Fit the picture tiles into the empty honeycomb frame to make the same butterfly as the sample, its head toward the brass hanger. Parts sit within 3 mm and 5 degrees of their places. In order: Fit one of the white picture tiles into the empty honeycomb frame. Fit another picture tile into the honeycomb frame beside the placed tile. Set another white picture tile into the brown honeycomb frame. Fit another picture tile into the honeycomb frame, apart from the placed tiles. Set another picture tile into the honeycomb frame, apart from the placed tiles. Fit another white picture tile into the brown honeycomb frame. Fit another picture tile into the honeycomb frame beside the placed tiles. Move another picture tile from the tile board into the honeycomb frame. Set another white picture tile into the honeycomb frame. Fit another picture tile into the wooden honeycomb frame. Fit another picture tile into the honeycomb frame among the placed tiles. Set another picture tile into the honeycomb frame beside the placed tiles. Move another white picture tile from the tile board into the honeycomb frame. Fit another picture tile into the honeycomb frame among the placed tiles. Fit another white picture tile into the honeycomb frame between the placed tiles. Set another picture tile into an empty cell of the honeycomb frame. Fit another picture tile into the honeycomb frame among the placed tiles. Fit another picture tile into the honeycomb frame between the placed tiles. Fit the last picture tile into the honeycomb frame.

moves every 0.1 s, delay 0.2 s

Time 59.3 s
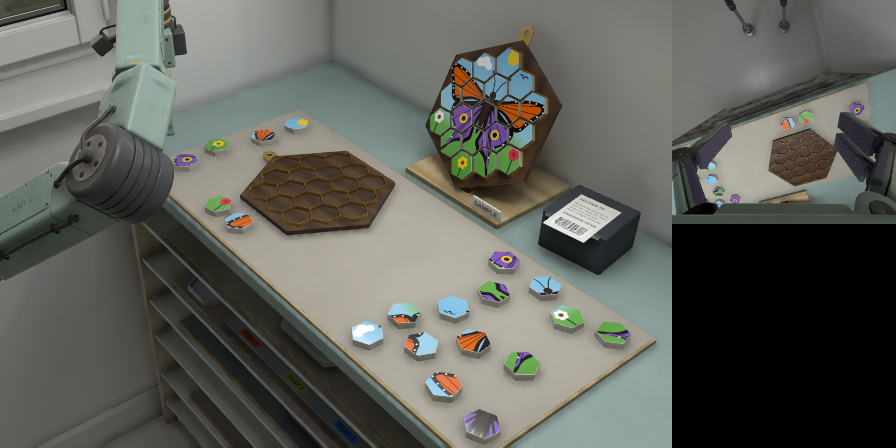C536 R434661550500600500470500596120e438636467

hold
B503499500
B511496501
B523491503
B534486505
B544483506
B551481506
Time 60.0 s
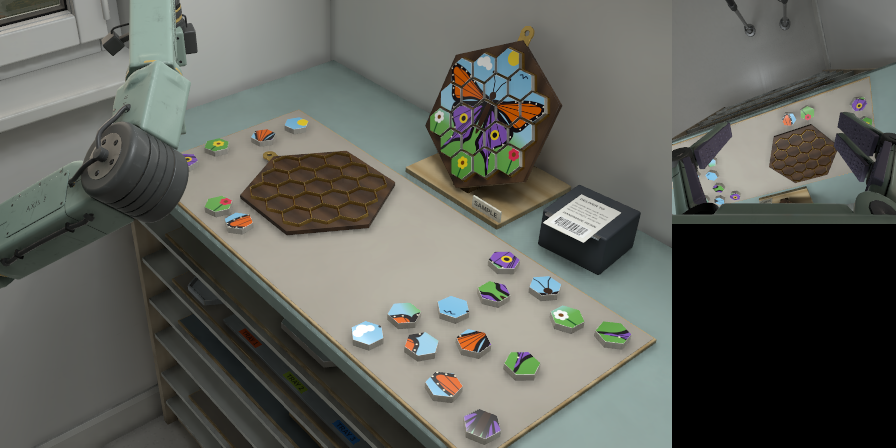C536 R443661550500600500470500595120e448635467

B556479507
B559477507
B562476508
B560477508
B557478507
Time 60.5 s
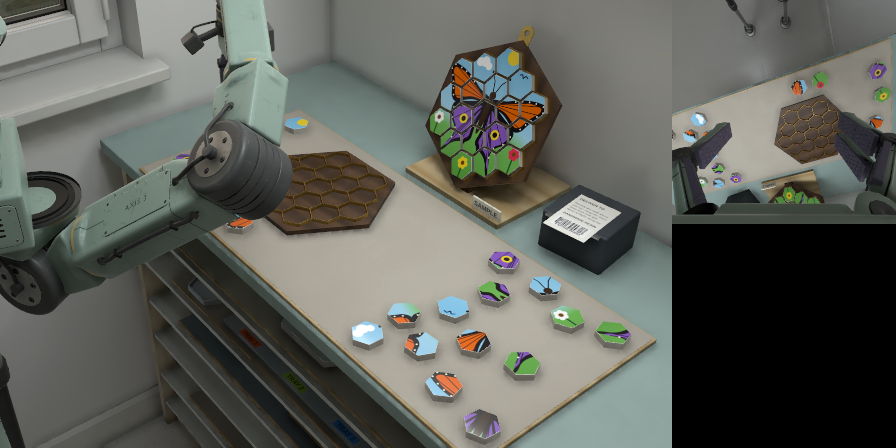C536 R474662552500600500467500595120e480636469

B551480506
B543483505
B534487505
B524491503
B513495502
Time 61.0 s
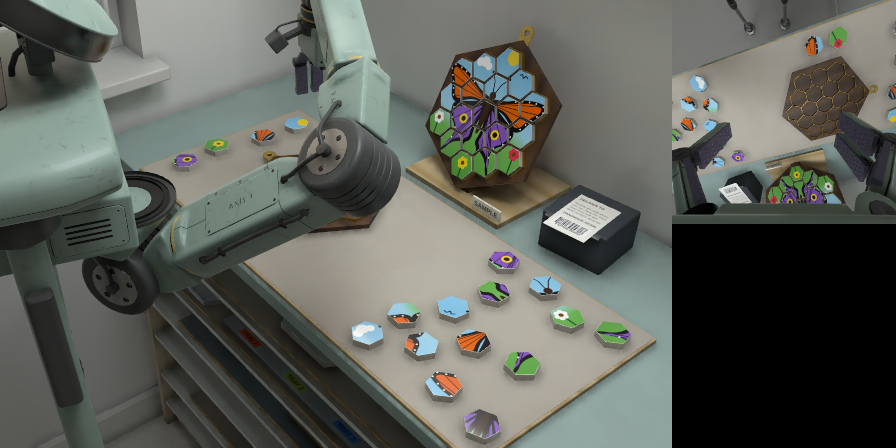C536 R500662553500600500465500594120e508636471

hold
hold
hold
hold
hold
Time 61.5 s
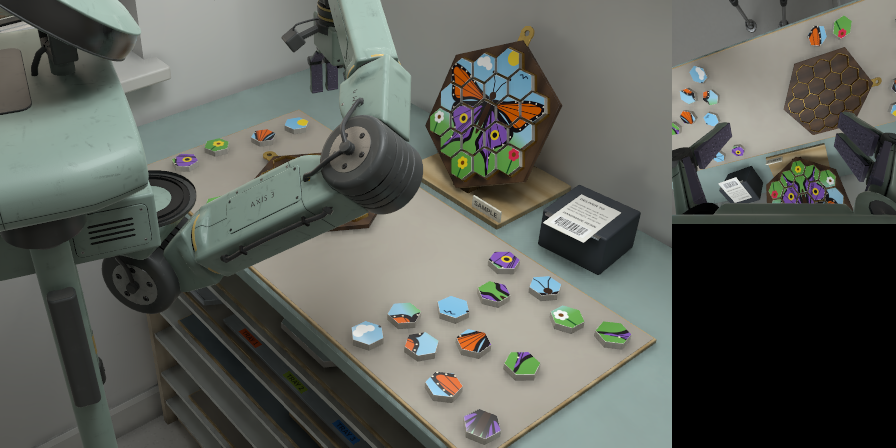C536 R502661554500600500465500594120e511636471

hold
R507506495500503500460
R517513489500507500460
R528522482500510500460
R535528477500512500460
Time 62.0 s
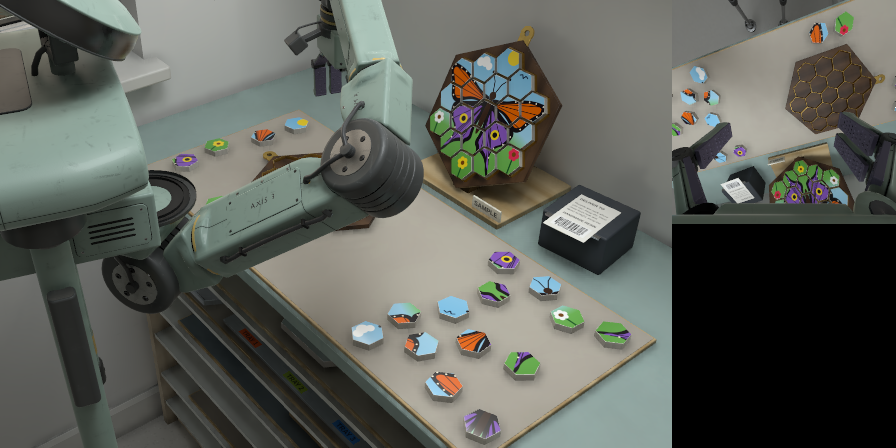C536 R506664552500600500469500595115e512637468

R538530474500514500460
R539530473500514500460
R540531473500514500466e497517473
R539531474500514500500
R540531474500514499500
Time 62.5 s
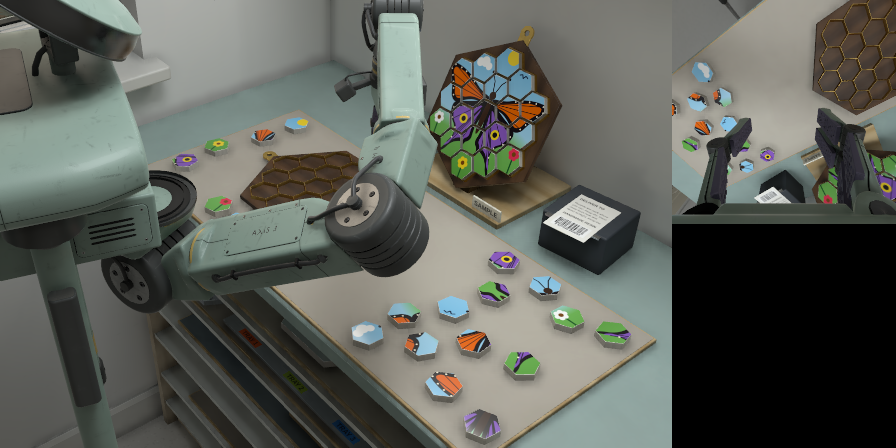C536 R526680538499600500494500600071e512648453

R540531474500513499500
R540531473500514499500
R539530474500514499500
R540530474500514500500
R539530474499513500500
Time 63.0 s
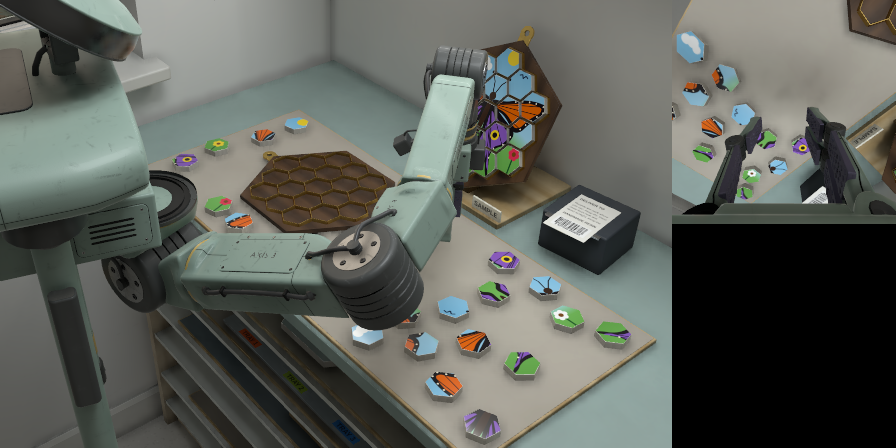C536 R547697523500600501520500598056e511658443

R531524480499510499500
R522517486500508499500
R513509492500505499500
R506504496
hold
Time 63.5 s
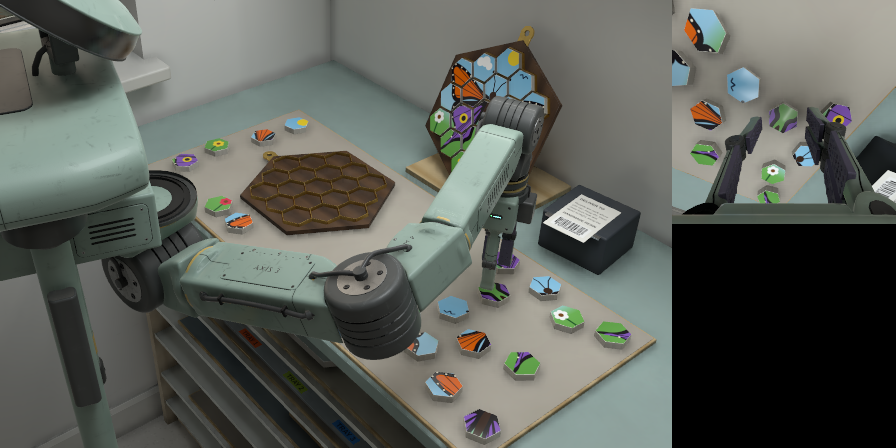C536 R562709513499600500537500593056e511664441

hold
hold
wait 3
R500505501
R500511501
R500515500
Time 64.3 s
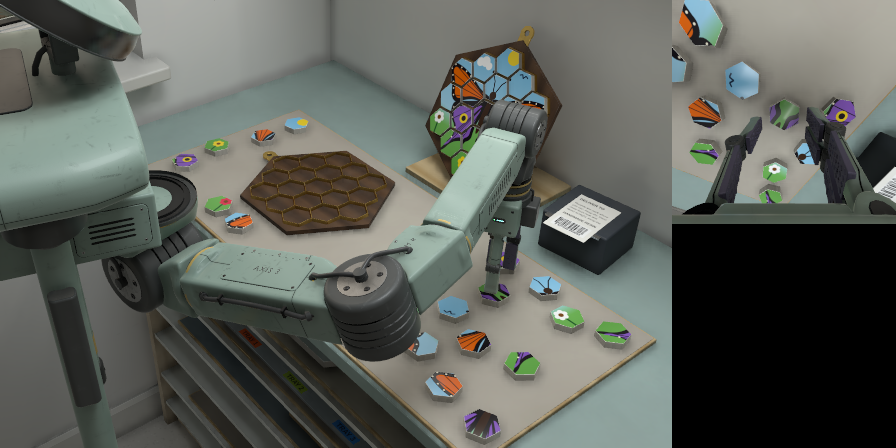C536 R562709513500600500537500593056e511664440

R500515500500500500496
R500512500
R500508500
hold
R500501500
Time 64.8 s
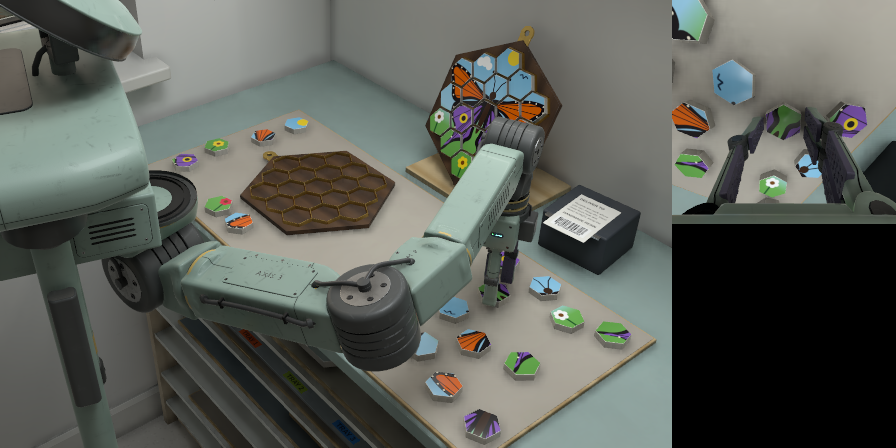C536 R562716513500600500537500593052e512667440

R500500500500500500489
hold
hold
hold
hold
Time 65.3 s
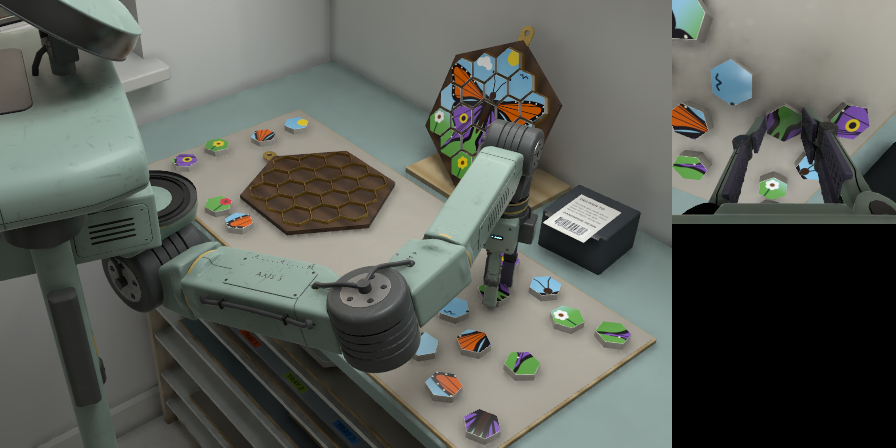C536 R562716513500600500537500593044e512667440

R500500500500500500496
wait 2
R500491500
R499483501500502500500
R494480506500510500500
R487482513500521500500
R479487522500533500500
R472490529500542500500
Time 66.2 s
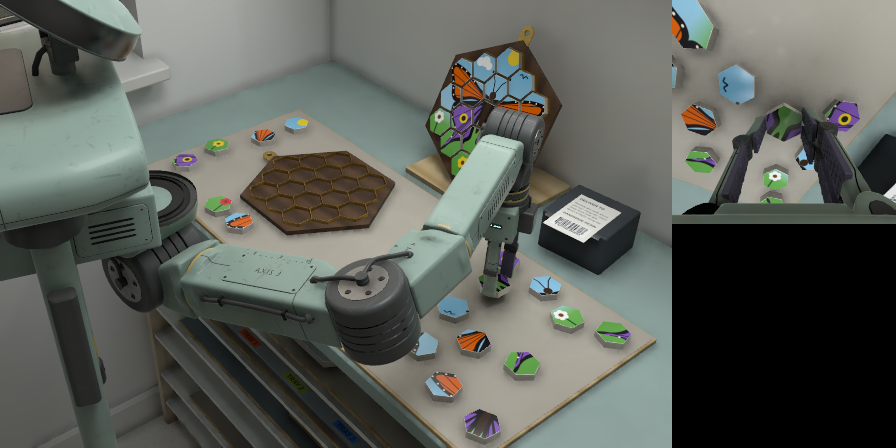C536 R561710515500600500546500589044e511663441

R469494532500545500500
R467497533501547501500
R467499533501548501500e505490516
R468499533501547500500e507495518
R468500533500547500500e510500520
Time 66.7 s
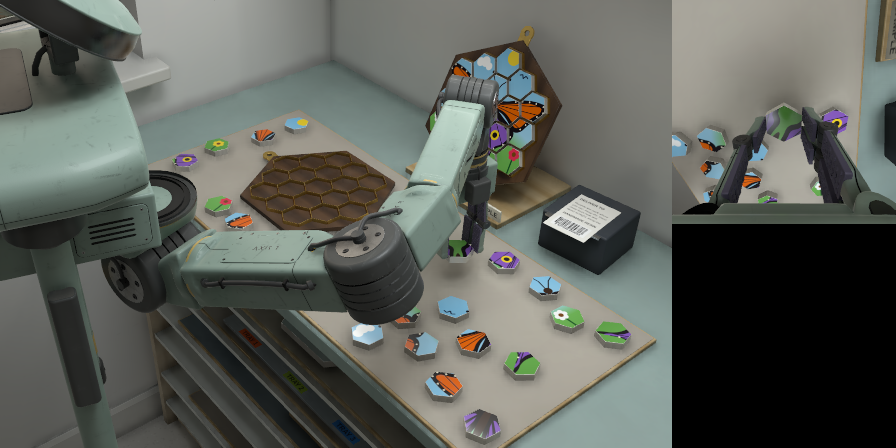C536 R545706531500600500595500530044e512653449

R468500533500547500500e512503522
R469500532501547500500e510499524
R468500532501548500500e510500526
R468500533500548501500e509498529
R469500532500546501500e510501531
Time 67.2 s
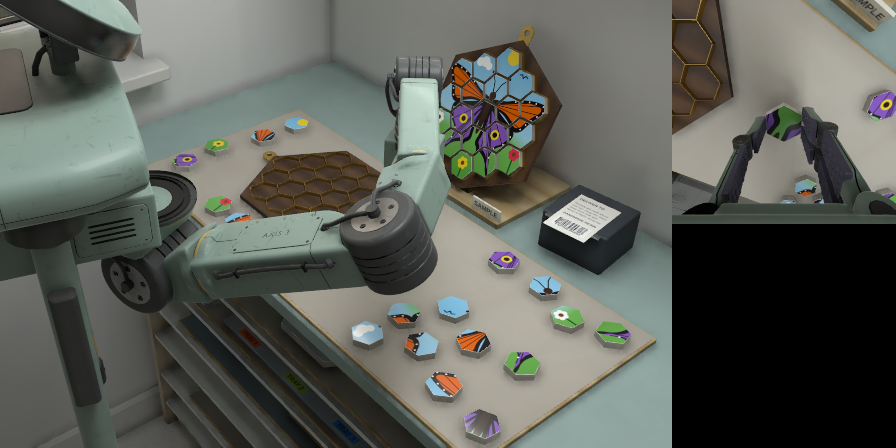C536 R528706549501600500584499446044e518653461

R468501532500547500500e509502532
R469502532501547500500e508502533
R469503533501547500500e508505536
R470504531500545500500e505502536
R475506525500536500500e502500529
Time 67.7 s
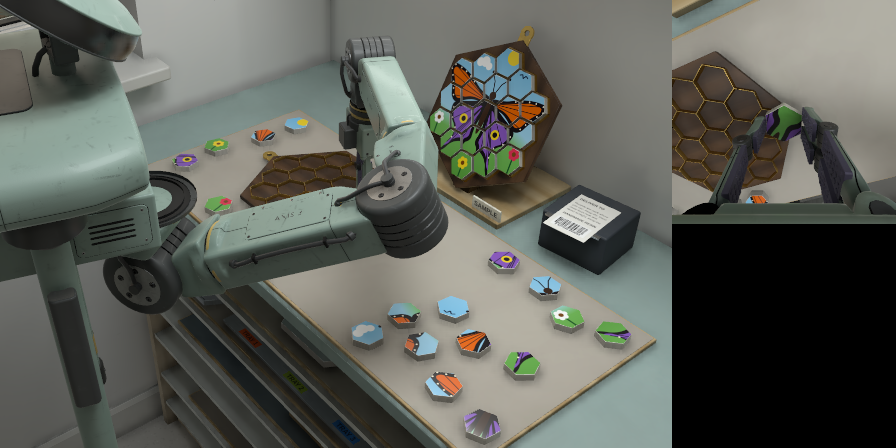C536 R511706567500600500513500401044e523653479

R482505518501526500500e503507522
R490503510501515500500e504510513
R496502505500507501500
hold
hold
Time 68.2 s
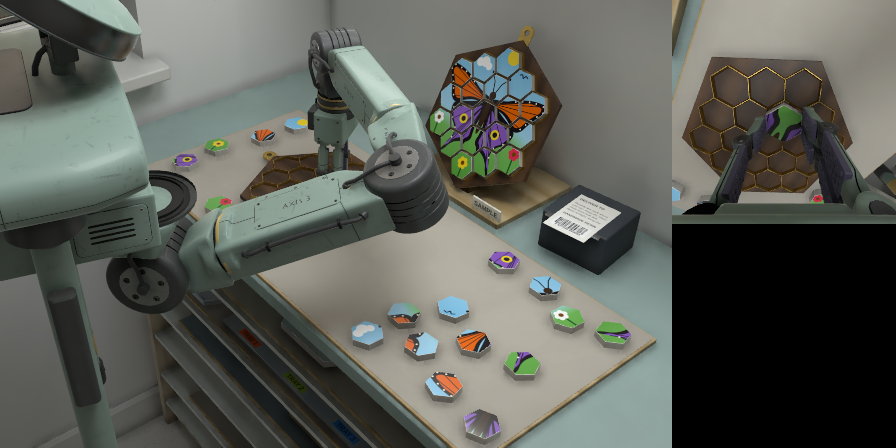C536 R501709577500600500463500407044e524656490

hold
hold
hold
R499504499
R499509499
R500511499
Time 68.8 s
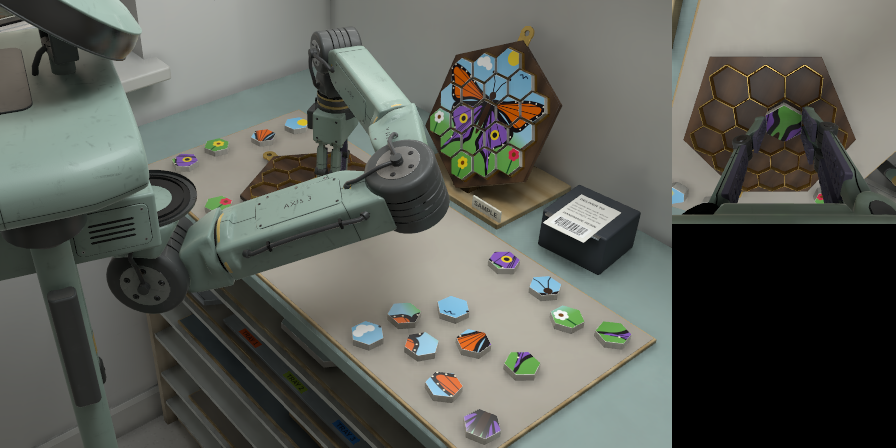C536 R501710577500600500463500407044e524656490

R500509500
R500505500
R500502500500500499511
R500501500
hold
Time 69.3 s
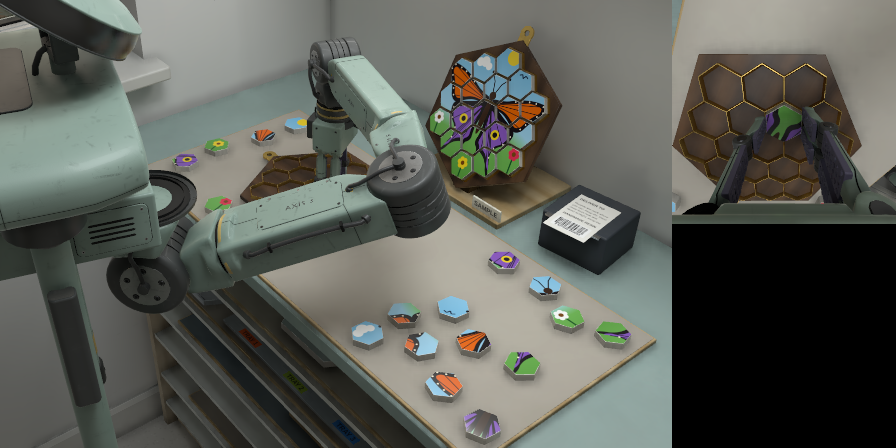C536 R501713577500600500463500407046e525657490

hold
hold
hold
R500492500
R502485498
R509487492500499500500
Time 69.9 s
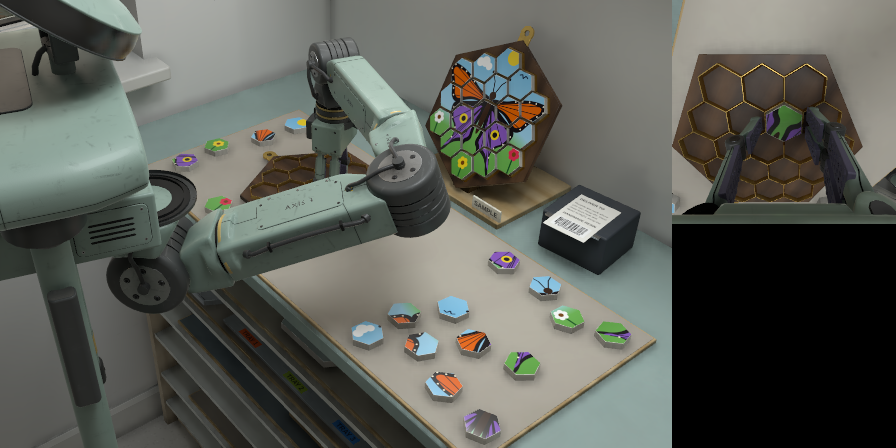C536 R501712577500600500463500407056e524657490

R519493484
R532497474500498500500
R542498465500497500500
R547498461500497500500e498514457
R548499459500497500500
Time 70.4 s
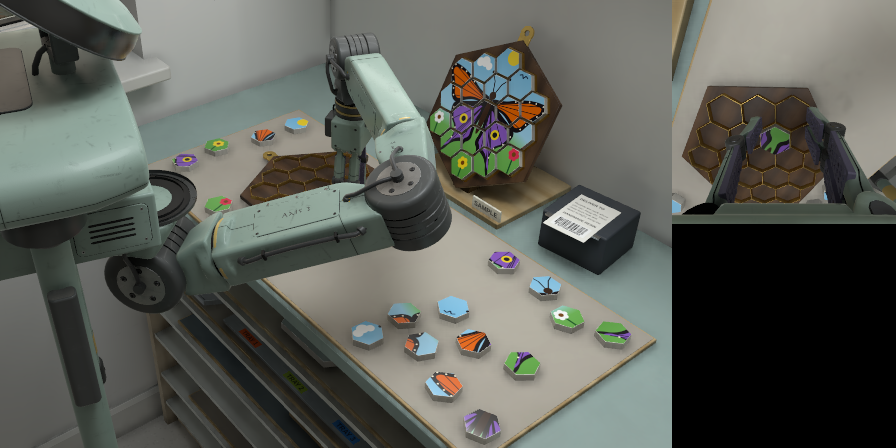C536 R514708566500600500465500406056e524657477

R548500460
R548500460500498500500
R547500461500497500500
R547500461499497499500
R548501460499497499500e489496478
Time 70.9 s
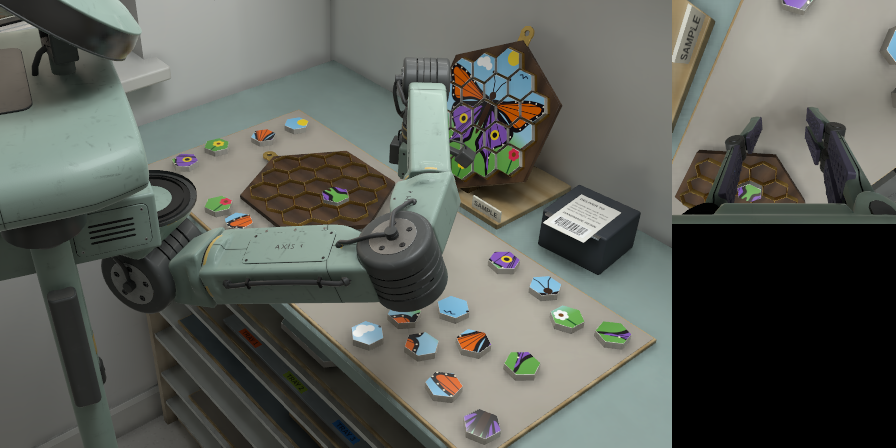C536 R539708544499600501470501405056e520664457

R547501460e489492482
R547499461500498499500
R547499461500497499500
R547500461499497500500
R548501460499498500500
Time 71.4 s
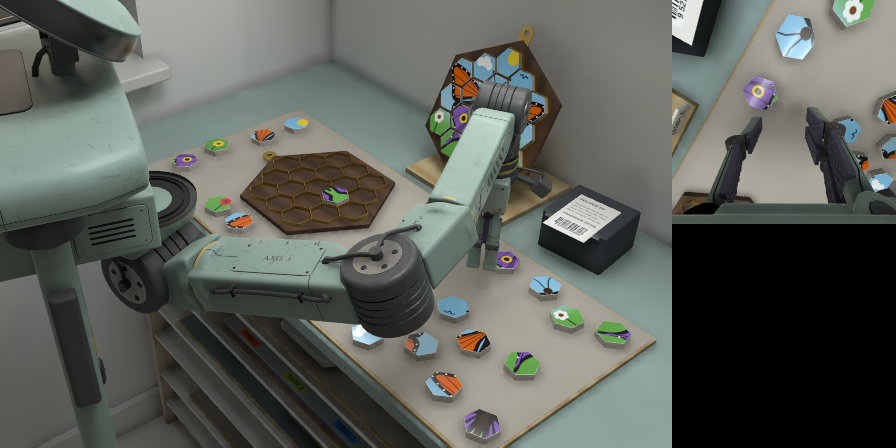C536 R564708523500600501475501403056e516663448

R548502461500498499500
R547503462500497499500
R548506461499497499500
R547508462499498499500
R538509469500498499500
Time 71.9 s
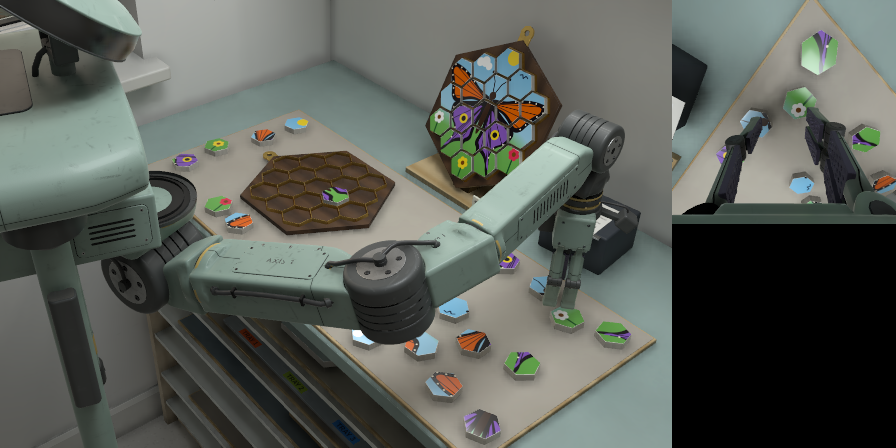C536 R590709501499600500480500402056e517666450

R527509479
R516506489499499498500
R507503496
hold
R501500501
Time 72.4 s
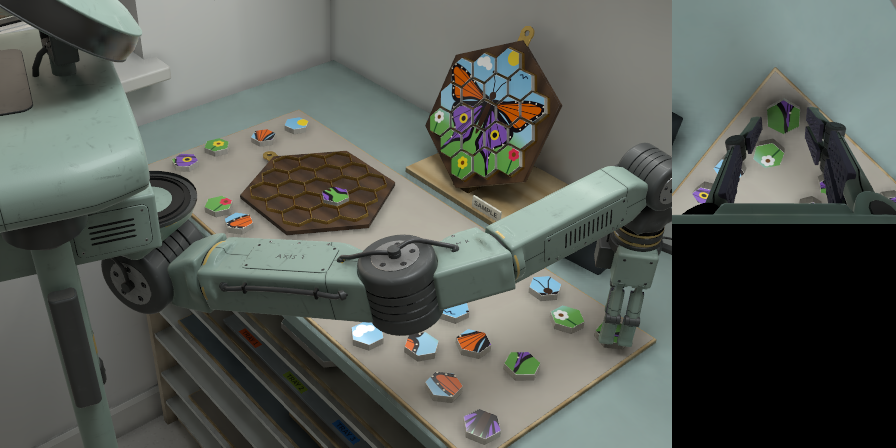C536 R602713490500600500482500402056e520668456

hold
hold
hold
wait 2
R500504501
R500508501500500500496
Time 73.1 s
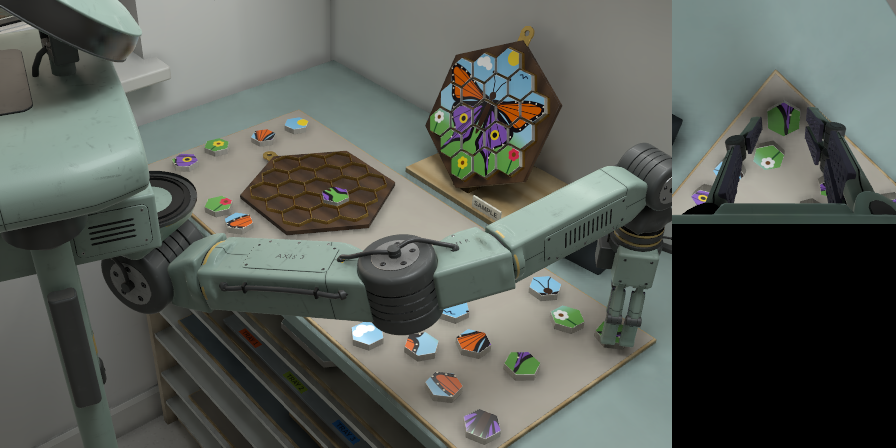C536 R603713490500600500482500402056e520668456

R500509501
R500506500
hold
hold
R500500500500500500489
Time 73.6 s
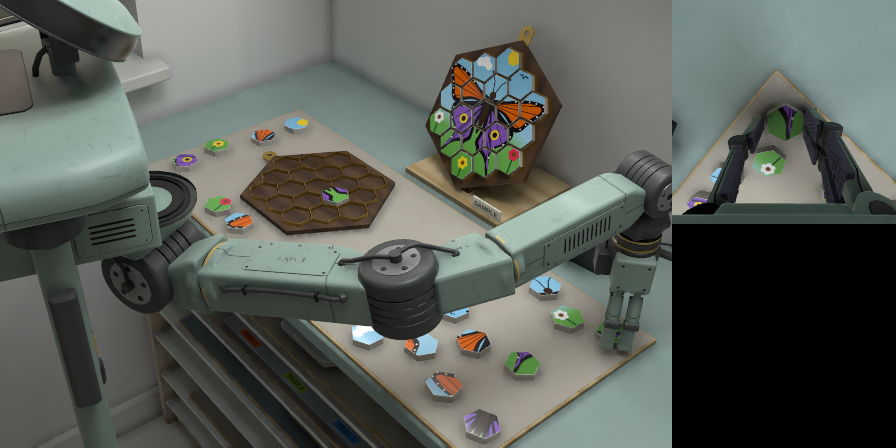C536 R603716490500600500482500402052e521669455

hold
hold
hold
hold
hold
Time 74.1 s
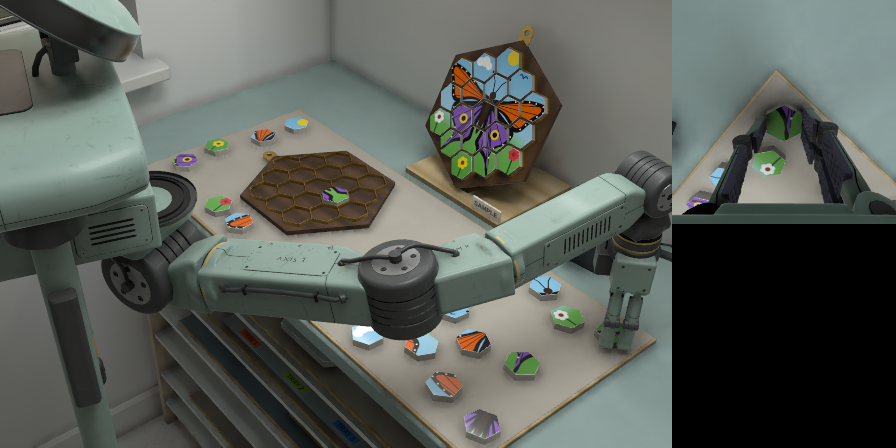C536 R603716490500600500482500402044e521669455

R500491500
R499483501500498500500
R492480508500491500500
R483483517500482500500
R472486527500472500500
R463491535500465501500
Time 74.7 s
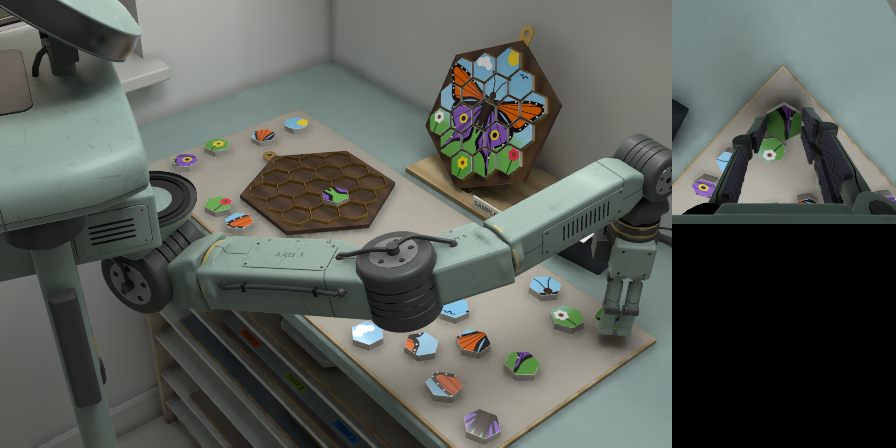C536 R599709494501600500496500400044e519666455

R459495540500462501500
R458497541500461501500
R459498540501461501500e497492498
R458500542501461501500e499491502
R457500542500461501500
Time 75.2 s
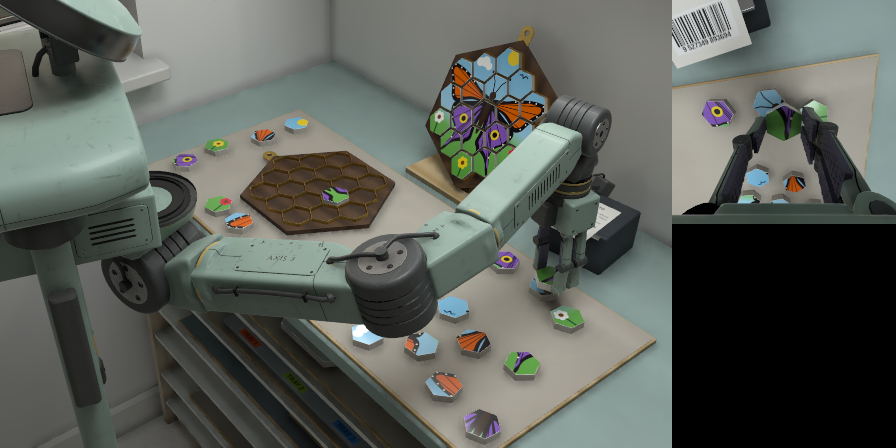C536 R578706514501600500560499420044e517663450

R457500542500460501500
R458500541500460501500
R458500541500461501500
R458500541501462501500
R458500541500461501500
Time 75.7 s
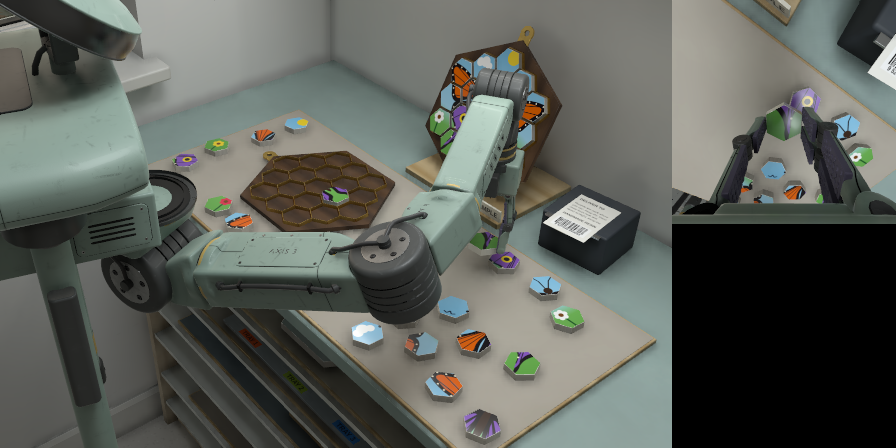C536 R556706537501600500598499481044e519662456

R460500540500462501500e508499526
R459500541500462500500e505490528
R458501540501462500500e505492530
R458501540501461501500
R458503541500461501500
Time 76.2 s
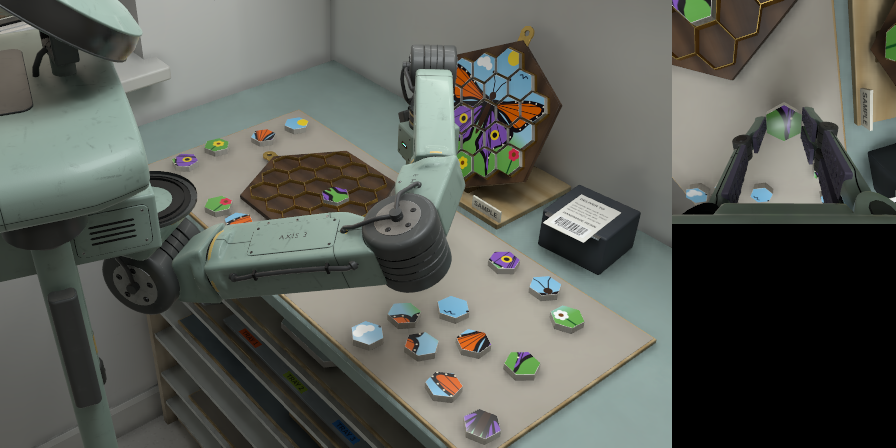C536 R533706559501600500586499551044e523660470

R460505539500463500500
R467506532500469500500
R477505522501479501500
R487503513501488501500
R494501506500495500500
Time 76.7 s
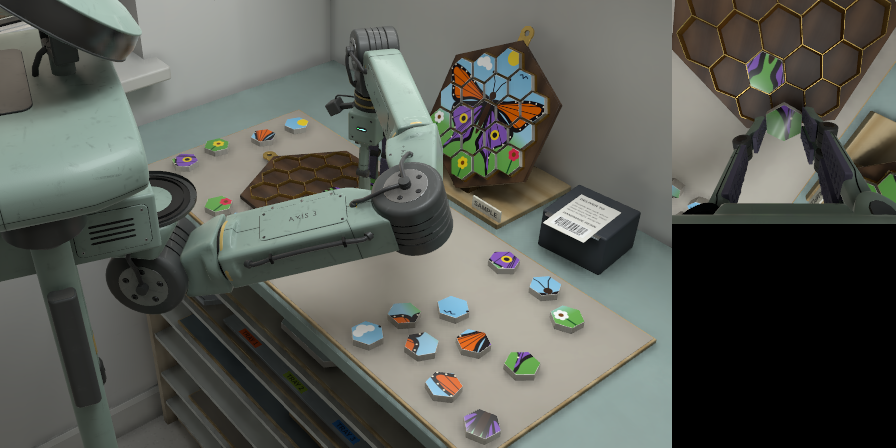C536 R515708577500600500541500591044e526663489

R499500502
R500500501
hold
hold
hold
R500505500
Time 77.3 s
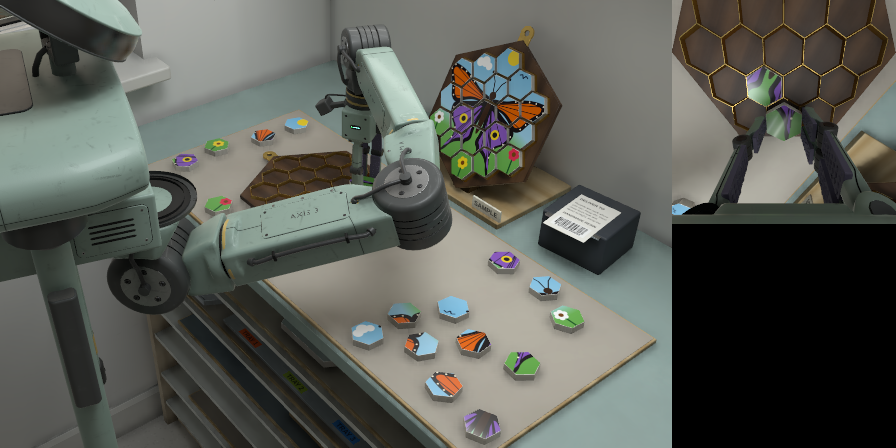C536 R513709579500600500537500593044e526663491

R500510500
R500511500
R499509500501500500500
R500506500
R500503500500500500511
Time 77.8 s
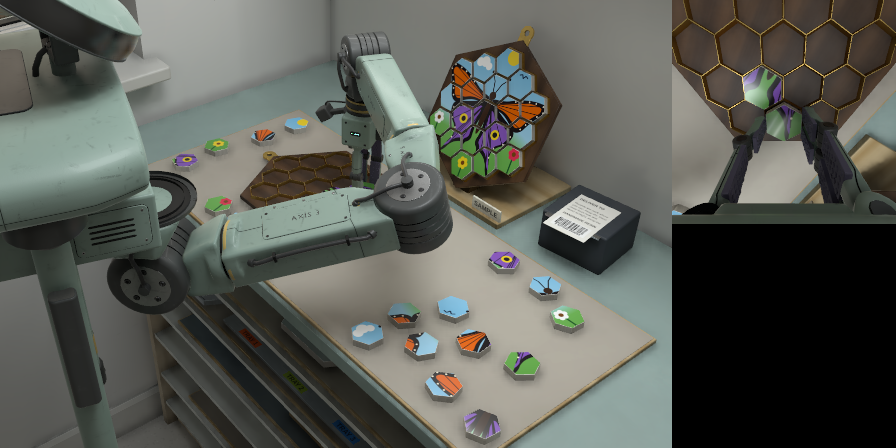C536 R513713579500600500537500593044e527665491

hold
R500500500
hold
hold
hold
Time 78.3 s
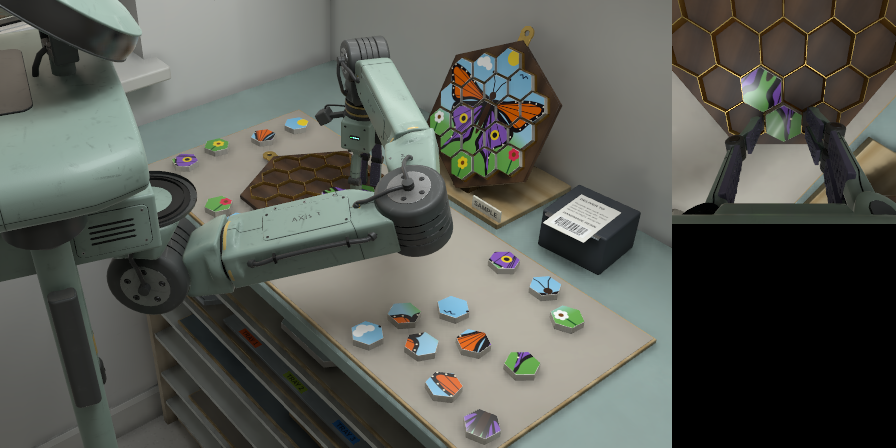C536 R513713579500600500537500593056e527665490

R500492500
R502485498
R508487491
R517494482500501500500
R530497469
R539497459500501500500e495496457
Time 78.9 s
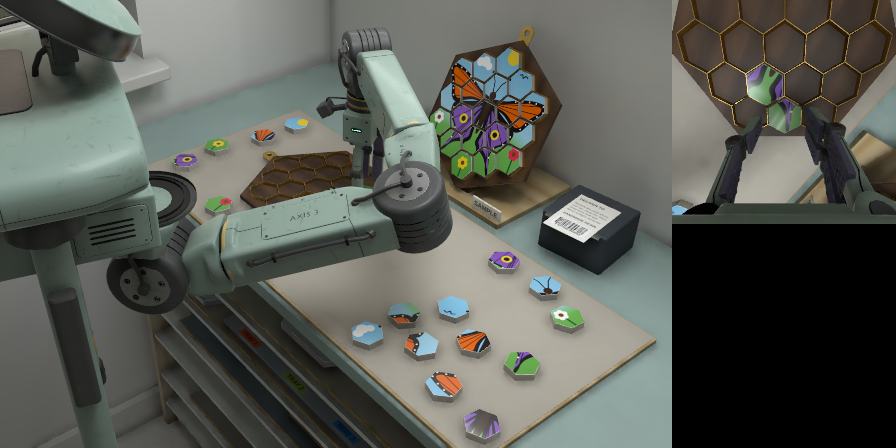C536 R516709576500600500538500593056e526664486

R543498454e491491453
R544499453500502500500e490495456
R543500455
R543501455499501500500
R544500455499501500500
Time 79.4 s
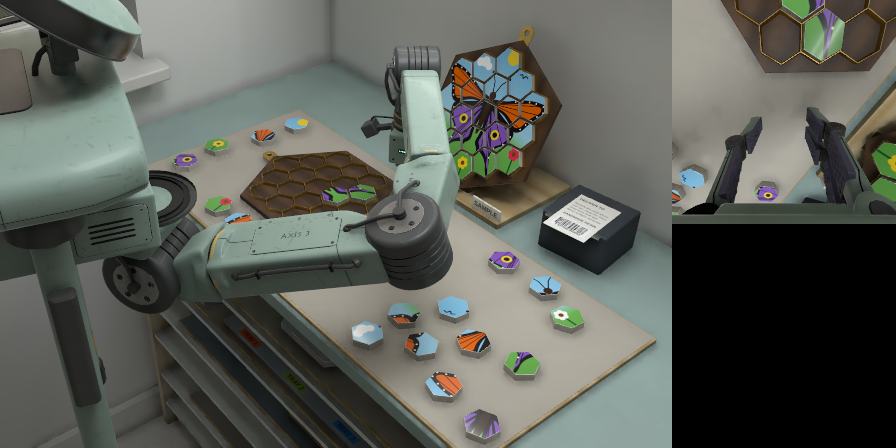C536 R537708554500600501540499592056e522663463

R544500454500502500500
R544500454e489499476
R544501453499502499500e487488480
R543501454
R543502455500501499500
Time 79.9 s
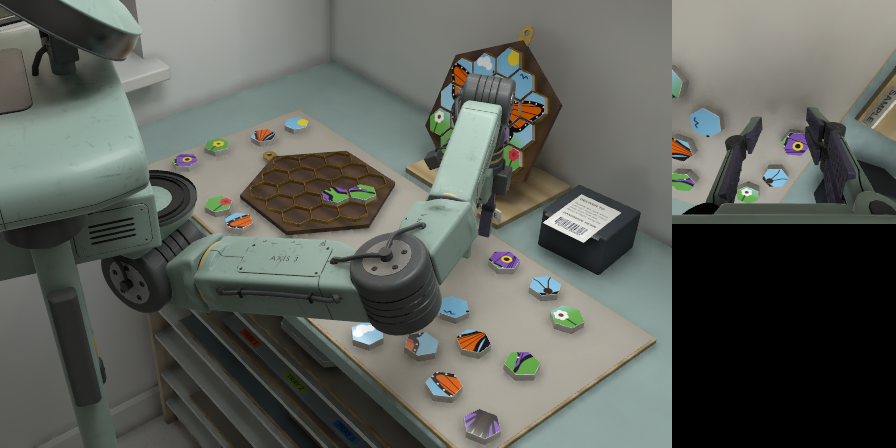C536 R560708529499600501542500591056e517663450

R544506454500501500500
R542508457
R535510464499502499500
R525509474
R514506486
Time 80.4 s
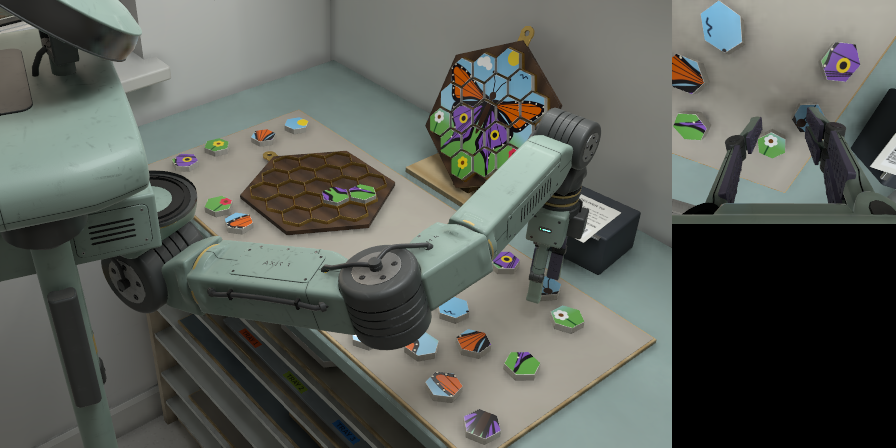C536 R582711504499600501544500590056e515666446

R506503495
R502501499
hold
hold
hold
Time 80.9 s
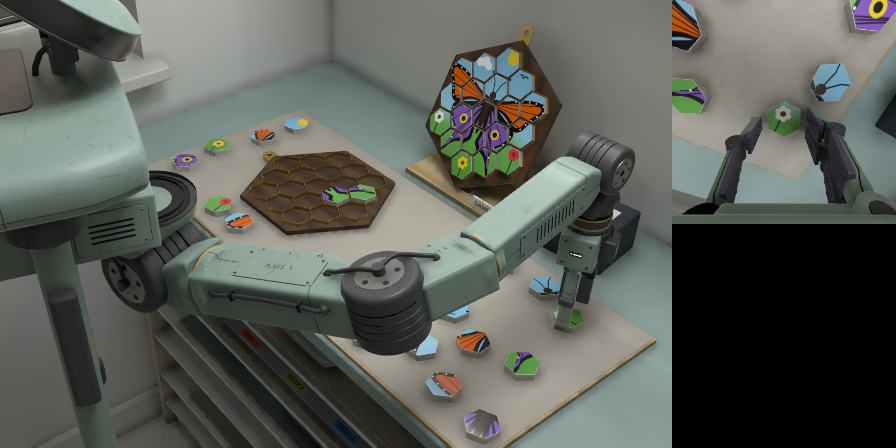C536 R588713498500600500545500589056e516667446

hold
R500504501
R500508501500499500496
R500509500
R500506500
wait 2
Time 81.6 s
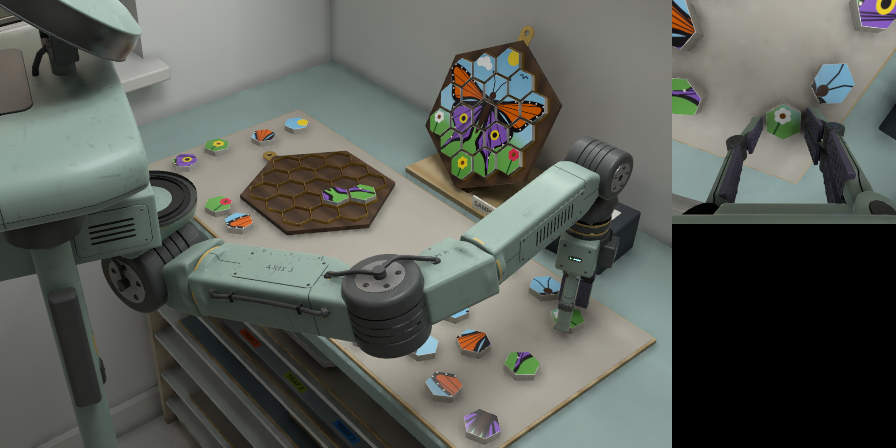C536 R588716499500600500544500590052e516668446

R500500500500500500489
hold
hold
hold
hold
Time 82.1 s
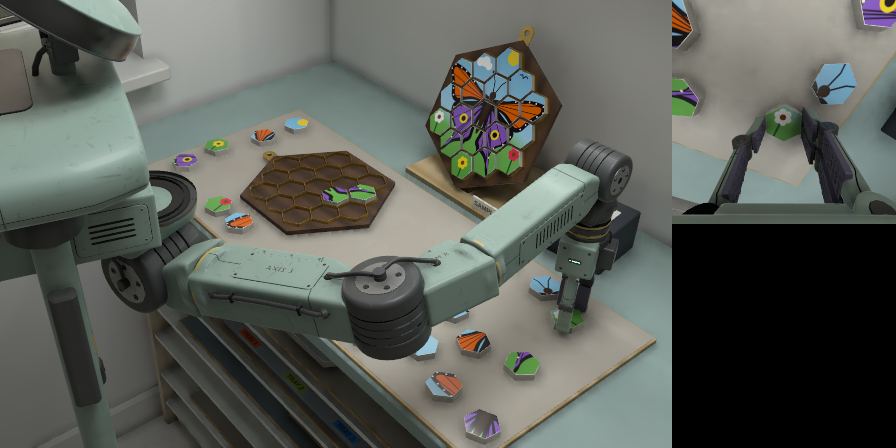C536 R588716499500600500544500590045e516668446

hold
R500491500
R498483501
R490480506
R479483513
R465487522
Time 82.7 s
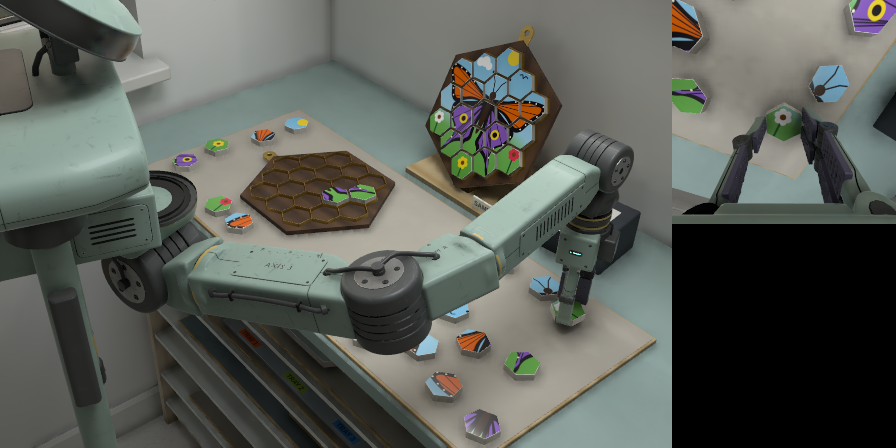C536 R586711500500600500544500590044e515666446

R452490530500499500500
R447494532500498501500
R446497533
R446499533
R446500534501499501500
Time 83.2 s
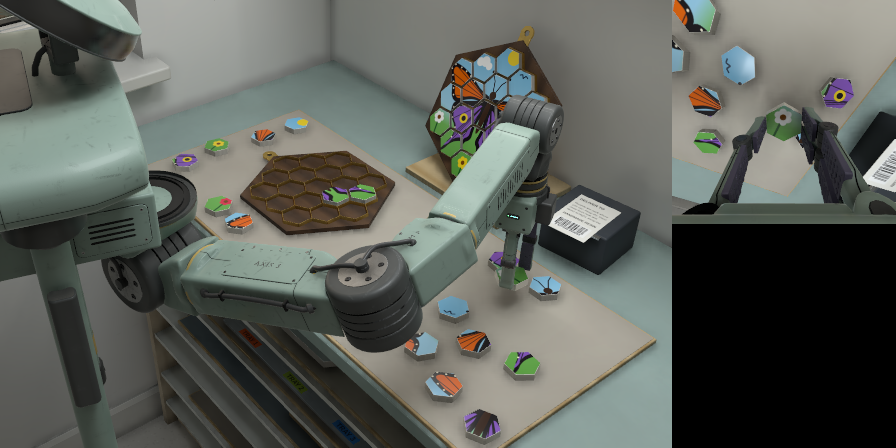C536 R562706515501600500543500590044e511661442

R447500533
R445500534500498501500
R445500534
R446500534
R445500535501499501500
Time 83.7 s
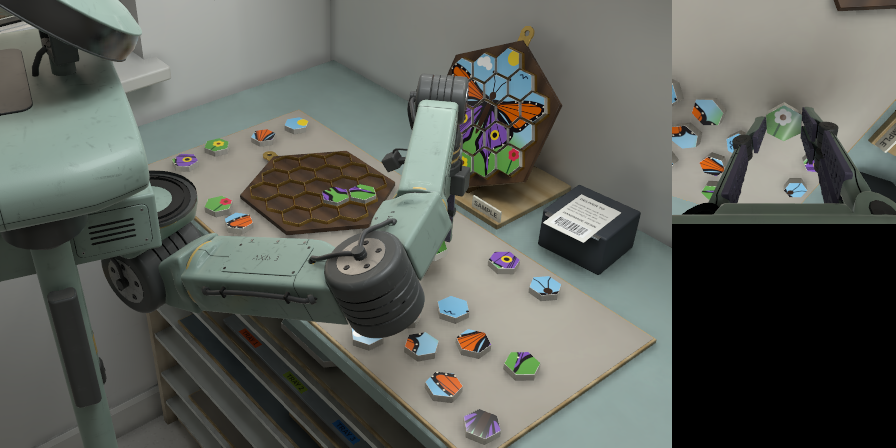C536 R533706533501600499541500591044e512657446

R446500534501498501500
R446501534
R446501534e516501540
R445503535500499501500
R448505533500498501500e513501548
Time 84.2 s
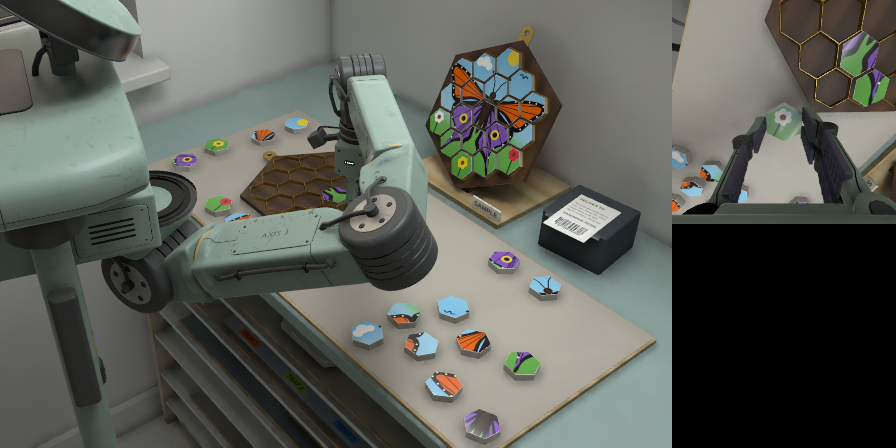C536 R505706551501600500539500592044e518653462

R458505526e512509543
R468505520e509509533
R483503511
R492501505
R498500502501500500500
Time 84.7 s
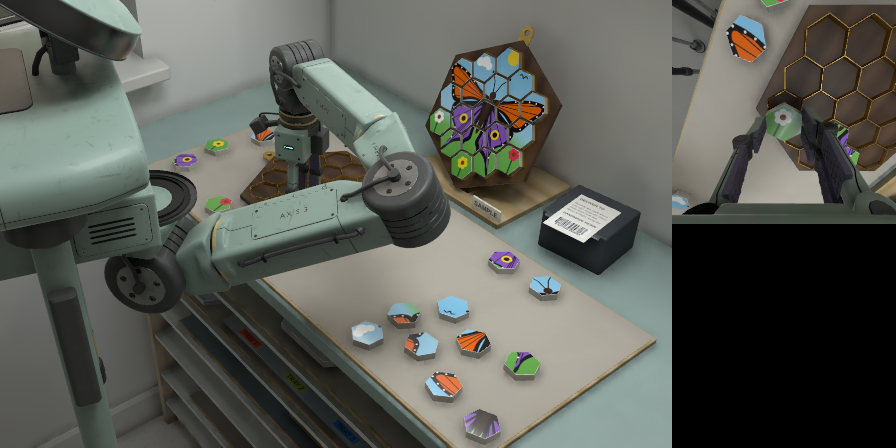C536 R485709564500600499537501593044e523654482

hold
hold
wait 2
R500505500
R500510500500499500500
R500511500
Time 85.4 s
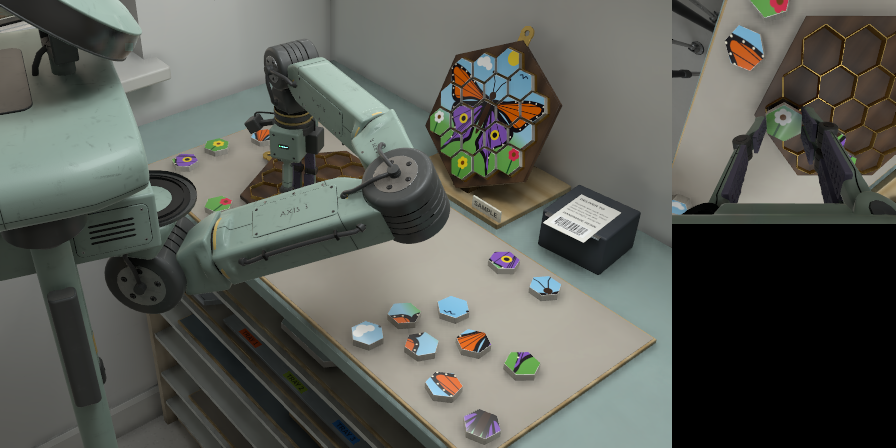C536 R484709564500600500538500593044e523654483

R500508500
R500505500
R500503500500500500511
hold
hold
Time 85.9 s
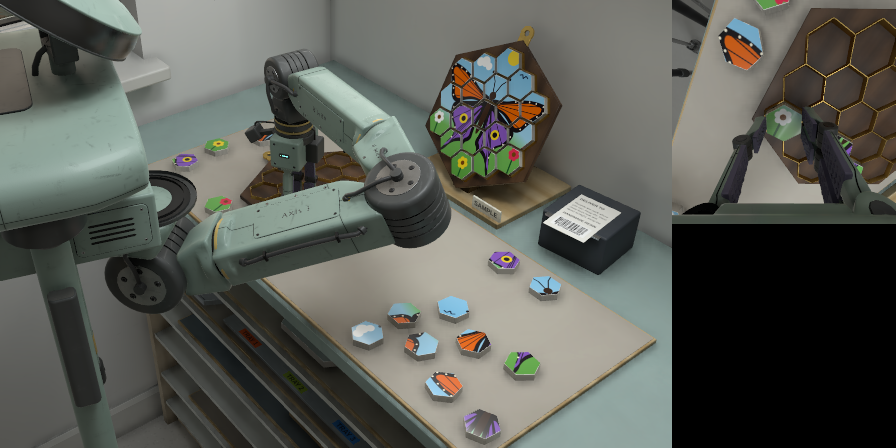C536 R484713564500600500537500593044e524656483

hold
hold
hold
R500492500
R501486498500501500500
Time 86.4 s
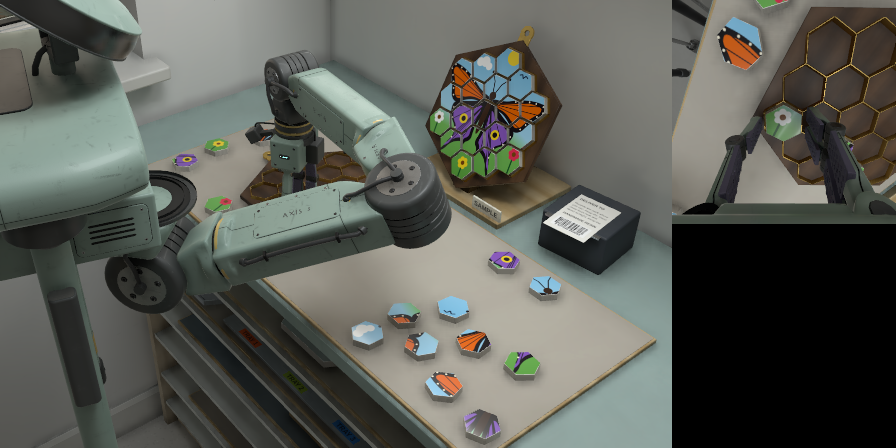C536 R484713564500600500537500593056e524656483

R505487491500503500500
R511493480500506500500
R519497466500509500500
R525498455500511500500
R528498449500512500500
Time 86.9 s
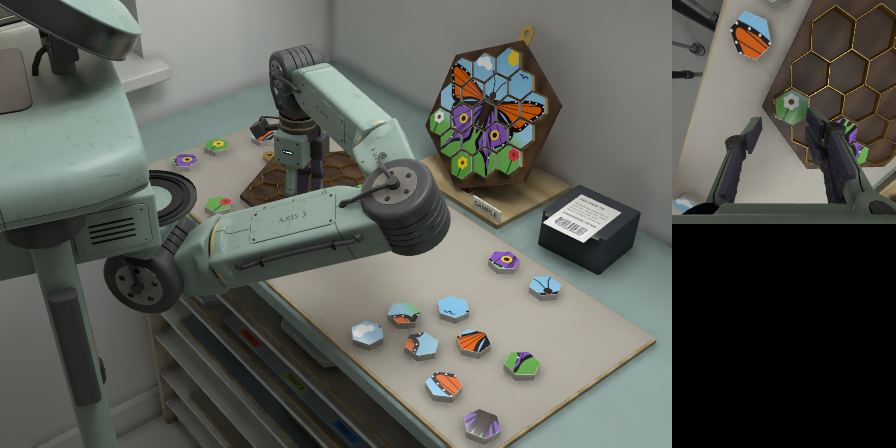C536 R489709556500600500544500590056e522655472

R528499449499512500500
R528500448499512500500
R528500450499512500500
R528500449499512500500e462501447
R528500449499512500500e457496451
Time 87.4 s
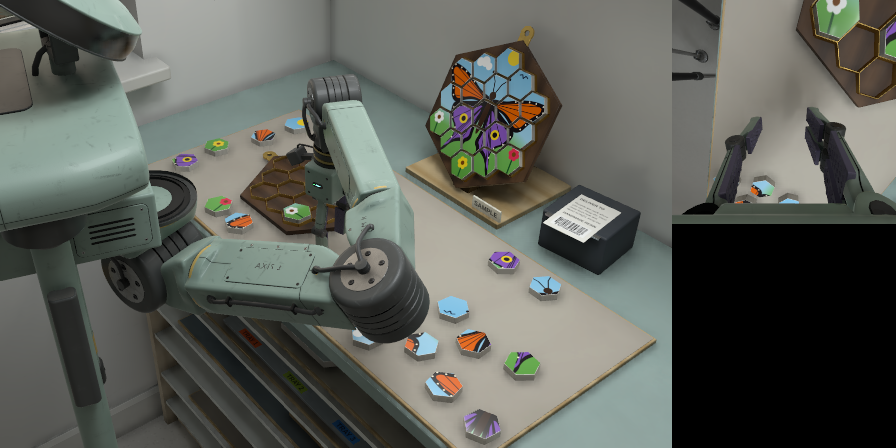C536 R504708528500600501563499577056e510663439

R528500449499512500500e460504458
R529501448499512500500e458500463
R529500449499512500500e457493469
R528500450499512499500e462496476
R529501449499513499500
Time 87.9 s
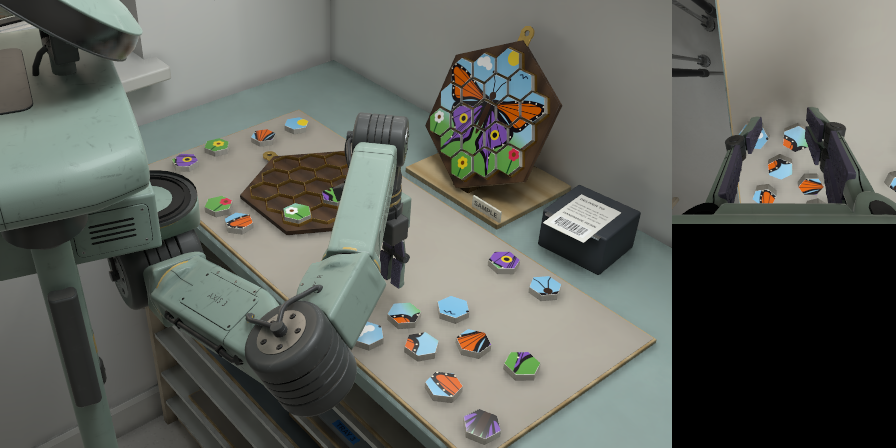C536 R518708501499600501579500562056e487662417

R528503450500512500500e473506484
R528506450500512500500e471494488
R528508451499512499500e476492492
R523508459499510499500
R517508471499507500500
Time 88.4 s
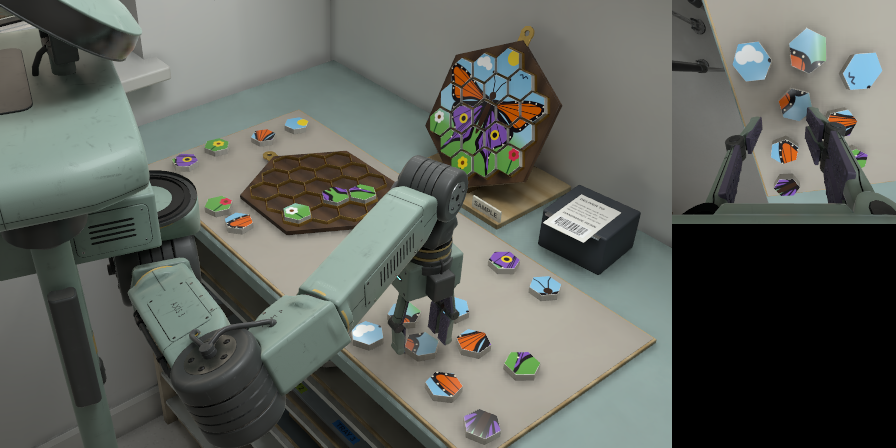C536 R533710473500600501591500542056e471662409

R510506484499504500500
R505503494
R502501498
hold
hold
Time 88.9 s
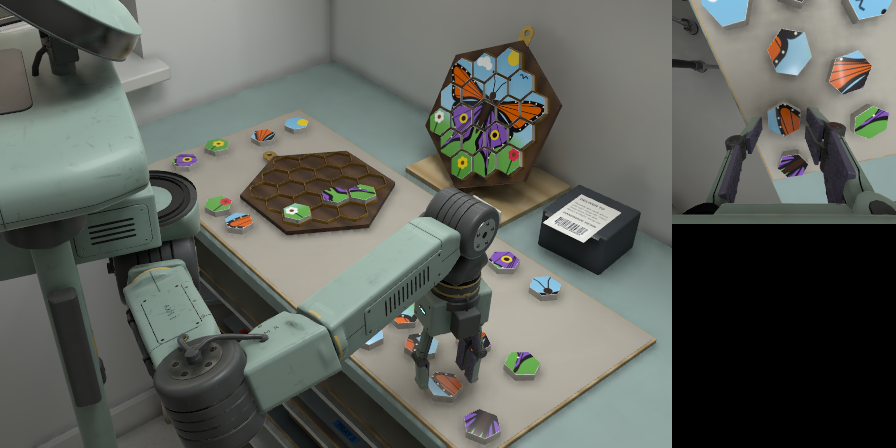C536 R538713464500600500594500535056e469664408

hold
hold
R500505500
R499510500500499500496
R499509500
R500505500
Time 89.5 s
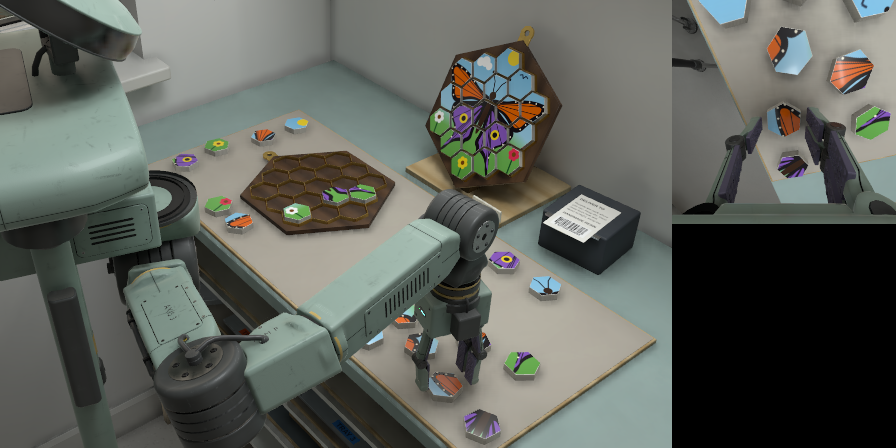C536 R538715464500600500593500536055e469665407

R501502500
hold
hold
R499500500500500500489
hold
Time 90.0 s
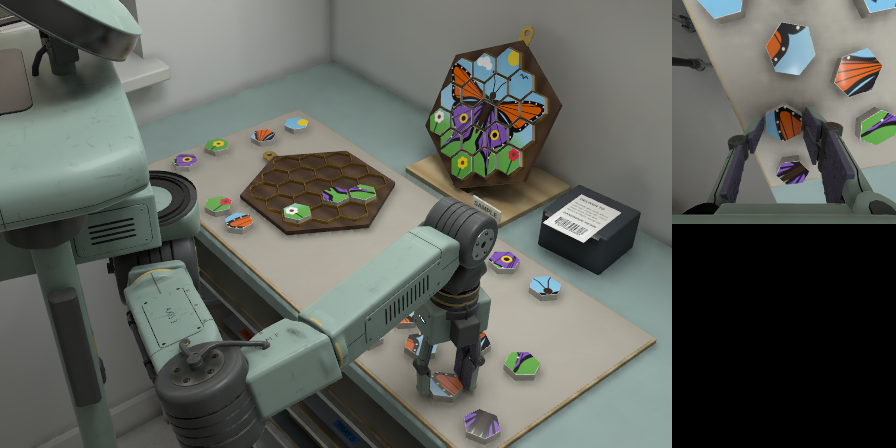C536 R538716464500600500593500536052e469666407

R500500500
hold
hold
hold
R500491500
R499483502500501500500
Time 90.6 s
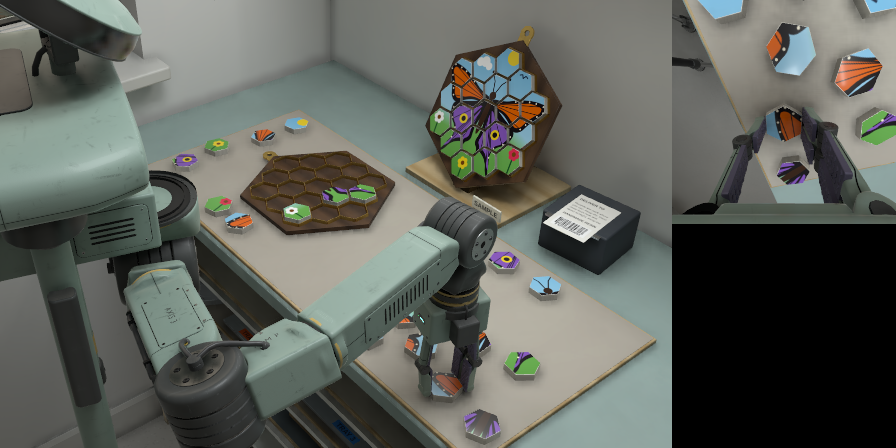C536 R538716464500600500593500536044e469666407

R497481511500504500500
R494483524500507500500
R490486542500511500500
R486490555500514500500
R485495560500515500500
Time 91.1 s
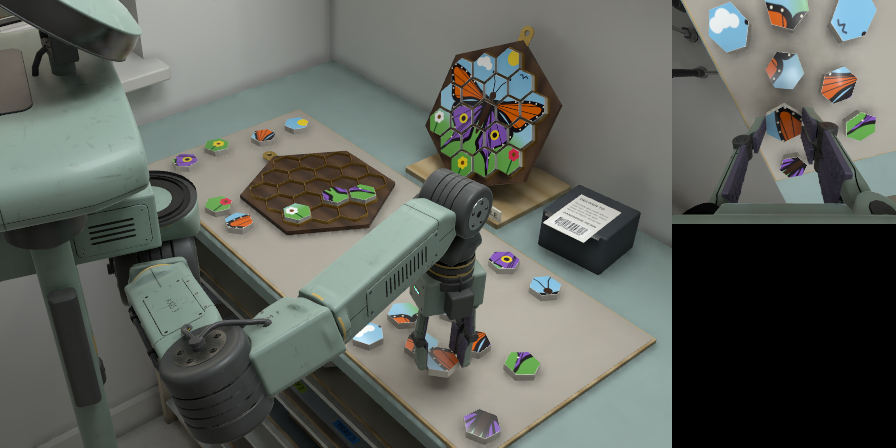C536 R535708475500600500596500526044e473659411

R485497562501515500500e533486525
R485499562501516500500e538494527
R485500560501515500500e541500530
R485500560501515500500e542501535
R485500560501515500500e543506540
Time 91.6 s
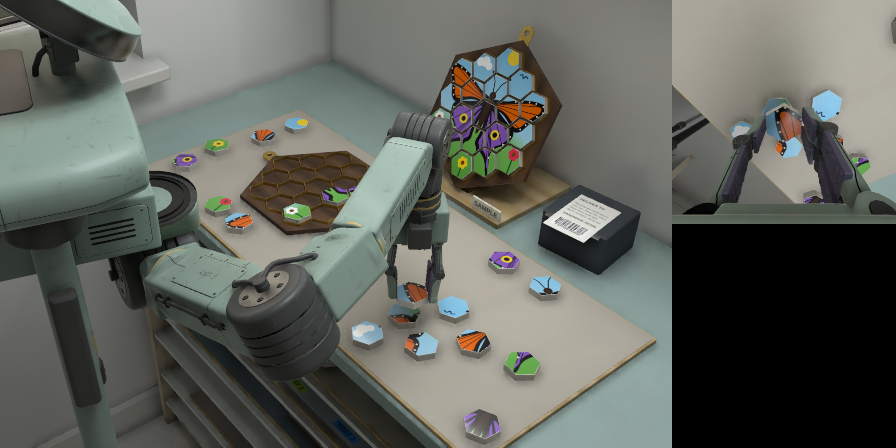C536 R527706508500600499600500498044e492652425

R485500562501516500500e541502546
R485500561501516500500e538503550
R485500560501515500500e532499553
R484500561501515500500e529502557
R485500561501516500500e525503559
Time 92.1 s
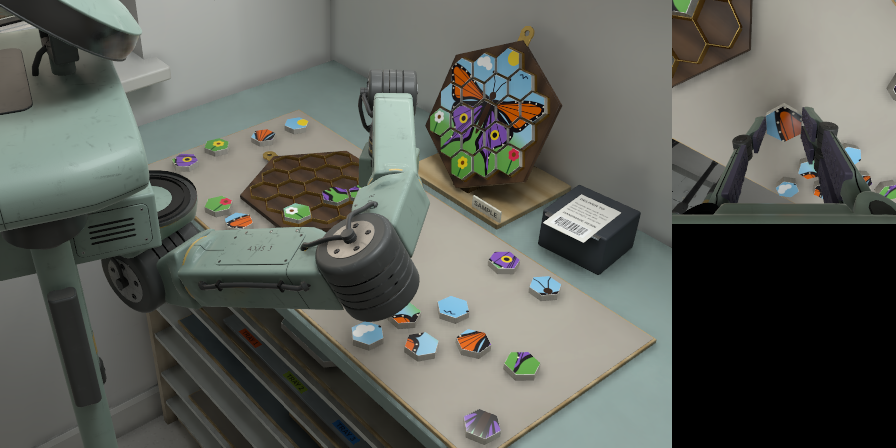C536 R519706540500600500596500470044e513652451

R485500562501516500500e518498561
R485500561501516499500e514502562
R485500561501516499500e510506563
R486501559501515500500e503501561
R486502561501515500500e497497561
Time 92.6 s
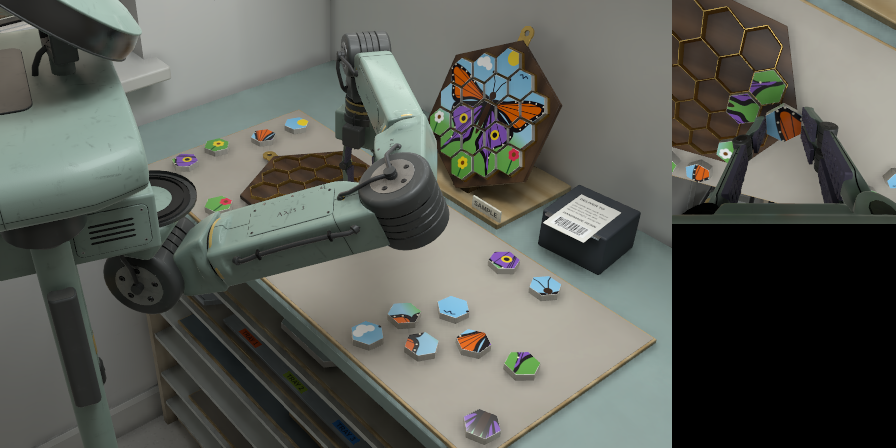C536 R511706573500600500583500444044e523654484

R485503562501516499500
R486504559501515499500
R489505547501512500500
R493505534501509500500
R497503520
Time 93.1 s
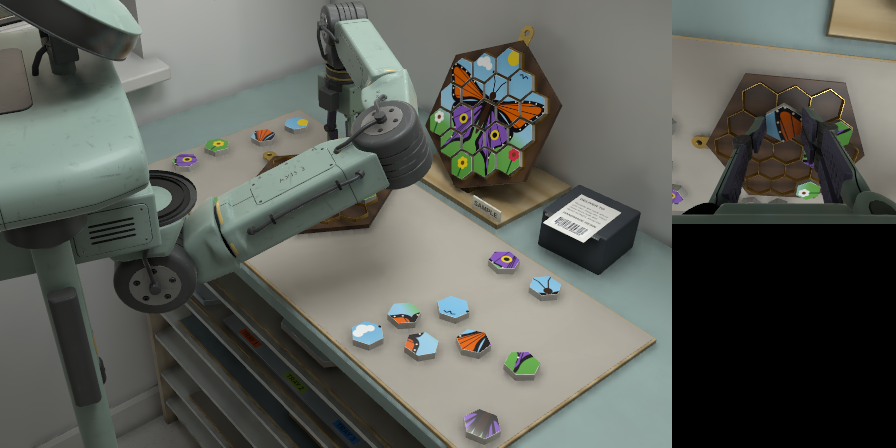C536 R504708604500600499565500424044e519653516

R499501509501502499500
hold
R501500500
hold
hold
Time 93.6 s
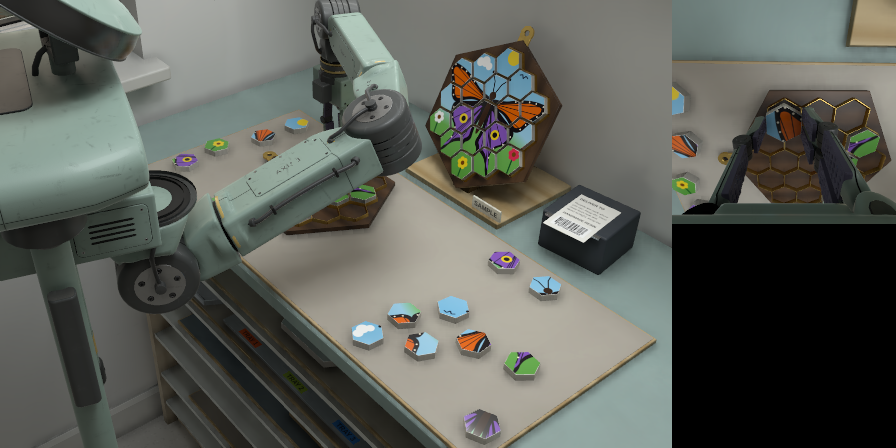C536 R503709610500600500562500421044e517653521

hold
R501505500
R501510499
R500511499
R500508500
R500505500
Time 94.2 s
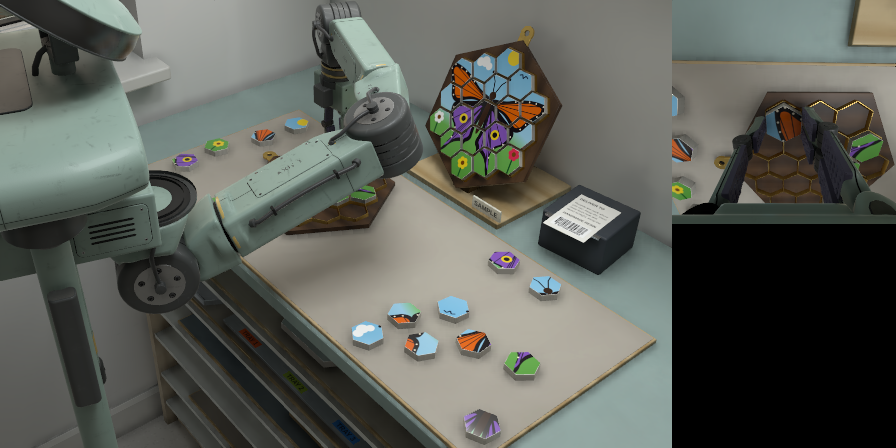C536 R503712610501600500562500421044e518654520

R500504500500500501511
hold
R500501500500500500500
hold
hold
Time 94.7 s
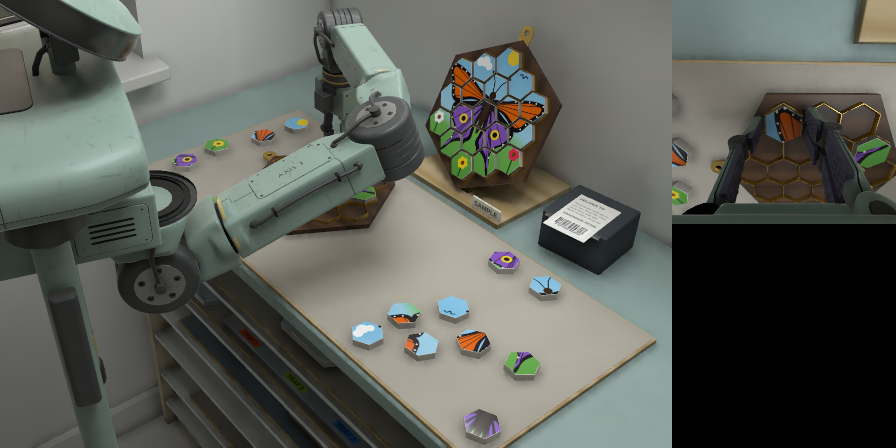C536 R503714610500600500562500421056e518655520

hold
R500491500
R499484501
R495486508500502500500
R491493517500505500500
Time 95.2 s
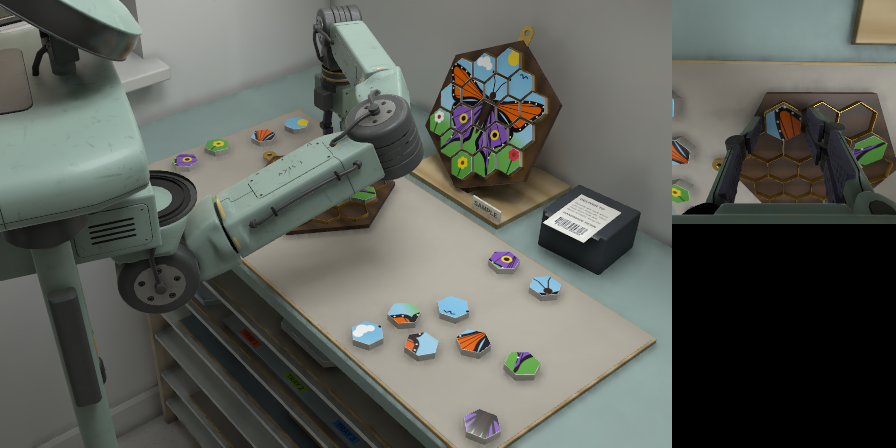C536 R503710610500600500562500421056e518654521

R484497529500508500500
R478498538500510500500
R475500542500511500500
R475503542500511500500
R475506543500511499500
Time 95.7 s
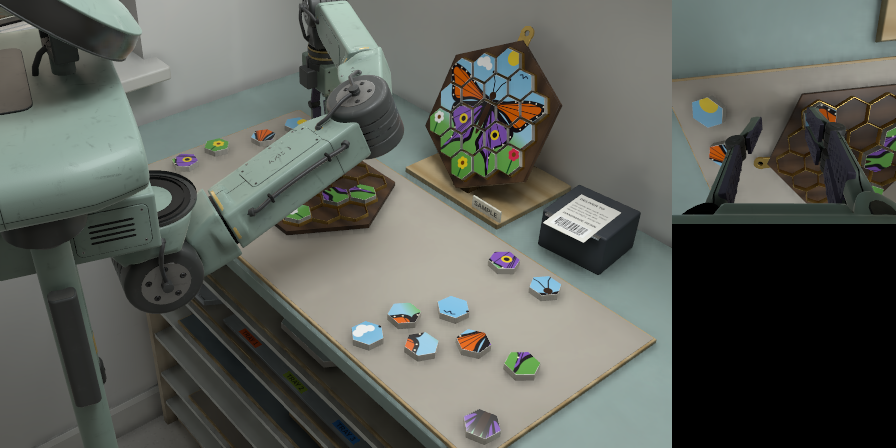C536 R494708626499600500549500413056e509654537

R475508542501511499500
R480509533501509499500
R486509524501506500500
R493506514501503500500
R497503507
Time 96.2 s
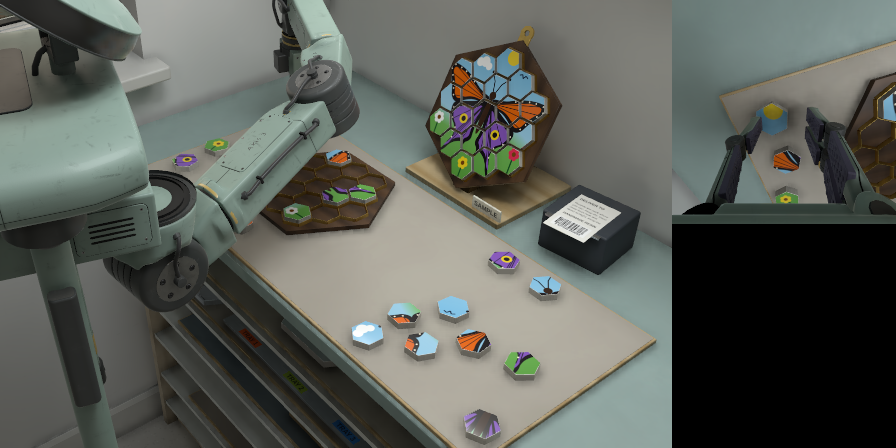C536 R483712645500600499534499406056e495658556

hold
hold
hold
hold
hold
R499505500
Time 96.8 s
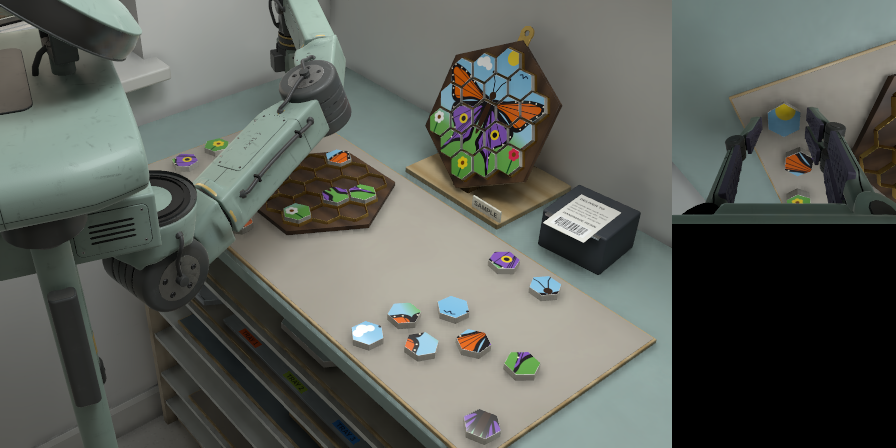C536 R482713647500600500533500406056e493659557

R499510500500500500496
R499510500
R500506500
hold
hold
R500500500500500500489
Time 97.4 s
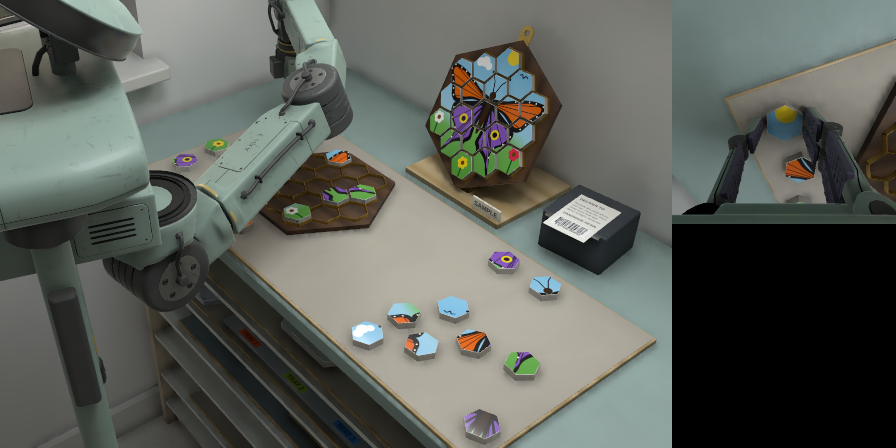C536 R481717647500600500533500406052e494661557

hold
hold
hold
hold
hold
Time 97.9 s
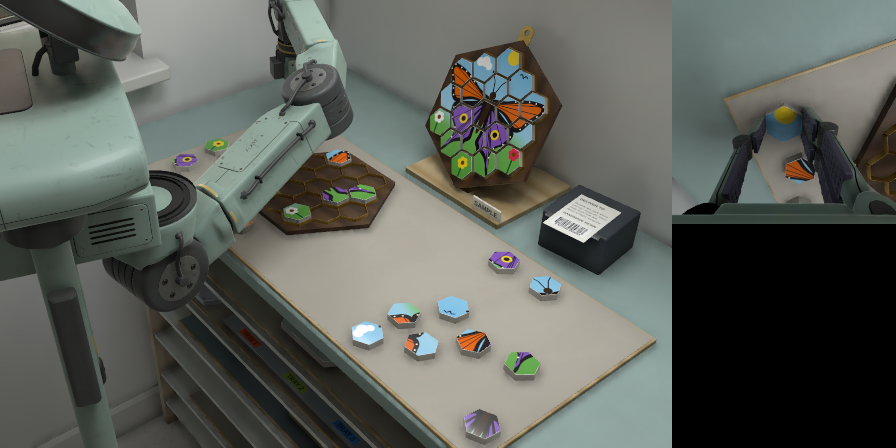C536 R481717646500600500533500406044e494661557

R500491500
R500483499500499500500
R499479491500490500500
R499483481500479500500
R499487469500468500500
R497491459499459500500
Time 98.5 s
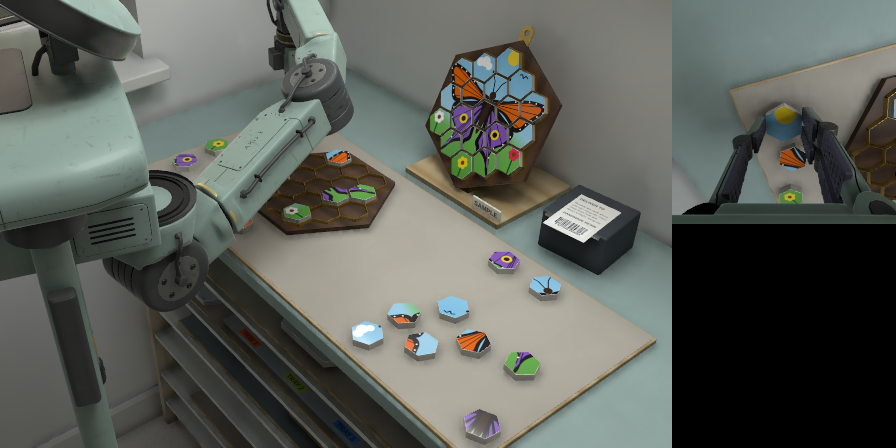C536 R481709643500600500547500412044e496657554

R496495454499455501500
R497499453499455501500
R497502453499455501500
R497505454499456500500
R497505463499464500500
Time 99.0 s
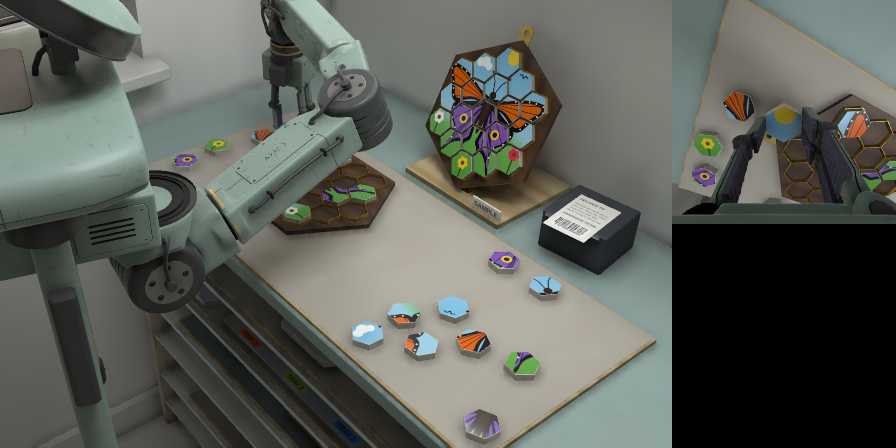C536 R479707619500600501596500472044e511654534

R498506473499473501500e514511481
R499504484499485501500e508509491
R500502493499494500500
R499500498
hold
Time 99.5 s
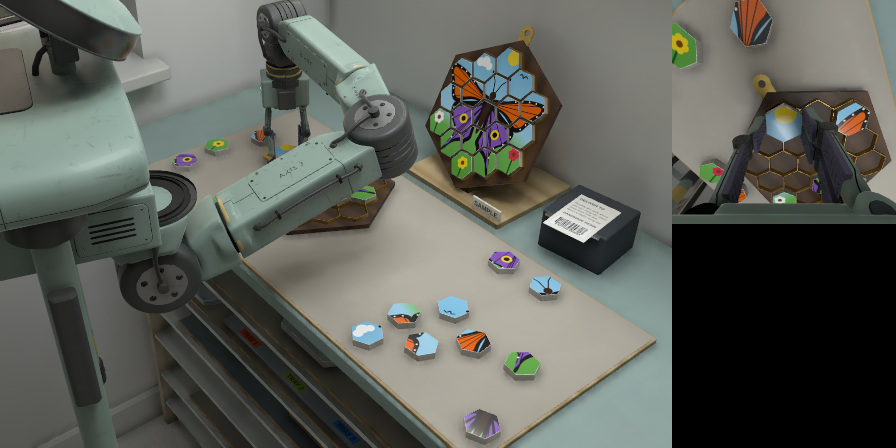C536 R478709606500600500599500514044e517657525

hold
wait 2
R500505500
R500510500500499500500
R500511500
R500509499
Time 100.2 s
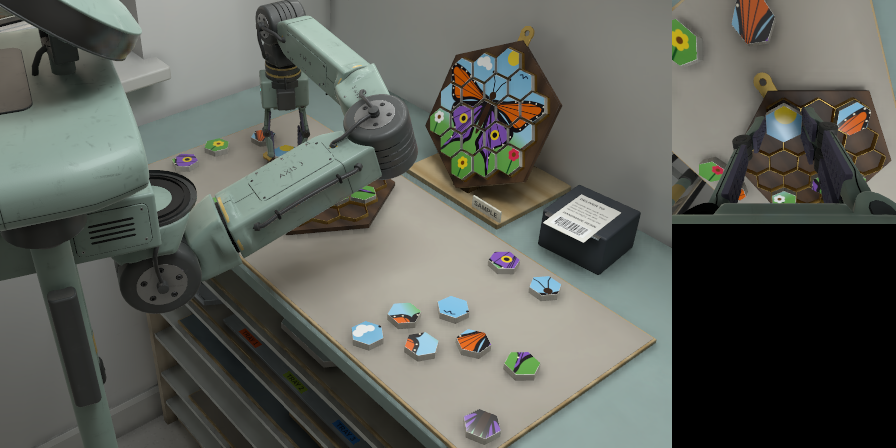C536 R478710606500600500599500514044e518658525

R500506499
R500503500500500500511
hold
hold
hold
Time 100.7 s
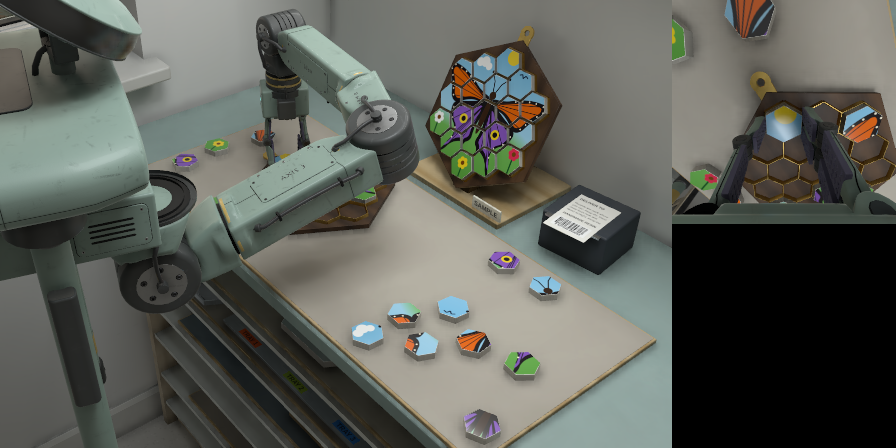C536 R478714606500600500599500515047e518660525

hold
hold
R500492500
R499484501500501500500
R496486508500504500500
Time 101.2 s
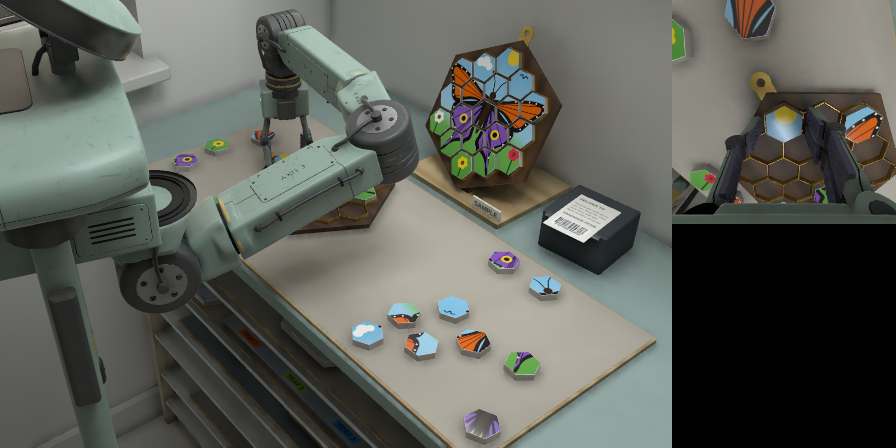C536 R478713606500600500599500515056e518659525

R492493517500508500500
R487498530500512500500
R482501539500515500500
R480504543500517500500
R480507542500517500500
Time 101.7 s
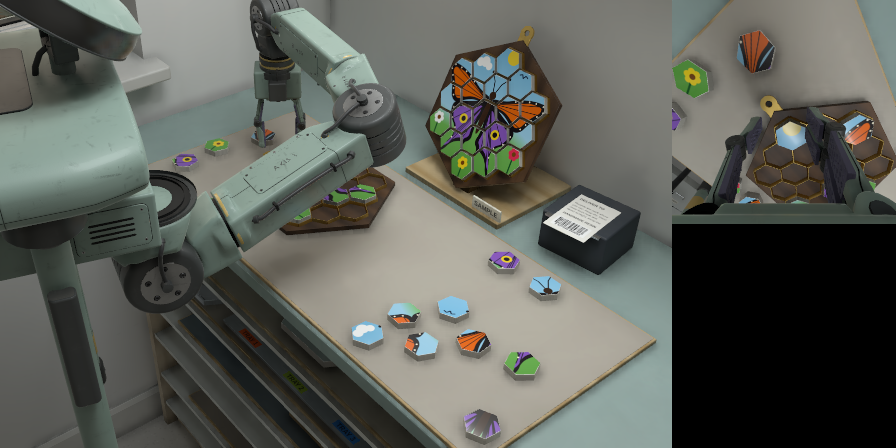C536 R473709618500600500600500498056e511656536

R484509534501513500500
R489509525501510499500
R494506514501506499500
R497503507
hold
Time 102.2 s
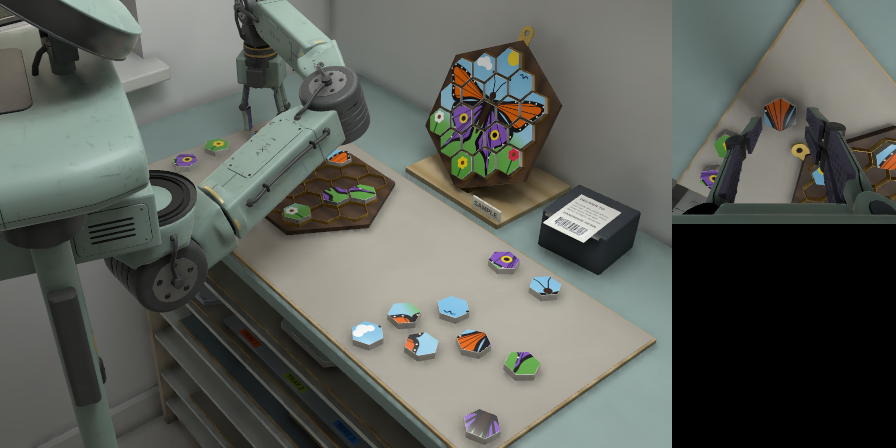C536 R466713634500600499597500476056e500658551

hold
hold
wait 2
R500505499
R499510499500500501496
R500509499
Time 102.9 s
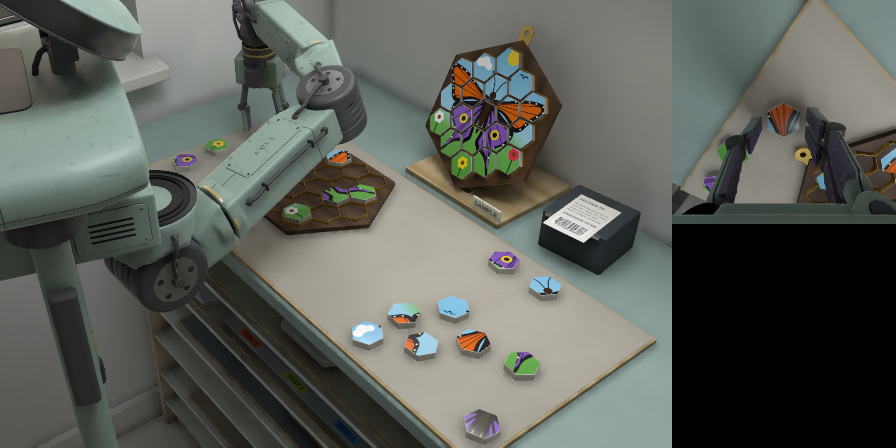C536 R465714634500600500597500476056e500659551

R500505500
R500503500
hold
hold
R500499500500500500489
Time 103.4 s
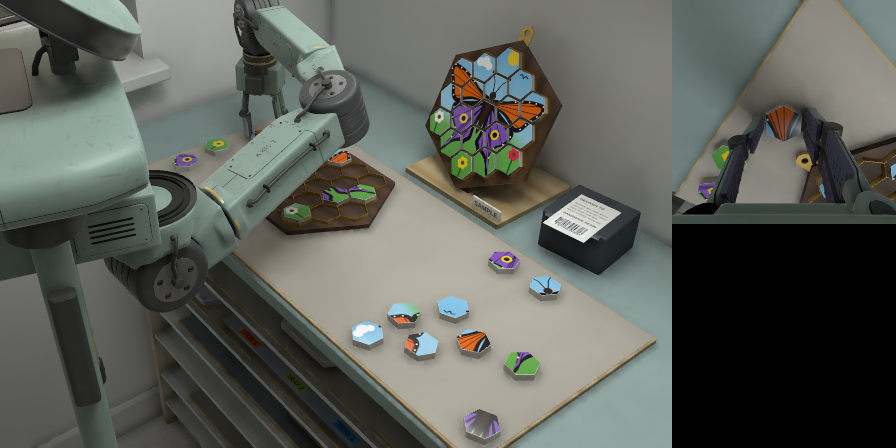C536 R465717634499600500597501476052e501660551

hold
hold
hold
hold
hold
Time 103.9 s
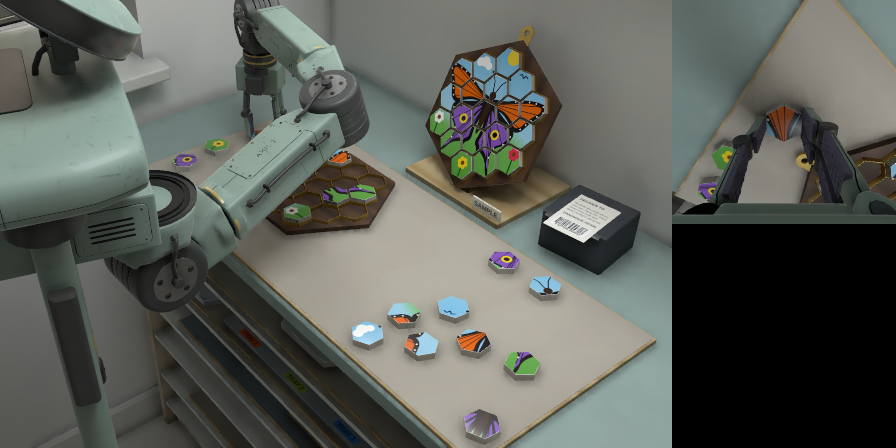C536 R465716634499600500597501476044e501660551

R500492500
R501483499
R507480492500505499500
R515482484500510500500
R526487472500516500500
R535490463500520500500
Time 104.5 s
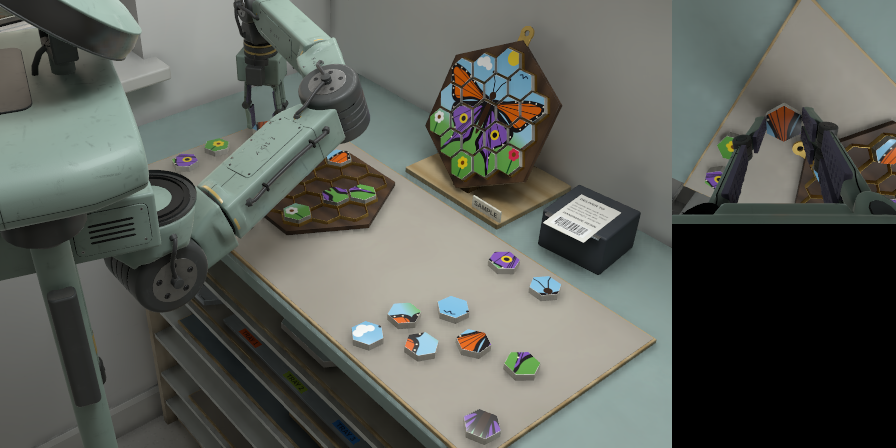C536 R468709631500600500595500469044e502656547

R537495459499521501500
R538499458499522501500
R539503458499522500500e525505456
R538505460499521500500e524514458
R530506468499517500500e517511466
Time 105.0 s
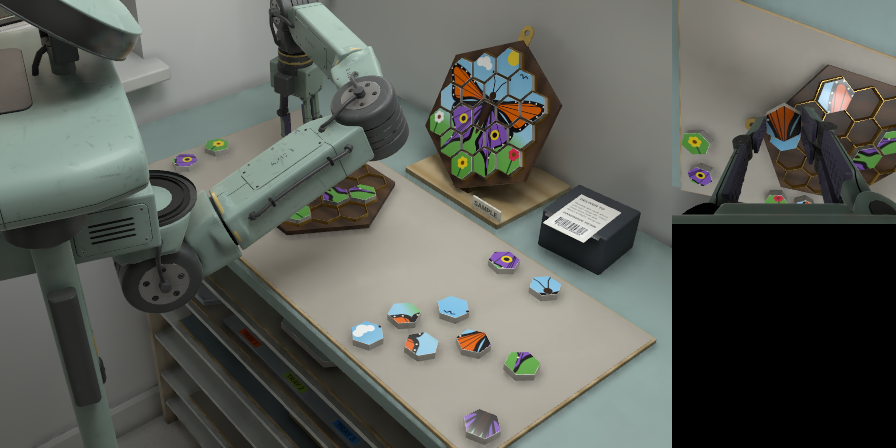C536 R488707609500600501576500435044e516653523

R522505477499512500500
R512503487499506500500
R505502494500503500500
R502501498
hold
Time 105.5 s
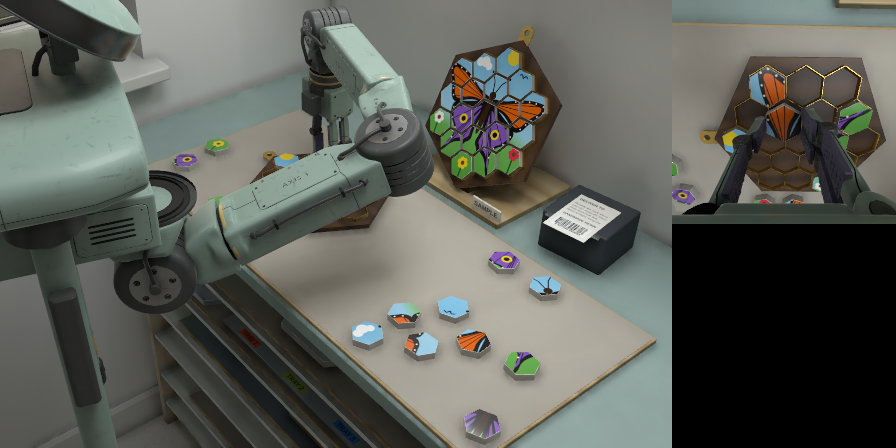C536 R498709598500600500562500421044e521656511

hold
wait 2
R500504500
R500509500499499500500
R500510500
R500508500
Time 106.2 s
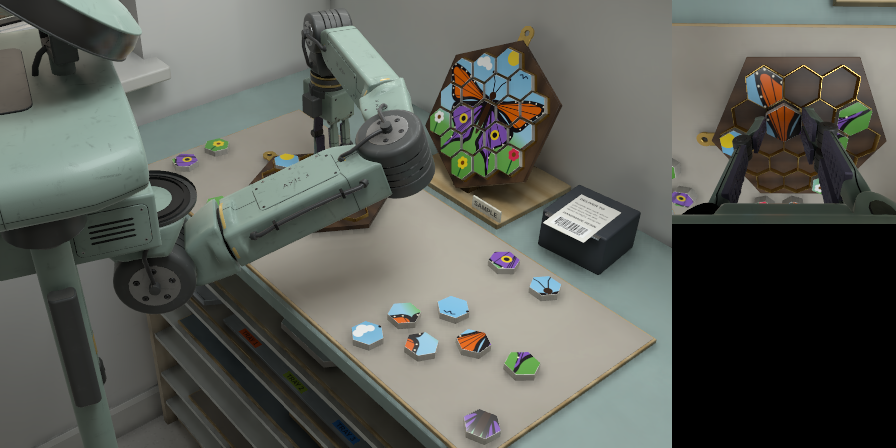C536 R498711598500600500562500421044e522656511

R500505500
R500503500501500500511
hold
hold
hold
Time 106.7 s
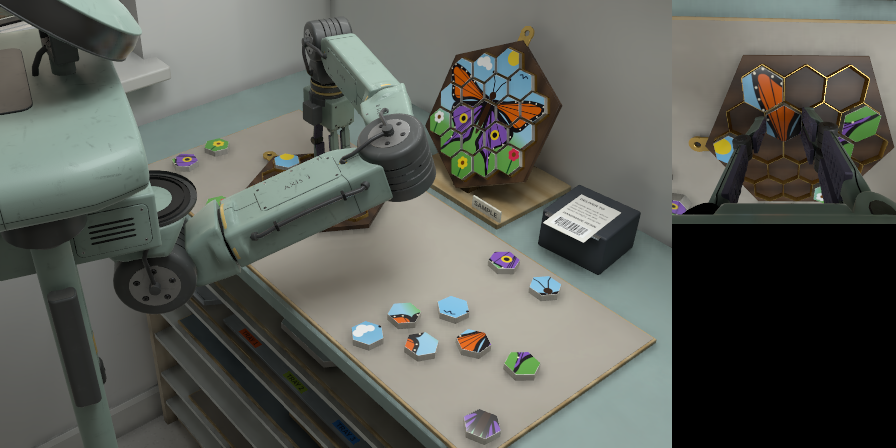C536 R498714598500600500562500422049e522658511

hold
hold
R500493500
R501486499
R505487491500502500500
R511493479500504500500
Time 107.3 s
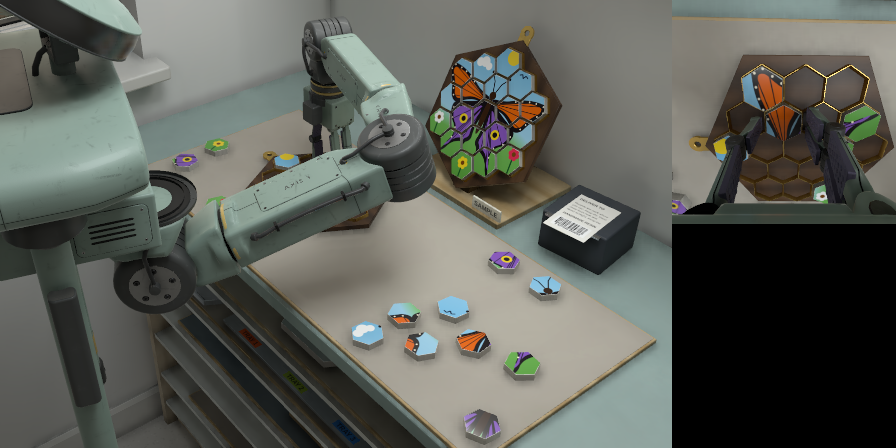C536 R498712598500600500562500422056e522656511

R520496465500506500500
R527497454500507500500
R529499449499508500500
R529500448499508500500
R529500448499508500500e498506445
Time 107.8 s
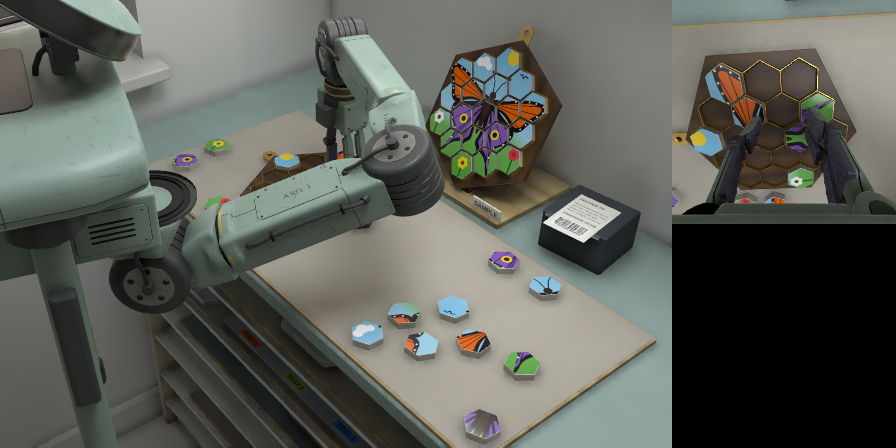C536 R508708581500600501554500416056e524655489

R529500448499508501500
R529500449499508500500
R530500448500508500500
R529500449500508500500
R529500449499508500500
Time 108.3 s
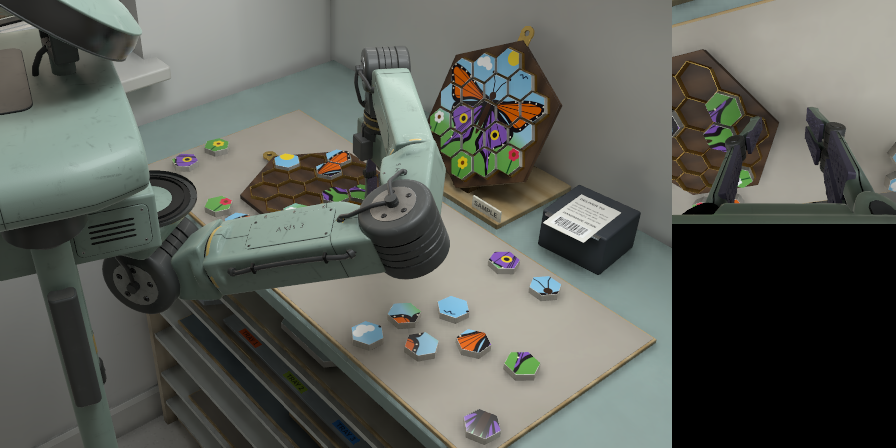C536 R523708553500600500541500409056e519658460

R529500449499508500500
R529500449499508500500e482510463
R529500449499508500500
R529500448499508500500
R529500448500508500500
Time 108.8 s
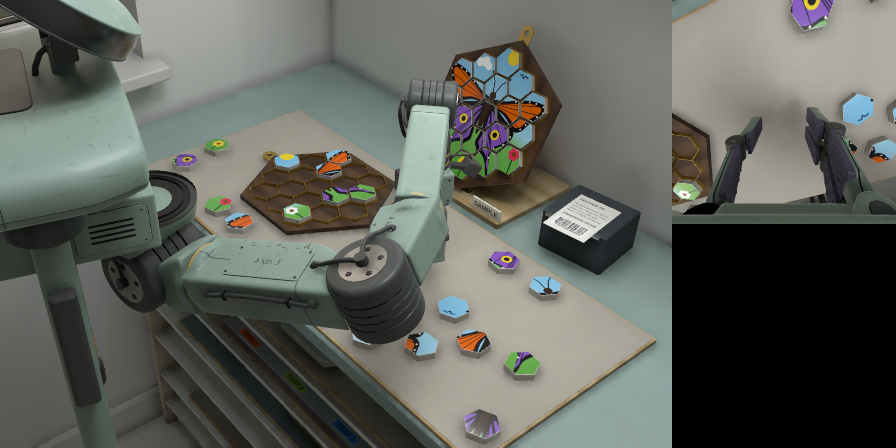C536 R538708525500600500527500404056e509662438

R529500449500508500500
R529502449499508500500
R530504448499508499500e480492483
R530506448499508499500e481489486
R527507451499507500500e487499489
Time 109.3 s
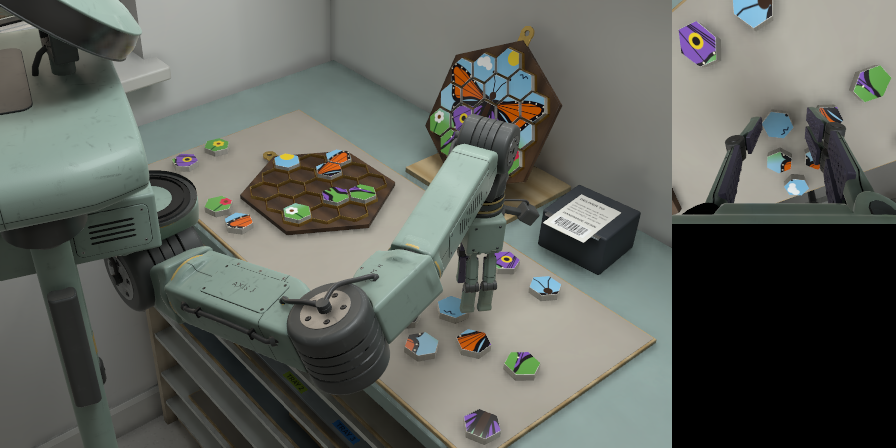C536 R554709497499600501512501401056e498663426

R523509459500506500500
R517509470500505499500
R510505483499503499500
R504502493
R502501499
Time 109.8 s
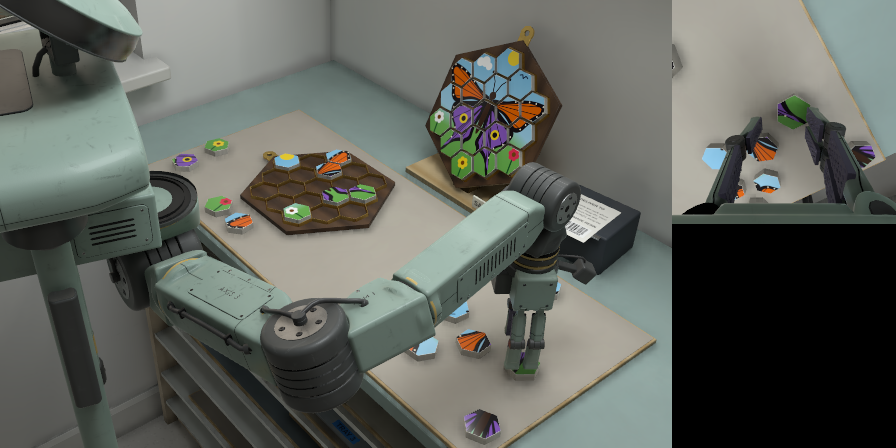C536 R566713475500600501500501400056e494665422

hold
hold
hold
hold
R500505500
R500509500500500500496
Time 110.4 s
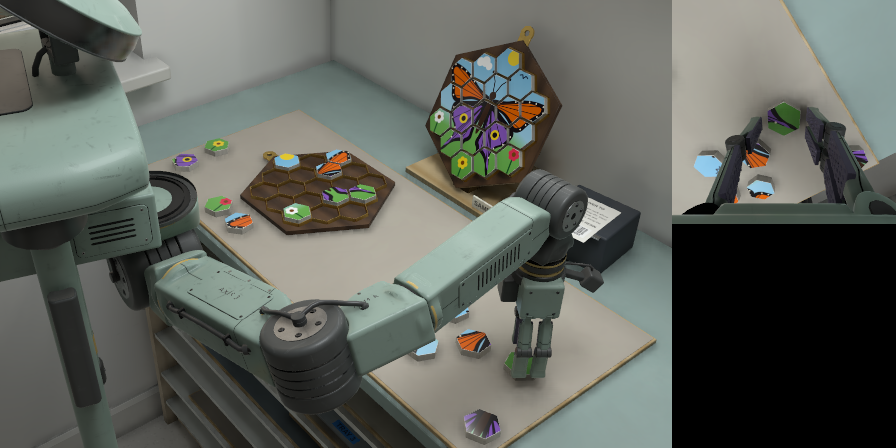C536 R566713474500600500500500400056e494665422

R500509500
R500505500
R500502500
hold
R500500501500500500489
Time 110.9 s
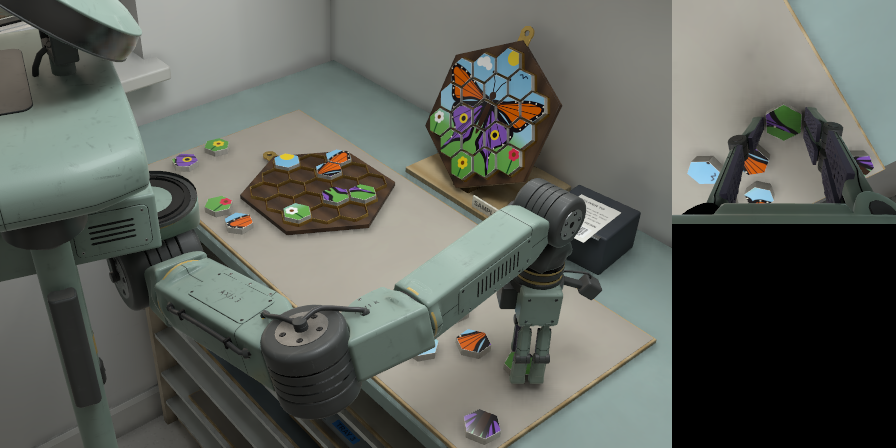C536 R566716474500600500500500400052e494666421

hold
R500500500
hold
hold
hold
R500491500
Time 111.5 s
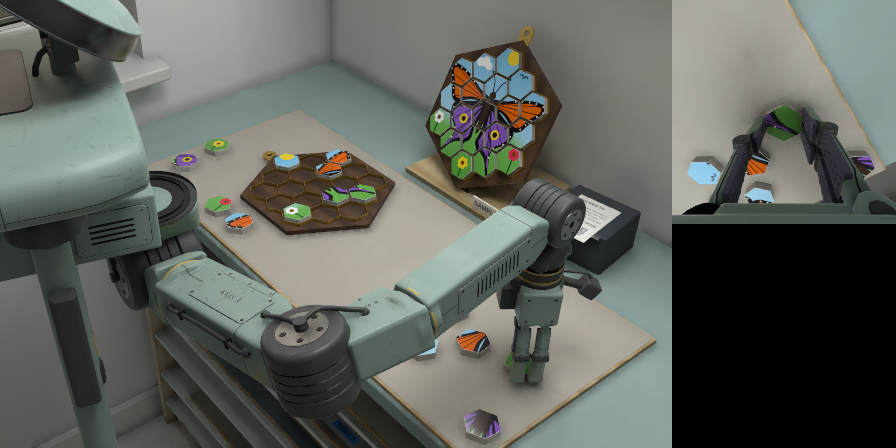C536 R566716474500600500500500400044e494666421

R499483502500499500500
R493481509500497500500
R485484518500496500500
R475486531500493500500
R468490541500491500500
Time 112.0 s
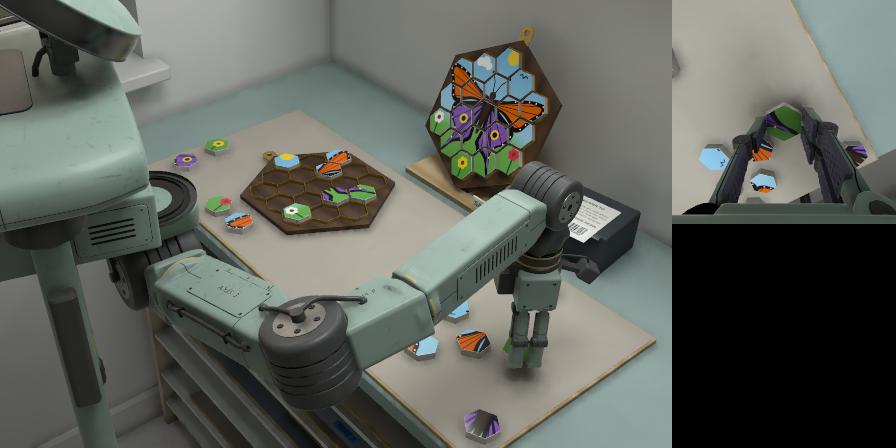C536 R563709478500600500504500400044e494662422

R464494547500490500500
R463497547501491501500
R463499547501491501500
R464500546500490501500
R464500547500490501500
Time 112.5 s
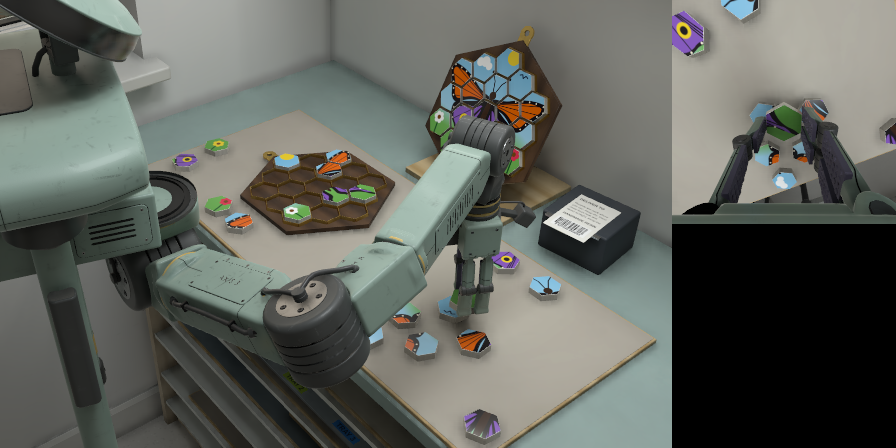C536 R545706502501600500521500402044e497658427

R463500548501490501500e519496522
R463500547501490500500e520496525
R463500547501490500500
R465500546501491501500
R463500547500491501500
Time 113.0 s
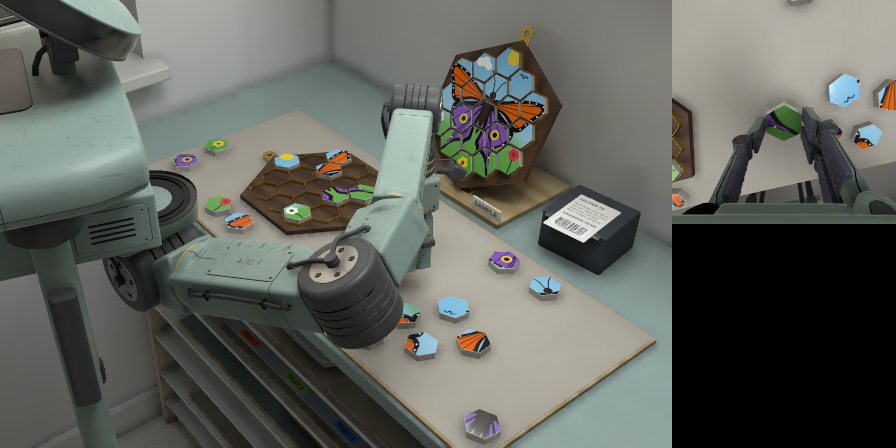C536 R526706527501600500539499408044e507654439

R463501546500491500500e523499543
R464502547501490500500e526510548
R465504547501490501500e523509550
R465505545501491501500
R470505537501492500500
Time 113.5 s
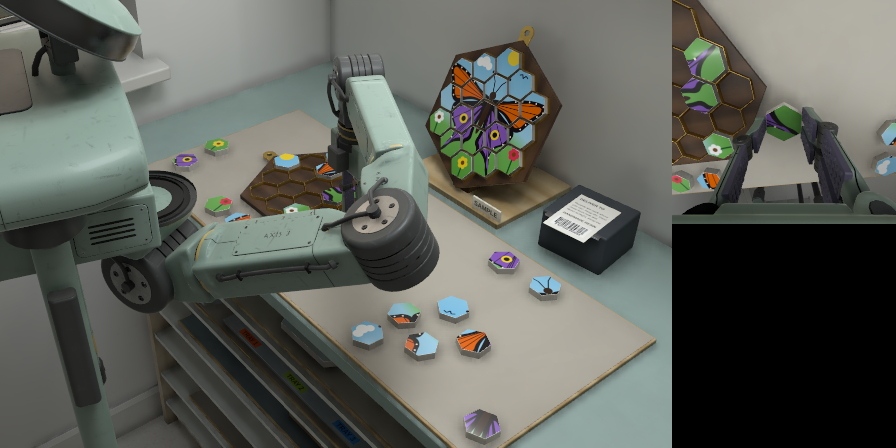C536 R506707553500600500554500416044e519654464

R479504526501494500500
R489503515
R496501507
R499500502500500500500
hold
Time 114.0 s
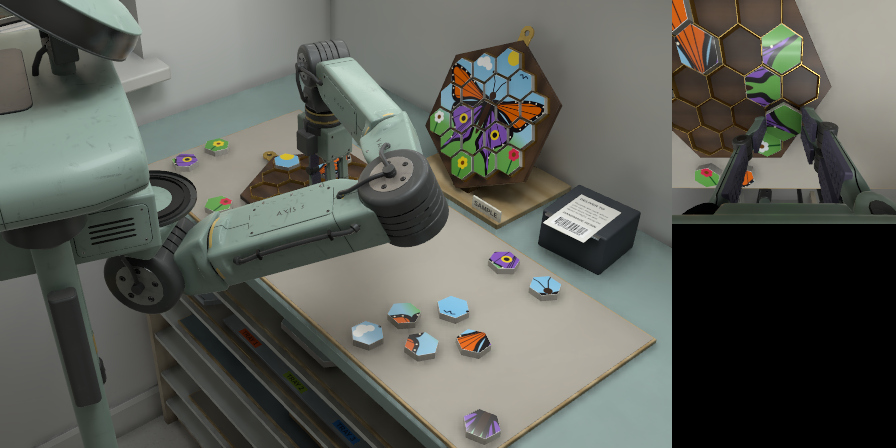C536 R496709566500600500561500421044e522652479

hold
hold
R500500500
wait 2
R500505500
R499510499
R499511499
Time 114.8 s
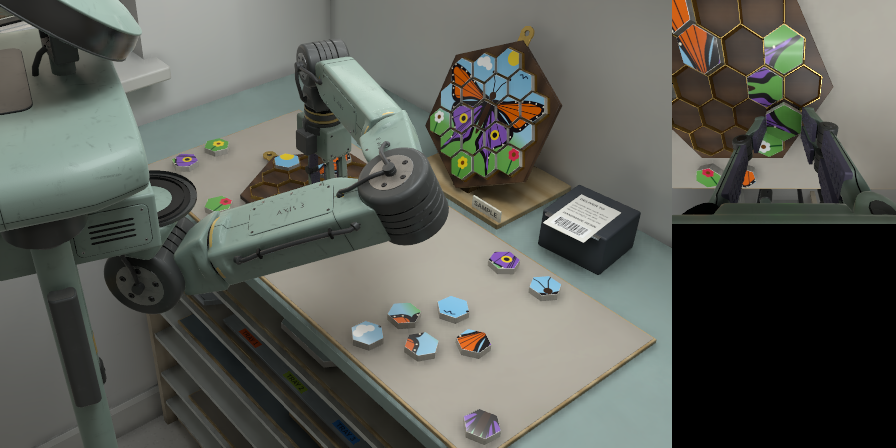C536 R496710566500600500561500421044e522652479

R500508500
R500505500
R500503500500499500511
hold
hold
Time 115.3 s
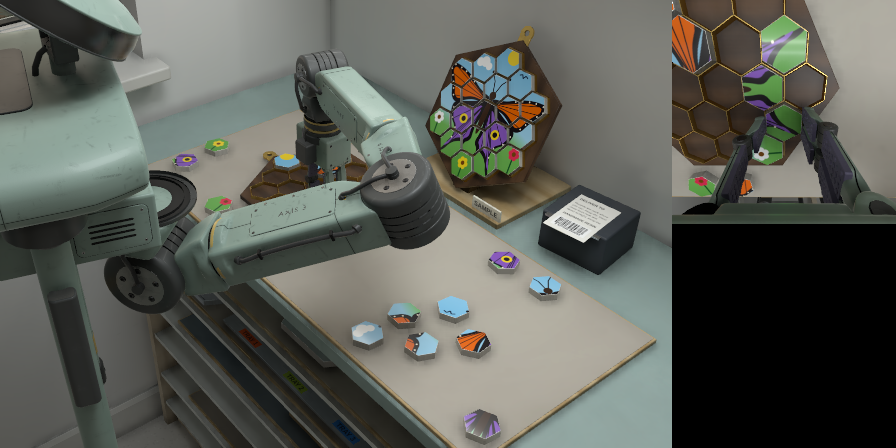C536 R496714565500600500562500421045e523654479

hold
hold
hold
R500493500
R501486498
R507486490
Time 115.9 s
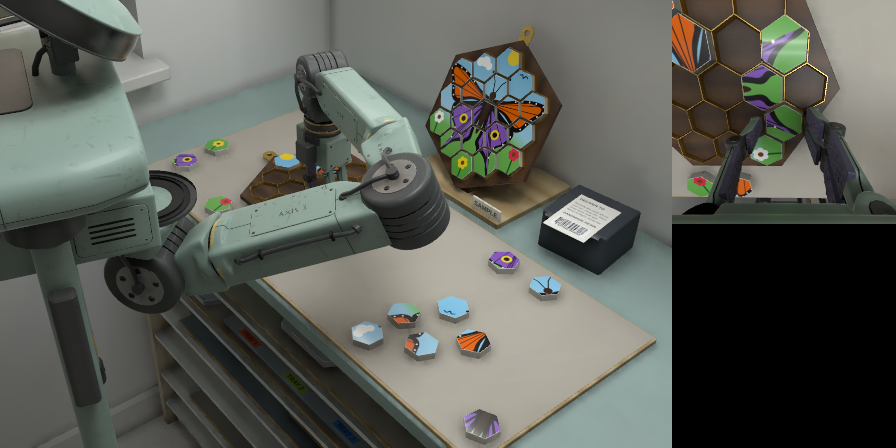C536 R496713565500600500562500422056e523653479

R515492479
R525497465
R532498454500499500500e492516447
R536499447
R536499448500499500500
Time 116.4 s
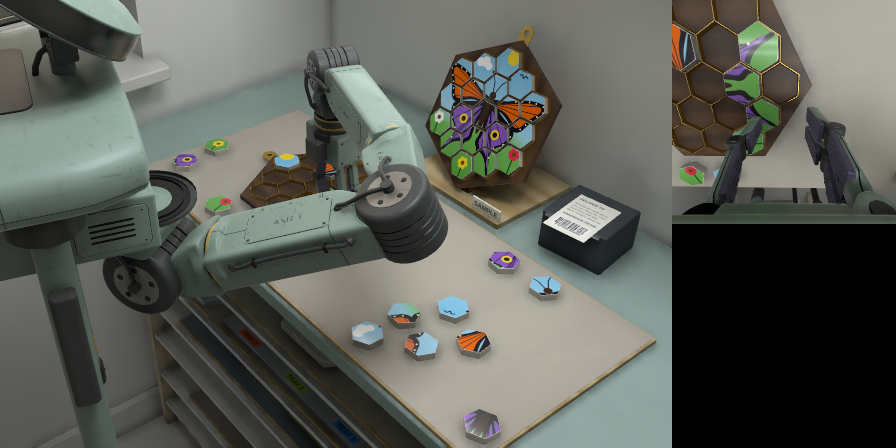C536 R504708554500600500562500422056e519656462

R537500448
R536500448499499500500
R538500447499499500500e471503457
R537500447499499500500e469497462
R537501447499499499500
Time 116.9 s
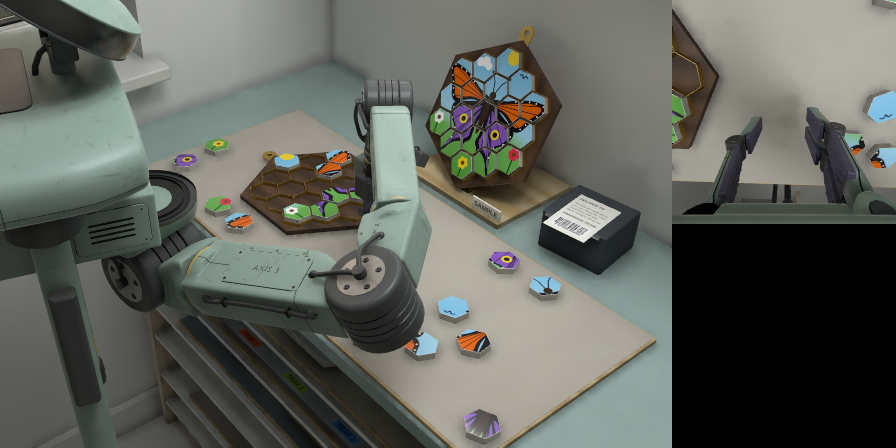C536 R523708526500600501564501423056e507663435

R536503449499498499500e474499474
R537506449e475496478
R535508450e480502482
R529509458500499500500e487507487
R521509471e493508492
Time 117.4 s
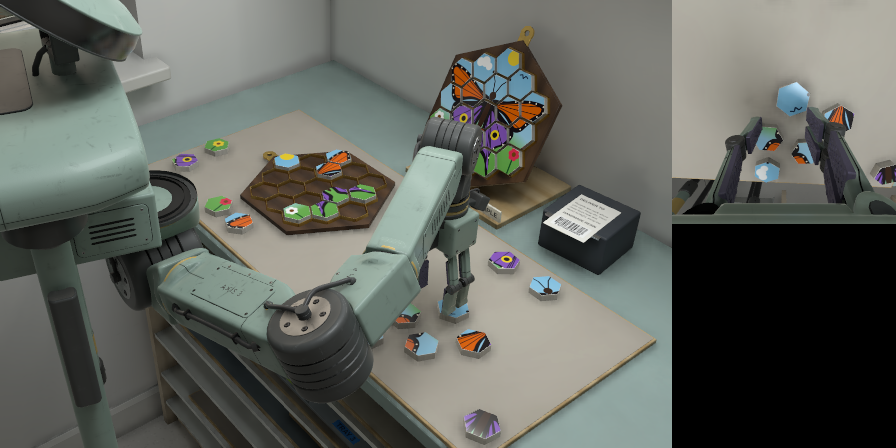C536 R543710497500600500565500424056e493664421

R513506483
R505502494
R501500499
hold
hold
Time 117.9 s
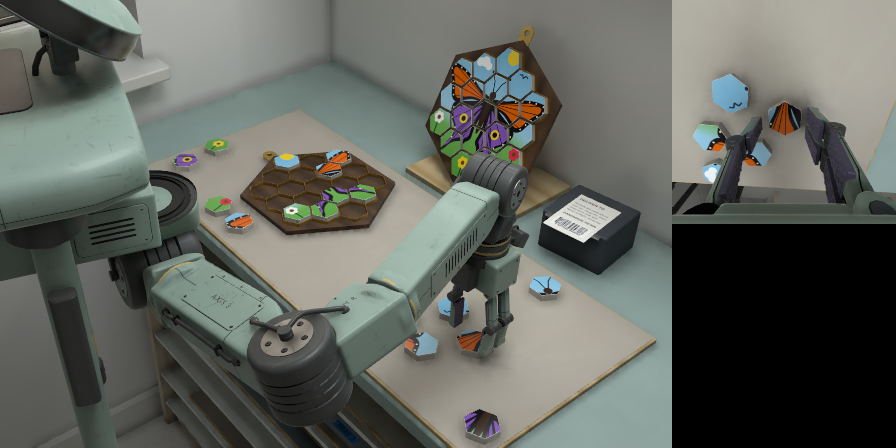C536 R551713486500600500566501425056e491666419

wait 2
R501505500
R501510500500500500496
R501509500
R500506500
hold
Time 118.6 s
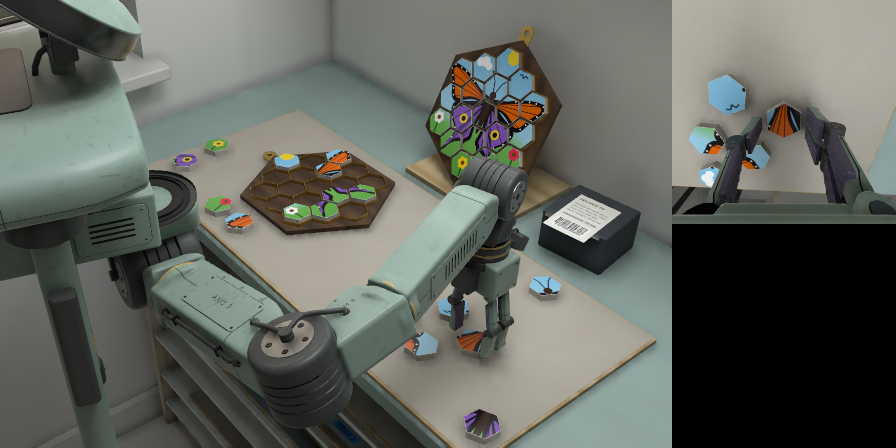C536 R551716486500600500566500425054e491667419

hold
R500500500500500500489
hold
hold
hold
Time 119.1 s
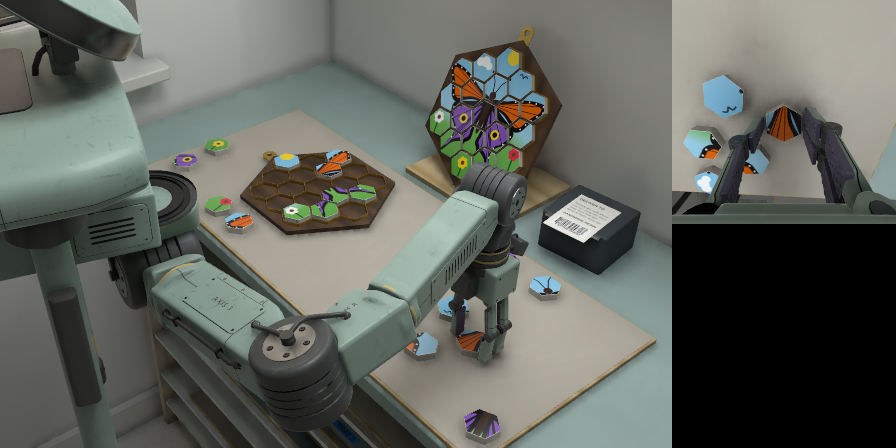C536 R551717486500600500566500425045e491668419

hold
hold
R500491500
R499483502
R493480510
R486483520
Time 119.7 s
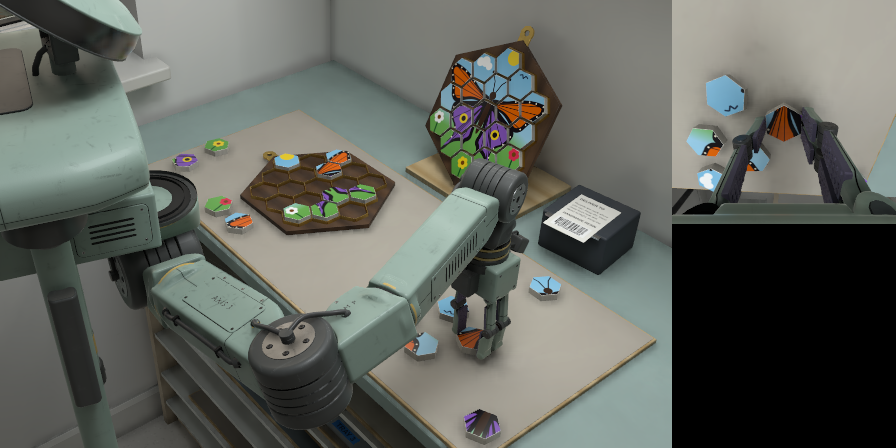C536 R551713486500600500566500425044e491666419

R476487534500501500500
R468492545500501500500
R465495550
R463497551500501500500
R463499551
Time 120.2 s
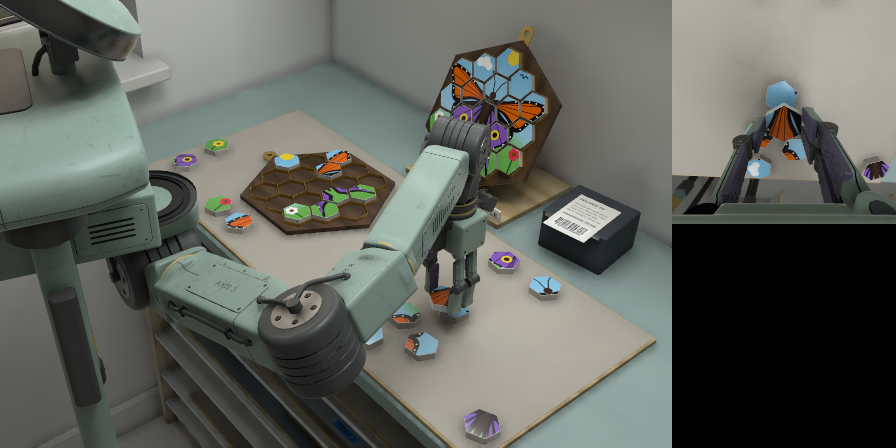C536 R538707505501600500565499424044e496659426

R464500550
R464500550501501501500e522489533
R463500551e530502540
R464500552e530503545
R465501551501501500500e525497549
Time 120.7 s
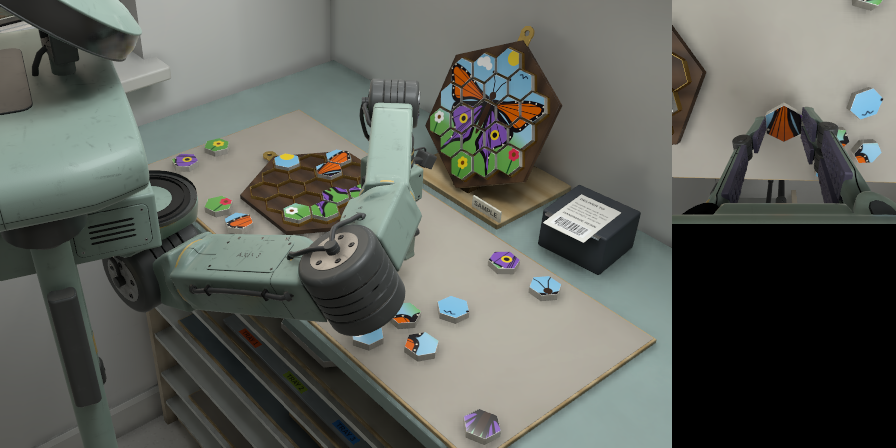C536 R518706533501600499564499423044e509653443

R464500551e525502554
R463500551501501501500e521501558
R464501551501501501500e516501562
R464502550e513506564
R464503551501501500500e507503565
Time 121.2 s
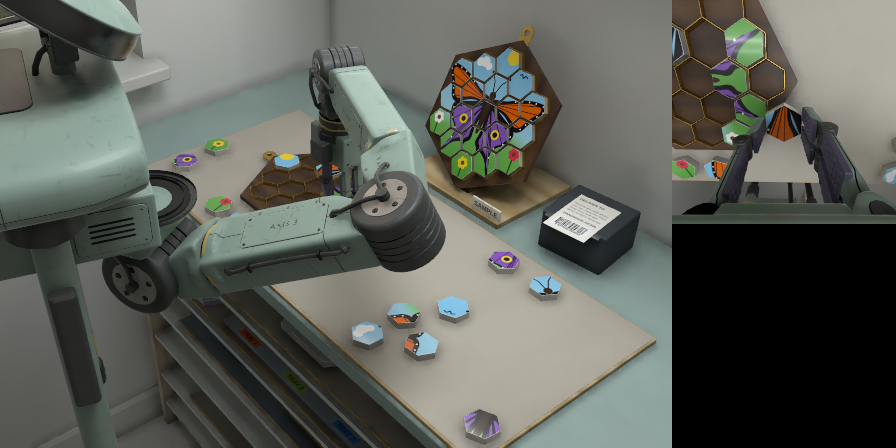C536 R499707560500600499563499422044e521652473

R465505549e500497561
R472505540e496496548
R479505529e495498535
R489503516501501500500
R496501507
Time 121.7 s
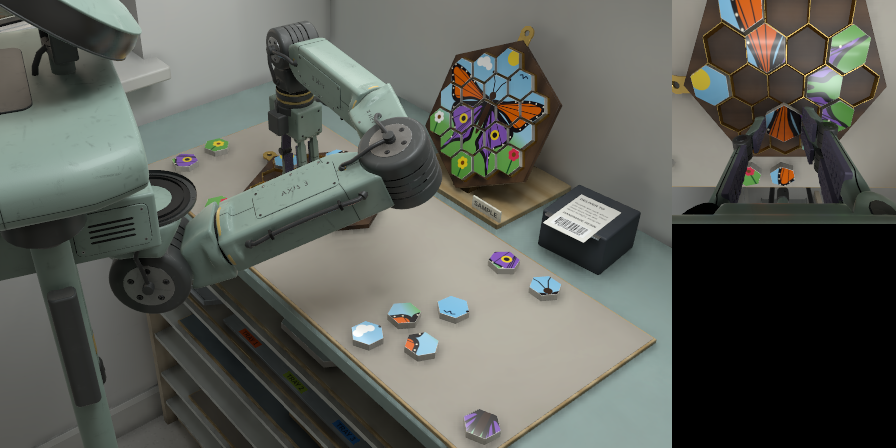C536 R482709583500600499562499422044e522652502

hold
hold
R500500500
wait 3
R500505499
R499509499500499500500
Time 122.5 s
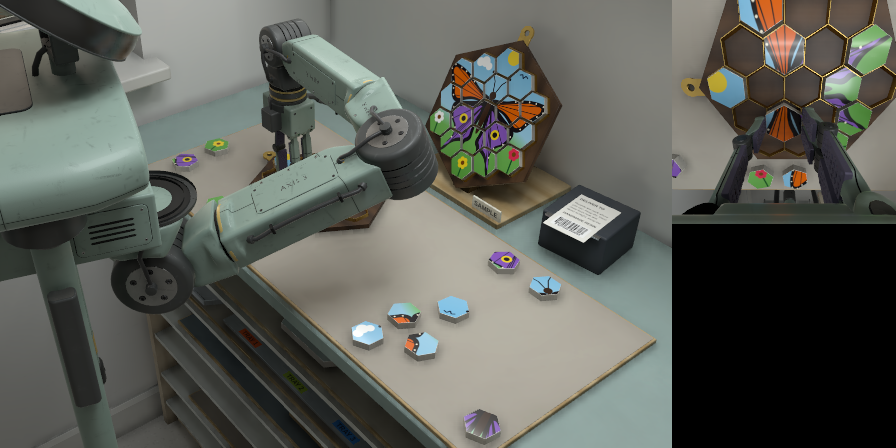C536 R481709585500600500561500421044e521652504

R500510500
R500508500
R500505500
R500502500500500500511
R500501500
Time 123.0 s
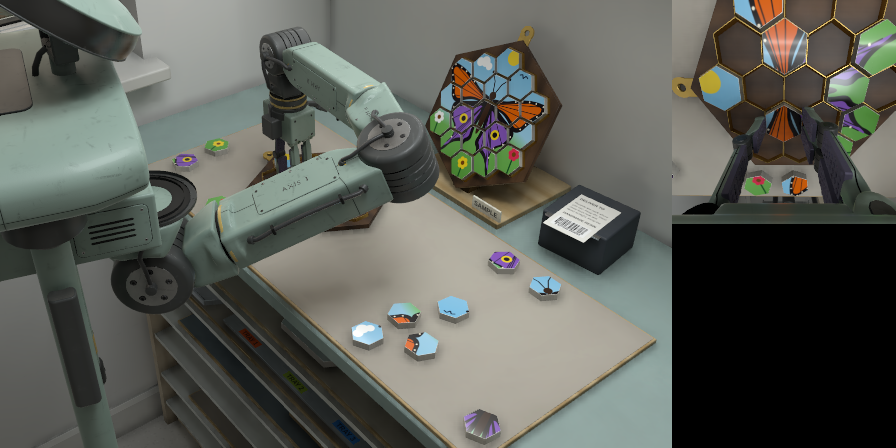C536 R481713585500600500562500422044e522654504

hold
hold
hold
hold
R500492500
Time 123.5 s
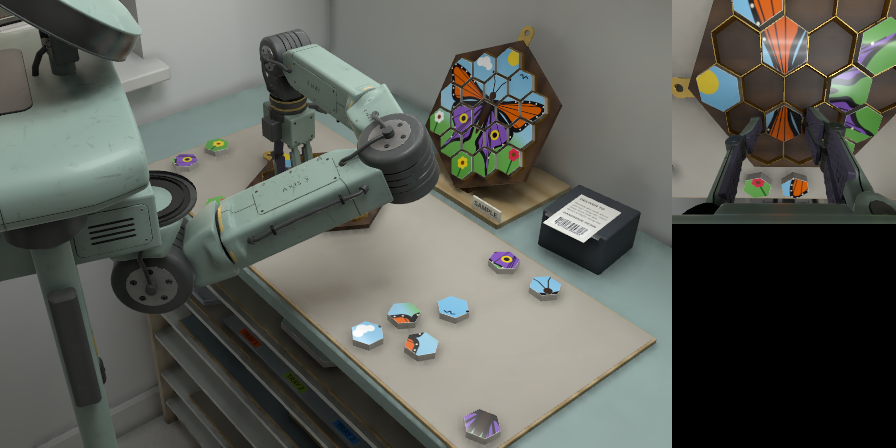C536 R481714585500600500562500422056e522654504

R499485499500501500500
R494487493500509500500e502504499
R487493486500519500500e503506496
R478499476500528500500e502502491
R471501467500535500500e501500488
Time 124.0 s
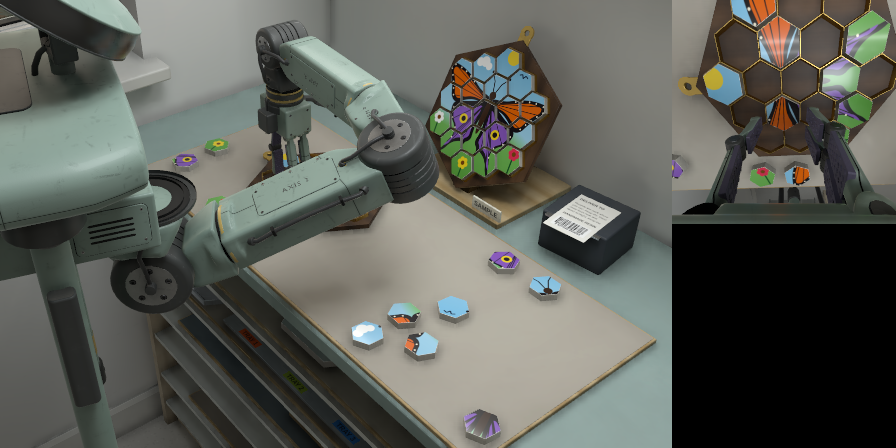C536 R478709582500600500550500414056e522654503

R467504463500539500500e502500488
R468507464499538501500e502502491
R474508471499530501500e500498493
R481508479499523501500e498494494
R489506488499513500500
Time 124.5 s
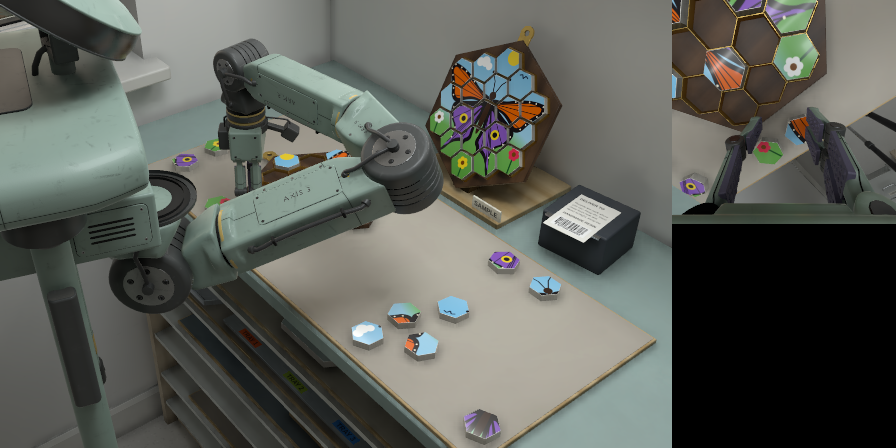C536 R462711565500600500489500401056e523653497

R494503494500505500500
R498501498
hold
hold
hold
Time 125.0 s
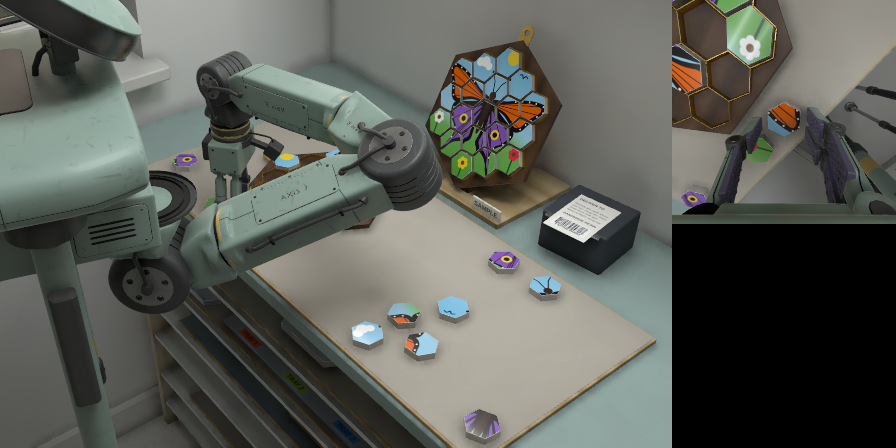C536 R459713561501600500476500403056e522651496

hold
R500505500
R500509500500499501496
R500508500
R500505500500499500500
hold
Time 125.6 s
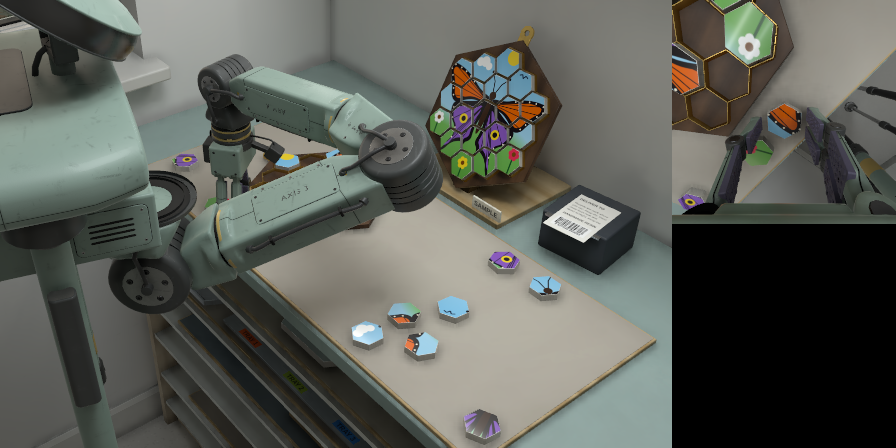C536 R459715561500600500477500403053e523653496

R500501500
R500500500500500500489
hold
hold
hold
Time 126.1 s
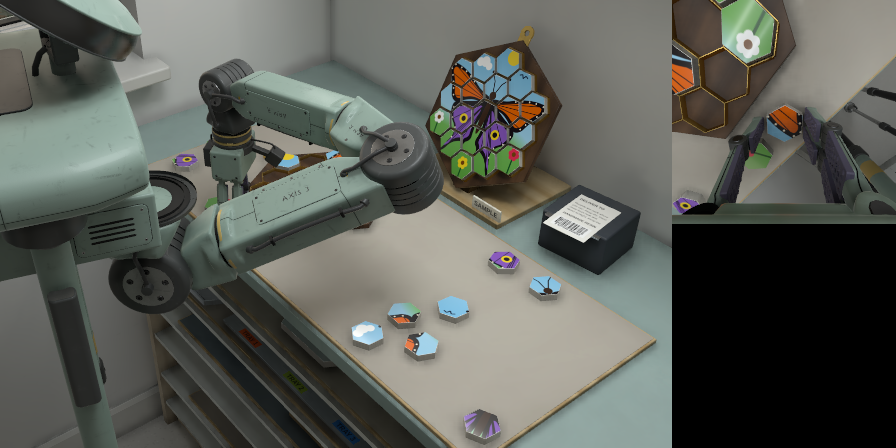C536 R459716561500600500478500402045e523653497

hold
hold
R500491500
R501483501500501500500
R504481509500503500500
R509485521500505500500
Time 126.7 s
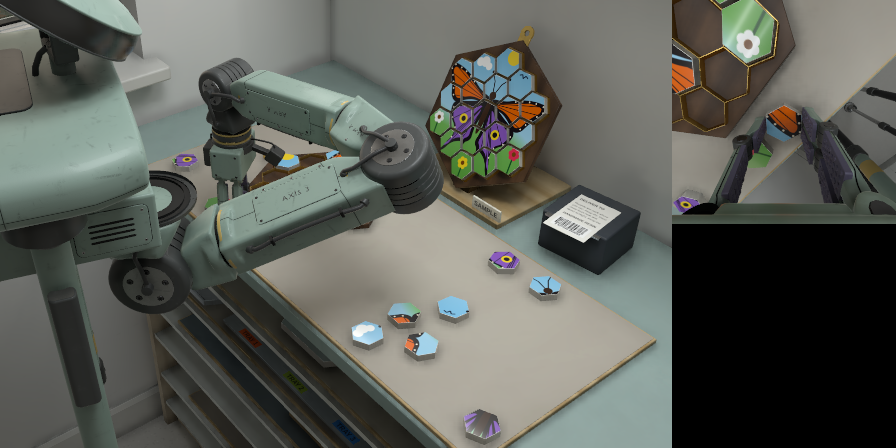C536 R459714561500600500478500402044e522651496

R515490535499507500500e496497520
R519496543500508500500e496500525
R517500539501508500500e496500522
R513502530501506499500
R507503517501503499500
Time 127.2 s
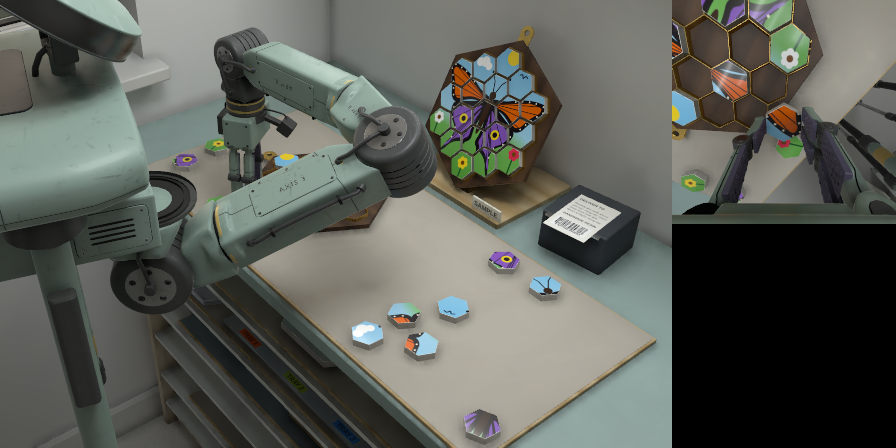C536 R466708577499600499467499406044e520650506

R503502508
R501500502
hold
hold
hold
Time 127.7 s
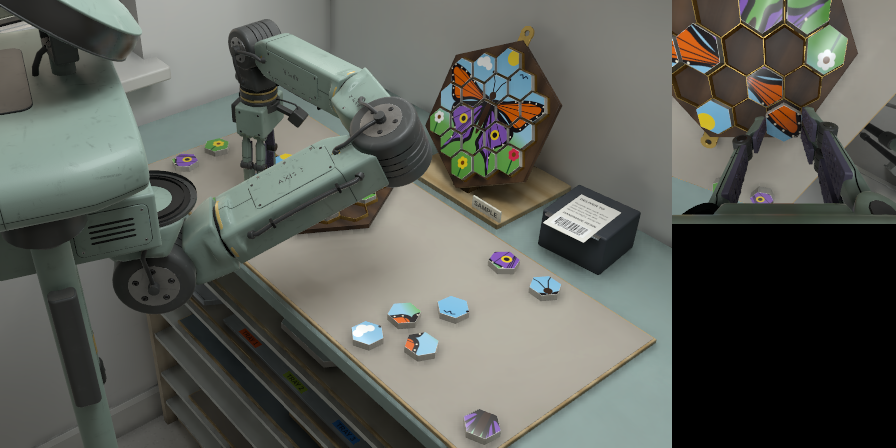C536 R469709583500600500463500407044e520650508

hold
R500505500
R500510500
R500511500
R500508500
R500505500
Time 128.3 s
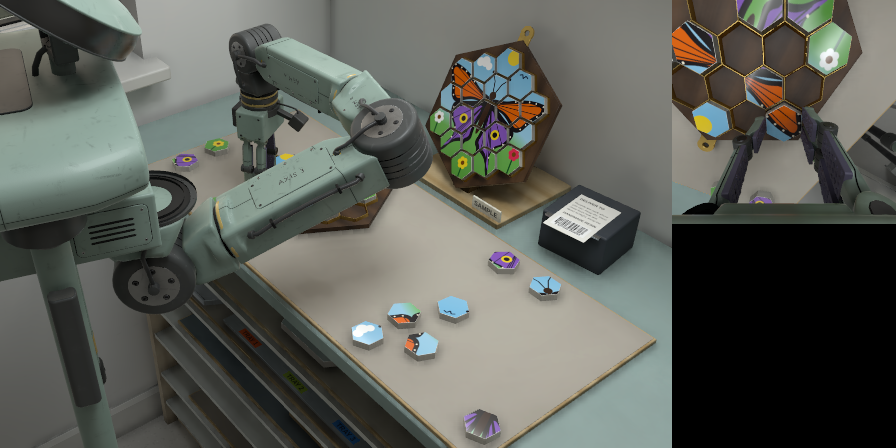C536 R469712583500600500463500407044e520651509

R500503500500501500511
hold
hold
hold
hold
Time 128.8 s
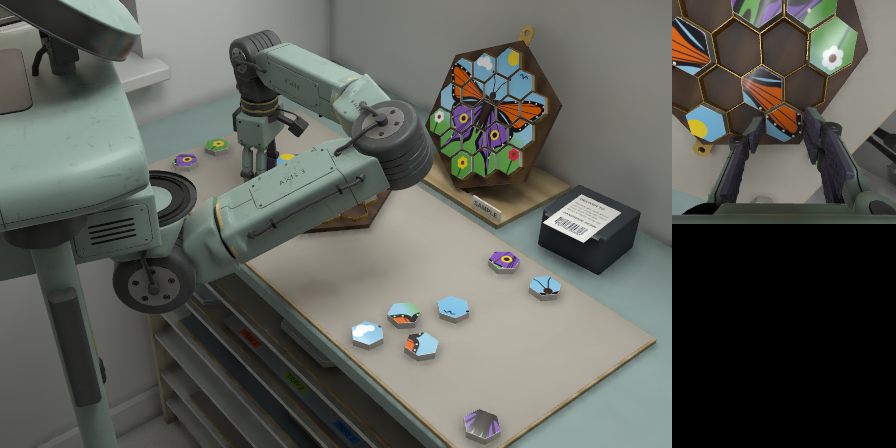C536 R469714583500600500462500407056e520651509

hold
R500493500
R499486499500498500500
R492488496500488500500
R482494492500477500500
R469499486500464500500e501511513
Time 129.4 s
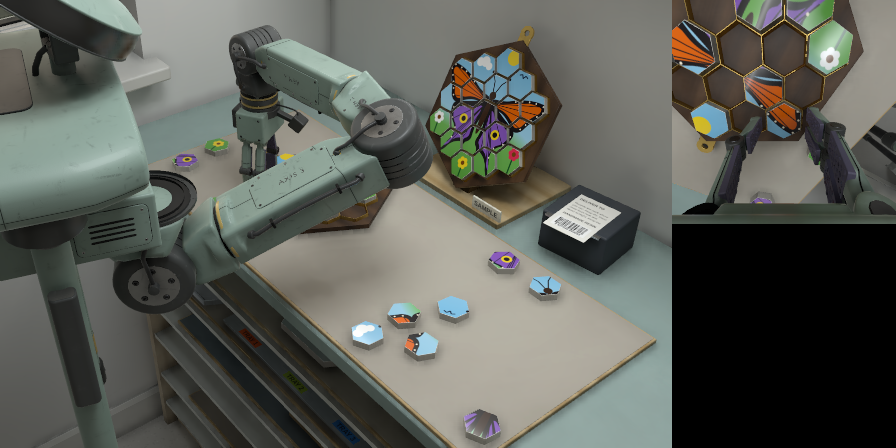C536 R469710583500600500465500406056e520650508

R460501482500456500500e501514519
R465503484500462500500e499512519
R474504488499472500500
R485503493499484500500
R493501497500494501500
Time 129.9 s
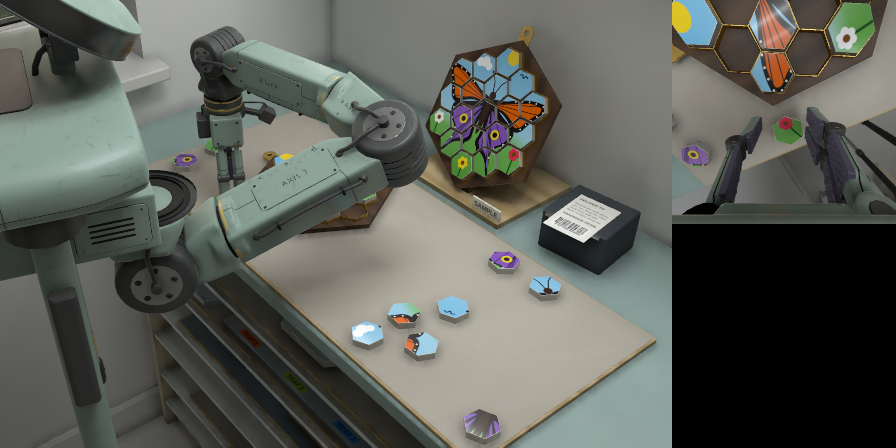C536 R452710576500600500529500404056e520655517

hold
hold
hold
hold
hold
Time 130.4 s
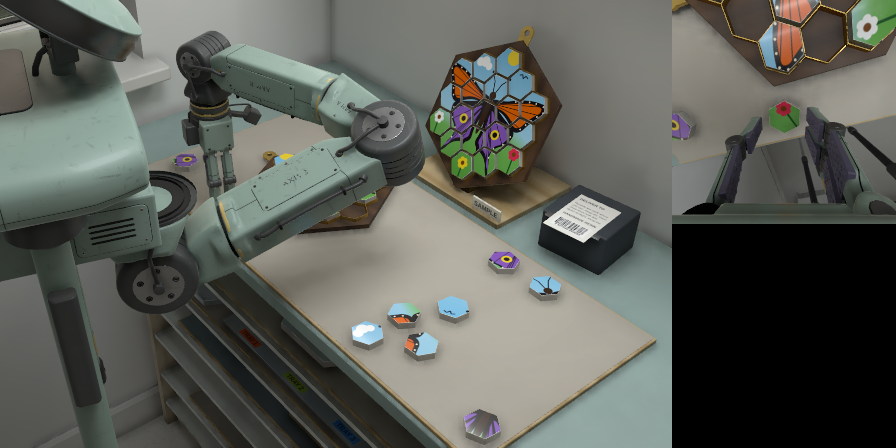C536 R449710574500600500538500407056e520656518

R500504499
R500508499500499500500
R500511499
R500512500500500500496
R499510501
R499506500
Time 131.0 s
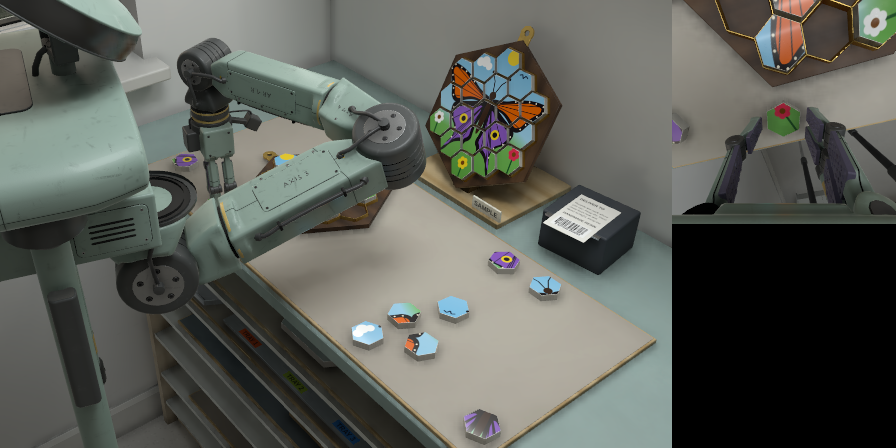C536 R449715574500600500539500408055e520657518

R500503500
hold
hold
R500499500500500500489
hold
hold
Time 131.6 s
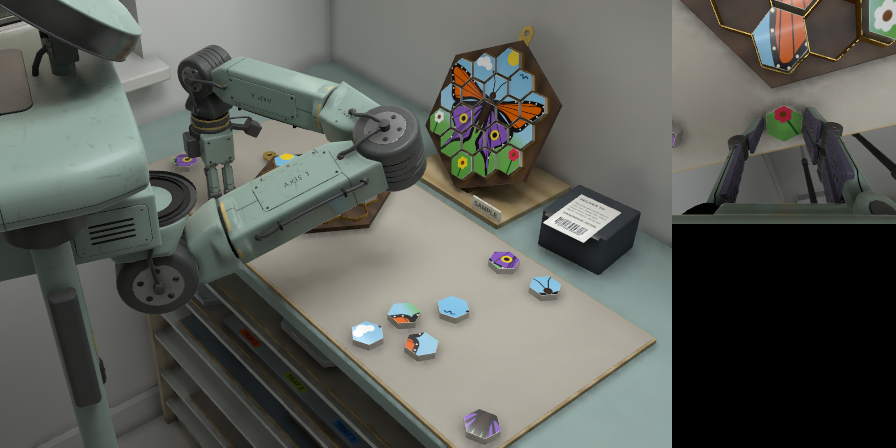C536 R449716574500600500538500408052e520658518

hold
hold
hold
R500492500
R502483500500499500500
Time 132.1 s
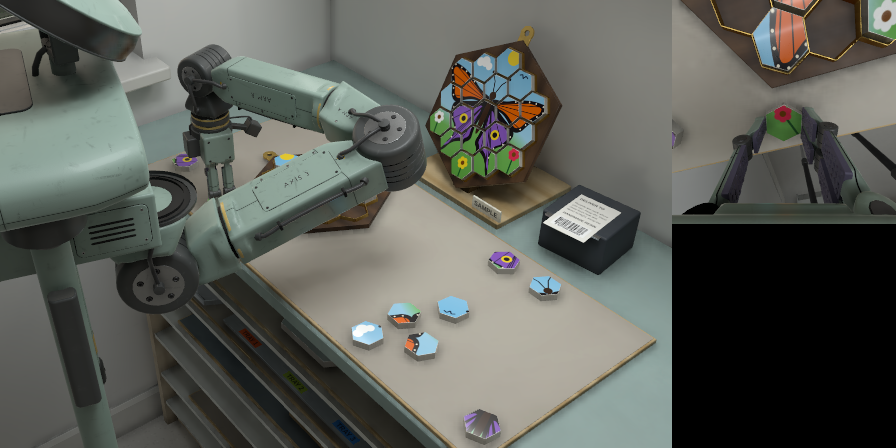C536 R449716574500600500538500408044e520658518

R510481502500493500500
R521483505500487500500e505508492
R536487509499479500500
R547491512500474500500
R553495513500471499500e508506476
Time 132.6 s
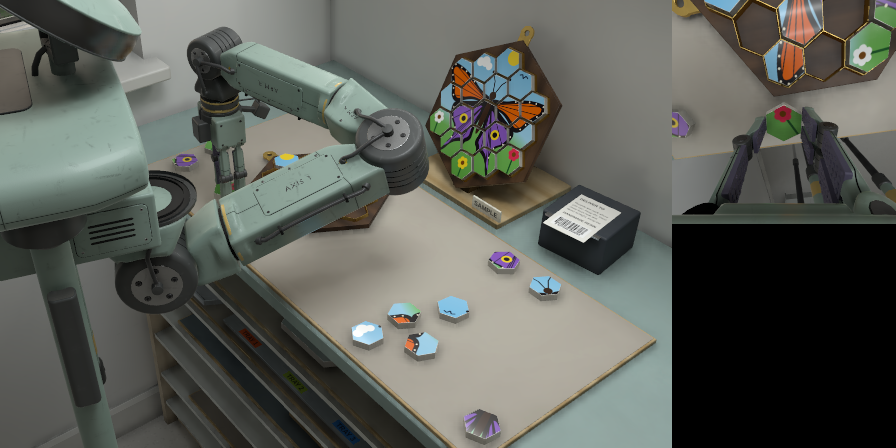C536 R458708576499600500555500416044e522660514

R552498513500471499500e505499478
R554498513500471499500e503495479
R554500513501471500500e503501484
R554501513501471499500e502500487
R552502513500471499500e501498491
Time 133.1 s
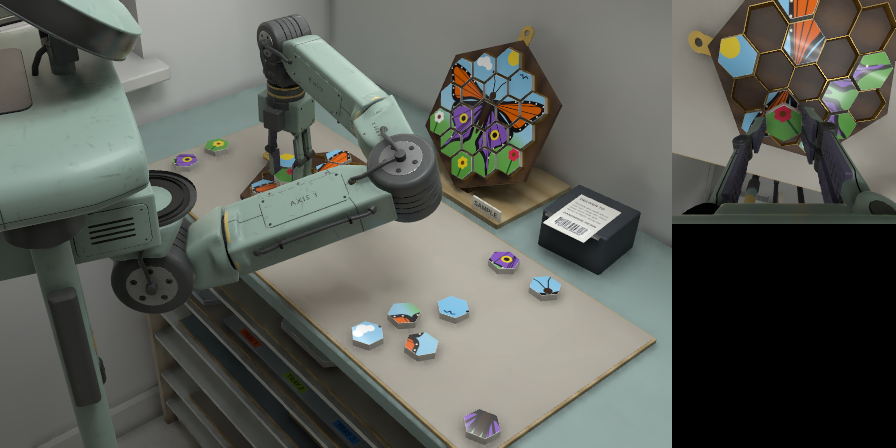C536 R486706583499600499590501456044e525662503

R553503513500470499500e501502496
R552505513501471499500
R541506510501477499500e501503500
R529505507500484499500e498492500
R517502505500491499500
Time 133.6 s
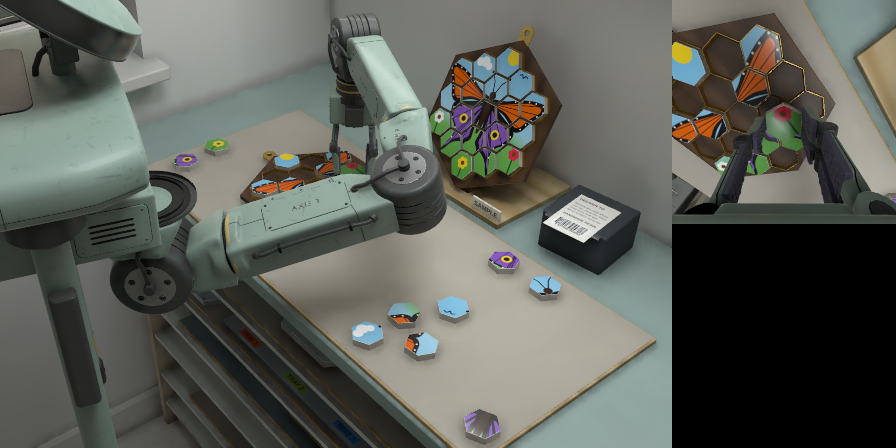C536 R513708589499600500600501505044e526664501

R507501503501496500500
hold
R501500500
hold
R500500500
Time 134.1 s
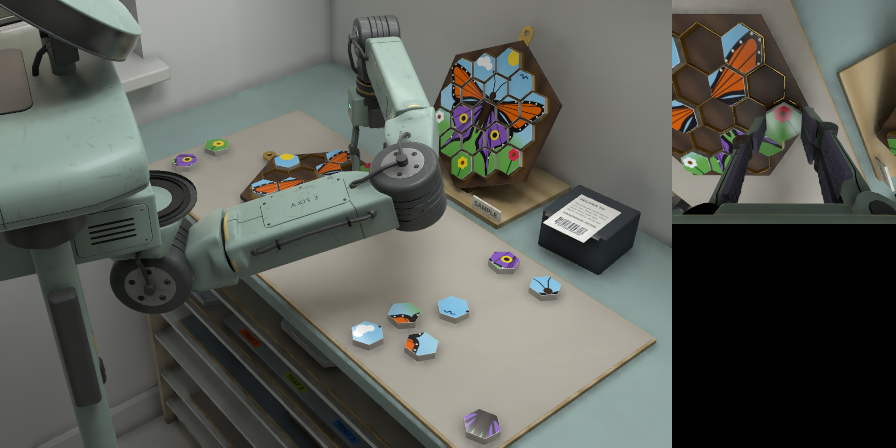C536 R518709590500600500599500514044e526663501

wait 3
R500505500
R499510500
R500511500
R500508500
R500505500
R500503500500500500511
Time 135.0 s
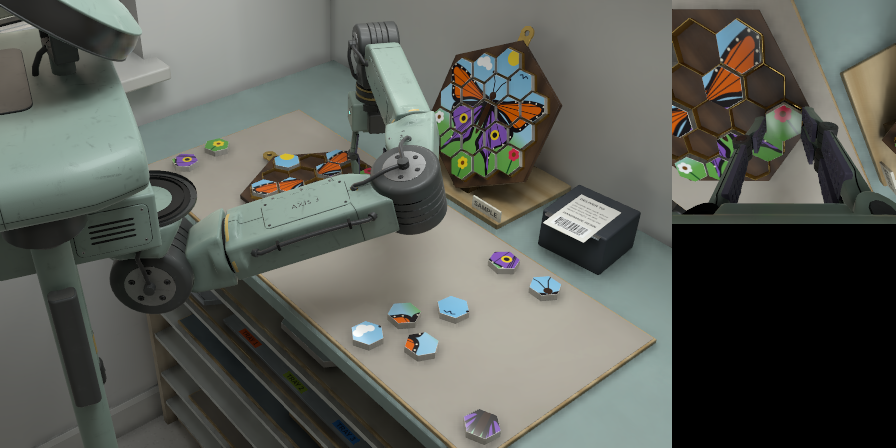C536 R518713590500600500599500514044e526665501

hold
hold
hold
hold
hold
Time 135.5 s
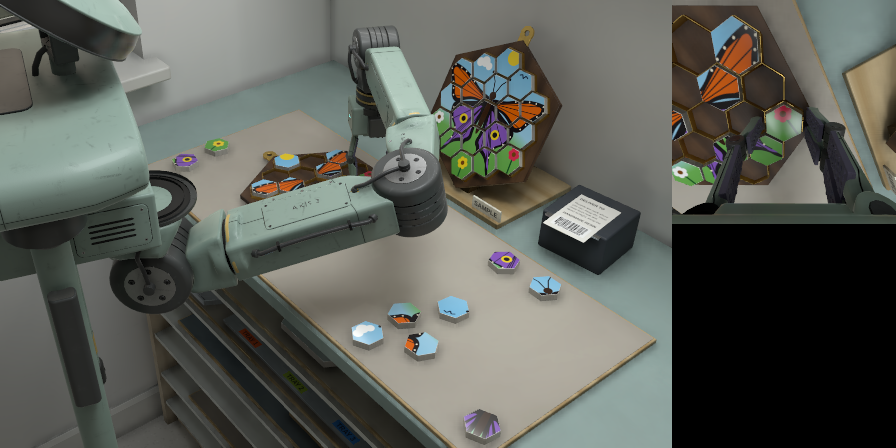C536 R518714590500600500599500514056e526665501

R499493500
R501486499
R507487492500498499500
R516493483500496500500
R528496471500494500500
R536498461499493500500
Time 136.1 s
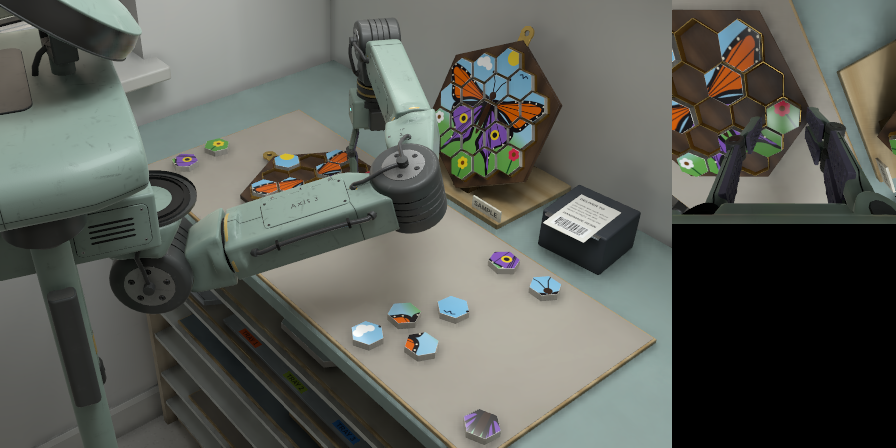C536 R520709588500600500599500516056e526663497

R539499457499493500500
R540499457500492500500
R541499457500492500500e494493461
R540500457500492500500e492490464
R540501457500492500500e494499469
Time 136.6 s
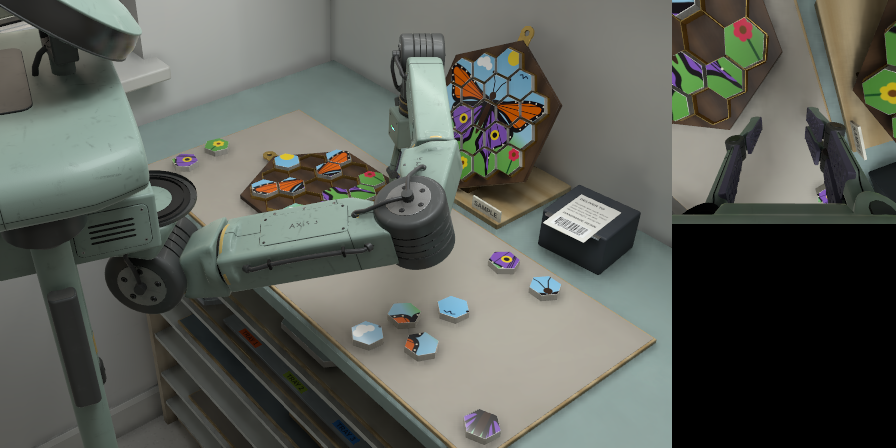C536 R539708566500600500596500530056e525664476

R540503457499493500500e495507472
R541506456499493500500
R539508458500492499500
R533509464500493499500
R523508475499496500500
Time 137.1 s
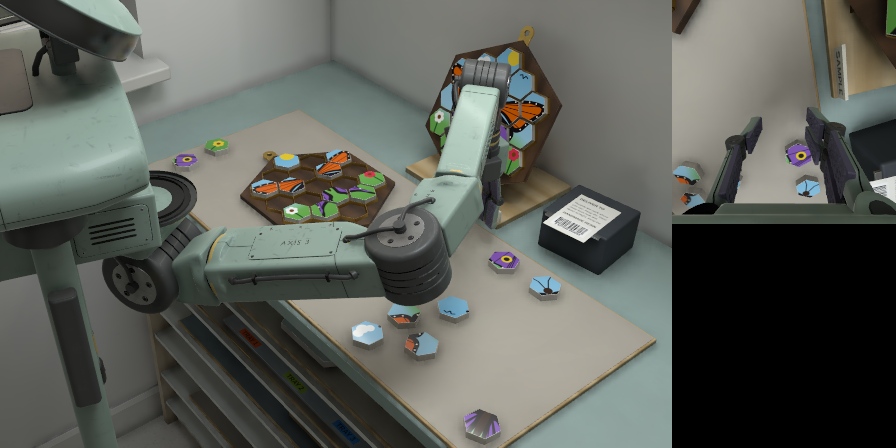C536 R561710543500600500590500543056e522666461

R513505486499498500500
R505502495
R501501499
hold
hold
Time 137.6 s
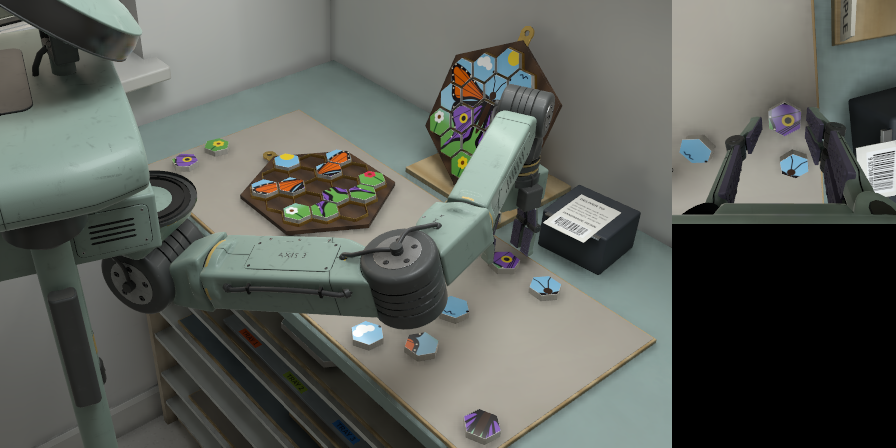C536 R569713533500600500588501548056e522668458

hold
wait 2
R500504500
R500508500500499500496
R501509500
R501506500
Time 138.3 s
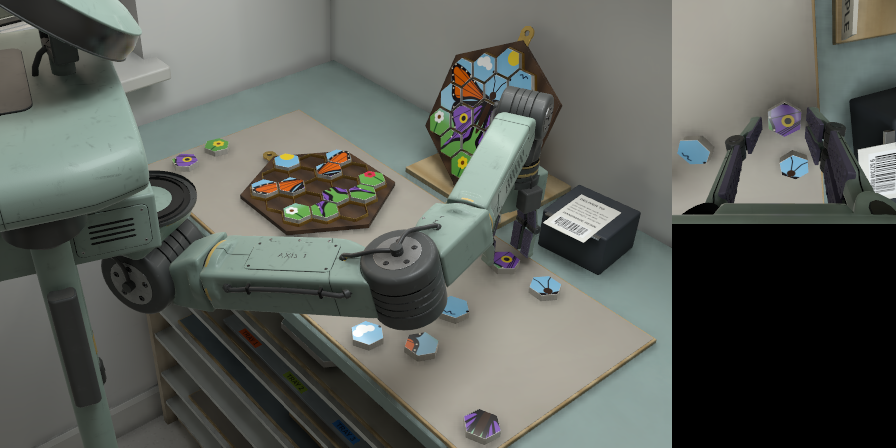C536 R569715533500600500588500548055e522669458

R500503500
hold
hold
R500500500500500500489
hold
hold
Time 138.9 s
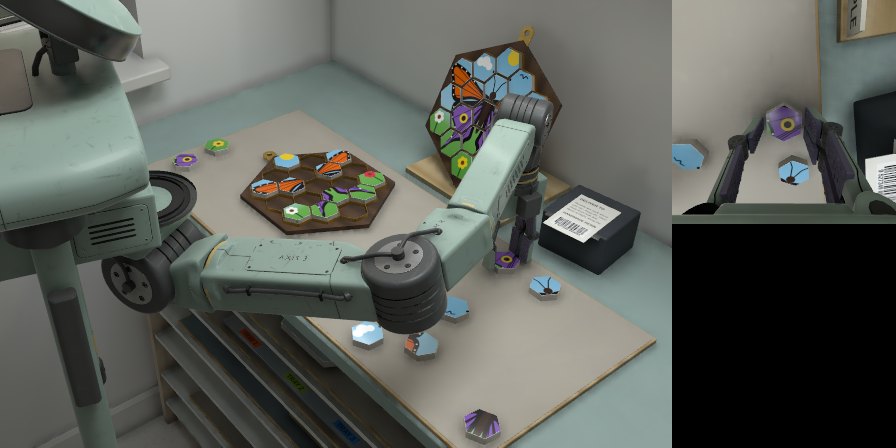C536 R570716533500600500587500549051e522670458

hold
hold
hold
R500491500
R498482501
R490480505500497499500
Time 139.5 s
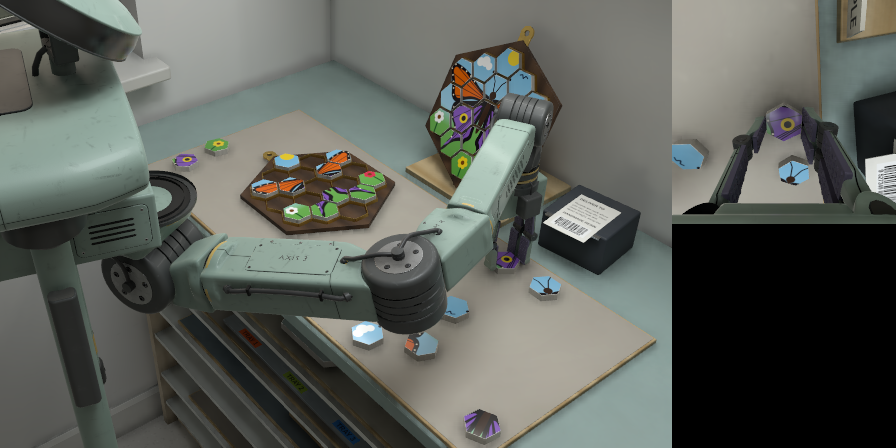C536 R570716533500600500587500549044e522669458

R479484511500494500500
R464487519500491500500
R453491524500488500500
R446494528500487501500
R447497527500487501500
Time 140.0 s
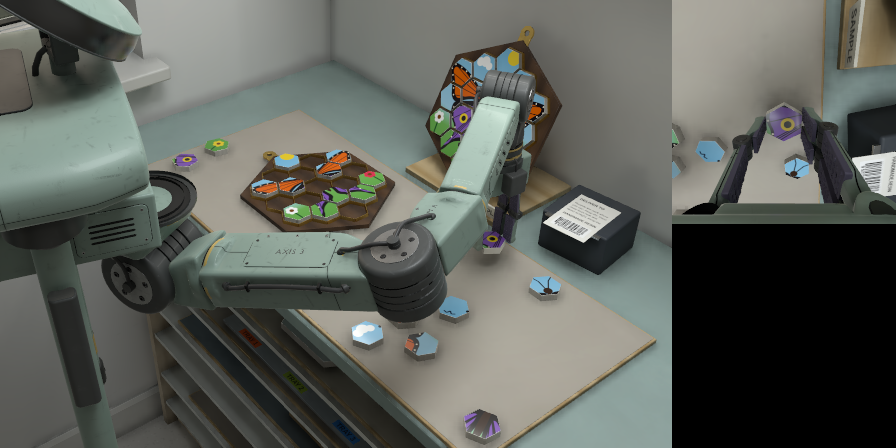C536 R558707539501600500582499557044e521664459

R447499527500487501500
R447500527500487501500
R445500528500487501500
R446500528500487501500
R447501528500487501500
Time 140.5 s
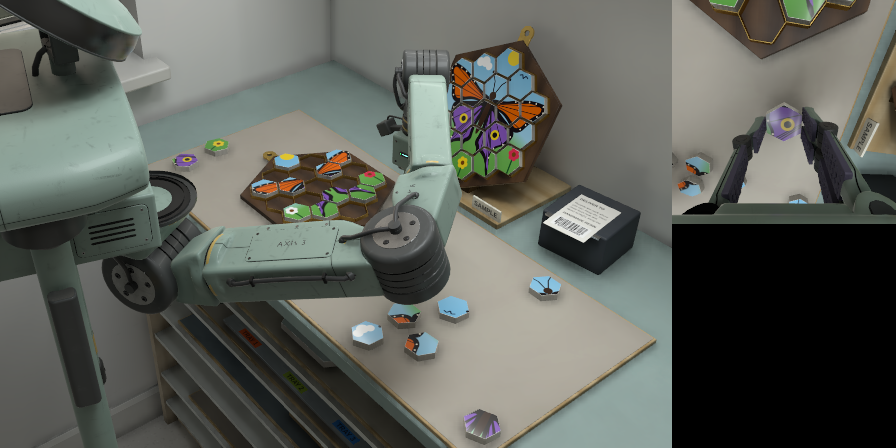C536 R529706554501600499565500576044e523662467

R447502528501487501500
R446504528501487501500
R448504526500488501500
R457505522500490500500
R470505516500493500500
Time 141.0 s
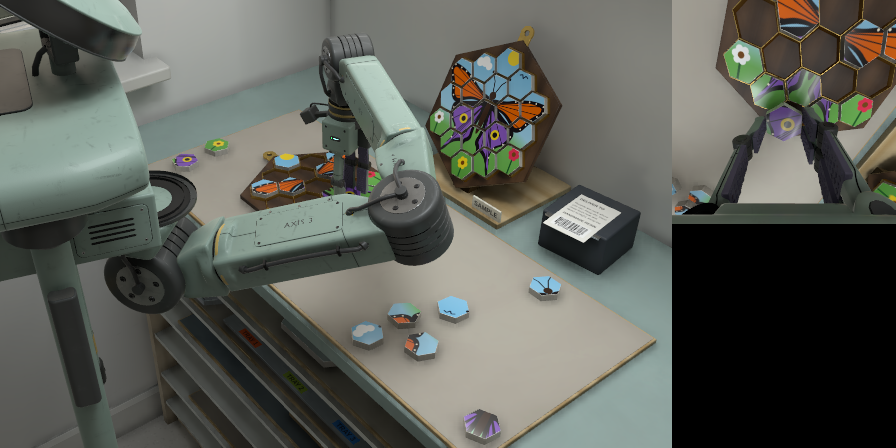C536 R501707569500600500545500589044e525659486

R483503509501496501500
R492501504
hold
hold
hold
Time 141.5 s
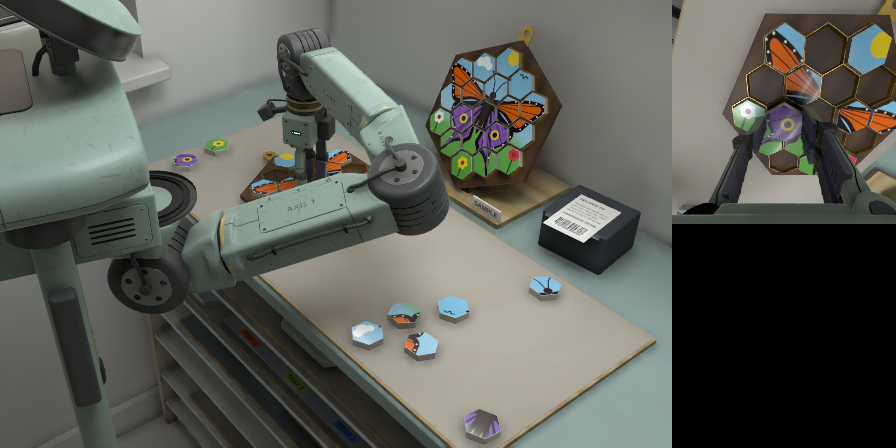C536 R489709575500600500537500593044e525659493

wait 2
R501504500
R501508500
R500508500
R500506500
R500504500
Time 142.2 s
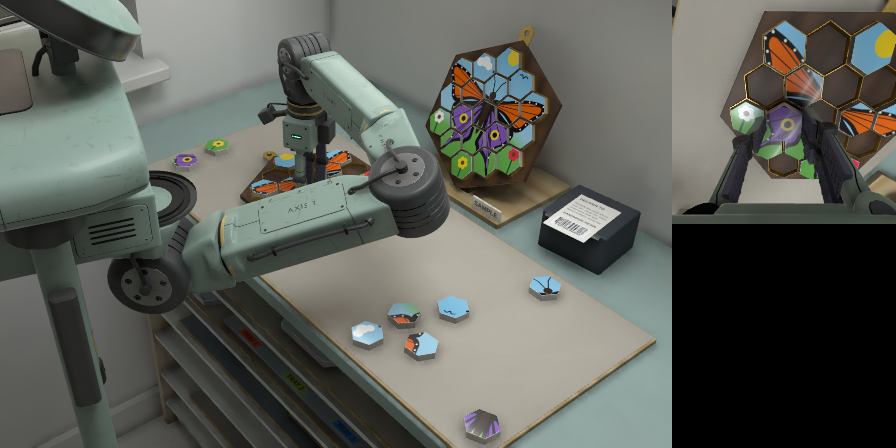C536 R489711575500600500537500593044e525660493

R500502500500500500511
R500501500
hold
hold
hold
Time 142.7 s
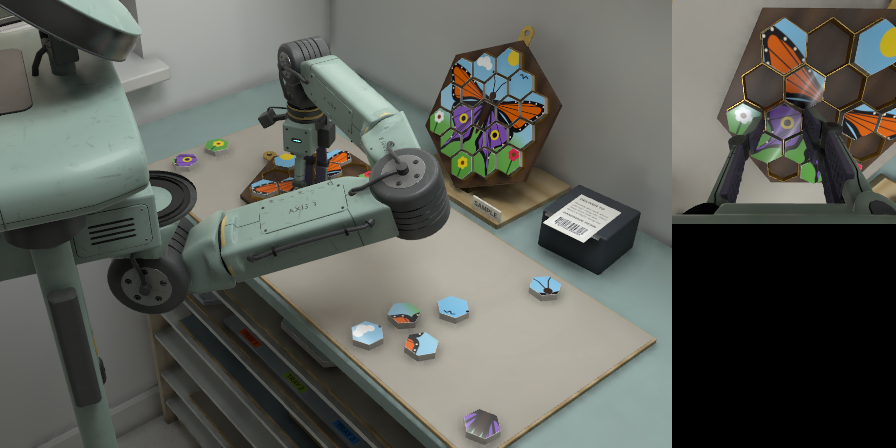C536 R489713575500600500537500593056e526660493

hold
R500495500
R501490498
R507490491
R515494482500501500500
R526497469
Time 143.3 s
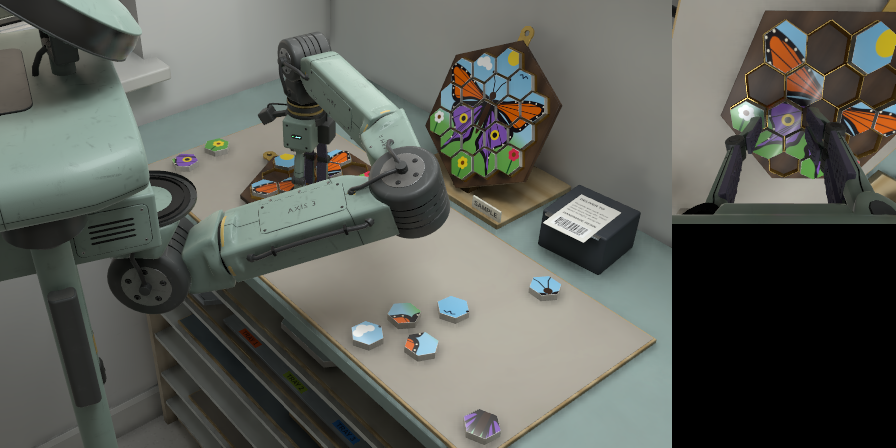C536 R490710574500600500537500593056e525659491

R534498459500502500500
R538498454500503500500
R538499453499502500500e487500443
R538499453499502500500e482496445
R537500454499502500500e482503451
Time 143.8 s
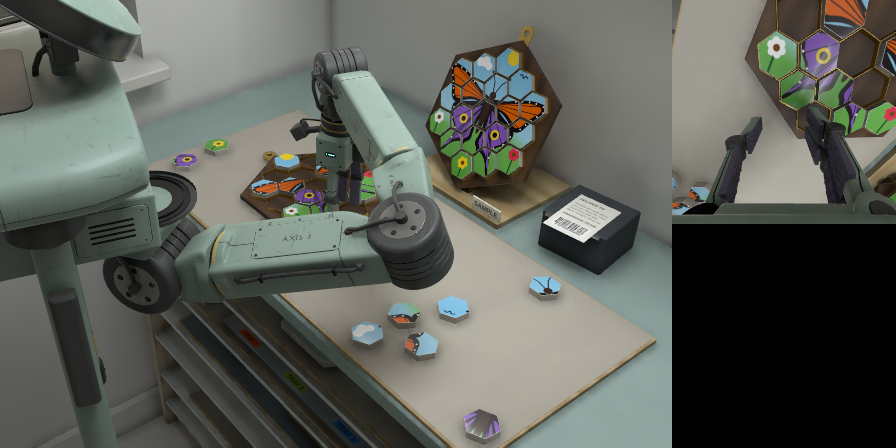C536 R507708552500600501540500592056e522663464

R538500454499502500500e480503454
R538500454499503500500e475494456
R537501454e476497462
R538503454500502499500e479507467
R539506454500503499500e480510470
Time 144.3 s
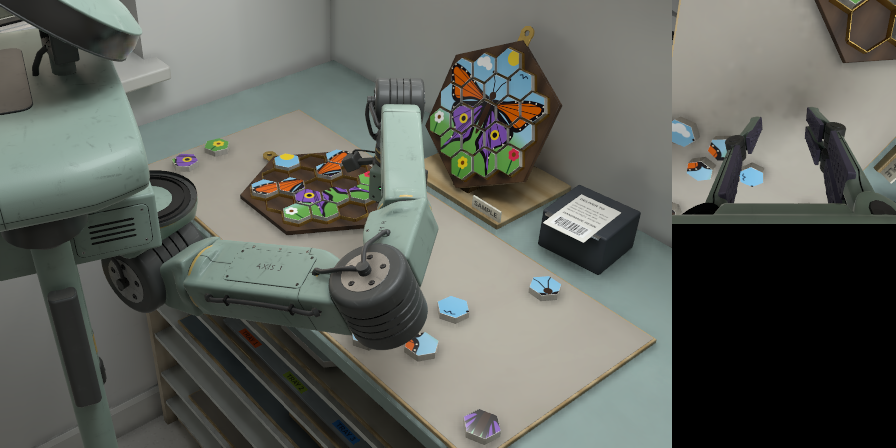C536 R527708527500600500544500590056e510663440

R536508456e478496476
R530508463499502500500e482492483
R521507473
R512505485
R506503494
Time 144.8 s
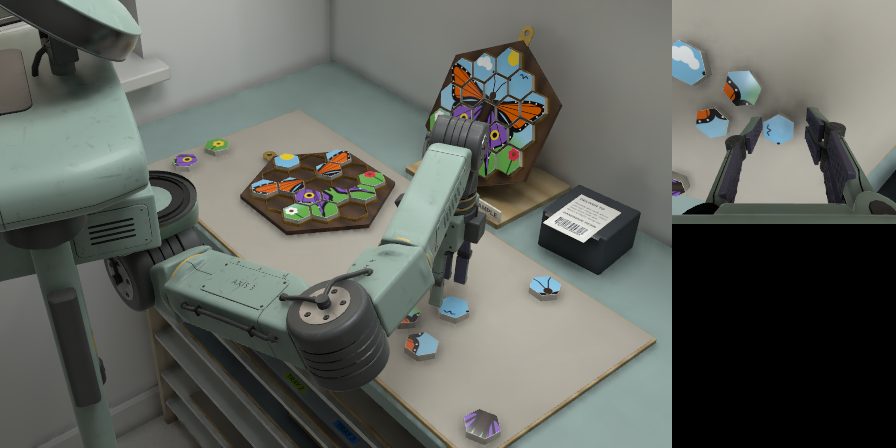C536 R544712506499600500547500588056e501664428

hold
hold
hold
hold
hold
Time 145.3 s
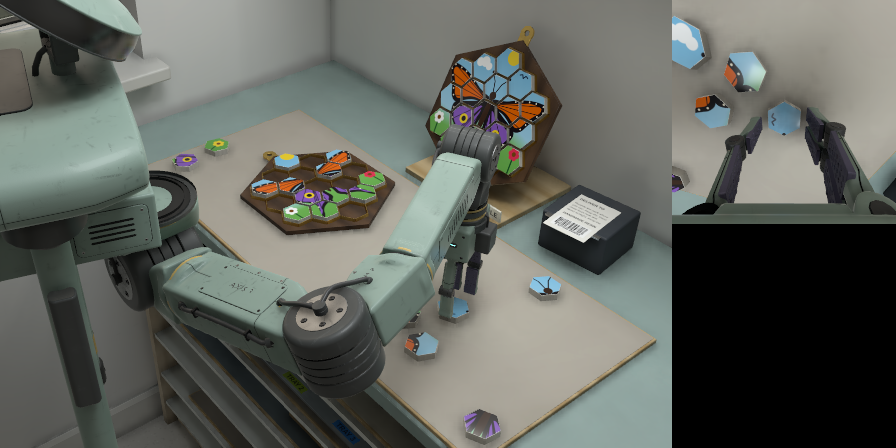C536 R546713504500600500547500588056e500664427

hold
R500504500
R499509500500500500496
R499509500
R500506500
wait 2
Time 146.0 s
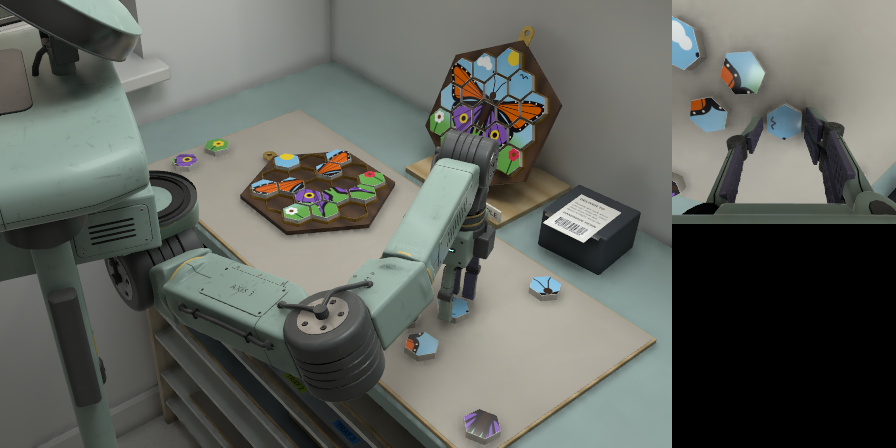C536 R545716504500600500547500588052e500666427

R500500500500500499489
hold
hold
hold
hold
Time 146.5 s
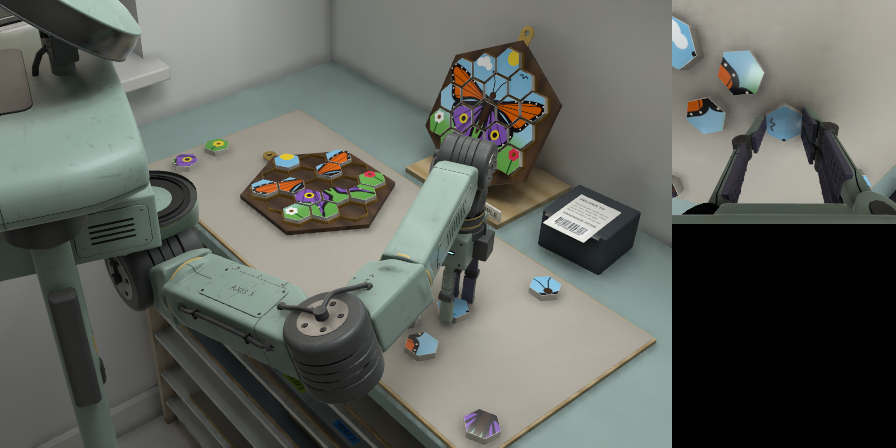C536 R545716504501600500547500588045e500666427

hold
R500491501
R499483502500501500500
R495480510500507500500
R489483521500514501500
R480487536500521501500
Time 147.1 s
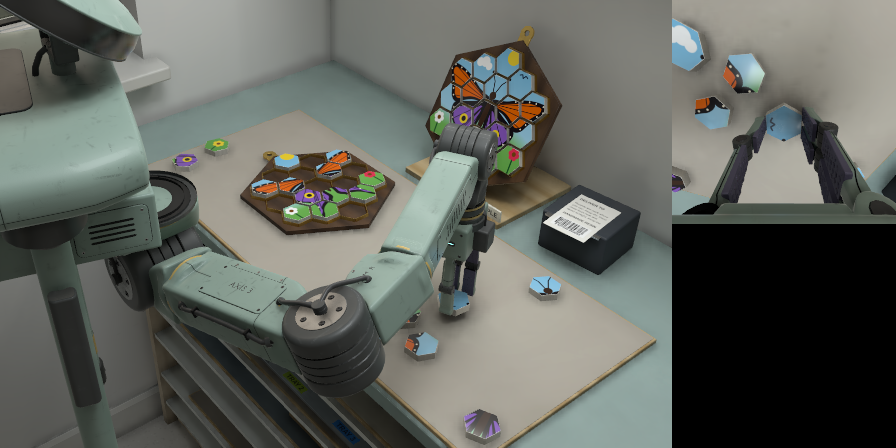C536 R545711506501600500551500586044e500663428

R474492547500526500500
R472495552500528499500
R470497554501530500500e521489536
R471499552501529500500e522496538
R471500553501529500500e524501543
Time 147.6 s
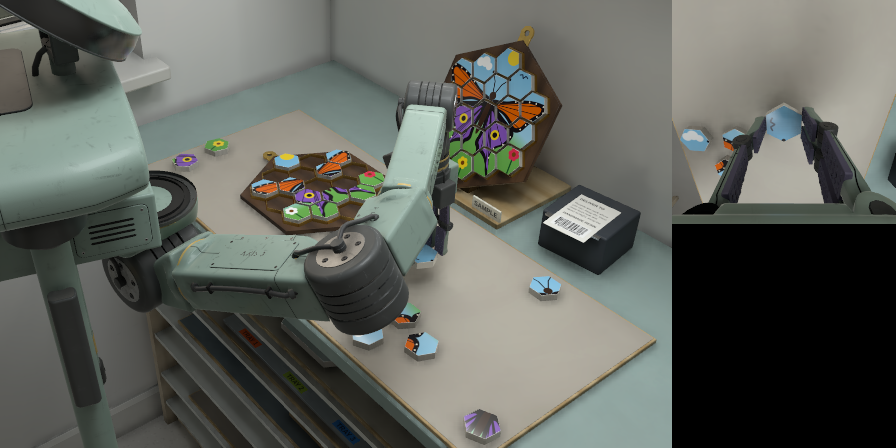C536 R532706530501600499584500554044e509652444

R472500553501529500500e523503546
R472500553501530500500e521505549
R471501552501530500500e517503552
R471500553501530500500e514503554
R471500553501530500500e507497555
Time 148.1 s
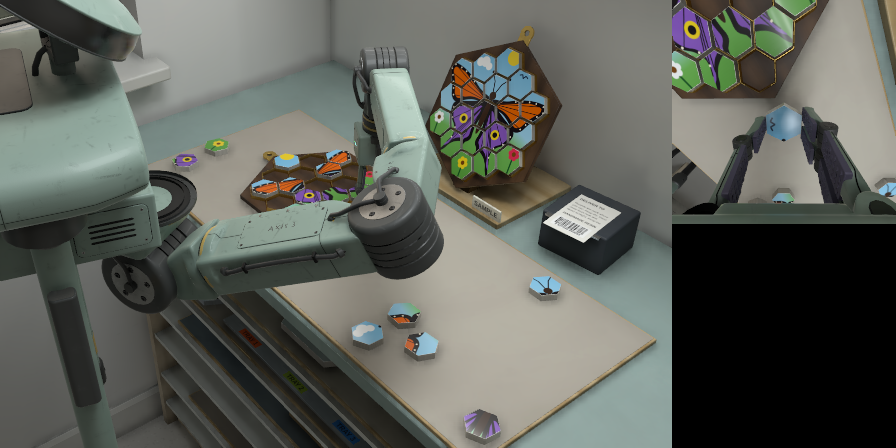C536 R516706559501600499600500502044e521653469

R471500552501529500500e505502556
R471501552501529500500e501502556
R471502553501530500500e495496555
R472503553501529500500e492502558
R473503551501528500500e491508555
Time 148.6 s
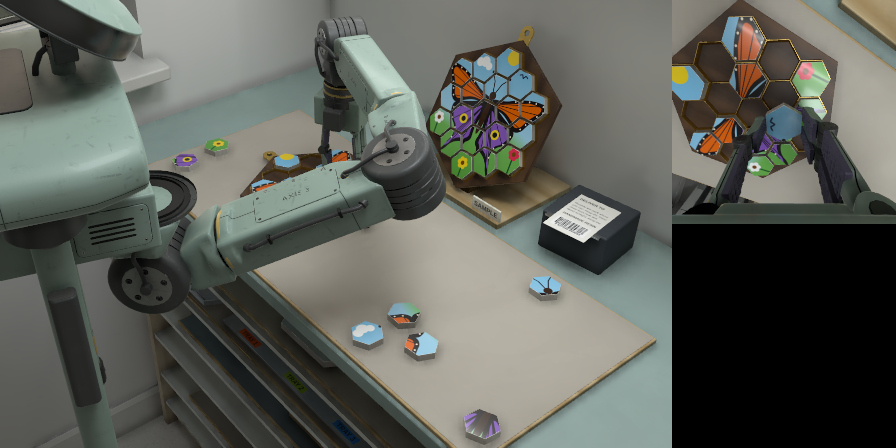C536 R501707588500600499587500450044e522653500

R477505542501524500500e489504544
R483505530501518499500e490500530
R492503516501510499500e494500515
R497502507e497499506
R500501503
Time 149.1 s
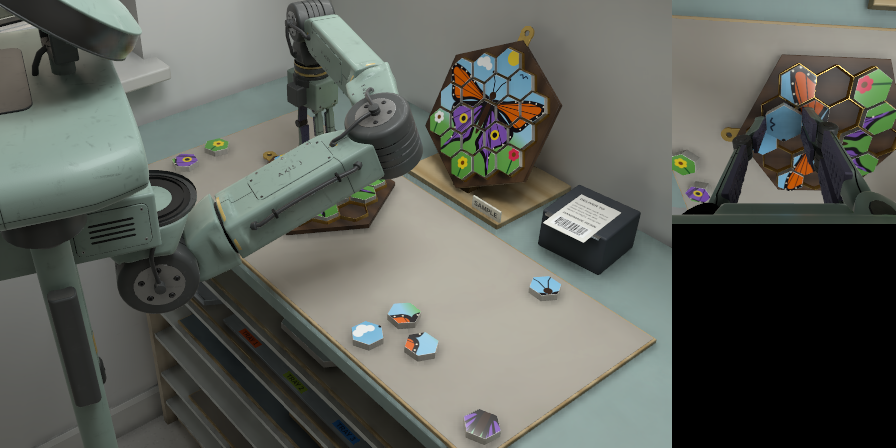C536 R490709607501600499562499422044e518654522

R500499501
hold
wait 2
R500504500
R500507499
R500508499
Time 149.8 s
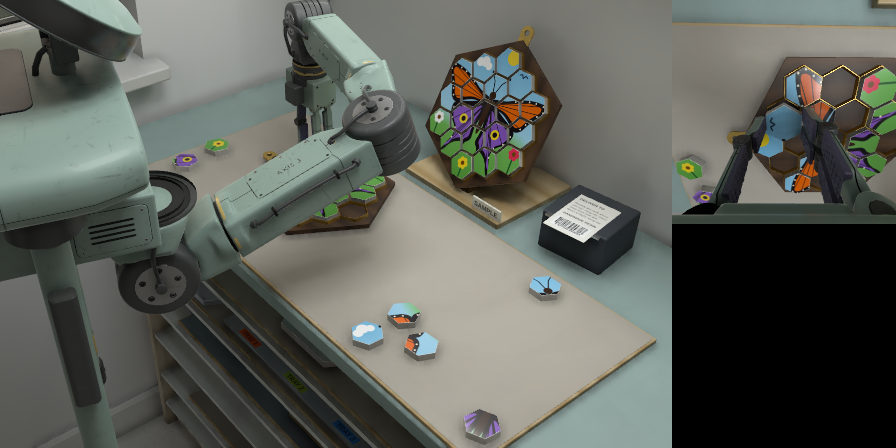C536 R490709608501600500562500421044e517654522

R501506500
R500504500
R500502500500500501511
hold
hold
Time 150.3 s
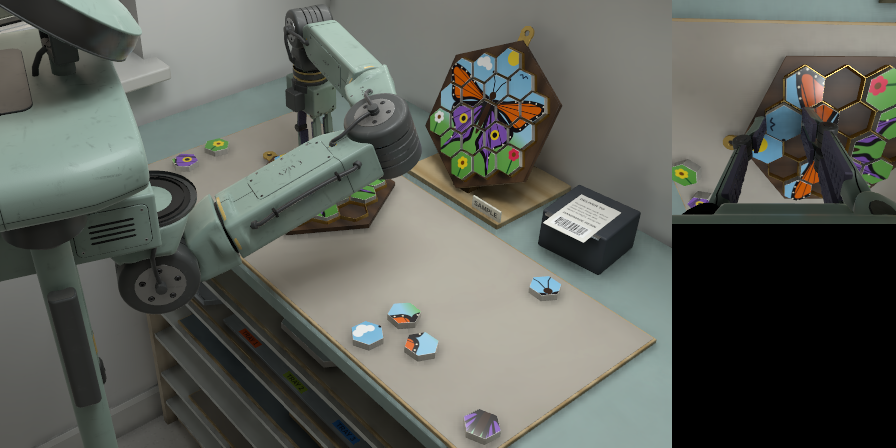C536 R490712608500600500562500422045e518656522

hold
hold
hold
R500495500
R498491501
R490491504500502500500
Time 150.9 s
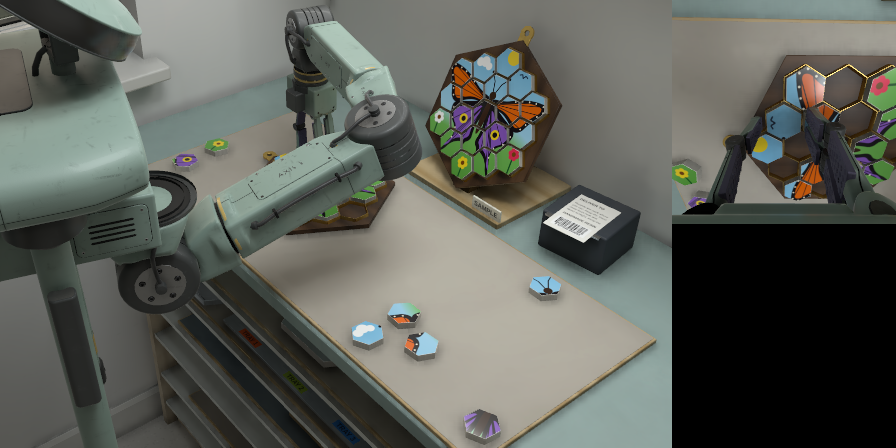C536 R490712608500600500562500421056e518655522

R478495508500504500500
R463497513500505499500
R451498517500506499500e483497531
R445499519500507500500e482509538
R444502520500507501500e479511539
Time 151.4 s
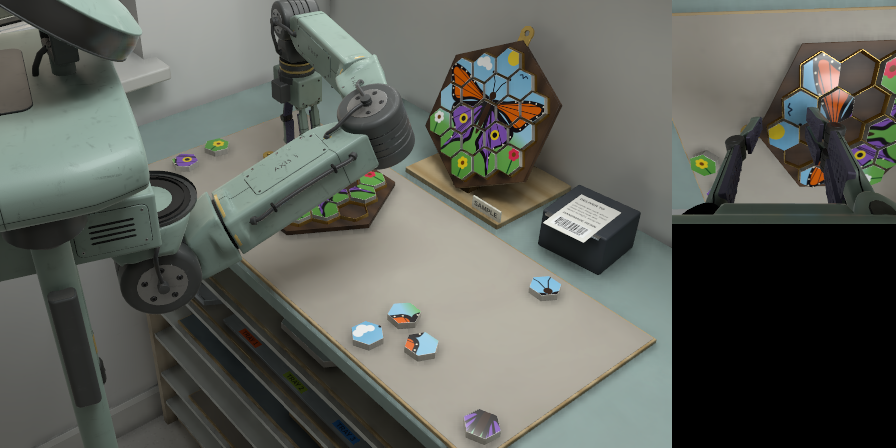C536 R479709612500600500557500418056e512653531

R445506520500507500500e475506537
R447508519500507500500
R456508516501506500500
R470508511501504500500
R483505506
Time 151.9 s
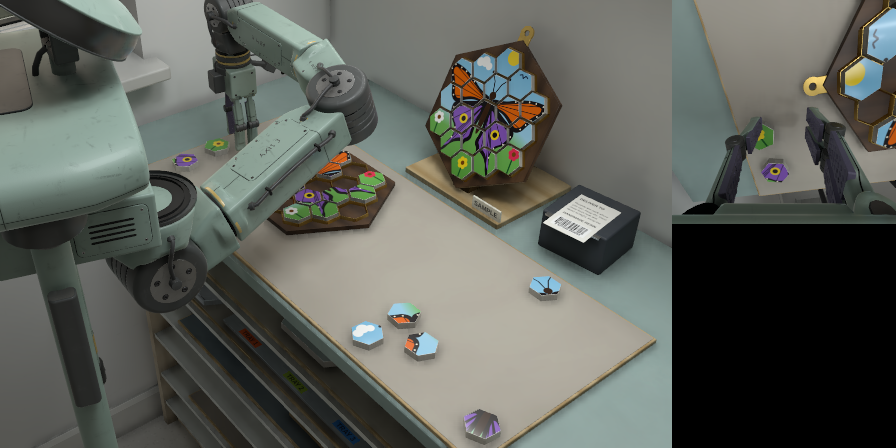C536 R450711623500600499546499411056e500656550

R493503503
R498501501
hold
hold
hold
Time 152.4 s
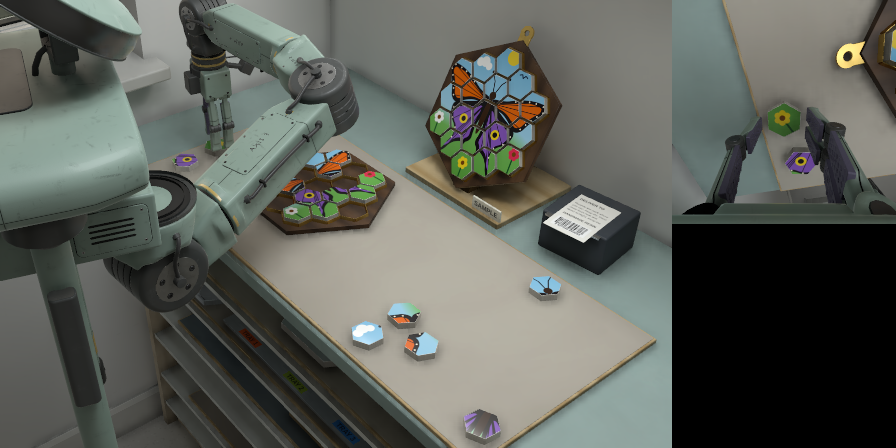C536 R443713625500600500544500410056e497656553

hold
R500504500
R500508499500500500496
R500508499
R500505500
hold
R500501500
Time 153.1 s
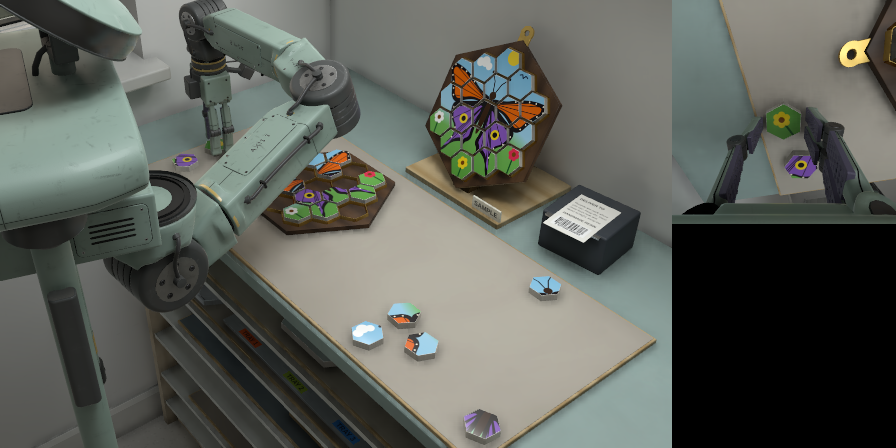C536 R443716625500600500544500410052e497657553

R500500500500500501489
hold
hold
hold
hold
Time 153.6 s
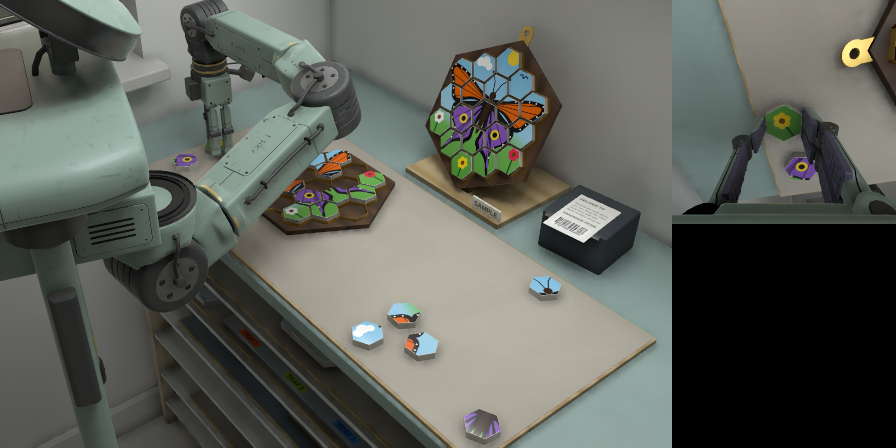C536 R443716625500600500544500410045e498658553

hold
R500491500
R501483499500499500500
R508481493500495499500
R518483485500489499500
R530487474500483500500
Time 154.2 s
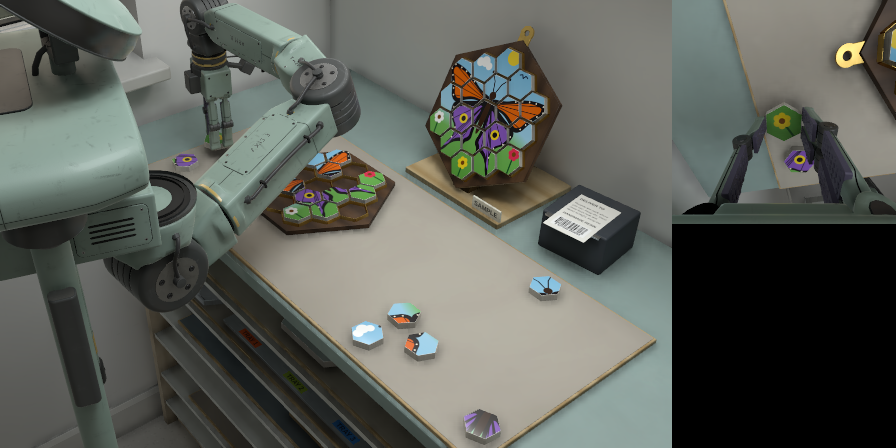C536 R444711624500600500546500411044e498655551

R539492466499479501500
R544495462499476500500
R544497462499476500500
R543499463499476500500
R544500463499476500500e526515456
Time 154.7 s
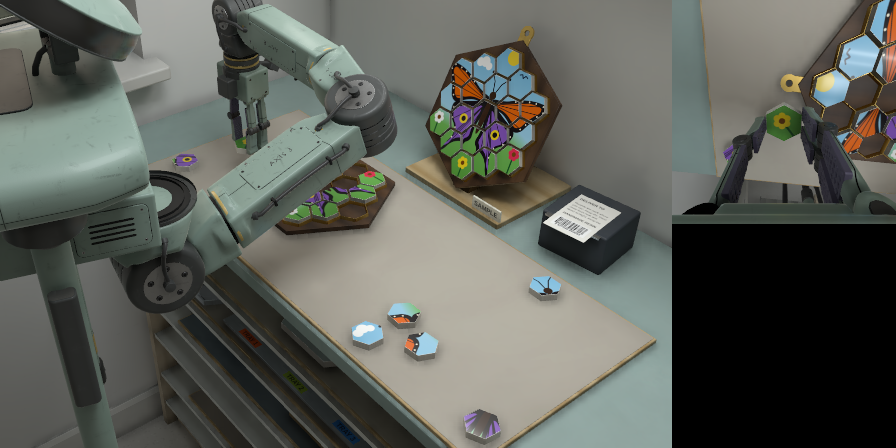C536 R464706606500600501576501435044e514655531

R545500462499476500500
R544500462499476500500
R544501461499476499500e514505449
R544502462499476499500e509499448
R544503463499477500500e507505449
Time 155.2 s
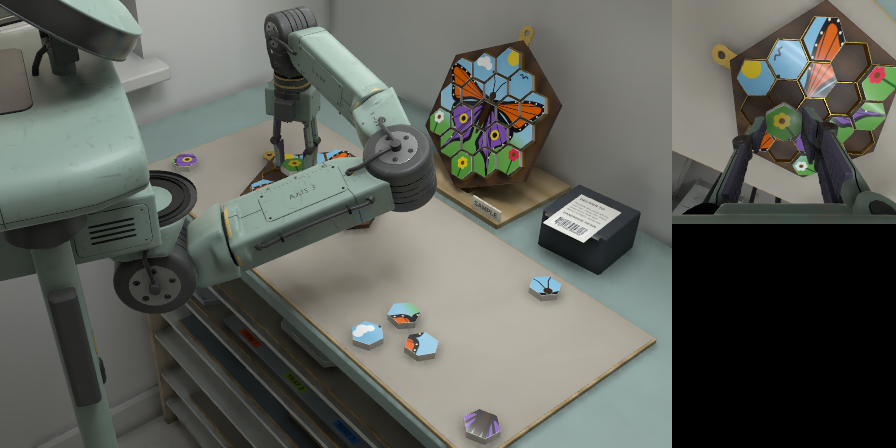C536 R487706586500600500597500475044e525662505

R543504463499477500500e503502449
R535505470500481500500e499498459
R524504479500486500500
R514503488499492500500
R507502494
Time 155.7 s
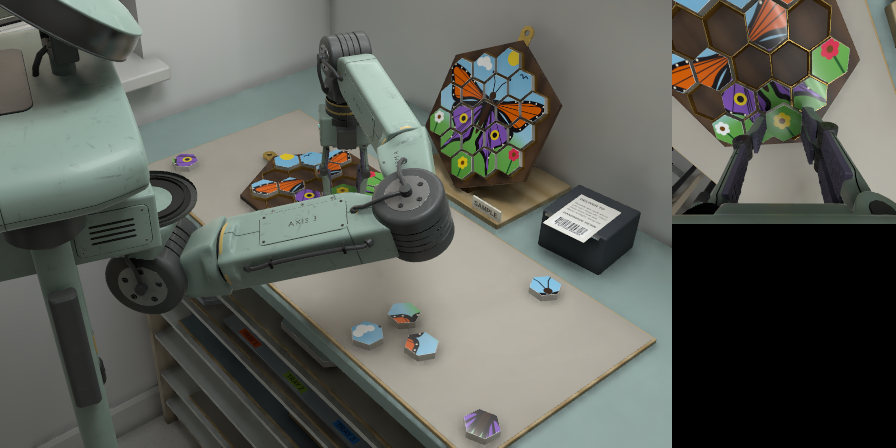C536 R507708569500600500599500511044e526663482

R502501499500499499500
R500500500
R500500500500500500500
hold
hold
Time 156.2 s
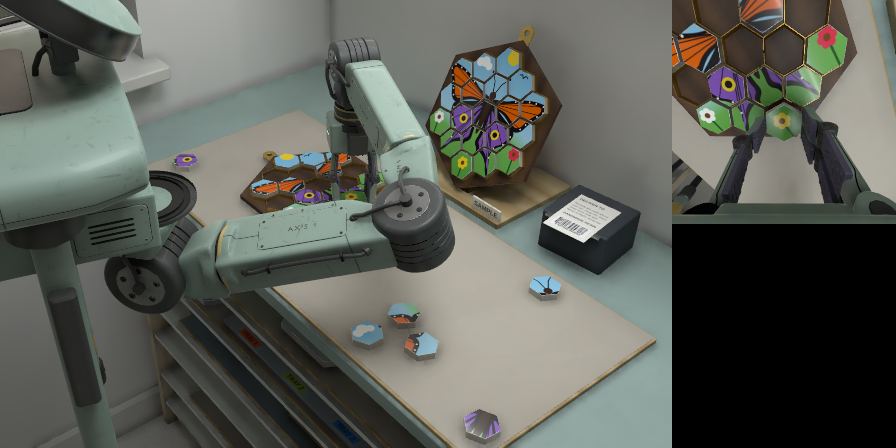C536 R509709567500600500599500514044e526664480

R500504500
R500507500
R499508500
R499507500
R500504500
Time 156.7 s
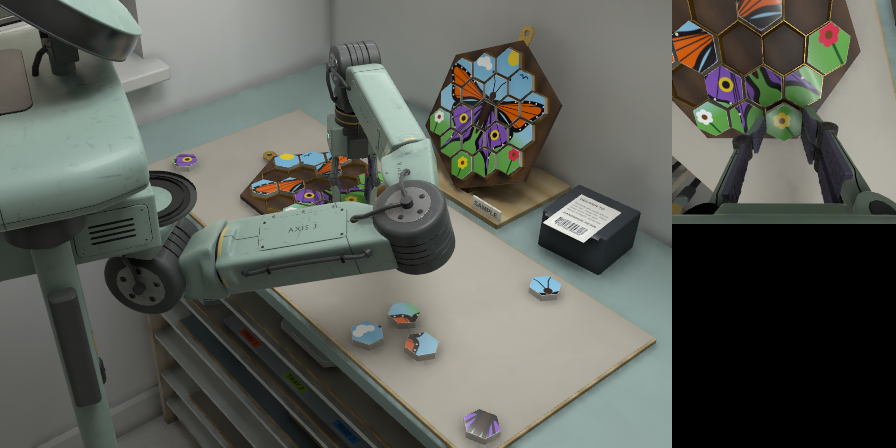C536 R509711567500600500599500514044e526665480

R501502500500500500511
hold
hold
hold
hold
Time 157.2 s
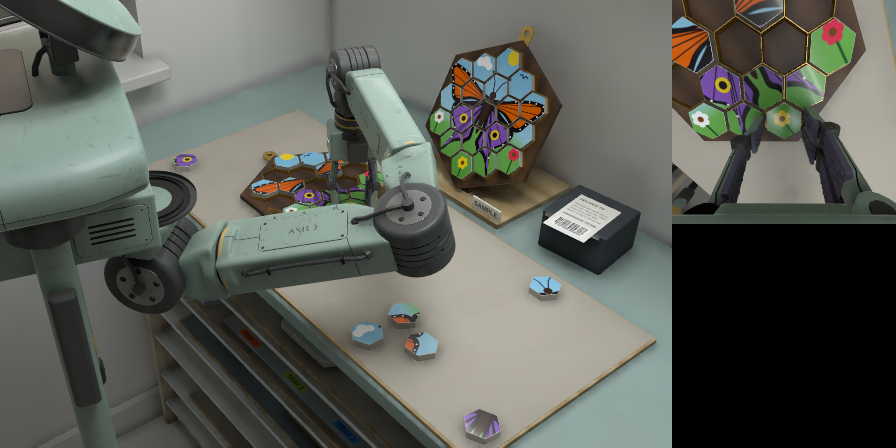C536 R509712567500600500599500514055e526665480

hold
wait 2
R500495500
R500490499
R503491490
R507494478500501500500
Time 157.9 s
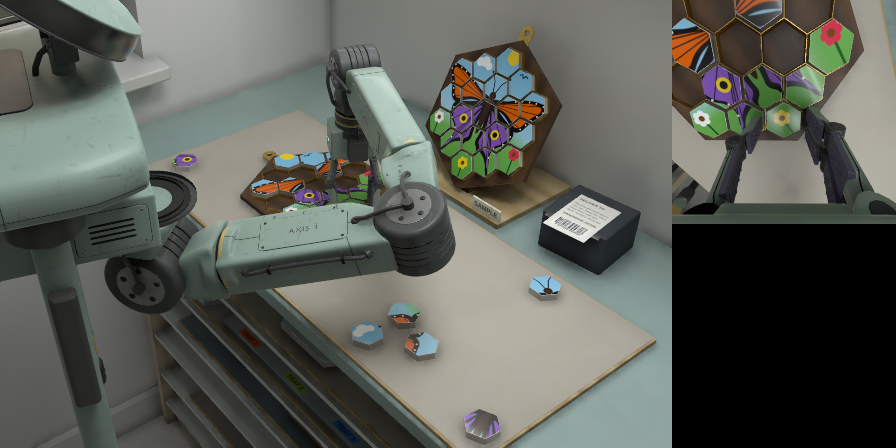C536 R509710567500600500599500514056e526664480

R513497462500502500500e490492457
R518498450e484491443
R519498444500502500500e481500441
R519499444e479508443
R519500445e472498446
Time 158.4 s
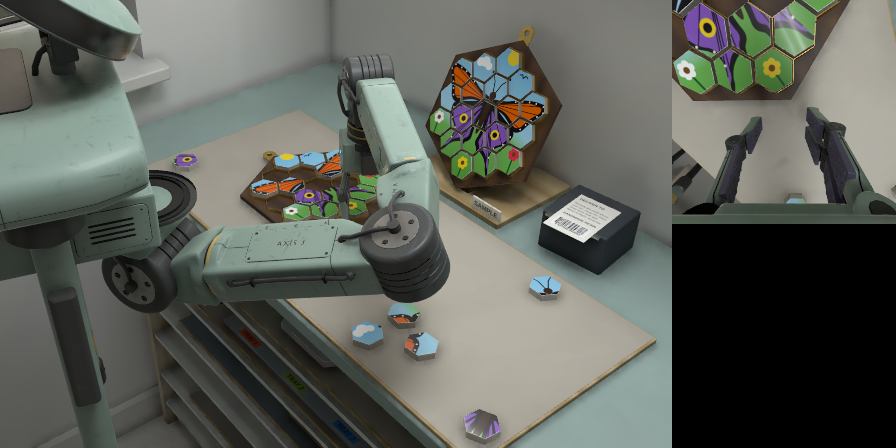C536 R516708546500600500599500512056e520663457

R519500445499502501500e467493448
R519500443
R520500444499502500500e465500457
R520500445e461495460
R519500445499502500500e463500465
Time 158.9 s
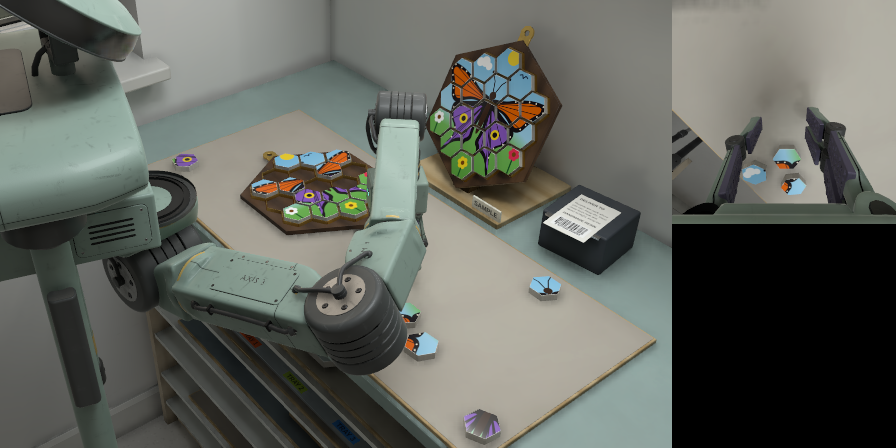C536 R526708516500600500600500509056e502663430

R519500445e464502469
R519500445500502500500e463495475
R519500445e465495479
R519500445499501499500e471504482
R519501445499502500500e477509485
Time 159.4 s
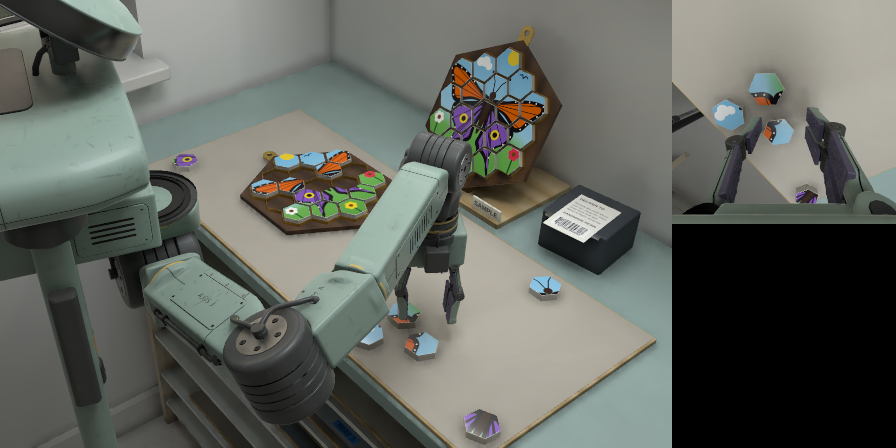C536 R536708486500600501600500506056e482662414

R519503444e475496489
R519505445499502500500e477492492
R518507447e483500493
R516508457499501499500
R512508468
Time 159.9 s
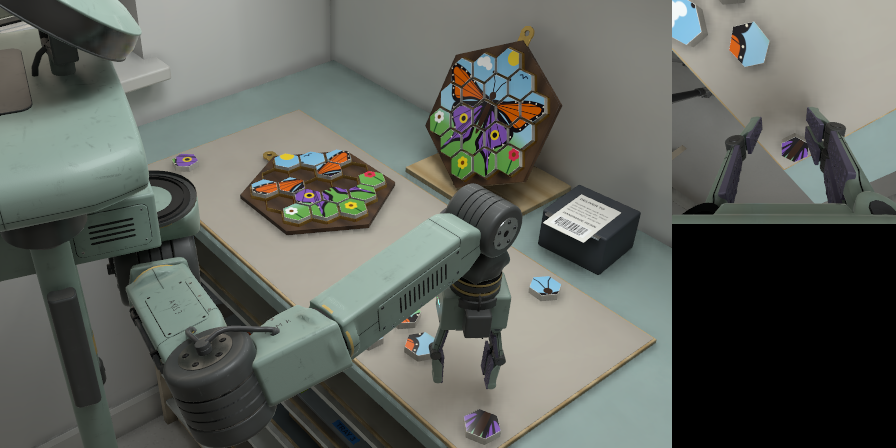C536 R545710456499600500600501503056e470663408

R506506483
R503503493
hold
hold
hold
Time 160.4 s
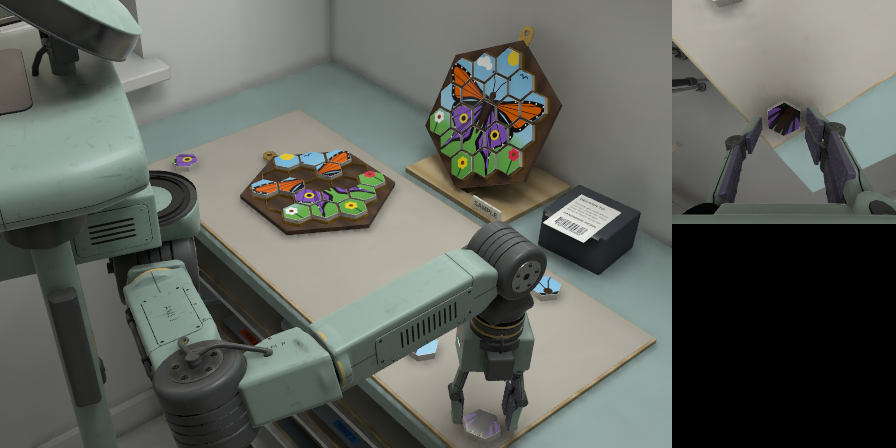C536 R549713446500600500600500502056e468665407

hold
hold
R500505500500501500500
R499509500500501500496
R499508500
R500505500
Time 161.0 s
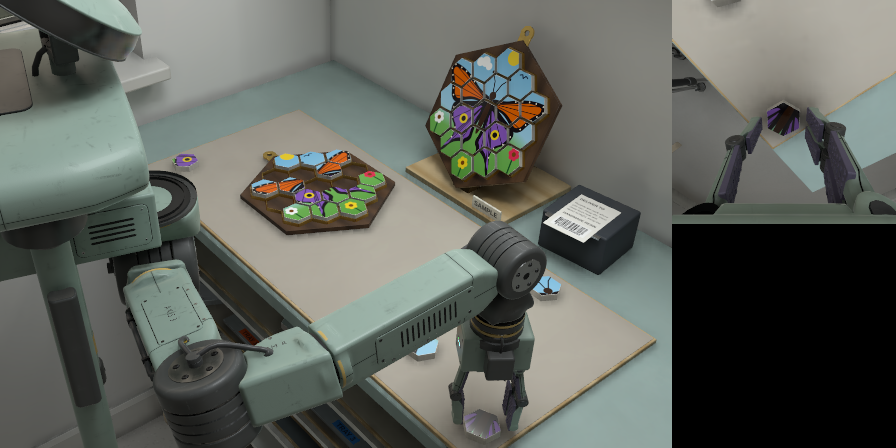C536 R549714447500600500600500501056e468666407

hold
hold
R500500500500500500489
hold
hold
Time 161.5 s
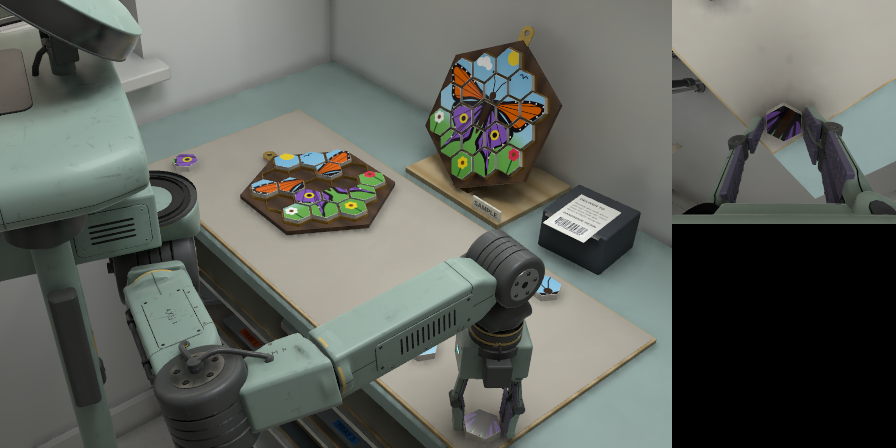C536 R549716447500600500600500501051e468667407

hold
hold
hold
R500492500
R499483502500499500500
R495480511500497500500
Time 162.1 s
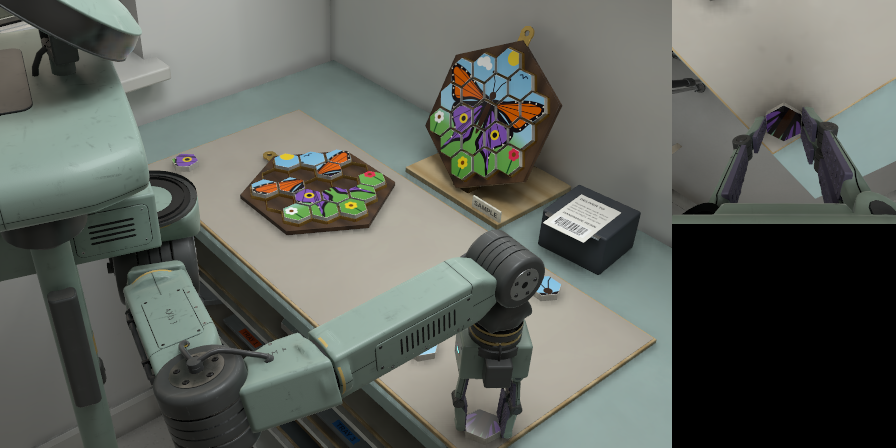C536 R548716447500600500600500501044e468666407

R491483524500494500500
R485488540500490500500
R479491552500487501500
R476494557500486501500
R476497559501486501500
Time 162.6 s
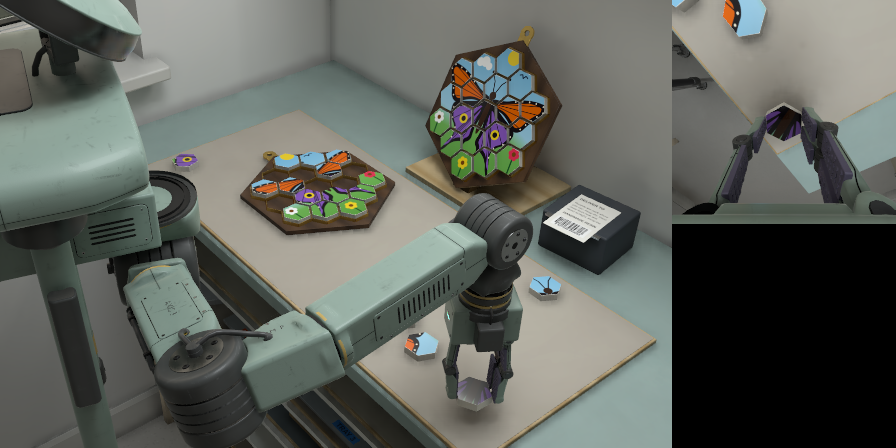C536 R544707459501600499599499513044e471661409

R476499560501486501500
R476500559501486500500
R477500558501486500500
R476500559501486501500
R477500559501486501500
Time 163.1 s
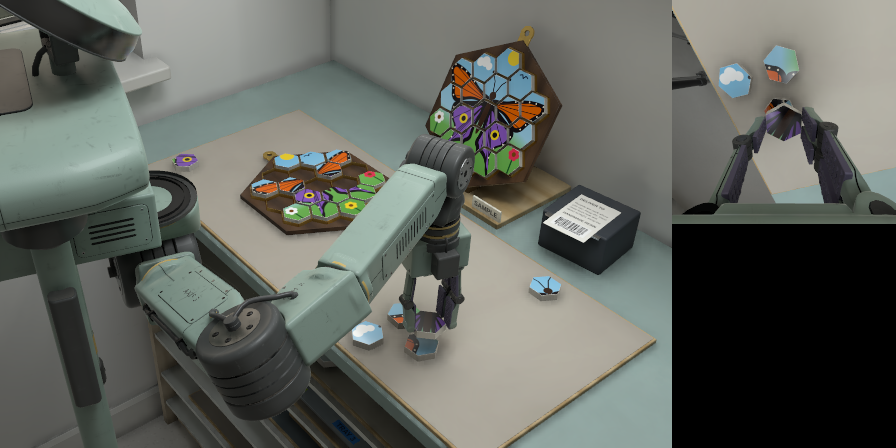C536 R531706491500600499592500538044e484657417

R476500559501486500500
R476500560501486500500e534486540
R477500558501486500500e538497544
R477500558501486500500e542509550
R477500559501486500500
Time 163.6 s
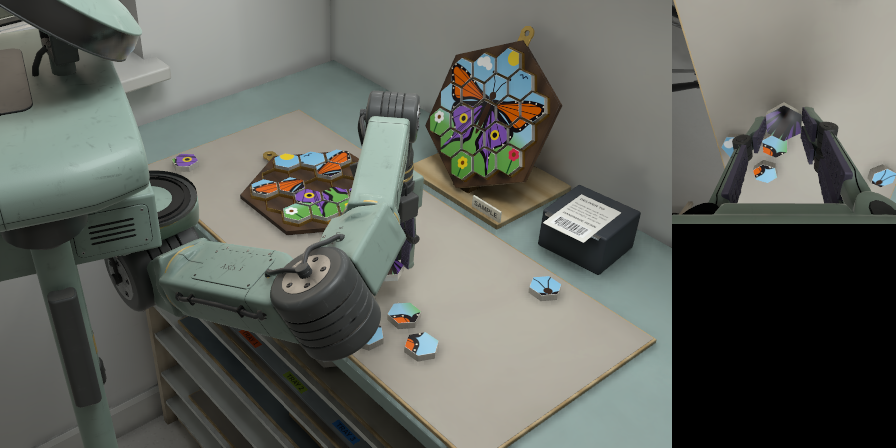C536 R518706523500600499579500561044e504652437

R477500558501486501500
R476500559501486500500
R477501558501486500500e523507564
R476501559501486500500e520512568
R476503560501486500500e512508569
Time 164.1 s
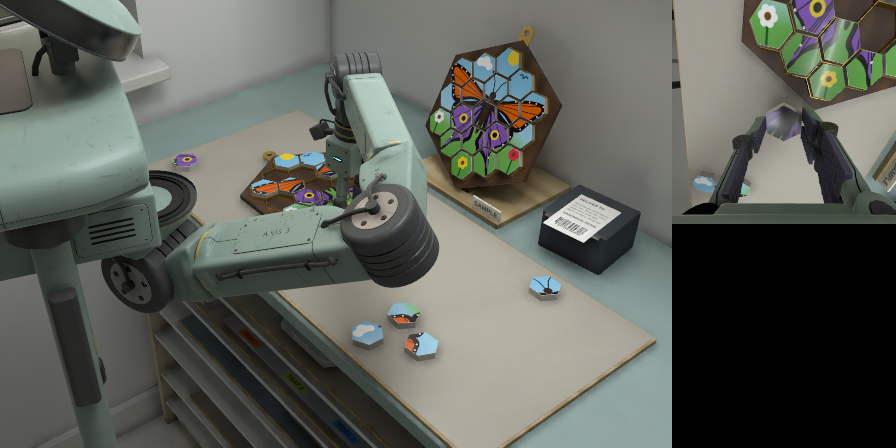C536 R506706554500600499561500580044e520653469

R478504556501487500500
R481504546501489500500
R487505534501492500500
R494503520501495500500
R498501508
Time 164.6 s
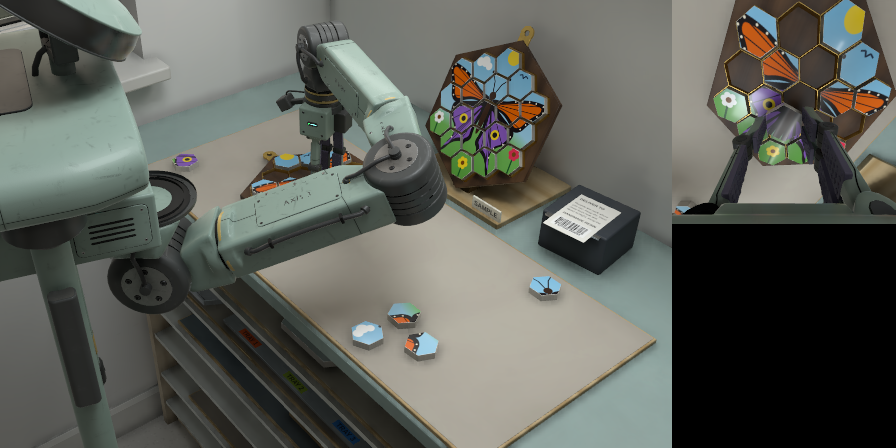C536 R494708583500600499540501592044e523655500

R500500502
hold
hold
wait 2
R500504500
R500508500
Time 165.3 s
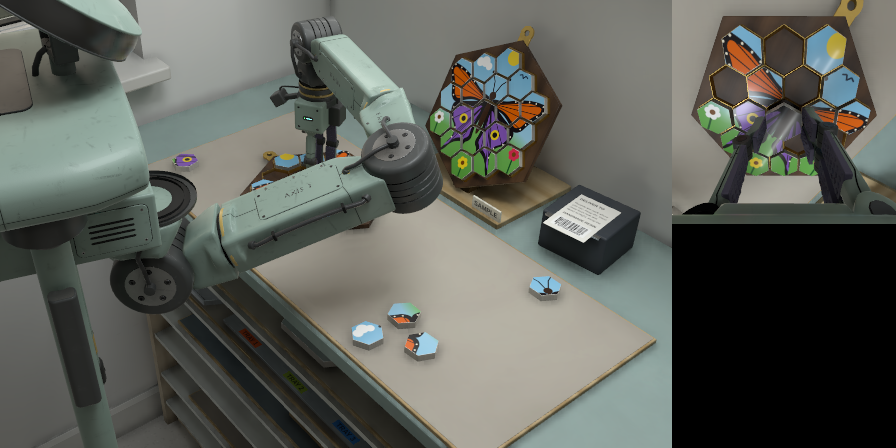C536 R493709587499600500538500593044e523656502

R500509500
R500507500
R500504500
R500502500500500499511
hold
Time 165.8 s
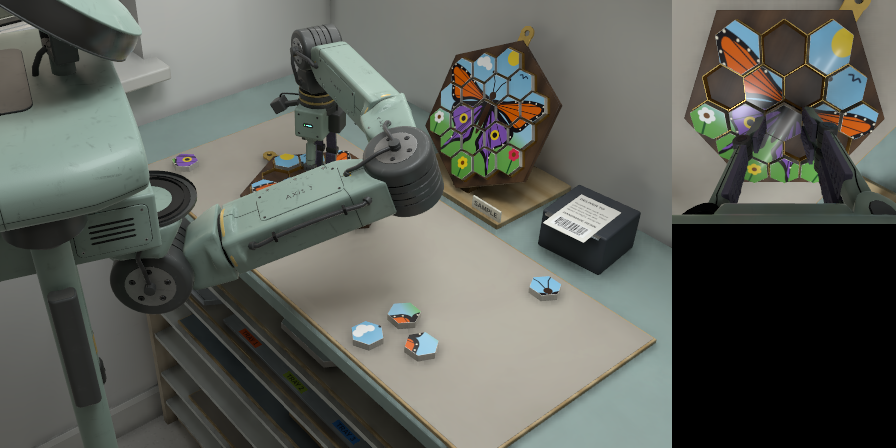C536 R493712587500600500538500593044e524657502

R500500500500500500500
hold
hold
R500500500
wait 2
R500495500
R501490498
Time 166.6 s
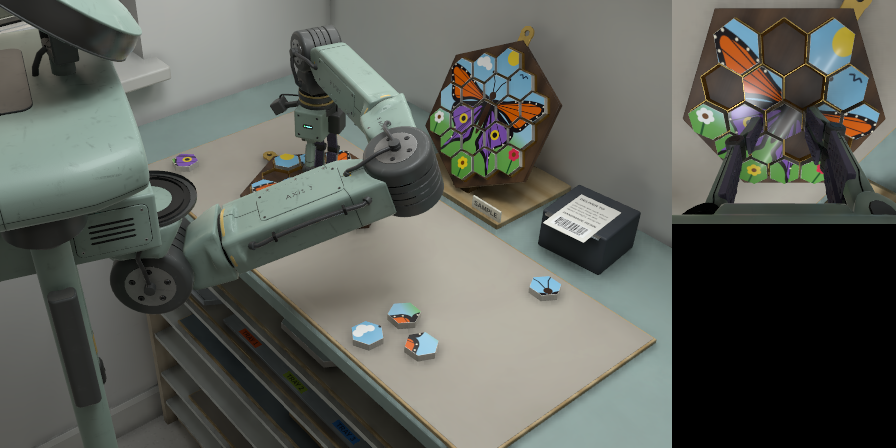C536 R493712587500600500538500593056e524657502

R504490489500502500500
R509494477500504500500
R516497460500505500500
R521498448500506500500
R523499441500507500500
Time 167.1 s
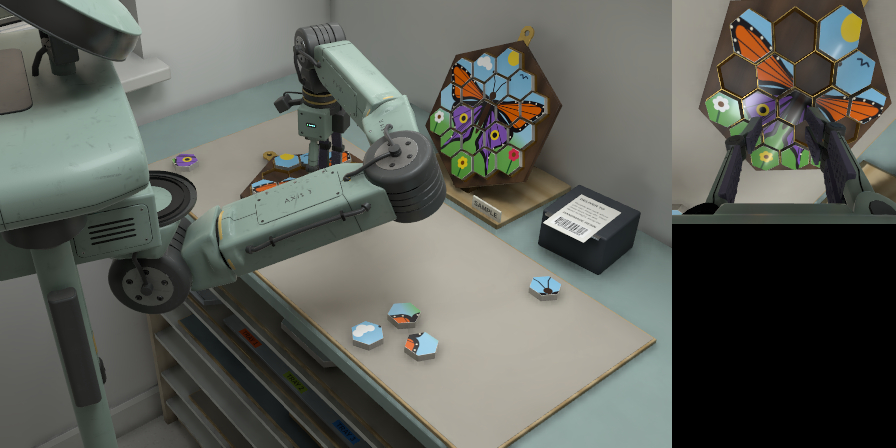C536 R497709577500600500542500591056e524656491

R523499440499507500500
R522500442499507500500
R523500441499507500500
R523500440499507501500
R523500440499507501500
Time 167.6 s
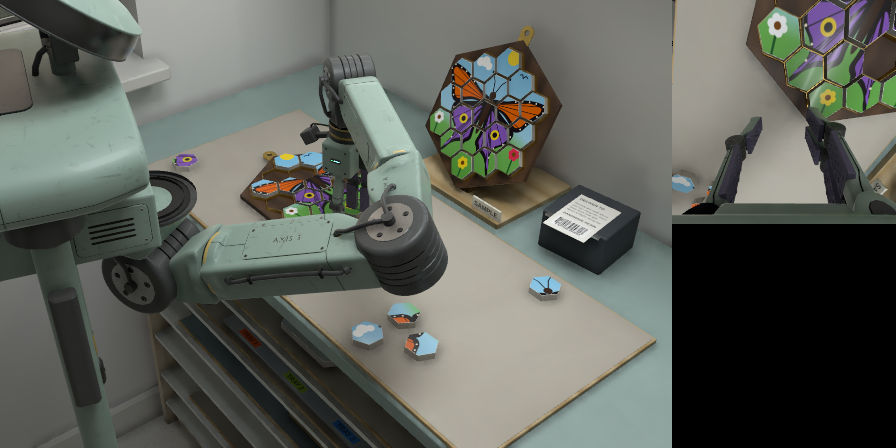C536 R509708545501600501553499585056e518660456

R523500440499507500500e464501443
R524501440499507500500e458495447
R524501440499508500500
R523503441499508500500e458502459
R523505442499507500500e456497464
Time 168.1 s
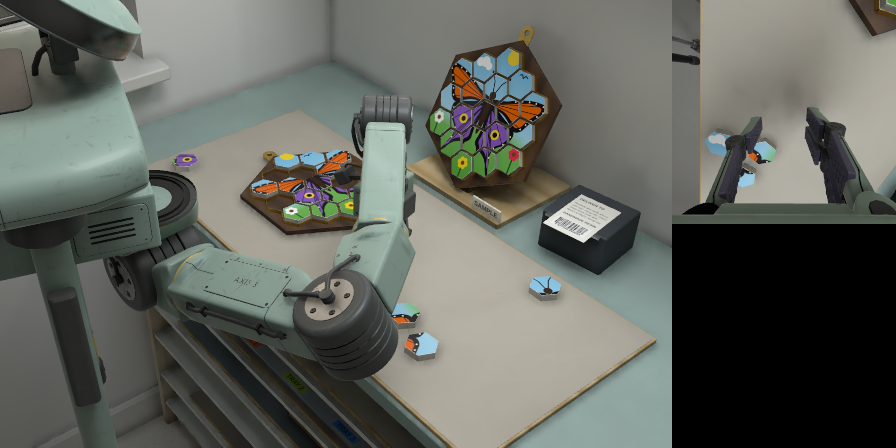C536 R521708513500600501564500577056e499663426

R522507443499506500500e461502471
R518508453499505500500
R514509466500504500500
R508506481499503499500
R504503491
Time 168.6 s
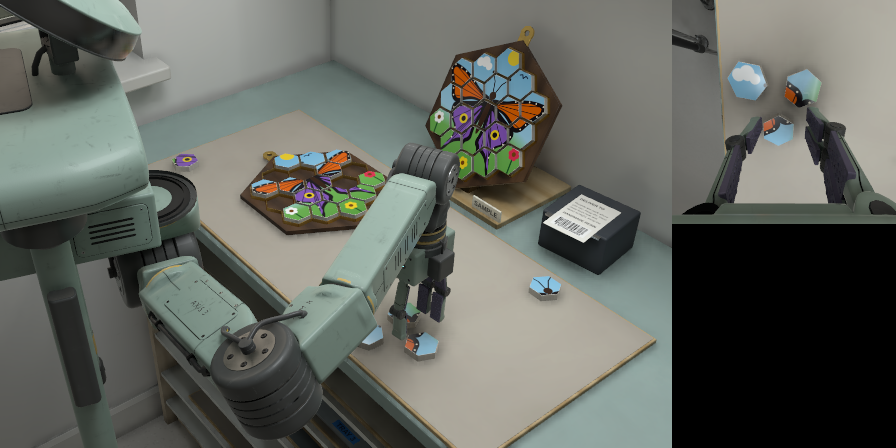C536 R531712487500600501572500569056e481666412

hold
R500500500500500500500
hold
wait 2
R500505501
R500509501500500500496
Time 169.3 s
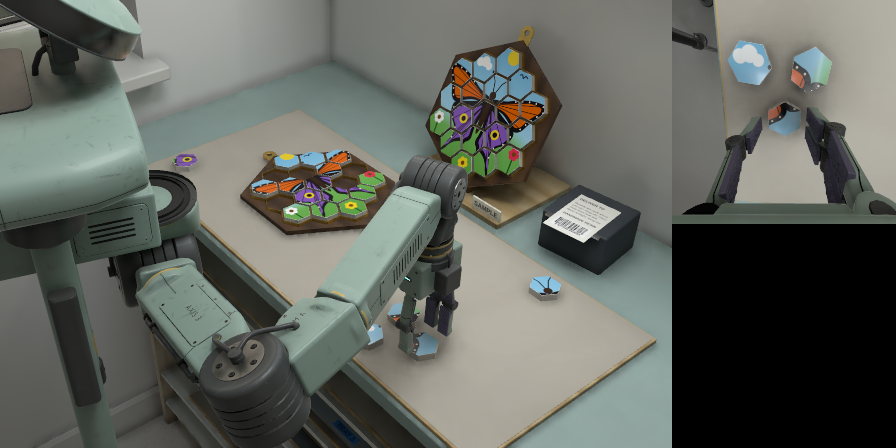C536 R532713484500600500573500568056e480667412

R500508501
R500505500
R500503500
hold
hold
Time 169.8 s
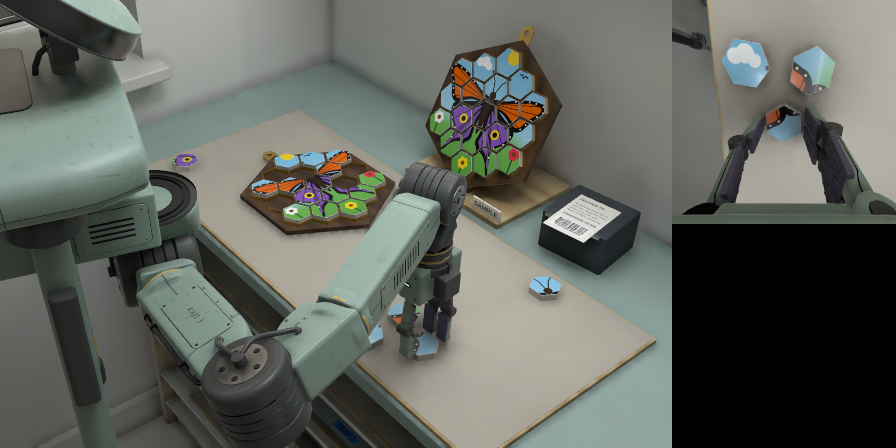C536 R532716484500600500573500568052e480668411

R500500500500500500489
hold
hold
hold
hold
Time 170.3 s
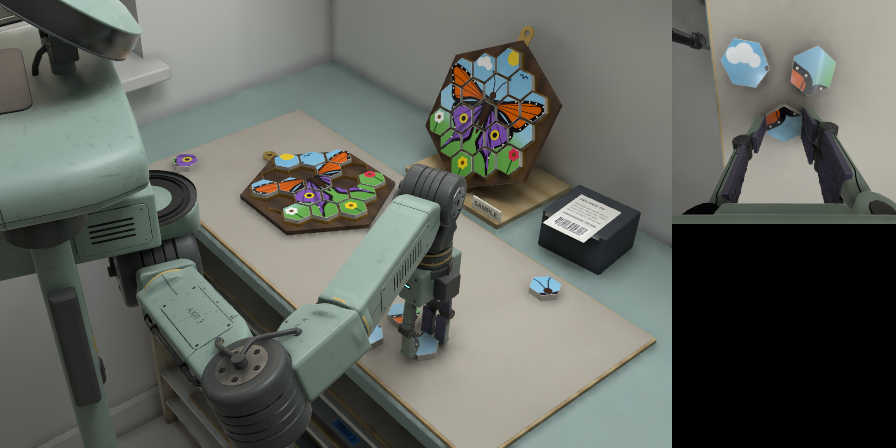C536 R532716484500600500573500568045e480668411

hold
R500491500
R499483501500501500500
R494481509500506500500
R488483520500512500500
R478487535500520500500
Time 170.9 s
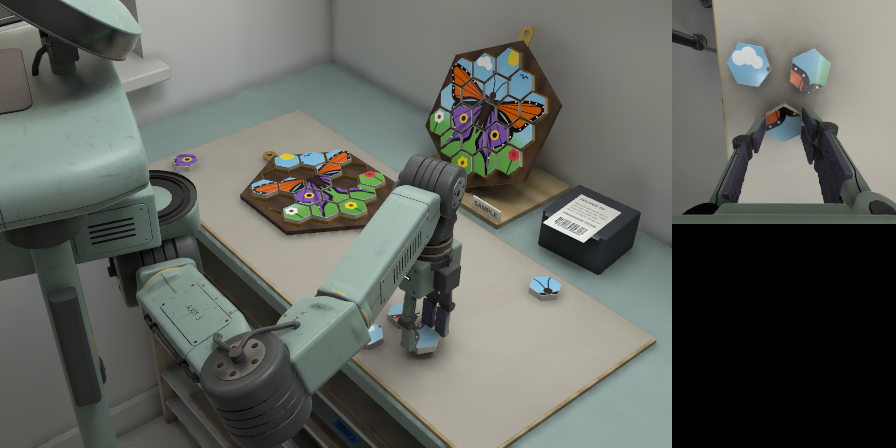C536 R531711486500600500575500566044e480665412

R471491546500525500500
R468495550500526500500
R467497552501527501500e526480528
R467499552501528501500e536496531
R467500552501528500500e541503537
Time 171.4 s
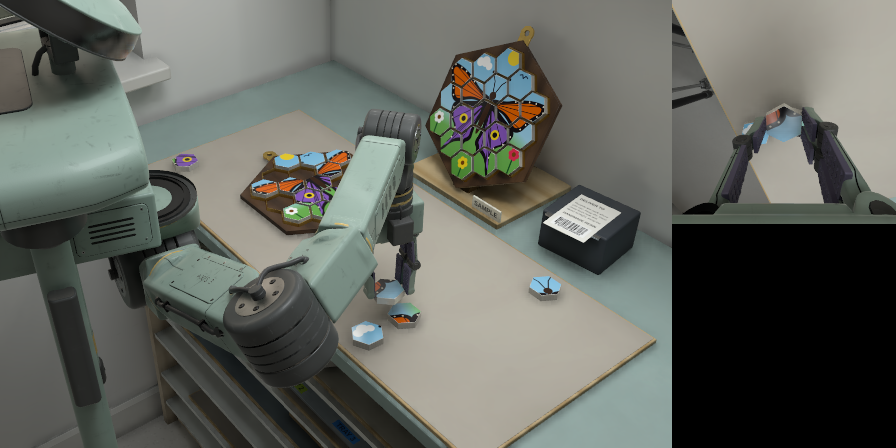C536 R516706509501600499596500528044e490651424

R467501552501528500500e541502543
R467500552501528500500e539500549
R467500552501528501500e537500555
R468500552501527501500e534502560
R468501552501527500500e530504566
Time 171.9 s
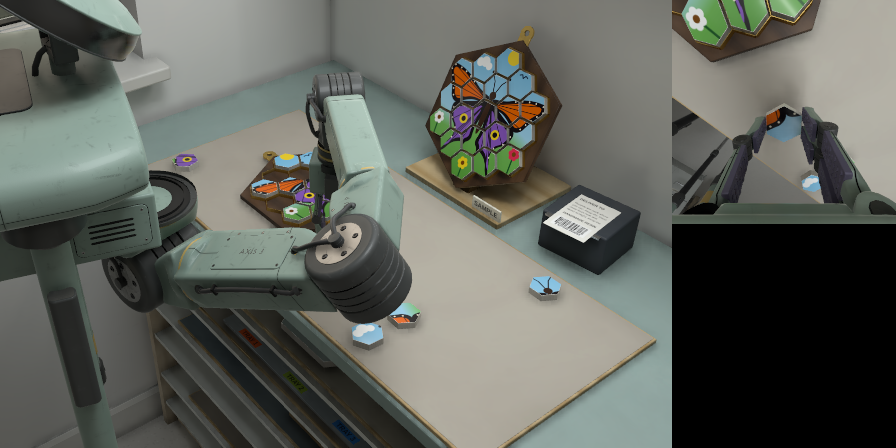C536 R499706537500600499597500476044e511651448

R468502552501528500500e525507568
R468503552501528500500e519508570
R468504550501527500500e512507568
R474505541501523500500e503500554
R481505530501517500500e501502538
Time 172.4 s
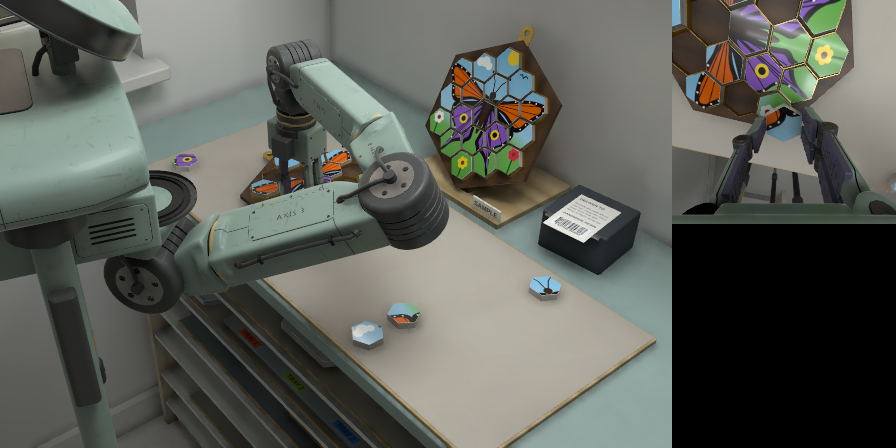C536 R482707565500600499574499433044e523653485

R490503517501509500500e502508523
R496501507e504511509
R499500502501501501500e502507503
Re501504501
R501500500500500500500
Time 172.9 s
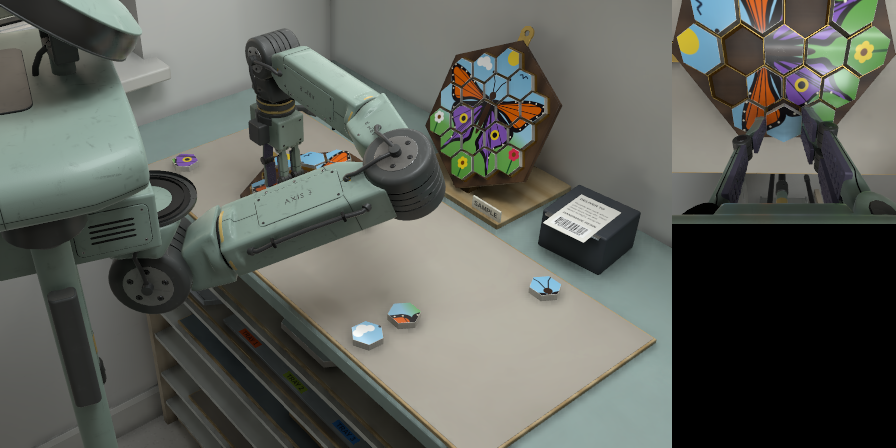C536 R477709574500600500562500422044e524656497

hold
hold
hold
R500504500
R500508500
R500509500
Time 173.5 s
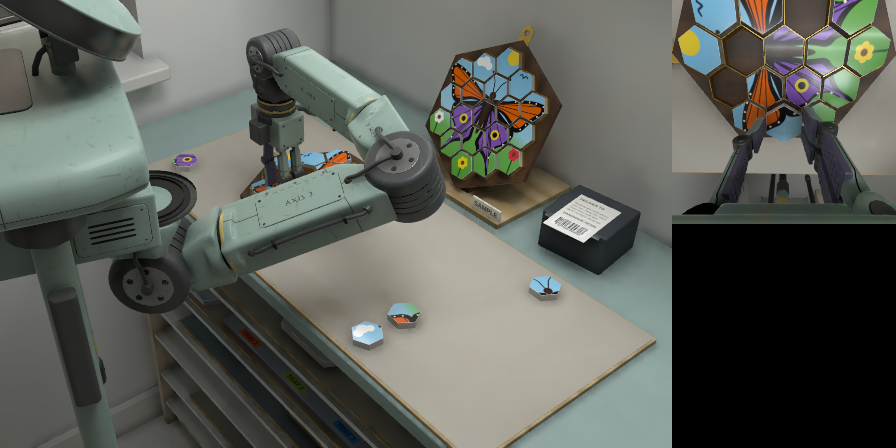C536 R477709574500600500562500421044e524656497

R500507500
R500504500
R501502500500500500511
hold
hold
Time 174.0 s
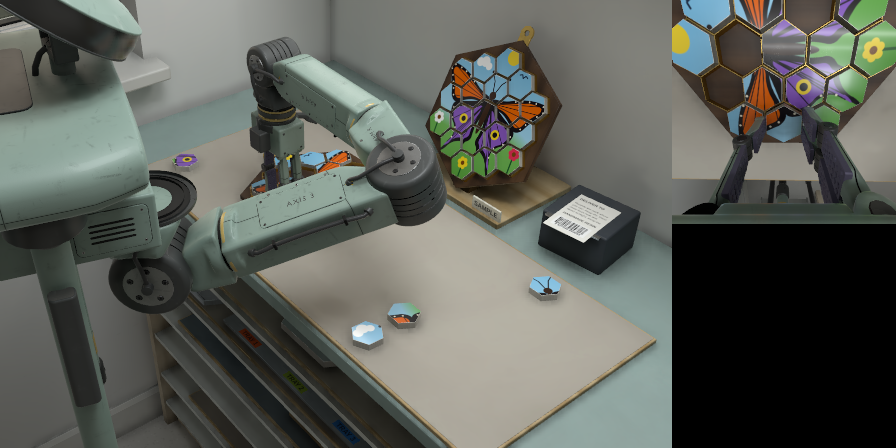C536 R477712574500600500562500422044e524658497

R500501500
hold
hold
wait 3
R500495500
R501490498
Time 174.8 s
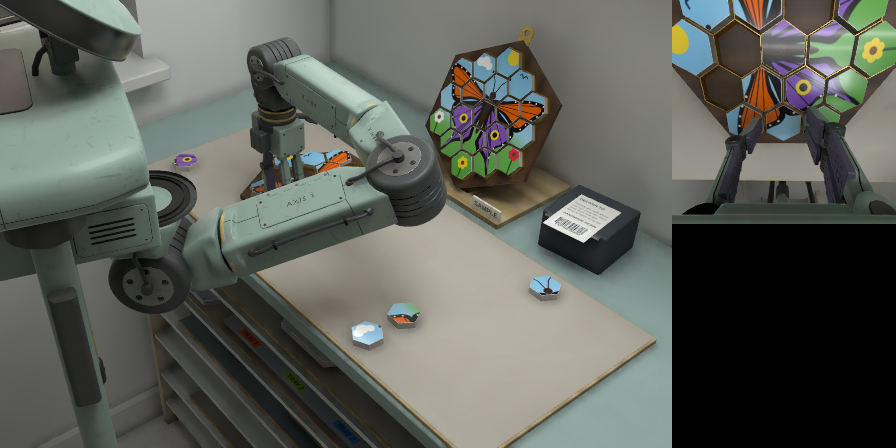C536 R477713573500600500562500422056e525658497

R504490490
R509494479500501500500
R517496463
R522498451500502500500
R524499445e496516434
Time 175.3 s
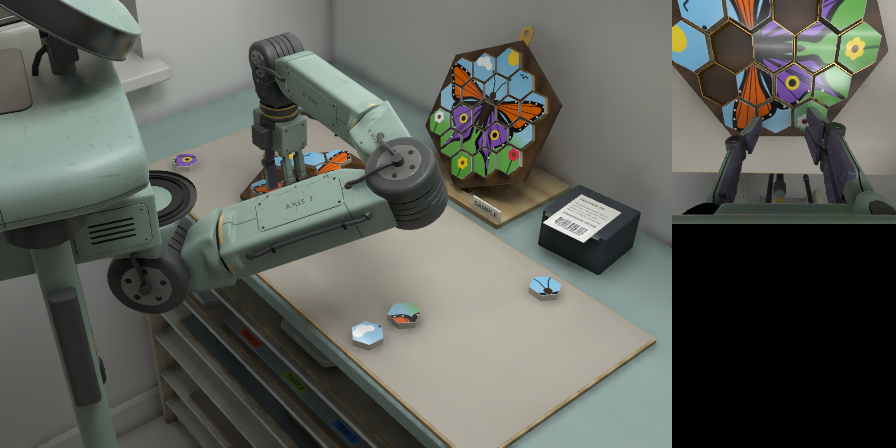C536 R480709567500600500561500421056e525657486

R524499445499501500500e492521435
R524500445499501500500e480508431
R524500445499502500500e471502430
R524499444e461497431
R524500445499501500500e456500436
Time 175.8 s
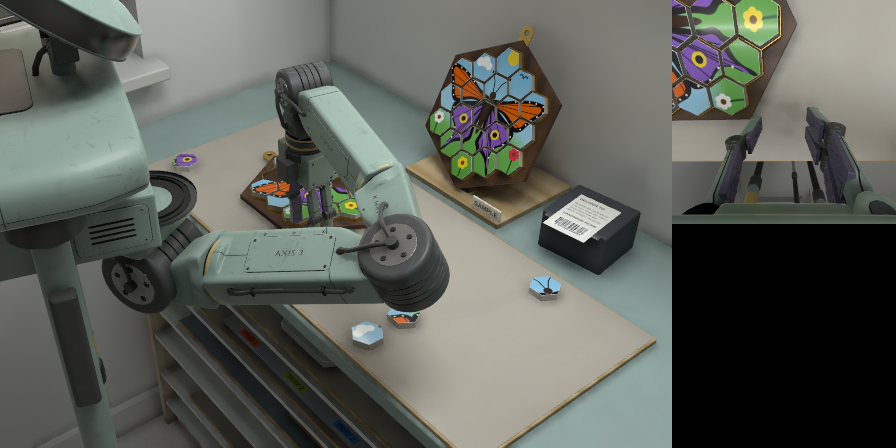C536 R492708538500600501559501419056e516664448

R524502446499501500500e450498441
R524503445499502500500e445497447
R524505444e444501453
R523507447499501500500e448502463
R519509456499501500500e457500474
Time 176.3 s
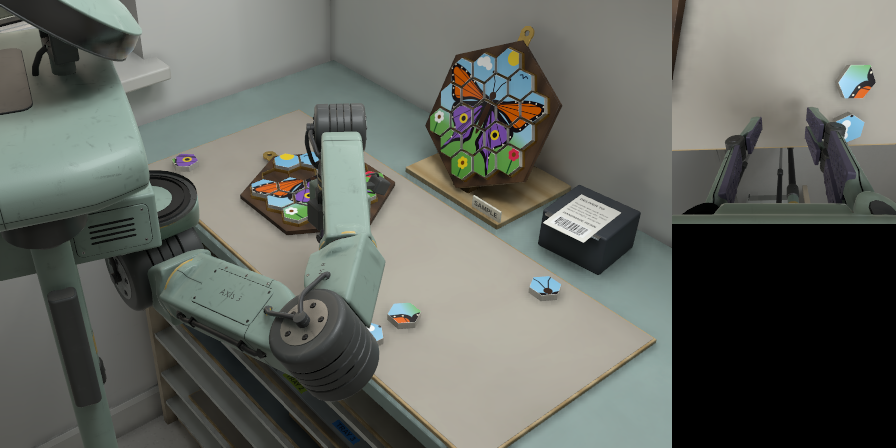C536 R505709508500600501557501418056e488664418

R514508468e471502484
R508505483499501499500e486503492
R505503492
hold
hold
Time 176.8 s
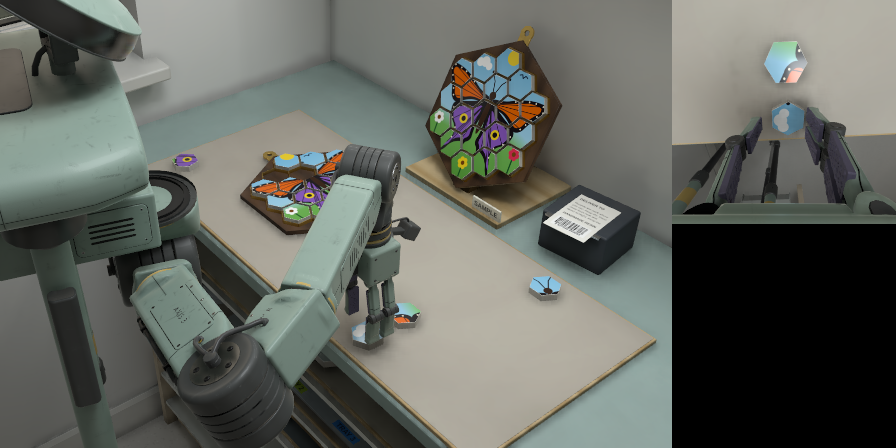C536 R512713490500600500555500417056e474666409

hold
hold
hold
R500505500
R500509500500499500496
R500508501
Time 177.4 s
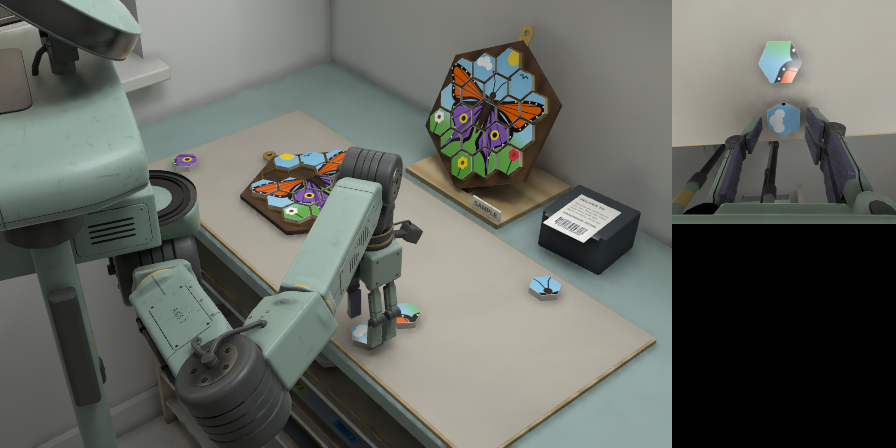C536 R512713490500600500555500417056e474666409

R500505501
R500503500
hold
hold
R500500500500500500489
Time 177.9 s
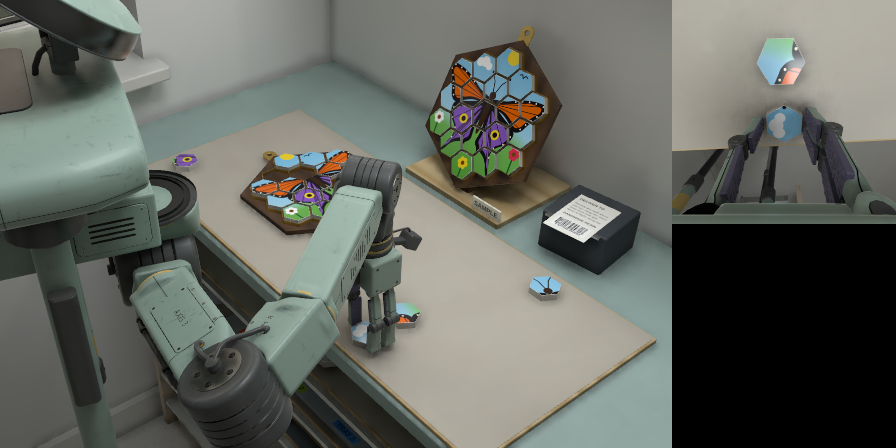C536 R512716490500600500556500417052e475667409

hold
hold
hold
hold
hold
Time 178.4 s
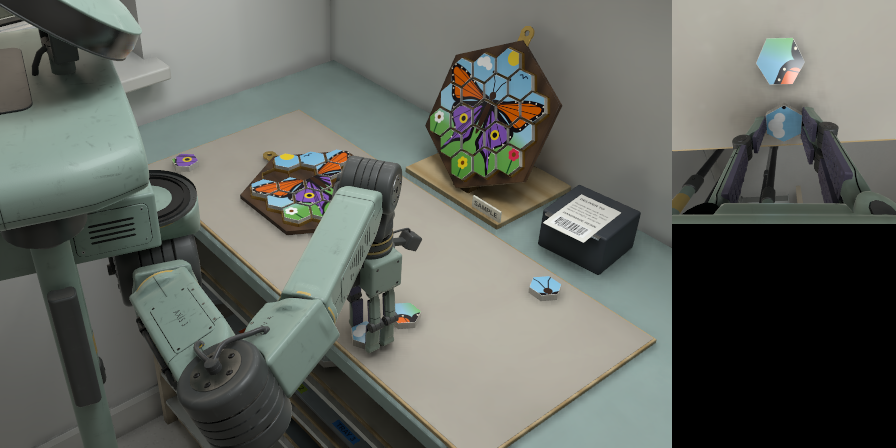C536 R512716490500600500556500417044e475667409

R500491500
R499483502
R495481511
R491483524
R485487541500499501500
R480491554
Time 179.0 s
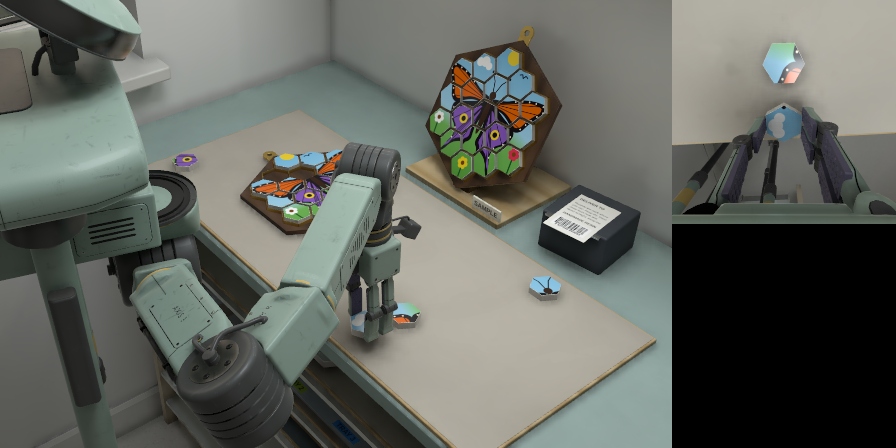C536 R511710493501600500556499417044e478662412

R477495559501499500500
R476497560501499500500e549487549
R477499561501498500500e554498556
R477500562e551500564
R477500561e546505569
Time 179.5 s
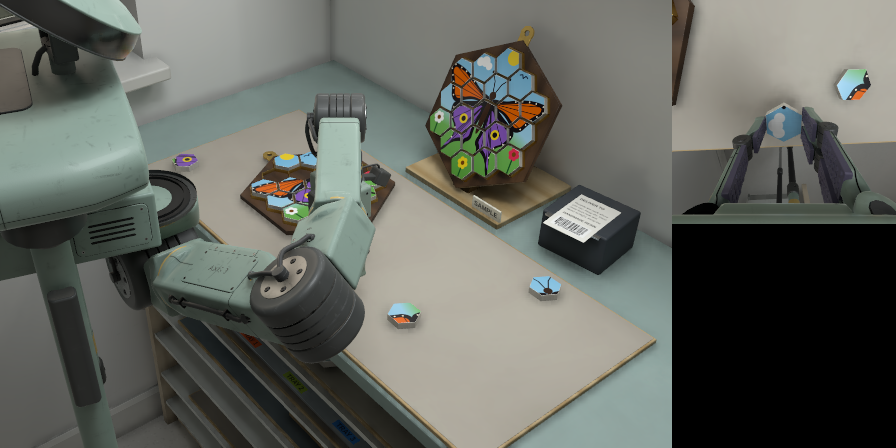C536 R500706523500600499558499418044e503651436

R476500560501499500500e539507573
R477501560e531509575
R477501561501499500500e520502575
R477501562501498500500e512502574
R477501562e507507574
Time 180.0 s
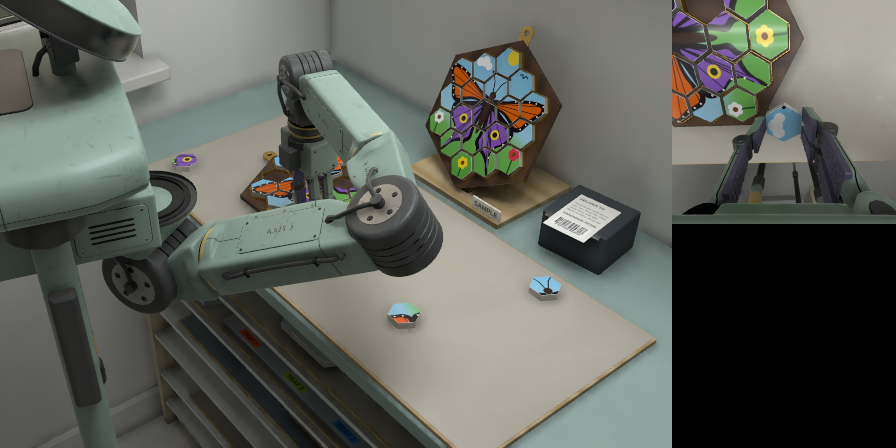C536 R488706555500600499560499420044e522652476

R477504562501499500500e501508571
R478505558501499500500e493503563
R482505547
R488505535
R494504520
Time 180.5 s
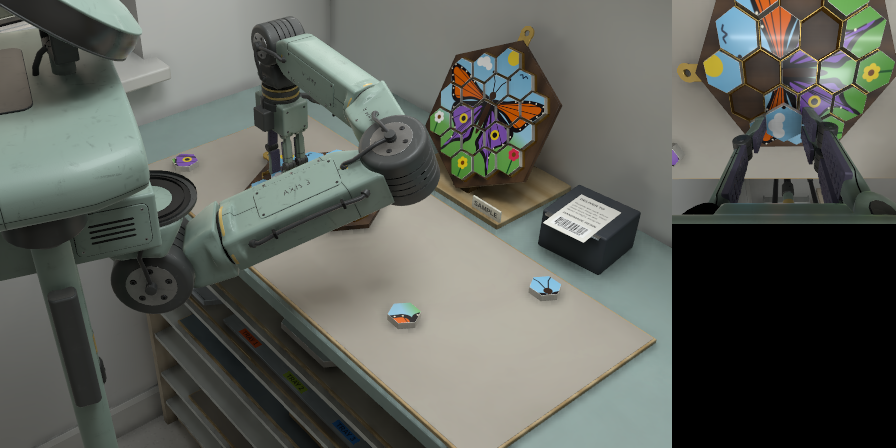C536 R476707587500600499562499421044e520654512

R498502509
R501501503
hold
hold
R500500500
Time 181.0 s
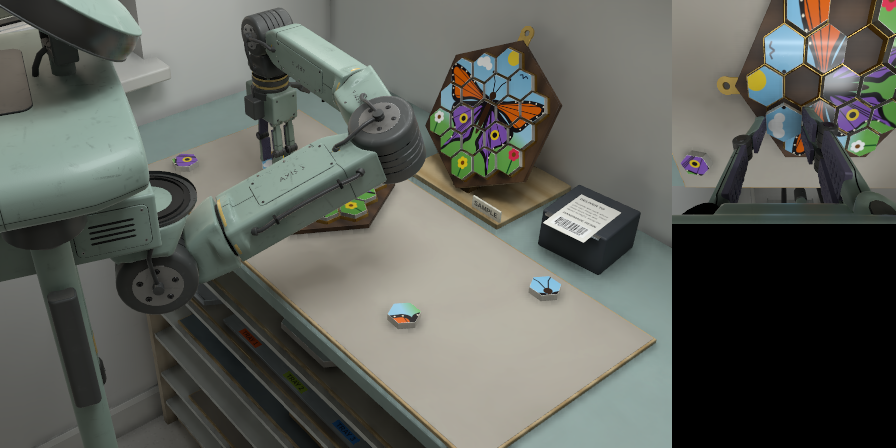C536 R474709595500600500562500421044e519654517

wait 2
R500504500500499500500
R500508500
R500508499
R500506499
R500504500
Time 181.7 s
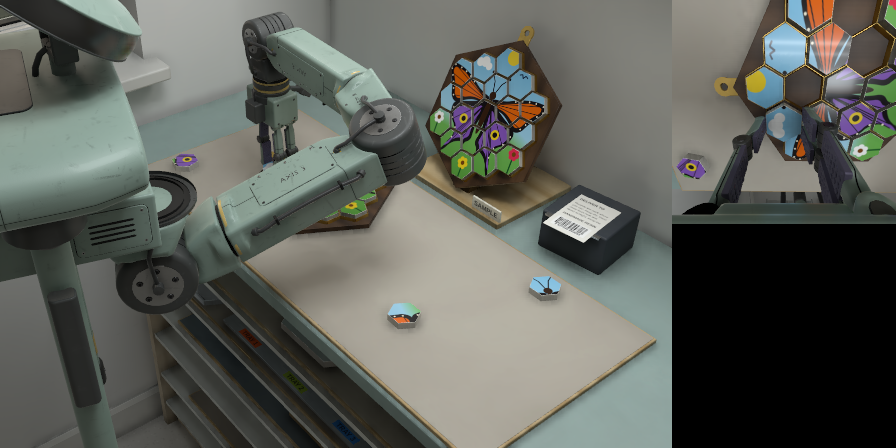C536 R474711595500600500562500422044e519655517

R500502500500500500511
R500501500
hold
hold
hold
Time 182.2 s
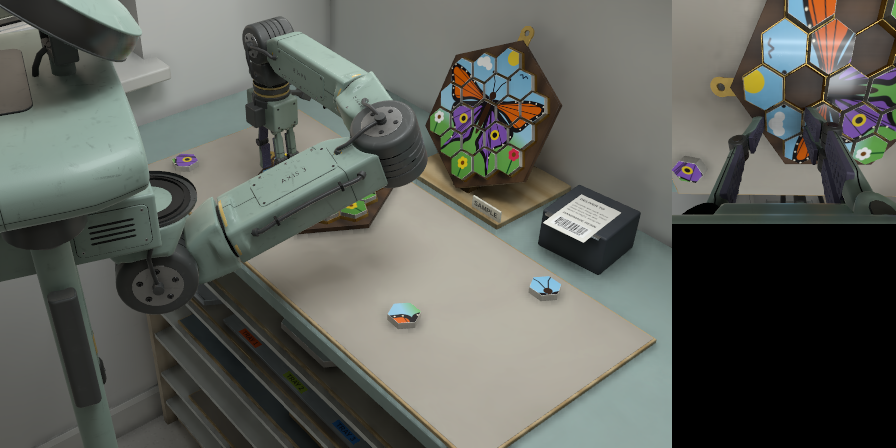C536 R474713594500600500562500422056e520656517

hold
R500494500
R499490501
R491490504500498500500
R479494507500495500500
R465497512500493500500
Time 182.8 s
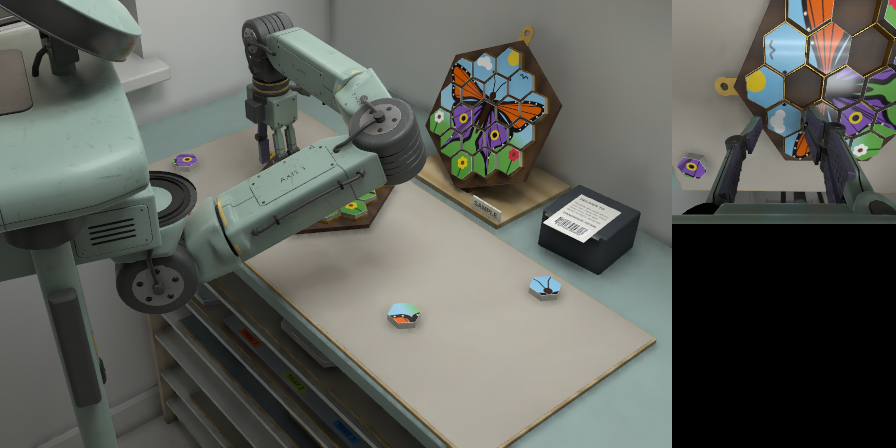C536 R472709595500600500563500422056e519654518

R454498517500492500500
R449500519500491500500
R448502518500491500500
R448505518500491500500
R451507518501491501500e473506538
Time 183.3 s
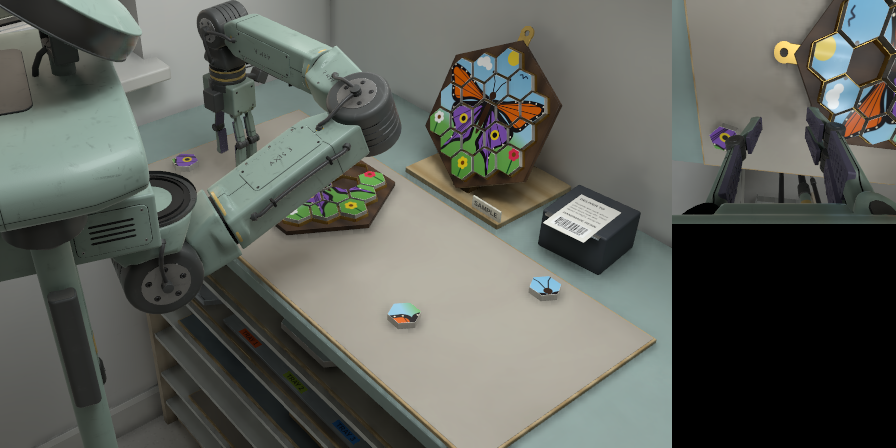C536 R448709604500600499574499433056e508652537

R460508514501493501500
R471508510501495500500
R483506506500497500500
R493503503
R498501501
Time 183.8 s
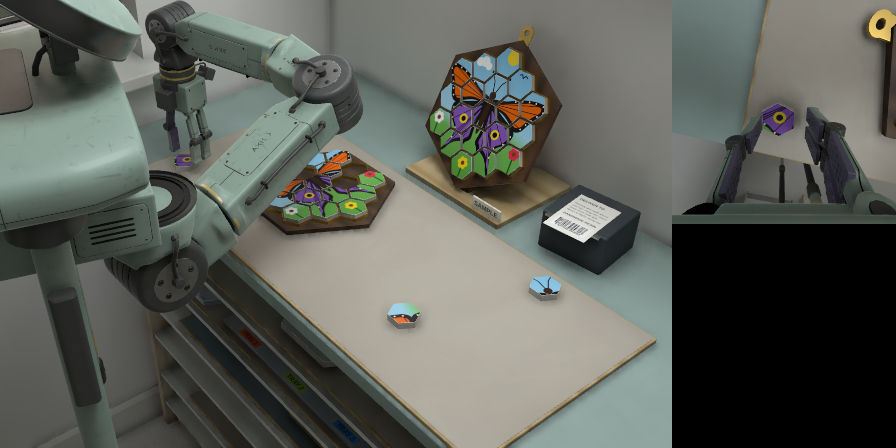C536 R430713611501600500581499442056e497654551

hold
hold
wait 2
R500505500
R500509500501499500496
R500509500
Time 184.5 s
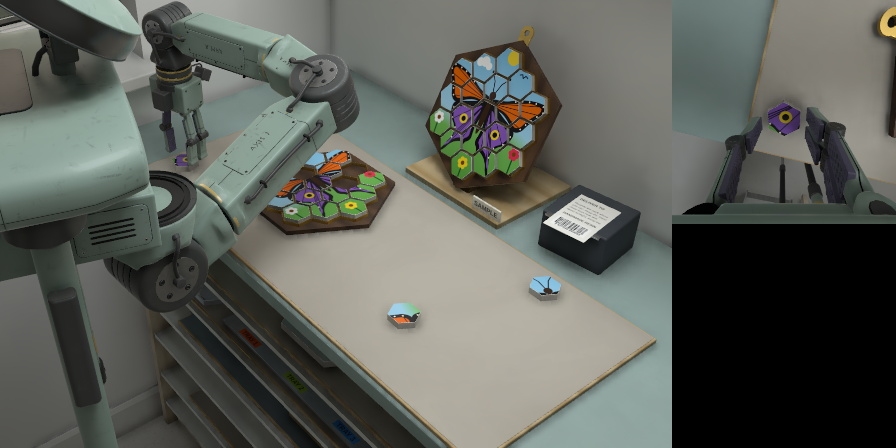C536 R429714611500600500581500442056e497655552

R500505499
R500502500
R500501500
R500500500500500500489
R500500500
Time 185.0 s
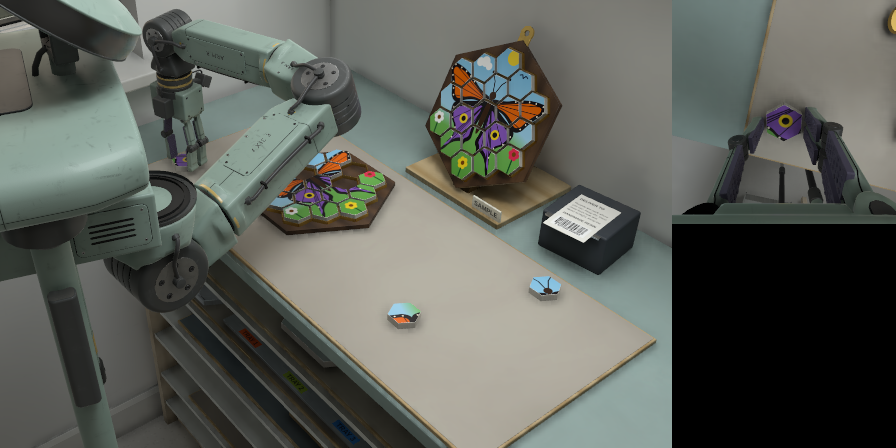C536 R429716611500600500582500443052e498656552

hold
hold
hold
hold
R500491500
R501483500500498500500
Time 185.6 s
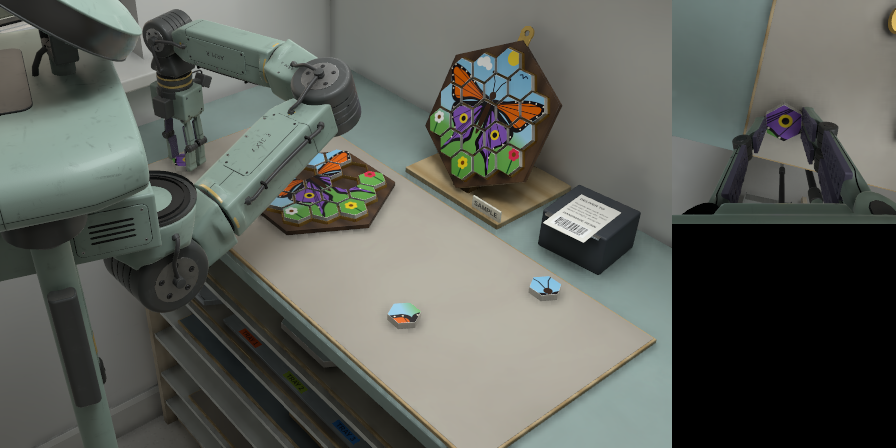C536 R429716611500600500582500443044e498656552

R508480498500490500500
R518483495499478500500
R530488491499466500500
R540492488500457500500
R544495488500454500500
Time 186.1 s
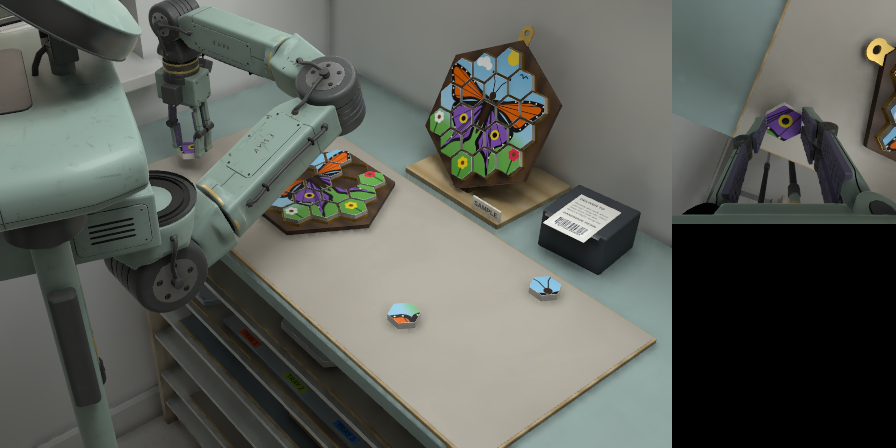C536 R436708609500600500596500470044e502655547

R544497488500453500500e526520476
R543499488499453499500
R543500487499453499500e519506472
R545500487500452499500e518502468
R544500488500453500500e516497466
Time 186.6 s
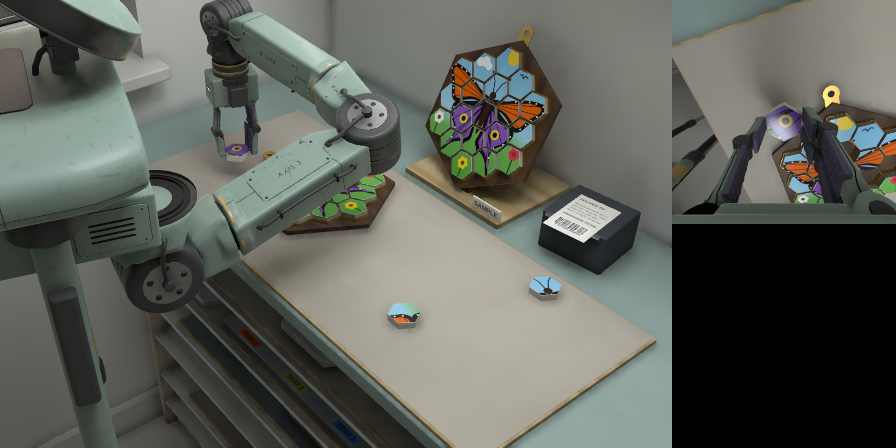C536 R460706602500600500584500554044e515663532

R545500488500452500500e514500468
R543500488500453500500e511496469
R544501487500452499500e510499470
R545501487500452499500e509500471
R544503488500453500500e508503472
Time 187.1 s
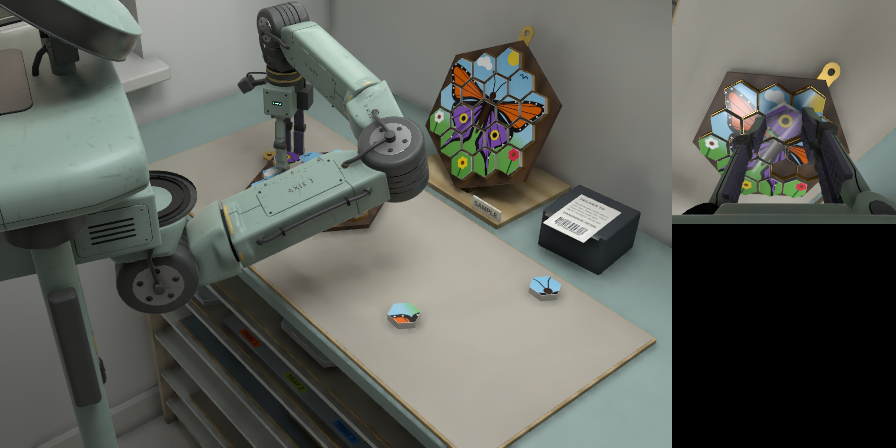C536 R484706595500600501512500599044e523662514

R543504488500454500500e507506476
R535505490500462499500e504500479
R526505493500472499500e501495485
R513503496500484499500
R506501498500493499500
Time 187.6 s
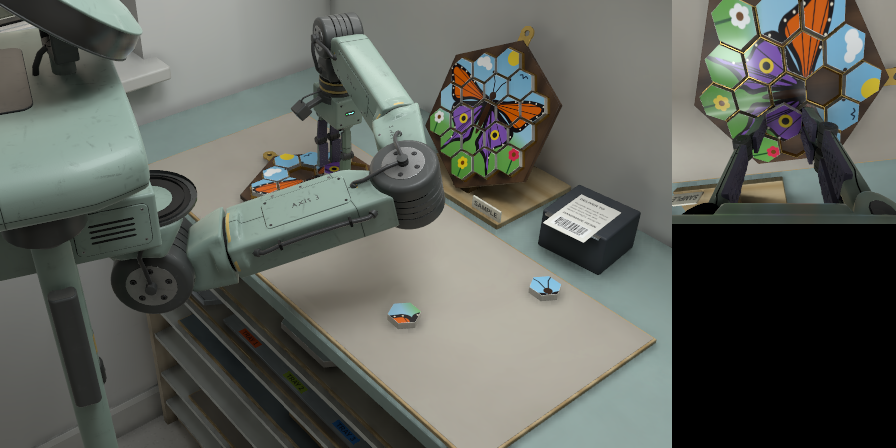C536 R504709589499600500443499582044e526663502

hold
hold
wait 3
R500504500
R500508500
R500509500
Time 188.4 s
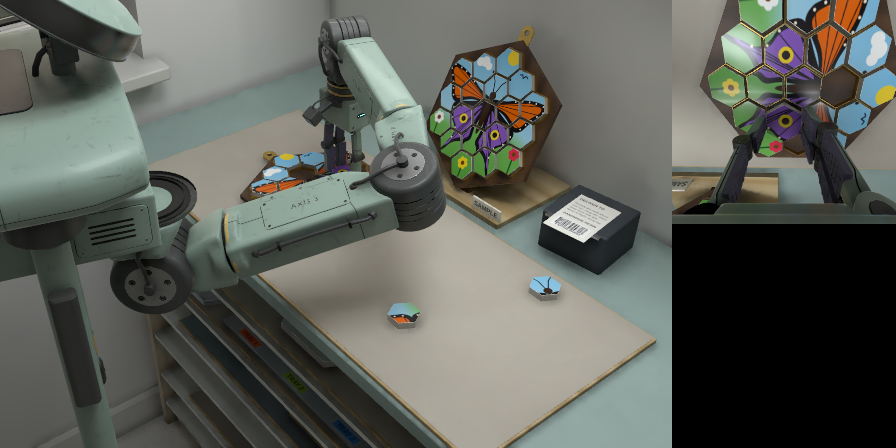C536 R505709588500600500438500578044e526663501

R500507500
R500504500
R500502500500500500511
hold
hold
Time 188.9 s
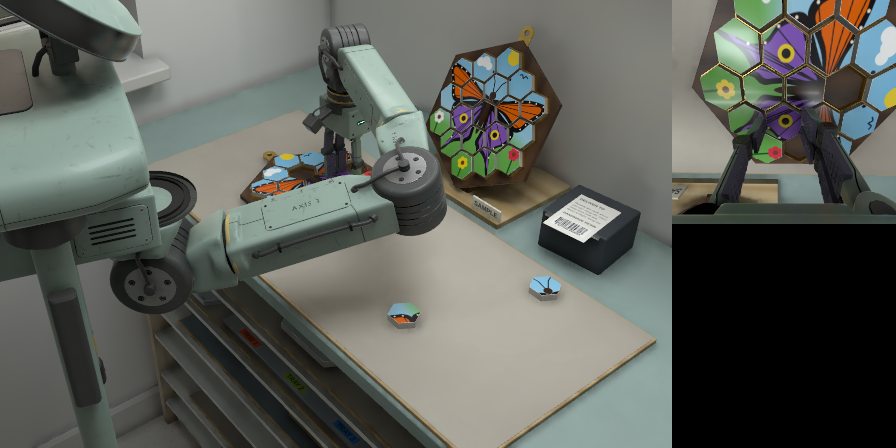C536 R505712588500600500438500578044e526665501

hold
hold
hold
R500495500
R500490498
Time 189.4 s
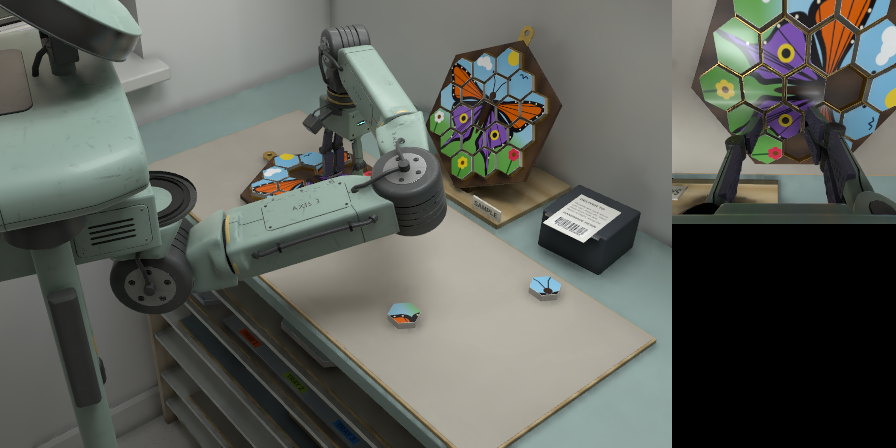C536 R505713588500600500438500578056e526665501

R502490489500503500500
R506494477500505500500
R511497461500508501500
R514497449500510501500
R515498442499511500500
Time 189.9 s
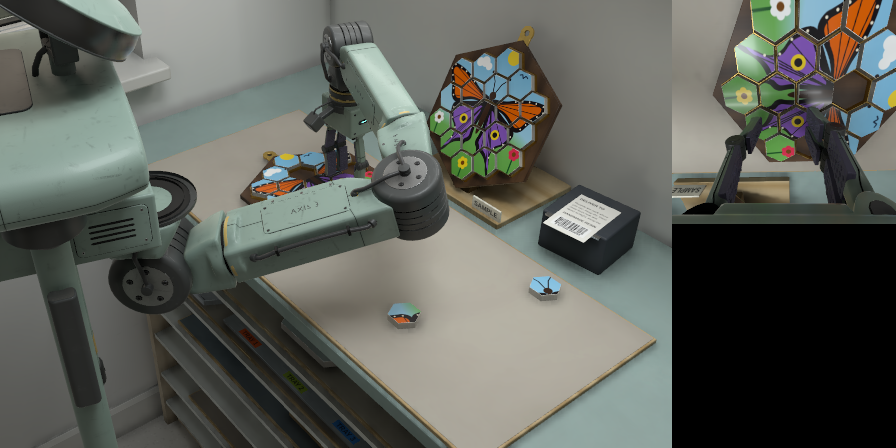C536 R508709579500600500443500582056e526663492

R514499443499511500500
R514500442499511500500e487498439
R515500442499511500500e478487436
R515500441499511501500e474491439
R515501442499511501500
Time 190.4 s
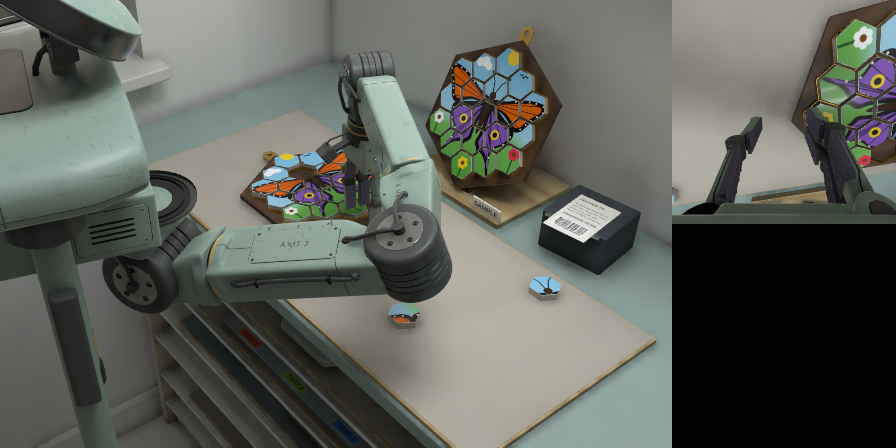C536 R515708548500600501461500592056e520662459

R515502443500510500500
R515503443500510500500e465501450
R514505443499511500500e459493453
R514507444499511500500e460498459
R512509454499509500500
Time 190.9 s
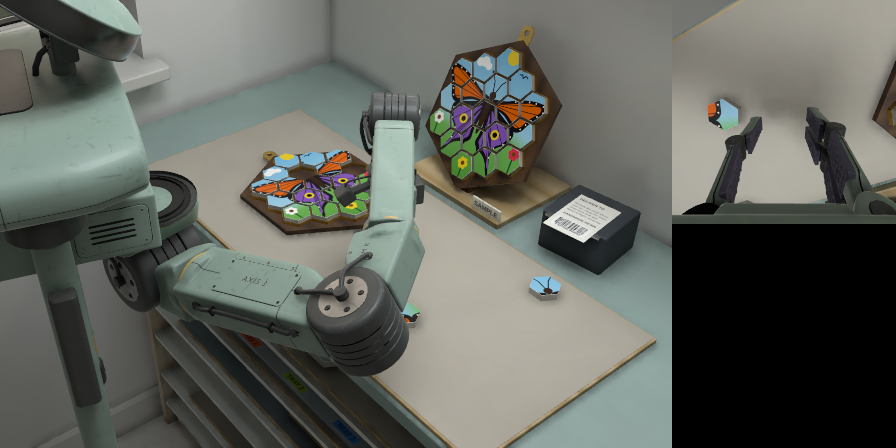C536 R523710517500600501481499598056e502663430

R508508468499506500500
R505505482499503500500
R503502491
hold
R500501500
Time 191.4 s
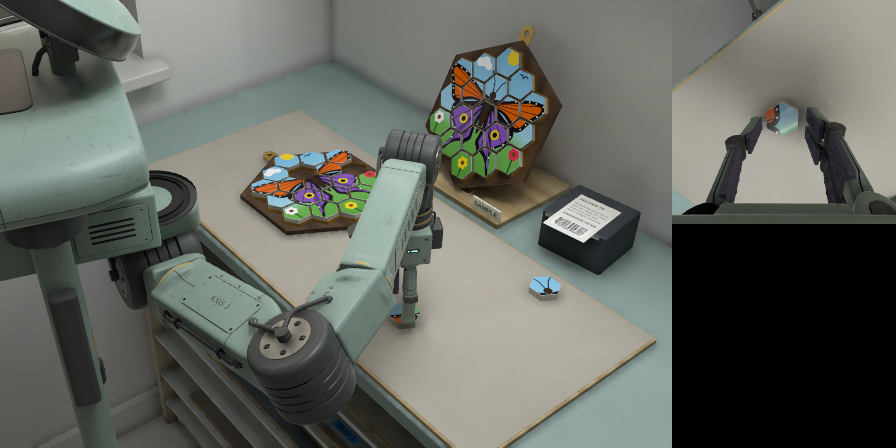C536 R527713501500600500490500600056e491666419

hold
hold
hold
R500504500
R499509500500500500496
R499509500
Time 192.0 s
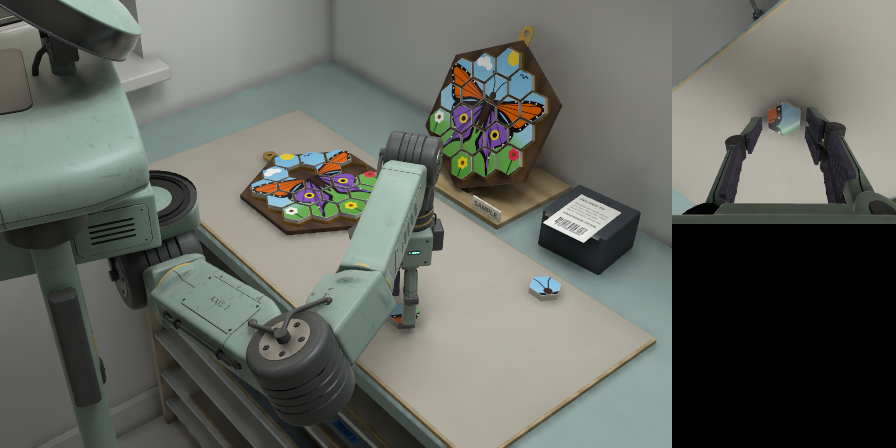C536 R527714501500600500490500600056e491666419

R500506500
hold
hold
R500500500500500500489
hold
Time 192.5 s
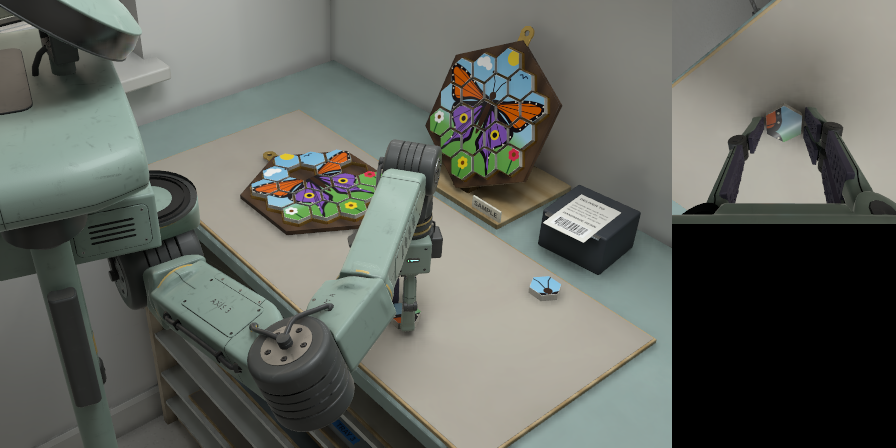C536 R527716501500600500490500600052e491668419

hold
hold
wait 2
R500491500
R500483502500501500500
R498481511500506500500
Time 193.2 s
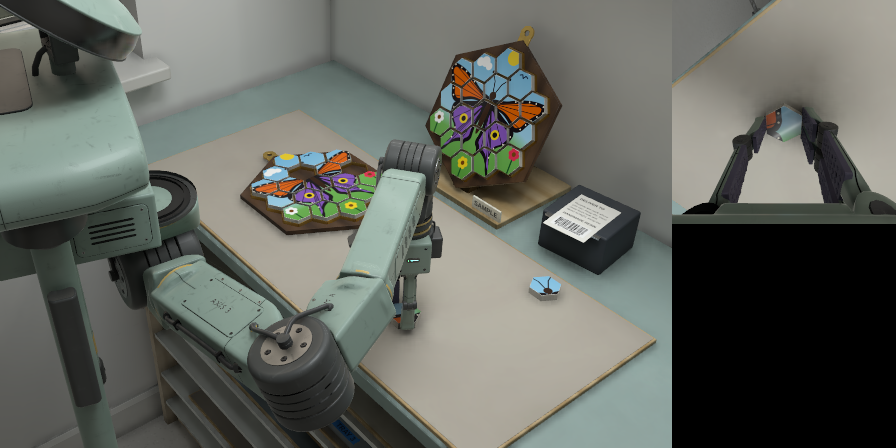C536 R527716501500600500490500600044e491667419

R496484523500512500500
R494488538500518500500
R491491551500522500500
R490495556500524500500
R490497558501526500500e532488547
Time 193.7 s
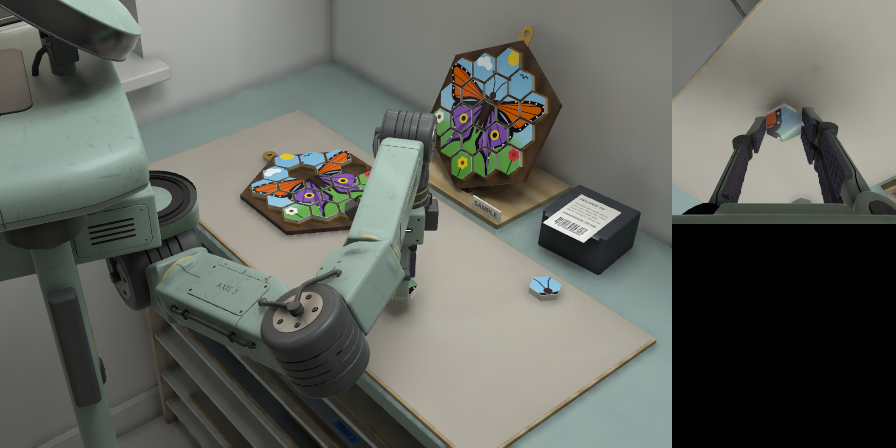C536 R525708513500600499511501599044e500656430

R490499557501526500500e534502548
R490500557501525500500e531503550
R490500556501525500500e525500552
R489500557501525500500e522501555
R490500556501525500500e516498555
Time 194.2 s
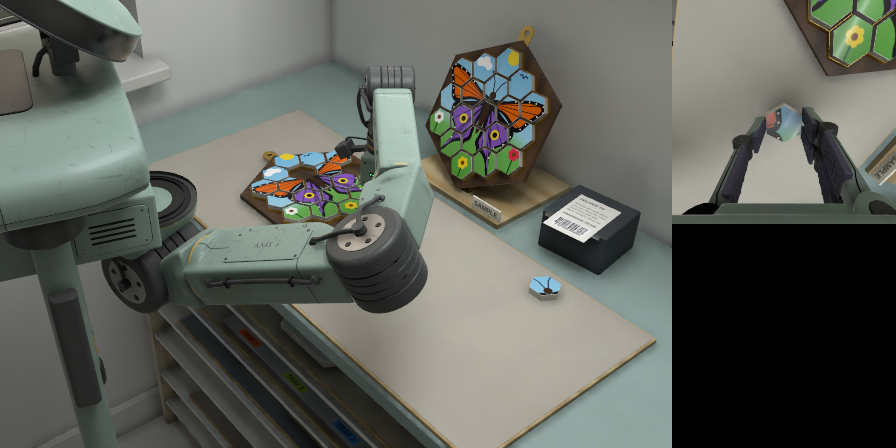C536 R519706545500600499555501583044e517653458

R490500558501526499500e513501557
R490501558501525499500e510505558
R490502556501525500500e505503556
R490503556501525500500e498496555
R491504554501524499500e494495553
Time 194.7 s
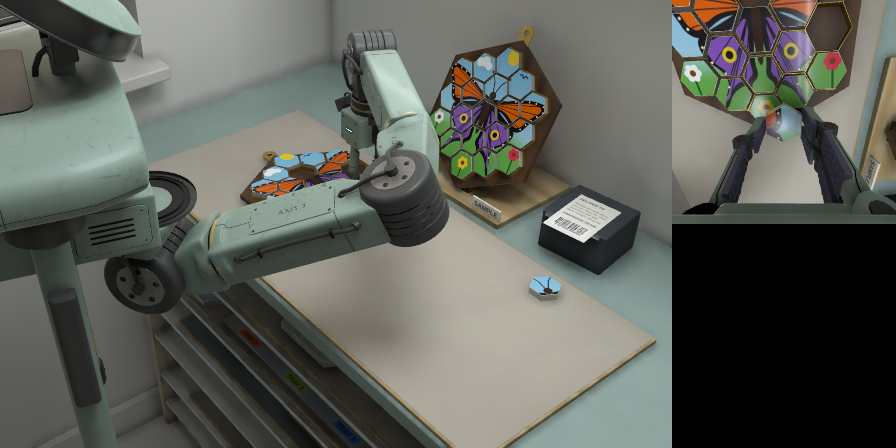C536 R514707575499600499587501550044e523653489

R492505546501520499500e495502544
R495505534501515500500e499513533
R498504518501509500500e501513518
R500501508e500506508
R500500502
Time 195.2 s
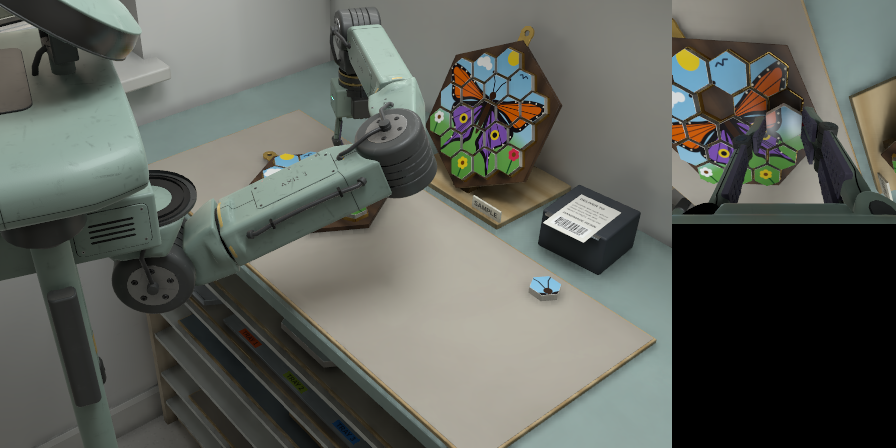C536 R510709599499600500599501516044e522656510

hold
hold
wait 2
R500504500
R500508500
R500508500
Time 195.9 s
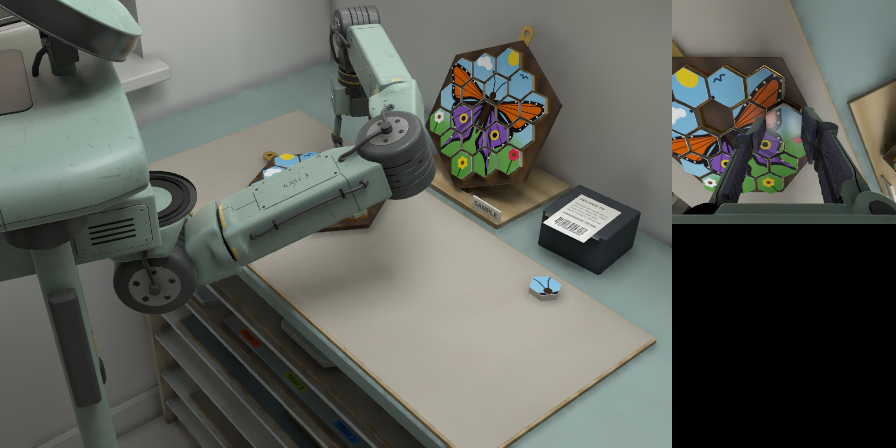C536 R510709600500600500599500514044e522656510

R500506500
R500504500
R500503500500500500511
hold
hold
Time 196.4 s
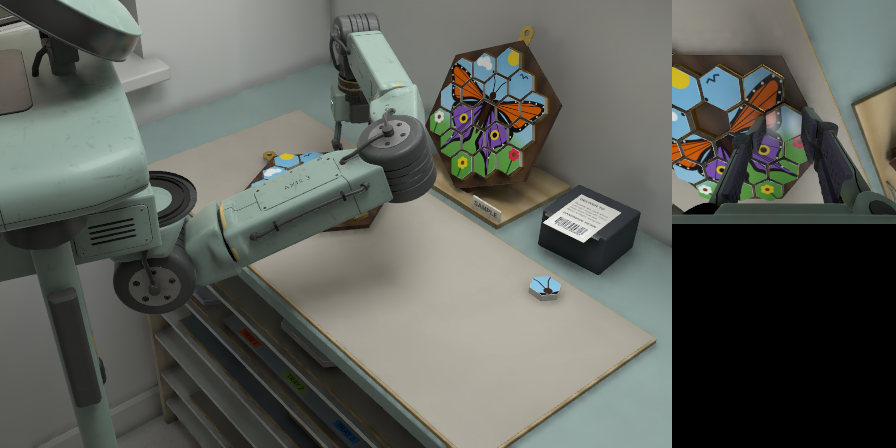C536 R510712600500600500599500514044e522658510

hold
hold
hold
hold
R500495500
R501490498
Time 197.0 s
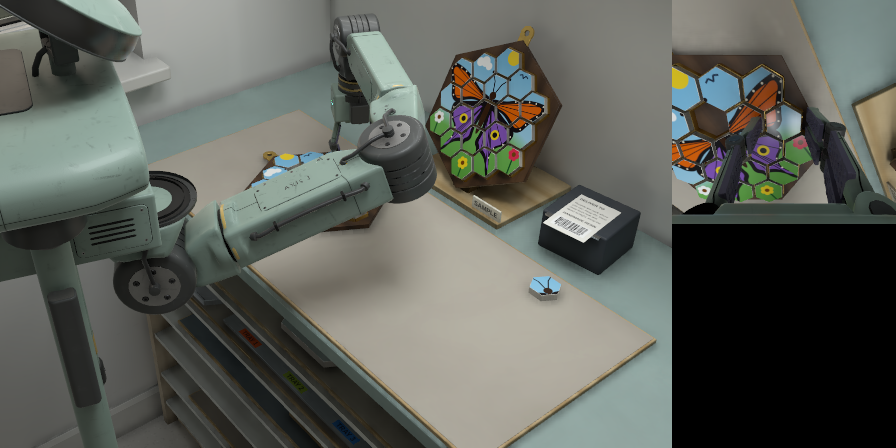C536 R510713600500600500599500514056e522658510

R508490491500498500500
R517493481500496500500
R530496467500494500500
R538498457500493500500
R542499453500492500500
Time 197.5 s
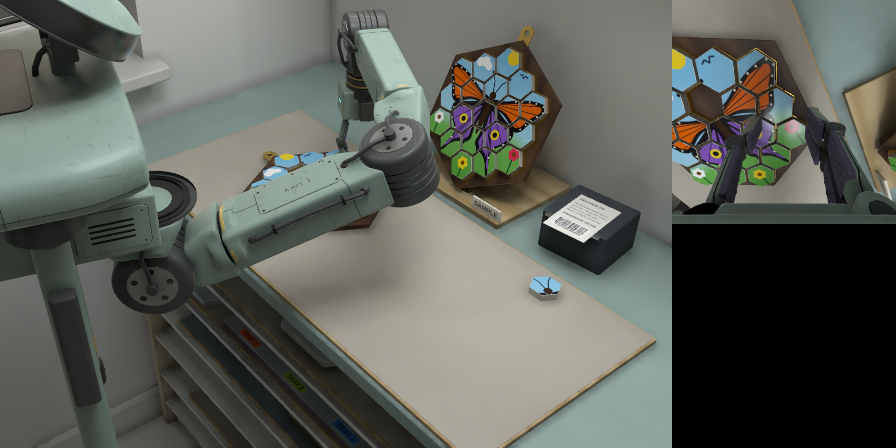C536 R517709592500600500598500520056e524657502

R543499452499492500500
R542500453499492500500
R542500453500492500500
R542500453500492500500
R543500453499492500500
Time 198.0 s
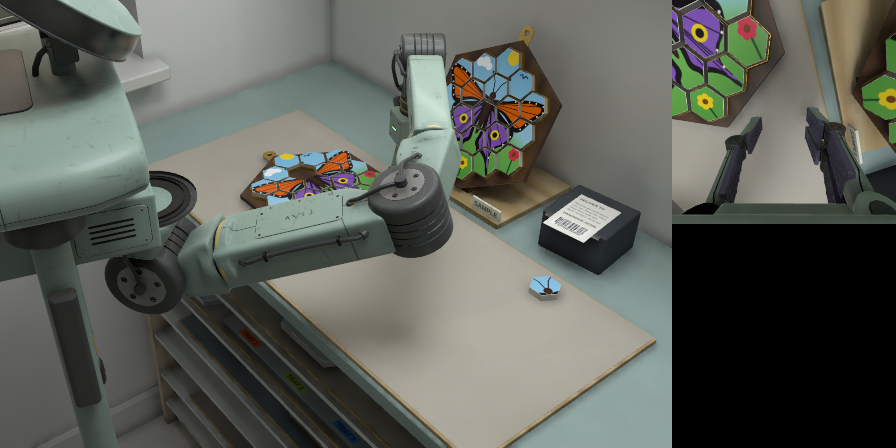C536 R540708566500600501594500534056e525660477

R542500453499492500500
R542500453500492500500
R542502453500492499500
R542503453499492499500
R543506452499492499500
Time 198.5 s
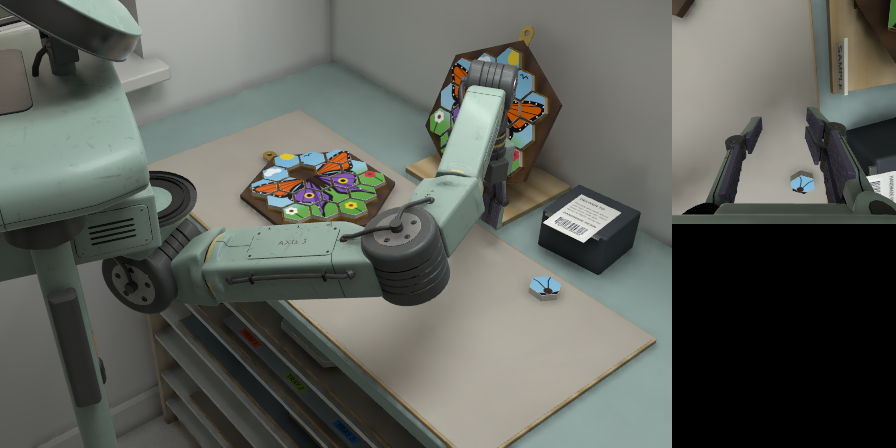C536 R562709540499600501588500548056e522664461

R541508455500493500500
R534509463500494500500
R525508473499495499500
R514505484499497499500
R506502493
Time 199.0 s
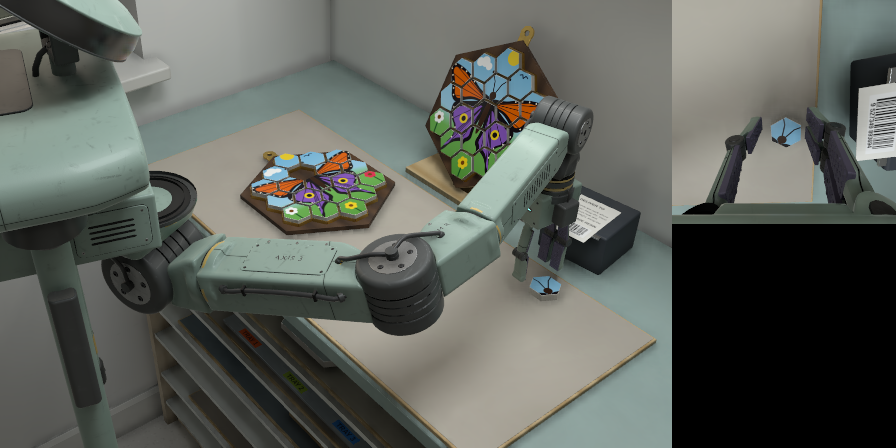C536 R581712518499600500581500558056e520668454

R502501498
hold
hold
hold
hold
hold
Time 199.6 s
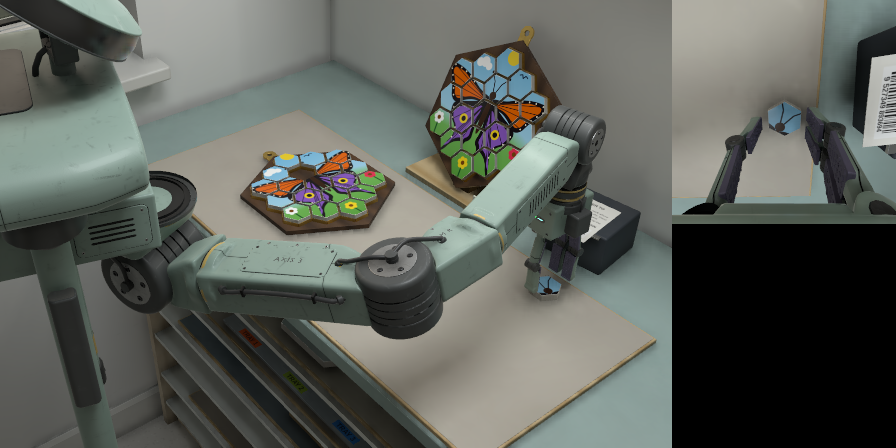C536 R583713516500600500581500559056e520668454

R500504501
R500508501500499500496
R500509501
R500506500500500500500
hold
hold
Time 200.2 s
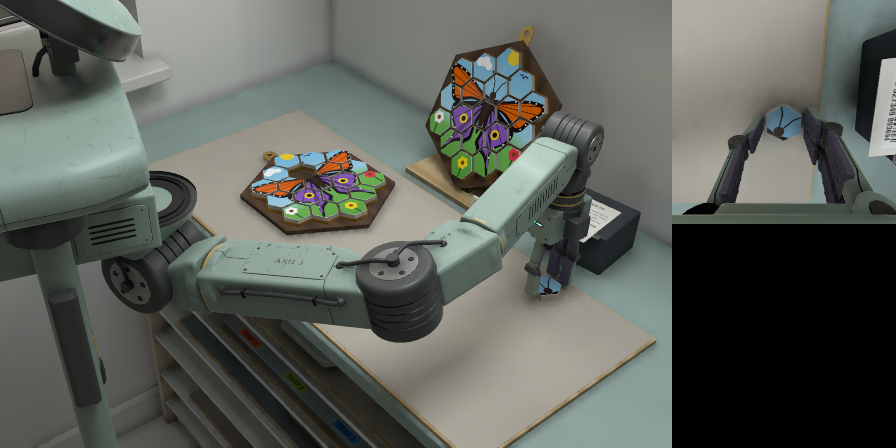C536 R583716517500600500580500559052e520670454

R500500500500500500489
hold
hold
hold
hold
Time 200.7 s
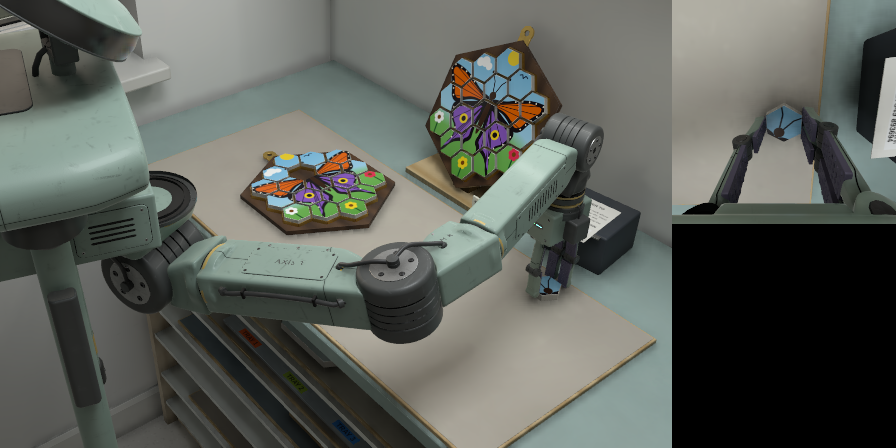C536 R583716517500600500580500559045e520670454

hold
R500492500
R499483501
R491480507500498500500
R482483515500496500500
R470488524500495500500
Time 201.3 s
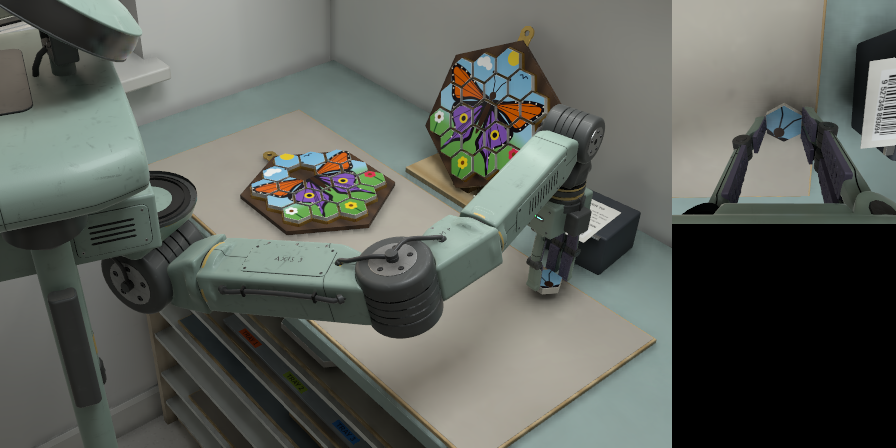C536 R582711518500600500580500560044e520667454

R460491532500494500500
R454494536500493500500
R455497536500493501500
R455499536500492501500
R454500538500492501500
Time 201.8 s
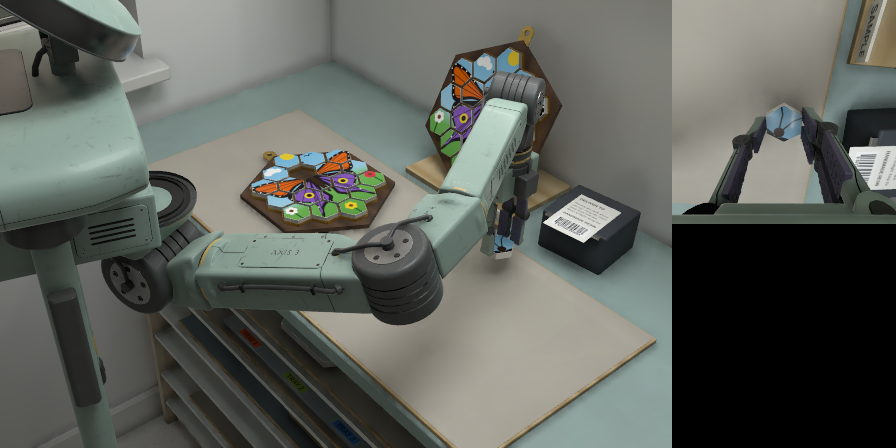C536 R561706534501600500573500569044e520663456

R454500537500493501500
R455500536501493501500
R455500536501493501500
R455500536500493500500
R454500537500492500500
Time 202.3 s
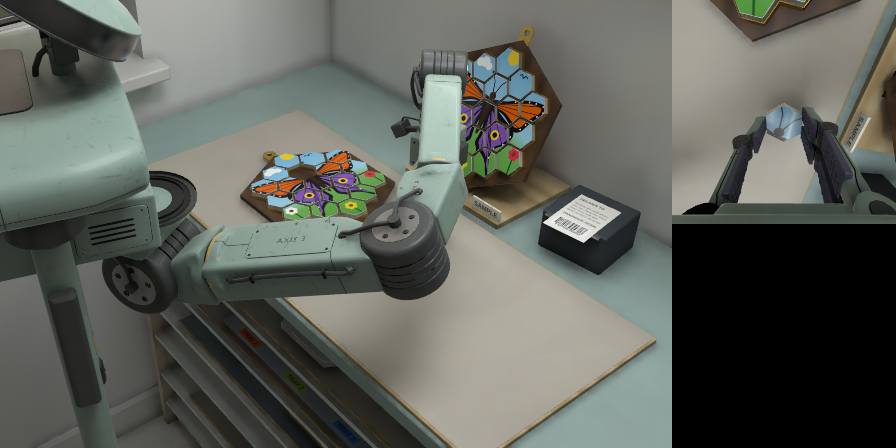C536 R537706554500600500562500578044e523661467

R455500536501492501500
R455500536501493501500
R454500537500493500500
R455501537500492500500
R455501537501492501500
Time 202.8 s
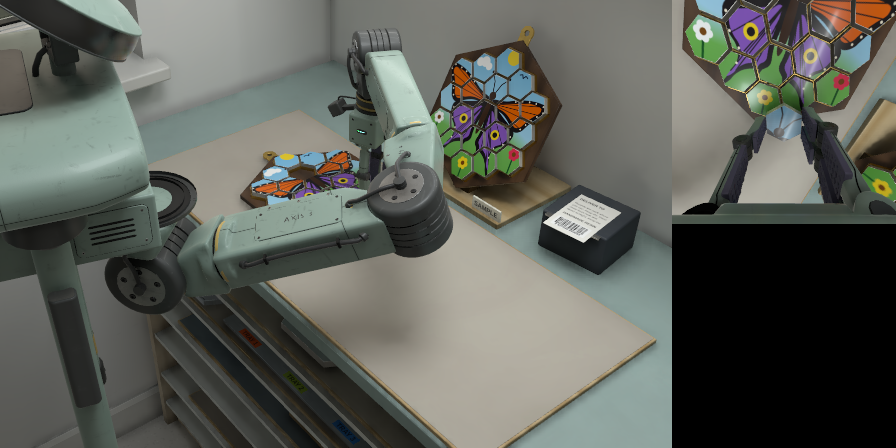C536 R512706574500600499551500586044e525658486

R455503536501493501500
R457504534500493500500
R464504529500494500500
R473504522501496500500
R485503512
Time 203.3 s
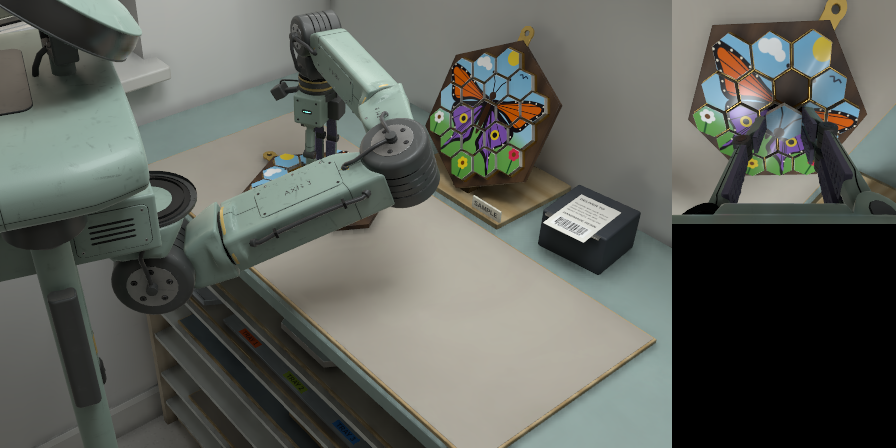C536 R490708593500600499539501592044e522656510

R494501505
hold
R500500500
hold
hold
hold
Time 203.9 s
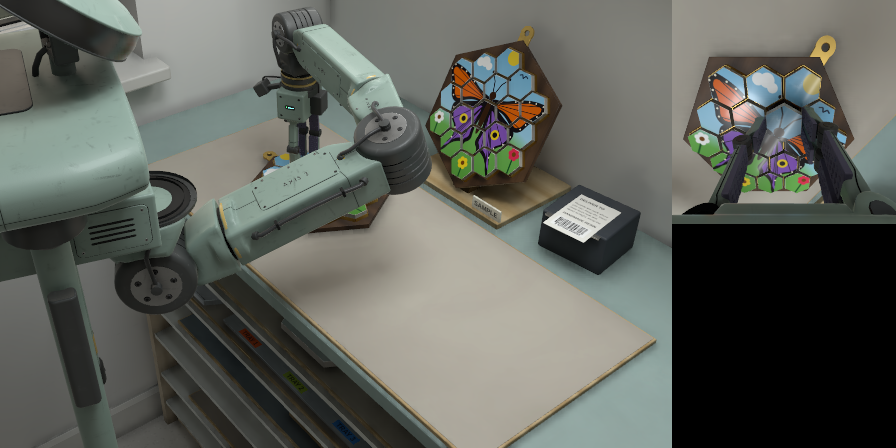C536 R486709596500600500538500593044e521656514

R500504500500499500500
R500508500
R500509500
R500507500
R500505500
R500503500500500500511
hold
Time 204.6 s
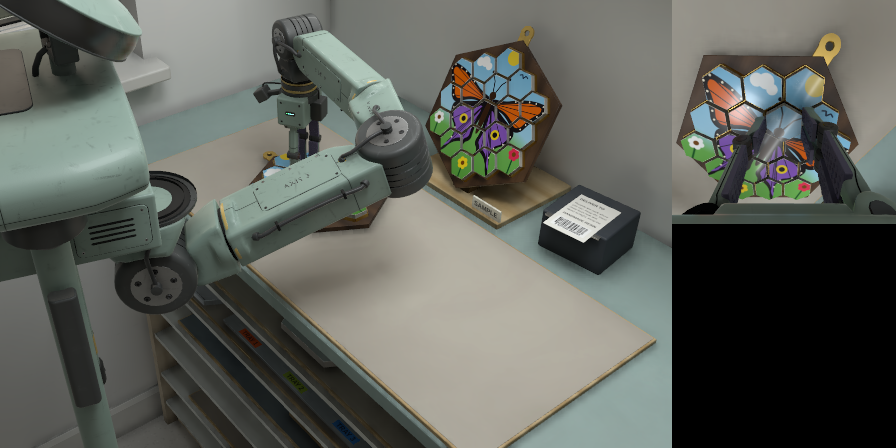C536 R486712596500600500537500593044e521658514

hold
hold
hold
hold
R500491500
R499480499500499500520
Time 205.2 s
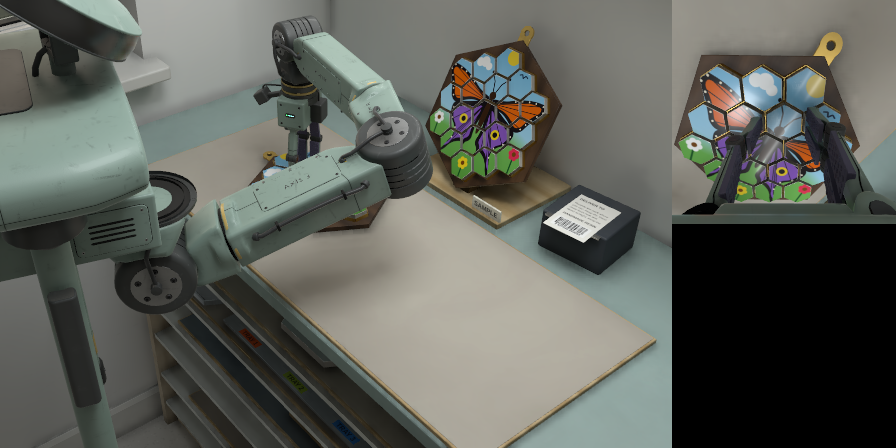C536 R485713596500600500537500593056e522658514

R496470496500497500500
R491464492500494500540
R481463484500488500500e497488495
R472465476500482500540
R467469472499479500540
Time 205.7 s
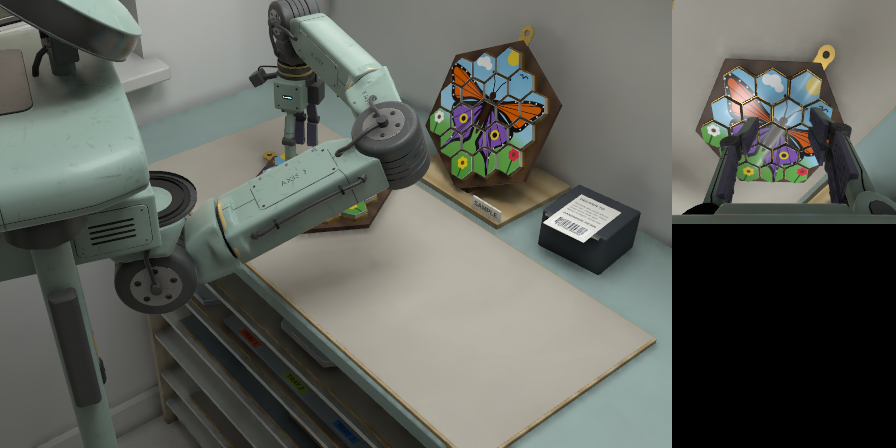C536 R483699594500600501530499595071e520652512

R467474471499478500536
R467479472499478500500
R468483473499479500500
R474488478499483501500
R481492483499488501500
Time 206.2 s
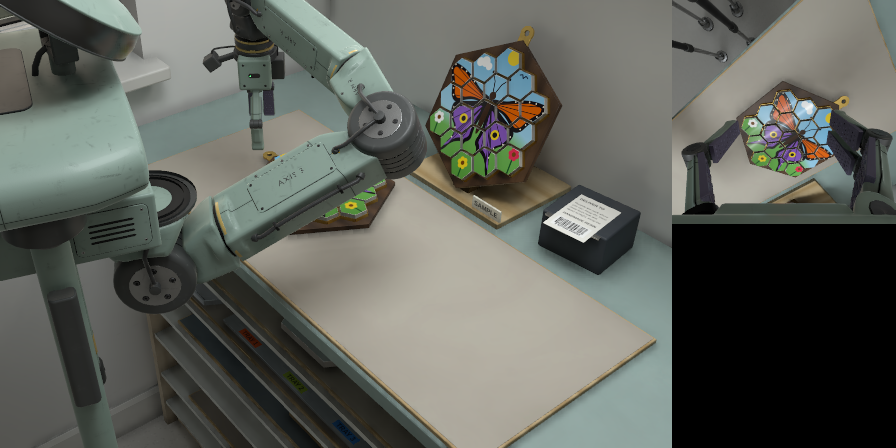C536 R465684579501600501492500600115e518648511

R490496491499494500500
R496499497
hold
R500501500500500501500
R500500500
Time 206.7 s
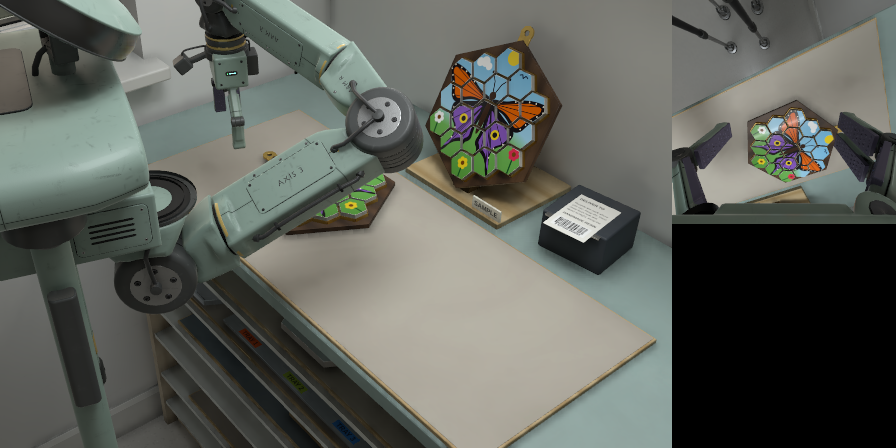C536 R458681573501600500477500597120e518647511

hold
hold
hold
hold
hold
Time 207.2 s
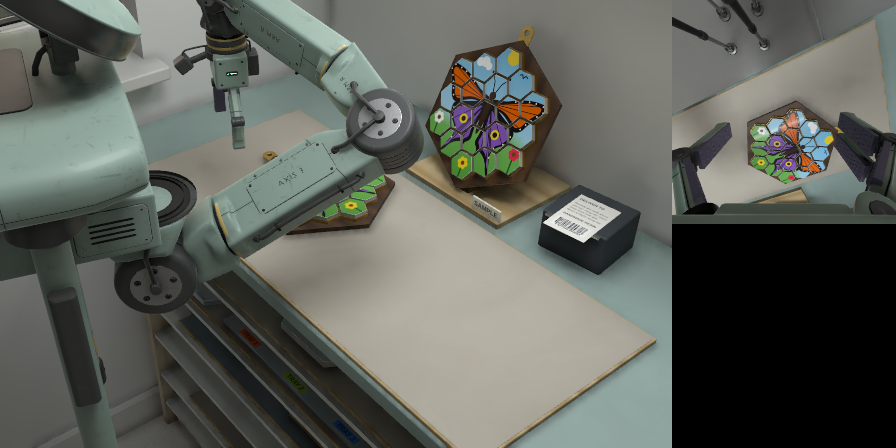C536 R458681573500600500477500597120e518647511

hold
hold
hold
hold
hold
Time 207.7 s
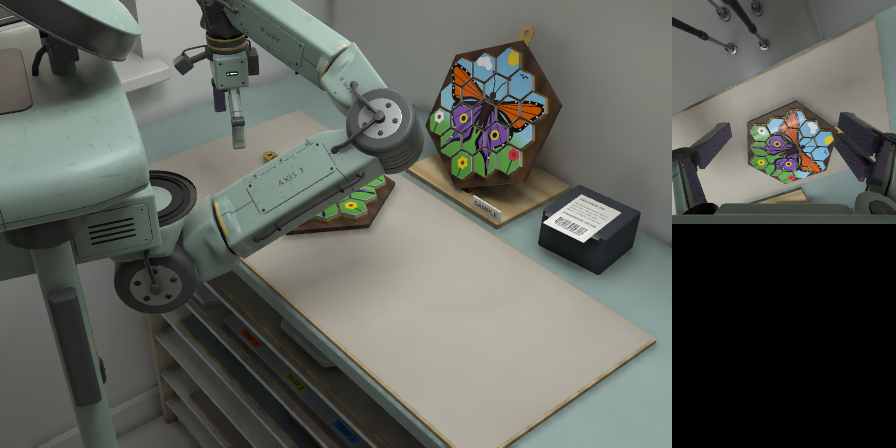C536 R458681573500600500477500597120e518647511

done
